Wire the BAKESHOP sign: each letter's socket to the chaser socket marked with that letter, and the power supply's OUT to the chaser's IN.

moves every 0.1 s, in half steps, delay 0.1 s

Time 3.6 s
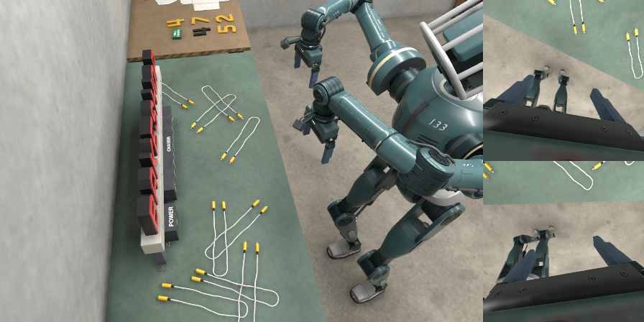C551 R553710516499600499466500594110e603667571 L551708430500600500465500594110e596658369

hold
R500506500 L500506500
R500520500e500518500 L500520500e500518500
R500536500e500536500 L500536500e500536500
R500546500e500546500 L500546500e500546498
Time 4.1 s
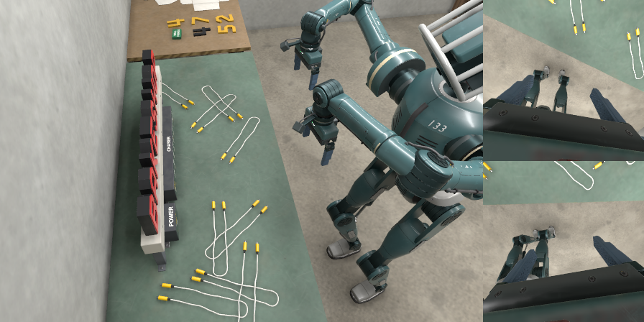C551 R553714516499600499466500594110e603672571 L552712430500600500465500594110e596662369

R500550500e500546502 L500548500e500546498
R500546500e500544500 L500546500e500544500
R500534500e500538500 L500536500e500538502
R500518500e502526498 L500518500e502526502
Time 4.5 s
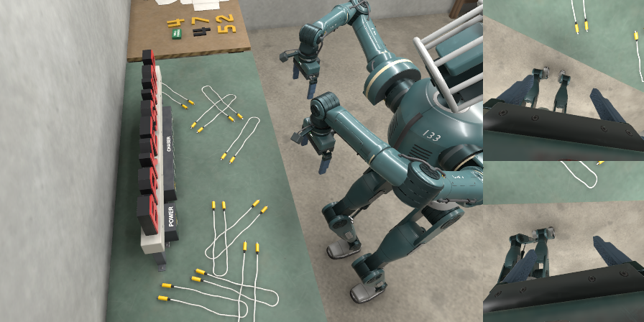C551 R553724516499600499466500594110e603681572 L551722430500600500465500594110e596671369

hold
hold
hold
hold
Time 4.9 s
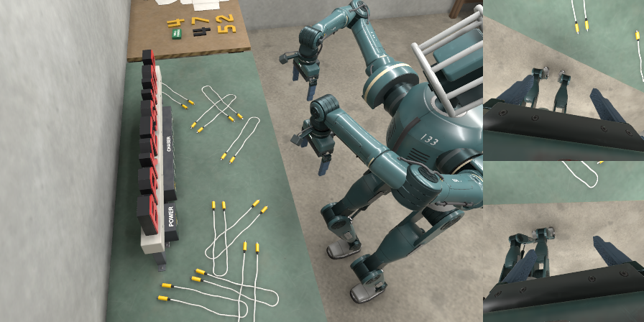C551 R553725516499600499466500594110e603682571 L552722430500600500465500594110e596673370

R499500476488504501460 L503498516516496497460
R498500445473510500460 L509492533535492492460
R499492410454518496460 L511476549559486487460
R499482385441524493460 L511458557576478483460
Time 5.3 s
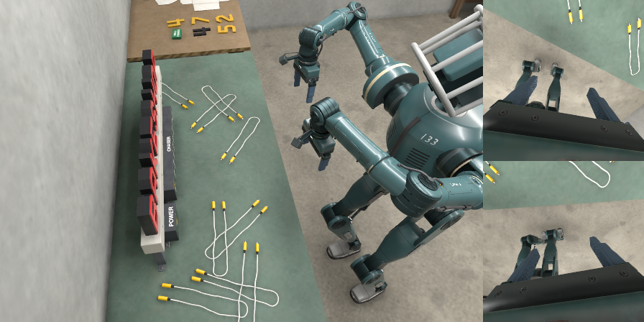C551 R552724508499599485471514595093e601685572 L553721435503598518461484591092e596675367

R503464374431530487460e476548503 L506432548585472479460
R506448372428532479460e478548503 L501412531587470477460
R507430382426532471460e477548499 L491396506587468475460
R505416394427530465466e490524500 L484390483584466473467
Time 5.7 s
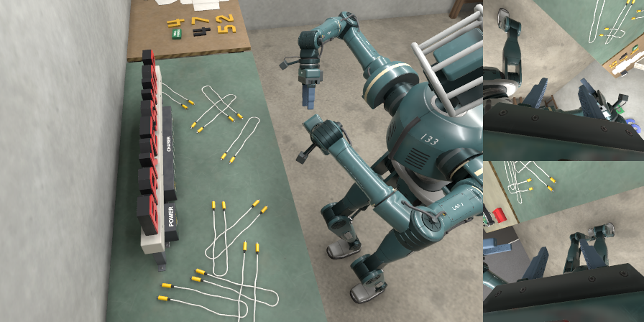C551 R554713479503574433500567574053e595697572 L553702443505561579436441549052e600692348

R502400409427530459500e505498503 L476386456580464474500
R498392427430530452500e506490501 L473390432576466473500
R490388445431528448500e498510500 L472400412572468474500
R481388461432526441500 L471408398568468473500
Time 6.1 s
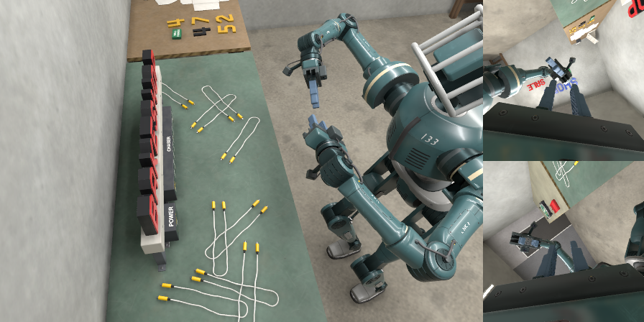C551 R554694463503535407534587534028e595696572 L548681432490514599419441500028e607703338

R475388479433522437500 L474418385566470473500
R468392495435518437500 L479428376562472476500
R457398510436516432500 L483438367558472477500e560546466
R451410521440512431500 L489448365556474477500e561540470
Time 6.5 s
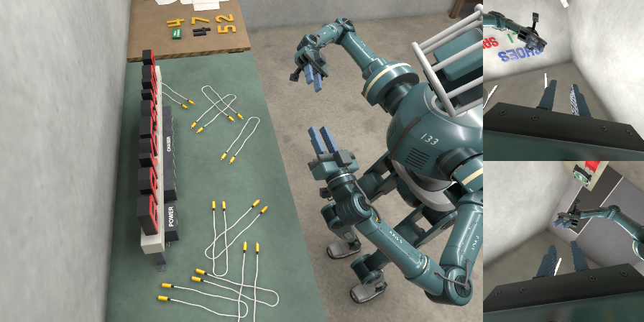C551 R547667461491481402578559482028e594701572 L543662402463468587416471454028e622718327

R451432527448508440500 L496464382547480481500e556530475
R455452528458506450500 L501476402538484485500e544526484
R459462529463506455500 L501480412534486486500
R459470529464504457500 L505484413532486487500
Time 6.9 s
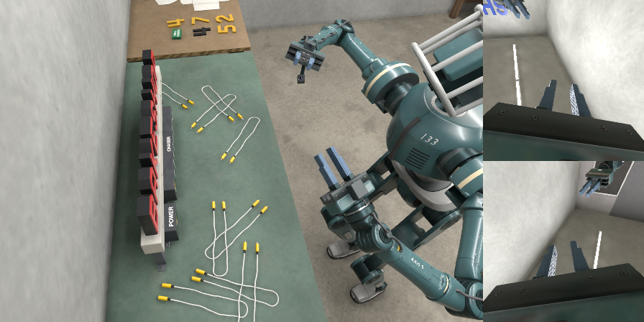C551 R538656466476458412592519466028e594702572 L543656380449450570421496439028e631722323

R456478532464502457500 L510488414530486487500
R454482535464502457500 L512490413530488487500
R453488537463502455500 L515490411532488489500
R449498540462502449500 L522492405536486488500
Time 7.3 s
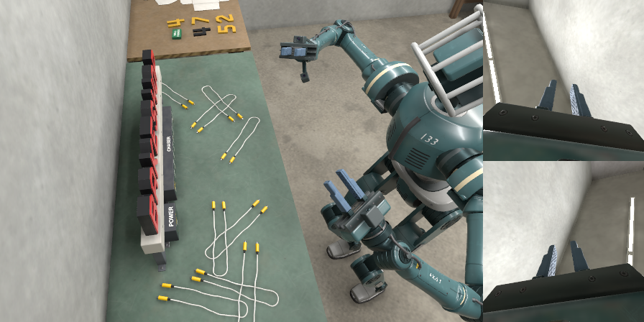C551 R529651473459447426591479465028e594702572 L545654361437441551428519433028e640727321

R446506543459502446500 L527496400538484485500
R441516548454500441500e515470503 L535498390543484482500e531510499
R432534554448500432500e527436502 L546500375551484481500e572512494
R428556555441502421500e534402495 L553510369562484476500
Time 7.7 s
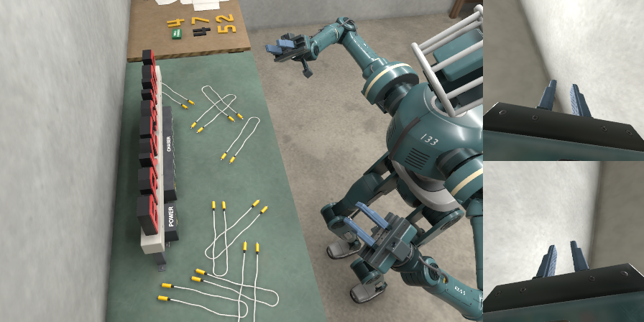C551 R515655485433450445568428483028e597696573 L554653334424438519441552438028e656732320

R439570548443502420500e535386484 L552522374574486471500
R448584542446502422500e534382470 L541540390581490470500
R455596539446504424500e527382457 L526560412587494466500
R470604529451506425500e525374435 L517580437589496466500
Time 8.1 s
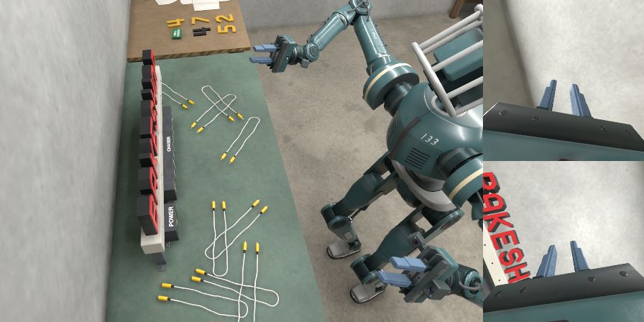C551 R503673494410477462516403520028e604671567 L563661310412458480462590478028e671732320

R484608522453506426500e520372416 L511592459585498469500
R498610517457508428500e511390410 L507604476581498470500
R511616512459510425500e504416417 L507614494583498469500
R526622507460510421500e497444433 L513622513583496467500
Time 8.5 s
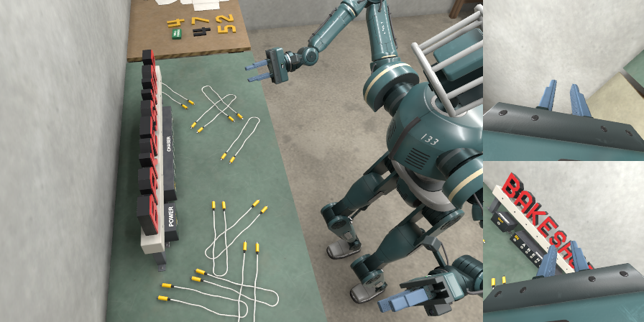C551 R501694497406512467473416547028e607652554 L565680304407492464481593531028e673734321

R543620501462512420500e496466454 L519626529580496466500
R559614499468512421500e495478468 L524624544578494464500
R575610496474512422500e494488481 L533622556575494461500
R581600496479512425500e493500497 L543618564571492458500
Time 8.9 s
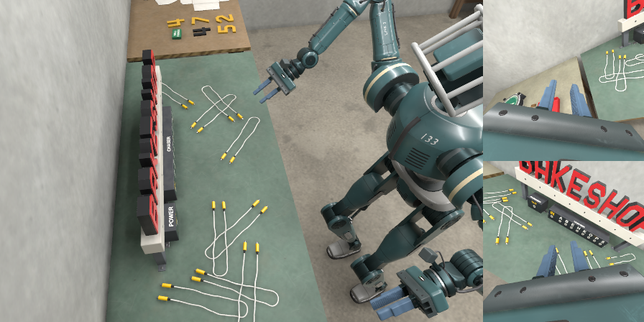C551 R513723497428560465437466570028e605643542 L571711314414542473500554584028e673739323

R579578497486508436500e494510510 L553612574566490455500
R567558499493506450500e496512517 L558598577560490456500
R549536499495502466500e496514517 L558580569549492461500
R529520500498500480500e499512515 L551558552534496468500
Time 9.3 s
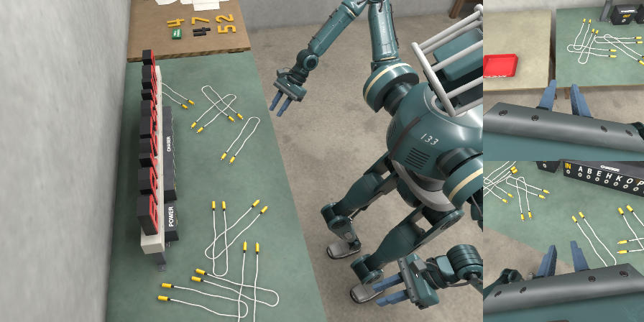C551 R528737496454580462433497574028e604645545 L583732330433574493503512599028e675742325

R512508499500500490500 L537538537521498477500
L522522524513500485500
R500500500 L510508508
L502502502
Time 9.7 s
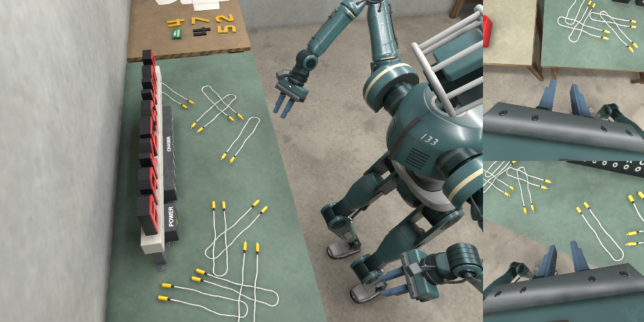C551 R530738496458582462433500574028e604646546 L589738335443582502503500600028e676743326

hold
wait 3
R502500498
R506504489497496497500
R515510474496490493500
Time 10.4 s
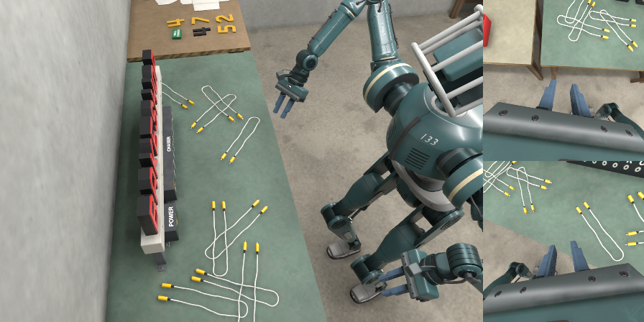C551 R530738496458582462433500574028e604646546 L589738335443582502503500600028e676743326

R523514464496484491500e480524523
R531518454495478487500e474536532
R536518449495474487500e469546538
R540514448497474486500e468556540
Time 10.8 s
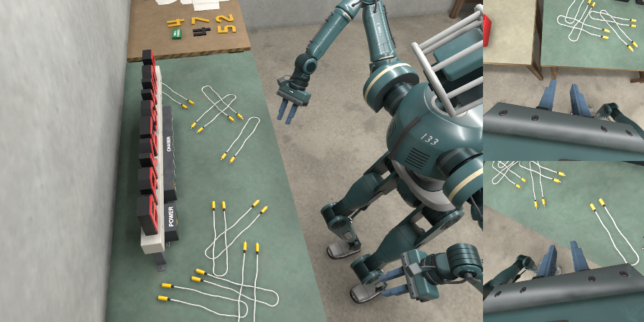C551 R534741489469583455425507565028e600651550 L589738335442582502503500600028e676743326

R541510452497474488500e468566542
R536506459498474490500e469576544
R528502467499476494500e471586543
R514498479500482500500e476592540
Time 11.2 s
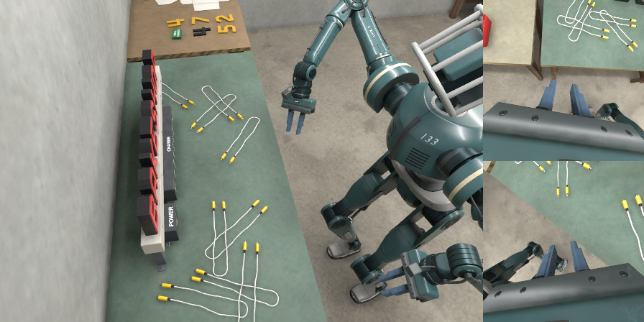C551 R544743477488585448413516547028e592670561 L589738335442582502503500600028e676743326

R502494489501490504500e484598538
R490490500502498508500e491598535
R478488513503506512500e498600529
R469486525503512514500e506600525
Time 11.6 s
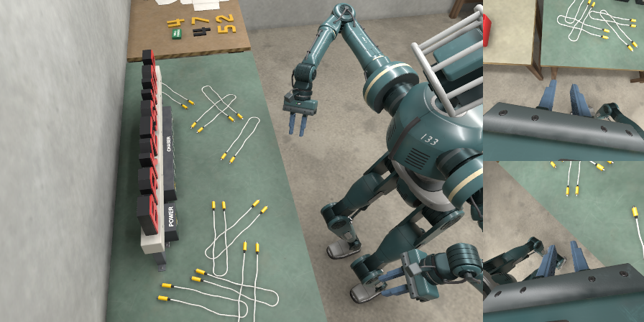C551 R544742475488585448410513542028e589686567 L589738335443582502503500600028e676743326

R463486535501520514500e510594516
R460488544501526512500e513584512
R464490549502530510500e518574508
R469492552502530508500e519564504
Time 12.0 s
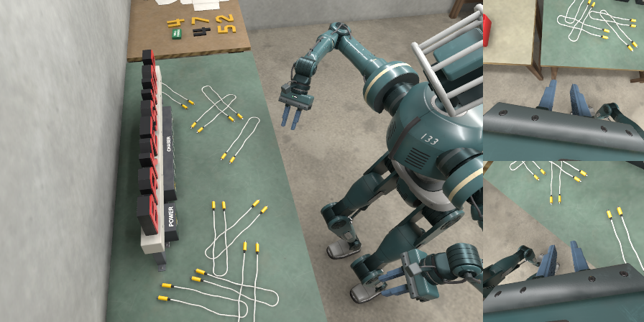C551 R535739485471583453418504557028e592711572 L589738335442582502503500600028e676743326

R474494549501528506500e516552500
R479496542501524506500e514542499
R484498530501518504500e513528501
R494500518500510502500e508512500
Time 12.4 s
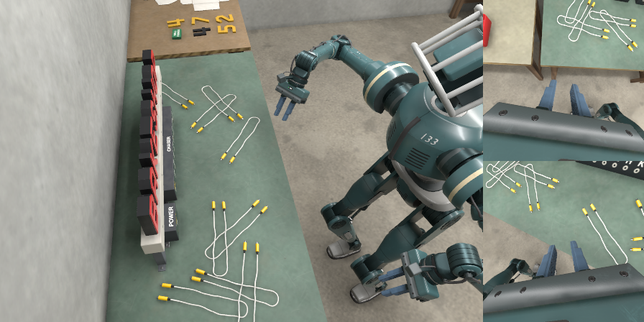C551 R530738495459582460431500572028e596721572 L589738335442582502503500600028e676743326

R497500507
hold
hold
hold
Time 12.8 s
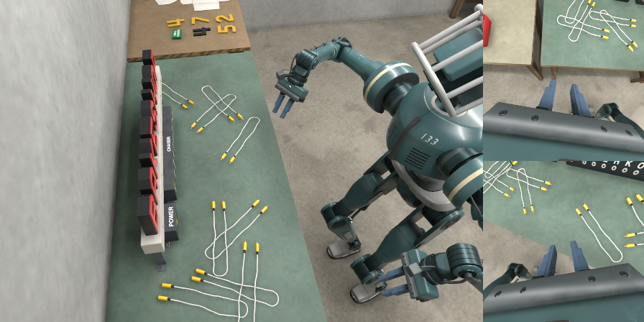C551 R529738496457582462433500574028e596721572 L589738335442582502503500600028e676743326

B501499500
B502496499
B504492497
B506489496
B508486496
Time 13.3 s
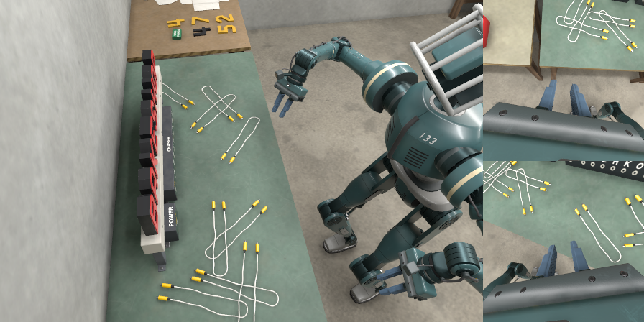C551 R528738499457582462433500574028e595721575 L586738337442582502504500600028e673743328

B510482495
B512479494
B513477493
B514475492
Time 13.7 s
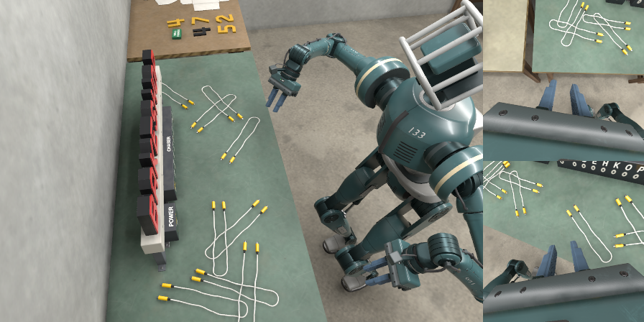C551 R521738507457582463434500575028e589721582 L577738345443582503505500600028e663743334

B516472491
B517470491
B518468491
B519466490
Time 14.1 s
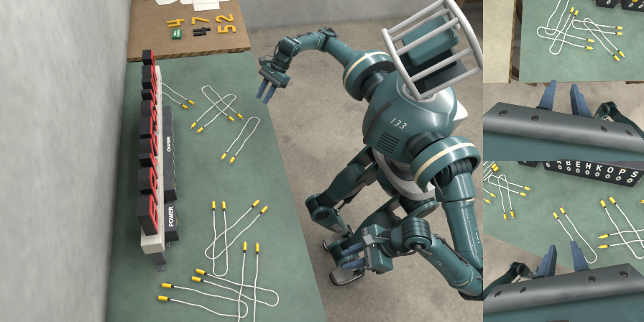C551 R513738518456582464436500577028e583721591 L565738355443582504508500600028e652743341

B520465489
B520464489
B520463489
B521461488
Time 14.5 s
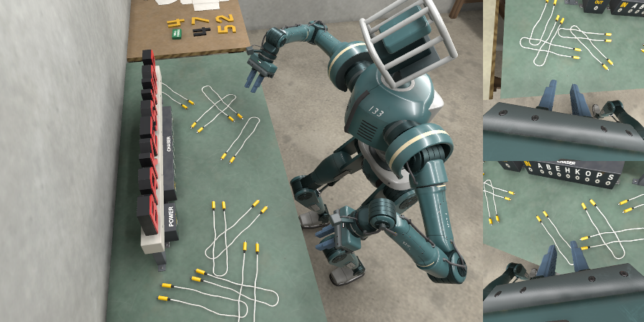C551 R502738534455582465439500579028e575721604 L549738369443582506511500599028e635743353

B522461488
B522461488
B522461488
B521462488
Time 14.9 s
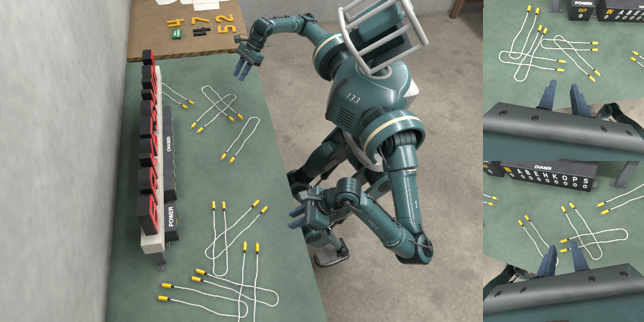C551 R490738553453582467442500581028e565721620 L531738386443582508515500599028e617743366

B521463489
B520464489
B519465489
B519466490
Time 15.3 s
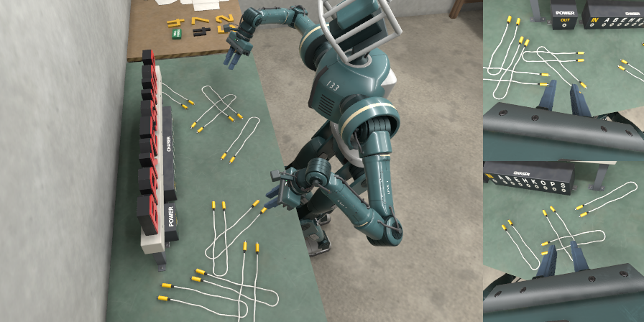C551 R478738573452582469445500583028e555721639 L512738405444582511519500598028e596743384

B518468491
B517470491
B515473491
B514475492
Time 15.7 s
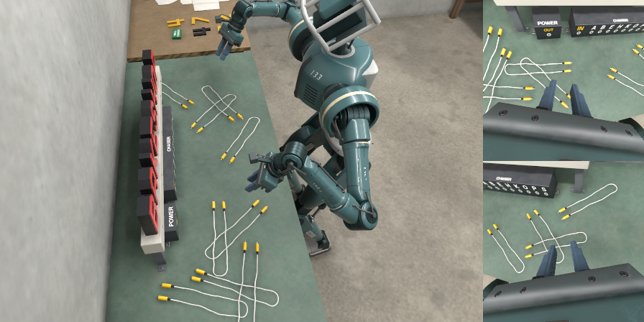C551 R471738587451582470447500585028e550721649 L500738418444582512521500598028e585743393

B513478493
B511480494
B509483495
B508486496
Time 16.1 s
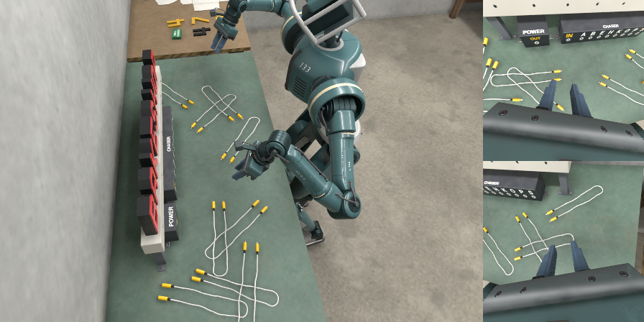C551 R465738598451582471449500586028e546721659 L491738429444582513523500597028e575743402

B506490497
B504493498
hold
hold
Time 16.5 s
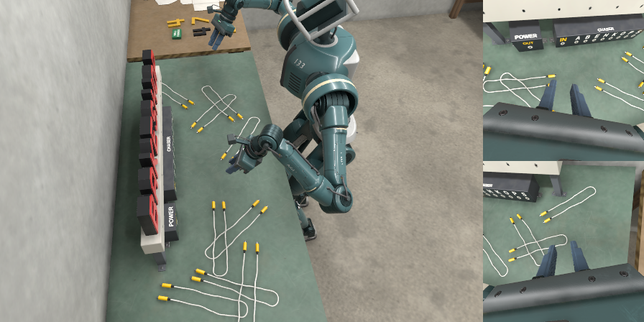C551 R462738604450582471450500587028e544721664 L486738434444582514524500597028e570743406

hold
hold
hold
L498510519500498500500
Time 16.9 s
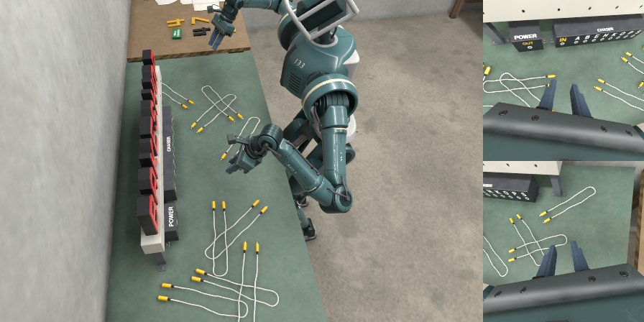C551 R462738604450582471450500587028e544721664 L487738434444582514524500597028e570743406

L494522538500492500500
L491534559500476498500
L487546572499458496500e448504505
L488548576501446496500e411534532
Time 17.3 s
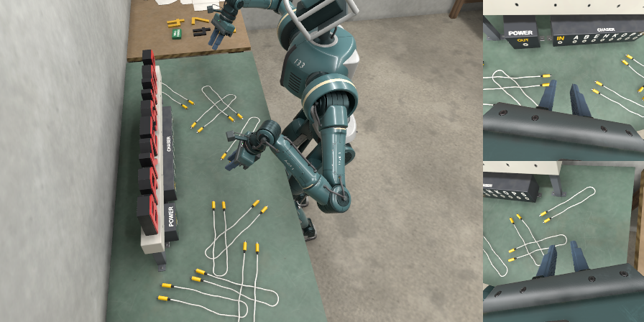C551 R462738604450582471450500587028e544721664 L485743442444582509516500599028e568742406

L489542572501440496500e387552556
L492534563502444498500e396538558
L493528551502454498500e418490526
L493526544502460498500e425442496
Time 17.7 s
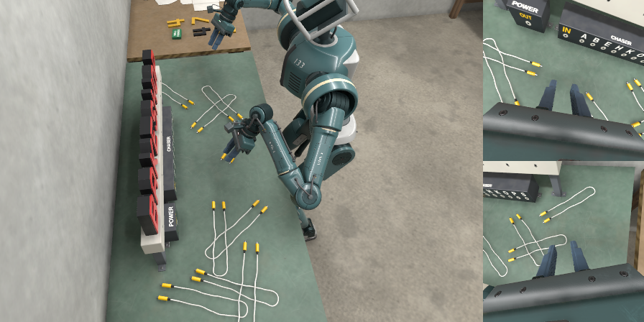C551 R462738604450582472450500587028e544721664 L482753459448584484470500595028e542748416

L495528542501462496500e424418488
L497530544503460495500e418412502
L495530544503458495500e416416521
L496530546503458497500e418426539
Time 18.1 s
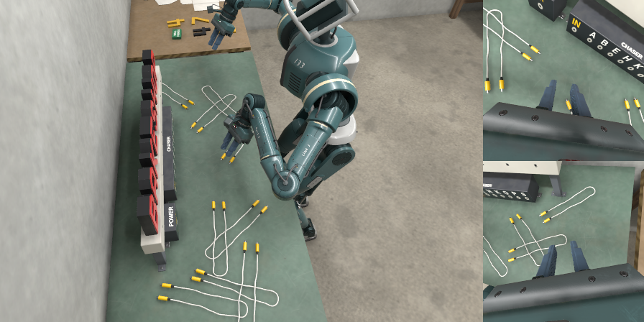C551 R462738604450582472450500587028e544721664 L481758468457585469442500582028e524731418

L494538557503450497500e415442560
L491550572503442497500e411462587
L490554574503452497500e428478590
L492556563504472499500e452486570
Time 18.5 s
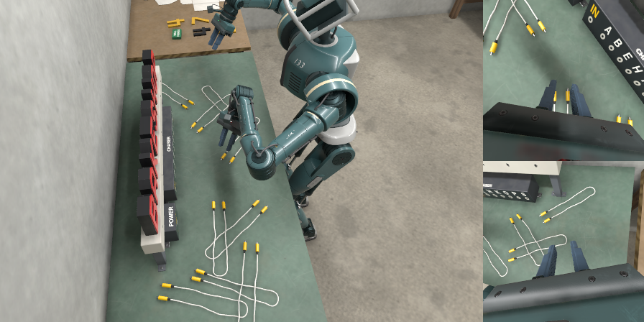C551 R462738604450582472450500587028e544721664 L479766480471586458418500558028e510722429

L495548540502488500500e473488543
L496536517502496500500e486486521
L497520505e495488505
hold
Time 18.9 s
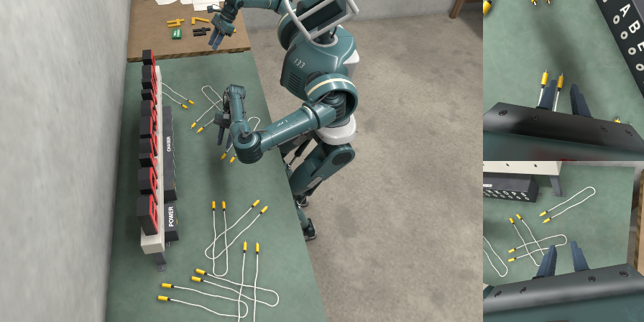C551 R462738604450582471450500587028e544721664 L477777489477586455411500546028e502719441

L500502502
hold
L500500500500500500494
L500504498
L501512494e500490498
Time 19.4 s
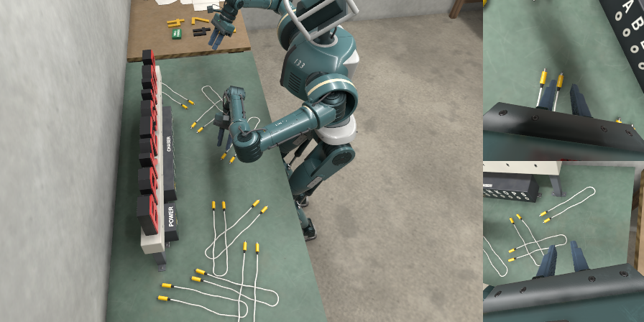C551 R462738604450582471450500587028e544721664 L477778489477587456411500546022e502719441

L500522490e499484496
L499530488e503496493
L499536488e505508493
L500536490
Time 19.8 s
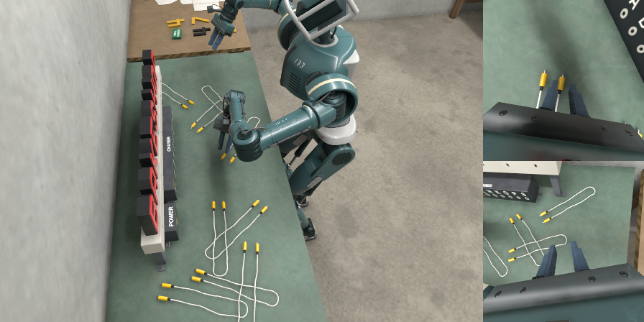C551 R462738604450582471450500587028e544721664 L477782488477587456411500546022e502717440

L501530494
L500520498
L500510500
hold
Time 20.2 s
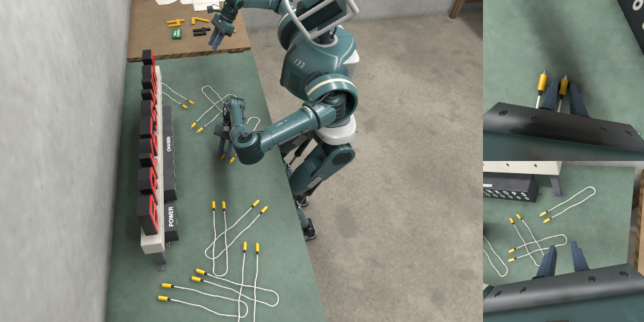C551 R463738604450582471450500587028e544721664 L477788486477586455411500546022e503720440

hold
L500506500502500500478
hold
hold
L498506500500500500500
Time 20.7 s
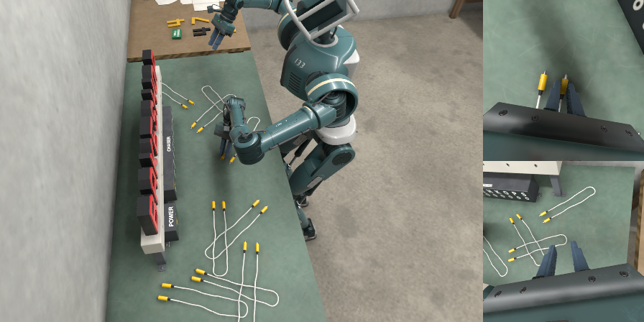C551 R463738604450582471450500587028e544721664 L478788486477587456411500546010e503720440

L498500500
L494482499
L483462496500508500500
L457452493500530500500
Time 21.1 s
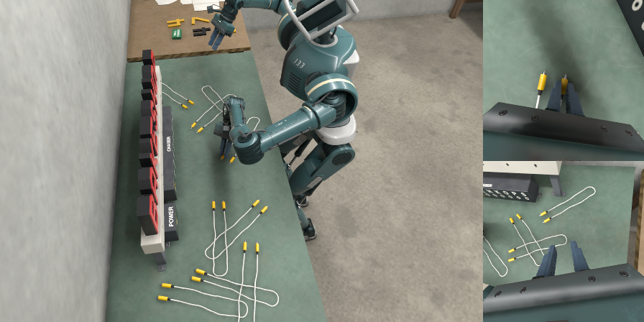C551 R462738604450582471450500587028e544721664 L477787486477587455411500546010e503719439

L437460492500554500500
L426480490500572500500e520462461
L426498490500580500500e525468457
L424506490502582500500e531476454
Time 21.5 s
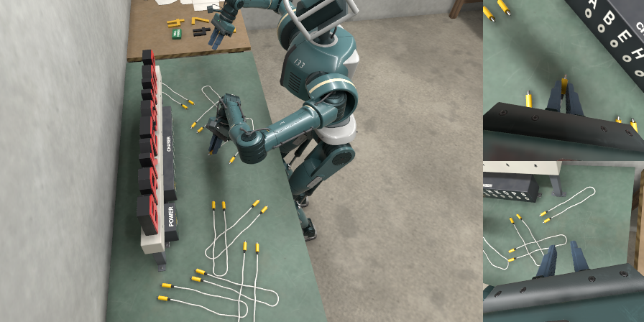C551 R462738604450582471450500587028e544721664 L465779484463587467434500575010e505711433

L424510490502576500500
L424514490500552502500
L430514491500528502500
L450512495
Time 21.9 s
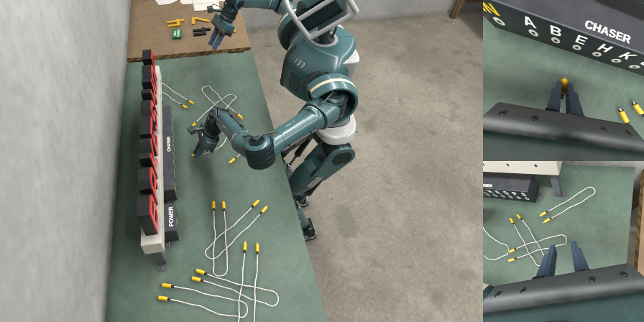C551 R462738604450582471450500587028e544721664 L446781481451587491482500598010e510709426

L469508497
hold
L496500501
hold
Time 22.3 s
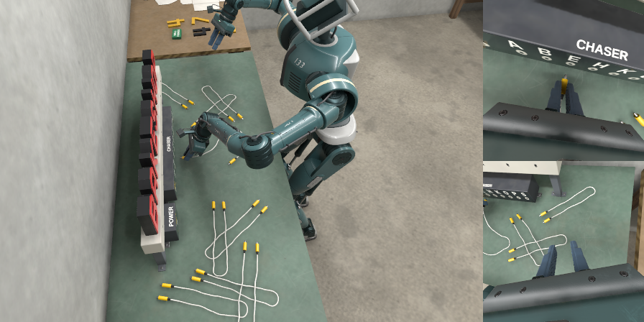C551 R462738604450582471450500587028e544721664 L440783480451587493485500599010e509710428

L500500500
hold
L496500501
L490498500
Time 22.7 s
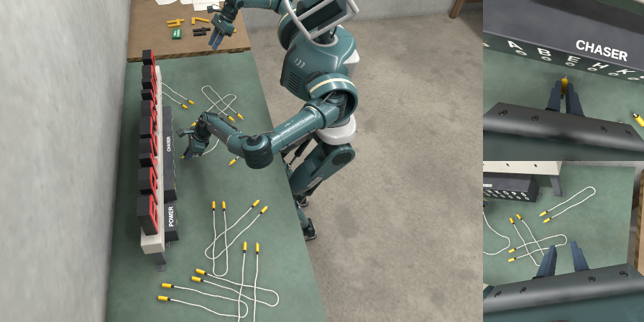C551 R462738604450582471450500587028e544721664 L440783481450587493485500599010e509710428

L486496501
L484496502500500502500
L482498502e490494512
L484500500
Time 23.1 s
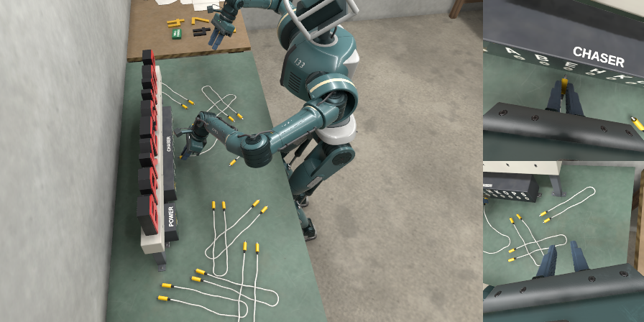C551 R462738604450582471450500587028e544721664 L437782481450586493485499599010e507709430

L485498497500498500500
L487500499
L485500499
L483500498
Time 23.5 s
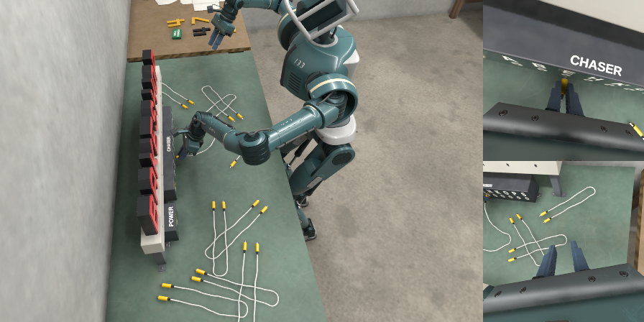C551 R462738604450582471450500587028e544721664 L434782481451587492484500599010e507709431

L477498497
L472496496
L468494495
L464494494
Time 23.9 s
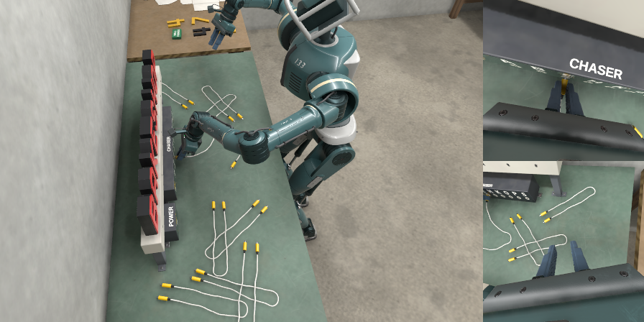C551 R463737604450582471450500586028e544721664 L433782480453588492484500599010e506710432

hold
L479496497
L489498498
L500500500
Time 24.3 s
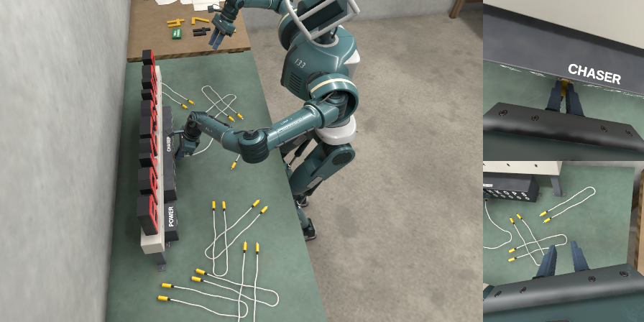C551 R463737604450582471450500587028e544721664 L432782480453588493484500599010e506710432

L504500501
L506500501
hold
hold
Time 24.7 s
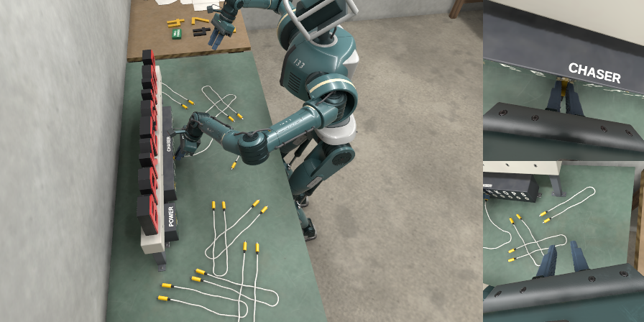C551 R462738604450582471450500587028e544721664 L432782480450586492484500599010e506710431

L500498500500500500500
hold
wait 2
L500500500
hold
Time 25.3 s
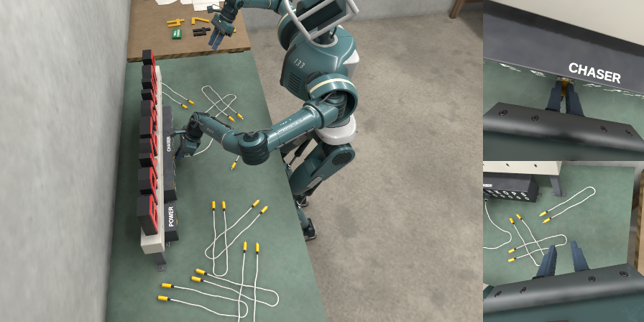C551 R462738604450582471450500587028e544721664 L432782480450586492484499599010e506710431

hold
hold
L500500500500500500510
L500500500500500500509
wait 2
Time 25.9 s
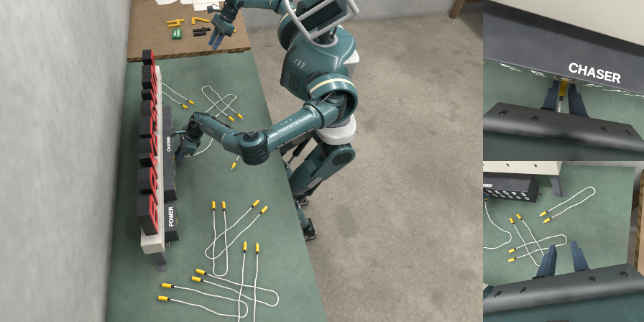C551 R462738604450582471450500587028e544721664 L432782480450586492484499599019e506710431

L500500500500500500509
L508488500
L521470503
L541458511500498500500
L562456523500496498500
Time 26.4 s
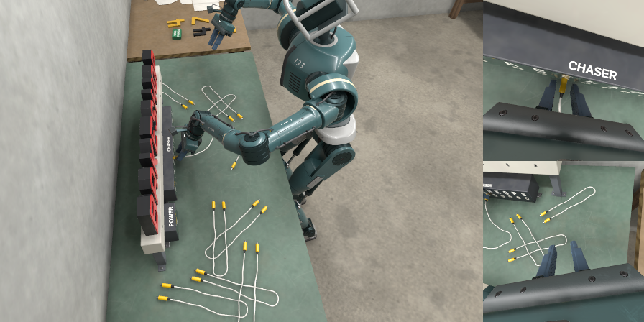C551 R462738604450582471450500587028e544721664 L434779480450586492484499599028e507709430

L563466545500480498500e487482517
L552482570500458500500e459494564
L538494588498444500500e442504599
L528498588498440498500e444512617
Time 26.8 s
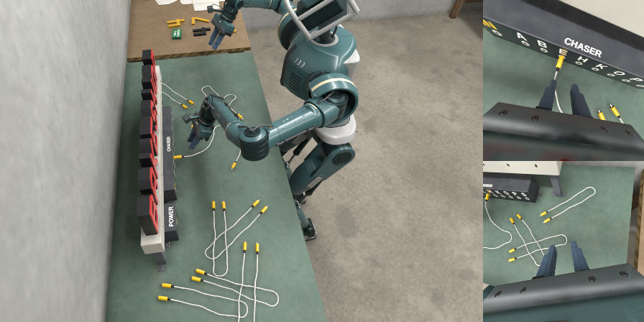C551 R463738604450582471450500587028e544721664 L447772493453586482463499593028e501706440

L526500589500438498500e455514621
L526504590502440500500
L519510584500454500500
L512518571500472500500
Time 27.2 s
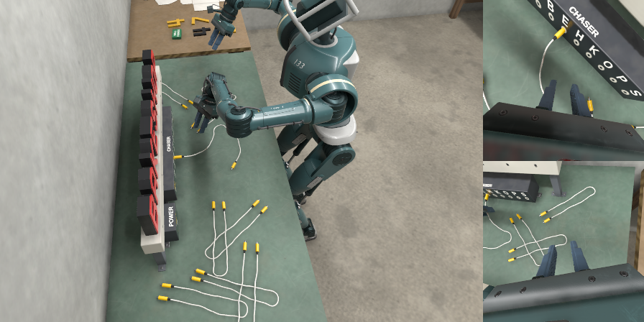C551 R462738604450582471450500587028e544721664 L452772510465587465429500571028e494709460

L505522548502488500500
L497524523
L495518507
hold
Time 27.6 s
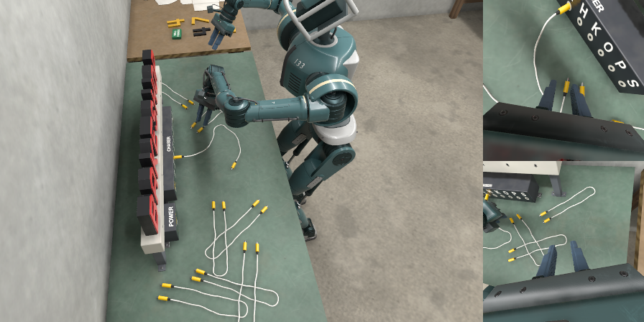C551 R462738604450582471450500587028e544721664 L453777521470587460420500560028e493714474

L498500500
hold
hold
hold
L498508502500500500494
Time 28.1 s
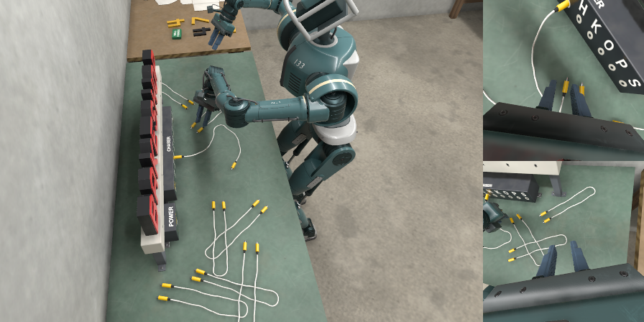C551 R462738604450582471450500587028e544721664 L453777522470587461421500561028e493714474

L497516503
L493526506500502500500
L491532506
L493536506500502500500
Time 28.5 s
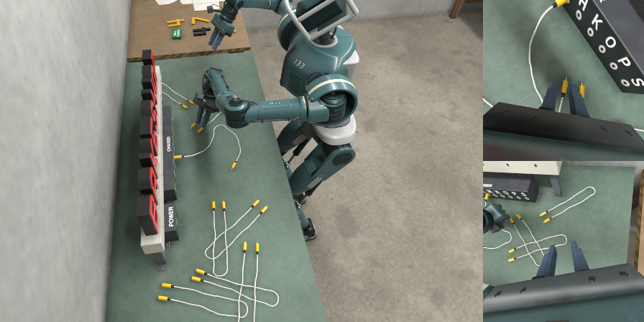C551 R462738604450582471450500587028e544721664 L452780522470587461421500561022e493716475

L497534505e502512516
L498526502
L500516500
L500508500
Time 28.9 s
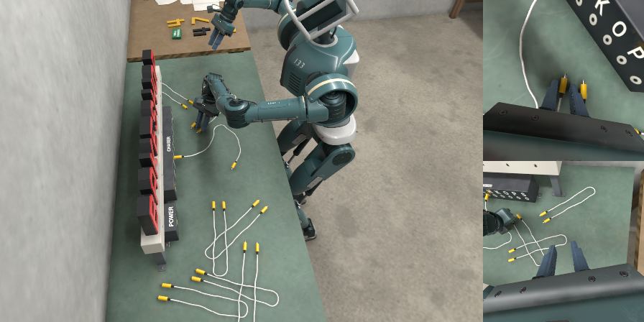C551 R462738604450582471450500587028e544721664 L451788523469587461421500562022e494719478

hold
hold
L500504500500500500478
hold
hold
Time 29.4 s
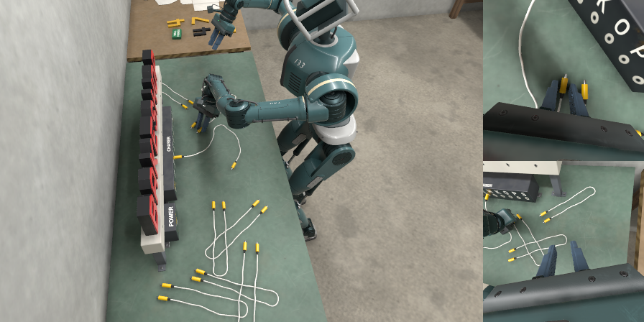C551 R463738604450582471450500587028e544721664 L451788523469586461421500562013e494719478

hold
hold
hold
L498494500
L498478502
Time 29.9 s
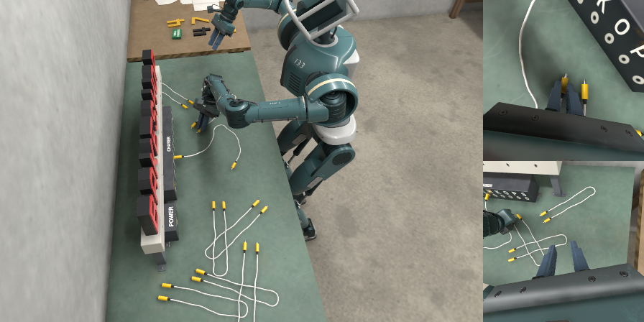C551 R462738604450582471450500587028e544721664 L451788523469587461421500562010e494719478

L496460511500510500500
L489452525500530500500
L479460535500548500500
L473480543500560500500e497476497
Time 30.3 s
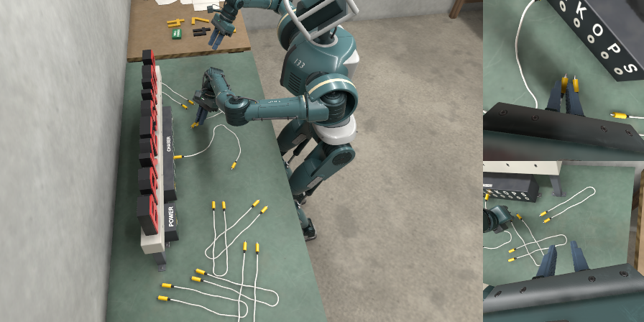C551 R462738604450582471450500587028e544721664 L448779528462587468436500577010e493714477

L466498542500566500500e498484492
L460508540500568500500e499496488
L451512529500556500500e500504492
L444514516502534500500e501510504
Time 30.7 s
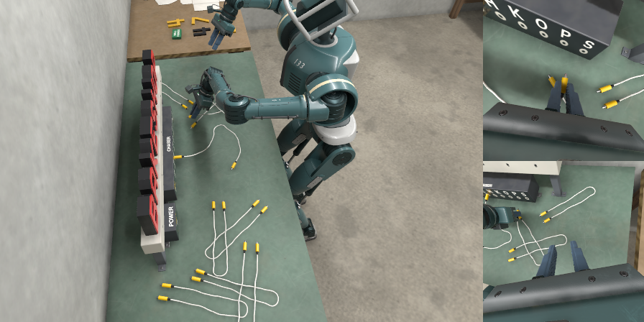C551 R462738604450582471450500587028e544721664 L439780536451587489478501598010e493713476

L451512509502514500500
L464508502500504502500
L479506498
L491504498500500500500
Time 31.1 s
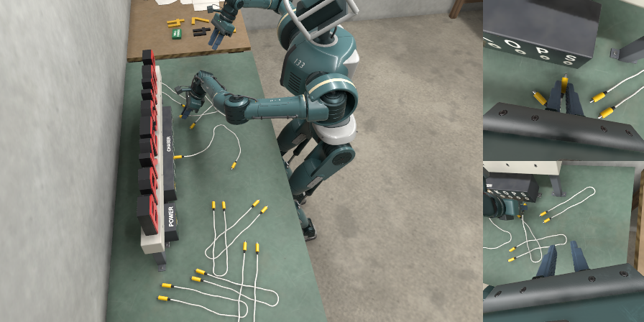C551 R462738604450582471450500587028e544721664 L431782537451587492485500599010e493714478

hold
hold
L496498501
L492498500
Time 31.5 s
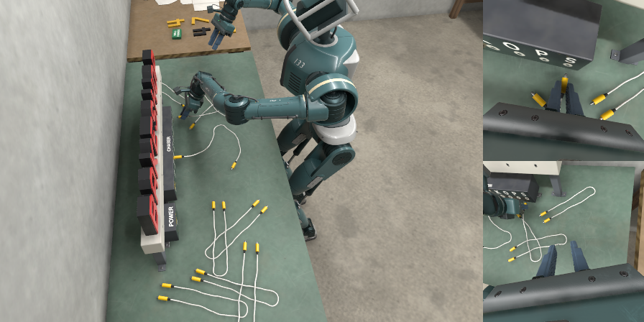C551 R462738604450582471450500587028e544721664 L431782537451587492485500599010e493715478

L489500498
L489500498
L487500499
L487500499
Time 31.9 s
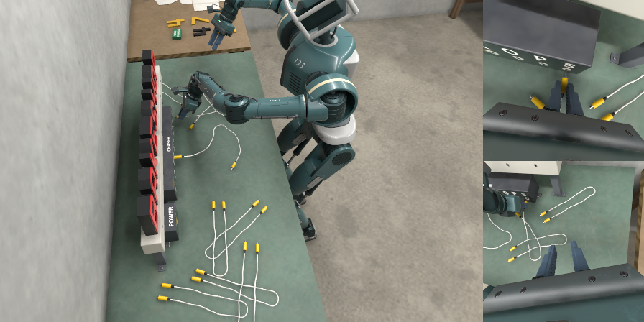C551 R462738604450582471450500587028e544721664 L428782537451587492485500599010e493715479

L487500497
L487500499
L487500499
L483500498
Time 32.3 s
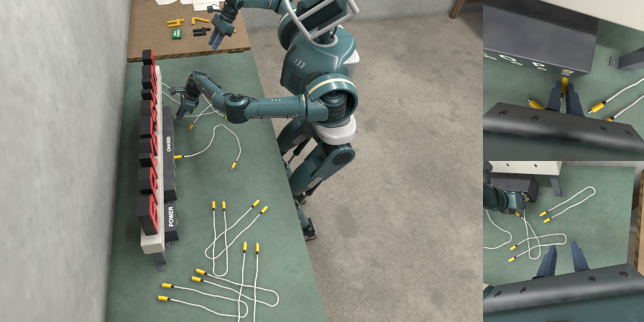C551 R463738604450582471450500587028e544721664 L426782536452587492484500599010e494716481

L477500497
L475498497
L472498496
L470496496
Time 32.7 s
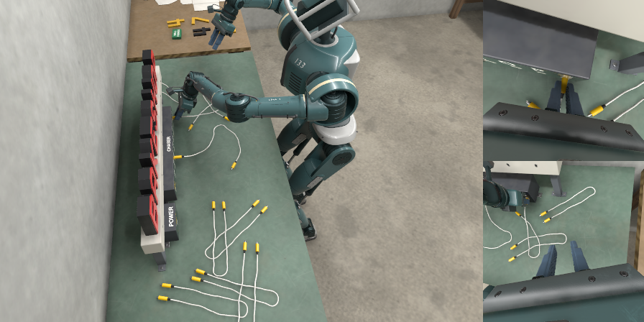C551 R463737604450582471450500587028e544721664 L424782536453588492484501599010e494717482

hold
hold
L485498499
L496500501
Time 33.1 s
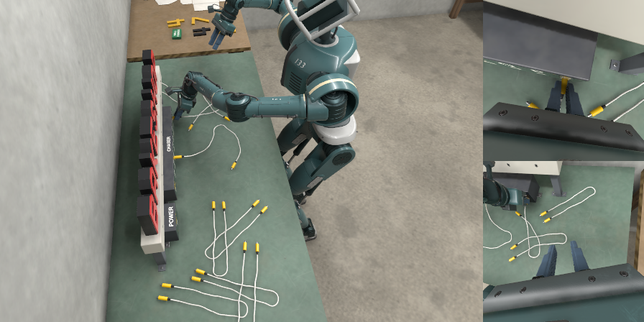C551 R463737604450582471450500587028e544721664 L424782536454588492484501599010e494717483

L500500502
L502500502
hold
hold
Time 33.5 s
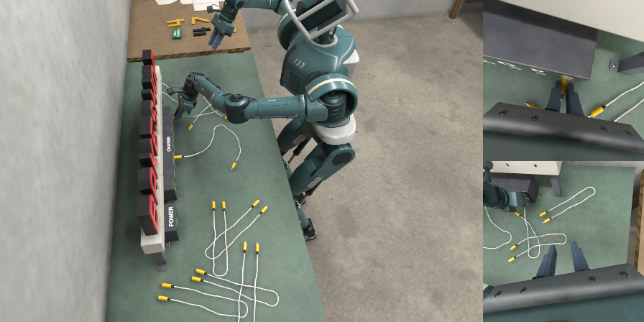C551 R462738604450582471450500587028e544721664 L424782536451587492484500599010e494717481

L502500502500500500510
L502500502500500500508
hold
hold
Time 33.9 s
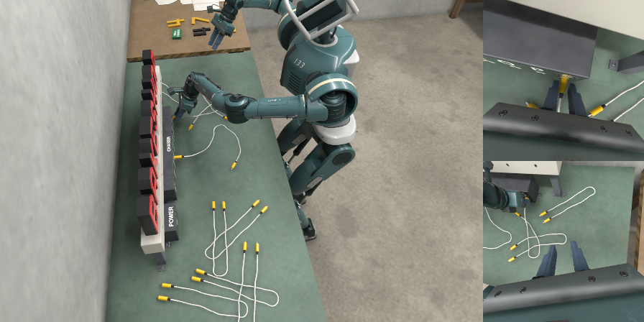C551 R462738604450582471450500587028e544721664 L424782536451587492485500599018e494717481

L500496500500500500509
L508482500e498482490
L523466501e497470478
L548458494e497464458
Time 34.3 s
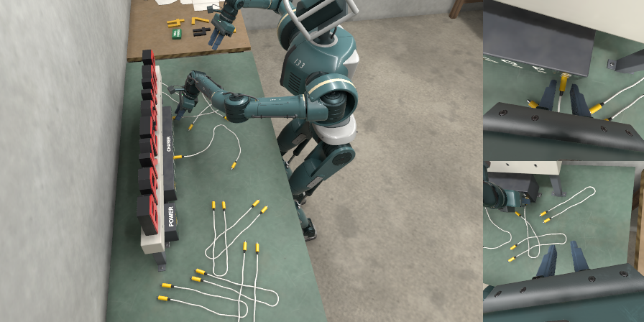C551 R462738604450582471450500587028e544721664 L427778536451587492485500599027e493713479

L569456481500504500500e497462439
L568470448500510500500e504468407
L557486416500520500500e513478382
L545498398500530498500e530486366
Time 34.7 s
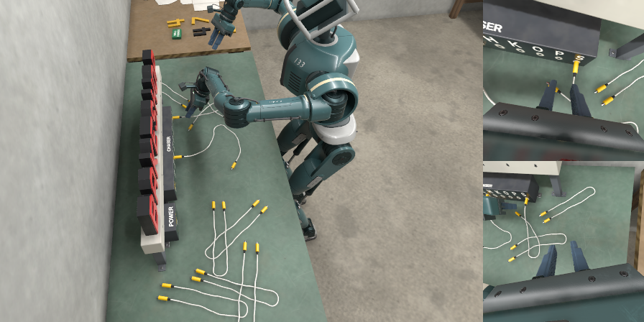C551 R462738604450582471450500586028e544721664 L441771526450586497493500600027e494706460

L538502395500540498500e543488363
L537502398500548498500e557486369
L535502400500552500500e570488374
L536500402500554500500e581492386
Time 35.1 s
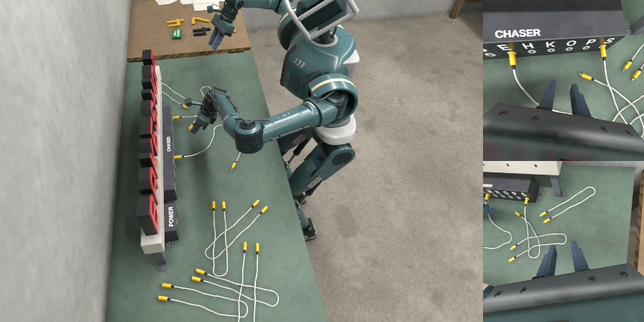C551 R462738604450582471450500586028e544721664 L448771506451587511522500597027e502704438

L538502402500554498500e588490399
L536502404500552498500e588492415
L533498407500552500500
L533502409500552500500
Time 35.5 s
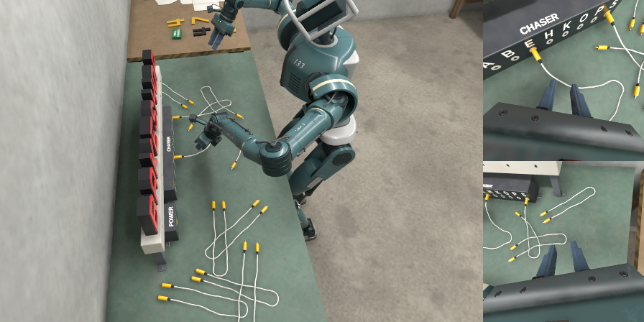C551 R462737604450582471450500587028e544721664 L456771485460587530559500581027e521702415

L533502409500550500500
L533500407500552500500
L536500402500556500500
L537500400500554500500
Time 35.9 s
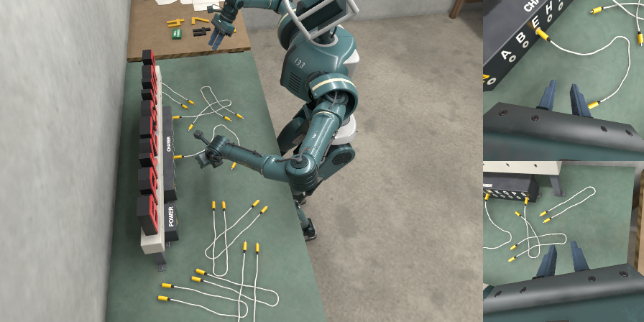C551 R462738604450582471450500586028e544721664 L464772464474587543585499553027e539704404

L539500397500552502500
L538502395498544502500e534502488
L538504393498534500500e528498490
L534508404500524500500e525504494
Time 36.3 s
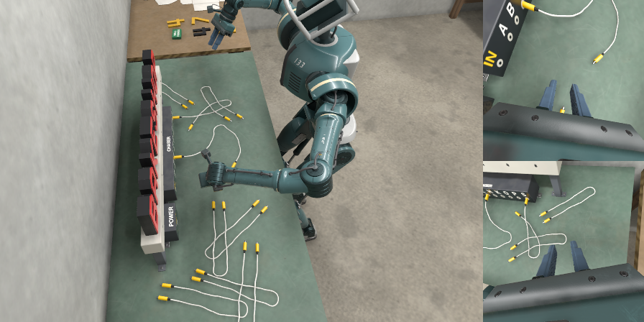C551 R462738604450582471450500587028e544721664 L473772441490586549598500521027e549707400

L528516424500514500500e521508495
L519522449e514506497
L511526475e504504499
L503520493
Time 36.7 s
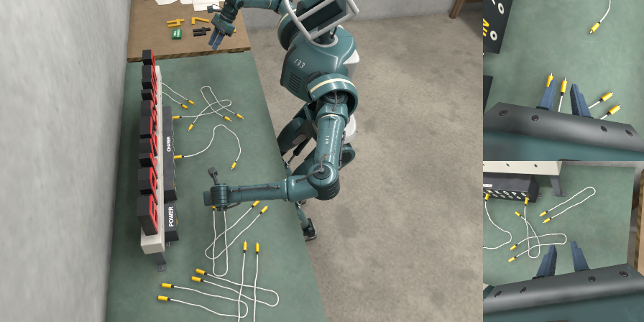C551 R462738604450582471450500587028e544721664 L479776426494586550599500512027e554708399

L500508500
hold
hold
L500506502500500500494
L501516506
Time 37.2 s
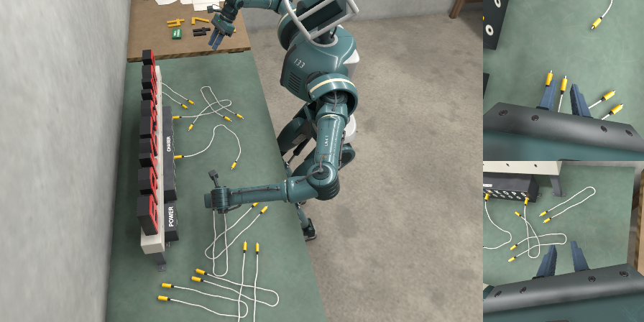C551 R462738604450582471450500587028e544721664 L479777426494586550599500512027e554708399

L504526507
L504534509
L504538507
L501534506
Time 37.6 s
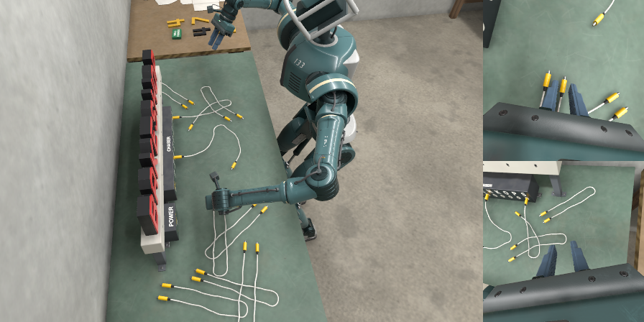C551 R462738604450582471450500587028e544721664 L479783427494586550599500512021e553710399

L501526504
L500516502
hold
hold
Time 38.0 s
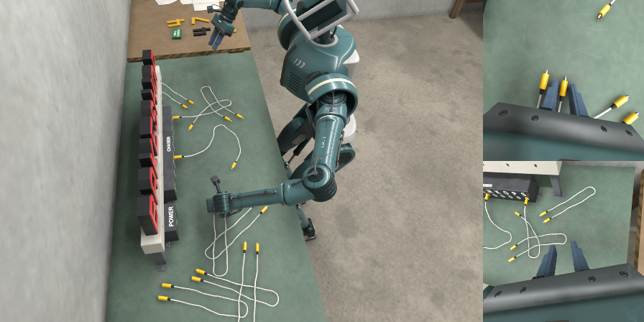C551 R462738604450582471450500587028e544721664 L480788428494586550599500512021e552711400

hold
L500506500500500500479
hold
hold
hold
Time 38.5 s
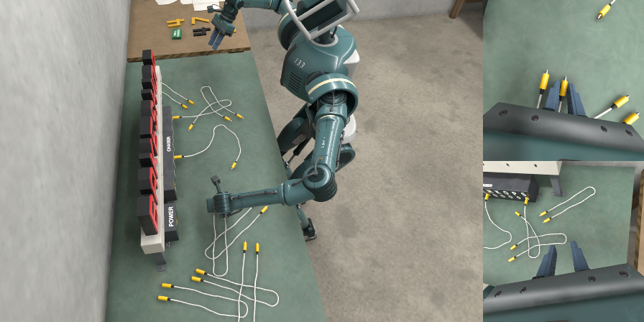C551 R463738604450582471450500587028e544721664 L480788428494586550599500512011e552711400

hold
hold
L500494502
L499474504
L493454524500496500500
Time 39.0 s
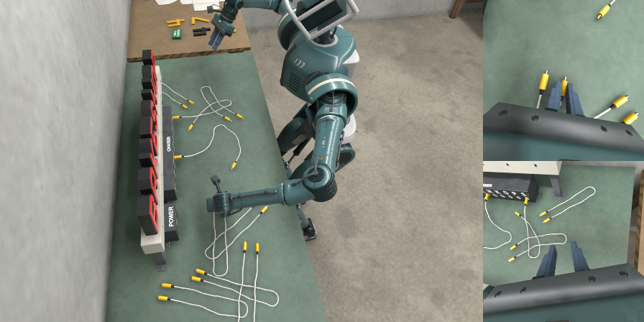C551 R462738604450582471450500587028e544721664 L480787429494586550599500512010e552711400

L484448559500490500500
L476460587500478498500e490480500
L473482602500462498500
L476496604500452500500
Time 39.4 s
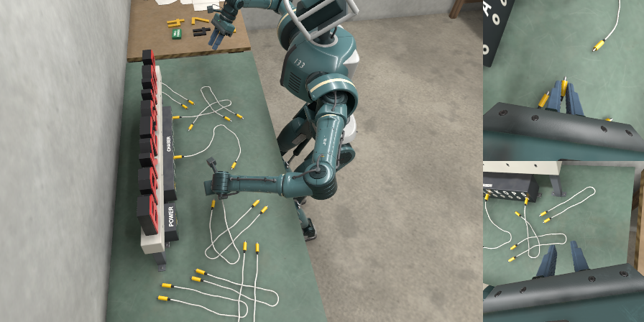C551 R462738604450582471450500587028e544721664 L475778443488587548597500524010e552708400

L480502595500448500500
L481502588500446500500
L484502584500448500500
L489502578502450500500
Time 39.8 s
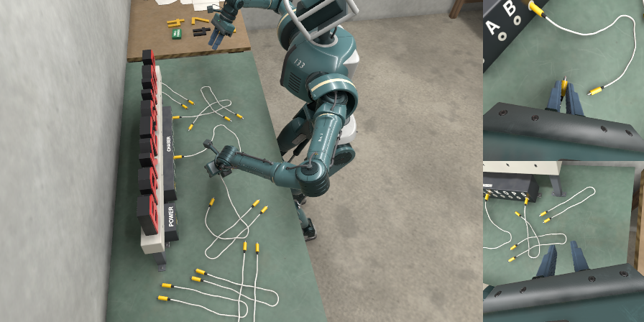C551 R462738604450582471450500587028e544721664 L470778466469587538578500563010e544707402

Re500498500 L488502576502450500500e446516522
L485502581500448498500e434536533
L482500584500446500500e426556545
L472500588500440502500
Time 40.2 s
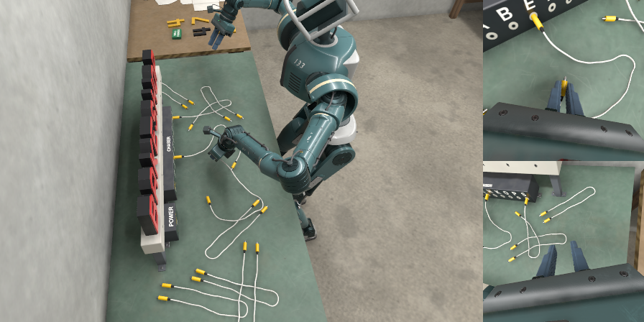C551 R462738604450582471450500587028e544720664 L467779484457587524549500587010e530714409

L465502592500436502500
L452500590500436500500
L441500587500440500500
L426504582500450500500e421516626
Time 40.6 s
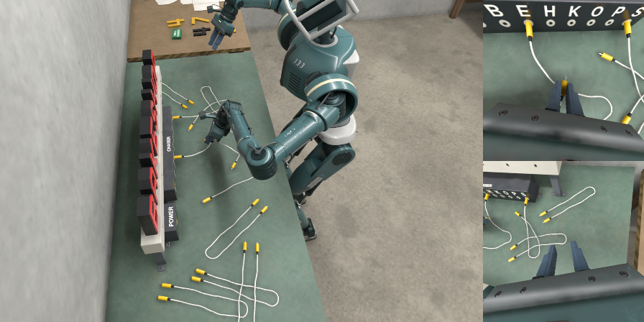C551 R462738604450582472450500587028e544720664 L457779504450587502504500600010e507722432

L416508572500462500500e442508615
L415508550500478502500e464504586
L426512525
L442512507
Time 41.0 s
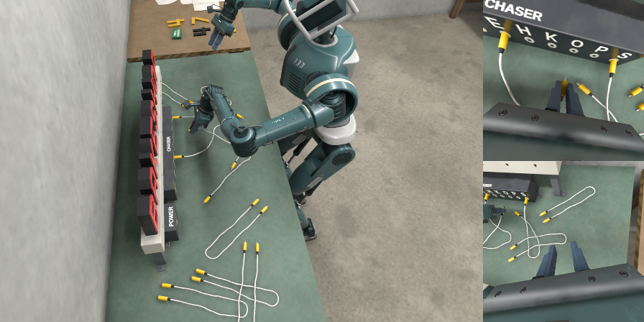C551 R462738604450582471450500587028e544720664 L441781515451587492485501599010e499723450

L463508500502500500500
L481504498
hold
hold
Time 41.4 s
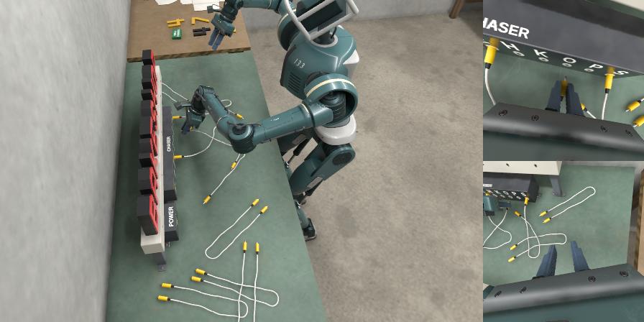C551 R462738604450582471450500587028e544721664 L434782515451587493485500599010e498724455

hold
L495500497
L491500496498500502500
L487500495
L483500496500498502500
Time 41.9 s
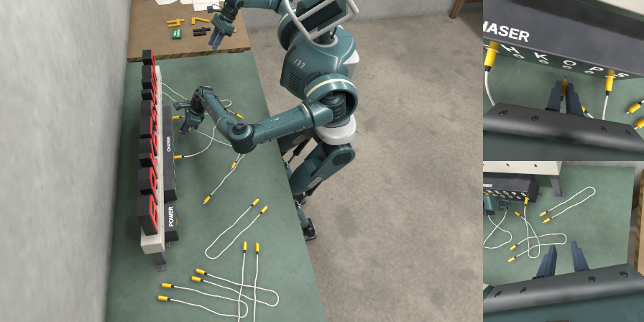C551 R462738604450582471450500587028e544721664 L432782514450586492485500599010e498724455

L483498498500498502500
L483500498
L485500497500500502500
L485500497
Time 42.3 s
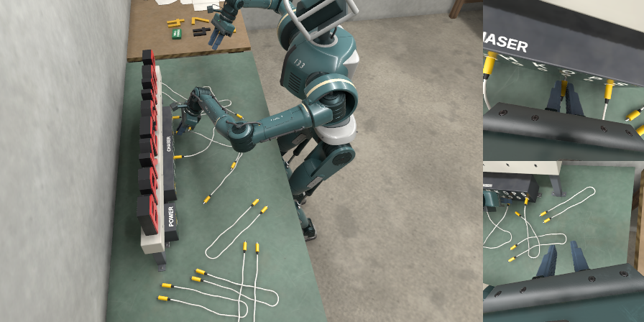C551 R462738604450582471450500587028e544721664 L429782514449586492484500599010e497724456

L487500497
L483498498
L476498495
L472498494
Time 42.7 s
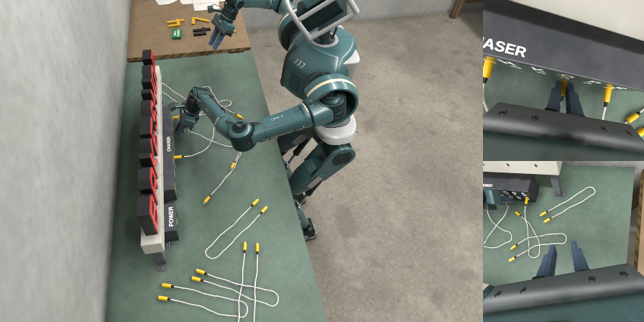C551 R463738604450582471450500587028e544721664 L428782514450586492484500599010e497724457

L468498493
L468498493
L470496494
L472496494
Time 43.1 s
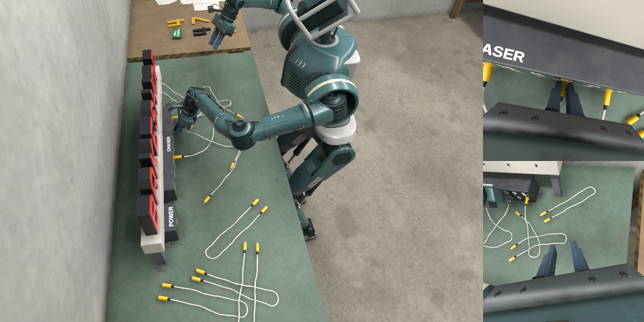C551 R463737604450582471450500587028e544721664 L426782513452587492484500599011e497724458

L485498495e499492496
L495500497
L502500498
L504500499
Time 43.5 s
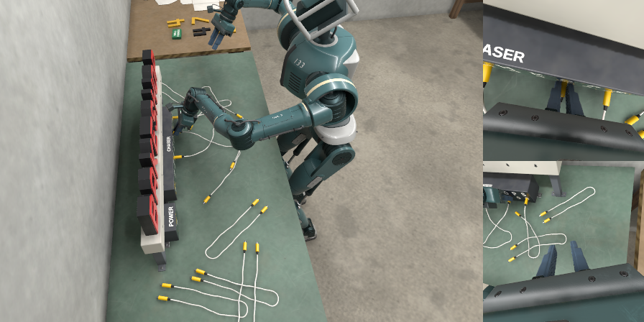C551 R462738604450582471450500587028e544720664 L426782513450586492484499599010e497723458

hold
hold
L500500500500500500500
hold
hold
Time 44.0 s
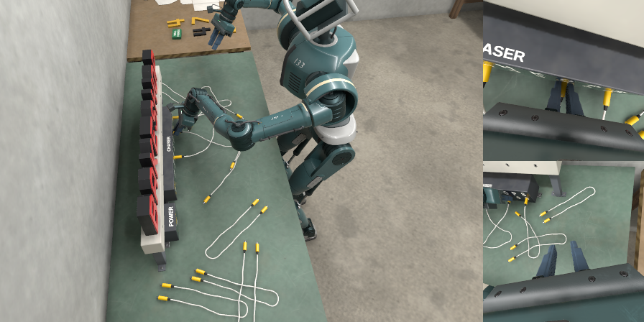C551 R462738604450582471450500587028e544720664 L426782513449586492484499599010e497724457

hold
L502500500500500500510
L502500500500500500508
hold
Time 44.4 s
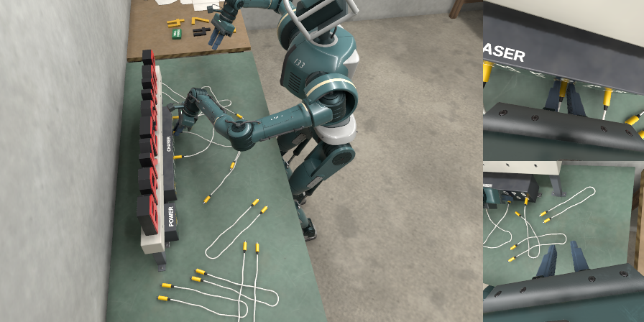C551 R462738604450582471450500587028e544720664 L426782513449586493484499599018e497724457

hold
L504492501500500500509
L515476501500498500500
L533460499500500500500
L562456492
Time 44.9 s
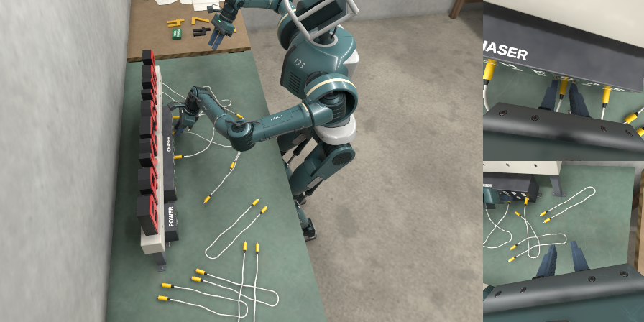C551 R462738604450582471450500587028e544720664 L428780514449586492484499599027e497723456

L581462476500510498500
L582478447500528498500e538482402
L576492426500544500500e561480376
L566500420500558500500
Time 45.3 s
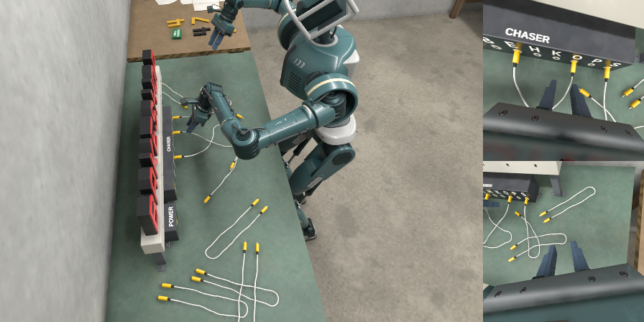C551 R462738604450582471450500586028e544721664 L443772508449586497494499600027e502719441

L559500423500570498500
L555500426500574498500
L552500431500574498500
L549502436500572500500e583470439
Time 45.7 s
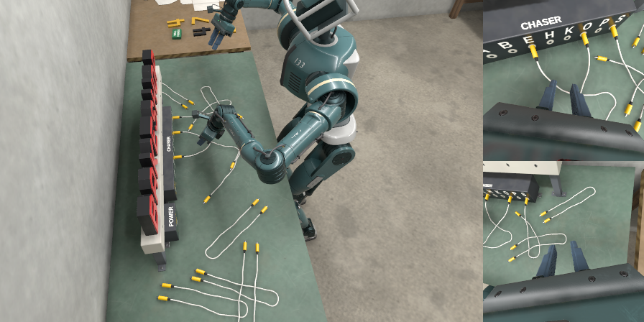C551 R462738604450582471450500586028e544721664 L459772489456586525548499588027e526714411

L548502438500568500500
L545500437500566500500
L547500436500568500500
L551502435498572500500
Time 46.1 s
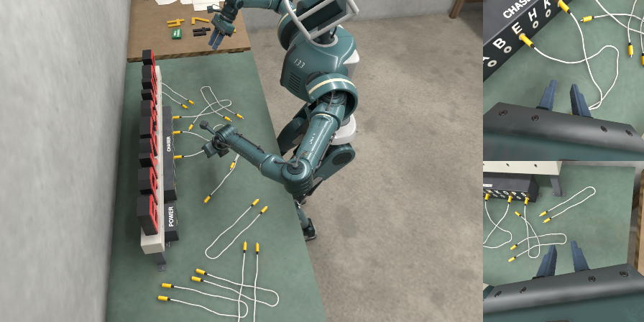C551 R462738604450582471450500586028e544721664 L468772477471586542581499558027e538711404

L554500431498576500500
L556500428500580500500
L555500426500580500500
L557502426498578500500
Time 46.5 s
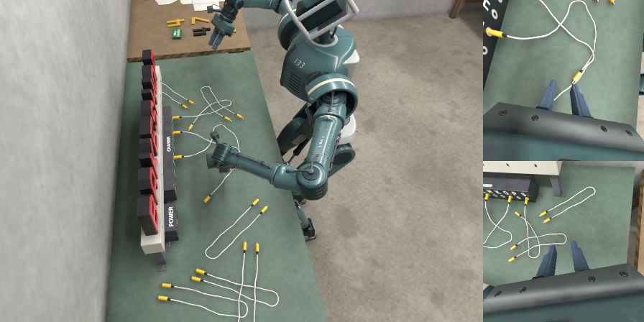C551 R462738604450582471450500587028e544721664 L481772460501586551600500498027e548712401

L559502423498578500500e505490497
L561502415500572500500
L565502406500562500500
L563510412498544500500
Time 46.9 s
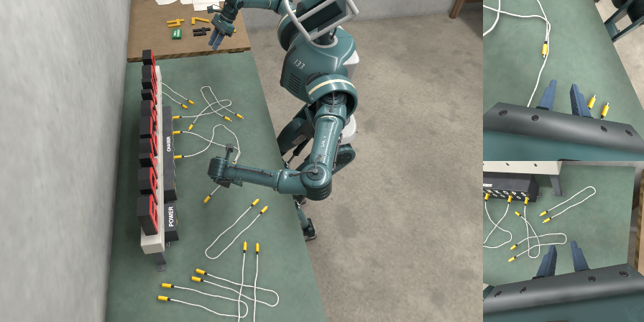C551 R462738604450582471450500586028e544721664 L493772445524586544587500451027e550710400

L554518429498524500500
L539524454
L524526478
L510518492
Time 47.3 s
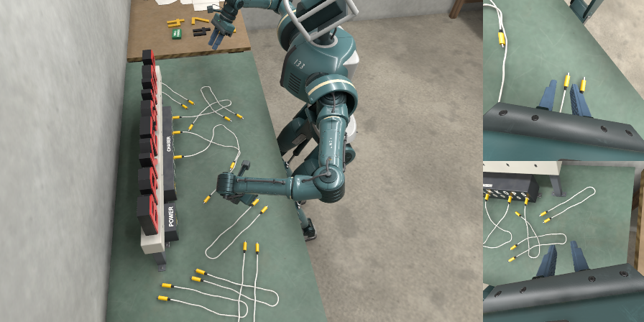C551 R462738604450582471450500587028e544721664 L505776429533586538575501434027e560711398

hold
hold
L498500500500502500500
hold
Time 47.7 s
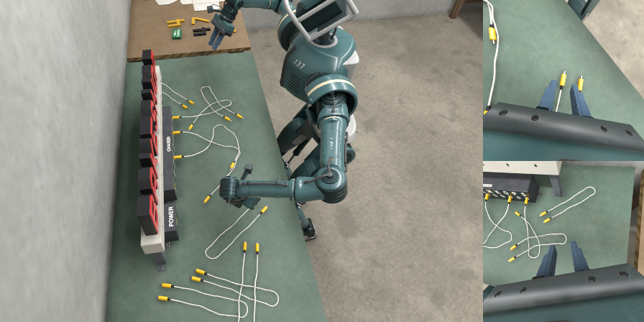C551 R462738604450582471450500587028e544721664 L506777428533586538575500433027e560711398

L500502502500500500494
L503508505
L508516508
L510526510
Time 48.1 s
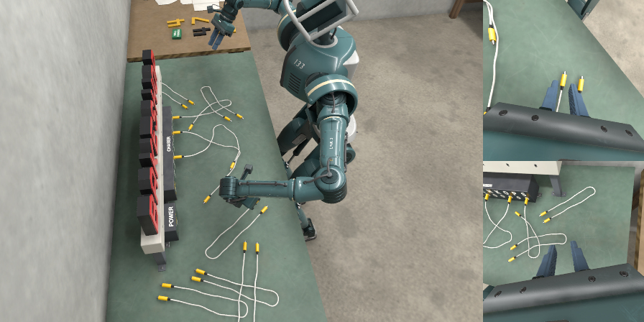C551 R462738604450582471450500587028e544721664 L506778429533586537574500433021e560711398

L511534512
L511536512
L508532508
L505524503
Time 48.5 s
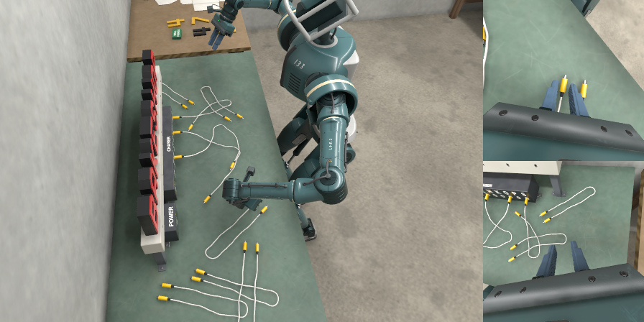C551 R462738604450582471450500587028e544721664 L509786431534586537574500433021e560713398

L500514500
L500506500
hold
hold
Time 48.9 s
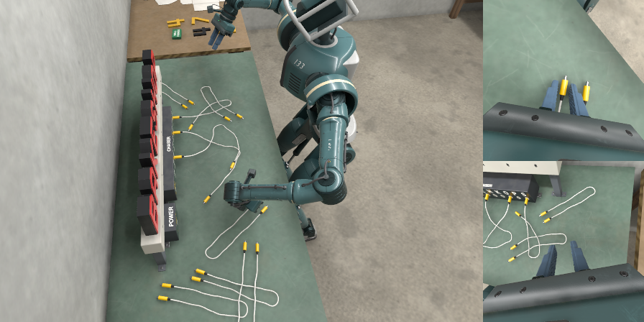C551 R462738604450582471450500587028e544721664 L509788432534586537574500433021e559713398

L500504500500498500478
hold
L500504500500500500500
hold
L500498502
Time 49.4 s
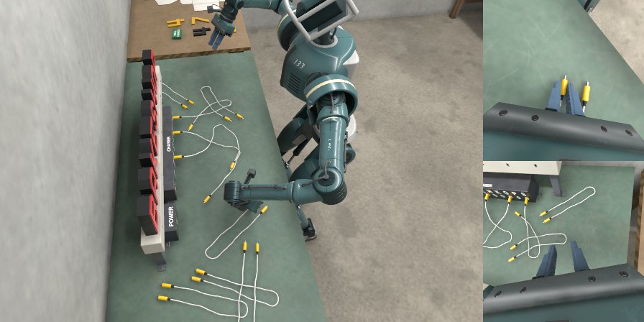C551 R462738604450582471450500587028e544721664 L509788432533586538575500433010e559713398

L498478502
L490452508500496500500e506486499
L475428526500486500500e498478498
L459420546500470500500
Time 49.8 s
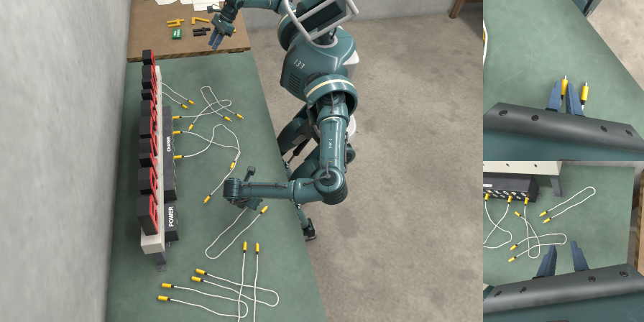C551 R462737604450582472450500587028e544720664 L507781433532587538577500436010e560710398

L448434561500450498500
L439450569500432500500
L437466567500424500500
L439478565500420500500
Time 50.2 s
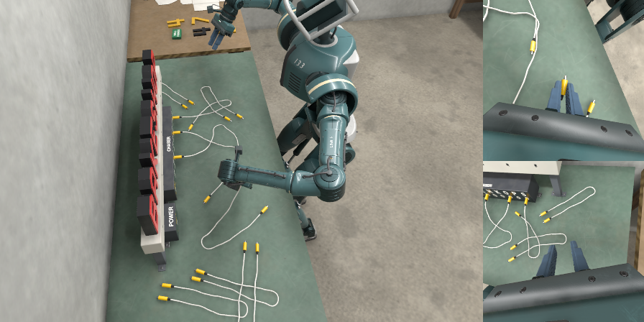C551 R462738604450582471450500587028e544721664 L497769445518587546594500465010e558709398

L440488562500418500500
L442492562500418500500
L444496560500422500500
L443500558500424502500e463496508
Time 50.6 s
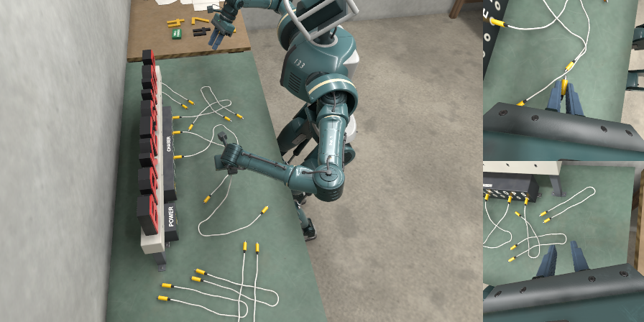C551 R462738604450582471450500587028e544721664 L484765458488587548597500525010e557709399

L447502555500428500500e451492511
L448502552502428500500e440498517
L450508552500428500500e428518526
L450512552500428500500e416542539
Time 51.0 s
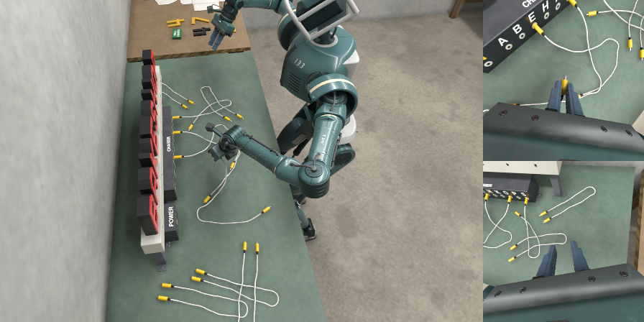C551 R462738604450582471450500587028e544721664 L472765471464587535570500572010e546708401

L446518553500424500500e403546554
L444526553500422500500e395542572
L439536557500426502500e396540587
L431548556500436502500
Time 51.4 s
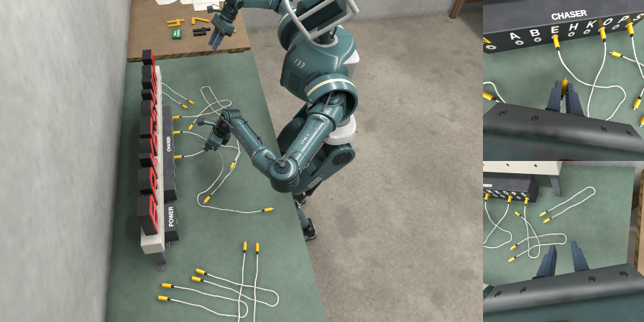C551 R462738604450582472450500587028e544720664 L458770484451587507514500599010e519719418

L426552547500454500500
L426542529500476500500
L439530511500490502500
L455518502
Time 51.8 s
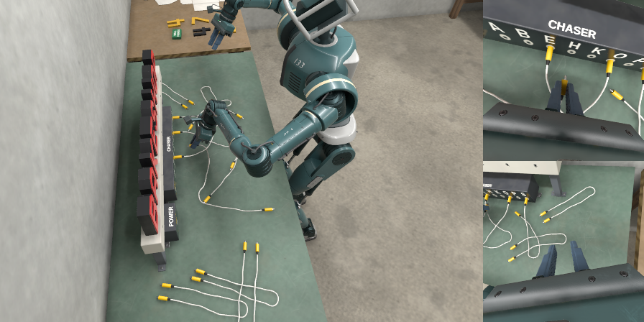C551 R462738604450582471450500587028e544720664 L444780493451587493486501599010e508725432

L472508496
hold
hold
hold
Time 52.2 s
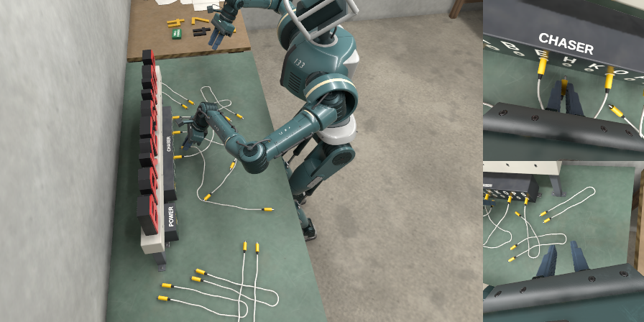C551 R462738604450582471450500587028e544720664 L438782493450586492485500599010e507726435

hold
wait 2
L496500499
L489500498
L485500497500498502500
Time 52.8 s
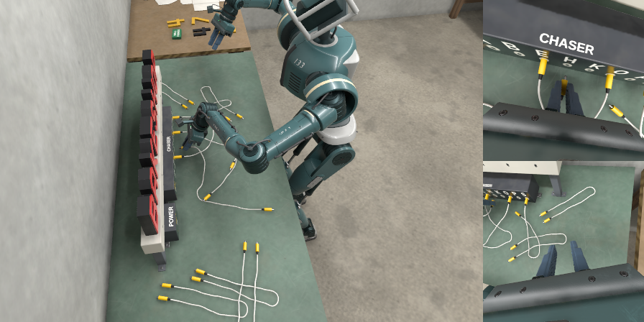C551 R462738604450582471450500587028e544720664 L437782492450586492485500599010e507726435

L485500497501498504500
L485502497
L483500498498500502500
L485500497
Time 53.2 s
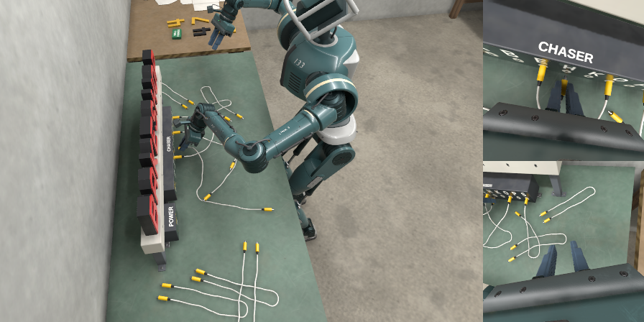C551 R462738604450582471450500587028e544720664 L434782492449586492484500599010e506727437

L487500499
L485500499e495492505
L483500498
L477498497
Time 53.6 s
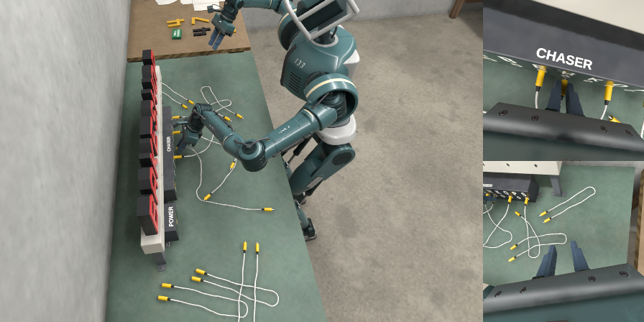C551 R463737604450582471450500587028e544720664 L432782491449586491484501599010e505726438

L472496496
L466494495
L464494494
L464494494
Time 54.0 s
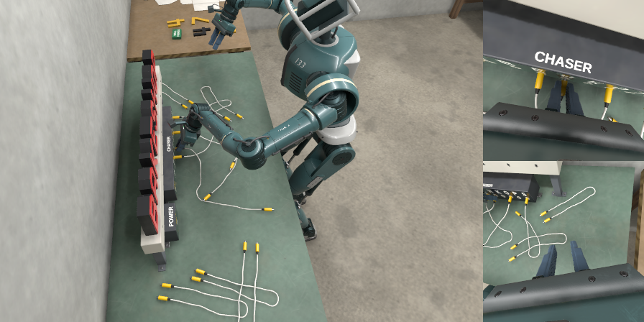C551 R463737604450582471450500586028e544720664 L431782491452587491484501599011e504725439

L472494496
L487496499
L498496500
L502498502
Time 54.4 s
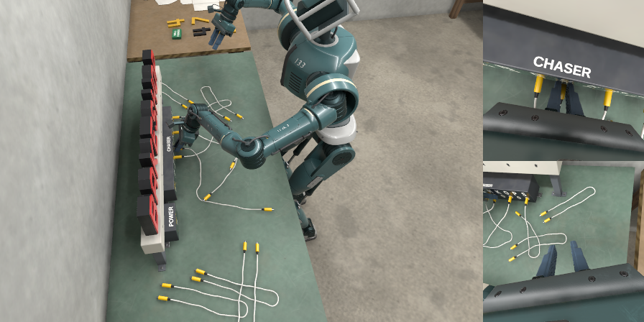C551 R463738604450582471450500587028e544720664 L430782491451587491484501599010e504726439

L506498501
hold
hold
L503498503500500500510
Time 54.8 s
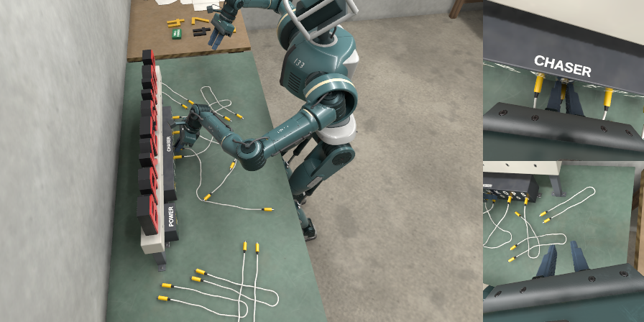C551 R462738604450582471450500587028e544720664 L430782491448585491484500599010e505726438

L507500503500500500507
L530504506
L551508507
L538508506
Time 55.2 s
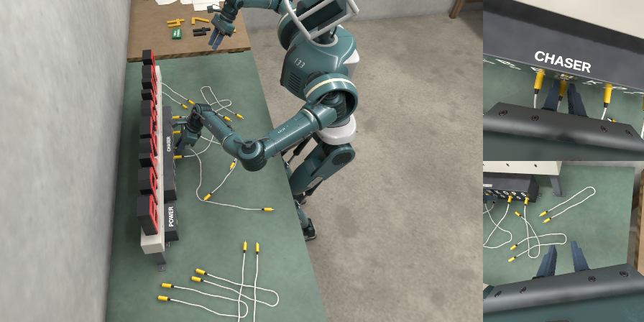C551 R462738604450582471450500587028e544720664 L434783492448585491484500599017e507727436

L513506501
hold
L500502500
hold
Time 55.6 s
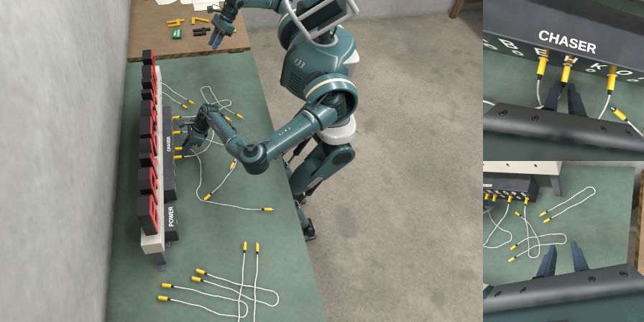C551 R462738604450582471450500587028e544720664 L437784493448585491484500599017e507728436

L500500502500500500483
hold
hold
hold
L500500500
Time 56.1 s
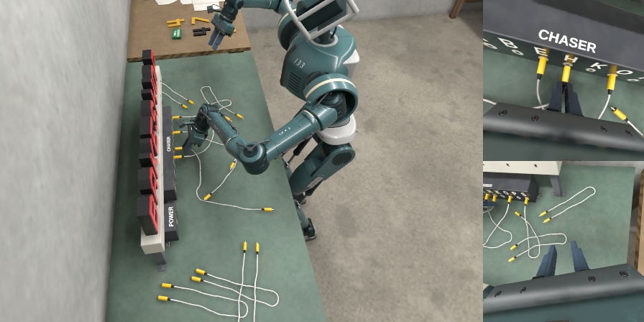C551 R462738604450582471450500587028e544720664 L437784493448585491484500599006e507728436

hold
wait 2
L494498499501500496500
L487496499502498491500e490484508
L477494499501498494500e488486513
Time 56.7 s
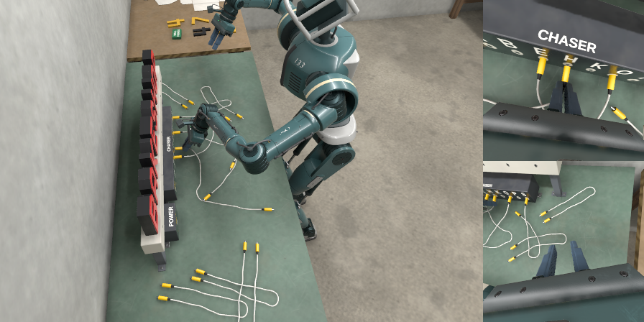C551 R463738604450582471450500587028e544720664 L437784493451587492484500599006e507728436

L466494495
L457492493
L449490491
hold
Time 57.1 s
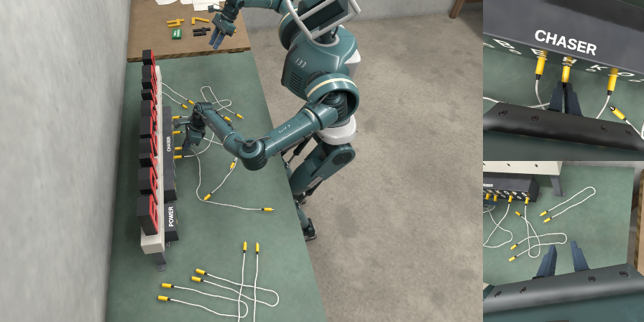C551 R463737604450582471450500586028e544720664 L437784493457590492483501599006e505726438

L453490490
L468492493
L485494495
L489494496
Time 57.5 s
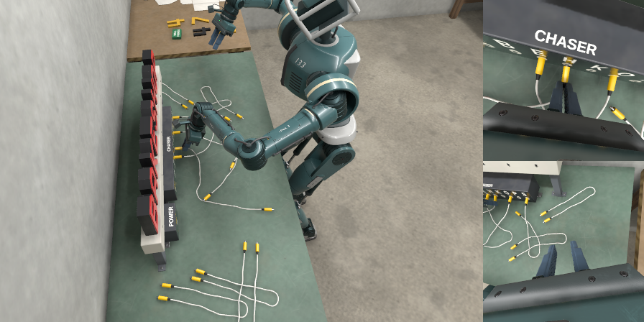C551 R463738604450582471450500587028e544720664 L437784493456589491483501599006e505726438

L491496498
L491496498
hold
hold
L491494498
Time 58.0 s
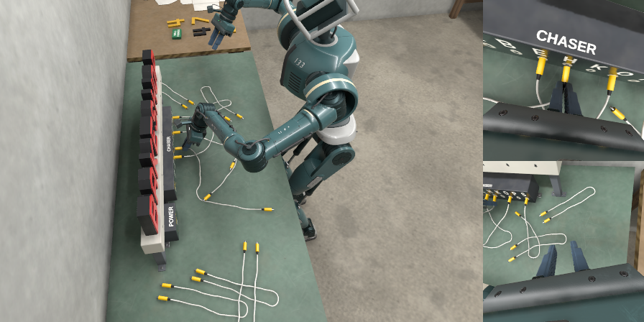C551 R462738604450582471450500587028e544720664 L437784493453588492483501599006e506727437

L489490498
L485490497
L479492497
L472492496
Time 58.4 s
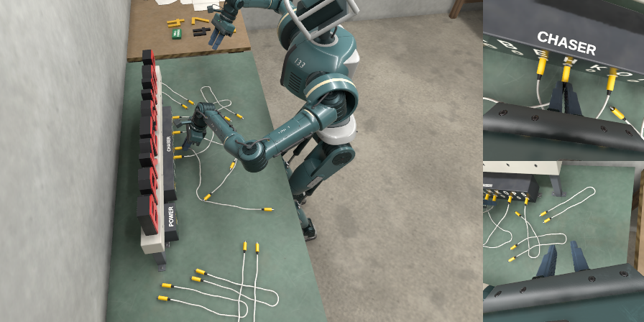C551 R463738604450582471450500587028e544720664 L437783493454588492483501599006e506726437

L468492495
L468494495
L466492495
hold
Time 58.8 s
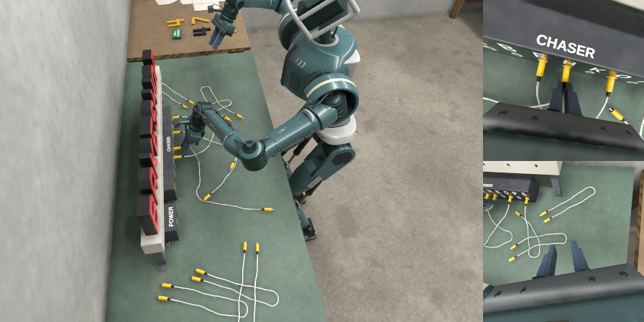C551 R463737604450582471450500586028e544720664 L436783493455589491483501599006e505726438

hold
hold
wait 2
L474496495
L483496498
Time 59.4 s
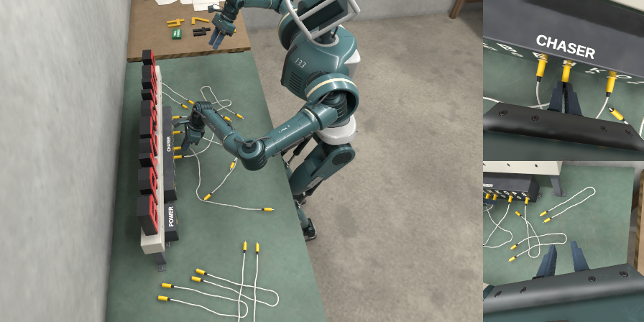C551 R463737604450582471450500587028e544720664 L436783493456589491483501599006e505726438

L492498500
L498500500e503496493
L502500502
L507502503
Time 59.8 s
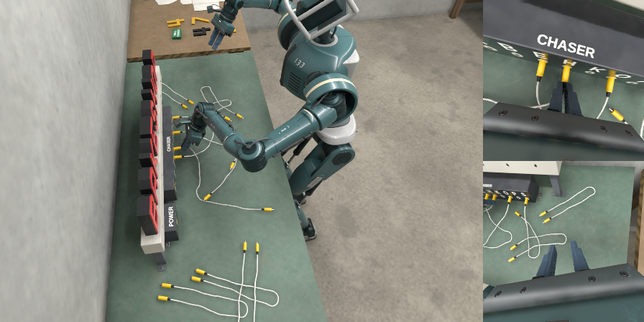C551 R462738604450582471450500587028e544720664 L436783493452587491483501599006e506726437

hold
hold
hold
Re495514497
Re490530492
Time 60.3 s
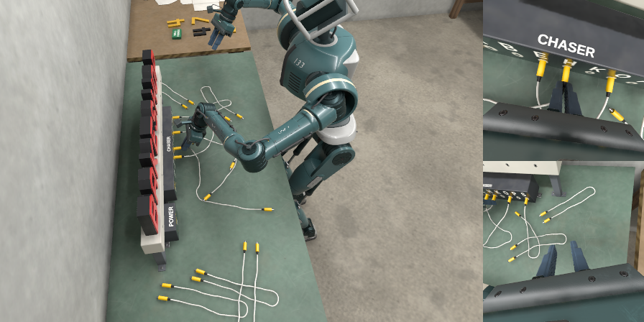C551 R462738604450582471450500587028e544720664 L436783493451587491483500599006e506726437

Re487540488
Re484544485
Re479552480
R500498500e476552477
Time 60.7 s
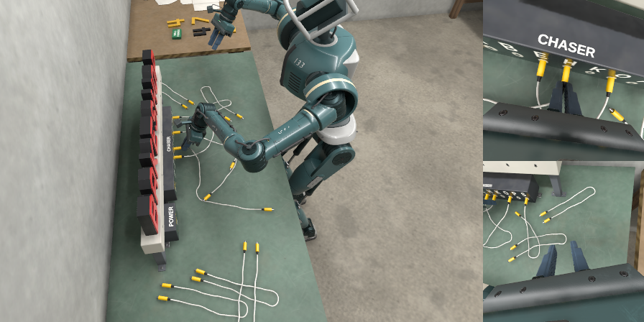C551 R462738604450582471450500586028e540732660 L436783493451587491483500599006e506726437

Re476554475
Re475550471
hold
hold
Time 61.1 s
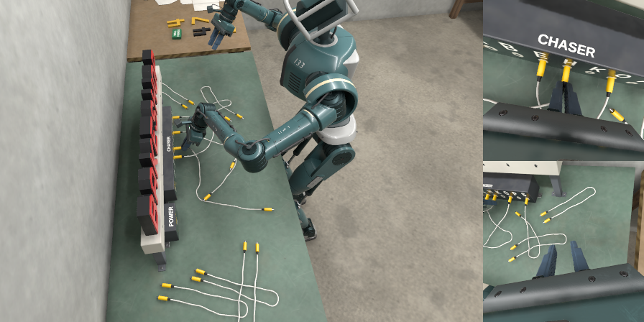C551 R462738604451582471450500586028e535741655 L436783493451587491483500599006e506726436

hold
L511500504501502496513
R502500498 L515498505501502496522
R504508483500496500500 L519482504
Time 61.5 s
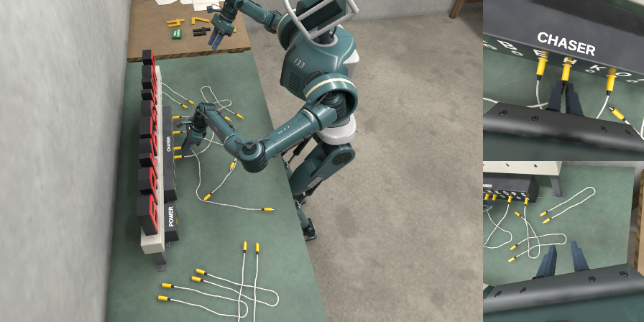C551 R462738604451582471450500586028e535741655 L438783493452587492484500599014e506726436

R508520461500490500500e492512493 L523464501
R511530438500472500500e487516488 L548450495
R514536425502452500500 L573446486500502500500
R516538425502436498500 L575444459500506500500
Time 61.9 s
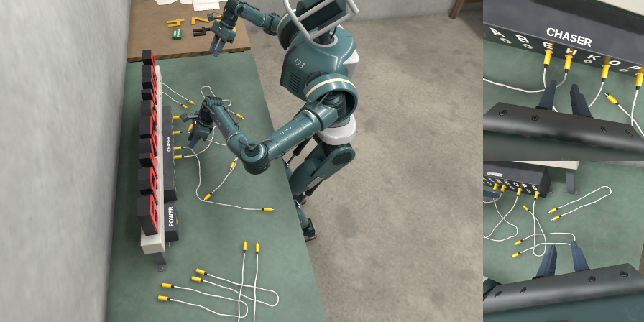C551 R465744592458583462433499574028e533743653 L448773492452587493485500599028e509722430

R515536429502426498500 L566446430500512502500e564466418
R514532433502422498500 L559448415499516504500e584462408
R516532435503422497500 L558450409499520504500e603466410
R514532435504424499500 L553450408501522504500e619466416
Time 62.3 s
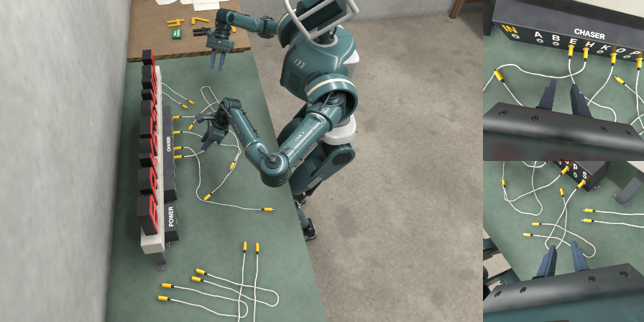C551 R468751578482584448405500532028e526745650 L461763478449586497494500600028e521717416

R514532435502422500500 L553448406501524504500
R515532437502422500500e436504453 L551450409501524504500
R515532439502422502500e434484459 L551450409501522506500
R515534439502424502500e433476457 L551448409501520506500
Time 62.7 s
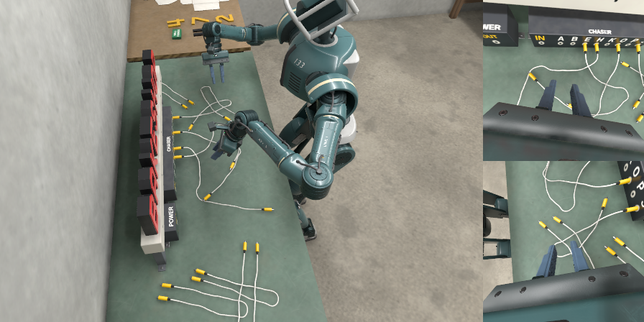C551 R471758564514585449404500474028e513747639 L473751458447584507512499599028e549710400

R515534439502424502500e433476449 L552450411501518504500
R514538435502428502500e434474441 L544458423498514502500
R515544431502434502500e442482431 L535466437498508502500
R514548435500454502500e463502436 L525476456
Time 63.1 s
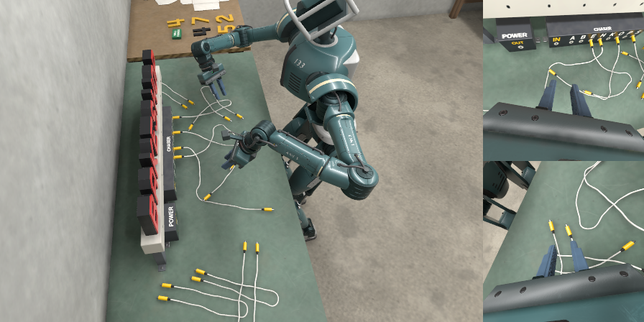C551 R475768547540586469437501422028e495741624 L484740438445582514524500597028e581705398

R515548446500476502500 L516484472
R511540465 L507492486
R506528482
R503516493
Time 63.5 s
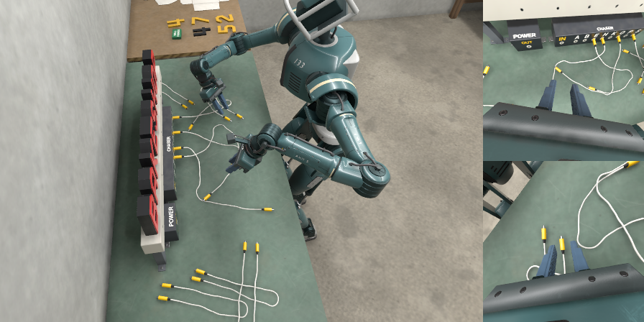C551 R477776539542587474446501416028e492744616 L487738434445582514524500597028e585705399

hold
hold
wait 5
R502506502500500500494
R505514505500502500500
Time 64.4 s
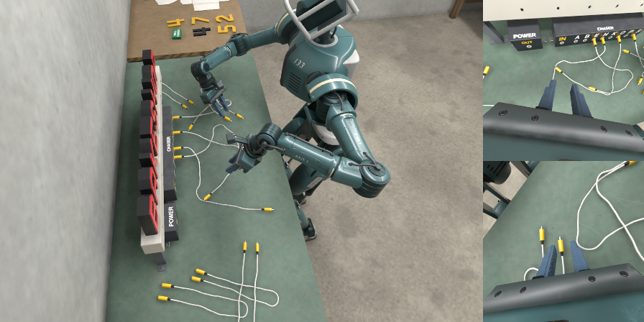C551 R477777539542587473446500416028e493745616 L487738434445582514524500597028e585705399

R508524507500508500500
R508530507500512500500
R507532505500510500500
R505532503500506500500
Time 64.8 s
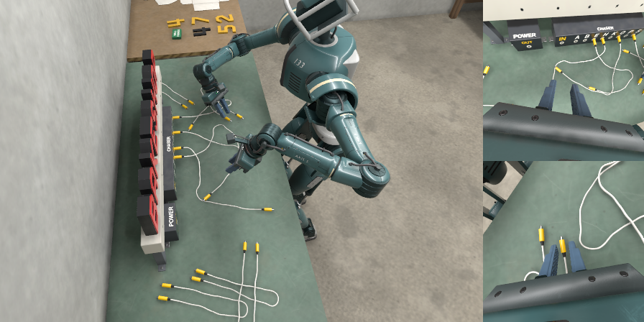C551 R478782540540587471442500419022e496747619 L487738434445582514524500597028e585705399

R502524502
R500516502
hold
R500502500
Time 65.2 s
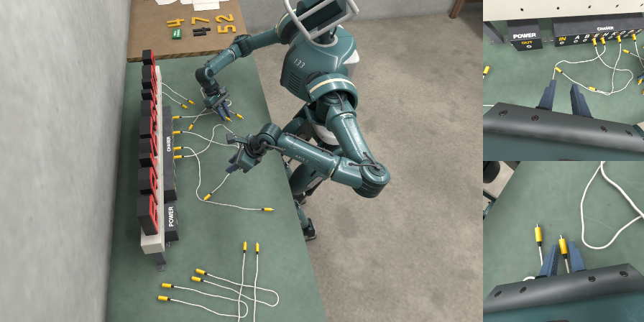C551 R479787541540587470440500420022e498749620 L487738434445582514524500597028e585705399

hold
hold
R500502500
R500504500500500500478
R500504500
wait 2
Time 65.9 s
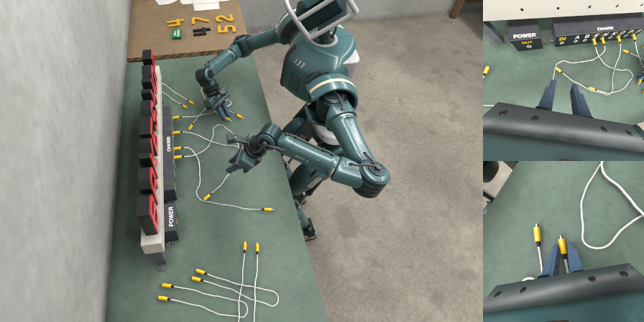C551 R479788540539587470439500420012e498749620 L487738434445582514524500597028e585705399

R502500502
R500484500
R497460497500504500500
R489434488500520500500 L500500500
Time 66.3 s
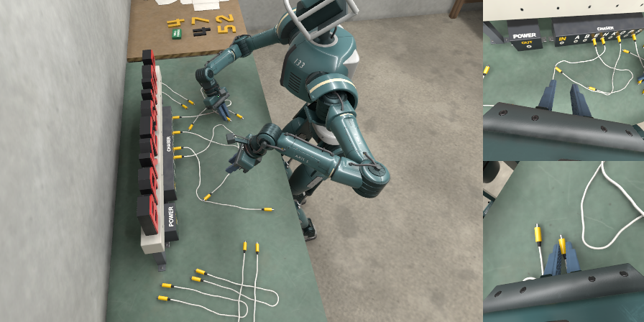C551 R479785540539587470439500421011e497748620 L487738434445582514524500597028e585705399

R479422478500538500500
R471430470500558500500
R467448464500574500500
R465464461498580500500
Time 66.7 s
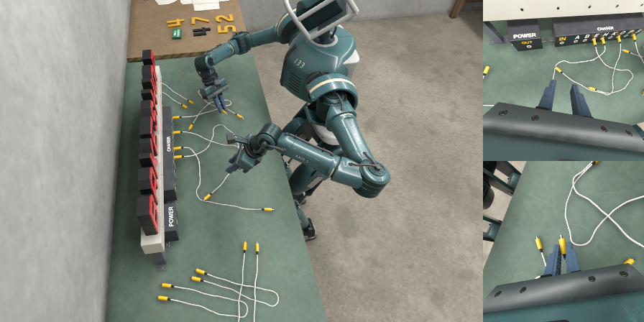C551 R474770535527587459416500446011e495745620 L487738434445582514524500597028e585705399

R462474459498582500500
R460484458500582500500
R458490458500580502500
R458496456500580502500
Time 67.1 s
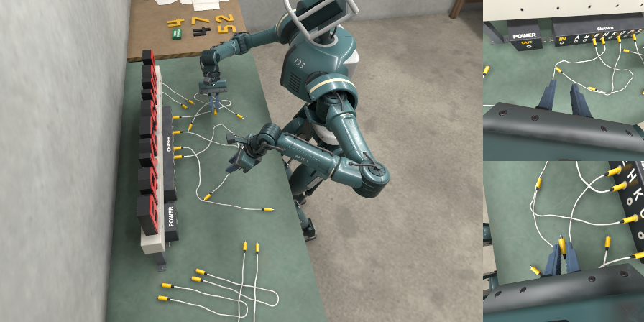C551 R467765527501587450400500497011e494745618 L487738435445582514524500597028e585705399

R458502458500582500500
R458508460498582500500
R459514462498582500500
R462522465500582500500
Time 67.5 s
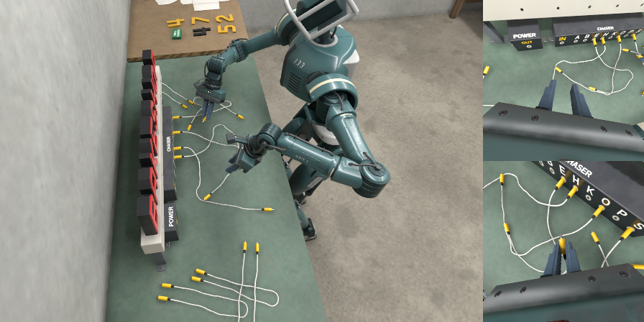C551 R457765518472587459417500555011e492748607 L487738434445582514524500597028e585705399

R464530465500580502500
R458542466500578502500
R452550470500572500500
R443548474500548500500
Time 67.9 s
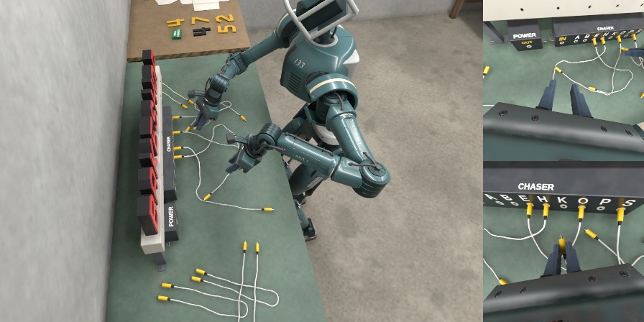C551 R449772510453587482463499593011e491752588 L487738434445582514524500597028e585705399

R440538480500522502500
R450524488498508500500
R464512496498502500500
R481504498
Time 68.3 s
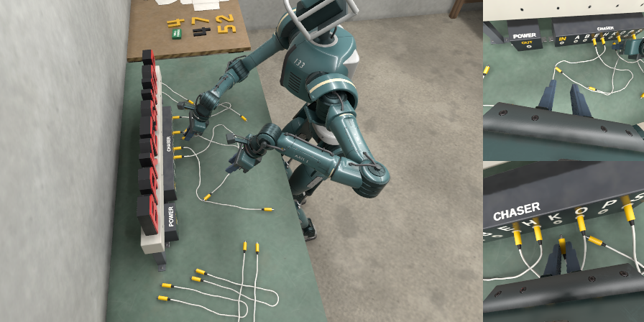C551 R436781505451587493486500599011e492750576 L486738435445582514524500597028e585705399

hold
hold
hold
hold
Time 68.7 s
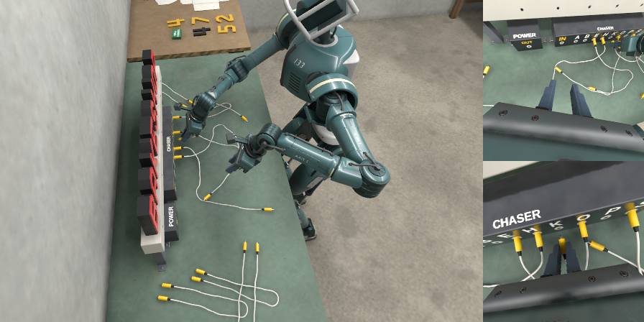C551 R435781505450586493486500599011e492750576 L487738434445582514524500597028e585705399

hold
R498500500
hold
hold
R500500500
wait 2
R496504499
R493506497500500502500
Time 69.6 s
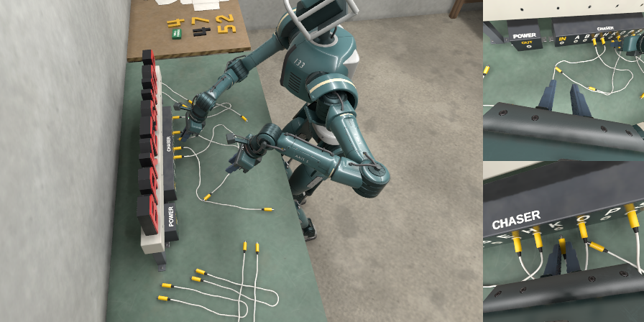C551 R434781505450587493486500599011e492750576 L487738434445582514524500597028e585705399

R489504496
R487502495500502502500
R487500495
R487500497498500502500
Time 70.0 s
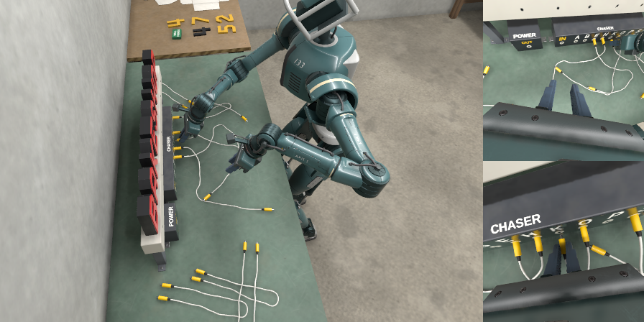C551 R432782504449586494487499599011e491749574 L487738434445582514524500597028e585705399

R487500499e494492501
R484500500
R479500498500500500500
R477498499
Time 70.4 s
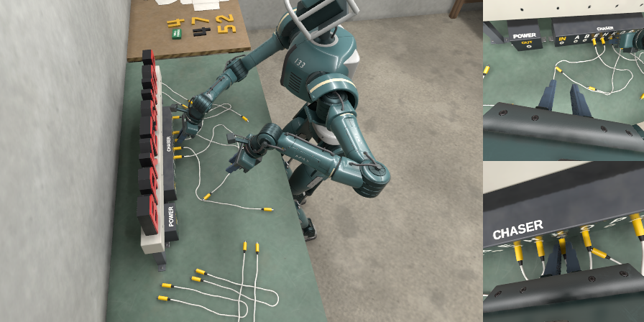C551 R430782504449586493486500599010e490748574 L487738435445582514524500597028e585705399

R475498497
R473496498
R471496498
R475496497
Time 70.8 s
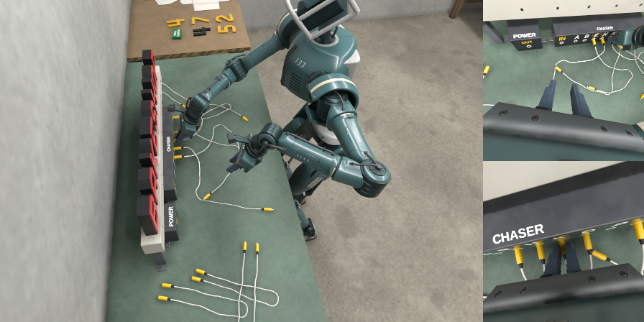C551 R429782504452587494486499599011e490747573 L487738435445582514524500597028e585705399

R486498501
R498500500
R502500502
R504500501
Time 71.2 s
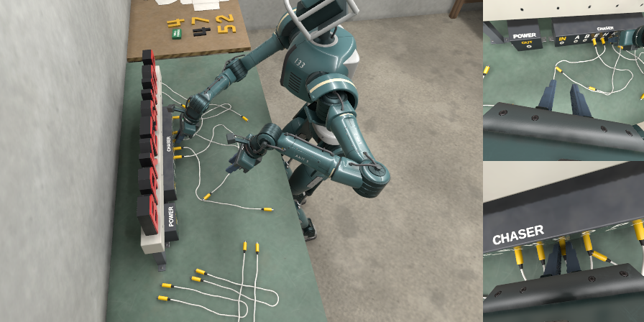C551 R429782504450586493486500599011e490747573 L486738434445582514524500597028e585705399

R504500501 L500500500
hold
hold
R500500500500500500500
hold
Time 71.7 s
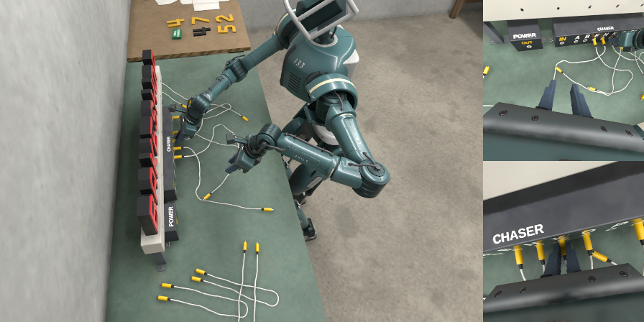C551 R429782504448585493486500599011e491748574 L486738434445582514524500597028e585705399

hold
hold
R502500500500500500510
R502500500500500500508
hold
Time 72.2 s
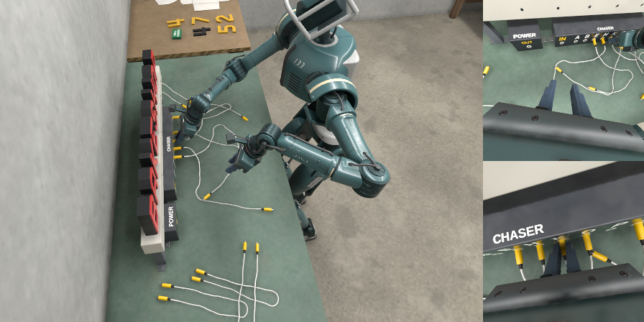C551 R429782504448585493486500599017e491748574 L486738434445582514524500597028e585705399

hold
R500498502500500500509
R509484504
R522468505
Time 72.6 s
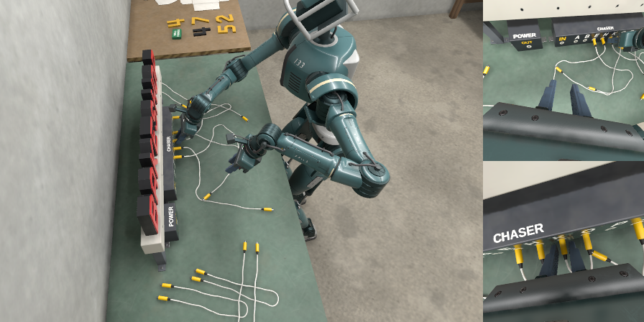C551 R430781504448585493486500599028e490748575 L486738434445582514524500597028e585705399

R546458512502492498500
R567456524502480498500
R562470540500456498500
R546488549502432498500
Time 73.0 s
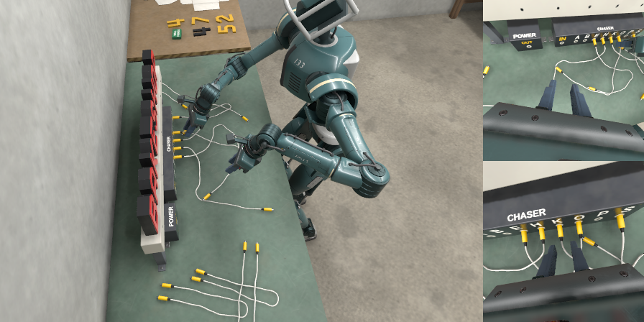C551 R440773508450586487475500597028e490749580 L486738434445582514524500597028e585705399

R531500557502418498500
R523506558502416498500
R506514554502430498500
R487522544502452498500
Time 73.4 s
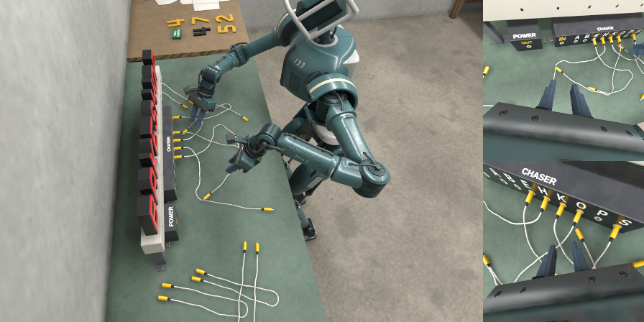C551 R446772520466586463425499566028e492750604 L486738435445582514524500597028e585705399

R477526526500474498500
R475522508500490500500
R484514500
hold
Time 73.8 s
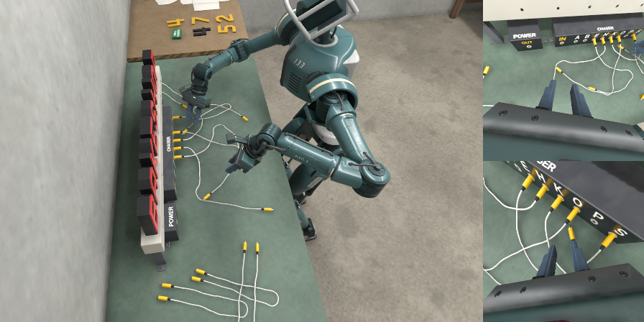C551 R441777525473587458415500552028e493749610 L486738434445582514524500597028e585705399

hold
R494504499500500500494
R485510495
R478520493500498500500
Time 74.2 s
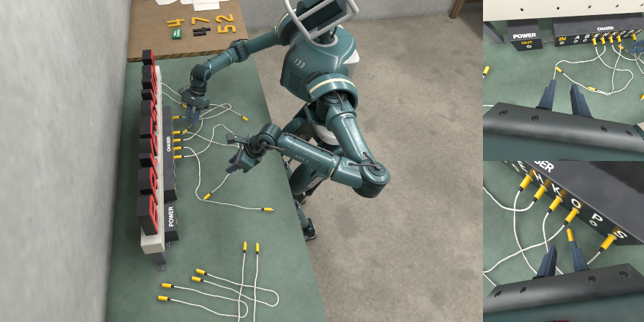C551 R440778524473587458415499552023e493749610 L486738434445582514524500597028e585705399

R474528492500496500500
R475532491500496500500
R480532494
R489526496
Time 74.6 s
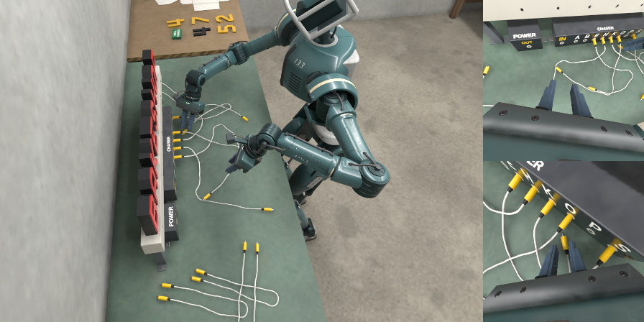C551 R435784523475587457414500550022e493750606 L486738434445582514524500597028e585705399

R496518499
hold
R500504500
hold
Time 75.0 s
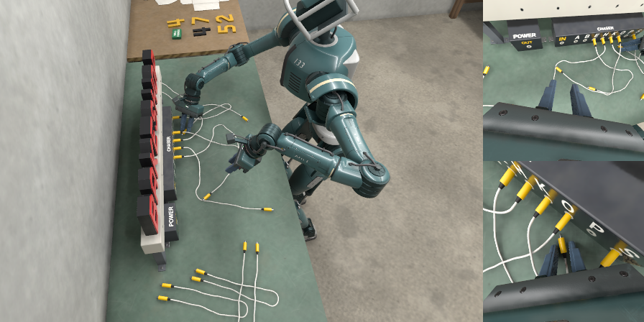C551 R434788522474587457414500550022e493751605 L486738434445582514524500597028e585705399

hold
R500504500
R500506500500500500478
Re497496503
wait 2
R499506504
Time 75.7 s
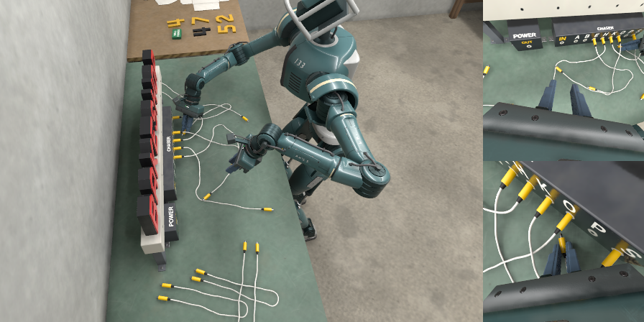C551 R434788522475586457414500550011e493750606 L487738434445582514524500597028e585705399

R506498517
R514484528
R515450519500502500500
R513420503500508500500
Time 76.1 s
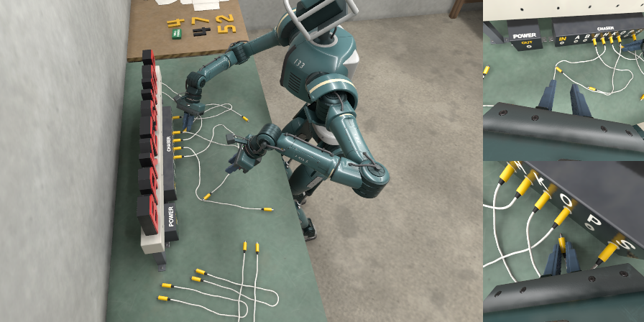C551 R436786525474587457414499550010e494750609 L486738434445582514524500597028e585705399

R508412474500524500500
R505418448500542500500
R505430429500554500500
R507440423500560500500
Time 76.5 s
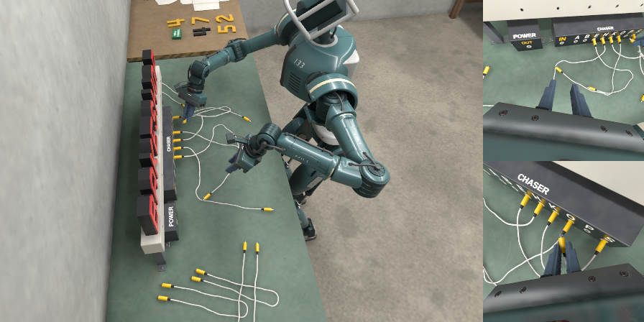C551 R438769520467587462424500565010e489745604 L486738435445582514524500597028e585705399

R507448421500562500500
R507452419500562502500
R504450417498558502500
R499452420498550502500
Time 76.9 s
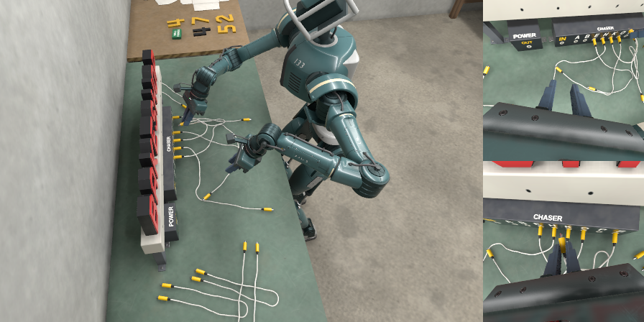C551 R440756501453587484466499594010e485737572 L486738434445582514524500597028e585705399

R474468440500532500500
R453490461500514500500
R453502480
R465506491
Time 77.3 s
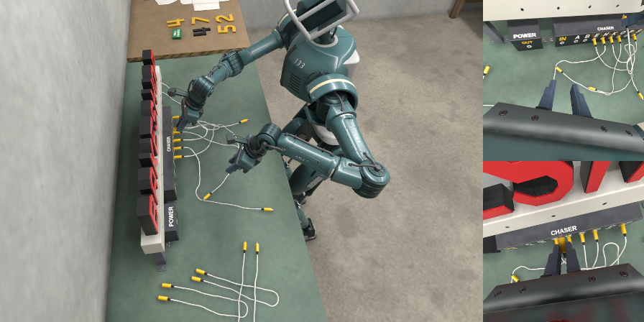C551 R435750489451587494486499599010e486729559 L486738434445582514524500597028e585705399

R481504498
hold
hold
hold
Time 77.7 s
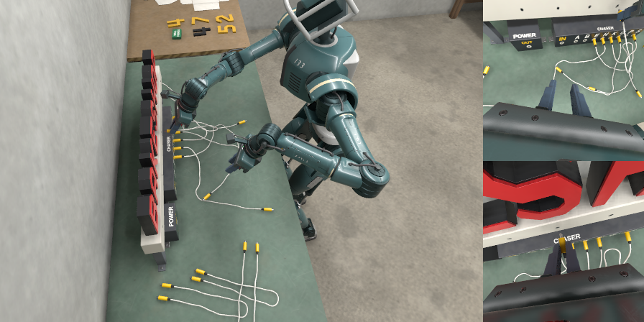C551 R430751488450587494486499599010e486727557 L486738434445582514524500597028e585705399

R495500497
R493500495
R489500494500500498500
R487500495
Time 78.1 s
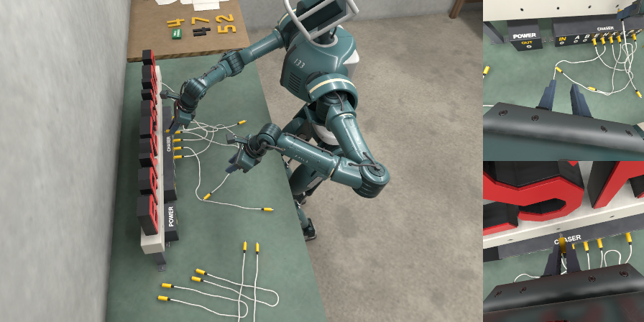C551 R429751488451587494486499599010e487726556 L486738434445582514524500597028e585705399

R485500497
R485500497502500500500
R485498497
R481500498
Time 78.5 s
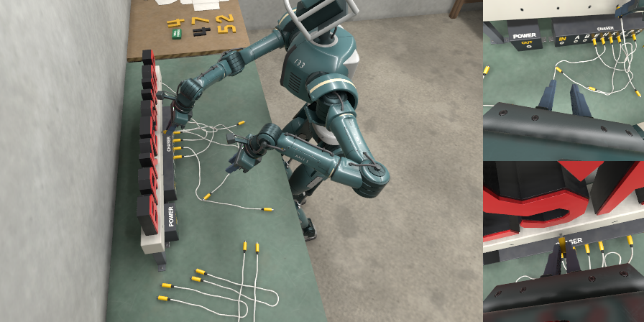C551 R427751487452587494486499599010e487723553 L487738435445582514524500597028e585705399

R479500498498500502500
R473500498
R469498499
R471496498
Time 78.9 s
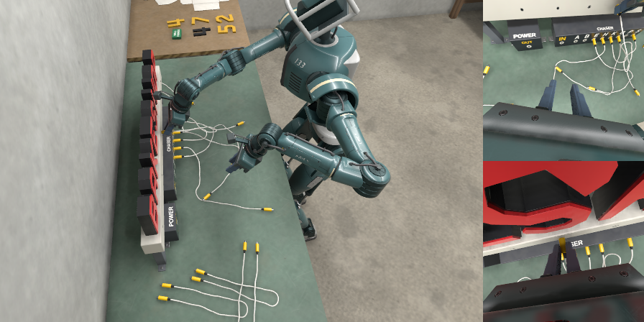C551 R425751487453588494486499599011e487722552 L487738435445582514524500597028e585705399

R471496498
R477498499
R490500500
R502502502
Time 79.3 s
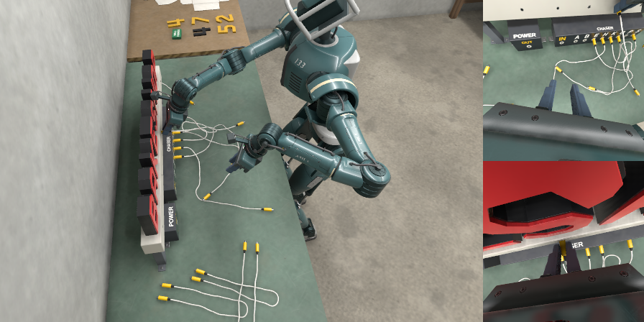C551 R424750486453588494486499599011e487721552 L487738435445582514524500597028e585705399

R507502503
R509502502e496504509
R509502502e497498505
hold
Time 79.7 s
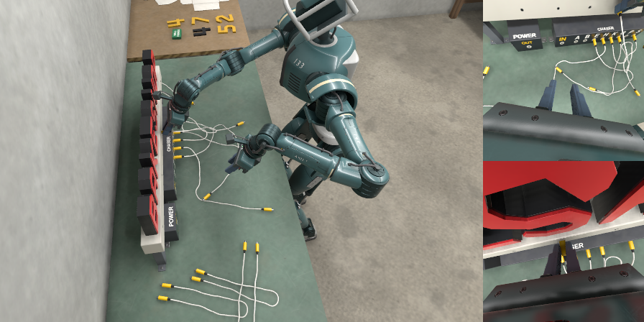C551 R424751487450586493486499599011e487723554 L486738434445582514524500597028e585705399

hold
R502498500500500500500
hold
hold
hold
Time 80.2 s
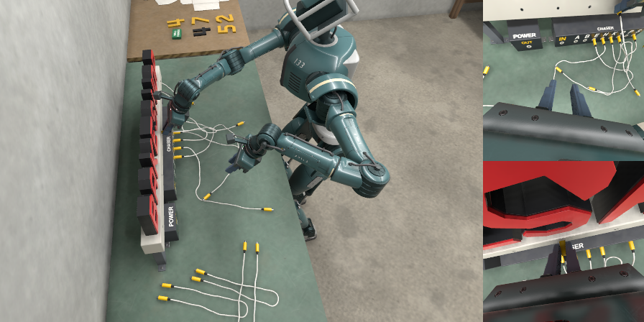C551 R424751487450586493486500599011e487723554 L486738434445582514524500597028e585705399

R500500500
hold
hold
hold
R500500500500500500510
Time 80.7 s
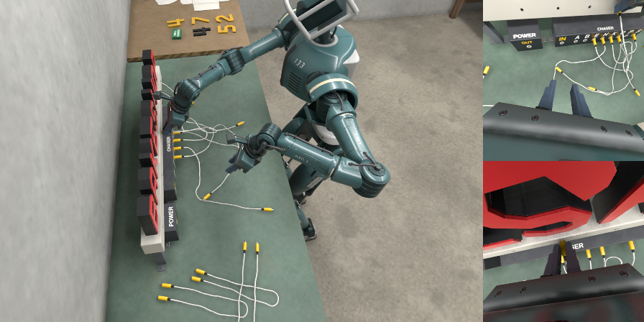C551 R424751487450586493486500599011e487722554 L486738434445582514524500597028e585705399

R500500500500500500508
hold
hold
R504496501500500500509
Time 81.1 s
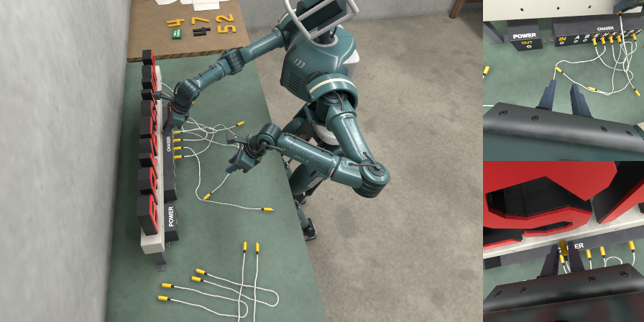C551 R424751486450586493486500599019e487722554 L486738434445582514524500597028e585705399

R515480503502500498500
R531468510501500496500
R555464525500498498500
R566476547500490500500
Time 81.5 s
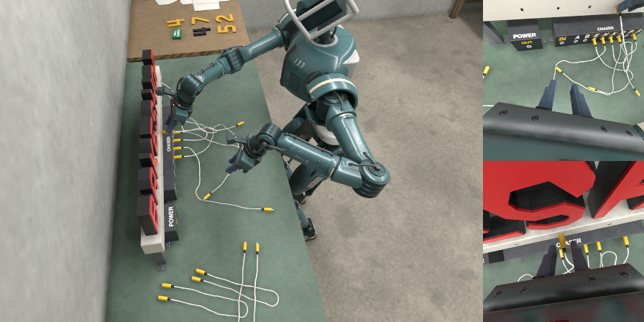C551 R431745489451587493485500599028e485724558 L486738434445582514524500597028e585705399

R549502575502468500500
R527526592502448498500
R513536594502432498500
R509536586500422498500
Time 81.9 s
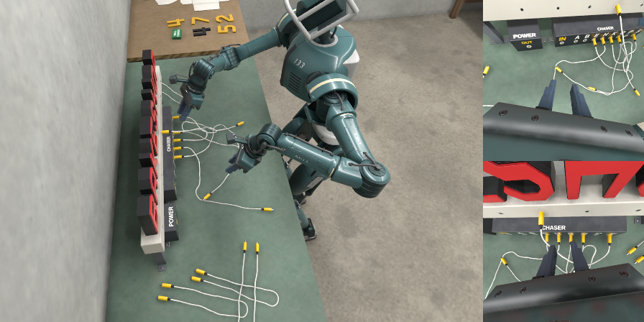C551 R438747505455587480458499591028e483733575 L486738434445582514524500597028e585705399

R508536580500420498500
R505534579502420498500
R505532579502420498500
R506532581500420500500
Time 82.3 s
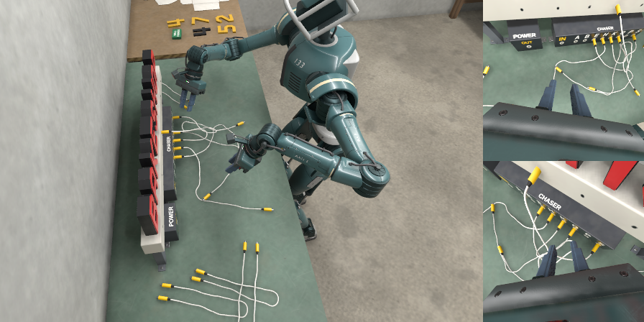C551 R439754522475587458414499551028e486740601 L486738434445582514524500597028e585705399

R508534580500420500500
R508532580500420498500
R508532582500418498500
R506532585500420500500
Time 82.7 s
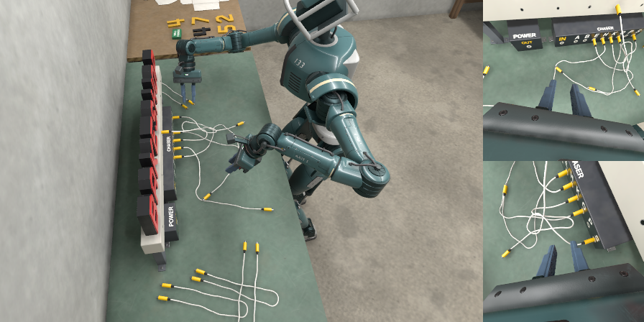C551 R441762543507587451401500485028e490740616 L486738434445582514524500597028e585705399

R506536593500424500500
R503542596500434500500
R498546584500456500500
R492546563500478500500
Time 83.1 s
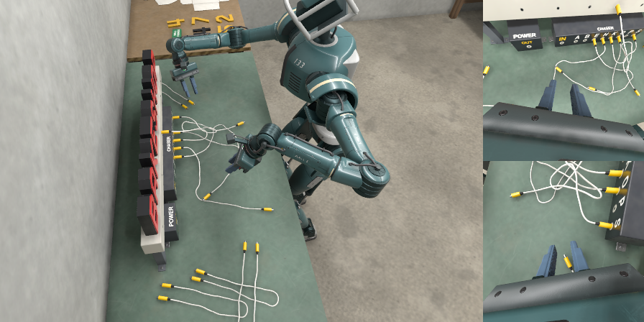C551 R441769560528587458417500444028e490738619 L486738434445582514524500597028e585705399

R490540537502490500500
R488530513
R492516502
hold
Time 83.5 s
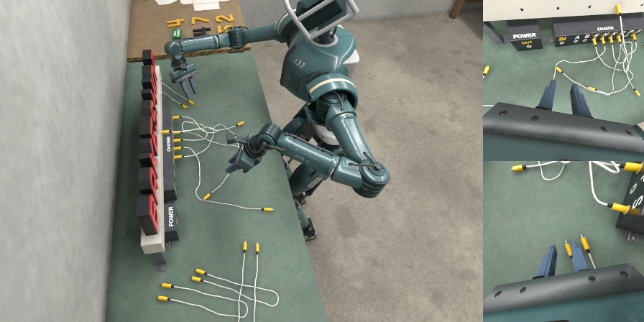C551 R439777567531587461421500438028e491738619 L486738434445582514524500597028e585705399

hold
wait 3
R502500498
hold
hold
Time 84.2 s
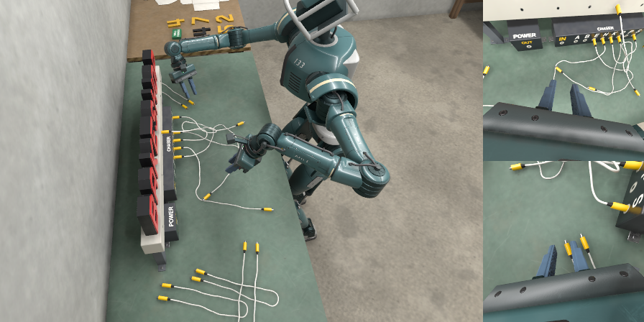C551 R439777567531587461421500439028e491738619 L486738434445582514524500597028e585705399

R500500500500500500497
R498506500
R496514499500502500500
R493526497
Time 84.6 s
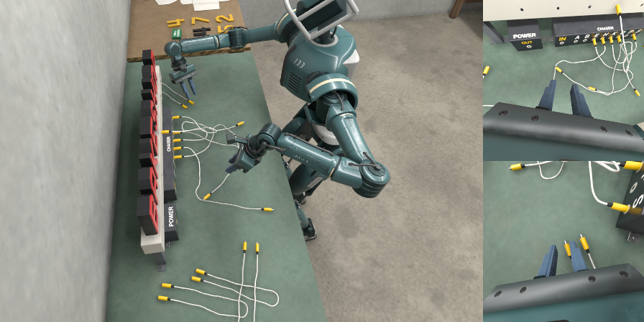C551 R439778567531587461421500439025e491739619 L486738434445582514524500597028e585705399

R493534497500504500500
R493536497
R496532499
R498524500
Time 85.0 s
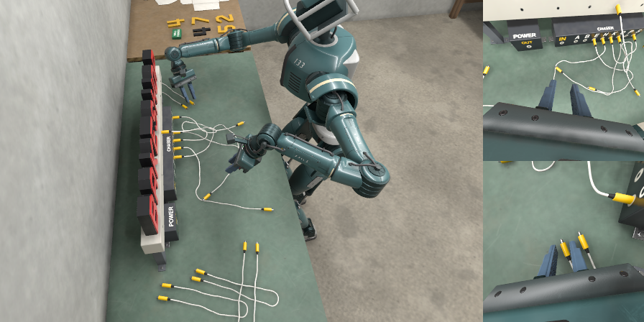C551 R438785566530587460420500441025e491741617 L486738434445582514524500597028e585705399

R498516500
hold
R500506500
hold
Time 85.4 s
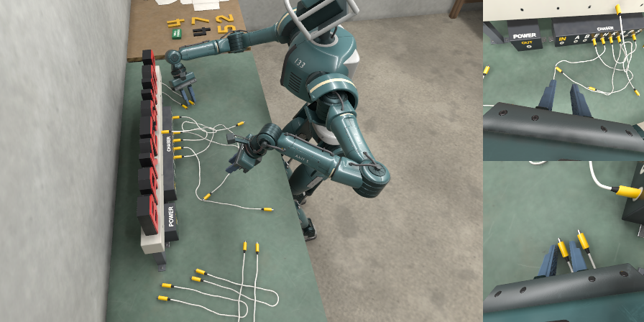C551 R437788567530587460420500441024e491741616 L487738434445582514524500597028e585705399

hold
R500506500500500500476
hold
hold
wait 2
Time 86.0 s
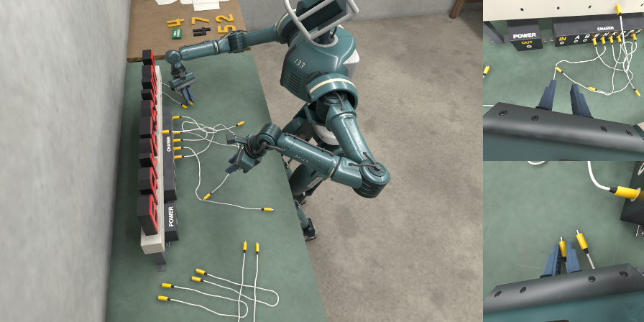C551 R437788566529587460420499441011e491741616 L486738434445582514524500597028e585705399

hold
R506496501
R513478501
R517448494500512500500
R519426484500532500500e518490543
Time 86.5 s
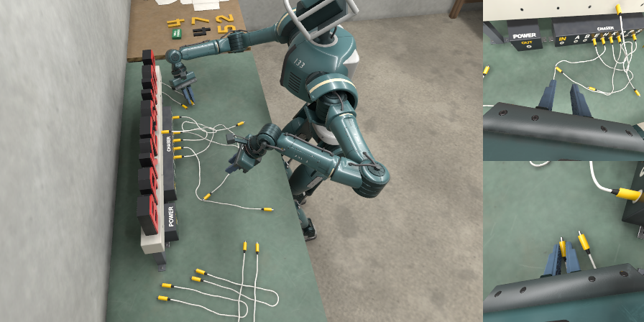C551 R439784566529587460419500442011e492741619 L486738434445582514524500597028e585705399

R517424474500552500500
R509438465500568500500
R505454456498576500500
R501466449498580500500
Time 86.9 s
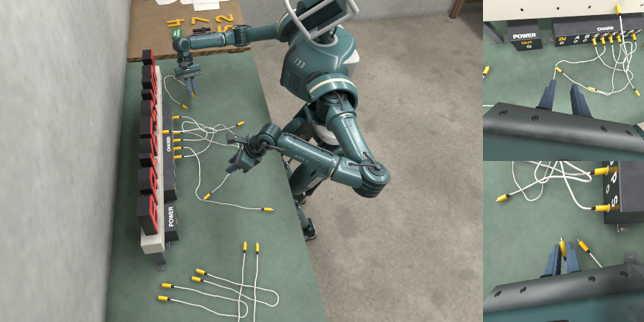C551 R442769560509587452402499481011e497741628 L486738434445582514524500597028e585705399

R502478446500582498500
R502488444500582500500
R502498442498580500500
R502504442498580500500
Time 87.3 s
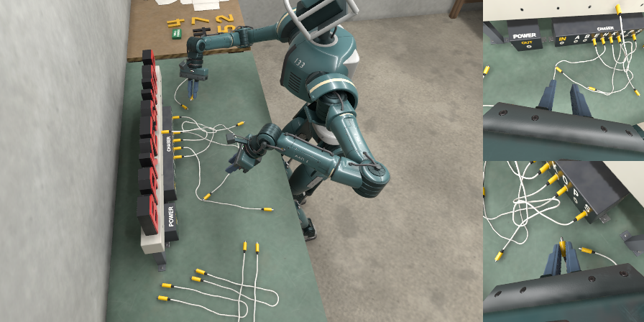C551 R442765548479587455409499541011e498745626 L486738434445582514524500597028e585705399

R502514446498582500500
R503522450500582500500
R500536455500580500500
R492550457498580500500
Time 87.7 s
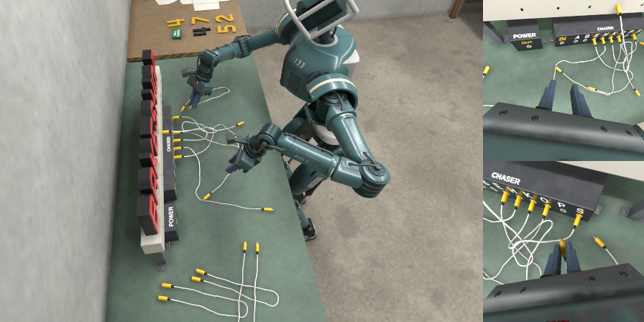C551 R443768538459587471442500581011e496750615 L486738434445582514524500597028e585705399

R477554462498564502500
R458548468500536502500
R453536480500514500500
R461520490
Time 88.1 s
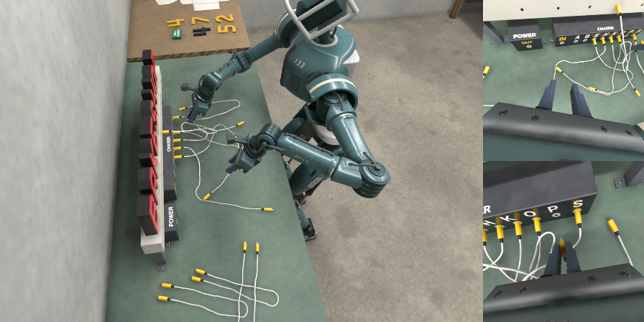C551 R438779529450587492484499599011e495755598 L486738434445582514524500597028e585705399

R474508495500502500500
hold
hold
hold
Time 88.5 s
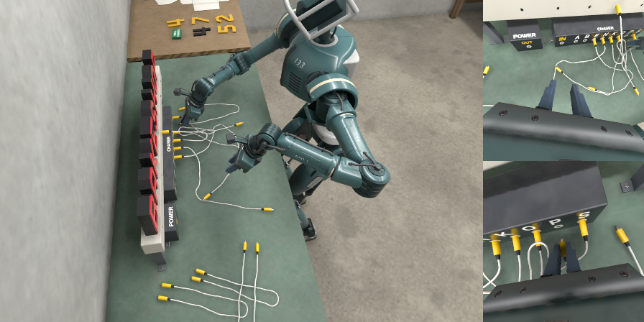C551 R432782527451587494486499599011e494755594 L486738434445582514524500597028e585705399

hold
hold
R496502499
R489502498
R485500497
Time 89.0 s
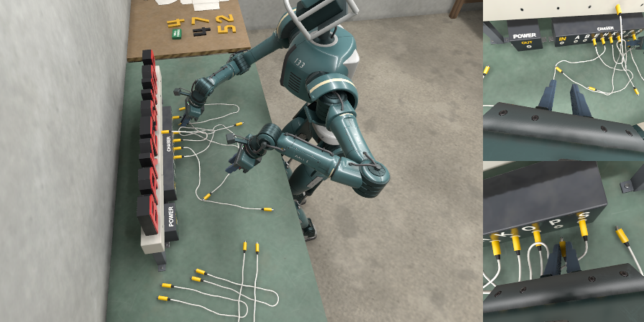C551 R432782527451587494486499599011e494755594 L486738434445582514524500597028e585705399

R483498496
R481500496
R483500496
R485500497
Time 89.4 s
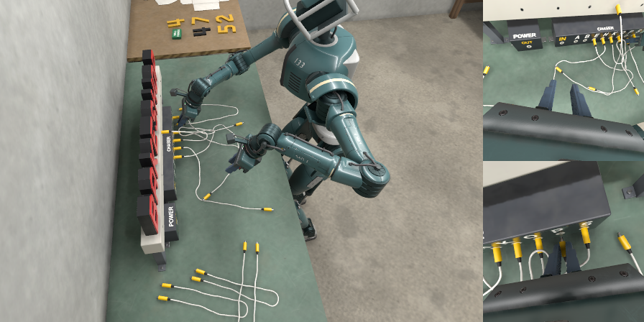C551 R428782527451587494486499599011e493753592 L486738434445582514524500597028e585705399

R485500497
R483500498500502502500
R479500498
R477502497
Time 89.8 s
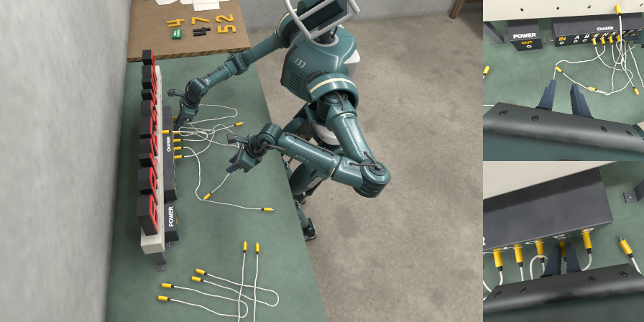C551 R426782526451587494487499599011e492752591 L487738435445582514524500597028e585705399

R475500497
R470498496
R466498495
hold
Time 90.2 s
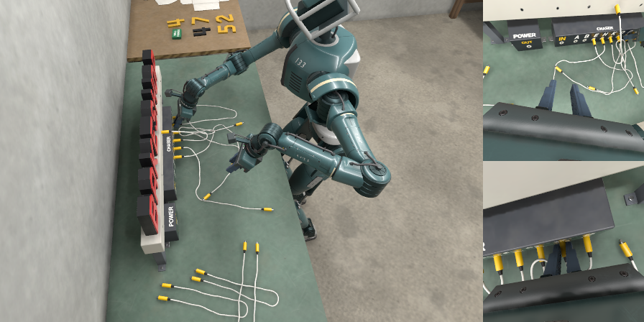C551 R424782526453588495486498599011e491751589 L487738435445582514524500597028e585705399

hold
R481500498
R492502500
R496502501
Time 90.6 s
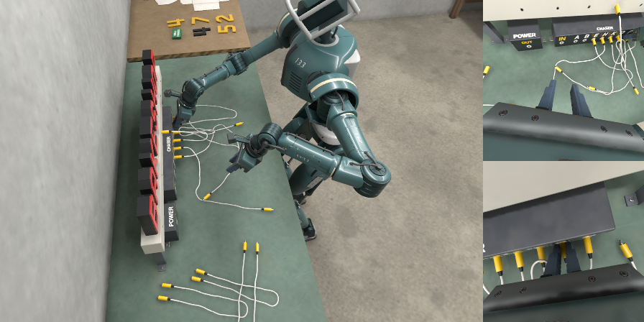C551 R424782526453588495486498599011e491751589 L487738435445582514524500597028e585705399

R498502500
hold
hold
R498502500500500502510
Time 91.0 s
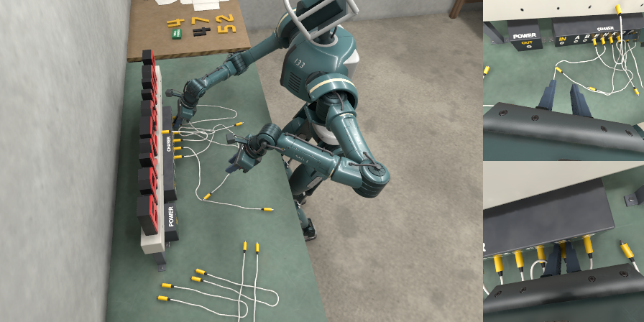C551 R424782526451587494487499599011e492752590 L486738434445582514524500597028e585705399

R498502500500500500508
hold
hold
R504492501500500502510
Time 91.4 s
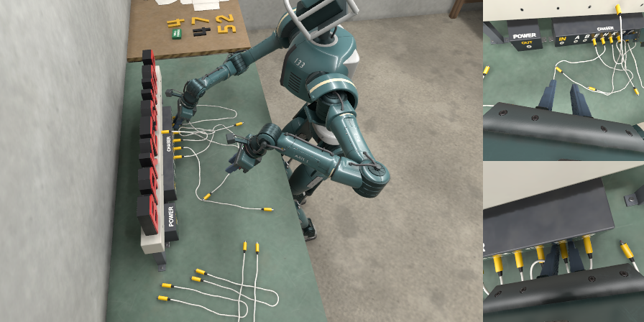C551 R424782526451587494487499599018e492752590 L486738434445582514524500597028e585705399

R513476501e494492510
R533462509500500500500
R558454522500498500500
R568464546500492500500
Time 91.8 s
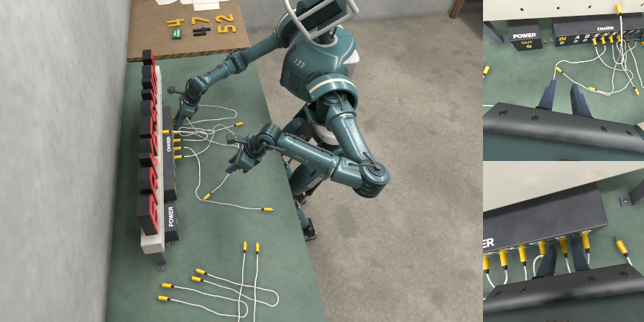C551 R428777527450586494487499599028e491751593 L486738434445582514524500597028e585705399

R558480575500484498500
R544494597500476498500
R532502606500474498500
R515512595500478498500
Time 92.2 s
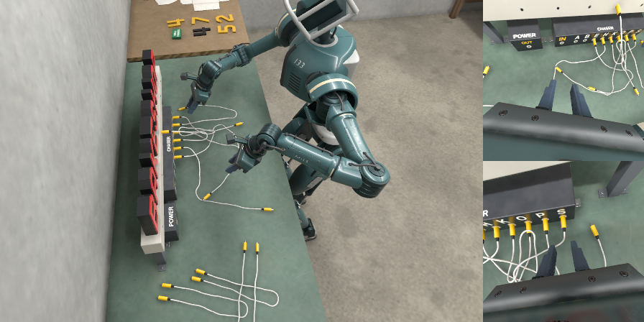C551 R441772545451586487473500596028e500753617 L486738434445582514524500597028e585705399

R492522574500486500500
R478526548500494500500
R476522520
R480514504
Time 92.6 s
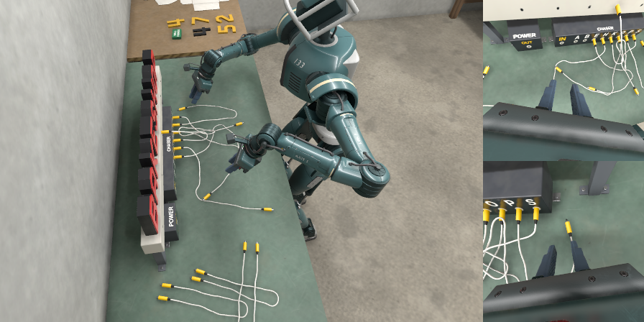C551 R440776558453586482464500593028e505752627 L486738434445582514524500597028e585705399

hold
R498500500
hold
hold
R494504499500498500493
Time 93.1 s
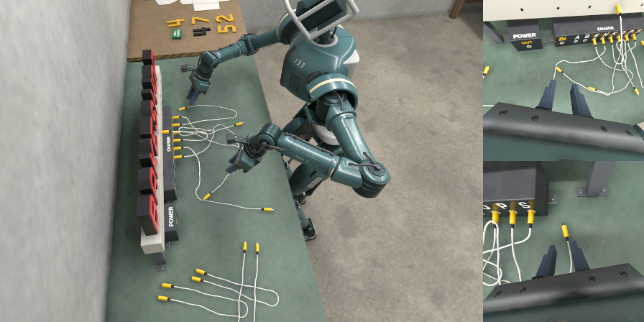C551 R437777559453586482464500593028e505752627 L486738434445582514524500597028e585705399

R487508499
R481514496
R474518495500498500500
R470522496500496500500
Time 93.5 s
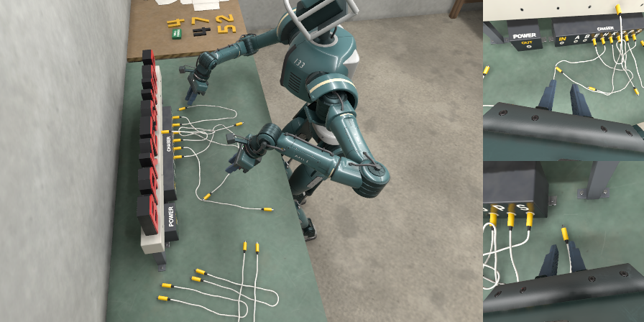C551 R434780558453587482463500593021e504752625 L486738434445582514524500597028e585705399

R473526498
R479528497
R485526497
R492522500
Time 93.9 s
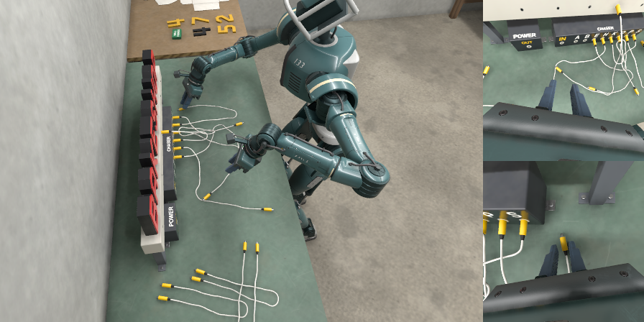C551 R428785557454587481462500592021e503754622 L486738434445582514524500597028e585705399

R496514501
R500506500
hold
hold
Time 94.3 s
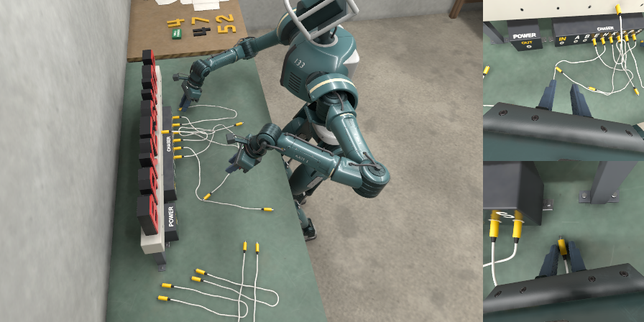C551 R427788558453586481462500592021e503754622 L486738434445582514524500597028e585705399

R500502500500498500479
hold
hold
hold
hold
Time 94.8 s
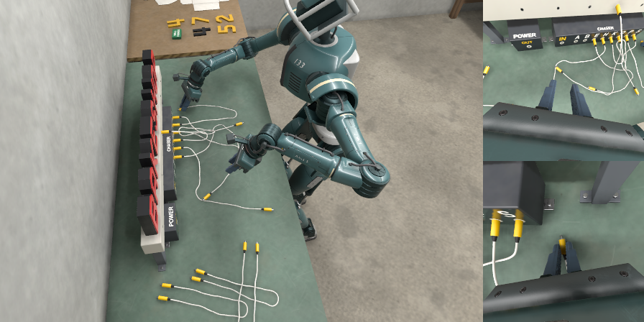C551 R428788557454586480461500592011e504754622 L487738434445582514524500597028e585705399

hold
R504494501e497492507
R513480503
R518454506500504500500
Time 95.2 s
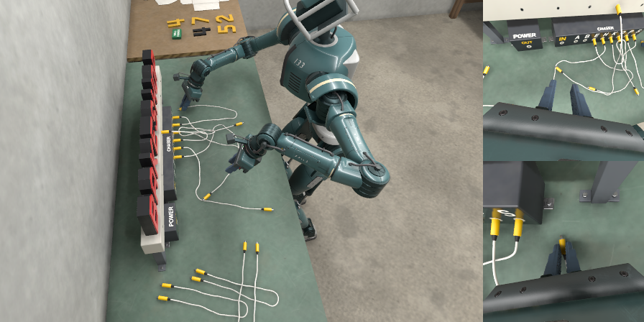C551 R429786558454586481461500592010e503753624 L486738434445582514524500597028e585705399

R523430509500508500500
R519412512500514500500
R509404514502522500500
R493402516502526500500
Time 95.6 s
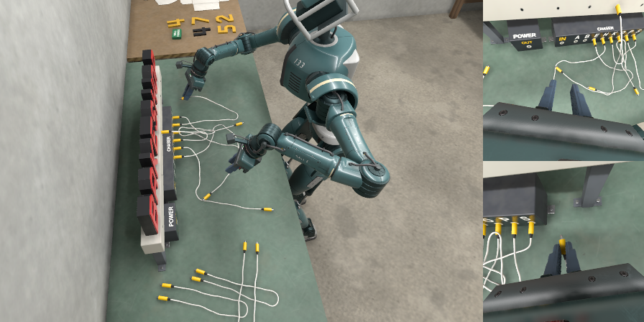C551 R433768560452586486471500596010e500748625 L486738434445582514524500597028e585705399

R477404515500526500500
R461422511500520500500
R448452505500510500500
R449480499
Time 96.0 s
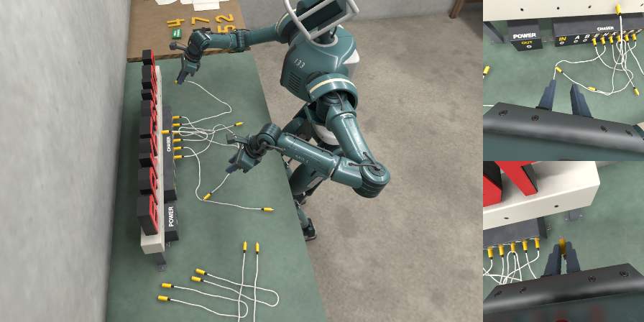C551 R425751563451587493485500599010e492741619 L486738434445582514524500597028e585705399

R461496498
R477502497
hold
hold
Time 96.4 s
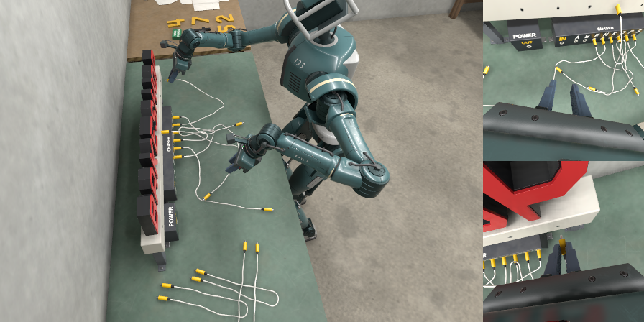C551 R419751562450586493485500599010e490739616 L486738434445582514524500597028e585705399

hold
R494500499
R487498499500502502500
R485498495
R483498496500500502500
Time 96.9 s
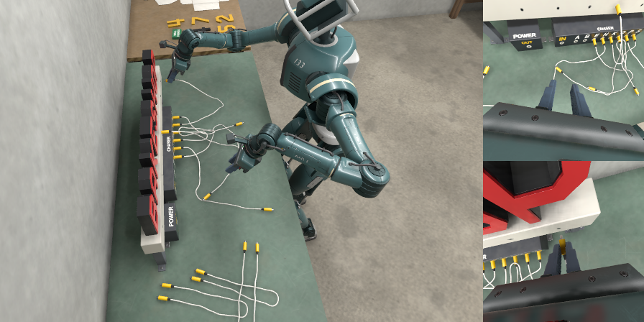C551 R418751562450586493486500599010e489739616 L486738434445582514524500597028e585705399

R483498498
R485498499
R487500497
R483500498
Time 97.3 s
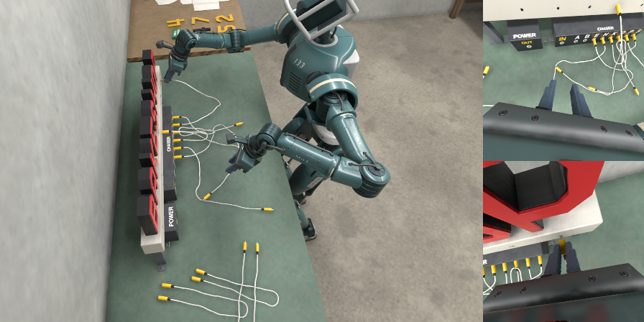C551 R415750561450586493486499599010e488738613 L487738434445582514524500597028e585705399

R479498498
R475498497
R469496497
R471496498
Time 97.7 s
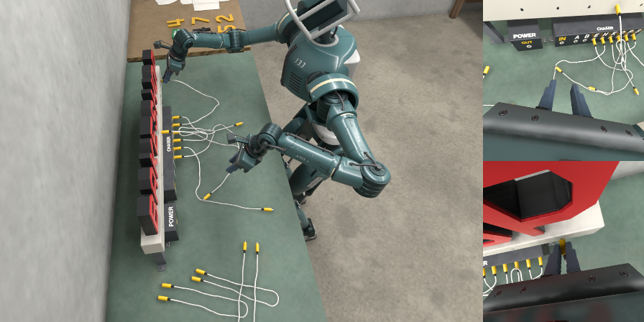C551 R413750561451587494486499599011e487736611 L487738435445582514524500597028e585705399

R475496497
R484500500
R494502501
R505506503
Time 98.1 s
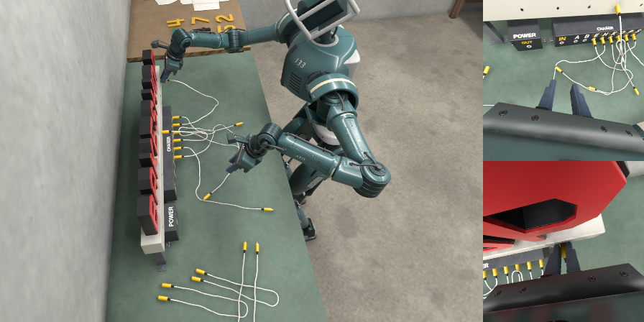C551 R411750561451587494486499599010e486736611 L487738435445582514524500597028e585705399

R509506502
R511506502
R511506502
hold
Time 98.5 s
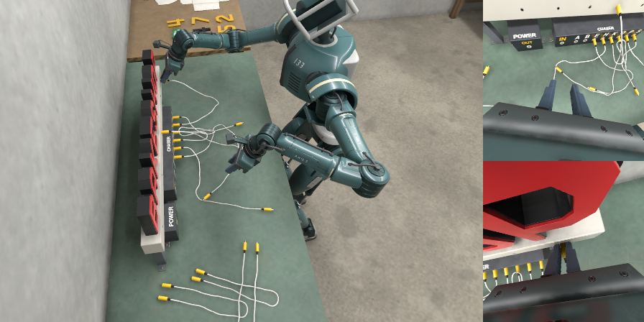C551 R412750561447585493486499599010e487738613 L486738434445582514524500597028e585705399

hold
R502498500500500500500
hold
R502498502
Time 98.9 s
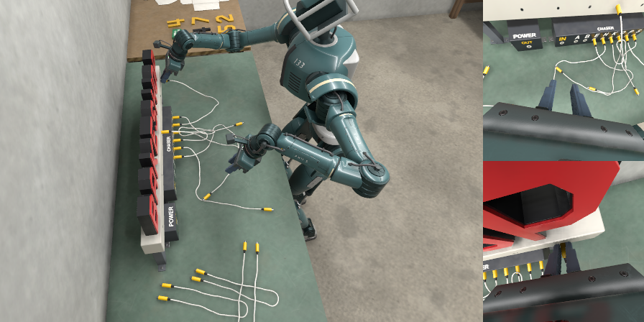C551 R412750561447584493486499599010e488738613 L486738434445582514524500597028e585705399

hold
R500500500500500500500
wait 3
R500500500500500500510
R500500500500500500509
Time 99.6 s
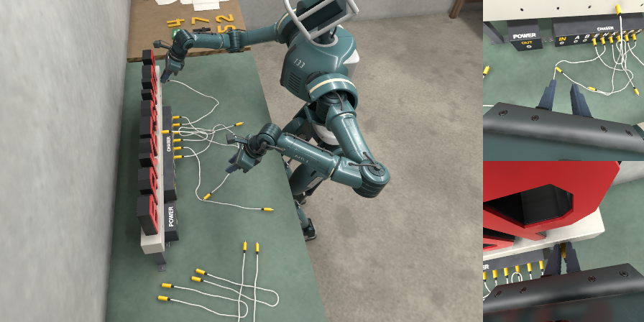C551 R412750561447585493486499599010e488738612 L486738434445582514524500597028e585705399

hold
hold
R504496501500500500509
R517482504501500496500
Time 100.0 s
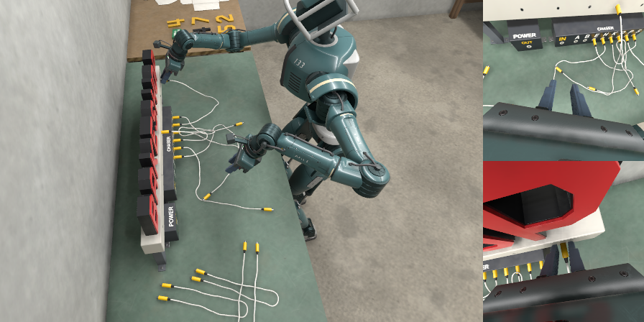C551 R412750561447585493486499599019e488738612 L486738434445582514524500597028e585705399

R536470504
R563460498500498498500
R585462487500492498500
R594476461500474500500e508500519
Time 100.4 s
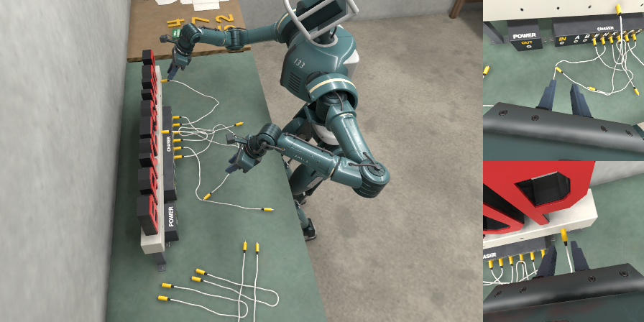C551 R422742561449586492484500599028e488737615 L486738434445582514524500597028e585705399

R592494436500454500500e507494521
R585504430502438498500e505498513
R577504432501428496500
R569506433499422496500
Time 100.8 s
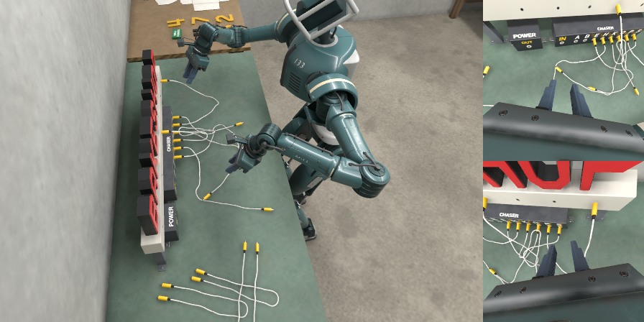C551 R441741548455586475450499586028e490737619 L486738434445582514524500597028e585705399

R566506436500418498500
R564504439500418500500
R565504441500420498500
R565504443500420498500
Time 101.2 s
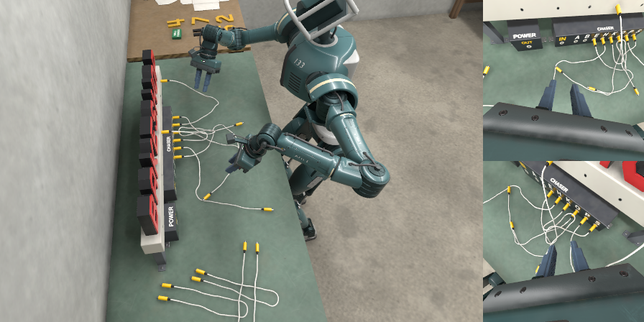C551 R456742534478586454409499542028e490738617 L486738434445582514524500597028e585705399

R563504443500422500500
R563504443502420500500
R564504445502420500500
R564502445500422500500e479486441
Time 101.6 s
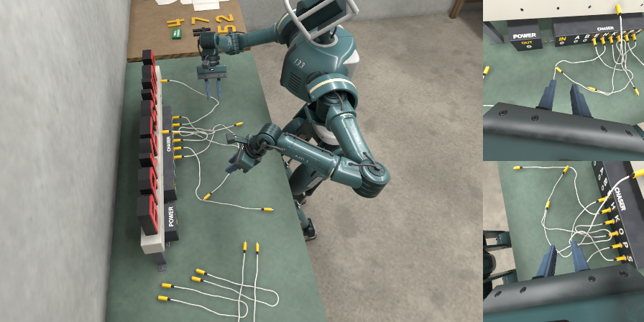C551 R470743521509587451402500482028e486738608 L486738434445582514524500597028e585705399

R564504447500422498500e477472442
R562504447500422498500e475456442
R562504447500422500500e479456431
R562502447500422500500e483454422
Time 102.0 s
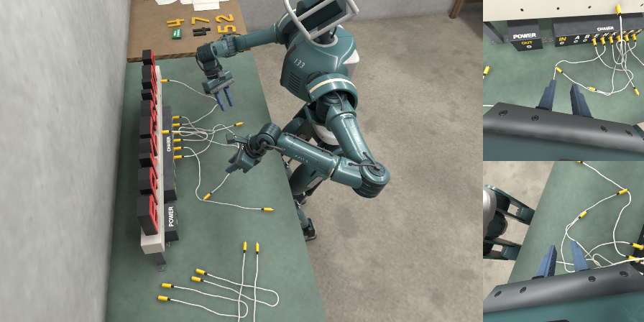C551 R484743509536586465429500430028e482732595 L486738434445582514524500597028e585705399

R564504445500424500500e487446415
R569504440500432500500e496450409
R574504435500440500500e507456402
R568504438500458500500e514470415
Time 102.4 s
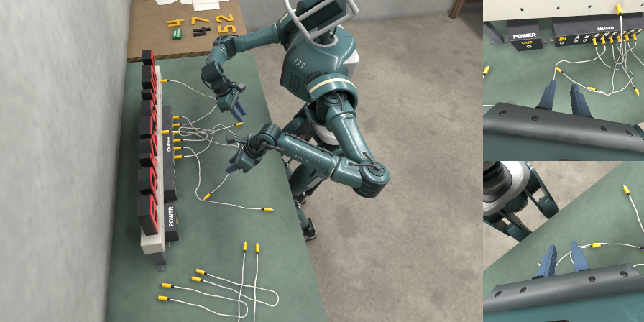C551 R501744495549587492482501402028e480719571 L486738434445582514524500597028e585705399

R556502449498476500500
R539502465498490500500
R523500476
R510500488500500500500
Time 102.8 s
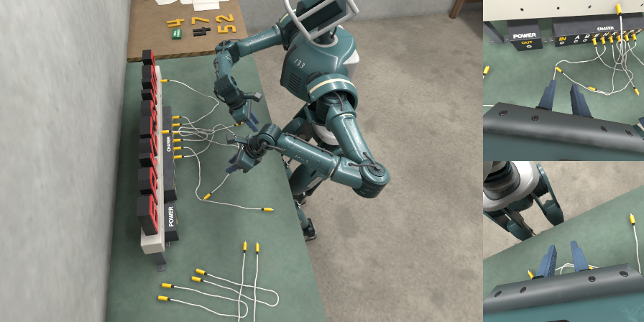C551 R511745486550587497493500400028e483717560 L486738434445582514524500597028e585705399

hold
R500500500
hold
hold
B500503500
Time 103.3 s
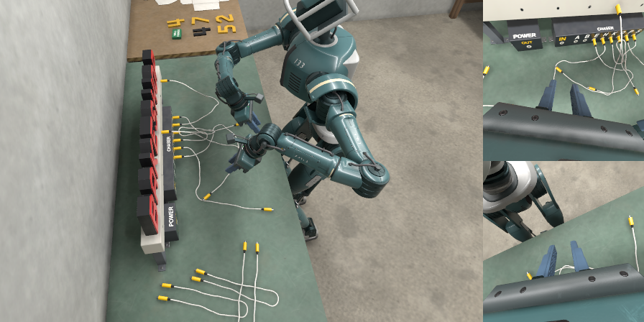C551 R511745485550587497493500400028e483717559 L486738434445582514524500597028e585705399

B500507500
B500512500
B500517500
B500521499
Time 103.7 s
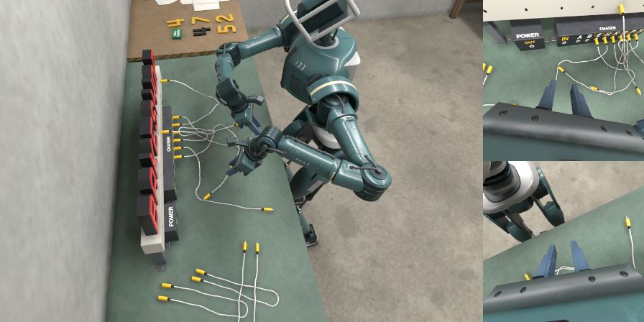C551 R512745481550587497493500400028e484717555 L487738430445582514524500597028e586705394

B500524499
B500528500
B500531500
B500533500
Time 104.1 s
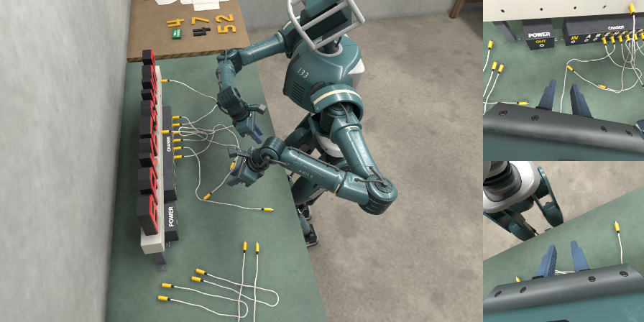C551 R513745471550587497493500400028e485717546 L488738420445582514524500597028e587705385

B500535499
B500536499
B500536500
B500536500
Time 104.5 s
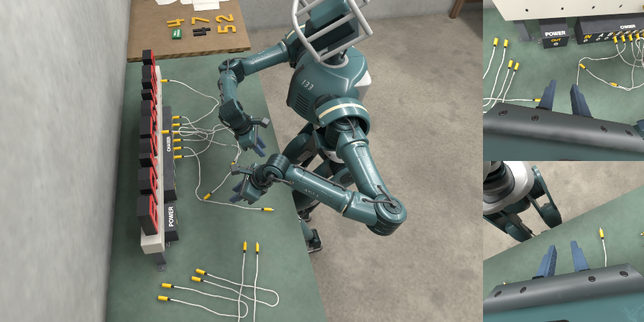C551 R516745453550587497493500400028e488717527 L491738402445582514524500597028e589705366

B500536499
B500535499
B500533500
B500531500
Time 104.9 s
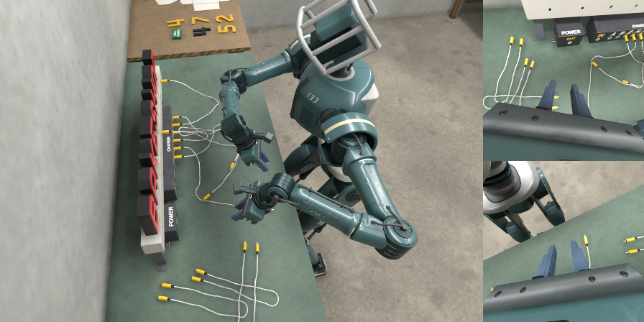C551 R518745438550587497493501400028e490717512 L493738387445582514524500597028e591705351

B500528500
B499524500
B499520500
R500500502 B500516499
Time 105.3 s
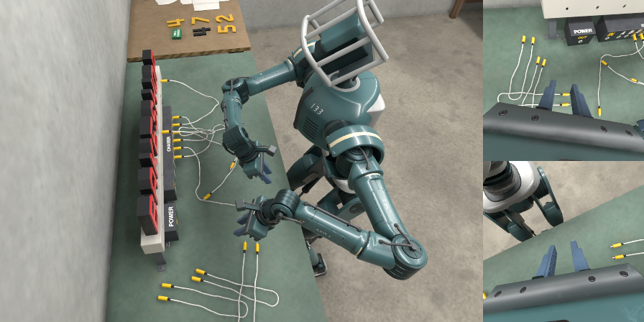C551 R520745427550587497493501400028e492717501 L494738376445582514524500597028e593705340

B501512499
B500508500
hold
hold
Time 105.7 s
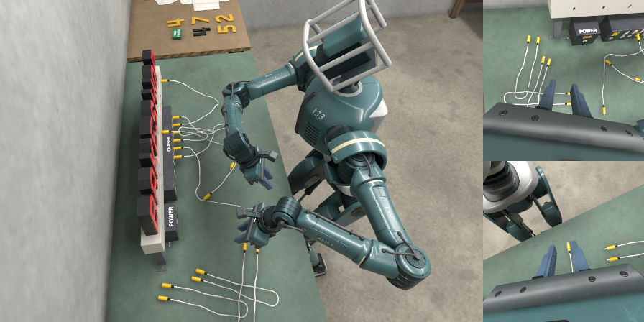C551 R520745423550587497493501400028e492717498 L495738372445582514524500597028e593705336

hold
hold
hold
hold
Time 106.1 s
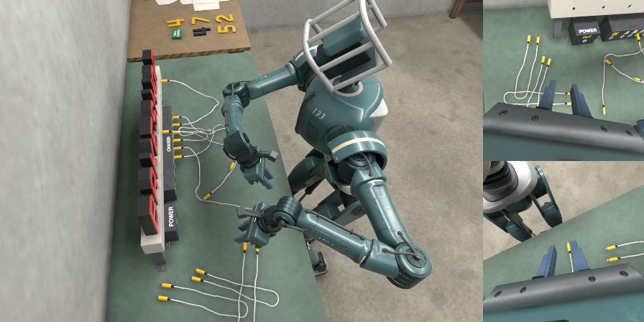C551 R520745424550587497493500400028e492717498 L495738373445582514524500597028e593705336

hold
R498516500
R496534501
R495556503
R493572504
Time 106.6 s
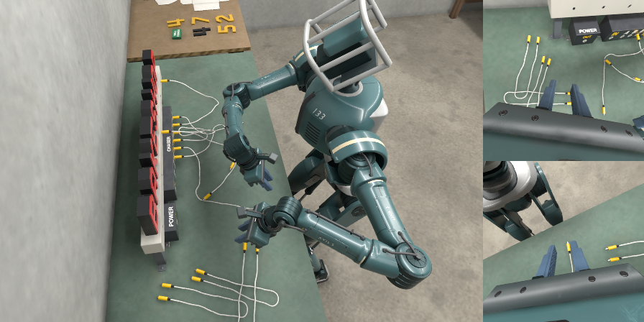C551 R520749424550587497493501400028e492719498 L495738373445582514524500597028e593705336

R491584504
R492586502498498500500
R496576501
R498560502e505522505
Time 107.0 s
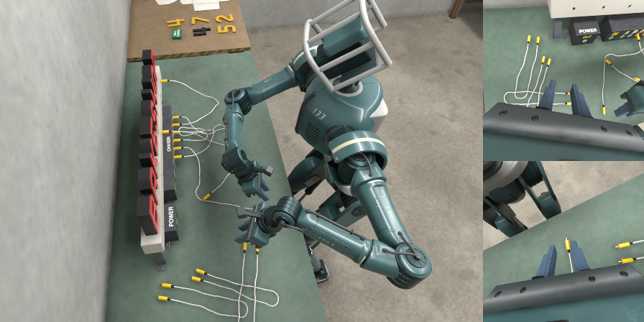C551 R518768424550587497493500400028e494731501 L495738373445582514524500597028e593705336

R500542502500500500500
R504528499
R504514499
hold
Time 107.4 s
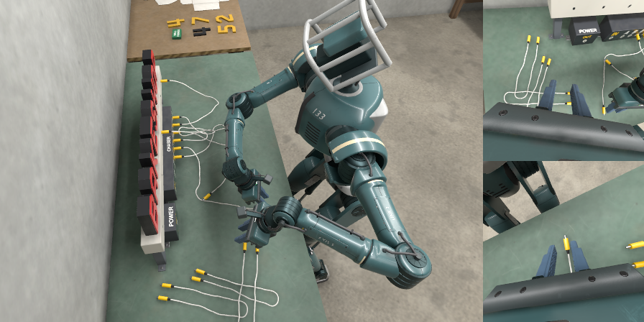C551 R518777425550587497493500400028e495733501 L495738373445582514524500597028e593705336

hold
hold
R502506498500500500494
R503514497500502500500
R505524497500504500500
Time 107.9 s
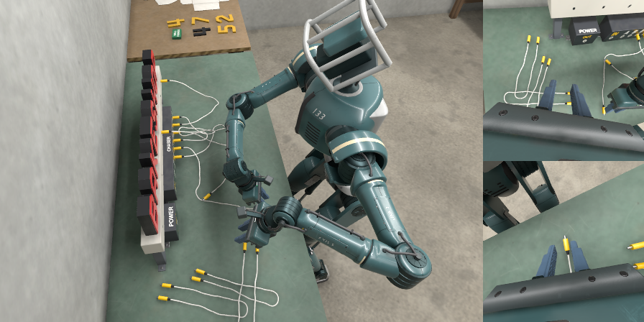C551 R518778424550587497493500400022e495734501 L495738373445582514524500597028e593705336

R505532497500506500500
R505534495
R503532497
R502524498
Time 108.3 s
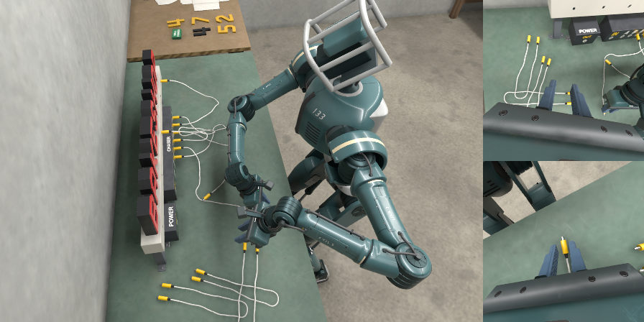C551 R519784424550587495490500400022e497737501 L495738373445582514524500597028e593705336

R502514500
R502506500
R500502500
hold
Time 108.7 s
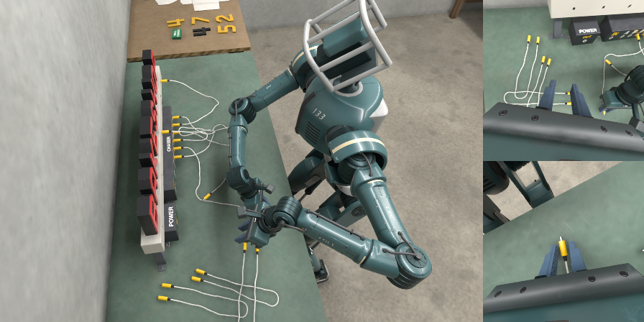C551 R520788423550587495490500400022e498739501 L495738373445582514524500597028e593705336

hold
R500504500
R500506500500502500478
hold
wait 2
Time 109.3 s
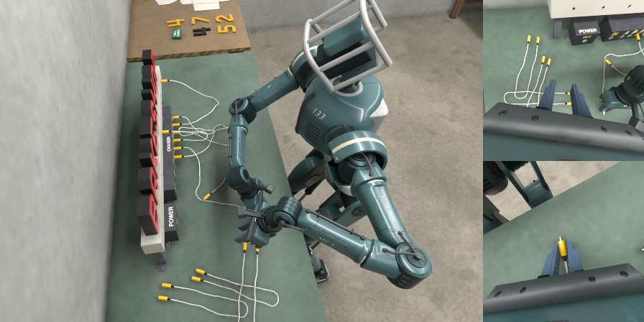C551 R520788423550587494489499401011e498739501 L495738373445582514524500597028e593705336

R499502504
R497486507
R492462512
R475436528500508500500
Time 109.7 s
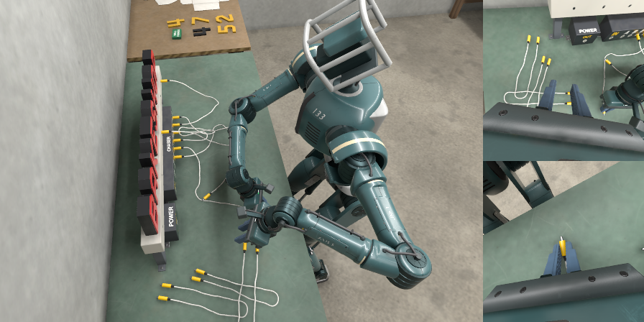C551 R519787424550587495489500401011e497738502 L495738373445582514524500597028e593705336

R457426546500518500500e468466560
R442434564500536498500e469470591
R436448574502552498500
R436462574502564500500
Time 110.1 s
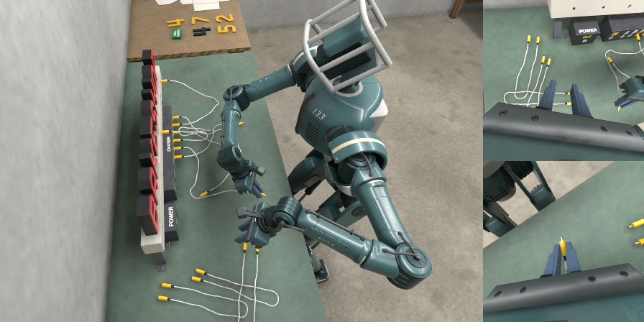C551 R511772433548587487474500403011e491732515 L495738373445582514524500597028e593705336

R442470570500572500500
R444476570500576500500
R444478570500578500500
R444480570502578500500
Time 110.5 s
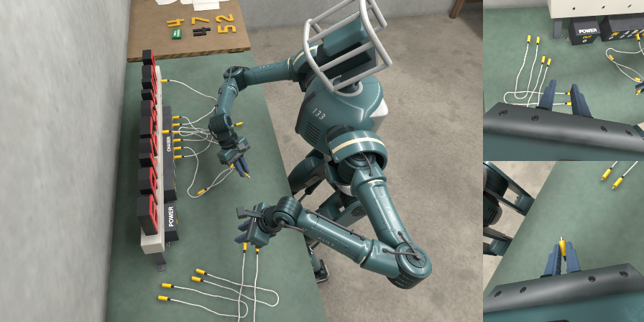C551 R495764451532587461423500436011e493730548 L495738373445582514525500597028e593705336

R446482571502578500500
R447484573500580500500e539480592
R445486576500580500500e541476583
R443486576502580500500
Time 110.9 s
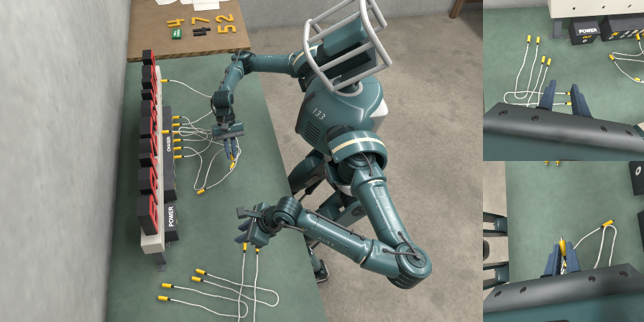C551 R483760467504586450400500491011e501726568 L495738373445582514524500597028e593705336

R443484576502580500500
R443484574500580500500
R439484575500580500500
R436484572500580500500
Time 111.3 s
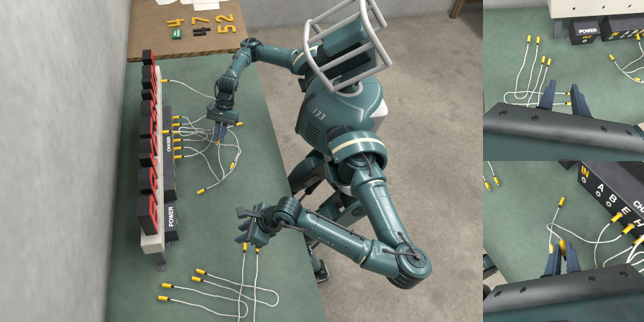C551 R472757482478587455410500543011e507723577 L495738373445582514524500597028e593705336

R432482570500582500500
R426480572502580500500
R418480572502574500500
R406480568500560502500
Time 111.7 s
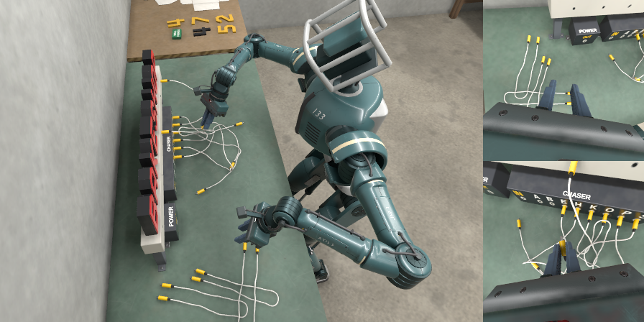C551 R457753498457587475450500587011e509721580 L495738373445582514524500597028e593705336

R401484561500546502500e482484485
R405494544500528500500e479488480
R417502524500512500500
R441506509
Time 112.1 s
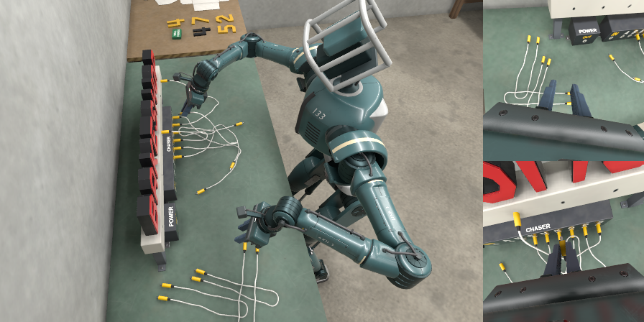C551 R436750511451587492484501599011e505719576 L495738373445582514524500597028e593705336

R461506500
R483504498
R495502497
hold
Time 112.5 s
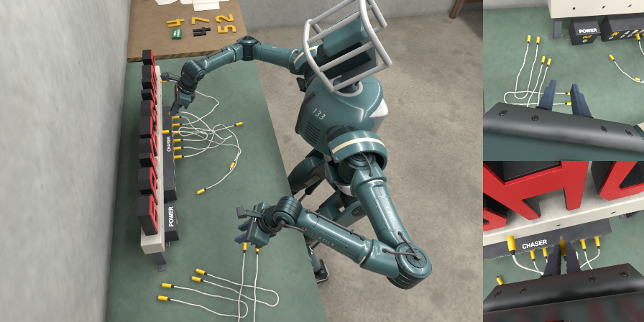C551 R427751513451587493486500599011e502719572 L495738373445582514524500597028e593705336

hold
R496500499
R492498500
R487496499500502502500
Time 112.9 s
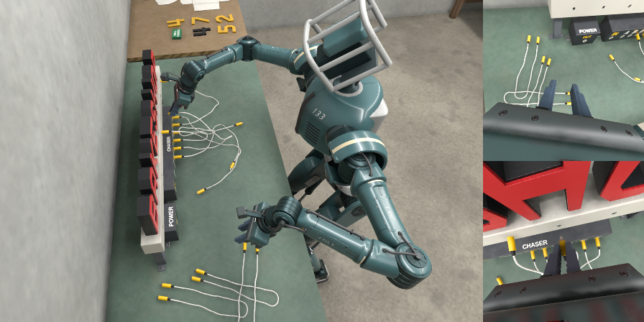C551 R427751512451587492485500599011e502719572 L495738373445582514524500597028e593705336

R485496497
R483498498
R483498498
R485500497
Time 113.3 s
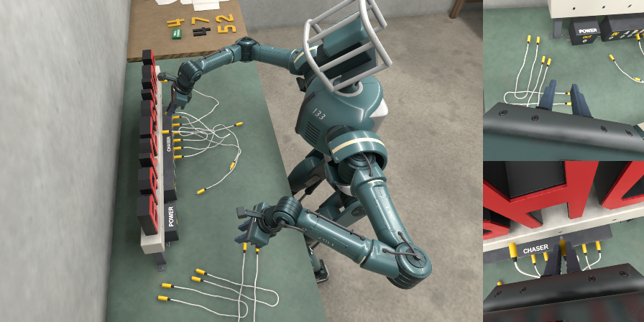C551 R423750512450586493486500599011e501719570 L495738373445582514524500597028e593705336

R487500497
R485500499
R482500500
R479500498
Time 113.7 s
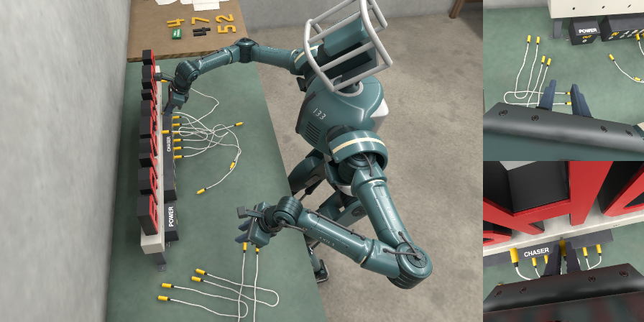C551 R421750512450587493486500599011e499719568 L495738373445582514524500597028e593705336

R477500497
R475498497
R470496496
R470496496
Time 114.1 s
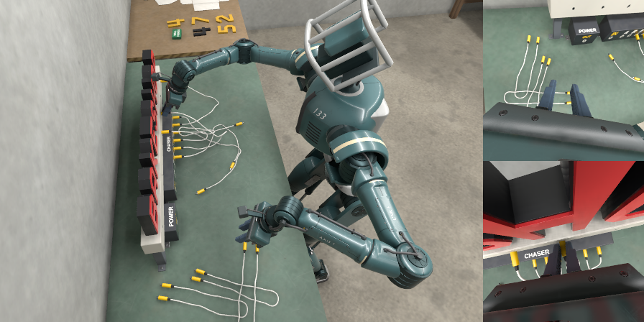C551 R419750511453588493486500599011e498719565 L495738373445582514525500597028e593705336

R477496499
R488498501
R498500502
R502502502
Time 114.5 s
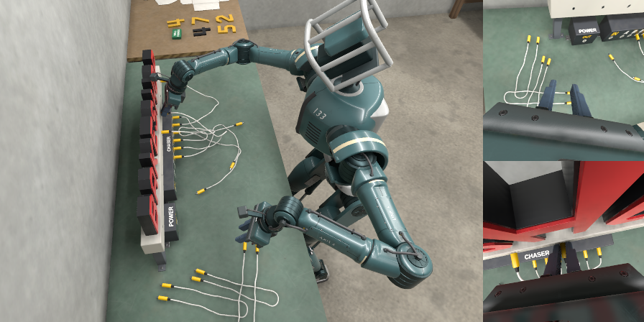C551 R419750511452587493486500599011e498719566 L495738373445582514524500597028e593705336

R504502501
R506502501
hold
hold
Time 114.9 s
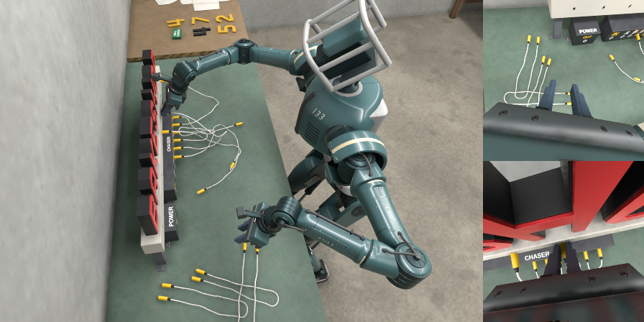C551 R419750511449586493486500599011e499719567 L495738373445582514524500597028e593705336

R502498500500500500500
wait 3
R500500500
hold
hold
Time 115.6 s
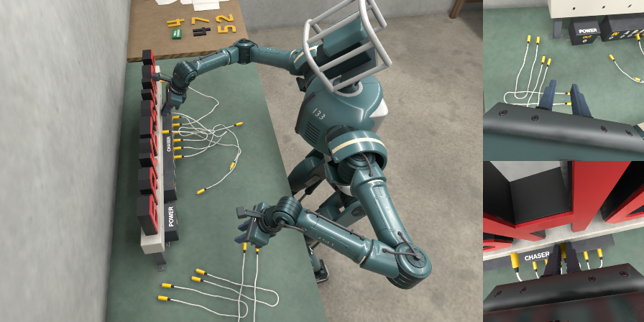C551 R419750511449586493486500599011e499719567 L495738373445582514524500597028e593705336

hold
R500500500500500500510
R500500500500500500508
hold
hold
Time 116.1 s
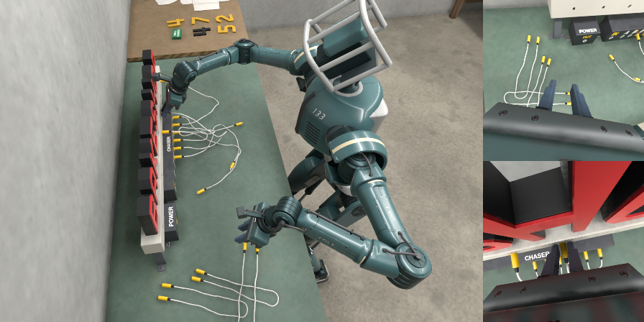C551 R419750511449586493486500599019e499719567 L495738373445582514524500597028e593705336

R500500500500500500509
R509488502
R519472504500500498500
R543460501
R571456495
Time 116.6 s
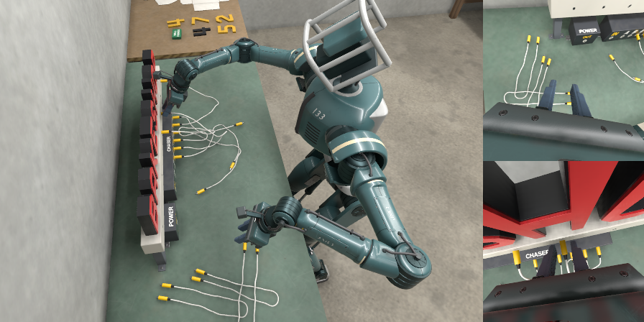C551 R422746512450586493486501599028e500718569 L495738373445582514524500597028e593705336

R579464468500498500500
R571480431500496500500
R562494402502492498500
R556500393502490498500e466498446
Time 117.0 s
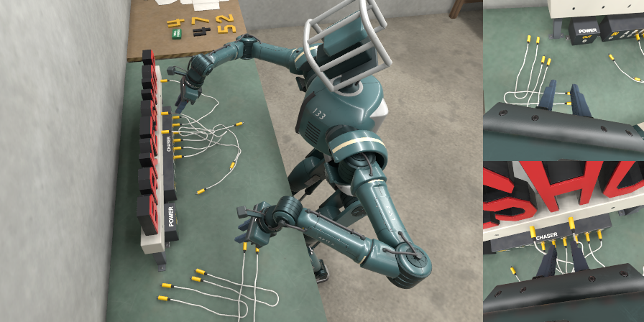C551 R436740504450586492485501599028e500717570 L495738373445582514524500597028e593705336

R554502394500488500500e466496440
R556502393500488500500e467500434
R555514396500488500500e470506429
R551532399500488498500
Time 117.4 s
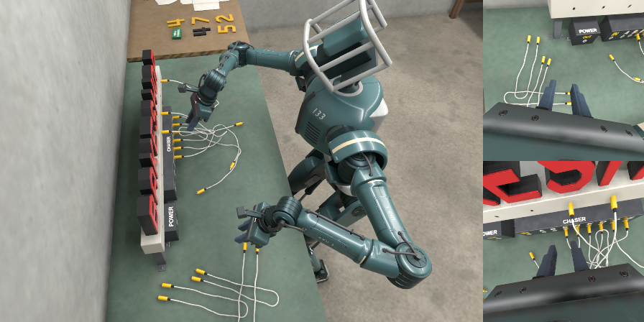C551 R450740478451586488475500597028e491717552 L495738373445582514524500597028e593705336

R545554408500486498500
R540574423500486500500
R533590435498488500500
R524600443498490498500
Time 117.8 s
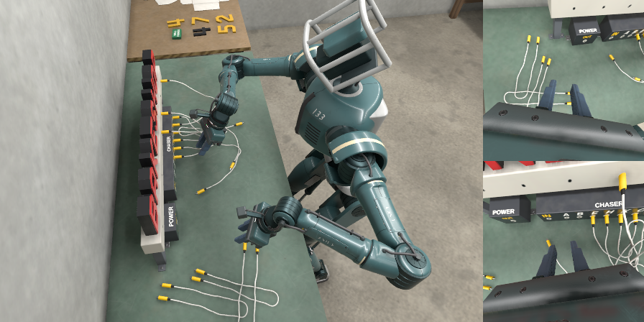C551 R460754459453587483466500594028e489725540 L495738373445582514524500597028e593705336

R510594455500494500500e508542470
R498580466500496500500e507530476
R491560477
R487538487
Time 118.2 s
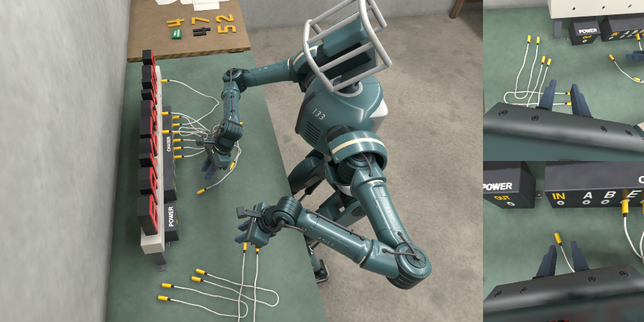C551 R462773449454587481462500593028e491733534 L495738373445582514524500597028e593705336

R489518494
R494506499
hold
hold
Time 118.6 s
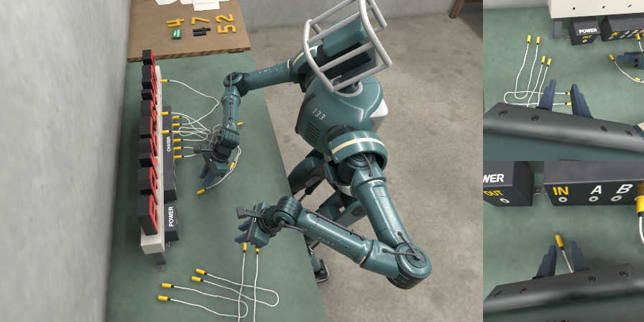C551 R460777448454587481462500593028e491734533 L495738373445582514524500597028e593705336

R500500498500500500494
R497506495500498500500
R494514491500492500500
R491524488500484500500
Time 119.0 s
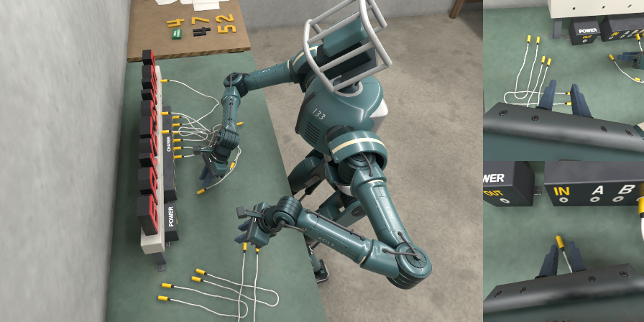C551 R459778447454587480460500592022e491735533 L495738373445582514524500597028e593705336

R488532484500478500500
R491536486500480500500
R493536489500486500500
R496526493
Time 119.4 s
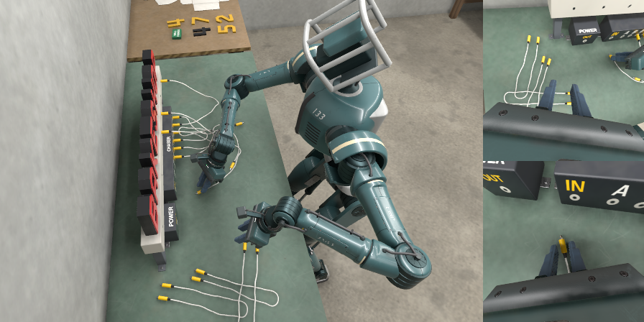C551 R457785445457587475448500586022e492736533 L495738373445582514524500597028e593705336

R497516497
R498508500
hold
hold
R500506502500500500478
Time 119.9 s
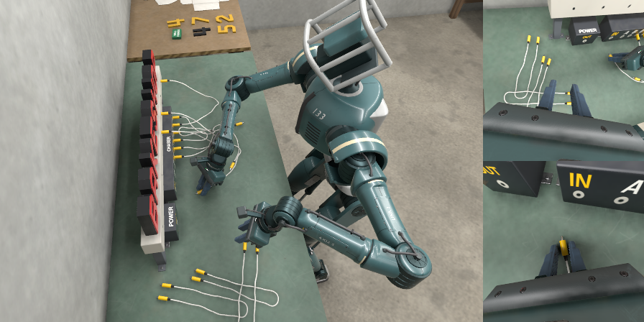C551 R456787444458587473447500585022e493738532 L495738373445582514524500597028e593705336

hold
R498506502
hold
hold
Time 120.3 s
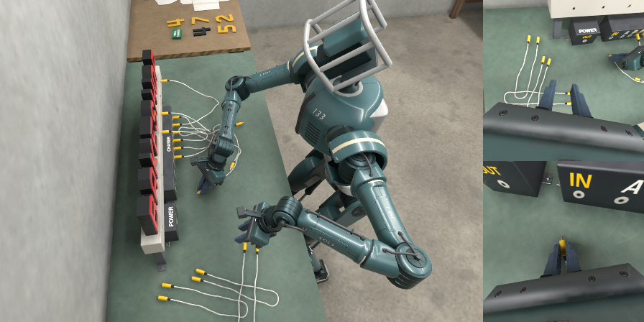C551 R457787444457586473447500584010e493738533 L495738373445582514524500597028e593705336

hold
R503496503
R508478507
R514448515500502500500
R523424532e490464531
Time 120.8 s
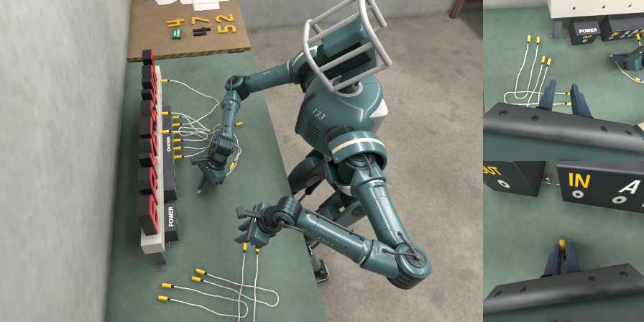C551 R457786444458587473447500585010e493737533 L495738373445582514524500597028e593705336

R527412549500504500500e492456547
R529414565502508498500e496456556
R528418580502512498500
R524426591500514500500
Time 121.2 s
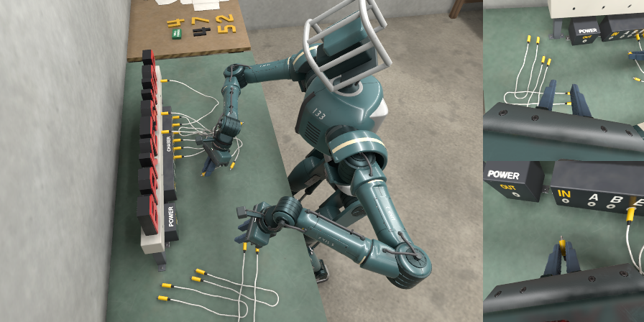C551 R463768454457587475450500586010e491729543 L495738373445582514524500597028e593705336

R514438601500514500500
R503454608502514500500
R492472612502516500500
R483486618502516500500
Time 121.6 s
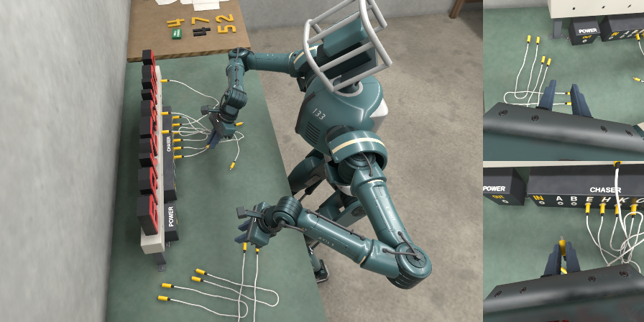C551 R466753479454586480460500592010e499722566 L495738373445582514525500597028e593705336

R475496618500516498500
R471500617500516498500e570480585
R465498612500516500500e567476571
R457496610502516500500e560480556
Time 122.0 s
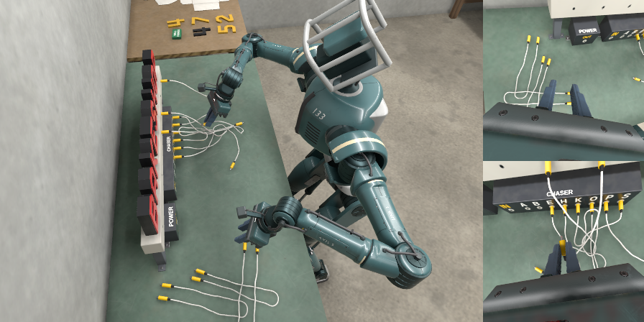C551 R461752502453587485470501595010e510719581 L495738373445582514525500597028e593705336

R443492603502514500500e546484539
R431488595502514500500
R418488584500512502500
R409490571500508502500
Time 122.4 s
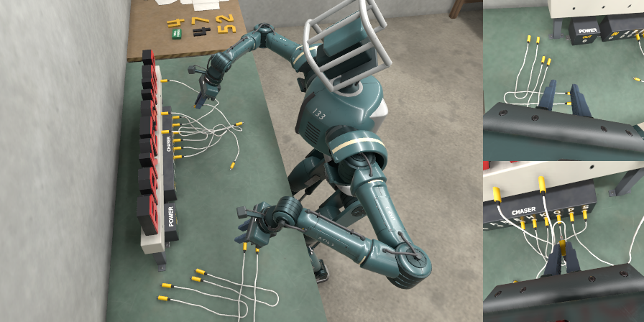C551 R447750527451587491482500598010e520715590 L495738373445582514524500597028e593705336

R407494553500506500500
R415502531
R433506513
R455506502
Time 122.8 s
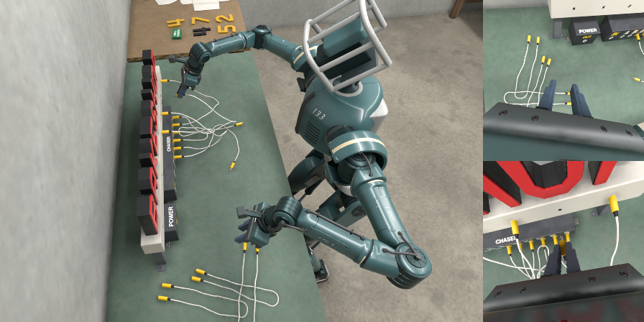C551 R430749537451587492485501599010e515716586 L495738373445582514524500597028e593705336

R474504495
hold
R498502498
hold
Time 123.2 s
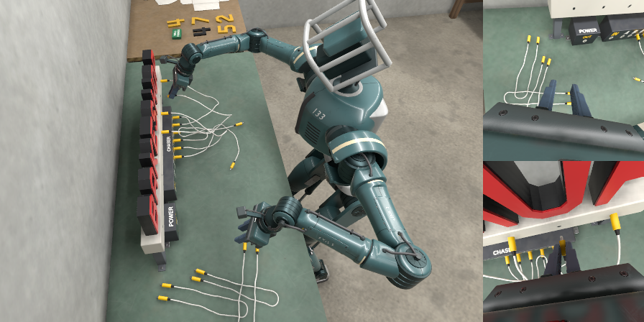C551 R423750537451587492485500599010e511717583 L495738373445582514524500597028e593705336

hold
hold
R498498498
R492498500500500502500
R487498499
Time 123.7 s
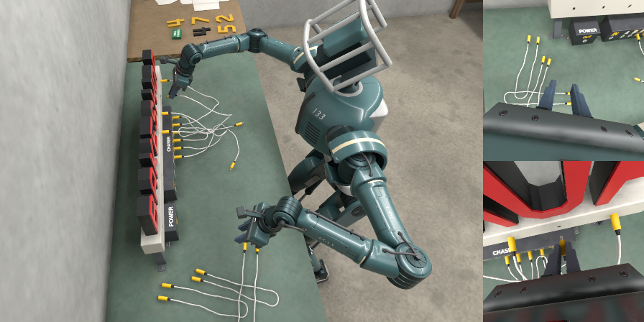C551 R423750537451587492485500599010e511717582 L495738373445582514524500597028e593705336

R487498499499502504500
R485498499
R485498499
R485498497
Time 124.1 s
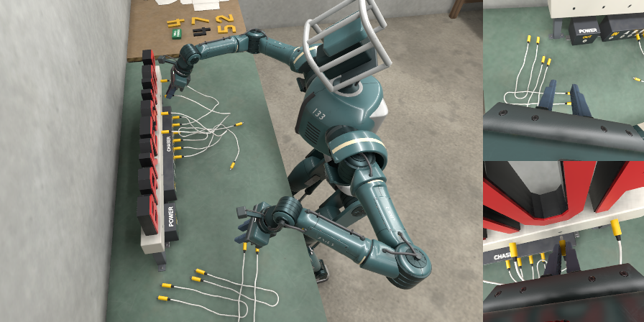C551 R420750537449586493486500599010e509717581 L495738373445582514524500597028e593705336

R487500497
R487500499
R485498499
R481498498e490494490
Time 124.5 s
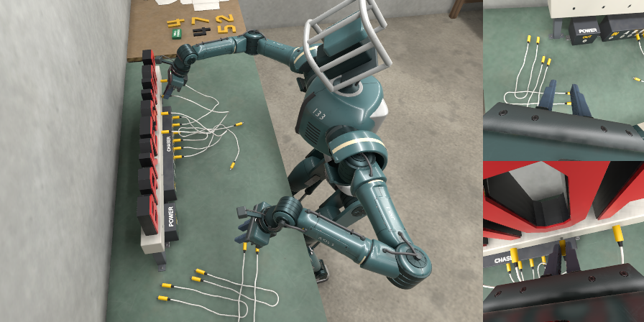C551 R418750536449586493486500599010e508717579 L495738373445582514524500597028e593705336

R475498497e490490490
R475496497e489498488
R471496498e489500488
R471496498
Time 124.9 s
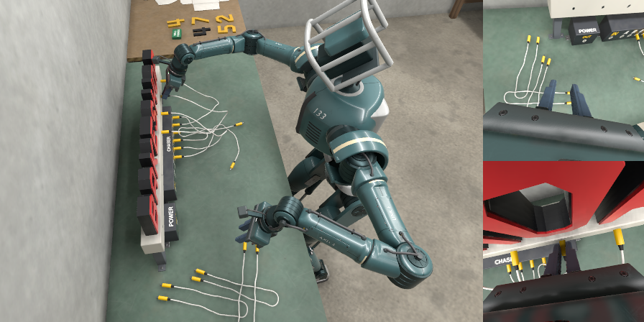C551 R416750536451587493486500599010e506716577 L495738373445582514525500597028e593705336

R479496498
R492498500
R500498502
R504500501
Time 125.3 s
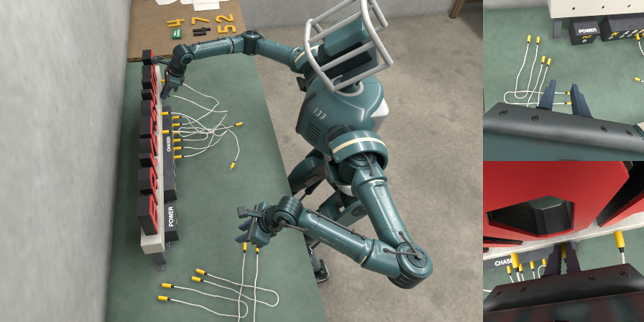C551 R415750536450586493486500599010e506716578 L495738373445582514524500597028e593705336

R504500501
hold
hold
R500500500500500500500
hold
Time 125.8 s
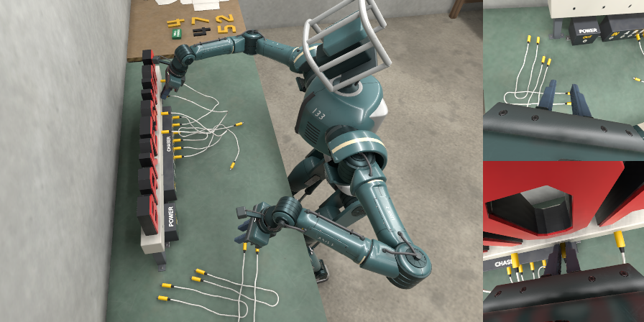C551 R415750536448585492486500599010e507717578 L495738373445582514524500597028e593705336

hold
hold
R502500502500500500510
R502500502500500500509
hold
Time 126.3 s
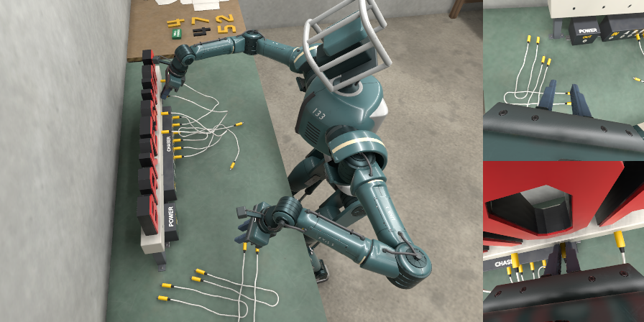C551 R415750536448585492486500599012e507717579 L495738373445582514524500597028e593705336

hold
R504494499500500500509 L500508502500502500500
R513478501 L502524508500510500500
R530464506 L505540513500524498500
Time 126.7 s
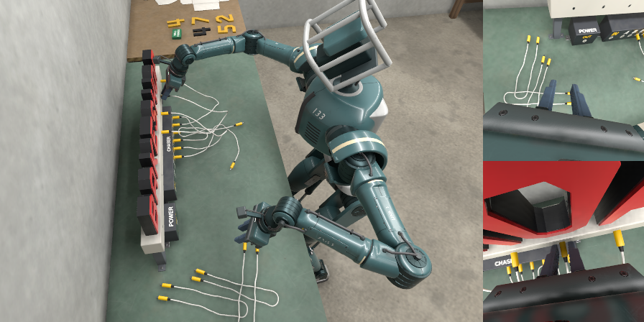C551 R416749536448585492486500599026e508716579 L495739373445582515526500597028e594705337

R555458508 L506548517500548498500
R576460510500496500500 L504552520499566496500
R592472510500486500500 L504554520497576497500
R601486510498478502500 L506554519496580499500
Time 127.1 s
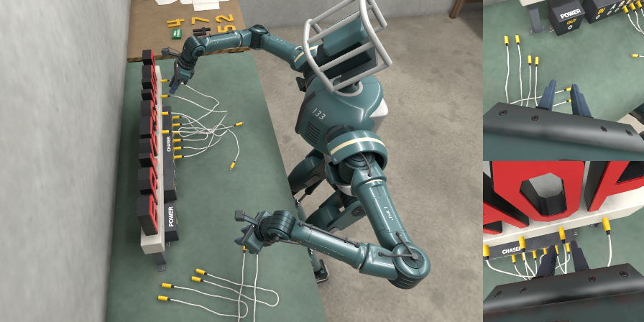C551 R429740538448585491484500599028e518713589 L496750377457584534561499579028e590705336

R605496512498472502500 L508554519496582499500
R605498510498468502500 L508552519496580499500
R604498508497468503500 L506554517496580499500
R600498507497472503500 L508556517496574499500
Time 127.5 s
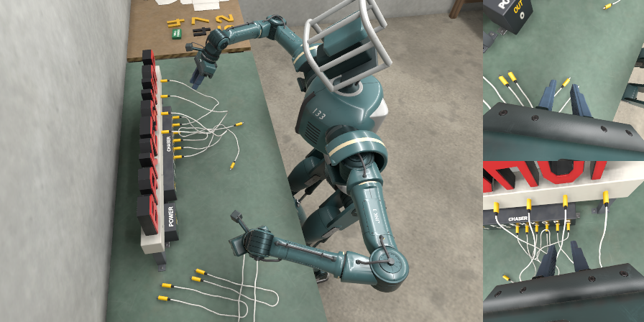C551 R449739540448583481466500594028e534710598 L497761381481585549593500537028e580708335

R588500507498478502500 L508560517496556501500
R567500506498486500500 L505556515498534502500e462508504
R546500504 L502544510498516500500e479508505
R527500502500498500500e530494504 L499526506e490504502
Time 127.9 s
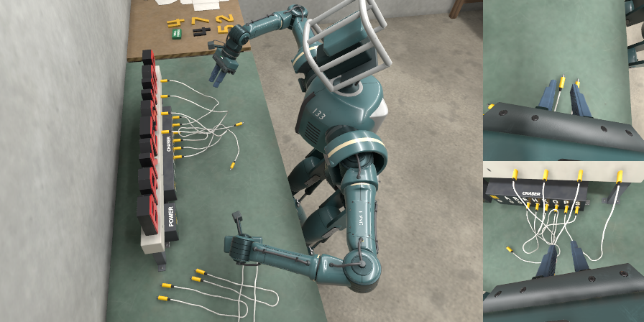C551 R469738542450582472451500587028e556702603 L499775385503586550600500493028e567712336

R513500501500498500500e513500501 L500516502e498504500
L498502500e498502500
hold
hold
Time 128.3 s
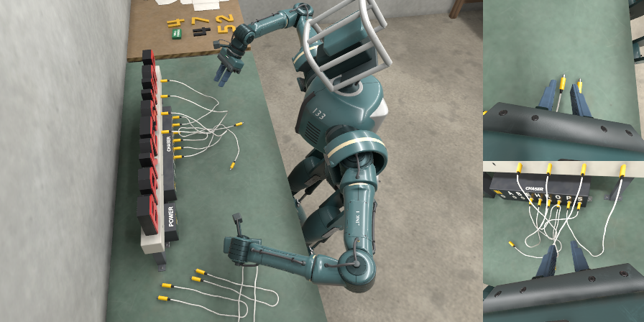C551 R472738542450582471450500587028e558702604 L499777385504587550600500493028e566713336

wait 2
R498500500
L502498500
hold
L500500500
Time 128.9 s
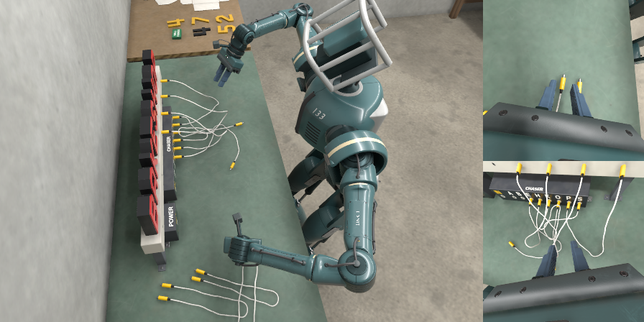C551 R471738542450582471450500587028e558702604 L499777385504587550600500493028e566712336

hold
L500502500500500500494
L500506502
L501512506
L502524510
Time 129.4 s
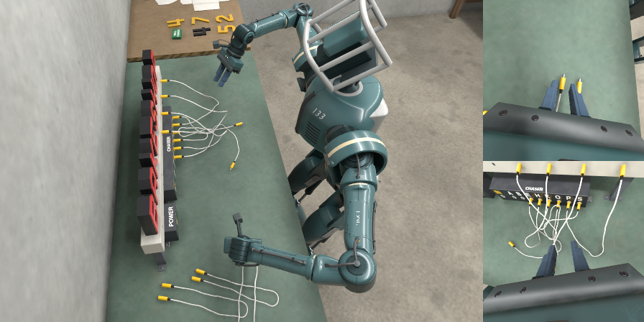C551 R471738542450582471450500587028e558702604 L499778385504587550600500493022e566713336

L503534512500498500500
L502538510
L502536508
L501528504
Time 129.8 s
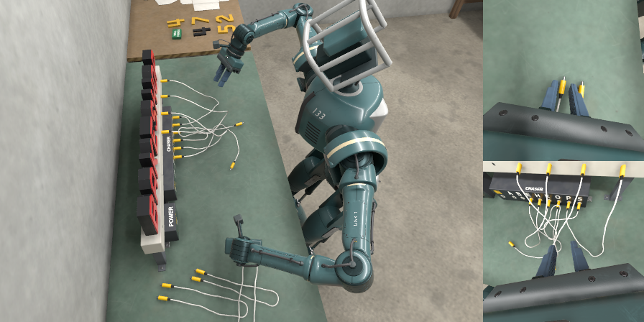C551 R471738542450582471450500587028e558702604 L499785388503587550600500494022e564715337

L500518502
L498508500
L500506500
hold
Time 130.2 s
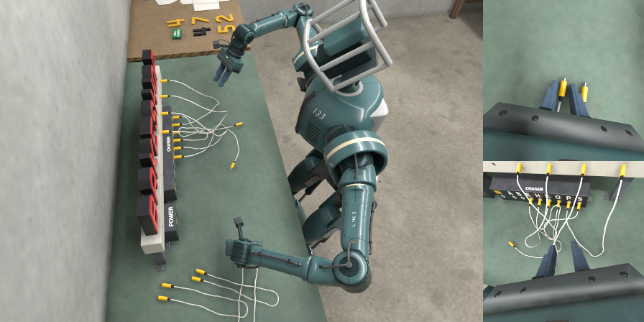C551 R472738542450582471450500587028e558702604 L499788388503587550600500494022e564716337

hold
L500506500500500500478
hold
hold
hold
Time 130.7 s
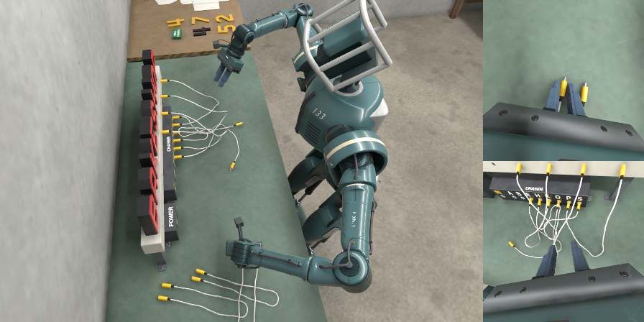C551 R471738543450582471450500587028e558702604 L499788388503587550600500494011e564716337

hold
hold
L500498502
L497480505
L486460520500496500500
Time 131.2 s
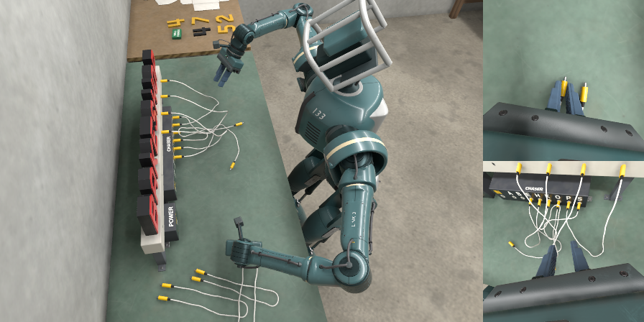C551 R471738542450582471450500587028e558702604 L499788388503587550600500494010e564716337

R500500500 L469450544500482500500
L455458565500466500500
L447476573500446500500
L446492571500434500500e465500510
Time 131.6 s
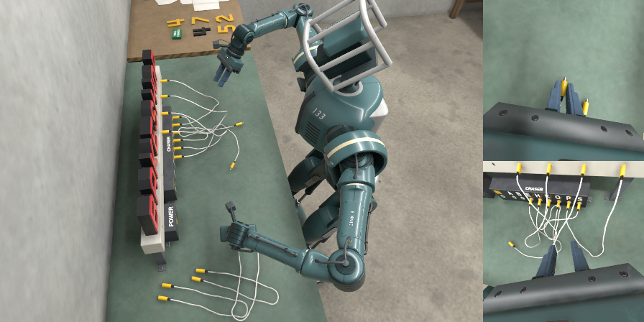C551 R471738542450582471450500587028e558702604 L491778399493587549599500513010e561715338

L453498564502432500500e462498513
L456500559502432500500
L457502557500434500500e453522521
L457502557500434500500e447544530
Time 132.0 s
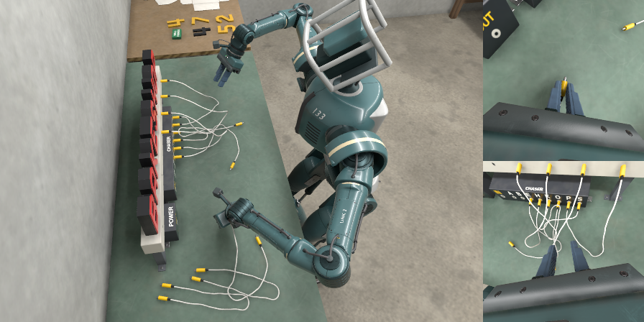C551 R471738542450582471450500587028e558702604 L481778413470587540580500559010e552715340

L456502559500430500500e436554543
L452500560500426500500e421548559
L450500562500424500500e410538573
L450502562500424500500
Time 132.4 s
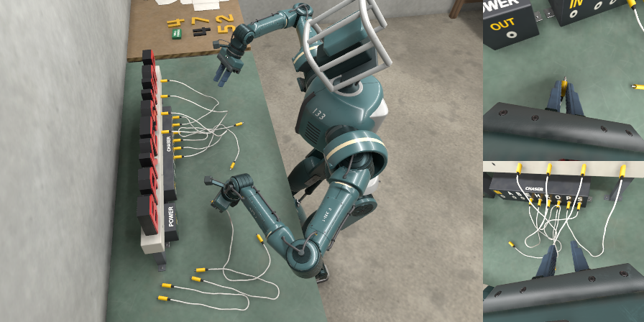C551 R471738542450582472450500587028e558702604 L471778426454587520540500592010e538725350

L442504562500430500500
L432506564500438500500
L428508555500456502500
L430510536500478502500
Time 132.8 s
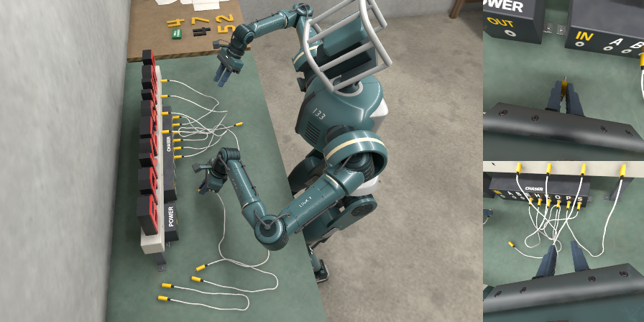C551 R471738542450582472450500587028e558702604 L457780440451587495491500600010e518732372

L444510516
L460508505
L477506499502500500500
hold
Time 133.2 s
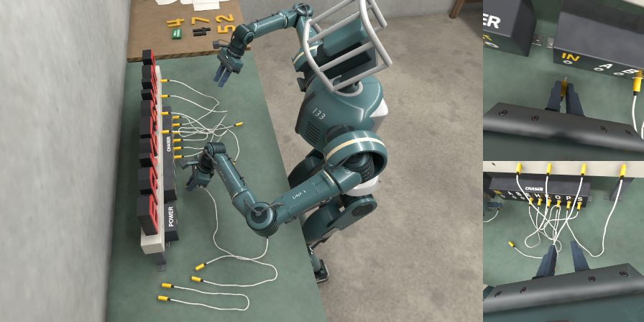C551 R471738542450582471450500587028e558702604 L446782443451587492485500599010e512733383

L498500500
hold
hold
hold
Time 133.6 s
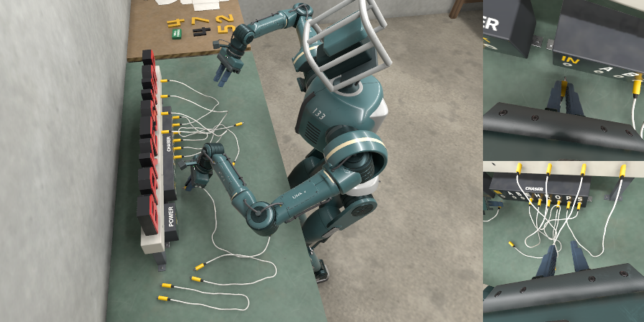C551 R471738542450582471450500587028e558702604 L445782443451587493485500599010e512733384

hold
hold
L496500499
L489502496500500502500
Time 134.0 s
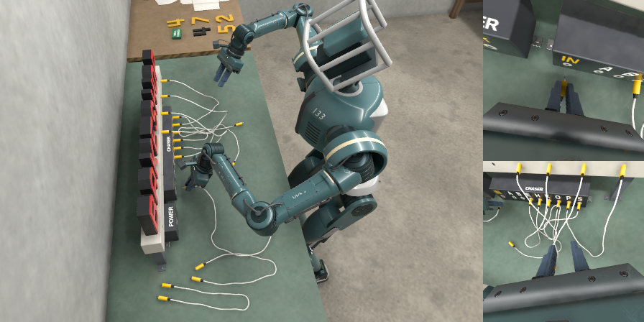C551 R471738542450582471450500587028e558702604 L445782443451587493485500599010e512733384

L485502497
L483502498498498502500e495492505
L481500498499498504500
L481500496
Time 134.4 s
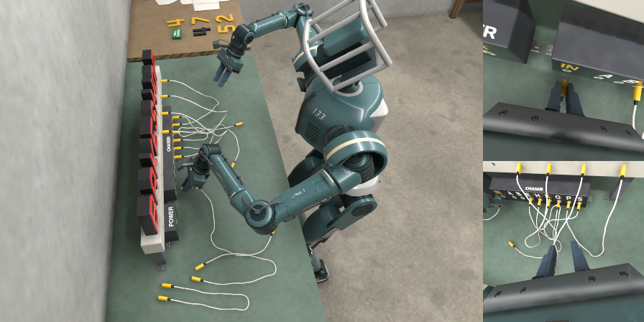C551 R471738542450582471450500587028e558702604 L442782442449586492484500599010e512733384

L483500496
L485500497
L487500499
L483498498
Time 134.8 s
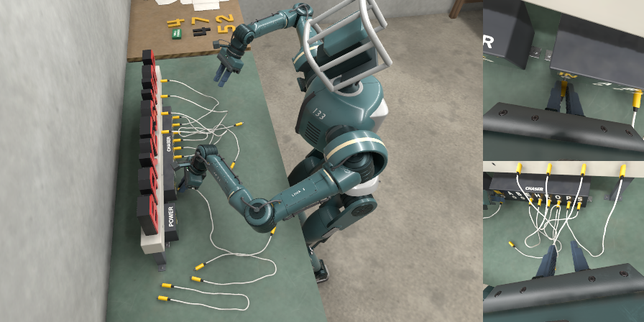C551 R472738542450582471450500587028e558702604 L439782442449586492484500599010e511732386

L477498497
L472498496
L468496495
L466496493
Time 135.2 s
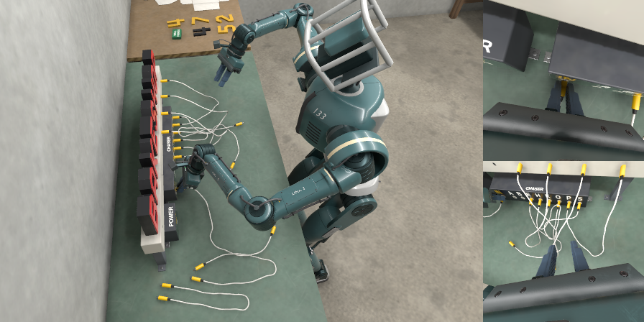C551 R472738542450582471450500587028e558702604 L437782442451587492484500599011e510732388

hold
hold
L485498497
L496500499
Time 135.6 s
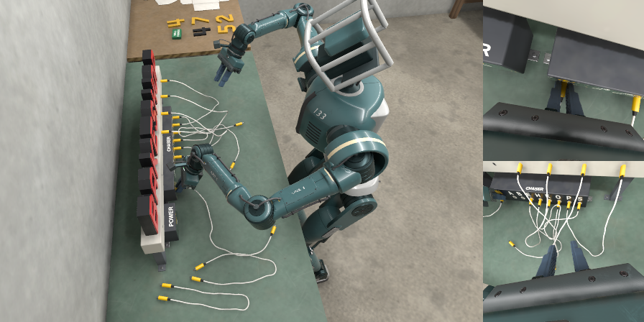C551 R472738542450582471450500587028e558702604 L437782442451587492484500599010e510732387

L500500498
L502500500
hold
hold
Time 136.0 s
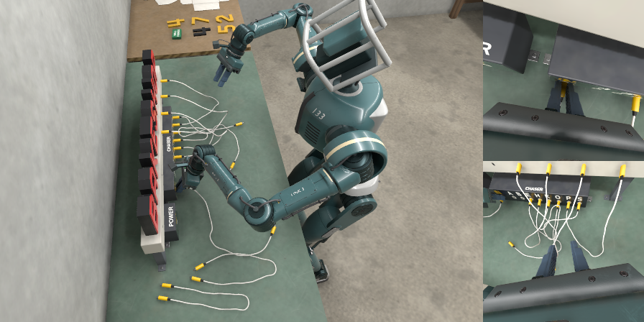C551 R471738542450582471450500587028e558702604 L437782442449586492484500599010e511732386

L500500500500500500510
L502500500500498500508
hold
L500500502500500500500
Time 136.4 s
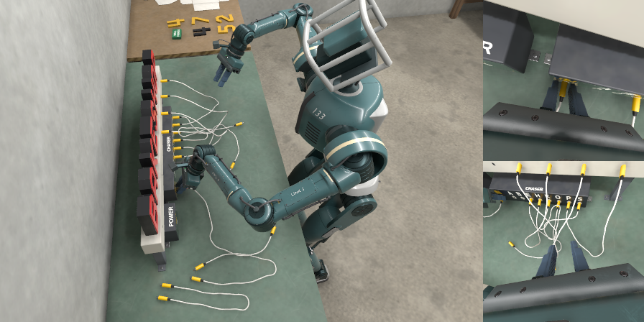C551 R471738542450582471450500587028e558702604 L437782442449586492484500599018e511732386

L504490501500500500509
L515472501
L537458500500502500500
L569456499500506500500e511482459
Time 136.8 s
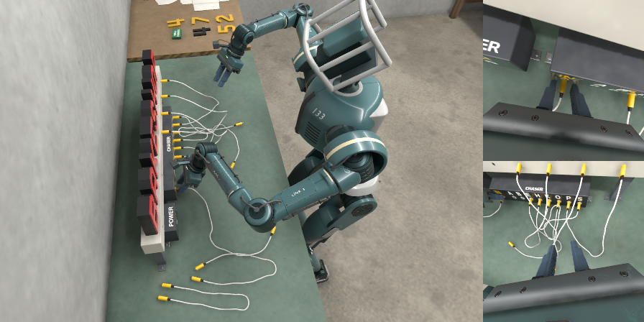C551 R471738542450582471450500587028e558702604 L441777442449586492484499599027e511731384

L591466484500518500500e528484432
L599480466500538498500
L594494454500558498500
L584500453500572498500
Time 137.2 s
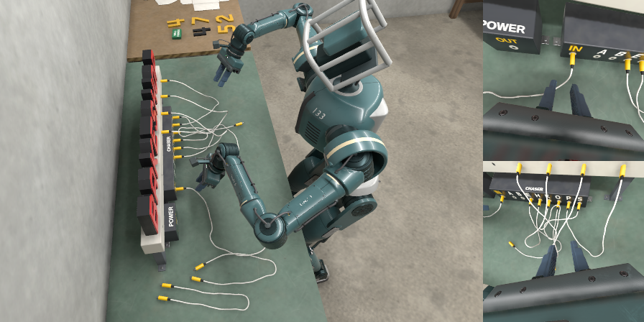C551 R471738542450582471450500587028e558702604 L459771438448586503505499600027e517729371

L578502454500578498500
L576500454500580500500
L576500454500580500500
L576502454500580498500
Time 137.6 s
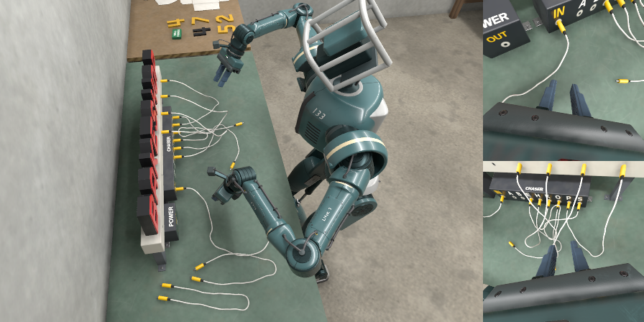C551 R471738542450582471450500587028e558702604 L479772426461586533565500576027e542722346

L576502454500580498500
L576500454500580500500
L576500453500580500500
L576502453500580500500
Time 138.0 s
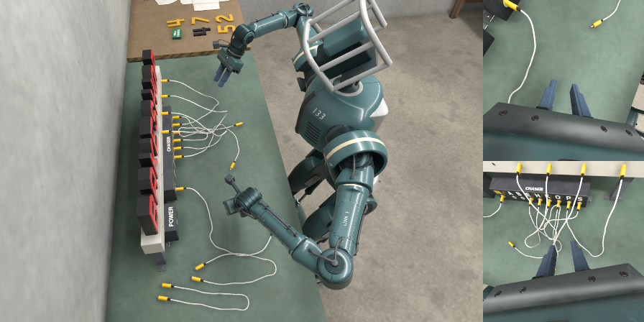C551 R471738542450582471450500587028e558702604 L493772418483586548594500533027e555718340

L581502449500578500500
L590502443498572500500
L588508444498556500500
L577516452500534498500
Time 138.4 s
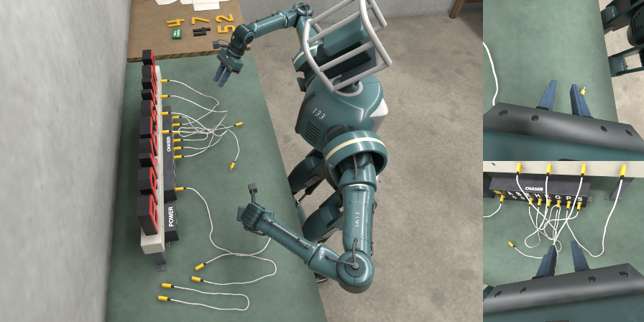C551 R471738542450582471450500587028e558702604 L512772406510586549598501479027e566715337

L556520467500518498500
L533524484
L516520497
L504510499
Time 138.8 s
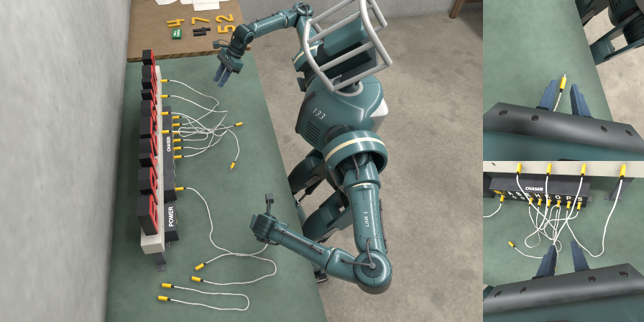C551 R471738542450582471450500587028e558702604 L523777400517586548594500467027e576712335

hold
hold
L500500500
L500504502500500500494
L501510504
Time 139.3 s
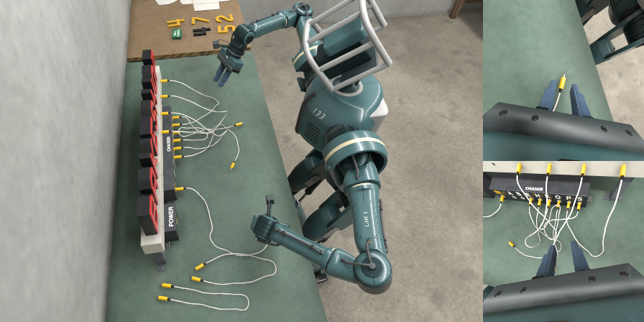C551 R471738542450582471450500587028e558702604 L523777400517586547594500467027e576712335

L504520507500504500500
L505530511500506500500
L505536511500506500500
L504538507
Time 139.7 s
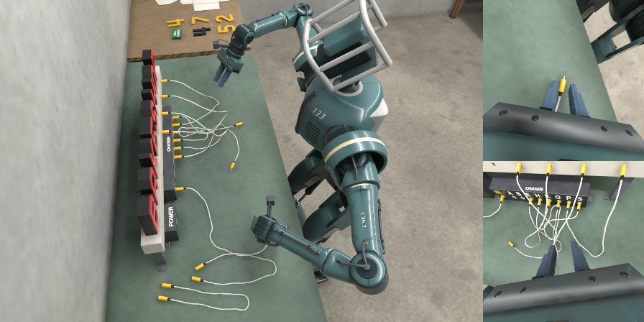C551 R471738542450582471450500587028e558702604 L524784402519586547593500464021e573715336

L501530506500502502500
L500520502e488500503
L500512500
hold
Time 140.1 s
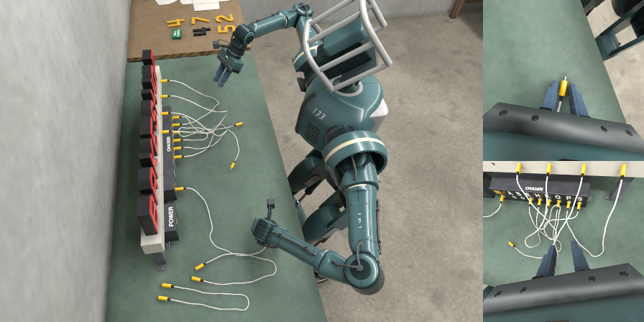C551 R471738542450582471450500587028e558702604 L524788403519586547593500463021e571716336

hold
L500504500500500500478
hold
hold
hold
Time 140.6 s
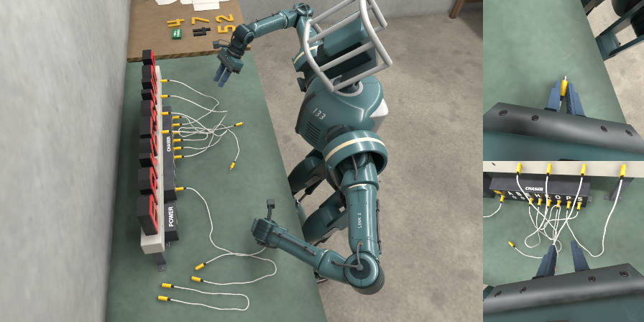C551 R471738542450582471450500587028e558702604 L524788403519586547593500463011e571716336

hold
hold
L496492501
L492472502
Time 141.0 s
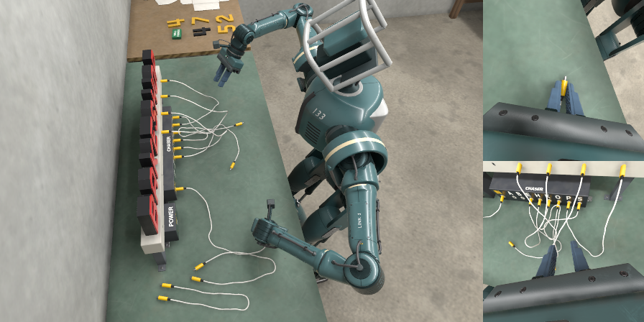C551 R471738542450582471450500587028e558702604 L524788403519586547593500463010e571716336

L470456505500490500500
L439452510500470498500
L419464514500448498500
L417482514500430500500
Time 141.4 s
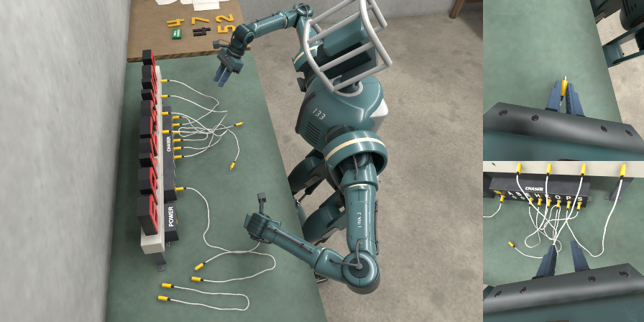C551 R471738542450582471450500587028e558702604 L514779405512586549598500478010e569715336

L423494513500420502500
L427500512500418500500
L427502512500416500500
L426502510500414500500
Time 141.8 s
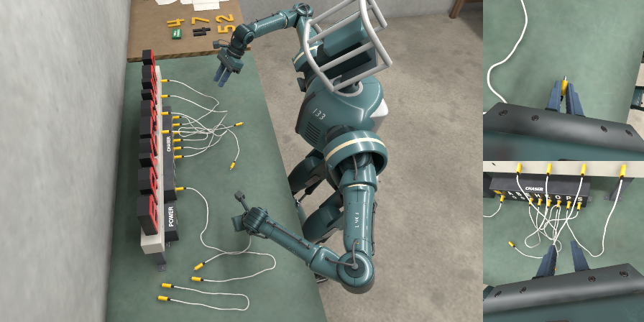C551 R471738542450582471450500587028e558702604 L495778407478587545590500544010e565716337

L428502510500416500500
L430502507500416500500
L430504507500414500500e434524525
L430502507500416500500
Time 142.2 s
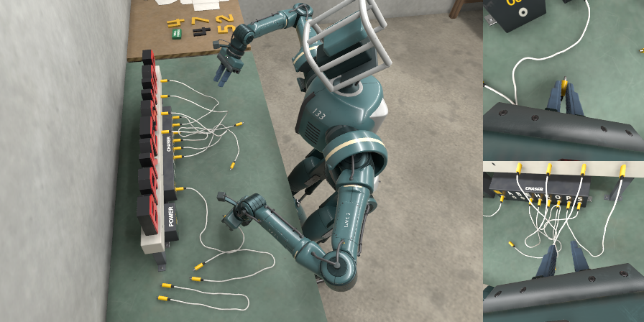C551 R471738542450582471450500587028e558702604 L480779409456587523546500589010e553721341

L423502505500418500500
L415506503500420500500
L413510503500438500500
L416512502500464500500
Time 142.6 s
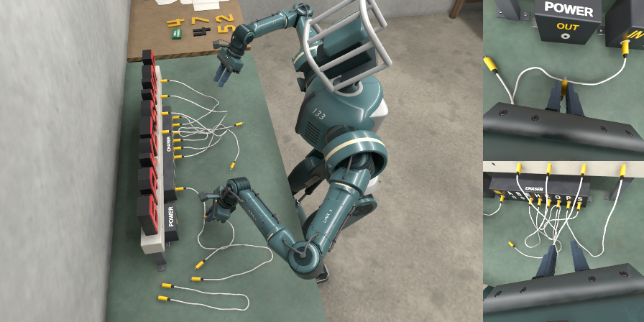C551 R471738542450582472450500587028e558702604 L464780410450587499497500600010e539727350

L432510499500484500500
L454508496e476496520
L472506496
hold
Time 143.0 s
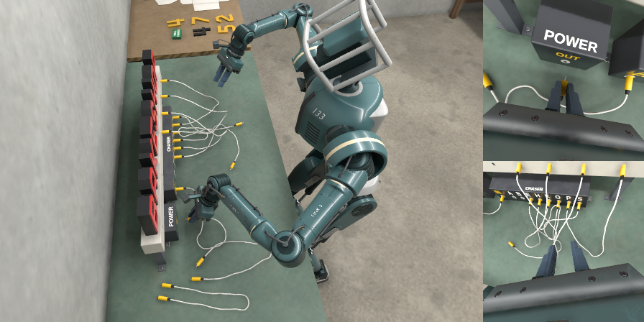C551 R471738542450582471450500587028e558702604 L451782410451587493485500599010e528729359

hold
hold
L495500497
L490500494
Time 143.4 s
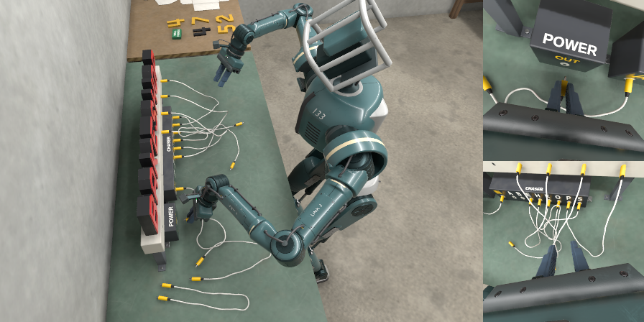C551 R471738542450582471450500587028e558702604 L450782410451587493485500599010e528729359

L488500492500498502500
L486500493
L484500493500498502500
L482500494
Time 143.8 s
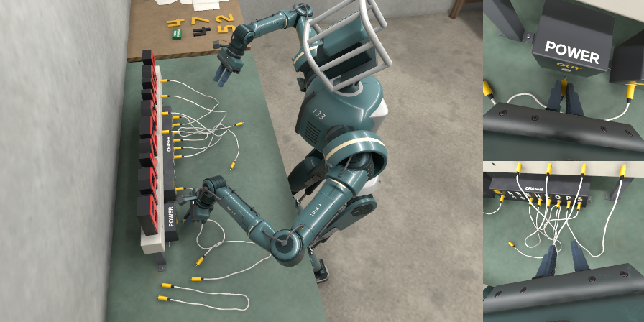C551 R471738542450582471450500587028e558702604 L447782408450586492484499599010e528730359

L483500498498500502500
L485500499
L487500499
L485498497
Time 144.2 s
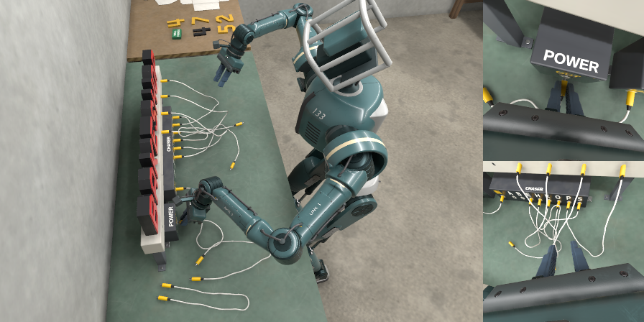C551 R471738542450582471450500587028e558702604 L445782407450586492484500599010e527730360

L479498497
L476498495
L474498495
L472496496
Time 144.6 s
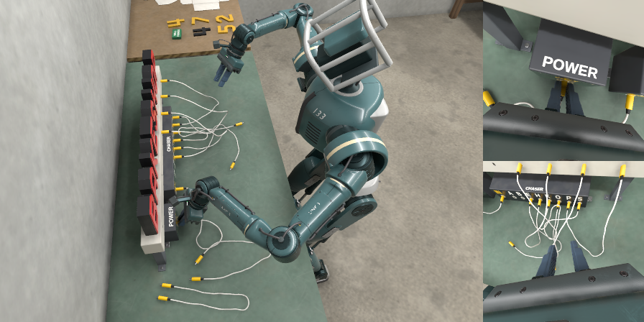C551 R472738542450582471450500587028e558702604 L443782407451587492484500599010e525729362

L472496494
L474496495
L485498497
L498500498
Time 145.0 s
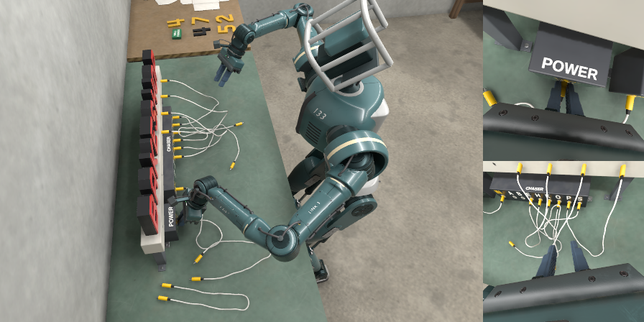C551 R472738542450582471450500587028e558702604 L443782407452587492484500599010e525729362

L502500500
L502500502
L502500502
hold
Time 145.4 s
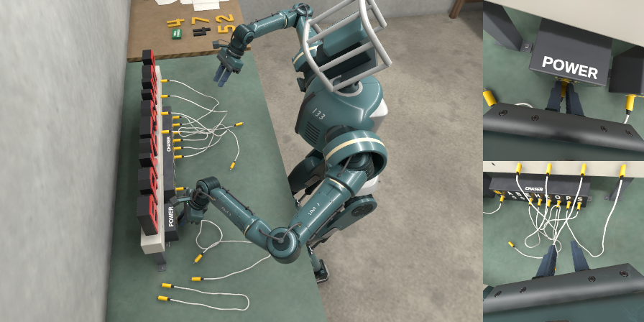C551 R471738542450582471450500587028e558702604 L443782407449586492484500599010e526730361

hold
L504500501502500500510
L504500499502500500508
L502500500
hold
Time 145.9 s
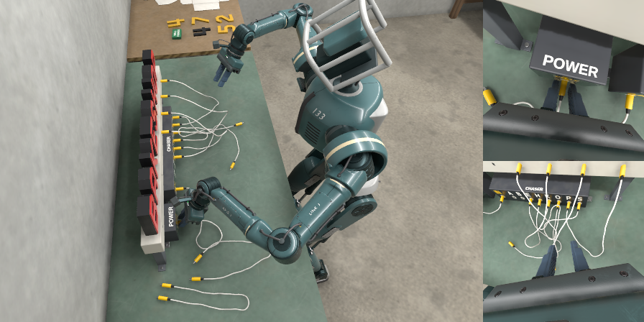C551 R471738542450582471450500587028e558702604 L443782407449586492484499599020e526730361

L504490501500500498509
L515472501
L536458498498496500500
L567456489500490500500e529478465
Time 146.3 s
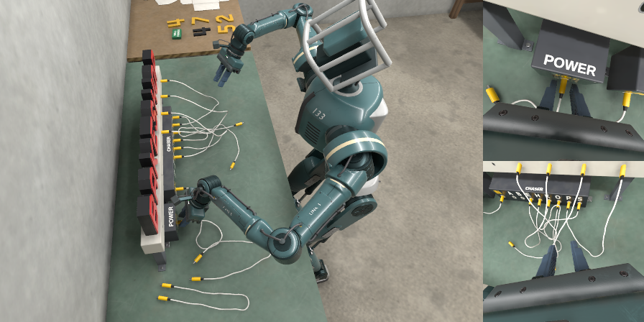C551 R471738542450582471450500587028e558702604 L446778407450586492483500599027e528728359

L579464470500472500500e535480462
L573482441500448498500
L562494421500430498500
L554502410502422498500
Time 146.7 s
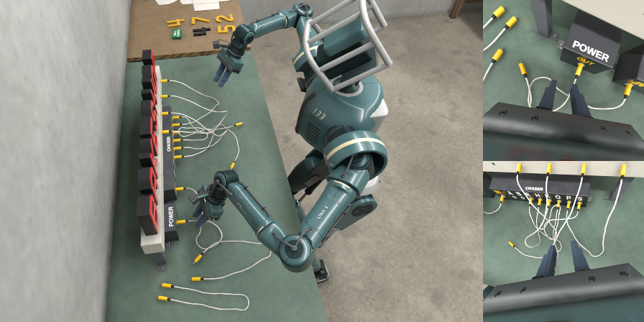C551 R471738542450582471450500587028e558702604 L460772401452586481463500593027e533726353

L542512413502434498500
L522520421500454498500
L501524440500474498500
L486522466e503498497
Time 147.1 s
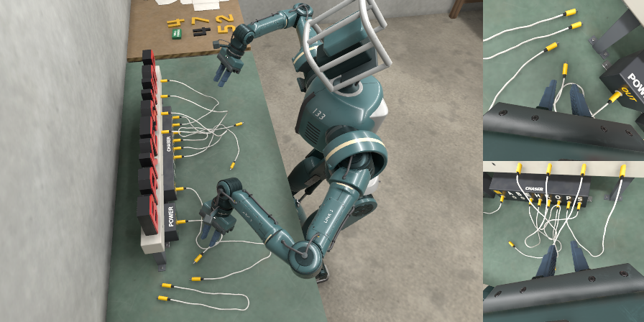C551 R471738542450582471450500587028e558702604 L469774382467587463425500566027e539727349

L487516487
L493506497
hold
hold
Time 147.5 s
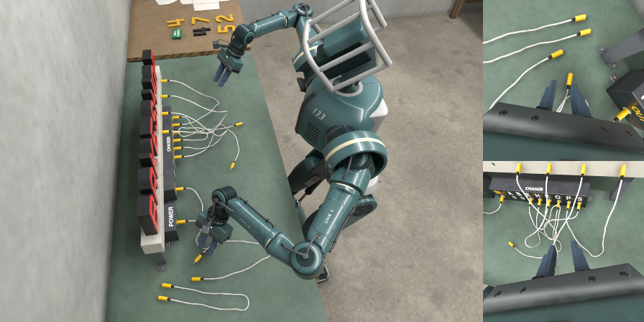C551 R471738542450582471450500587028e558702604 L467777378469587461422500562027e540727349

L494506499500500500494
L487514497
L480524494
L476532493
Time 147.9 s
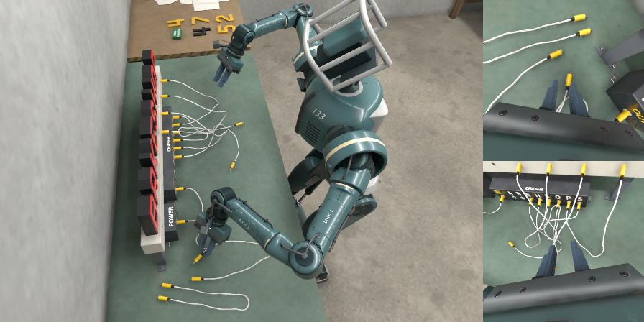C551 R471738542450582471450500587028e558702604 L465779377469587461422500562021e539727350

L477536497
L483536498
L491528498
L498518498
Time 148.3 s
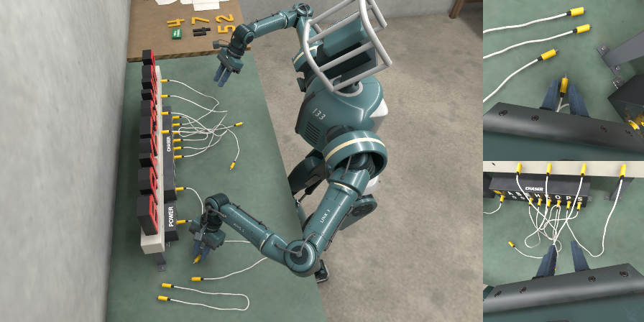C551 R471738542450582471450500587028e558702604 L461787376469587461422500562021e537731352

L498508500
hold
hold
L500506500500500500478
hold
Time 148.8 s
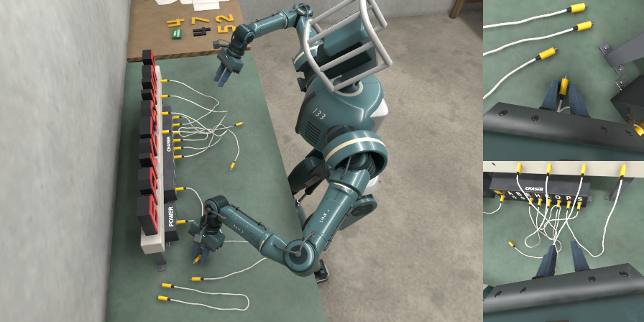C551 R471738542450582471450500587028e558702604 L460788376469587461422500562022e537731353

hold
hold
L498506500
hold
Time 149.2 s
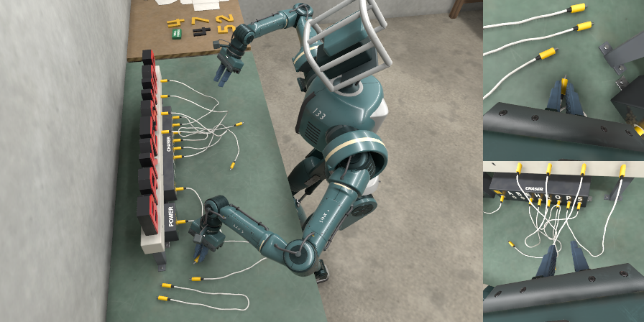C551 R472738542450582471450500587028e558702604 L460788376469587461422500562010e537731353

L500502500
L507488505
L516468515
L518452545500504500500
L515450577500510500500e474486514
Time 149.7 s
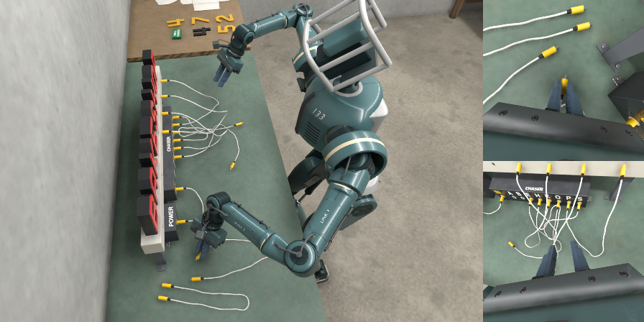C551 R471738542450582471450500587028e558702604 L463782381468587461423500563010e536730352

L502468602500522500500e459494529
L491488617500532500500e452506543
L486500622500536500500e450512552
L484500622500540500500e451510556
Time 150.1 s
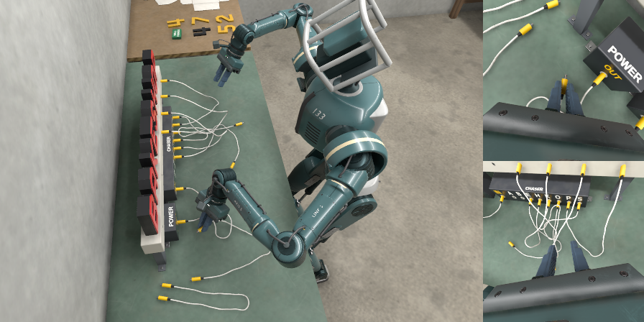C551 R471738542450582471450500587028e558702604 L462778402462587468435500576010e529730358

L484502622500542500500e454508559
L484502622502540500500e456506561
L484502622502540500500e459506564
L482502623500540500500e462504568
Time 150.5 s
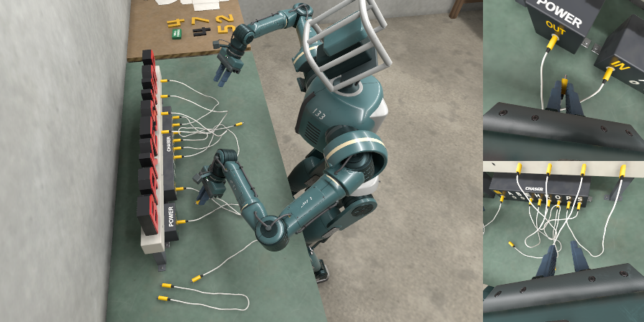C551 R471738542450582472450500587028e558702604 L458778433454587482465500594010e516732375

L477504620500534502500e462502578
L470506613500526502500e465502584
L456510588502516500500e474500575
L447512555
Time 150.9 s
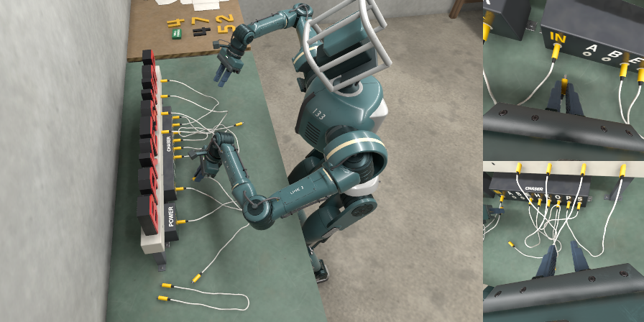C551 R471738543450582471450500587028e558702604 L451780456451587492484500599010e509732392

L452512523500502500500
L464510506
L481504498
hold
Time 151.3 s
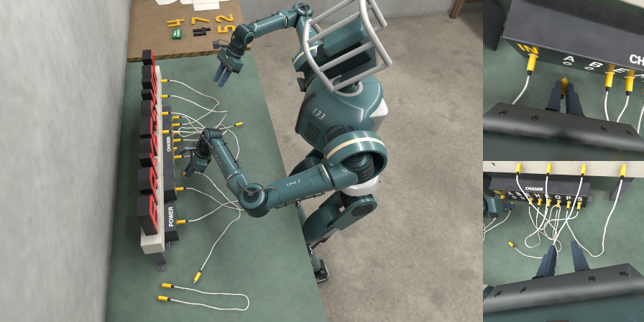C551 R471738542450582471450500587028e558702604 L443782459451587492485501599010e507732398

hold
hold
L498500498500500502500
L493502497
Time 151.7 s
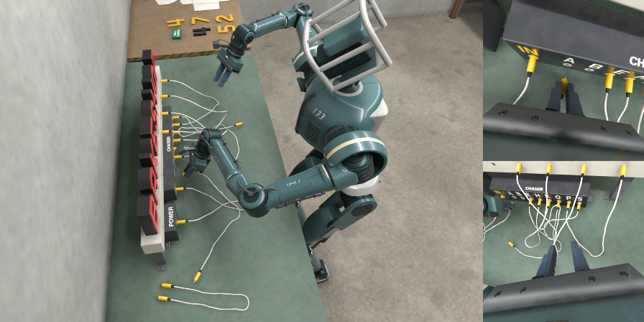C551 R471738542450582471450500587028e558702604 L443782459451587492485500599010e507732399

L489502496500498502500
L487500497498498502500
L487500497
L485500497500500502500
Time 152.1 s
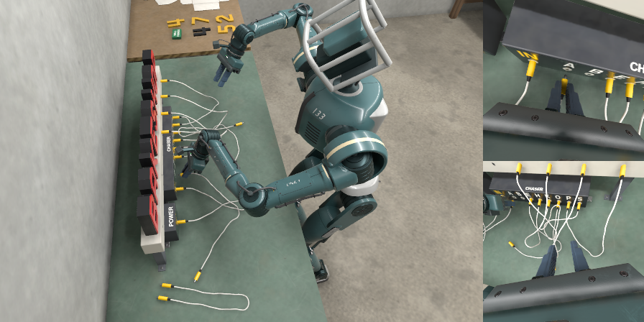C551 R471738542450582471450500587028e558702604 L440782459449586492484500599010e507732399

L485500499
L487500499
L487498499
L487498499
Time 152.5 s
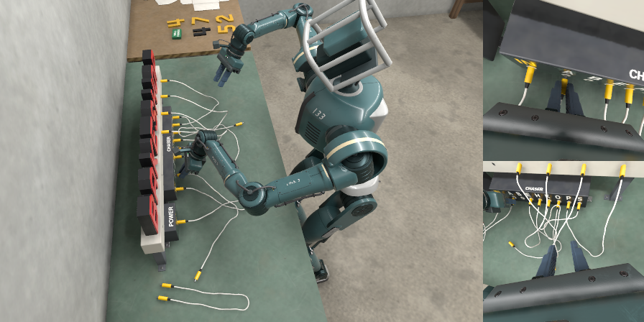C551 R471738542450582471450500587028e558702604 L437782458449586492485500599010e507732400

L483498496
L476498495
L474496495
L474494495
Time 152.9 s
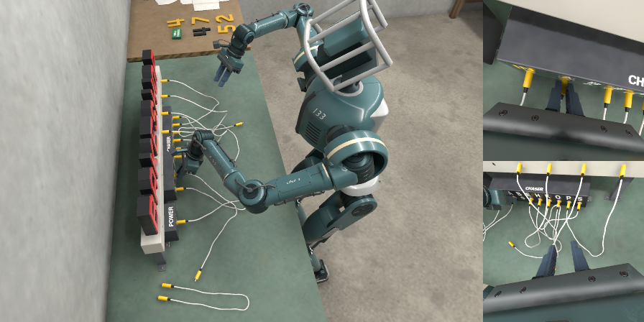C551 R472738542450582471450500587028e558702604 L436782458451587492484500599010e506731402

hold
L476494495
L489496496
L500498498
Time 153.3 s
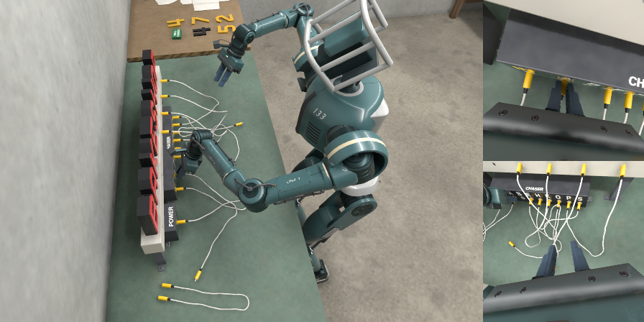C551 R472738542450582471450500587028e558702604 L435782458452587492484500599010e506731402

L504498499
L506500501
L506500501
hold
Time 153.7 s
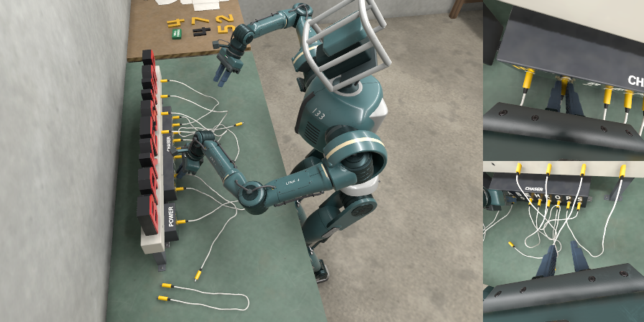C551 R471738542450582471450500587028e558702604 L435782458448585492485500599010e507732401

hold
L500500500500500500500
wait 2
L502500500
L502500500500500500510
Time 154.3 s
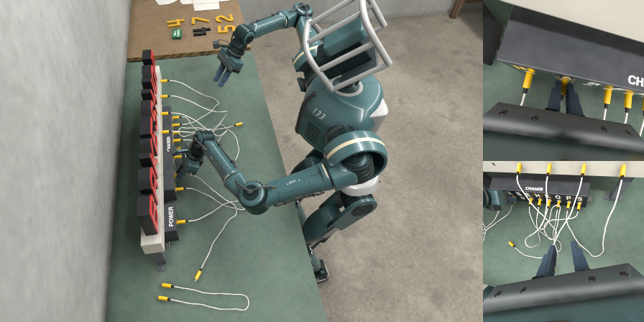C551 R471738542450582471450500587028e558702604 L435782458448585492485500599010e507732401

L502500500500500500509
hold
L500500500
L504492501500500500508
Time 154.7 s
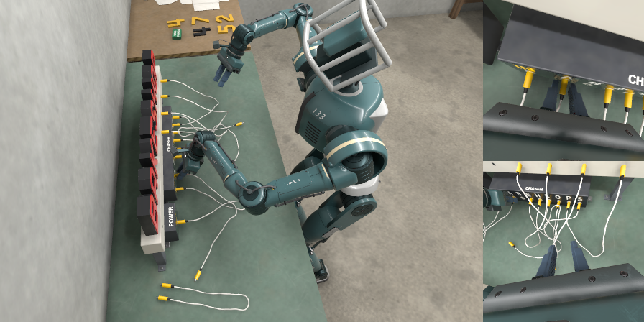C551 R471738542450582471450500587028e558702604 L436782458448585492485500599020e507732401

L517476502500498498500
L536460498
L561454487500498500500
L571460460500492500500
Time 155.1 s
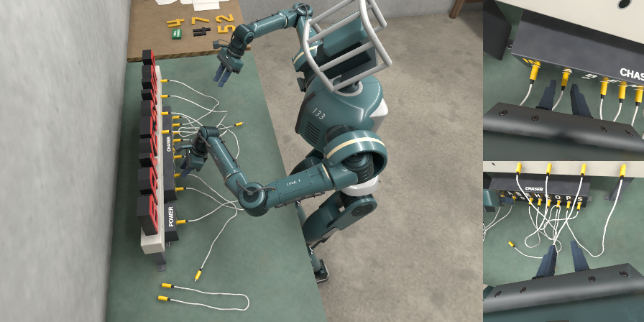C551 R471738543450582471450500587028e558702604 L442776458449586492484500599028e507731398

L562478421500482498500e522496423
L550492391500472498500e530498415
L538500377500460498500e536504422
L534502376500452498500e536502433
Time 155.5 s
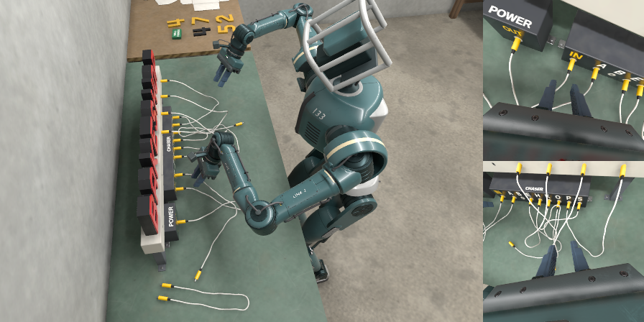C551 R471738542450582471450500587028e558702604 L454771439451586484468500595028e511730383

L532502376500448498500
L532502376500448498500
L534502376500448498500
L534500378500448498500e547494443
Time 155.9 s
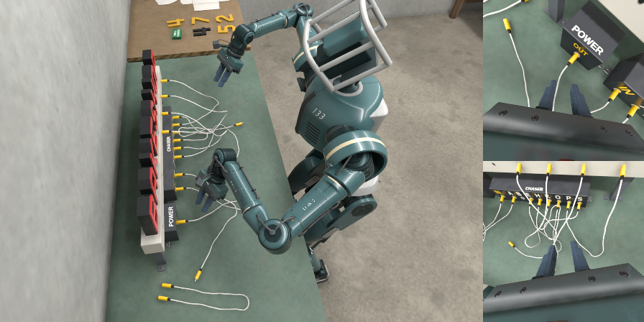C551 R471738542450582471450500587028e558702604 L463772409463586465431500572028e523731365

L533500380500450498500e546490447
L530502379500452500500e550490448
L528504379500460500500
L520508385500470500500
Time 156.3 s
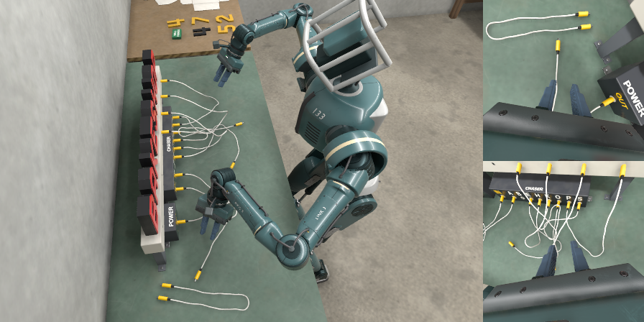C551 R471738542450582471450500587028e558702604 L469772386476586456412500547028e531730356

L502518405500482498500
L487522431
L479522462500498500500
L482516484
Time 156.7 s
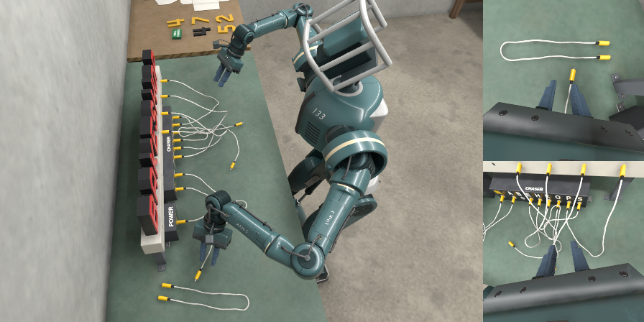C551 R471738542450582471450500587028e558702604 L469776367482587453407500536028e540728349

L491508496
hold
hold
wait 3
L498500502
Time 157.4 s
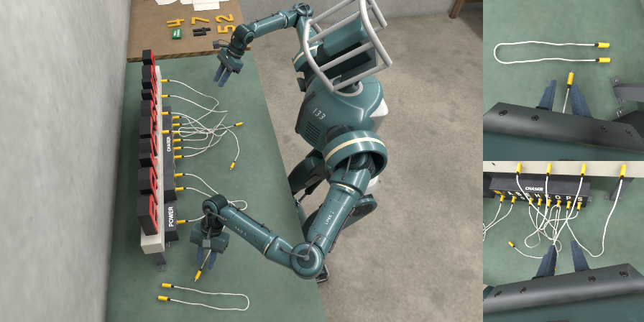C551 R471738542450582471450500587028e558702604 L468777366482587453407500536028e540729350

hold
hold
L495506497500500500494
L488512492
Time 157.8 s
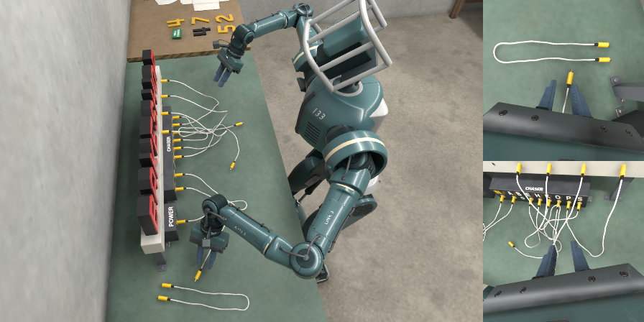C551 R471738542450582471450500587028e558702604 L467777366482587453407500536028e540729350

L481524488
L479532486
L480536486
L483536489
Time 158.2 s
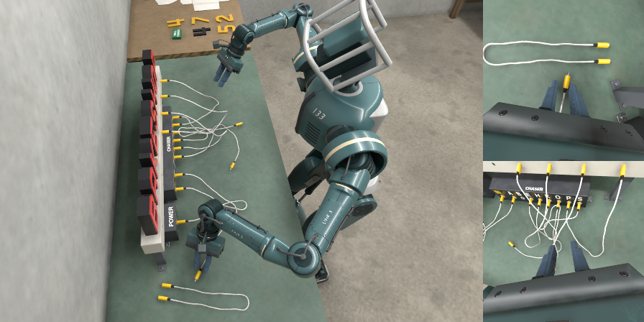C551 R471738542450582471450500587028e558702604 L463783363482587453407500536022e538731352

L491528496e495504505
L498518498
hold
hold
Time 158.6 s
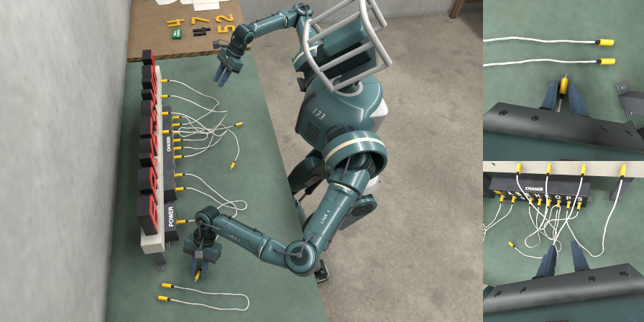C551 R471738542450582471450500587028e558702604 L461788362482587453407500536022e537732353

hold
L500504500500500500478
hold
hold
hold
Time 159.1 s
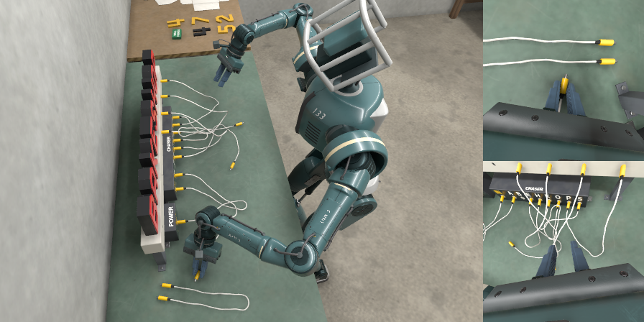C551 R471738542450582471450500587028e558702604 L462788362482586453407500536011e537732353

hold
hold
L502496502
L511478504
L516452517500506500500
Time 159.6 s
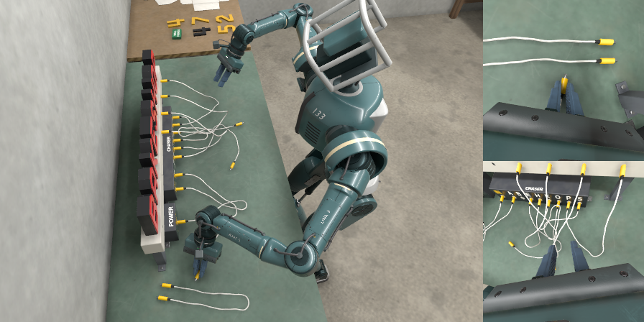C551 R471738542450582471450500587028e558702604 L462787362482586453407500536010e537732353

L515428540500516500500
L507424560500530500500
L494432575500548500500
L484442584500560498500e486476501
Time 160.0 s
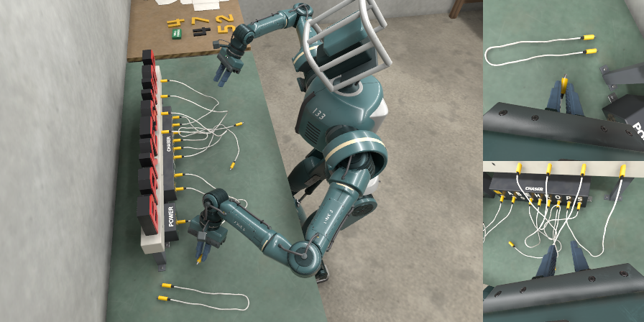C551 R471738542450582471450500587028e558702604 L464772373474586457415500552010e538728350

L479446589500564500500e482474504
L477448589502564500500
L477450589502564500500
L471448592500562500500
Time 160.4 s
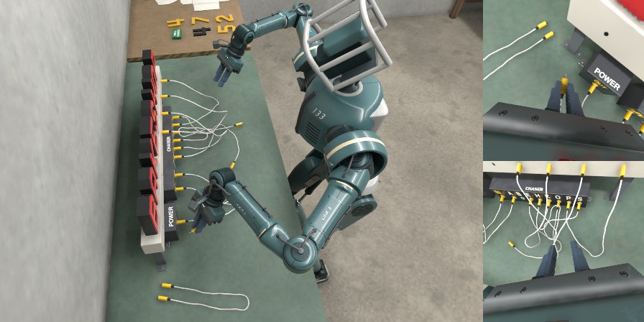C551 R471738542450582471450500587028e558702604 L459760392457587475449500586010e534723351

L463450592500556500500
L454460578500542500500
L442476554500522500500
L445492529
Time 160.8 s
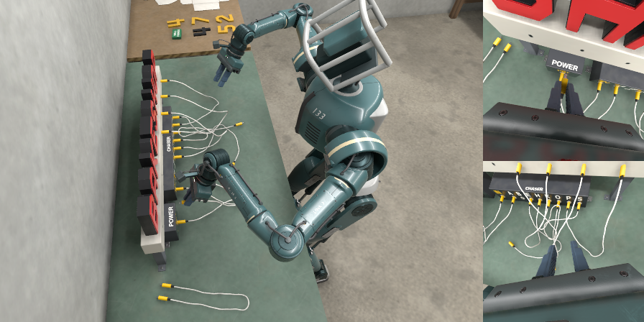C551 R471738542450582471450500587028e558702604 L448750411451587492484500599010e523720360

L459502511
L476502501500500502500
L489500498e498494500
hold
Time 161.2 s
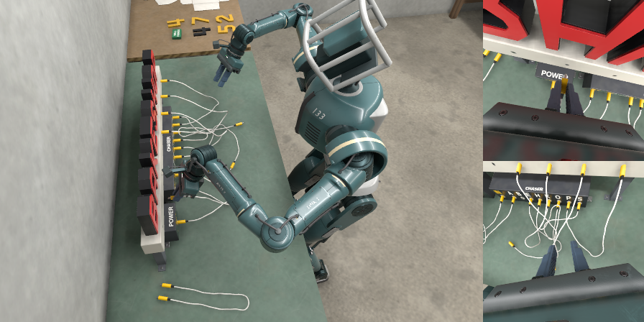C551 R471738542450582471450500587028e558702604 L442751412451587492485500599010e520720364

hold
hold
L498502498
L493502497
L489500498
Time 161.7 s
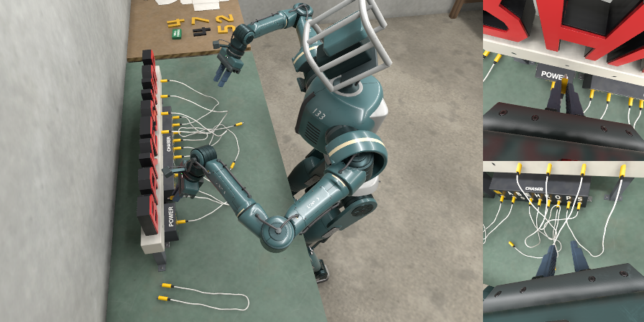C551 R471738542450582471450500587028e558702604 L442751412451587492485500599010e520719364

L487500499500498502500
L487500499
L487502499
L487500497
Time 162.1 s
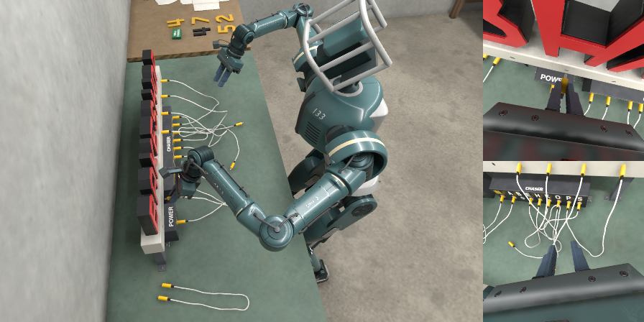C551 R471738542450582471450500587028e558702604 L439751412450586492484500599010e519719365

L487500497
L487500499
L483498498
L477498497
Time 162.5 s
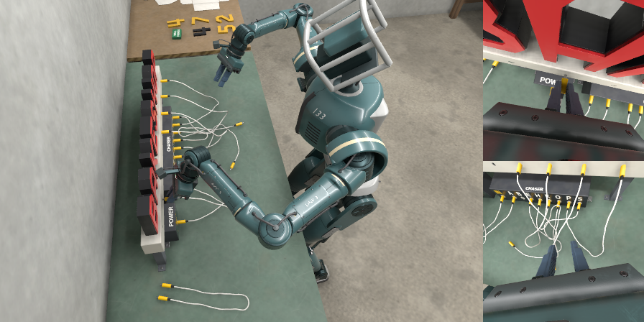C551 R472738542450582471450500587028e558702604 L437751411451587492484500599010e518719366

L474500495
L470498494
L472498496
L472498496
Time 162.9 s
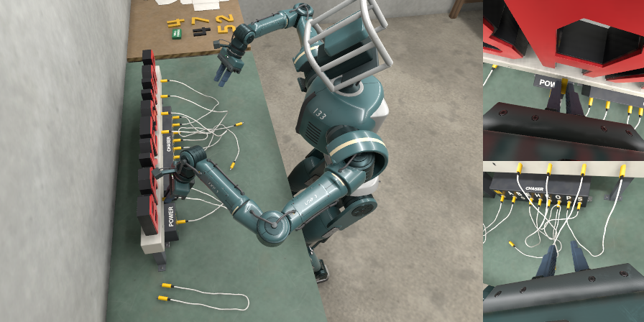C551 R472738542450582471450500587028e558702604 L436751411453588492484500599010e517718368

hold
L489500498
L500500500
L504500501
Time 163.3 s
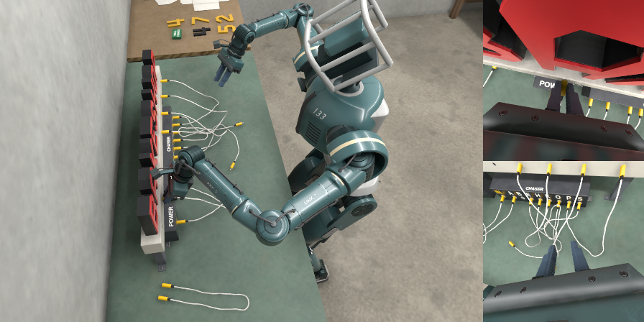C551 R472738542450582471450500587028e558702604 L435751411452587492484500599010e517718368

L504500501
hold
hold
L500500500
hold
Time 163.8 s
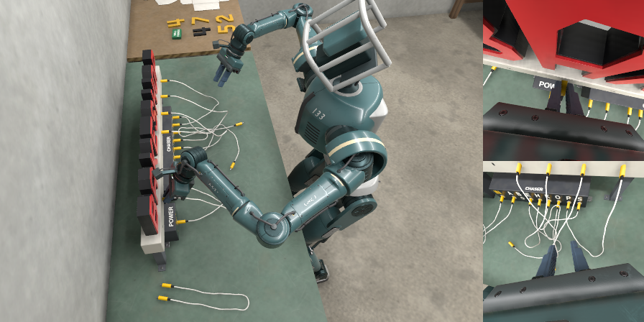C551 R471738542450582471450500587028e558702604 L435751411450586492484500599010e517719367

hold
hold
L502500500500500500510
L502500500500500500508
hold
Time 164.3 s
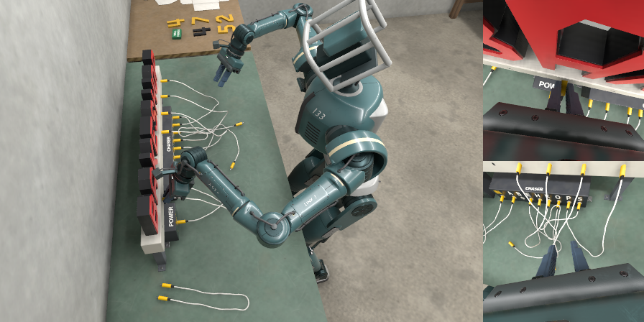C551 R471738542450582471450500587028e558702604 L435751411450586492484500599013e518719367

hold
L504492501500500500509
L515476503
L533460501
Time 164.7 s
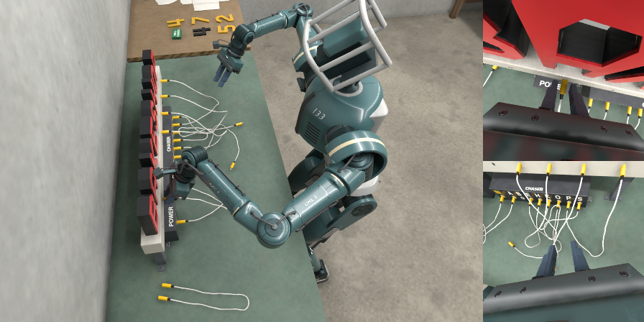C551 R471738542450582471450500587028e558702604 L436750411450586492484500599027e518719367

L559452491
L568456464500502500500
L546476422500508500500
L522494389500512498500
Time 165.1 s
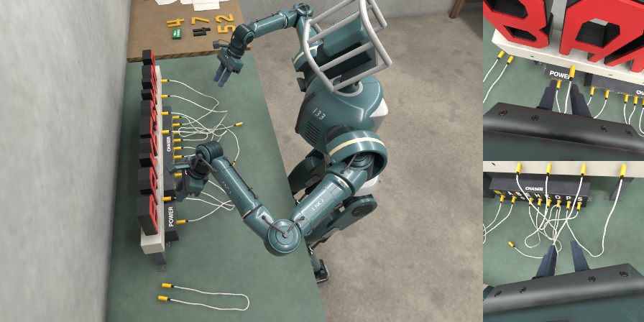C551 R471738542450582471450500587028e558702604 L448740406449586493485500599027e523716360

L512500377500514498500e576492438
L510506379500516498500e576492446
L510520381500516500500e571500458
L509546392500516500500e564508467
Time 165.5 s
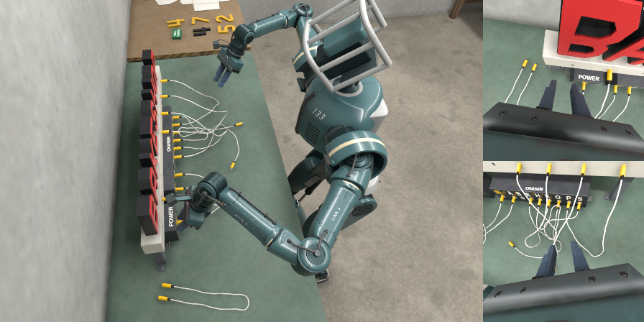C551 R471738542450582471450500587028e558702604 L451742376450586499498500600027e543715344

L506574407500516500500
L504594425500516500500
L497604439500514500500
L487604452500512500500
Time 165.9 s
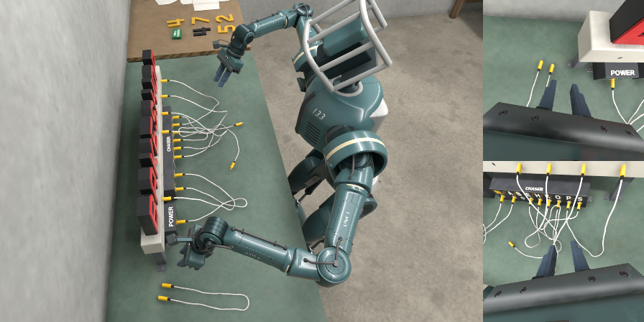C551 R471738542450582471450500587028e558702604 L452758360450586505509500600027e552718341

L474588465
L469564478
L471540490
L478522495
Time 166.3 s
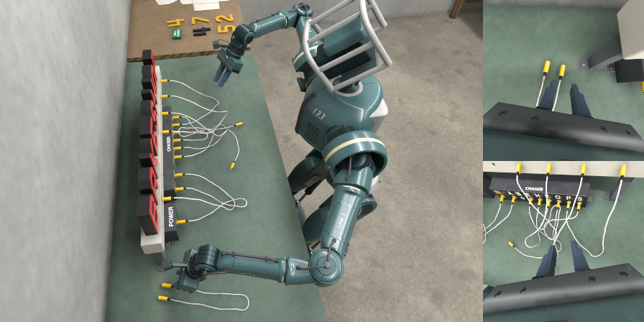C551 R471738542450582471450500587028e558702604 L446776353450586507513500599027e548725344

L489508498
hold
hold
hold
L492504502500502500494
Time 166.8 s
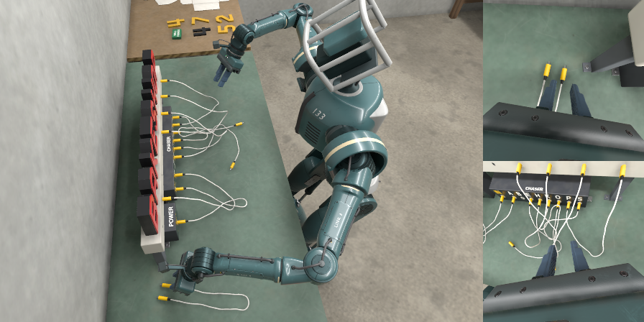C551 R471738542450582471450500587028e558702604 L445777353450586507513500599027e547726345

L484512503
L476524503
L472532504
L474536504
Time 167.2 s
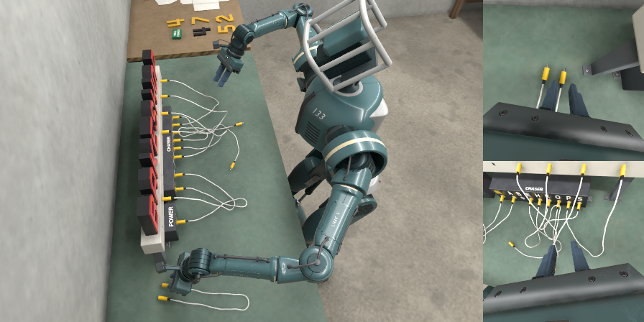C551 R471738542450582471450500587028e558702604 L442780353450586507514500599021e544728347

L480536502
L488528503
L494518501
hold
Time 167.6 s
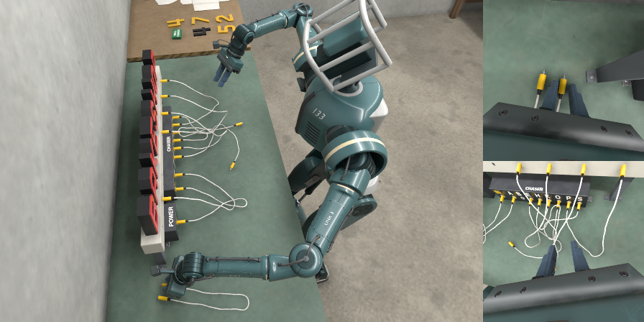C551 R471738542450582471450500587028e558702604 L437788354450587507514500599021e539731351

hold
hold
L500504500500500498478
Le496492499
hold
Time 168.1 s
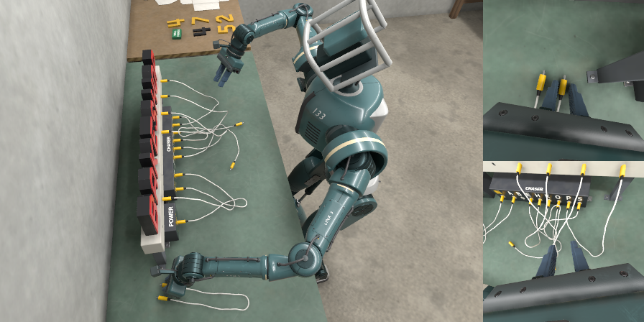C551 R471738542450582471450500587028e558702604 L437788353451587507514500599019e539731351

hold
hold
hold
L505496503
L516482507
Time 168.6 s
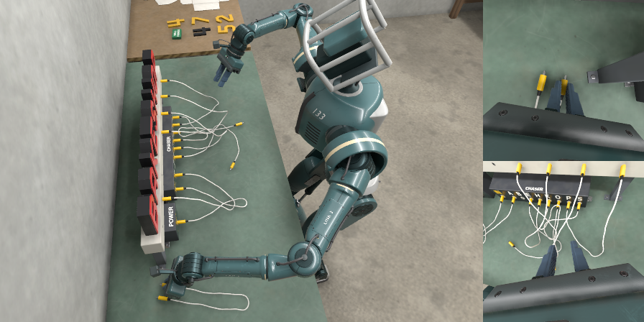C551 R471738542450582471450500587028e558702604 L437788354451587507514500599010e539730351

L527456512
L538434524500496502500
L542424542500488500500
L541424556500482500500
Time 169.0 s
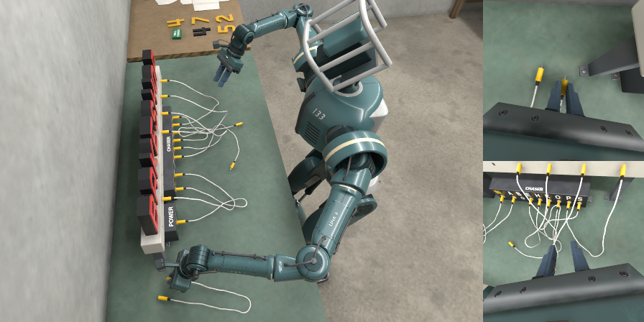C551 R471738542450582471450500587028e558702604 L444778358450586505511500599010e546725345

L536426568500478500500
L533430575502476498500
L528430578502476498500
L522432579500480500500
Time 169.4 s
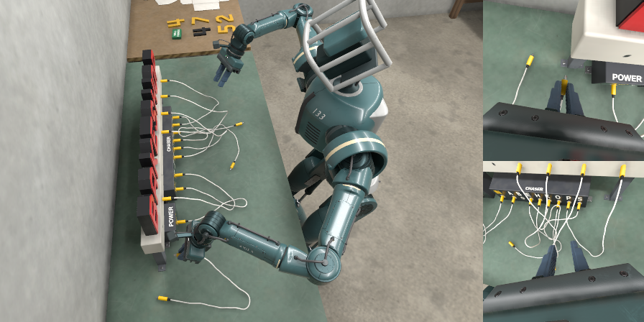C551 R471738542450582471450500587028e558702604 L451761373450587497494500600010e546721344

L506442572500486500500
L479462554500492500500
L464480533e455488526
L466496514e469492519
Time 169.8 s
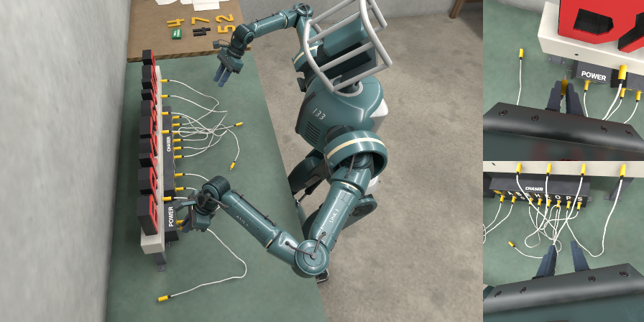C551 R471738542450582471450500587028e558702604 L450751387451587492485500599010e536719349

L478502503
hold
hold
hold
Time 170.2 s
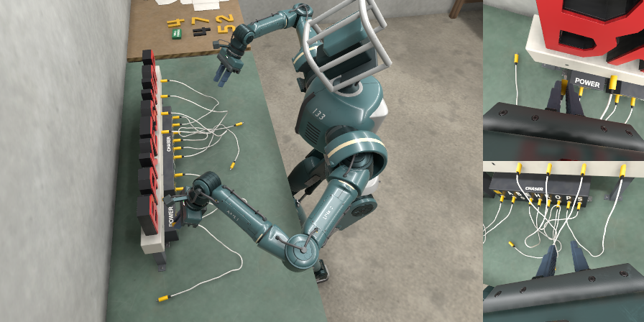C551 R471738542450582471450500587028e558702604 L446751388450587492485500599010e534719351

L496500499
L489500496
L487500497500498500500
L485500497500498502500
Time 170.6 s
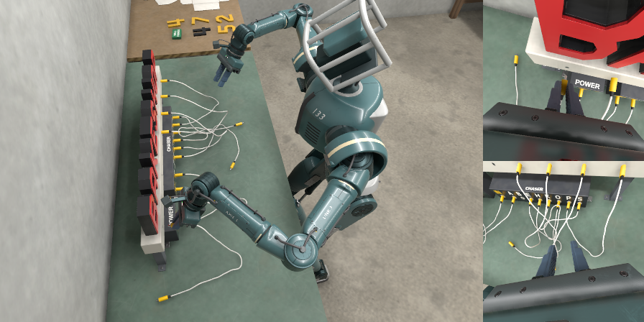C551 R471738542450582471450500587028e558702604 L444751387451587492484500599010e533719352

L485500497
L485500497
L485500497
L485500499
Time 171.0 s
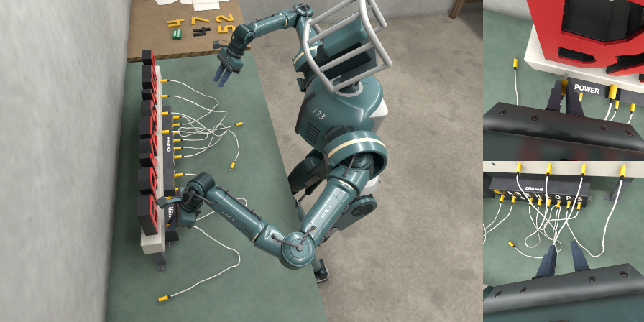C551 R471738542450582471450500587028e558702604 L442751387450586492484500599010e532719353

L485500497
L483498498
L479498497
L472498496
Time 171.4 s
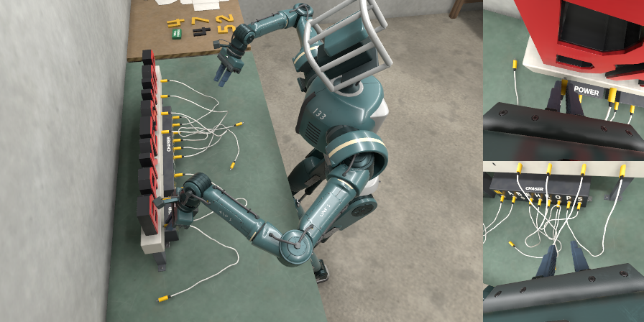C551 R472738542450582471450500587028e558702604 L440751386452587492484500599010e530719354

L468498495
L470498494
hold
hold
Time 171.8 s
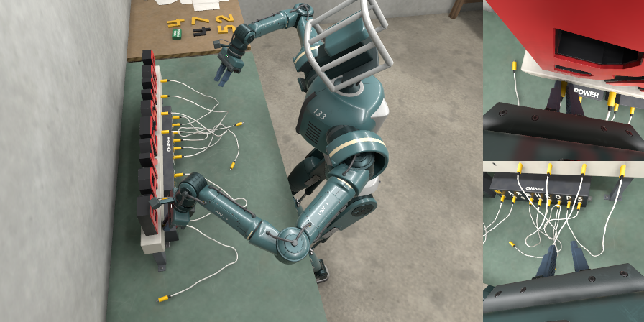C551 R472738542450582471450500587028e558702604 L438751386453588493484500599011e528719356

L489498498
L500500500
L502500500499498506500
L502500502
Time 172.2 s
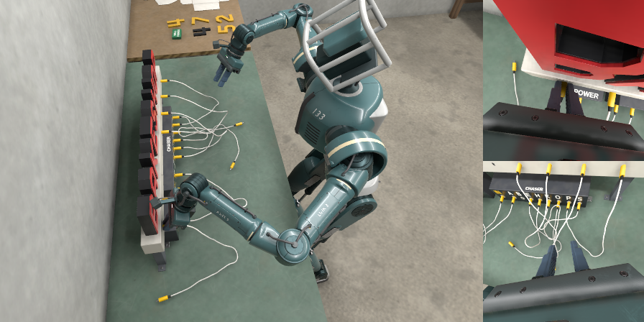C551 R471738542450582471450500587028e558702604 L438751386451587492484500599010e529719355

hold
hold
L502500502500500500510
L502500502500500500508
hold
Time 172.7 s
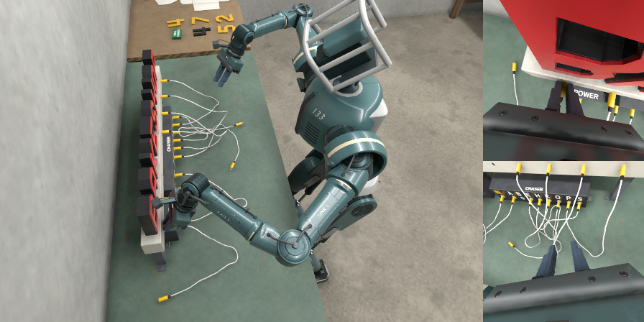C551 R471738542450582471450500587028e558702604 L438751386450586492483500599015e529720354

hold
L506490499500500500509
L515472501
L534456498
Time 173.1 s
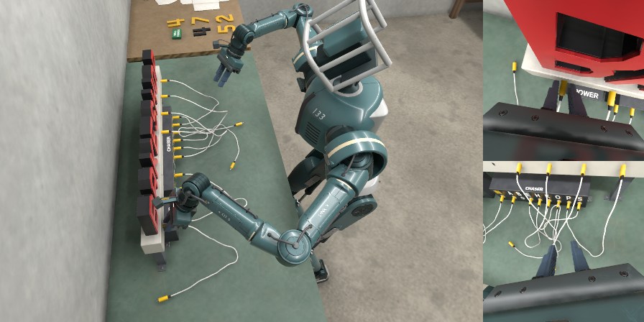C551 R471738542450582471450500587028e558702604 L439750386450586492483500599018e530719354

L564452492
L565462461500496500500
L536478414500492498500e557484461
L509502385502490498500e552488468
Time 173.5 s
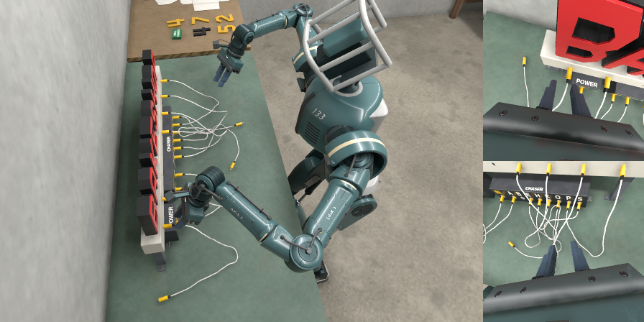C551 R471738542450582471450500587028e558702604 L451740380449586490482500598027e540715346

L502520381502490498500e546498476
L501546395500488498500e543506480
L502578418500486500500
L498604437500488500500
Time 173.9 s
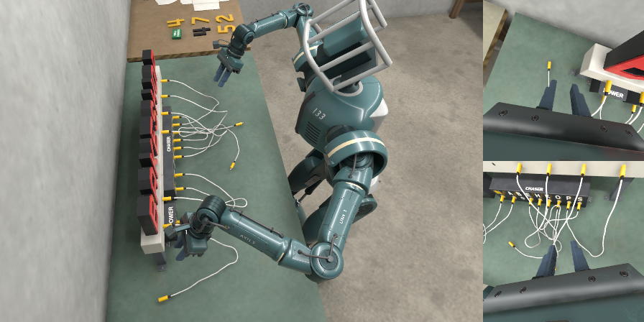C551 R471738542450582471450500587028e558702604 L452745358452587488474500597027e547715342

L492614453500488500500
L482604463500490500500
L470584474
L466560485498498500500
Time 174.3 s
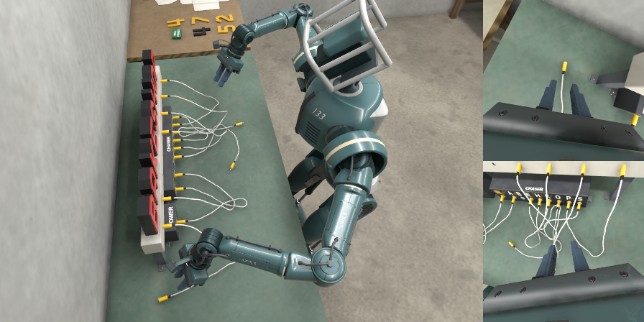C551 R471738542450582471450500587028e558702604 L449770346453587484466499594027e548724344

L470536492
L481516496
L491504498500500500500
hold
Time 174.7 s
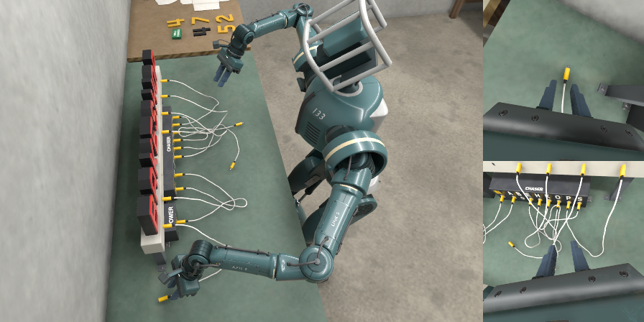C551 R471738542450582471450500587028e558702604 L444777344453587483465500594027e544726346

hold
L494504499500500500494
L485512499
L477524499
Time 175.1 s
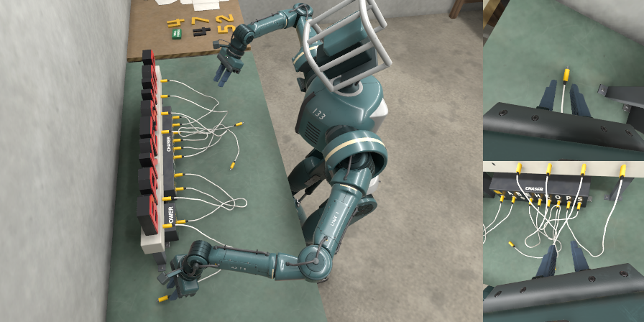C551 R471738542450582471450500587028e558702604 L443778344453587483465500594021e542727347

L471532498
L475536497
L481534498
L487526499
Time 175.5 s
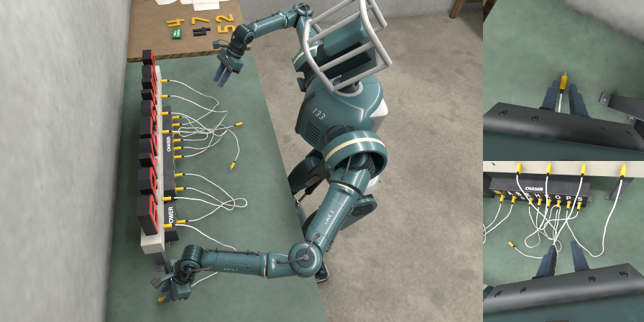C551 R471738542450582471450500587028e558702604 L437785344454587483465500594021e537730352

L494518499
L498510498
L500504500
hold
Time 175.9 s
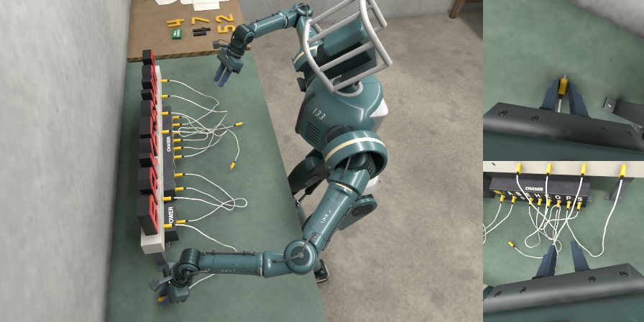C551 R471738542450582471450500587028e558702604 L436788343453587483465500594021e536731353

hold
L500504500500502500478
hold
hold
hold
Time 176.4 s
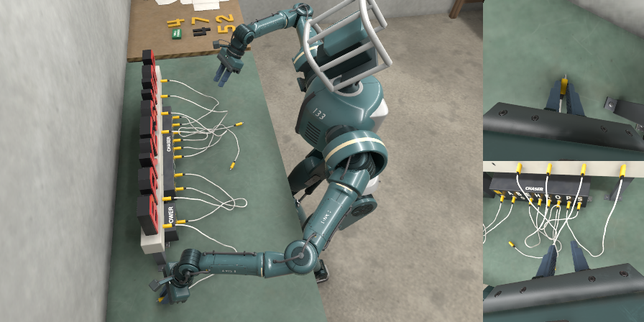C551 R471738542450582471450500587028e558702604 L436788343453587483466501594011e536731353

L505494505
L518478506
L534452515e532474468
L549430534
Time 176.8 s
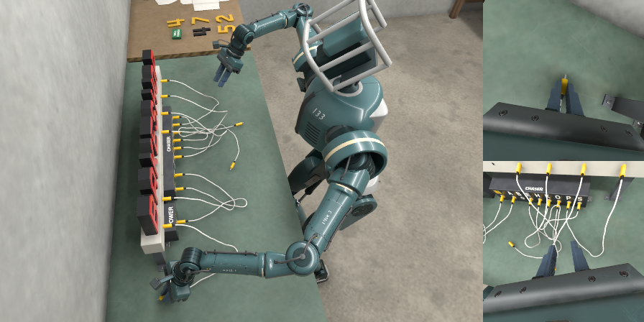C551 R471738542450582471450500587028e558702604 L438786344453587483466500594010e538730351

L557422555
L559422571502502500500
L555426584502504500500
L555430590500504498500
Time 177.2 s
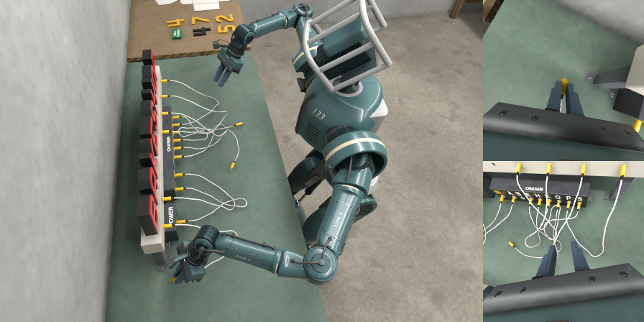C551 R471738542450582471450500587028e558703604 L451768357452586484467500594010e549722343

L551438599500506498500
L546446605500506498500
L537458613500506500500e465492516
L529472621502506500500e450498525
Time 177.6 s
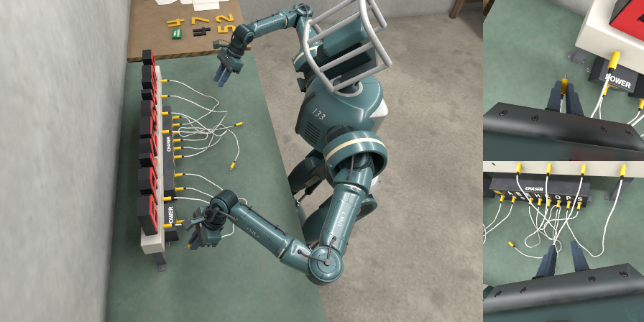C551 R471738542450582471450500587028e558702604 L461755379452587485471500596010e545720344

L519484625502506500500e435508539
L514494626500506500500e424512554
L510498627500506500500
L510500627500508500500
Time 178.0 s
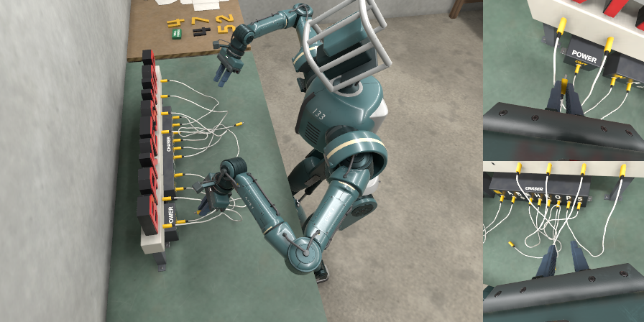C551 R471738542450582471450500587028e558702604 L465752407451586487475500597010e529722355

L507504625500508500500
L505508624502506500500
L496520622502506500500e439506593
L485536618500506500500
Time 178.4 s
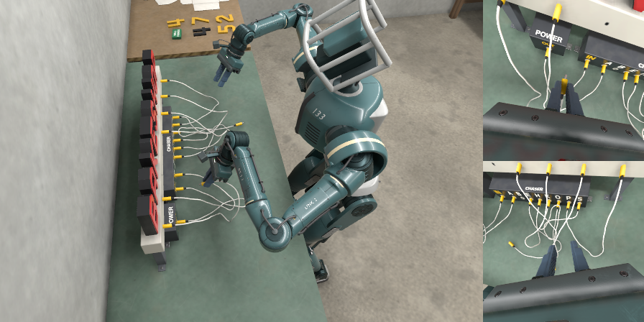C551 R471738542450582472450500587028e558702604 L466753431451587490479500598010e518725369

L475552608500506500500
L466568598502506500500
L454574590
L444578582
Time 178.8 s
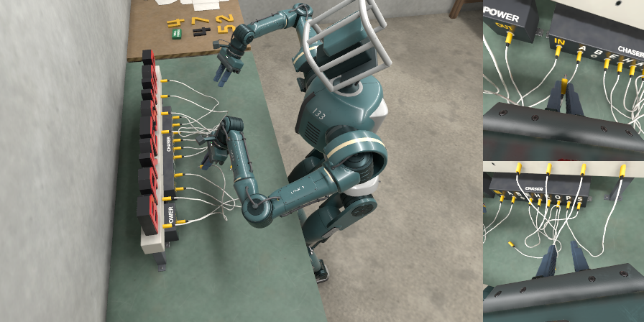C551 R471738542450582472450500587028e558702604 L461764456451587492483500599010e508729389

L439570565500502502500
L435556541
L441538519e496498538
L454522504
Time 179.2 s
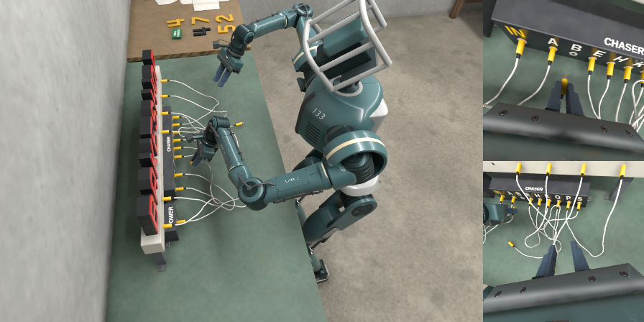C551 R471738542450582472450500587028e558702604 L448779470451587492484500599010e507734407

L473508498
L489504496
hold
hold
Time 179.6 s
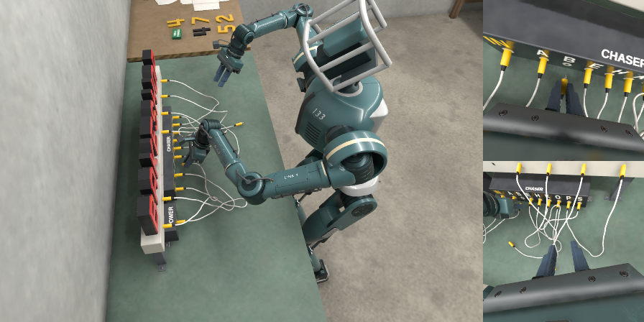C551 R471738542450582471450500587028e558703604 L441782471450587492484500599010e506733410

hold
L496500499
L491500498
L487500497
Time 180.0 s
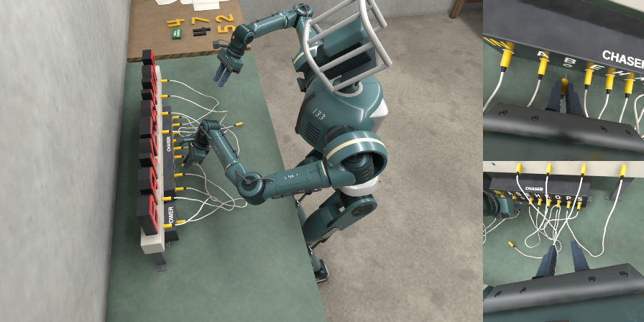C551 R471738542450582471450500587028e558703604 L440782470451587492484500599010e506733410

L485500497500500502500
L485500497
L485500497500498502500
L485500499
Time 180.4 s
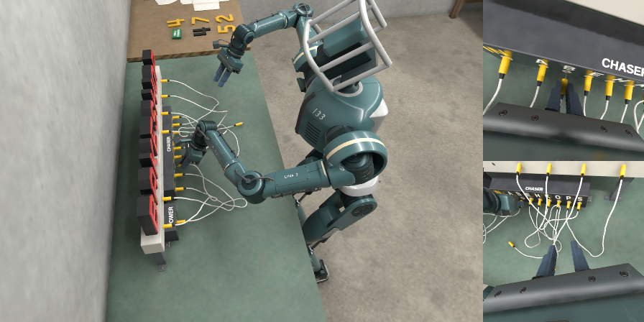C551 R471738542450582471450500587028e558703604 L437782469450586492484500599010e506733411

L485500499
L485500499
L483498496
L476498495
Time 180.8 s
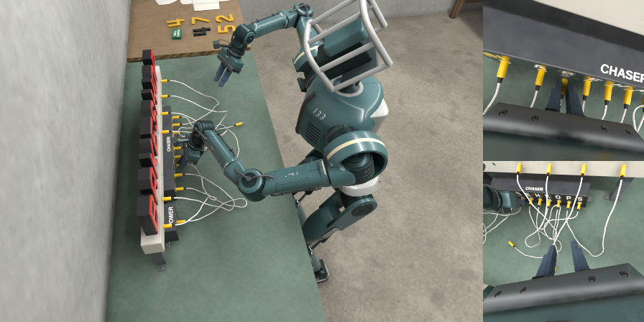C551 R472738542450582471450500587028e558702604 L435782469450586492483500599010e506732413

L472498496
L468496495
L470496494
hold
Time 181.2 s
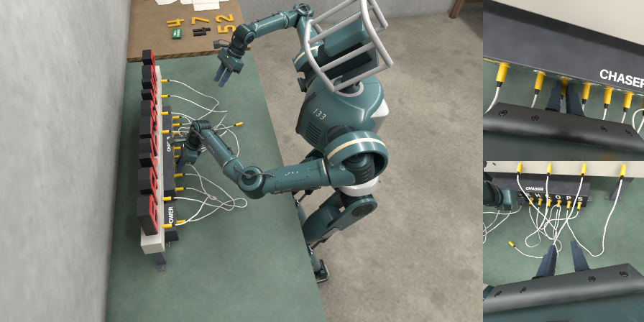C551 R472738542450582471450500587028e558703604 L434782469452588492484500599010e506731414

L474496495
L487498497
L498500498
L502500500
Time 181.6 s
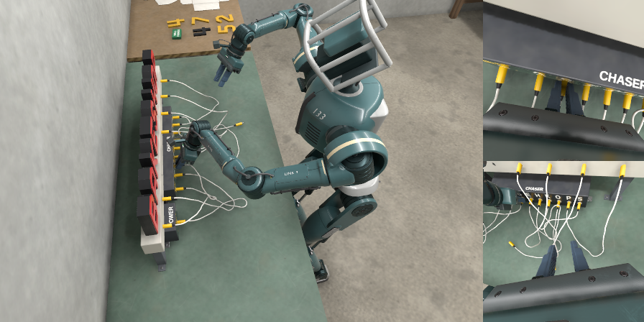C551 R471738542450582471450500587028e558703604 L433782469451587492484500599010e506732413

L504500501
hold
hold
L500500500
hold
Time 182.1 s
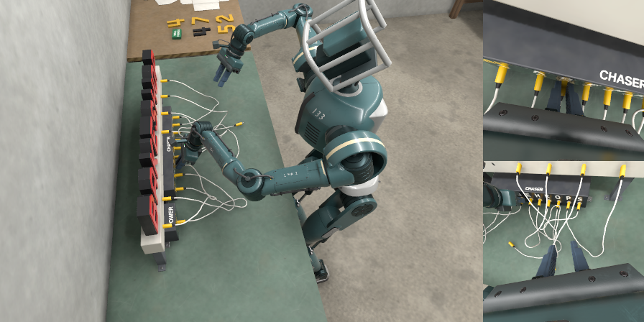C551 R471738542450582471450500587028e558702604 L433782469449586492484499599010e506732413

hold
hold
L502500500500500500510
L502500500500500500508
hold
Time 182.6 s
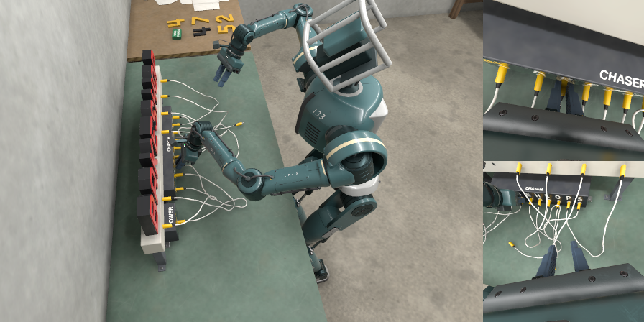C551 R471738542450582471450500587028e558703604 L433782469449586492484499599014e506732413

hold
R501504494 L504492501500500500509
R505512478 L515476503
R511522457500494500500 L531460501
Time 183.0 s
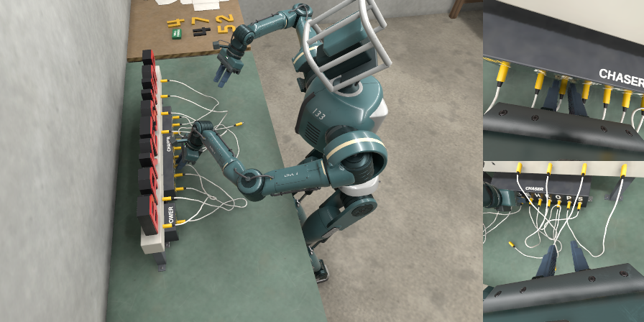C551 R472740540450582471450500587028e557703604 L435780469449586492484499599027e506732412

R515534431502486498500 L556448496
R520544414502478498500 L569440481500502500500
R522548405502468498500 L565436453498504500500
R523548403503462497500 L558434428498506500500e509478412
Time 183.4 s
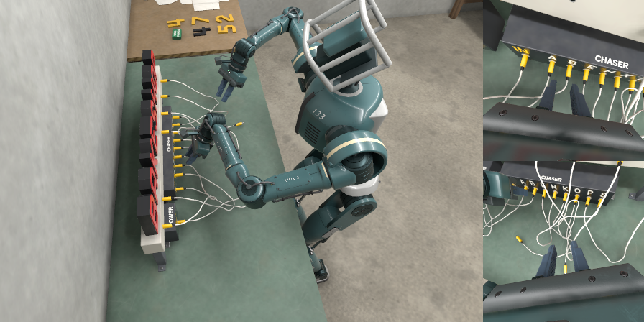C551 R476749523457583465437500577028e545707602 L448767465449585493485500599027e506730400

R525550400503460495500 L548436413500510500500e517472400
R523550401503460495500 L545444408500512500500
R523550403503460497500 L544452404498514500500
R524550405503462497500e419542448 L547462399498514502500
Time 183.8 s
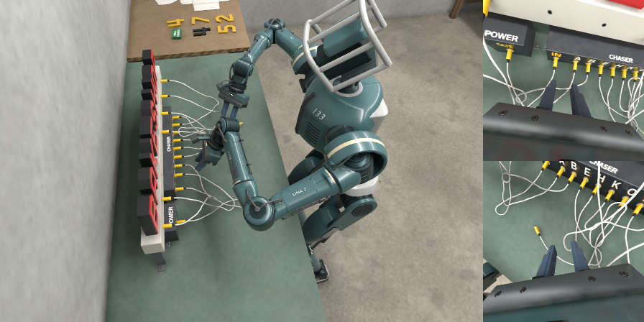C551 R480759503470585457418500558028e531715596 L458755448447585497493499600027e510726384

R522552405503466497500 L549474397500514502500
R519552412502472500500 L548482395500516500500
R517550429502484500500 L548486395498516500500
R511544448500494500500 L550488395500516502500
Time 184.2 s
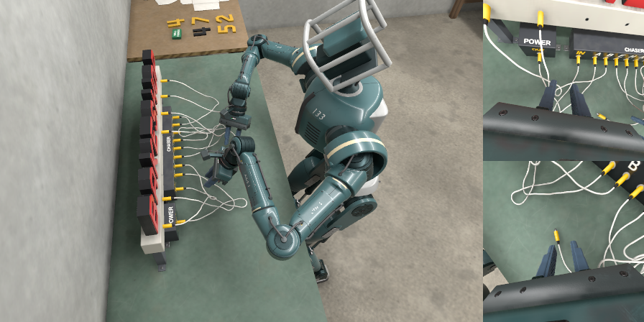C551 R485772482482587454407500536028e512727580 L470749423446584503506500600027e530723355

R506534470500498500500 L550488395500514502500e625470409
R501522485 L551486397500514502500
L549480399500514502500
L549478397500514502500
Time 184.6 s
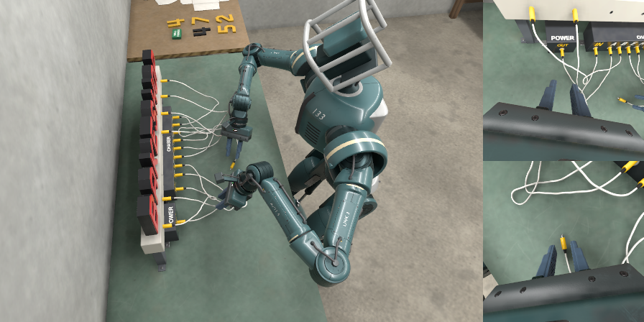C551 R486777477483587454406500535028e510731577 L481746400445583510517500598027e559715338

L549476397500512502500
L544474404498508500500
L537474418498504500500
L529478436500502500500
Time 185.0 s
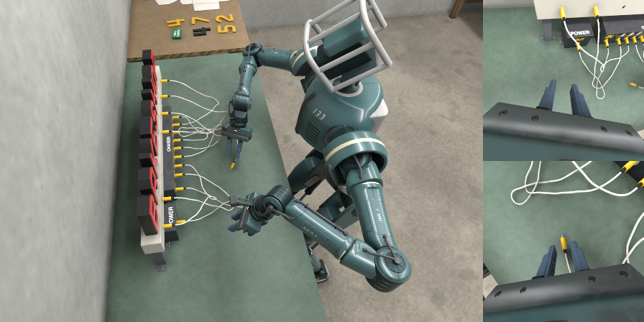C551 R486777477482587453406500535028e510731577 L491740379444582514524500597027e587705336

L521486454
L512492473
hold
hold
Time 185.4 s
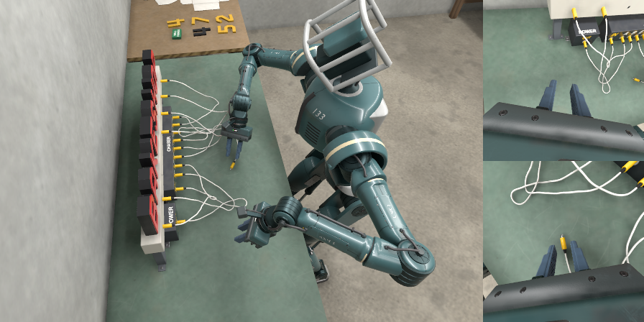C551 R486777477482587454406500535028e510731577 L495738373444582514524500597027e594701337

R500502500
hold
R500502498500500500494
R499508496
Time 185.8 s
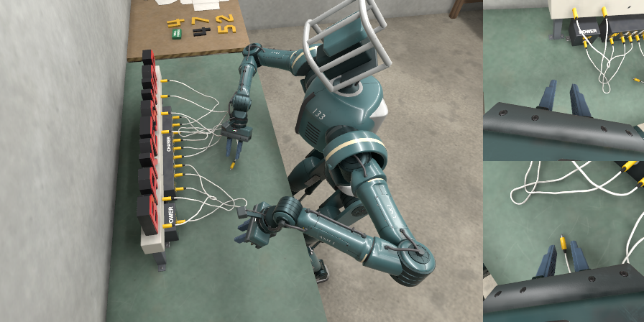C551 R486777477482587454407500535028e510731577 L495738373444582514524500597027e594701337

R499518494
R500528490500502500500
R499534488
R500534490
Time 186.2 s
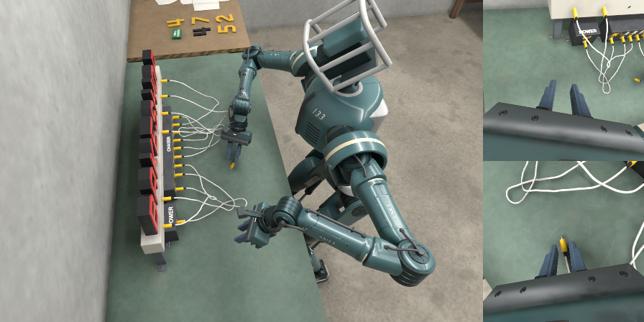C551 R486782476482587454407500536022e510733575 L495738373444582514524500597027e594701337

R501530494
R502522498
R500514500
hold
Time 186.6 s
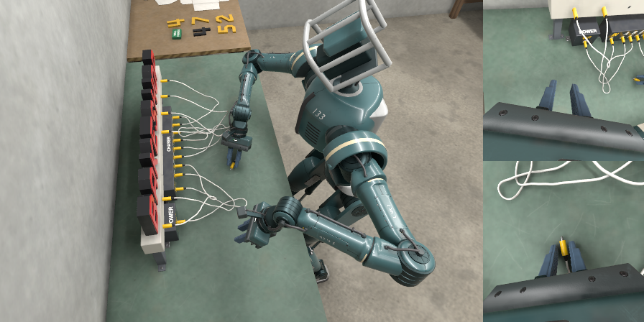C551 R486788474482587454407500536022e510737574 L495738373444582514524500597027e594701337

hold
R500504500500500500478
hold
hold
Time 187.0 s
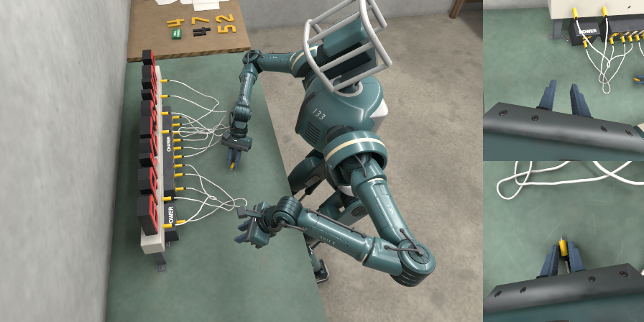C551 R486788474481587454407499536011e510737574 L495738373444582514524500597027e594701337

hold
R500502500
R498488500
R494468499
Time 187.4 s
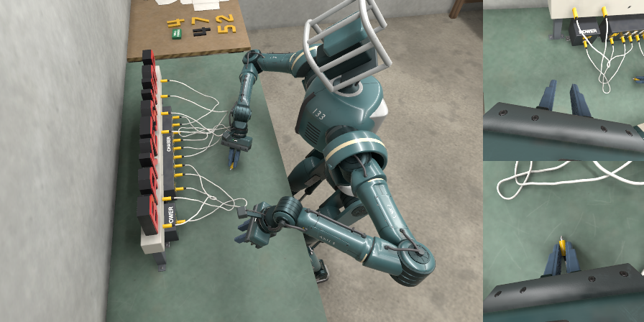C551 R486787474482587454407500536010e510737574 L495738373445582514524500597027e594701337

R478444495500510500500
R461426490500522500500e471472482
R446424485500538500500e462470469
R433432482500552500500
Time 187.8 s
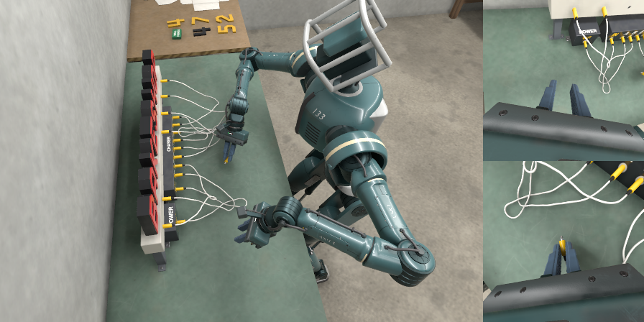C551 R479774473476587456412500547010e506733572 L495738373444582514524500597027e594701337

R424440482500562500500
R424446482500564502500
R424446482500566502500
R422446482500566502500
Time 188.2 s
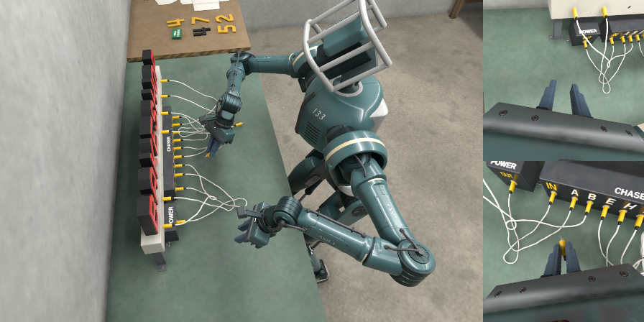C551 R461760468458587474447500585010e495728556 L495738373445582514524500597027e594701337

R418450481500560502500
R414458480500552500500e469464425
R416472484500536500500 L500500500500502500500
R425486486500516502500
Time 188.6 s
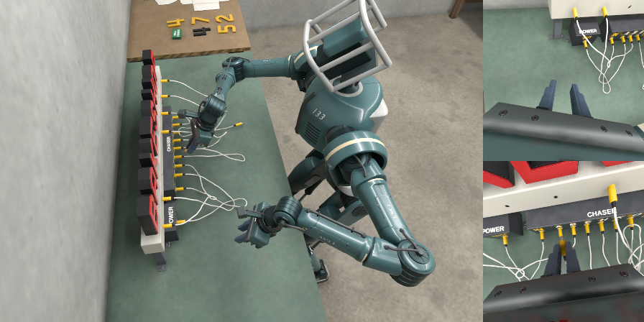C551 R443751464452587492484500599010e488721539 L495738373445582514525500597027e594702337

R443498490
R462504494
R481504498
R494502499
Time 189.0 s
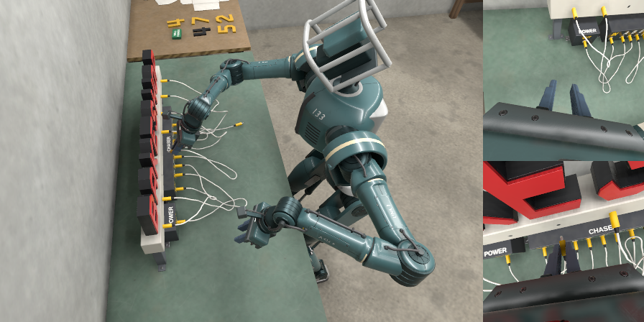C551 R434751463451587493485500599010e488720535 L495738373445582514525500597027e594702337

R500500500500500500500
hold
R500500500
R496500499
R491500498
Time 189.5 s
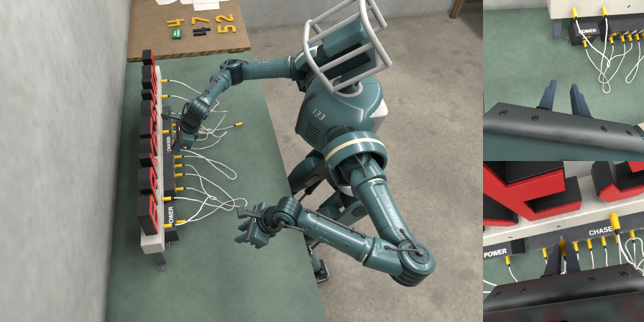C551 R434751463451587493485500599010e488720535 L495738373445582514525500597027e594702337

R489498496
R487498497500502500500
R485500499
R484500500
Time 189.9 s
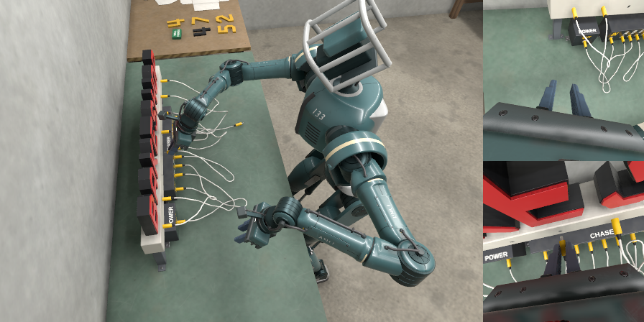C551 R432750462451587493486500599010e487720534 L495738373445582514525500597027e594702337

R485498497
R487498497
R487500497
R483500498
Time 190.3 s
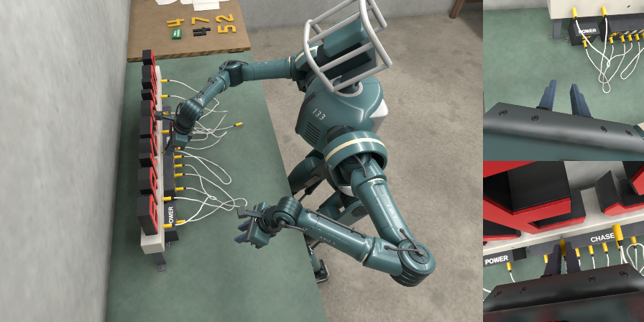C551 R429750462451587493486500599010e487719532 L495738373445582514525500597027e594702337

R479500498
R475500497
R472500496
R470498496
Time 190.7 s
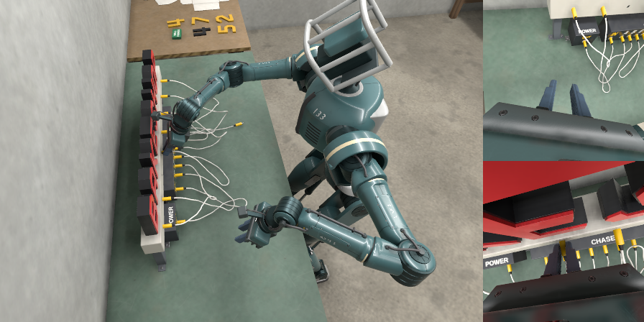C551 R427750462453588494486499599010e487719530 L495738373444582514525500597027e594702337

R470498496
hold
R485500499
R498502500
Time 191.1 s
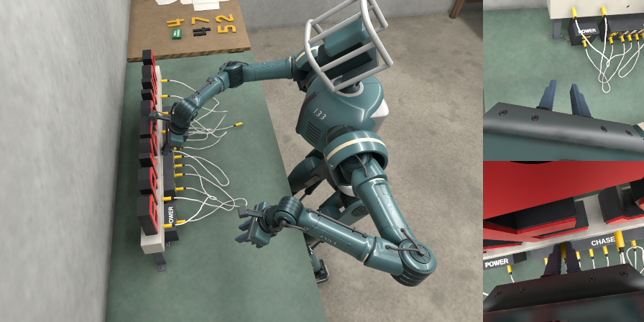C551 R426750462453588494486499599010e487718529 L495738373444582514525500597027e594702337

R502502502
hold
R502502500
hold
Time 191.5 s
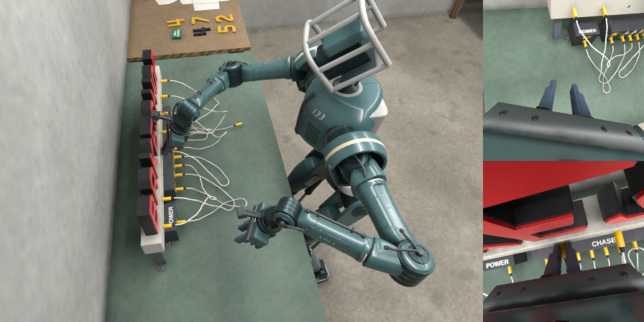C551 R426750462450587493486500599010e487719531 L495738373445582514525500597027e594702337

hold
R504502499500500500510
R504502501500500500509
hold
hold
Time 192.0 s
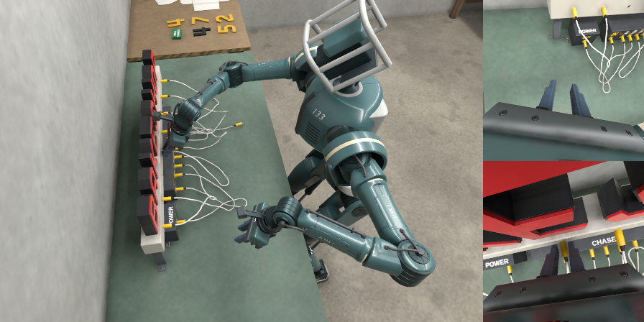C551 R427750462450586493486500599019e487720531 L495738373445582514525500597027e594702337

R502492500500502500509
R511476502
R530460506500498500500
R561456517500494500500e503484540
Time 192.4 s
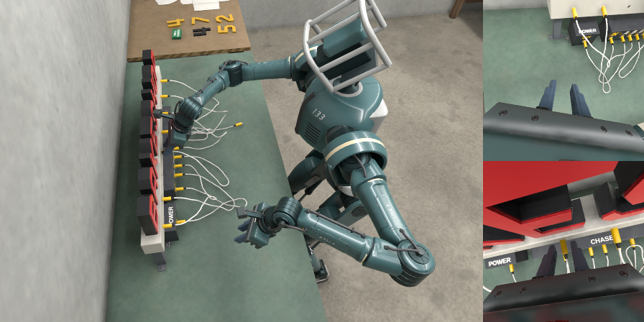C551 R430746462450586493486500599028e487718532 L495738373445582514525500597027e594702337

R580460536500484500500e508490566
R578476556502462498500e519500596
R568492567502440498500
R556498566500426498500
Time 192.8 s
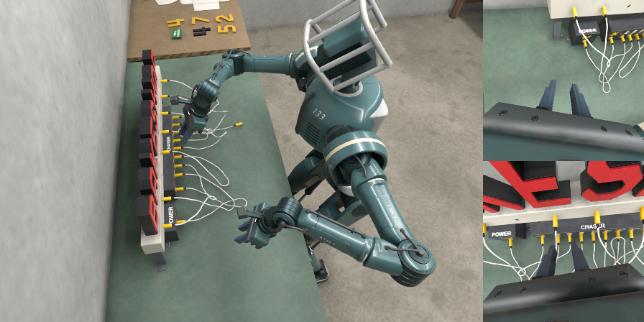C551 R446740473454586480460499592028e491718552 L495738373445582514525500597027e594702337

R548500559500420498500
R544502552500418498500
R541502548500416498500
R539502549500416498500
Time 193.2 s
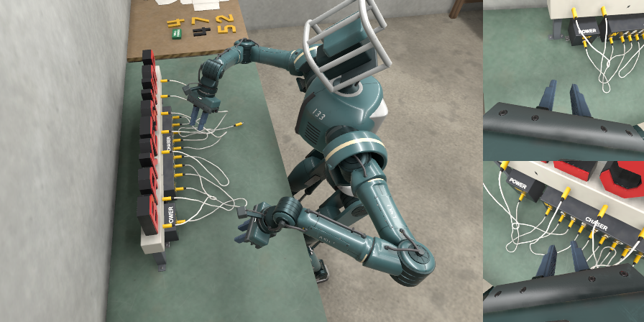C551 R455740484471587459419500558028e499720568 L495738373445582514525500597027e594702337

R540500551500418498500
R542500550502418498500
R542500552500416500500
R540502553500416500500
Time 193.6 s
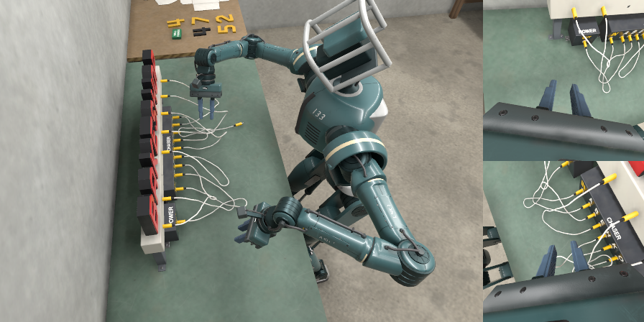C551 R464740495501587450400500499028e506721577 L495738373445582514525500597027e594702337

R540506553500416500500
R540510551500416500500
R540518551500416498500e495490497
R538526549500416498500e494474499
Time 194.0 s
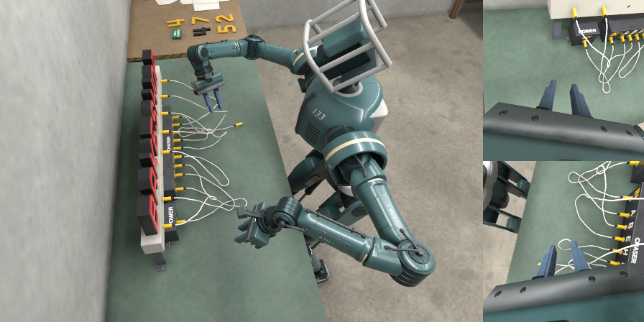C551 R473741506530586460420500440028e507722577 L495738373445582514525500597027e594702337

R534530550500416500500e495460503
R531536546500416500500e494460501
R528542541500418500500e491460496
R527550537500418500500e490460494
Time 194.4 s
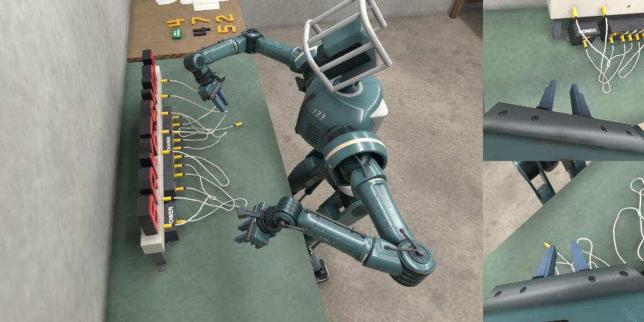C551 R481750518549586489479500402028e506712578 L495738373445582514525500597027e594701337

R525560539500418500500e493466495
R528572543500422498500e497492497
R530580543500436498500e505514505
R526578535498460500500
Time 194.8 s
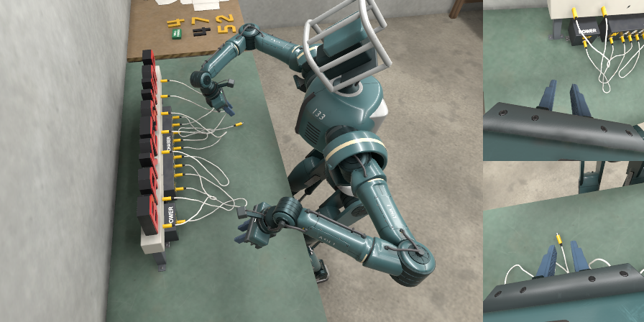C551 R486763526548586516530500405028e505709577 L495738373445582514525500597027e594701337

R520566526498480500500
R514546517
R510528506
R504512501
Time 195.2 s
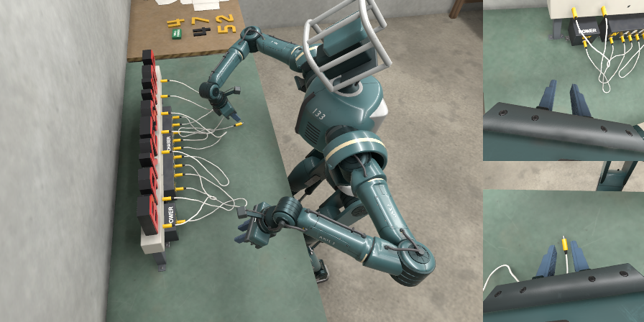C551 R491777531545586522543500410028e507714579 L495738373445582514525500597027e594701337

hold
hold
R500508500500500500494
R502516502500502500500
R504526501500506500500
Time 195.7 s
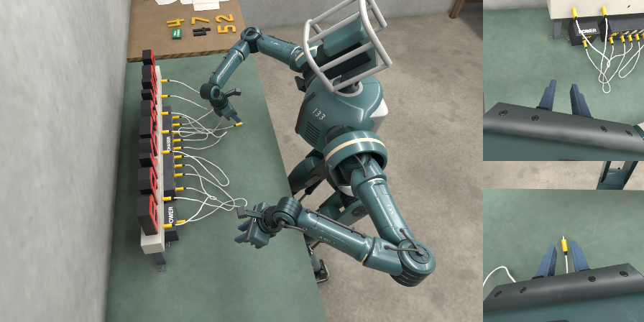C551 R491777531545587521543500410028e508714579 L495738373445582514525500597027e594701337

R506534501500510500500
R504536501
R504534501500504500500
R502526500
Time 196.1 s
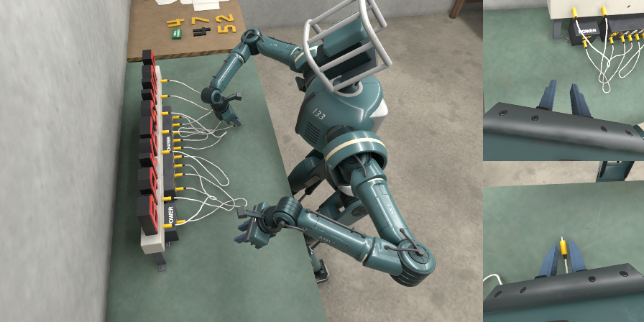C551 R492785531547586519538500408022e508718579 L495738373445582514525500597027e594701337

R500516500
R500506500
hold
hold
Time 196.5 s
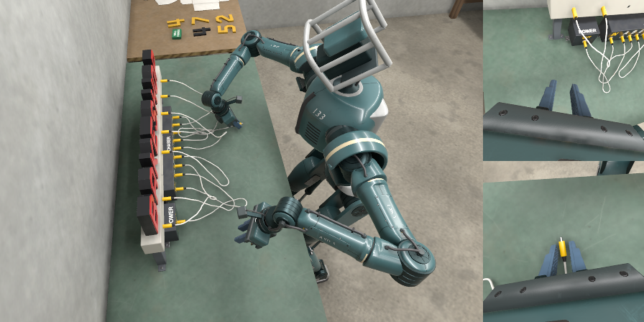C551 R492788531547586519537500407022e508718579 L495738373445582514525500597027e594701337

R500504500500500500478
hold
hold
hold
hold
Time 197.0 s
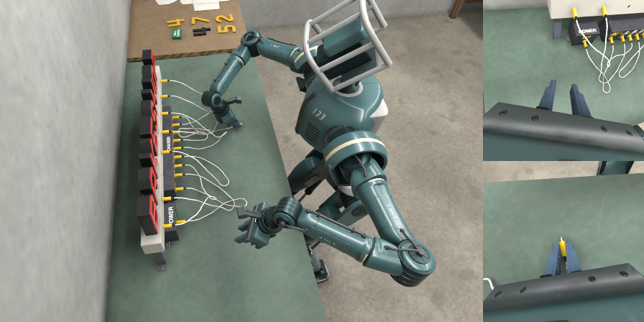C551 R492788531547586519537500407011e508718579 L495738373445582514525500597027e594701337

hold
R500494500
R498474498
R493444485500506502500e493474497
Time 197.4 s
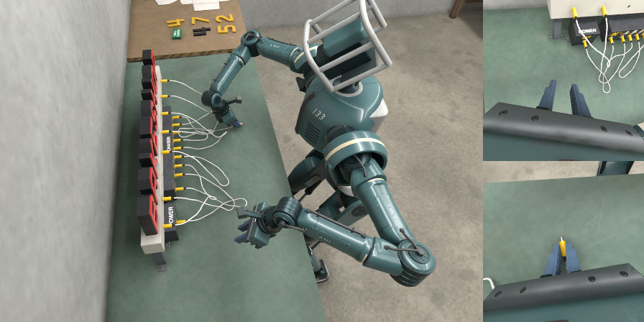C551 R492787531547586519537500407011e508718579 L495738373445582514525500597027e594701337

R487418468500516502500e489464494
R479410453500534500500
R475416442500554498500
R474428436502570500500
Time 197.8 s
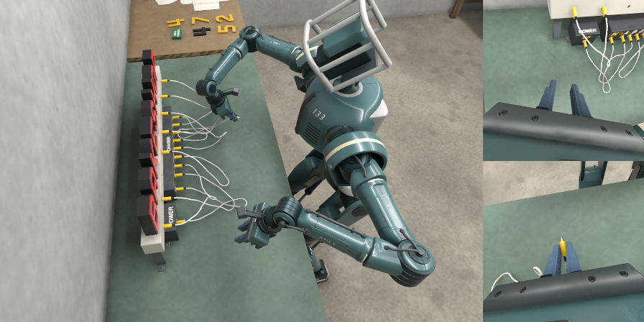C551 R488769523549587509519500402011e506712578 L495738373445582514525500597027e594702337

R476442438502578500500
R477454435500580500500e503482505
R477464435500582502500e506482507
R477472433500582502500e508490508
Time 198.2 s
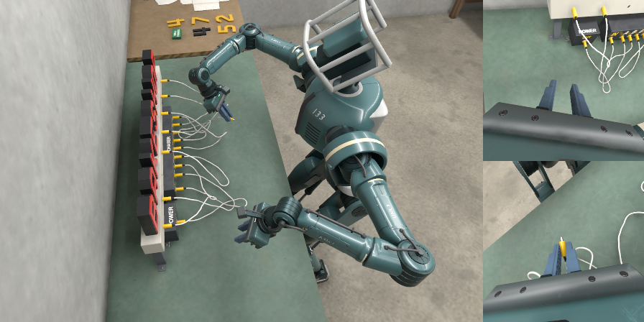C551 R483756507544587477454500411011e505708578 L495738373445582514525500597027e594702337

R478478429500582500500e506492509
R480486427500582500500e503492503
R480492427500582502500e503492503
R480498427500582502500e498492498
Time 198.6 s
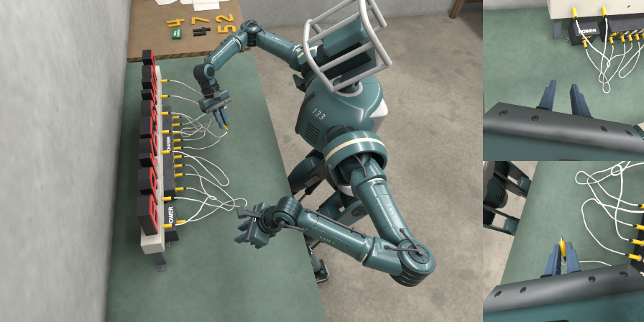C551 R478752493526587458415500448011e506706579 L495738373445582514525500597027e594701337

R480500427500582500500e489486488
R480500429500582500500
R479500431500582500500
R475498434500580500500
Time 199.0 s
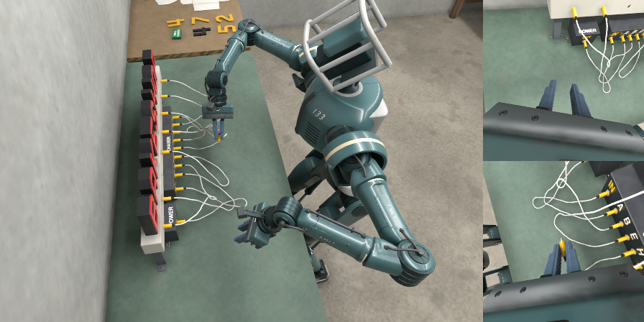C551 R473752475493587451401500515011e502702573 L495738373445582514525500597027e594701337

R472496437500578500500
R470496437500578500500
R464494438500582502500e454474404
R458492440500582502500e459474388 Le500502500
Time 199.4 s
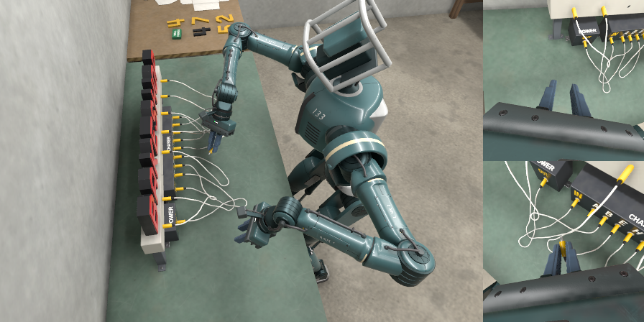C551 R467751461466587464426500568011e492697556 L495738373445582514525500597027e594701337

R451490437500580502500e466478376
R441490435500574500500e476488374
R428488432498564500500e487496376
R420492434498550502500e496506388
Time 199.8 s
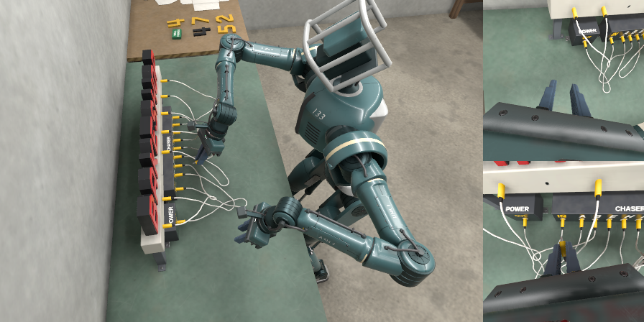C551 R456749448453587484468500595011e487694535 L495738373445582514525500597027e594702337

R423500449500528500500e502512416
R433506468500510500500e504512442
R451510482
R470506492
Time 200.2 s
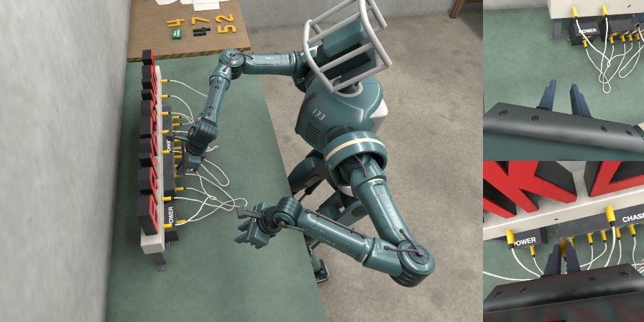C551 R441750438451587494486499599011e487696515 L495738373445582514525500597027e594702337

hold
R496500501
hold
R500502500
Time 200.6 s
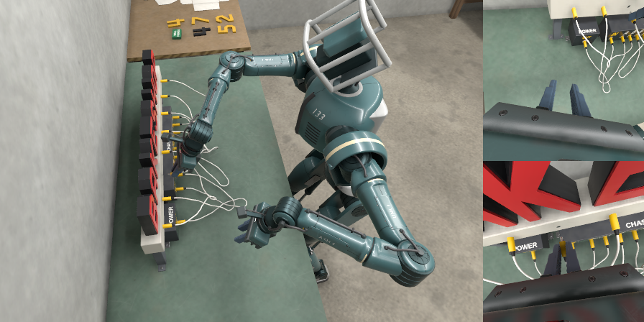C551 R438750438451587493485500599011e488697513 L495738373445582514525500597027e594702337

hold
hold
R502500500
hold
hold
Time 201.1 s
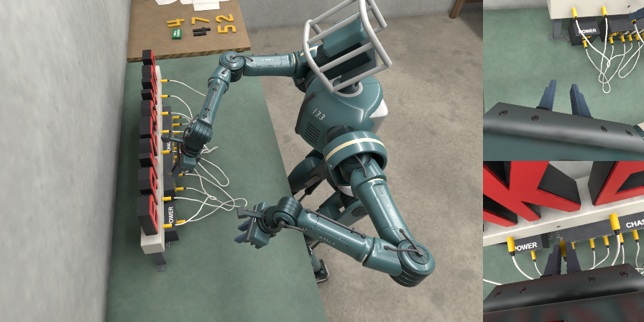C551 R438750438451587493485500599011e488697513 L495738373445582514525500597027e594702337

R496500499
R491498498498500502500
R487498497499500504500
R483498498499500504500
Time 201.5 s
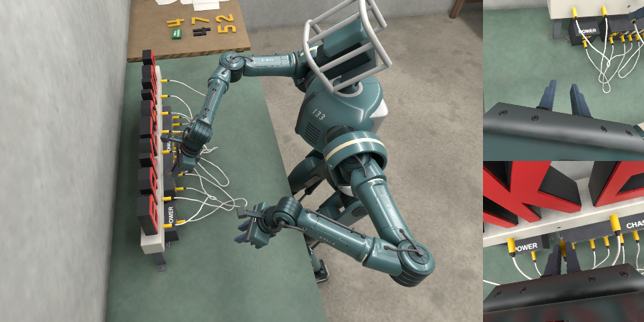C551 R437750438450586493485500599011e488697513 L495738373445582514525500597027e594702337

R483498496499500504500
R483498496
R485500497
R487500499
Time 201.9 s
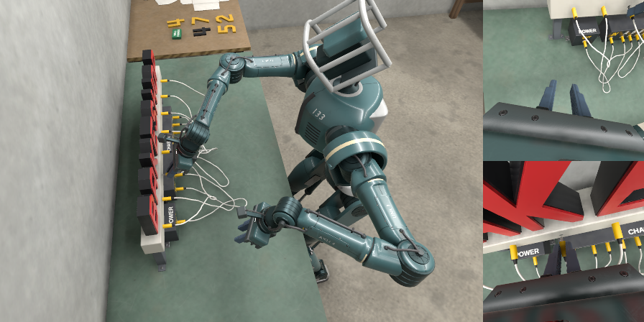C551 R433750437448585492485500599011e488698512 L495738373445582514525500597027e594702337

R485498499
R481500498
R479500497
R472500496
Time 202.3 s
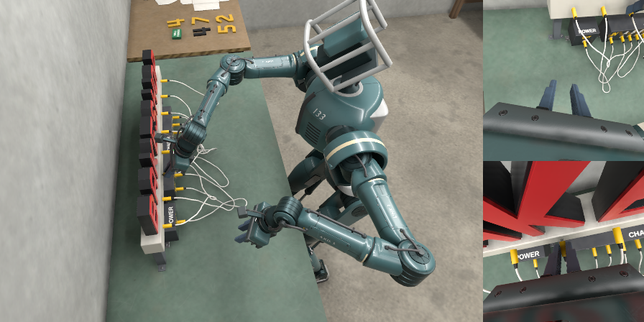C551 R431750437449585493485500599011e488699510 L495738373444582514525500597027e594702337

R472498496
R469498497
hold
R472498496
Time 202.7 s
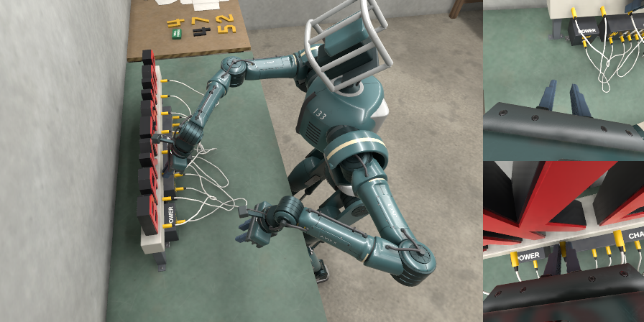C551 R430750437450587493485499599011e488699508 L495738373444582514525500597027e594702337

R485500499
R496500499
R500500500
R500500500
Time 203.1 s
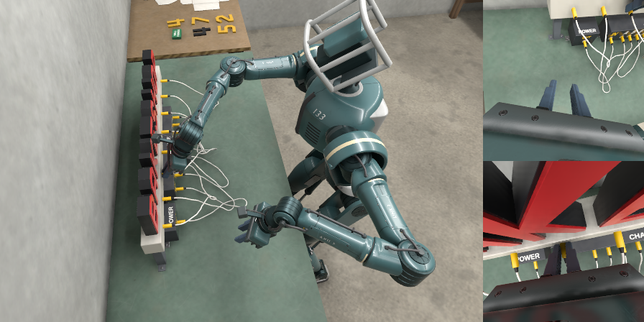C551 R430750437448585493486500599011e488699510 L495738373445582514525500597027e594702337

R500500500
hold
hold
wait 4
R500498500500500500510
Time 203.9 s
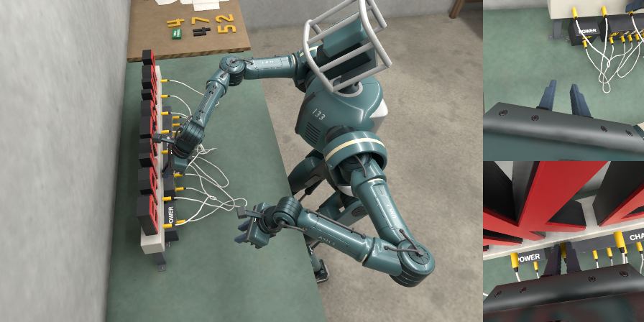C551 R430750437448585492485500599011e488699510 L495738373445582514525500597027e594702337

R500498500500500500508
hold
hold
R506492501500500500509
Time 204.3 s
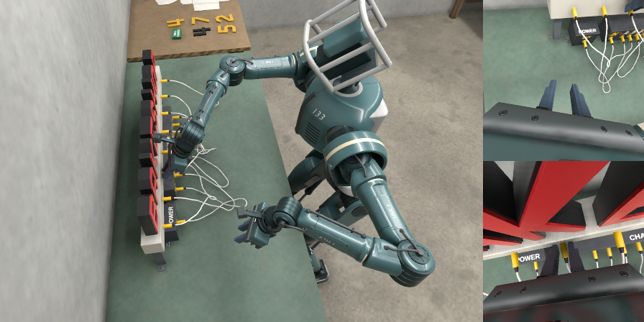C551 R430749437448585492485500599019e488699510 L495738373445582514525500597027e594702337

R515474503e502474508
R534458513e499466525
R561454527e498462546
R570464556500498500500
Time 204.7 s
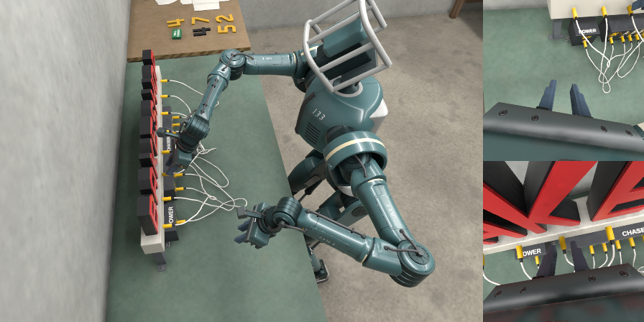C551 R436743438447585492485500599028e488695513 L495738373445582514525500597027e594702337

R558480587500496500500
R547492608500492500540
R538498617500488500540
R534500617500486500540e531496630
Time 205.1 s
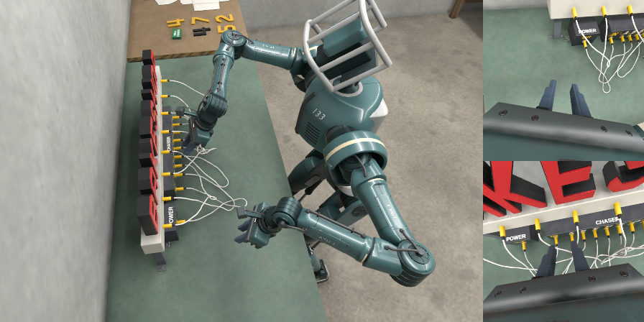C551 R448739458447584489480500598034e488690534 L495738373445582514525500597027e594702337

R534500617500486500532
R534500615500484500500
R534502615500484500500
R534502617500484500500
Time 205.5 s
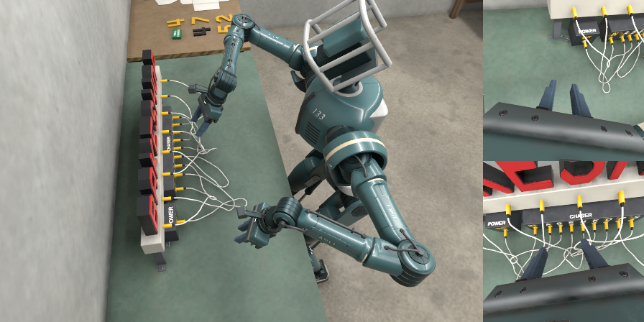C551 R455738483447583483469500595069e497691563 L495738373445582514525500597027e594702337

R534500615500484500500
R534500615500486502500e611522604
R534500615500486500500
R534500615500486500500
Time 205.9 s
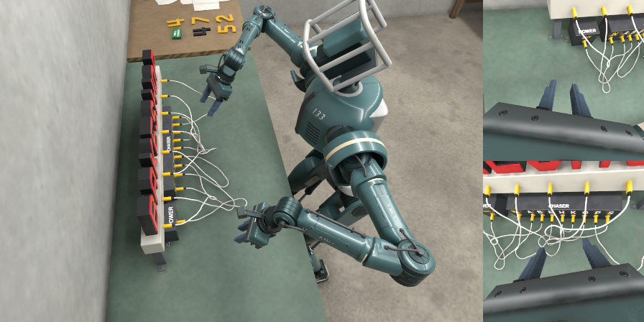C551 R462738509448582477458500591070e518696588 L495738373445582514525500597027e594702337

R533500613498488500500
R530500606500490500500
R524500589500494500500
R519500567
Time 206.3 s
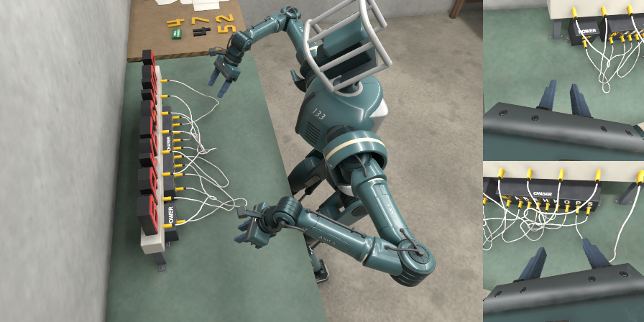C551 R469738533450582472451500587070e545705602 L495738373445582514525500597027e594702337

R512500546
R506500527502500500500
hold
hold
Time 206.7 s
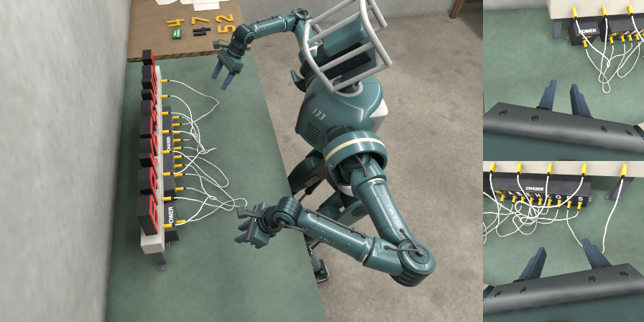C551 R472738542450582471450500587070e557708604 L495738373445582514525500597027e594702337

hold
hold
hold
hold
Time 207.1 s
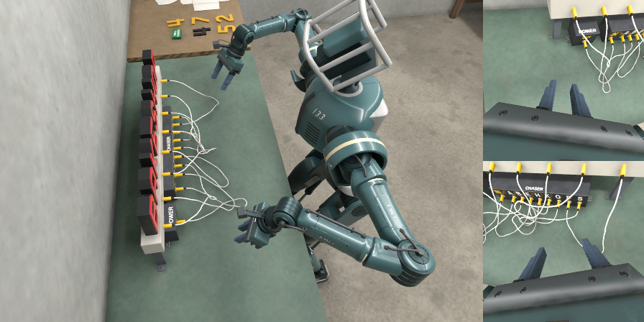C551 R472738542450582472450500587070e557708604 L495738373445582514525500597027e594702337

hold
hold
hold
hold
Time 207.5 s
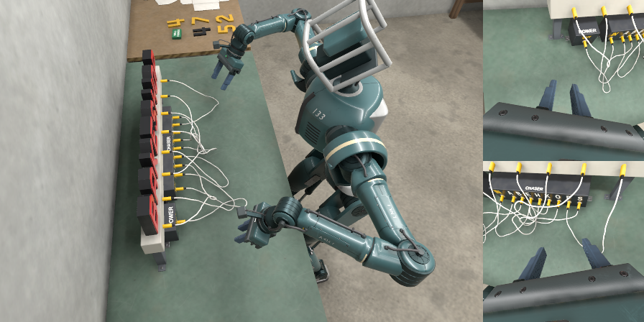C551 R472738542450582472450500587070e557708604 L495738373445582514525500597027e594702337

done
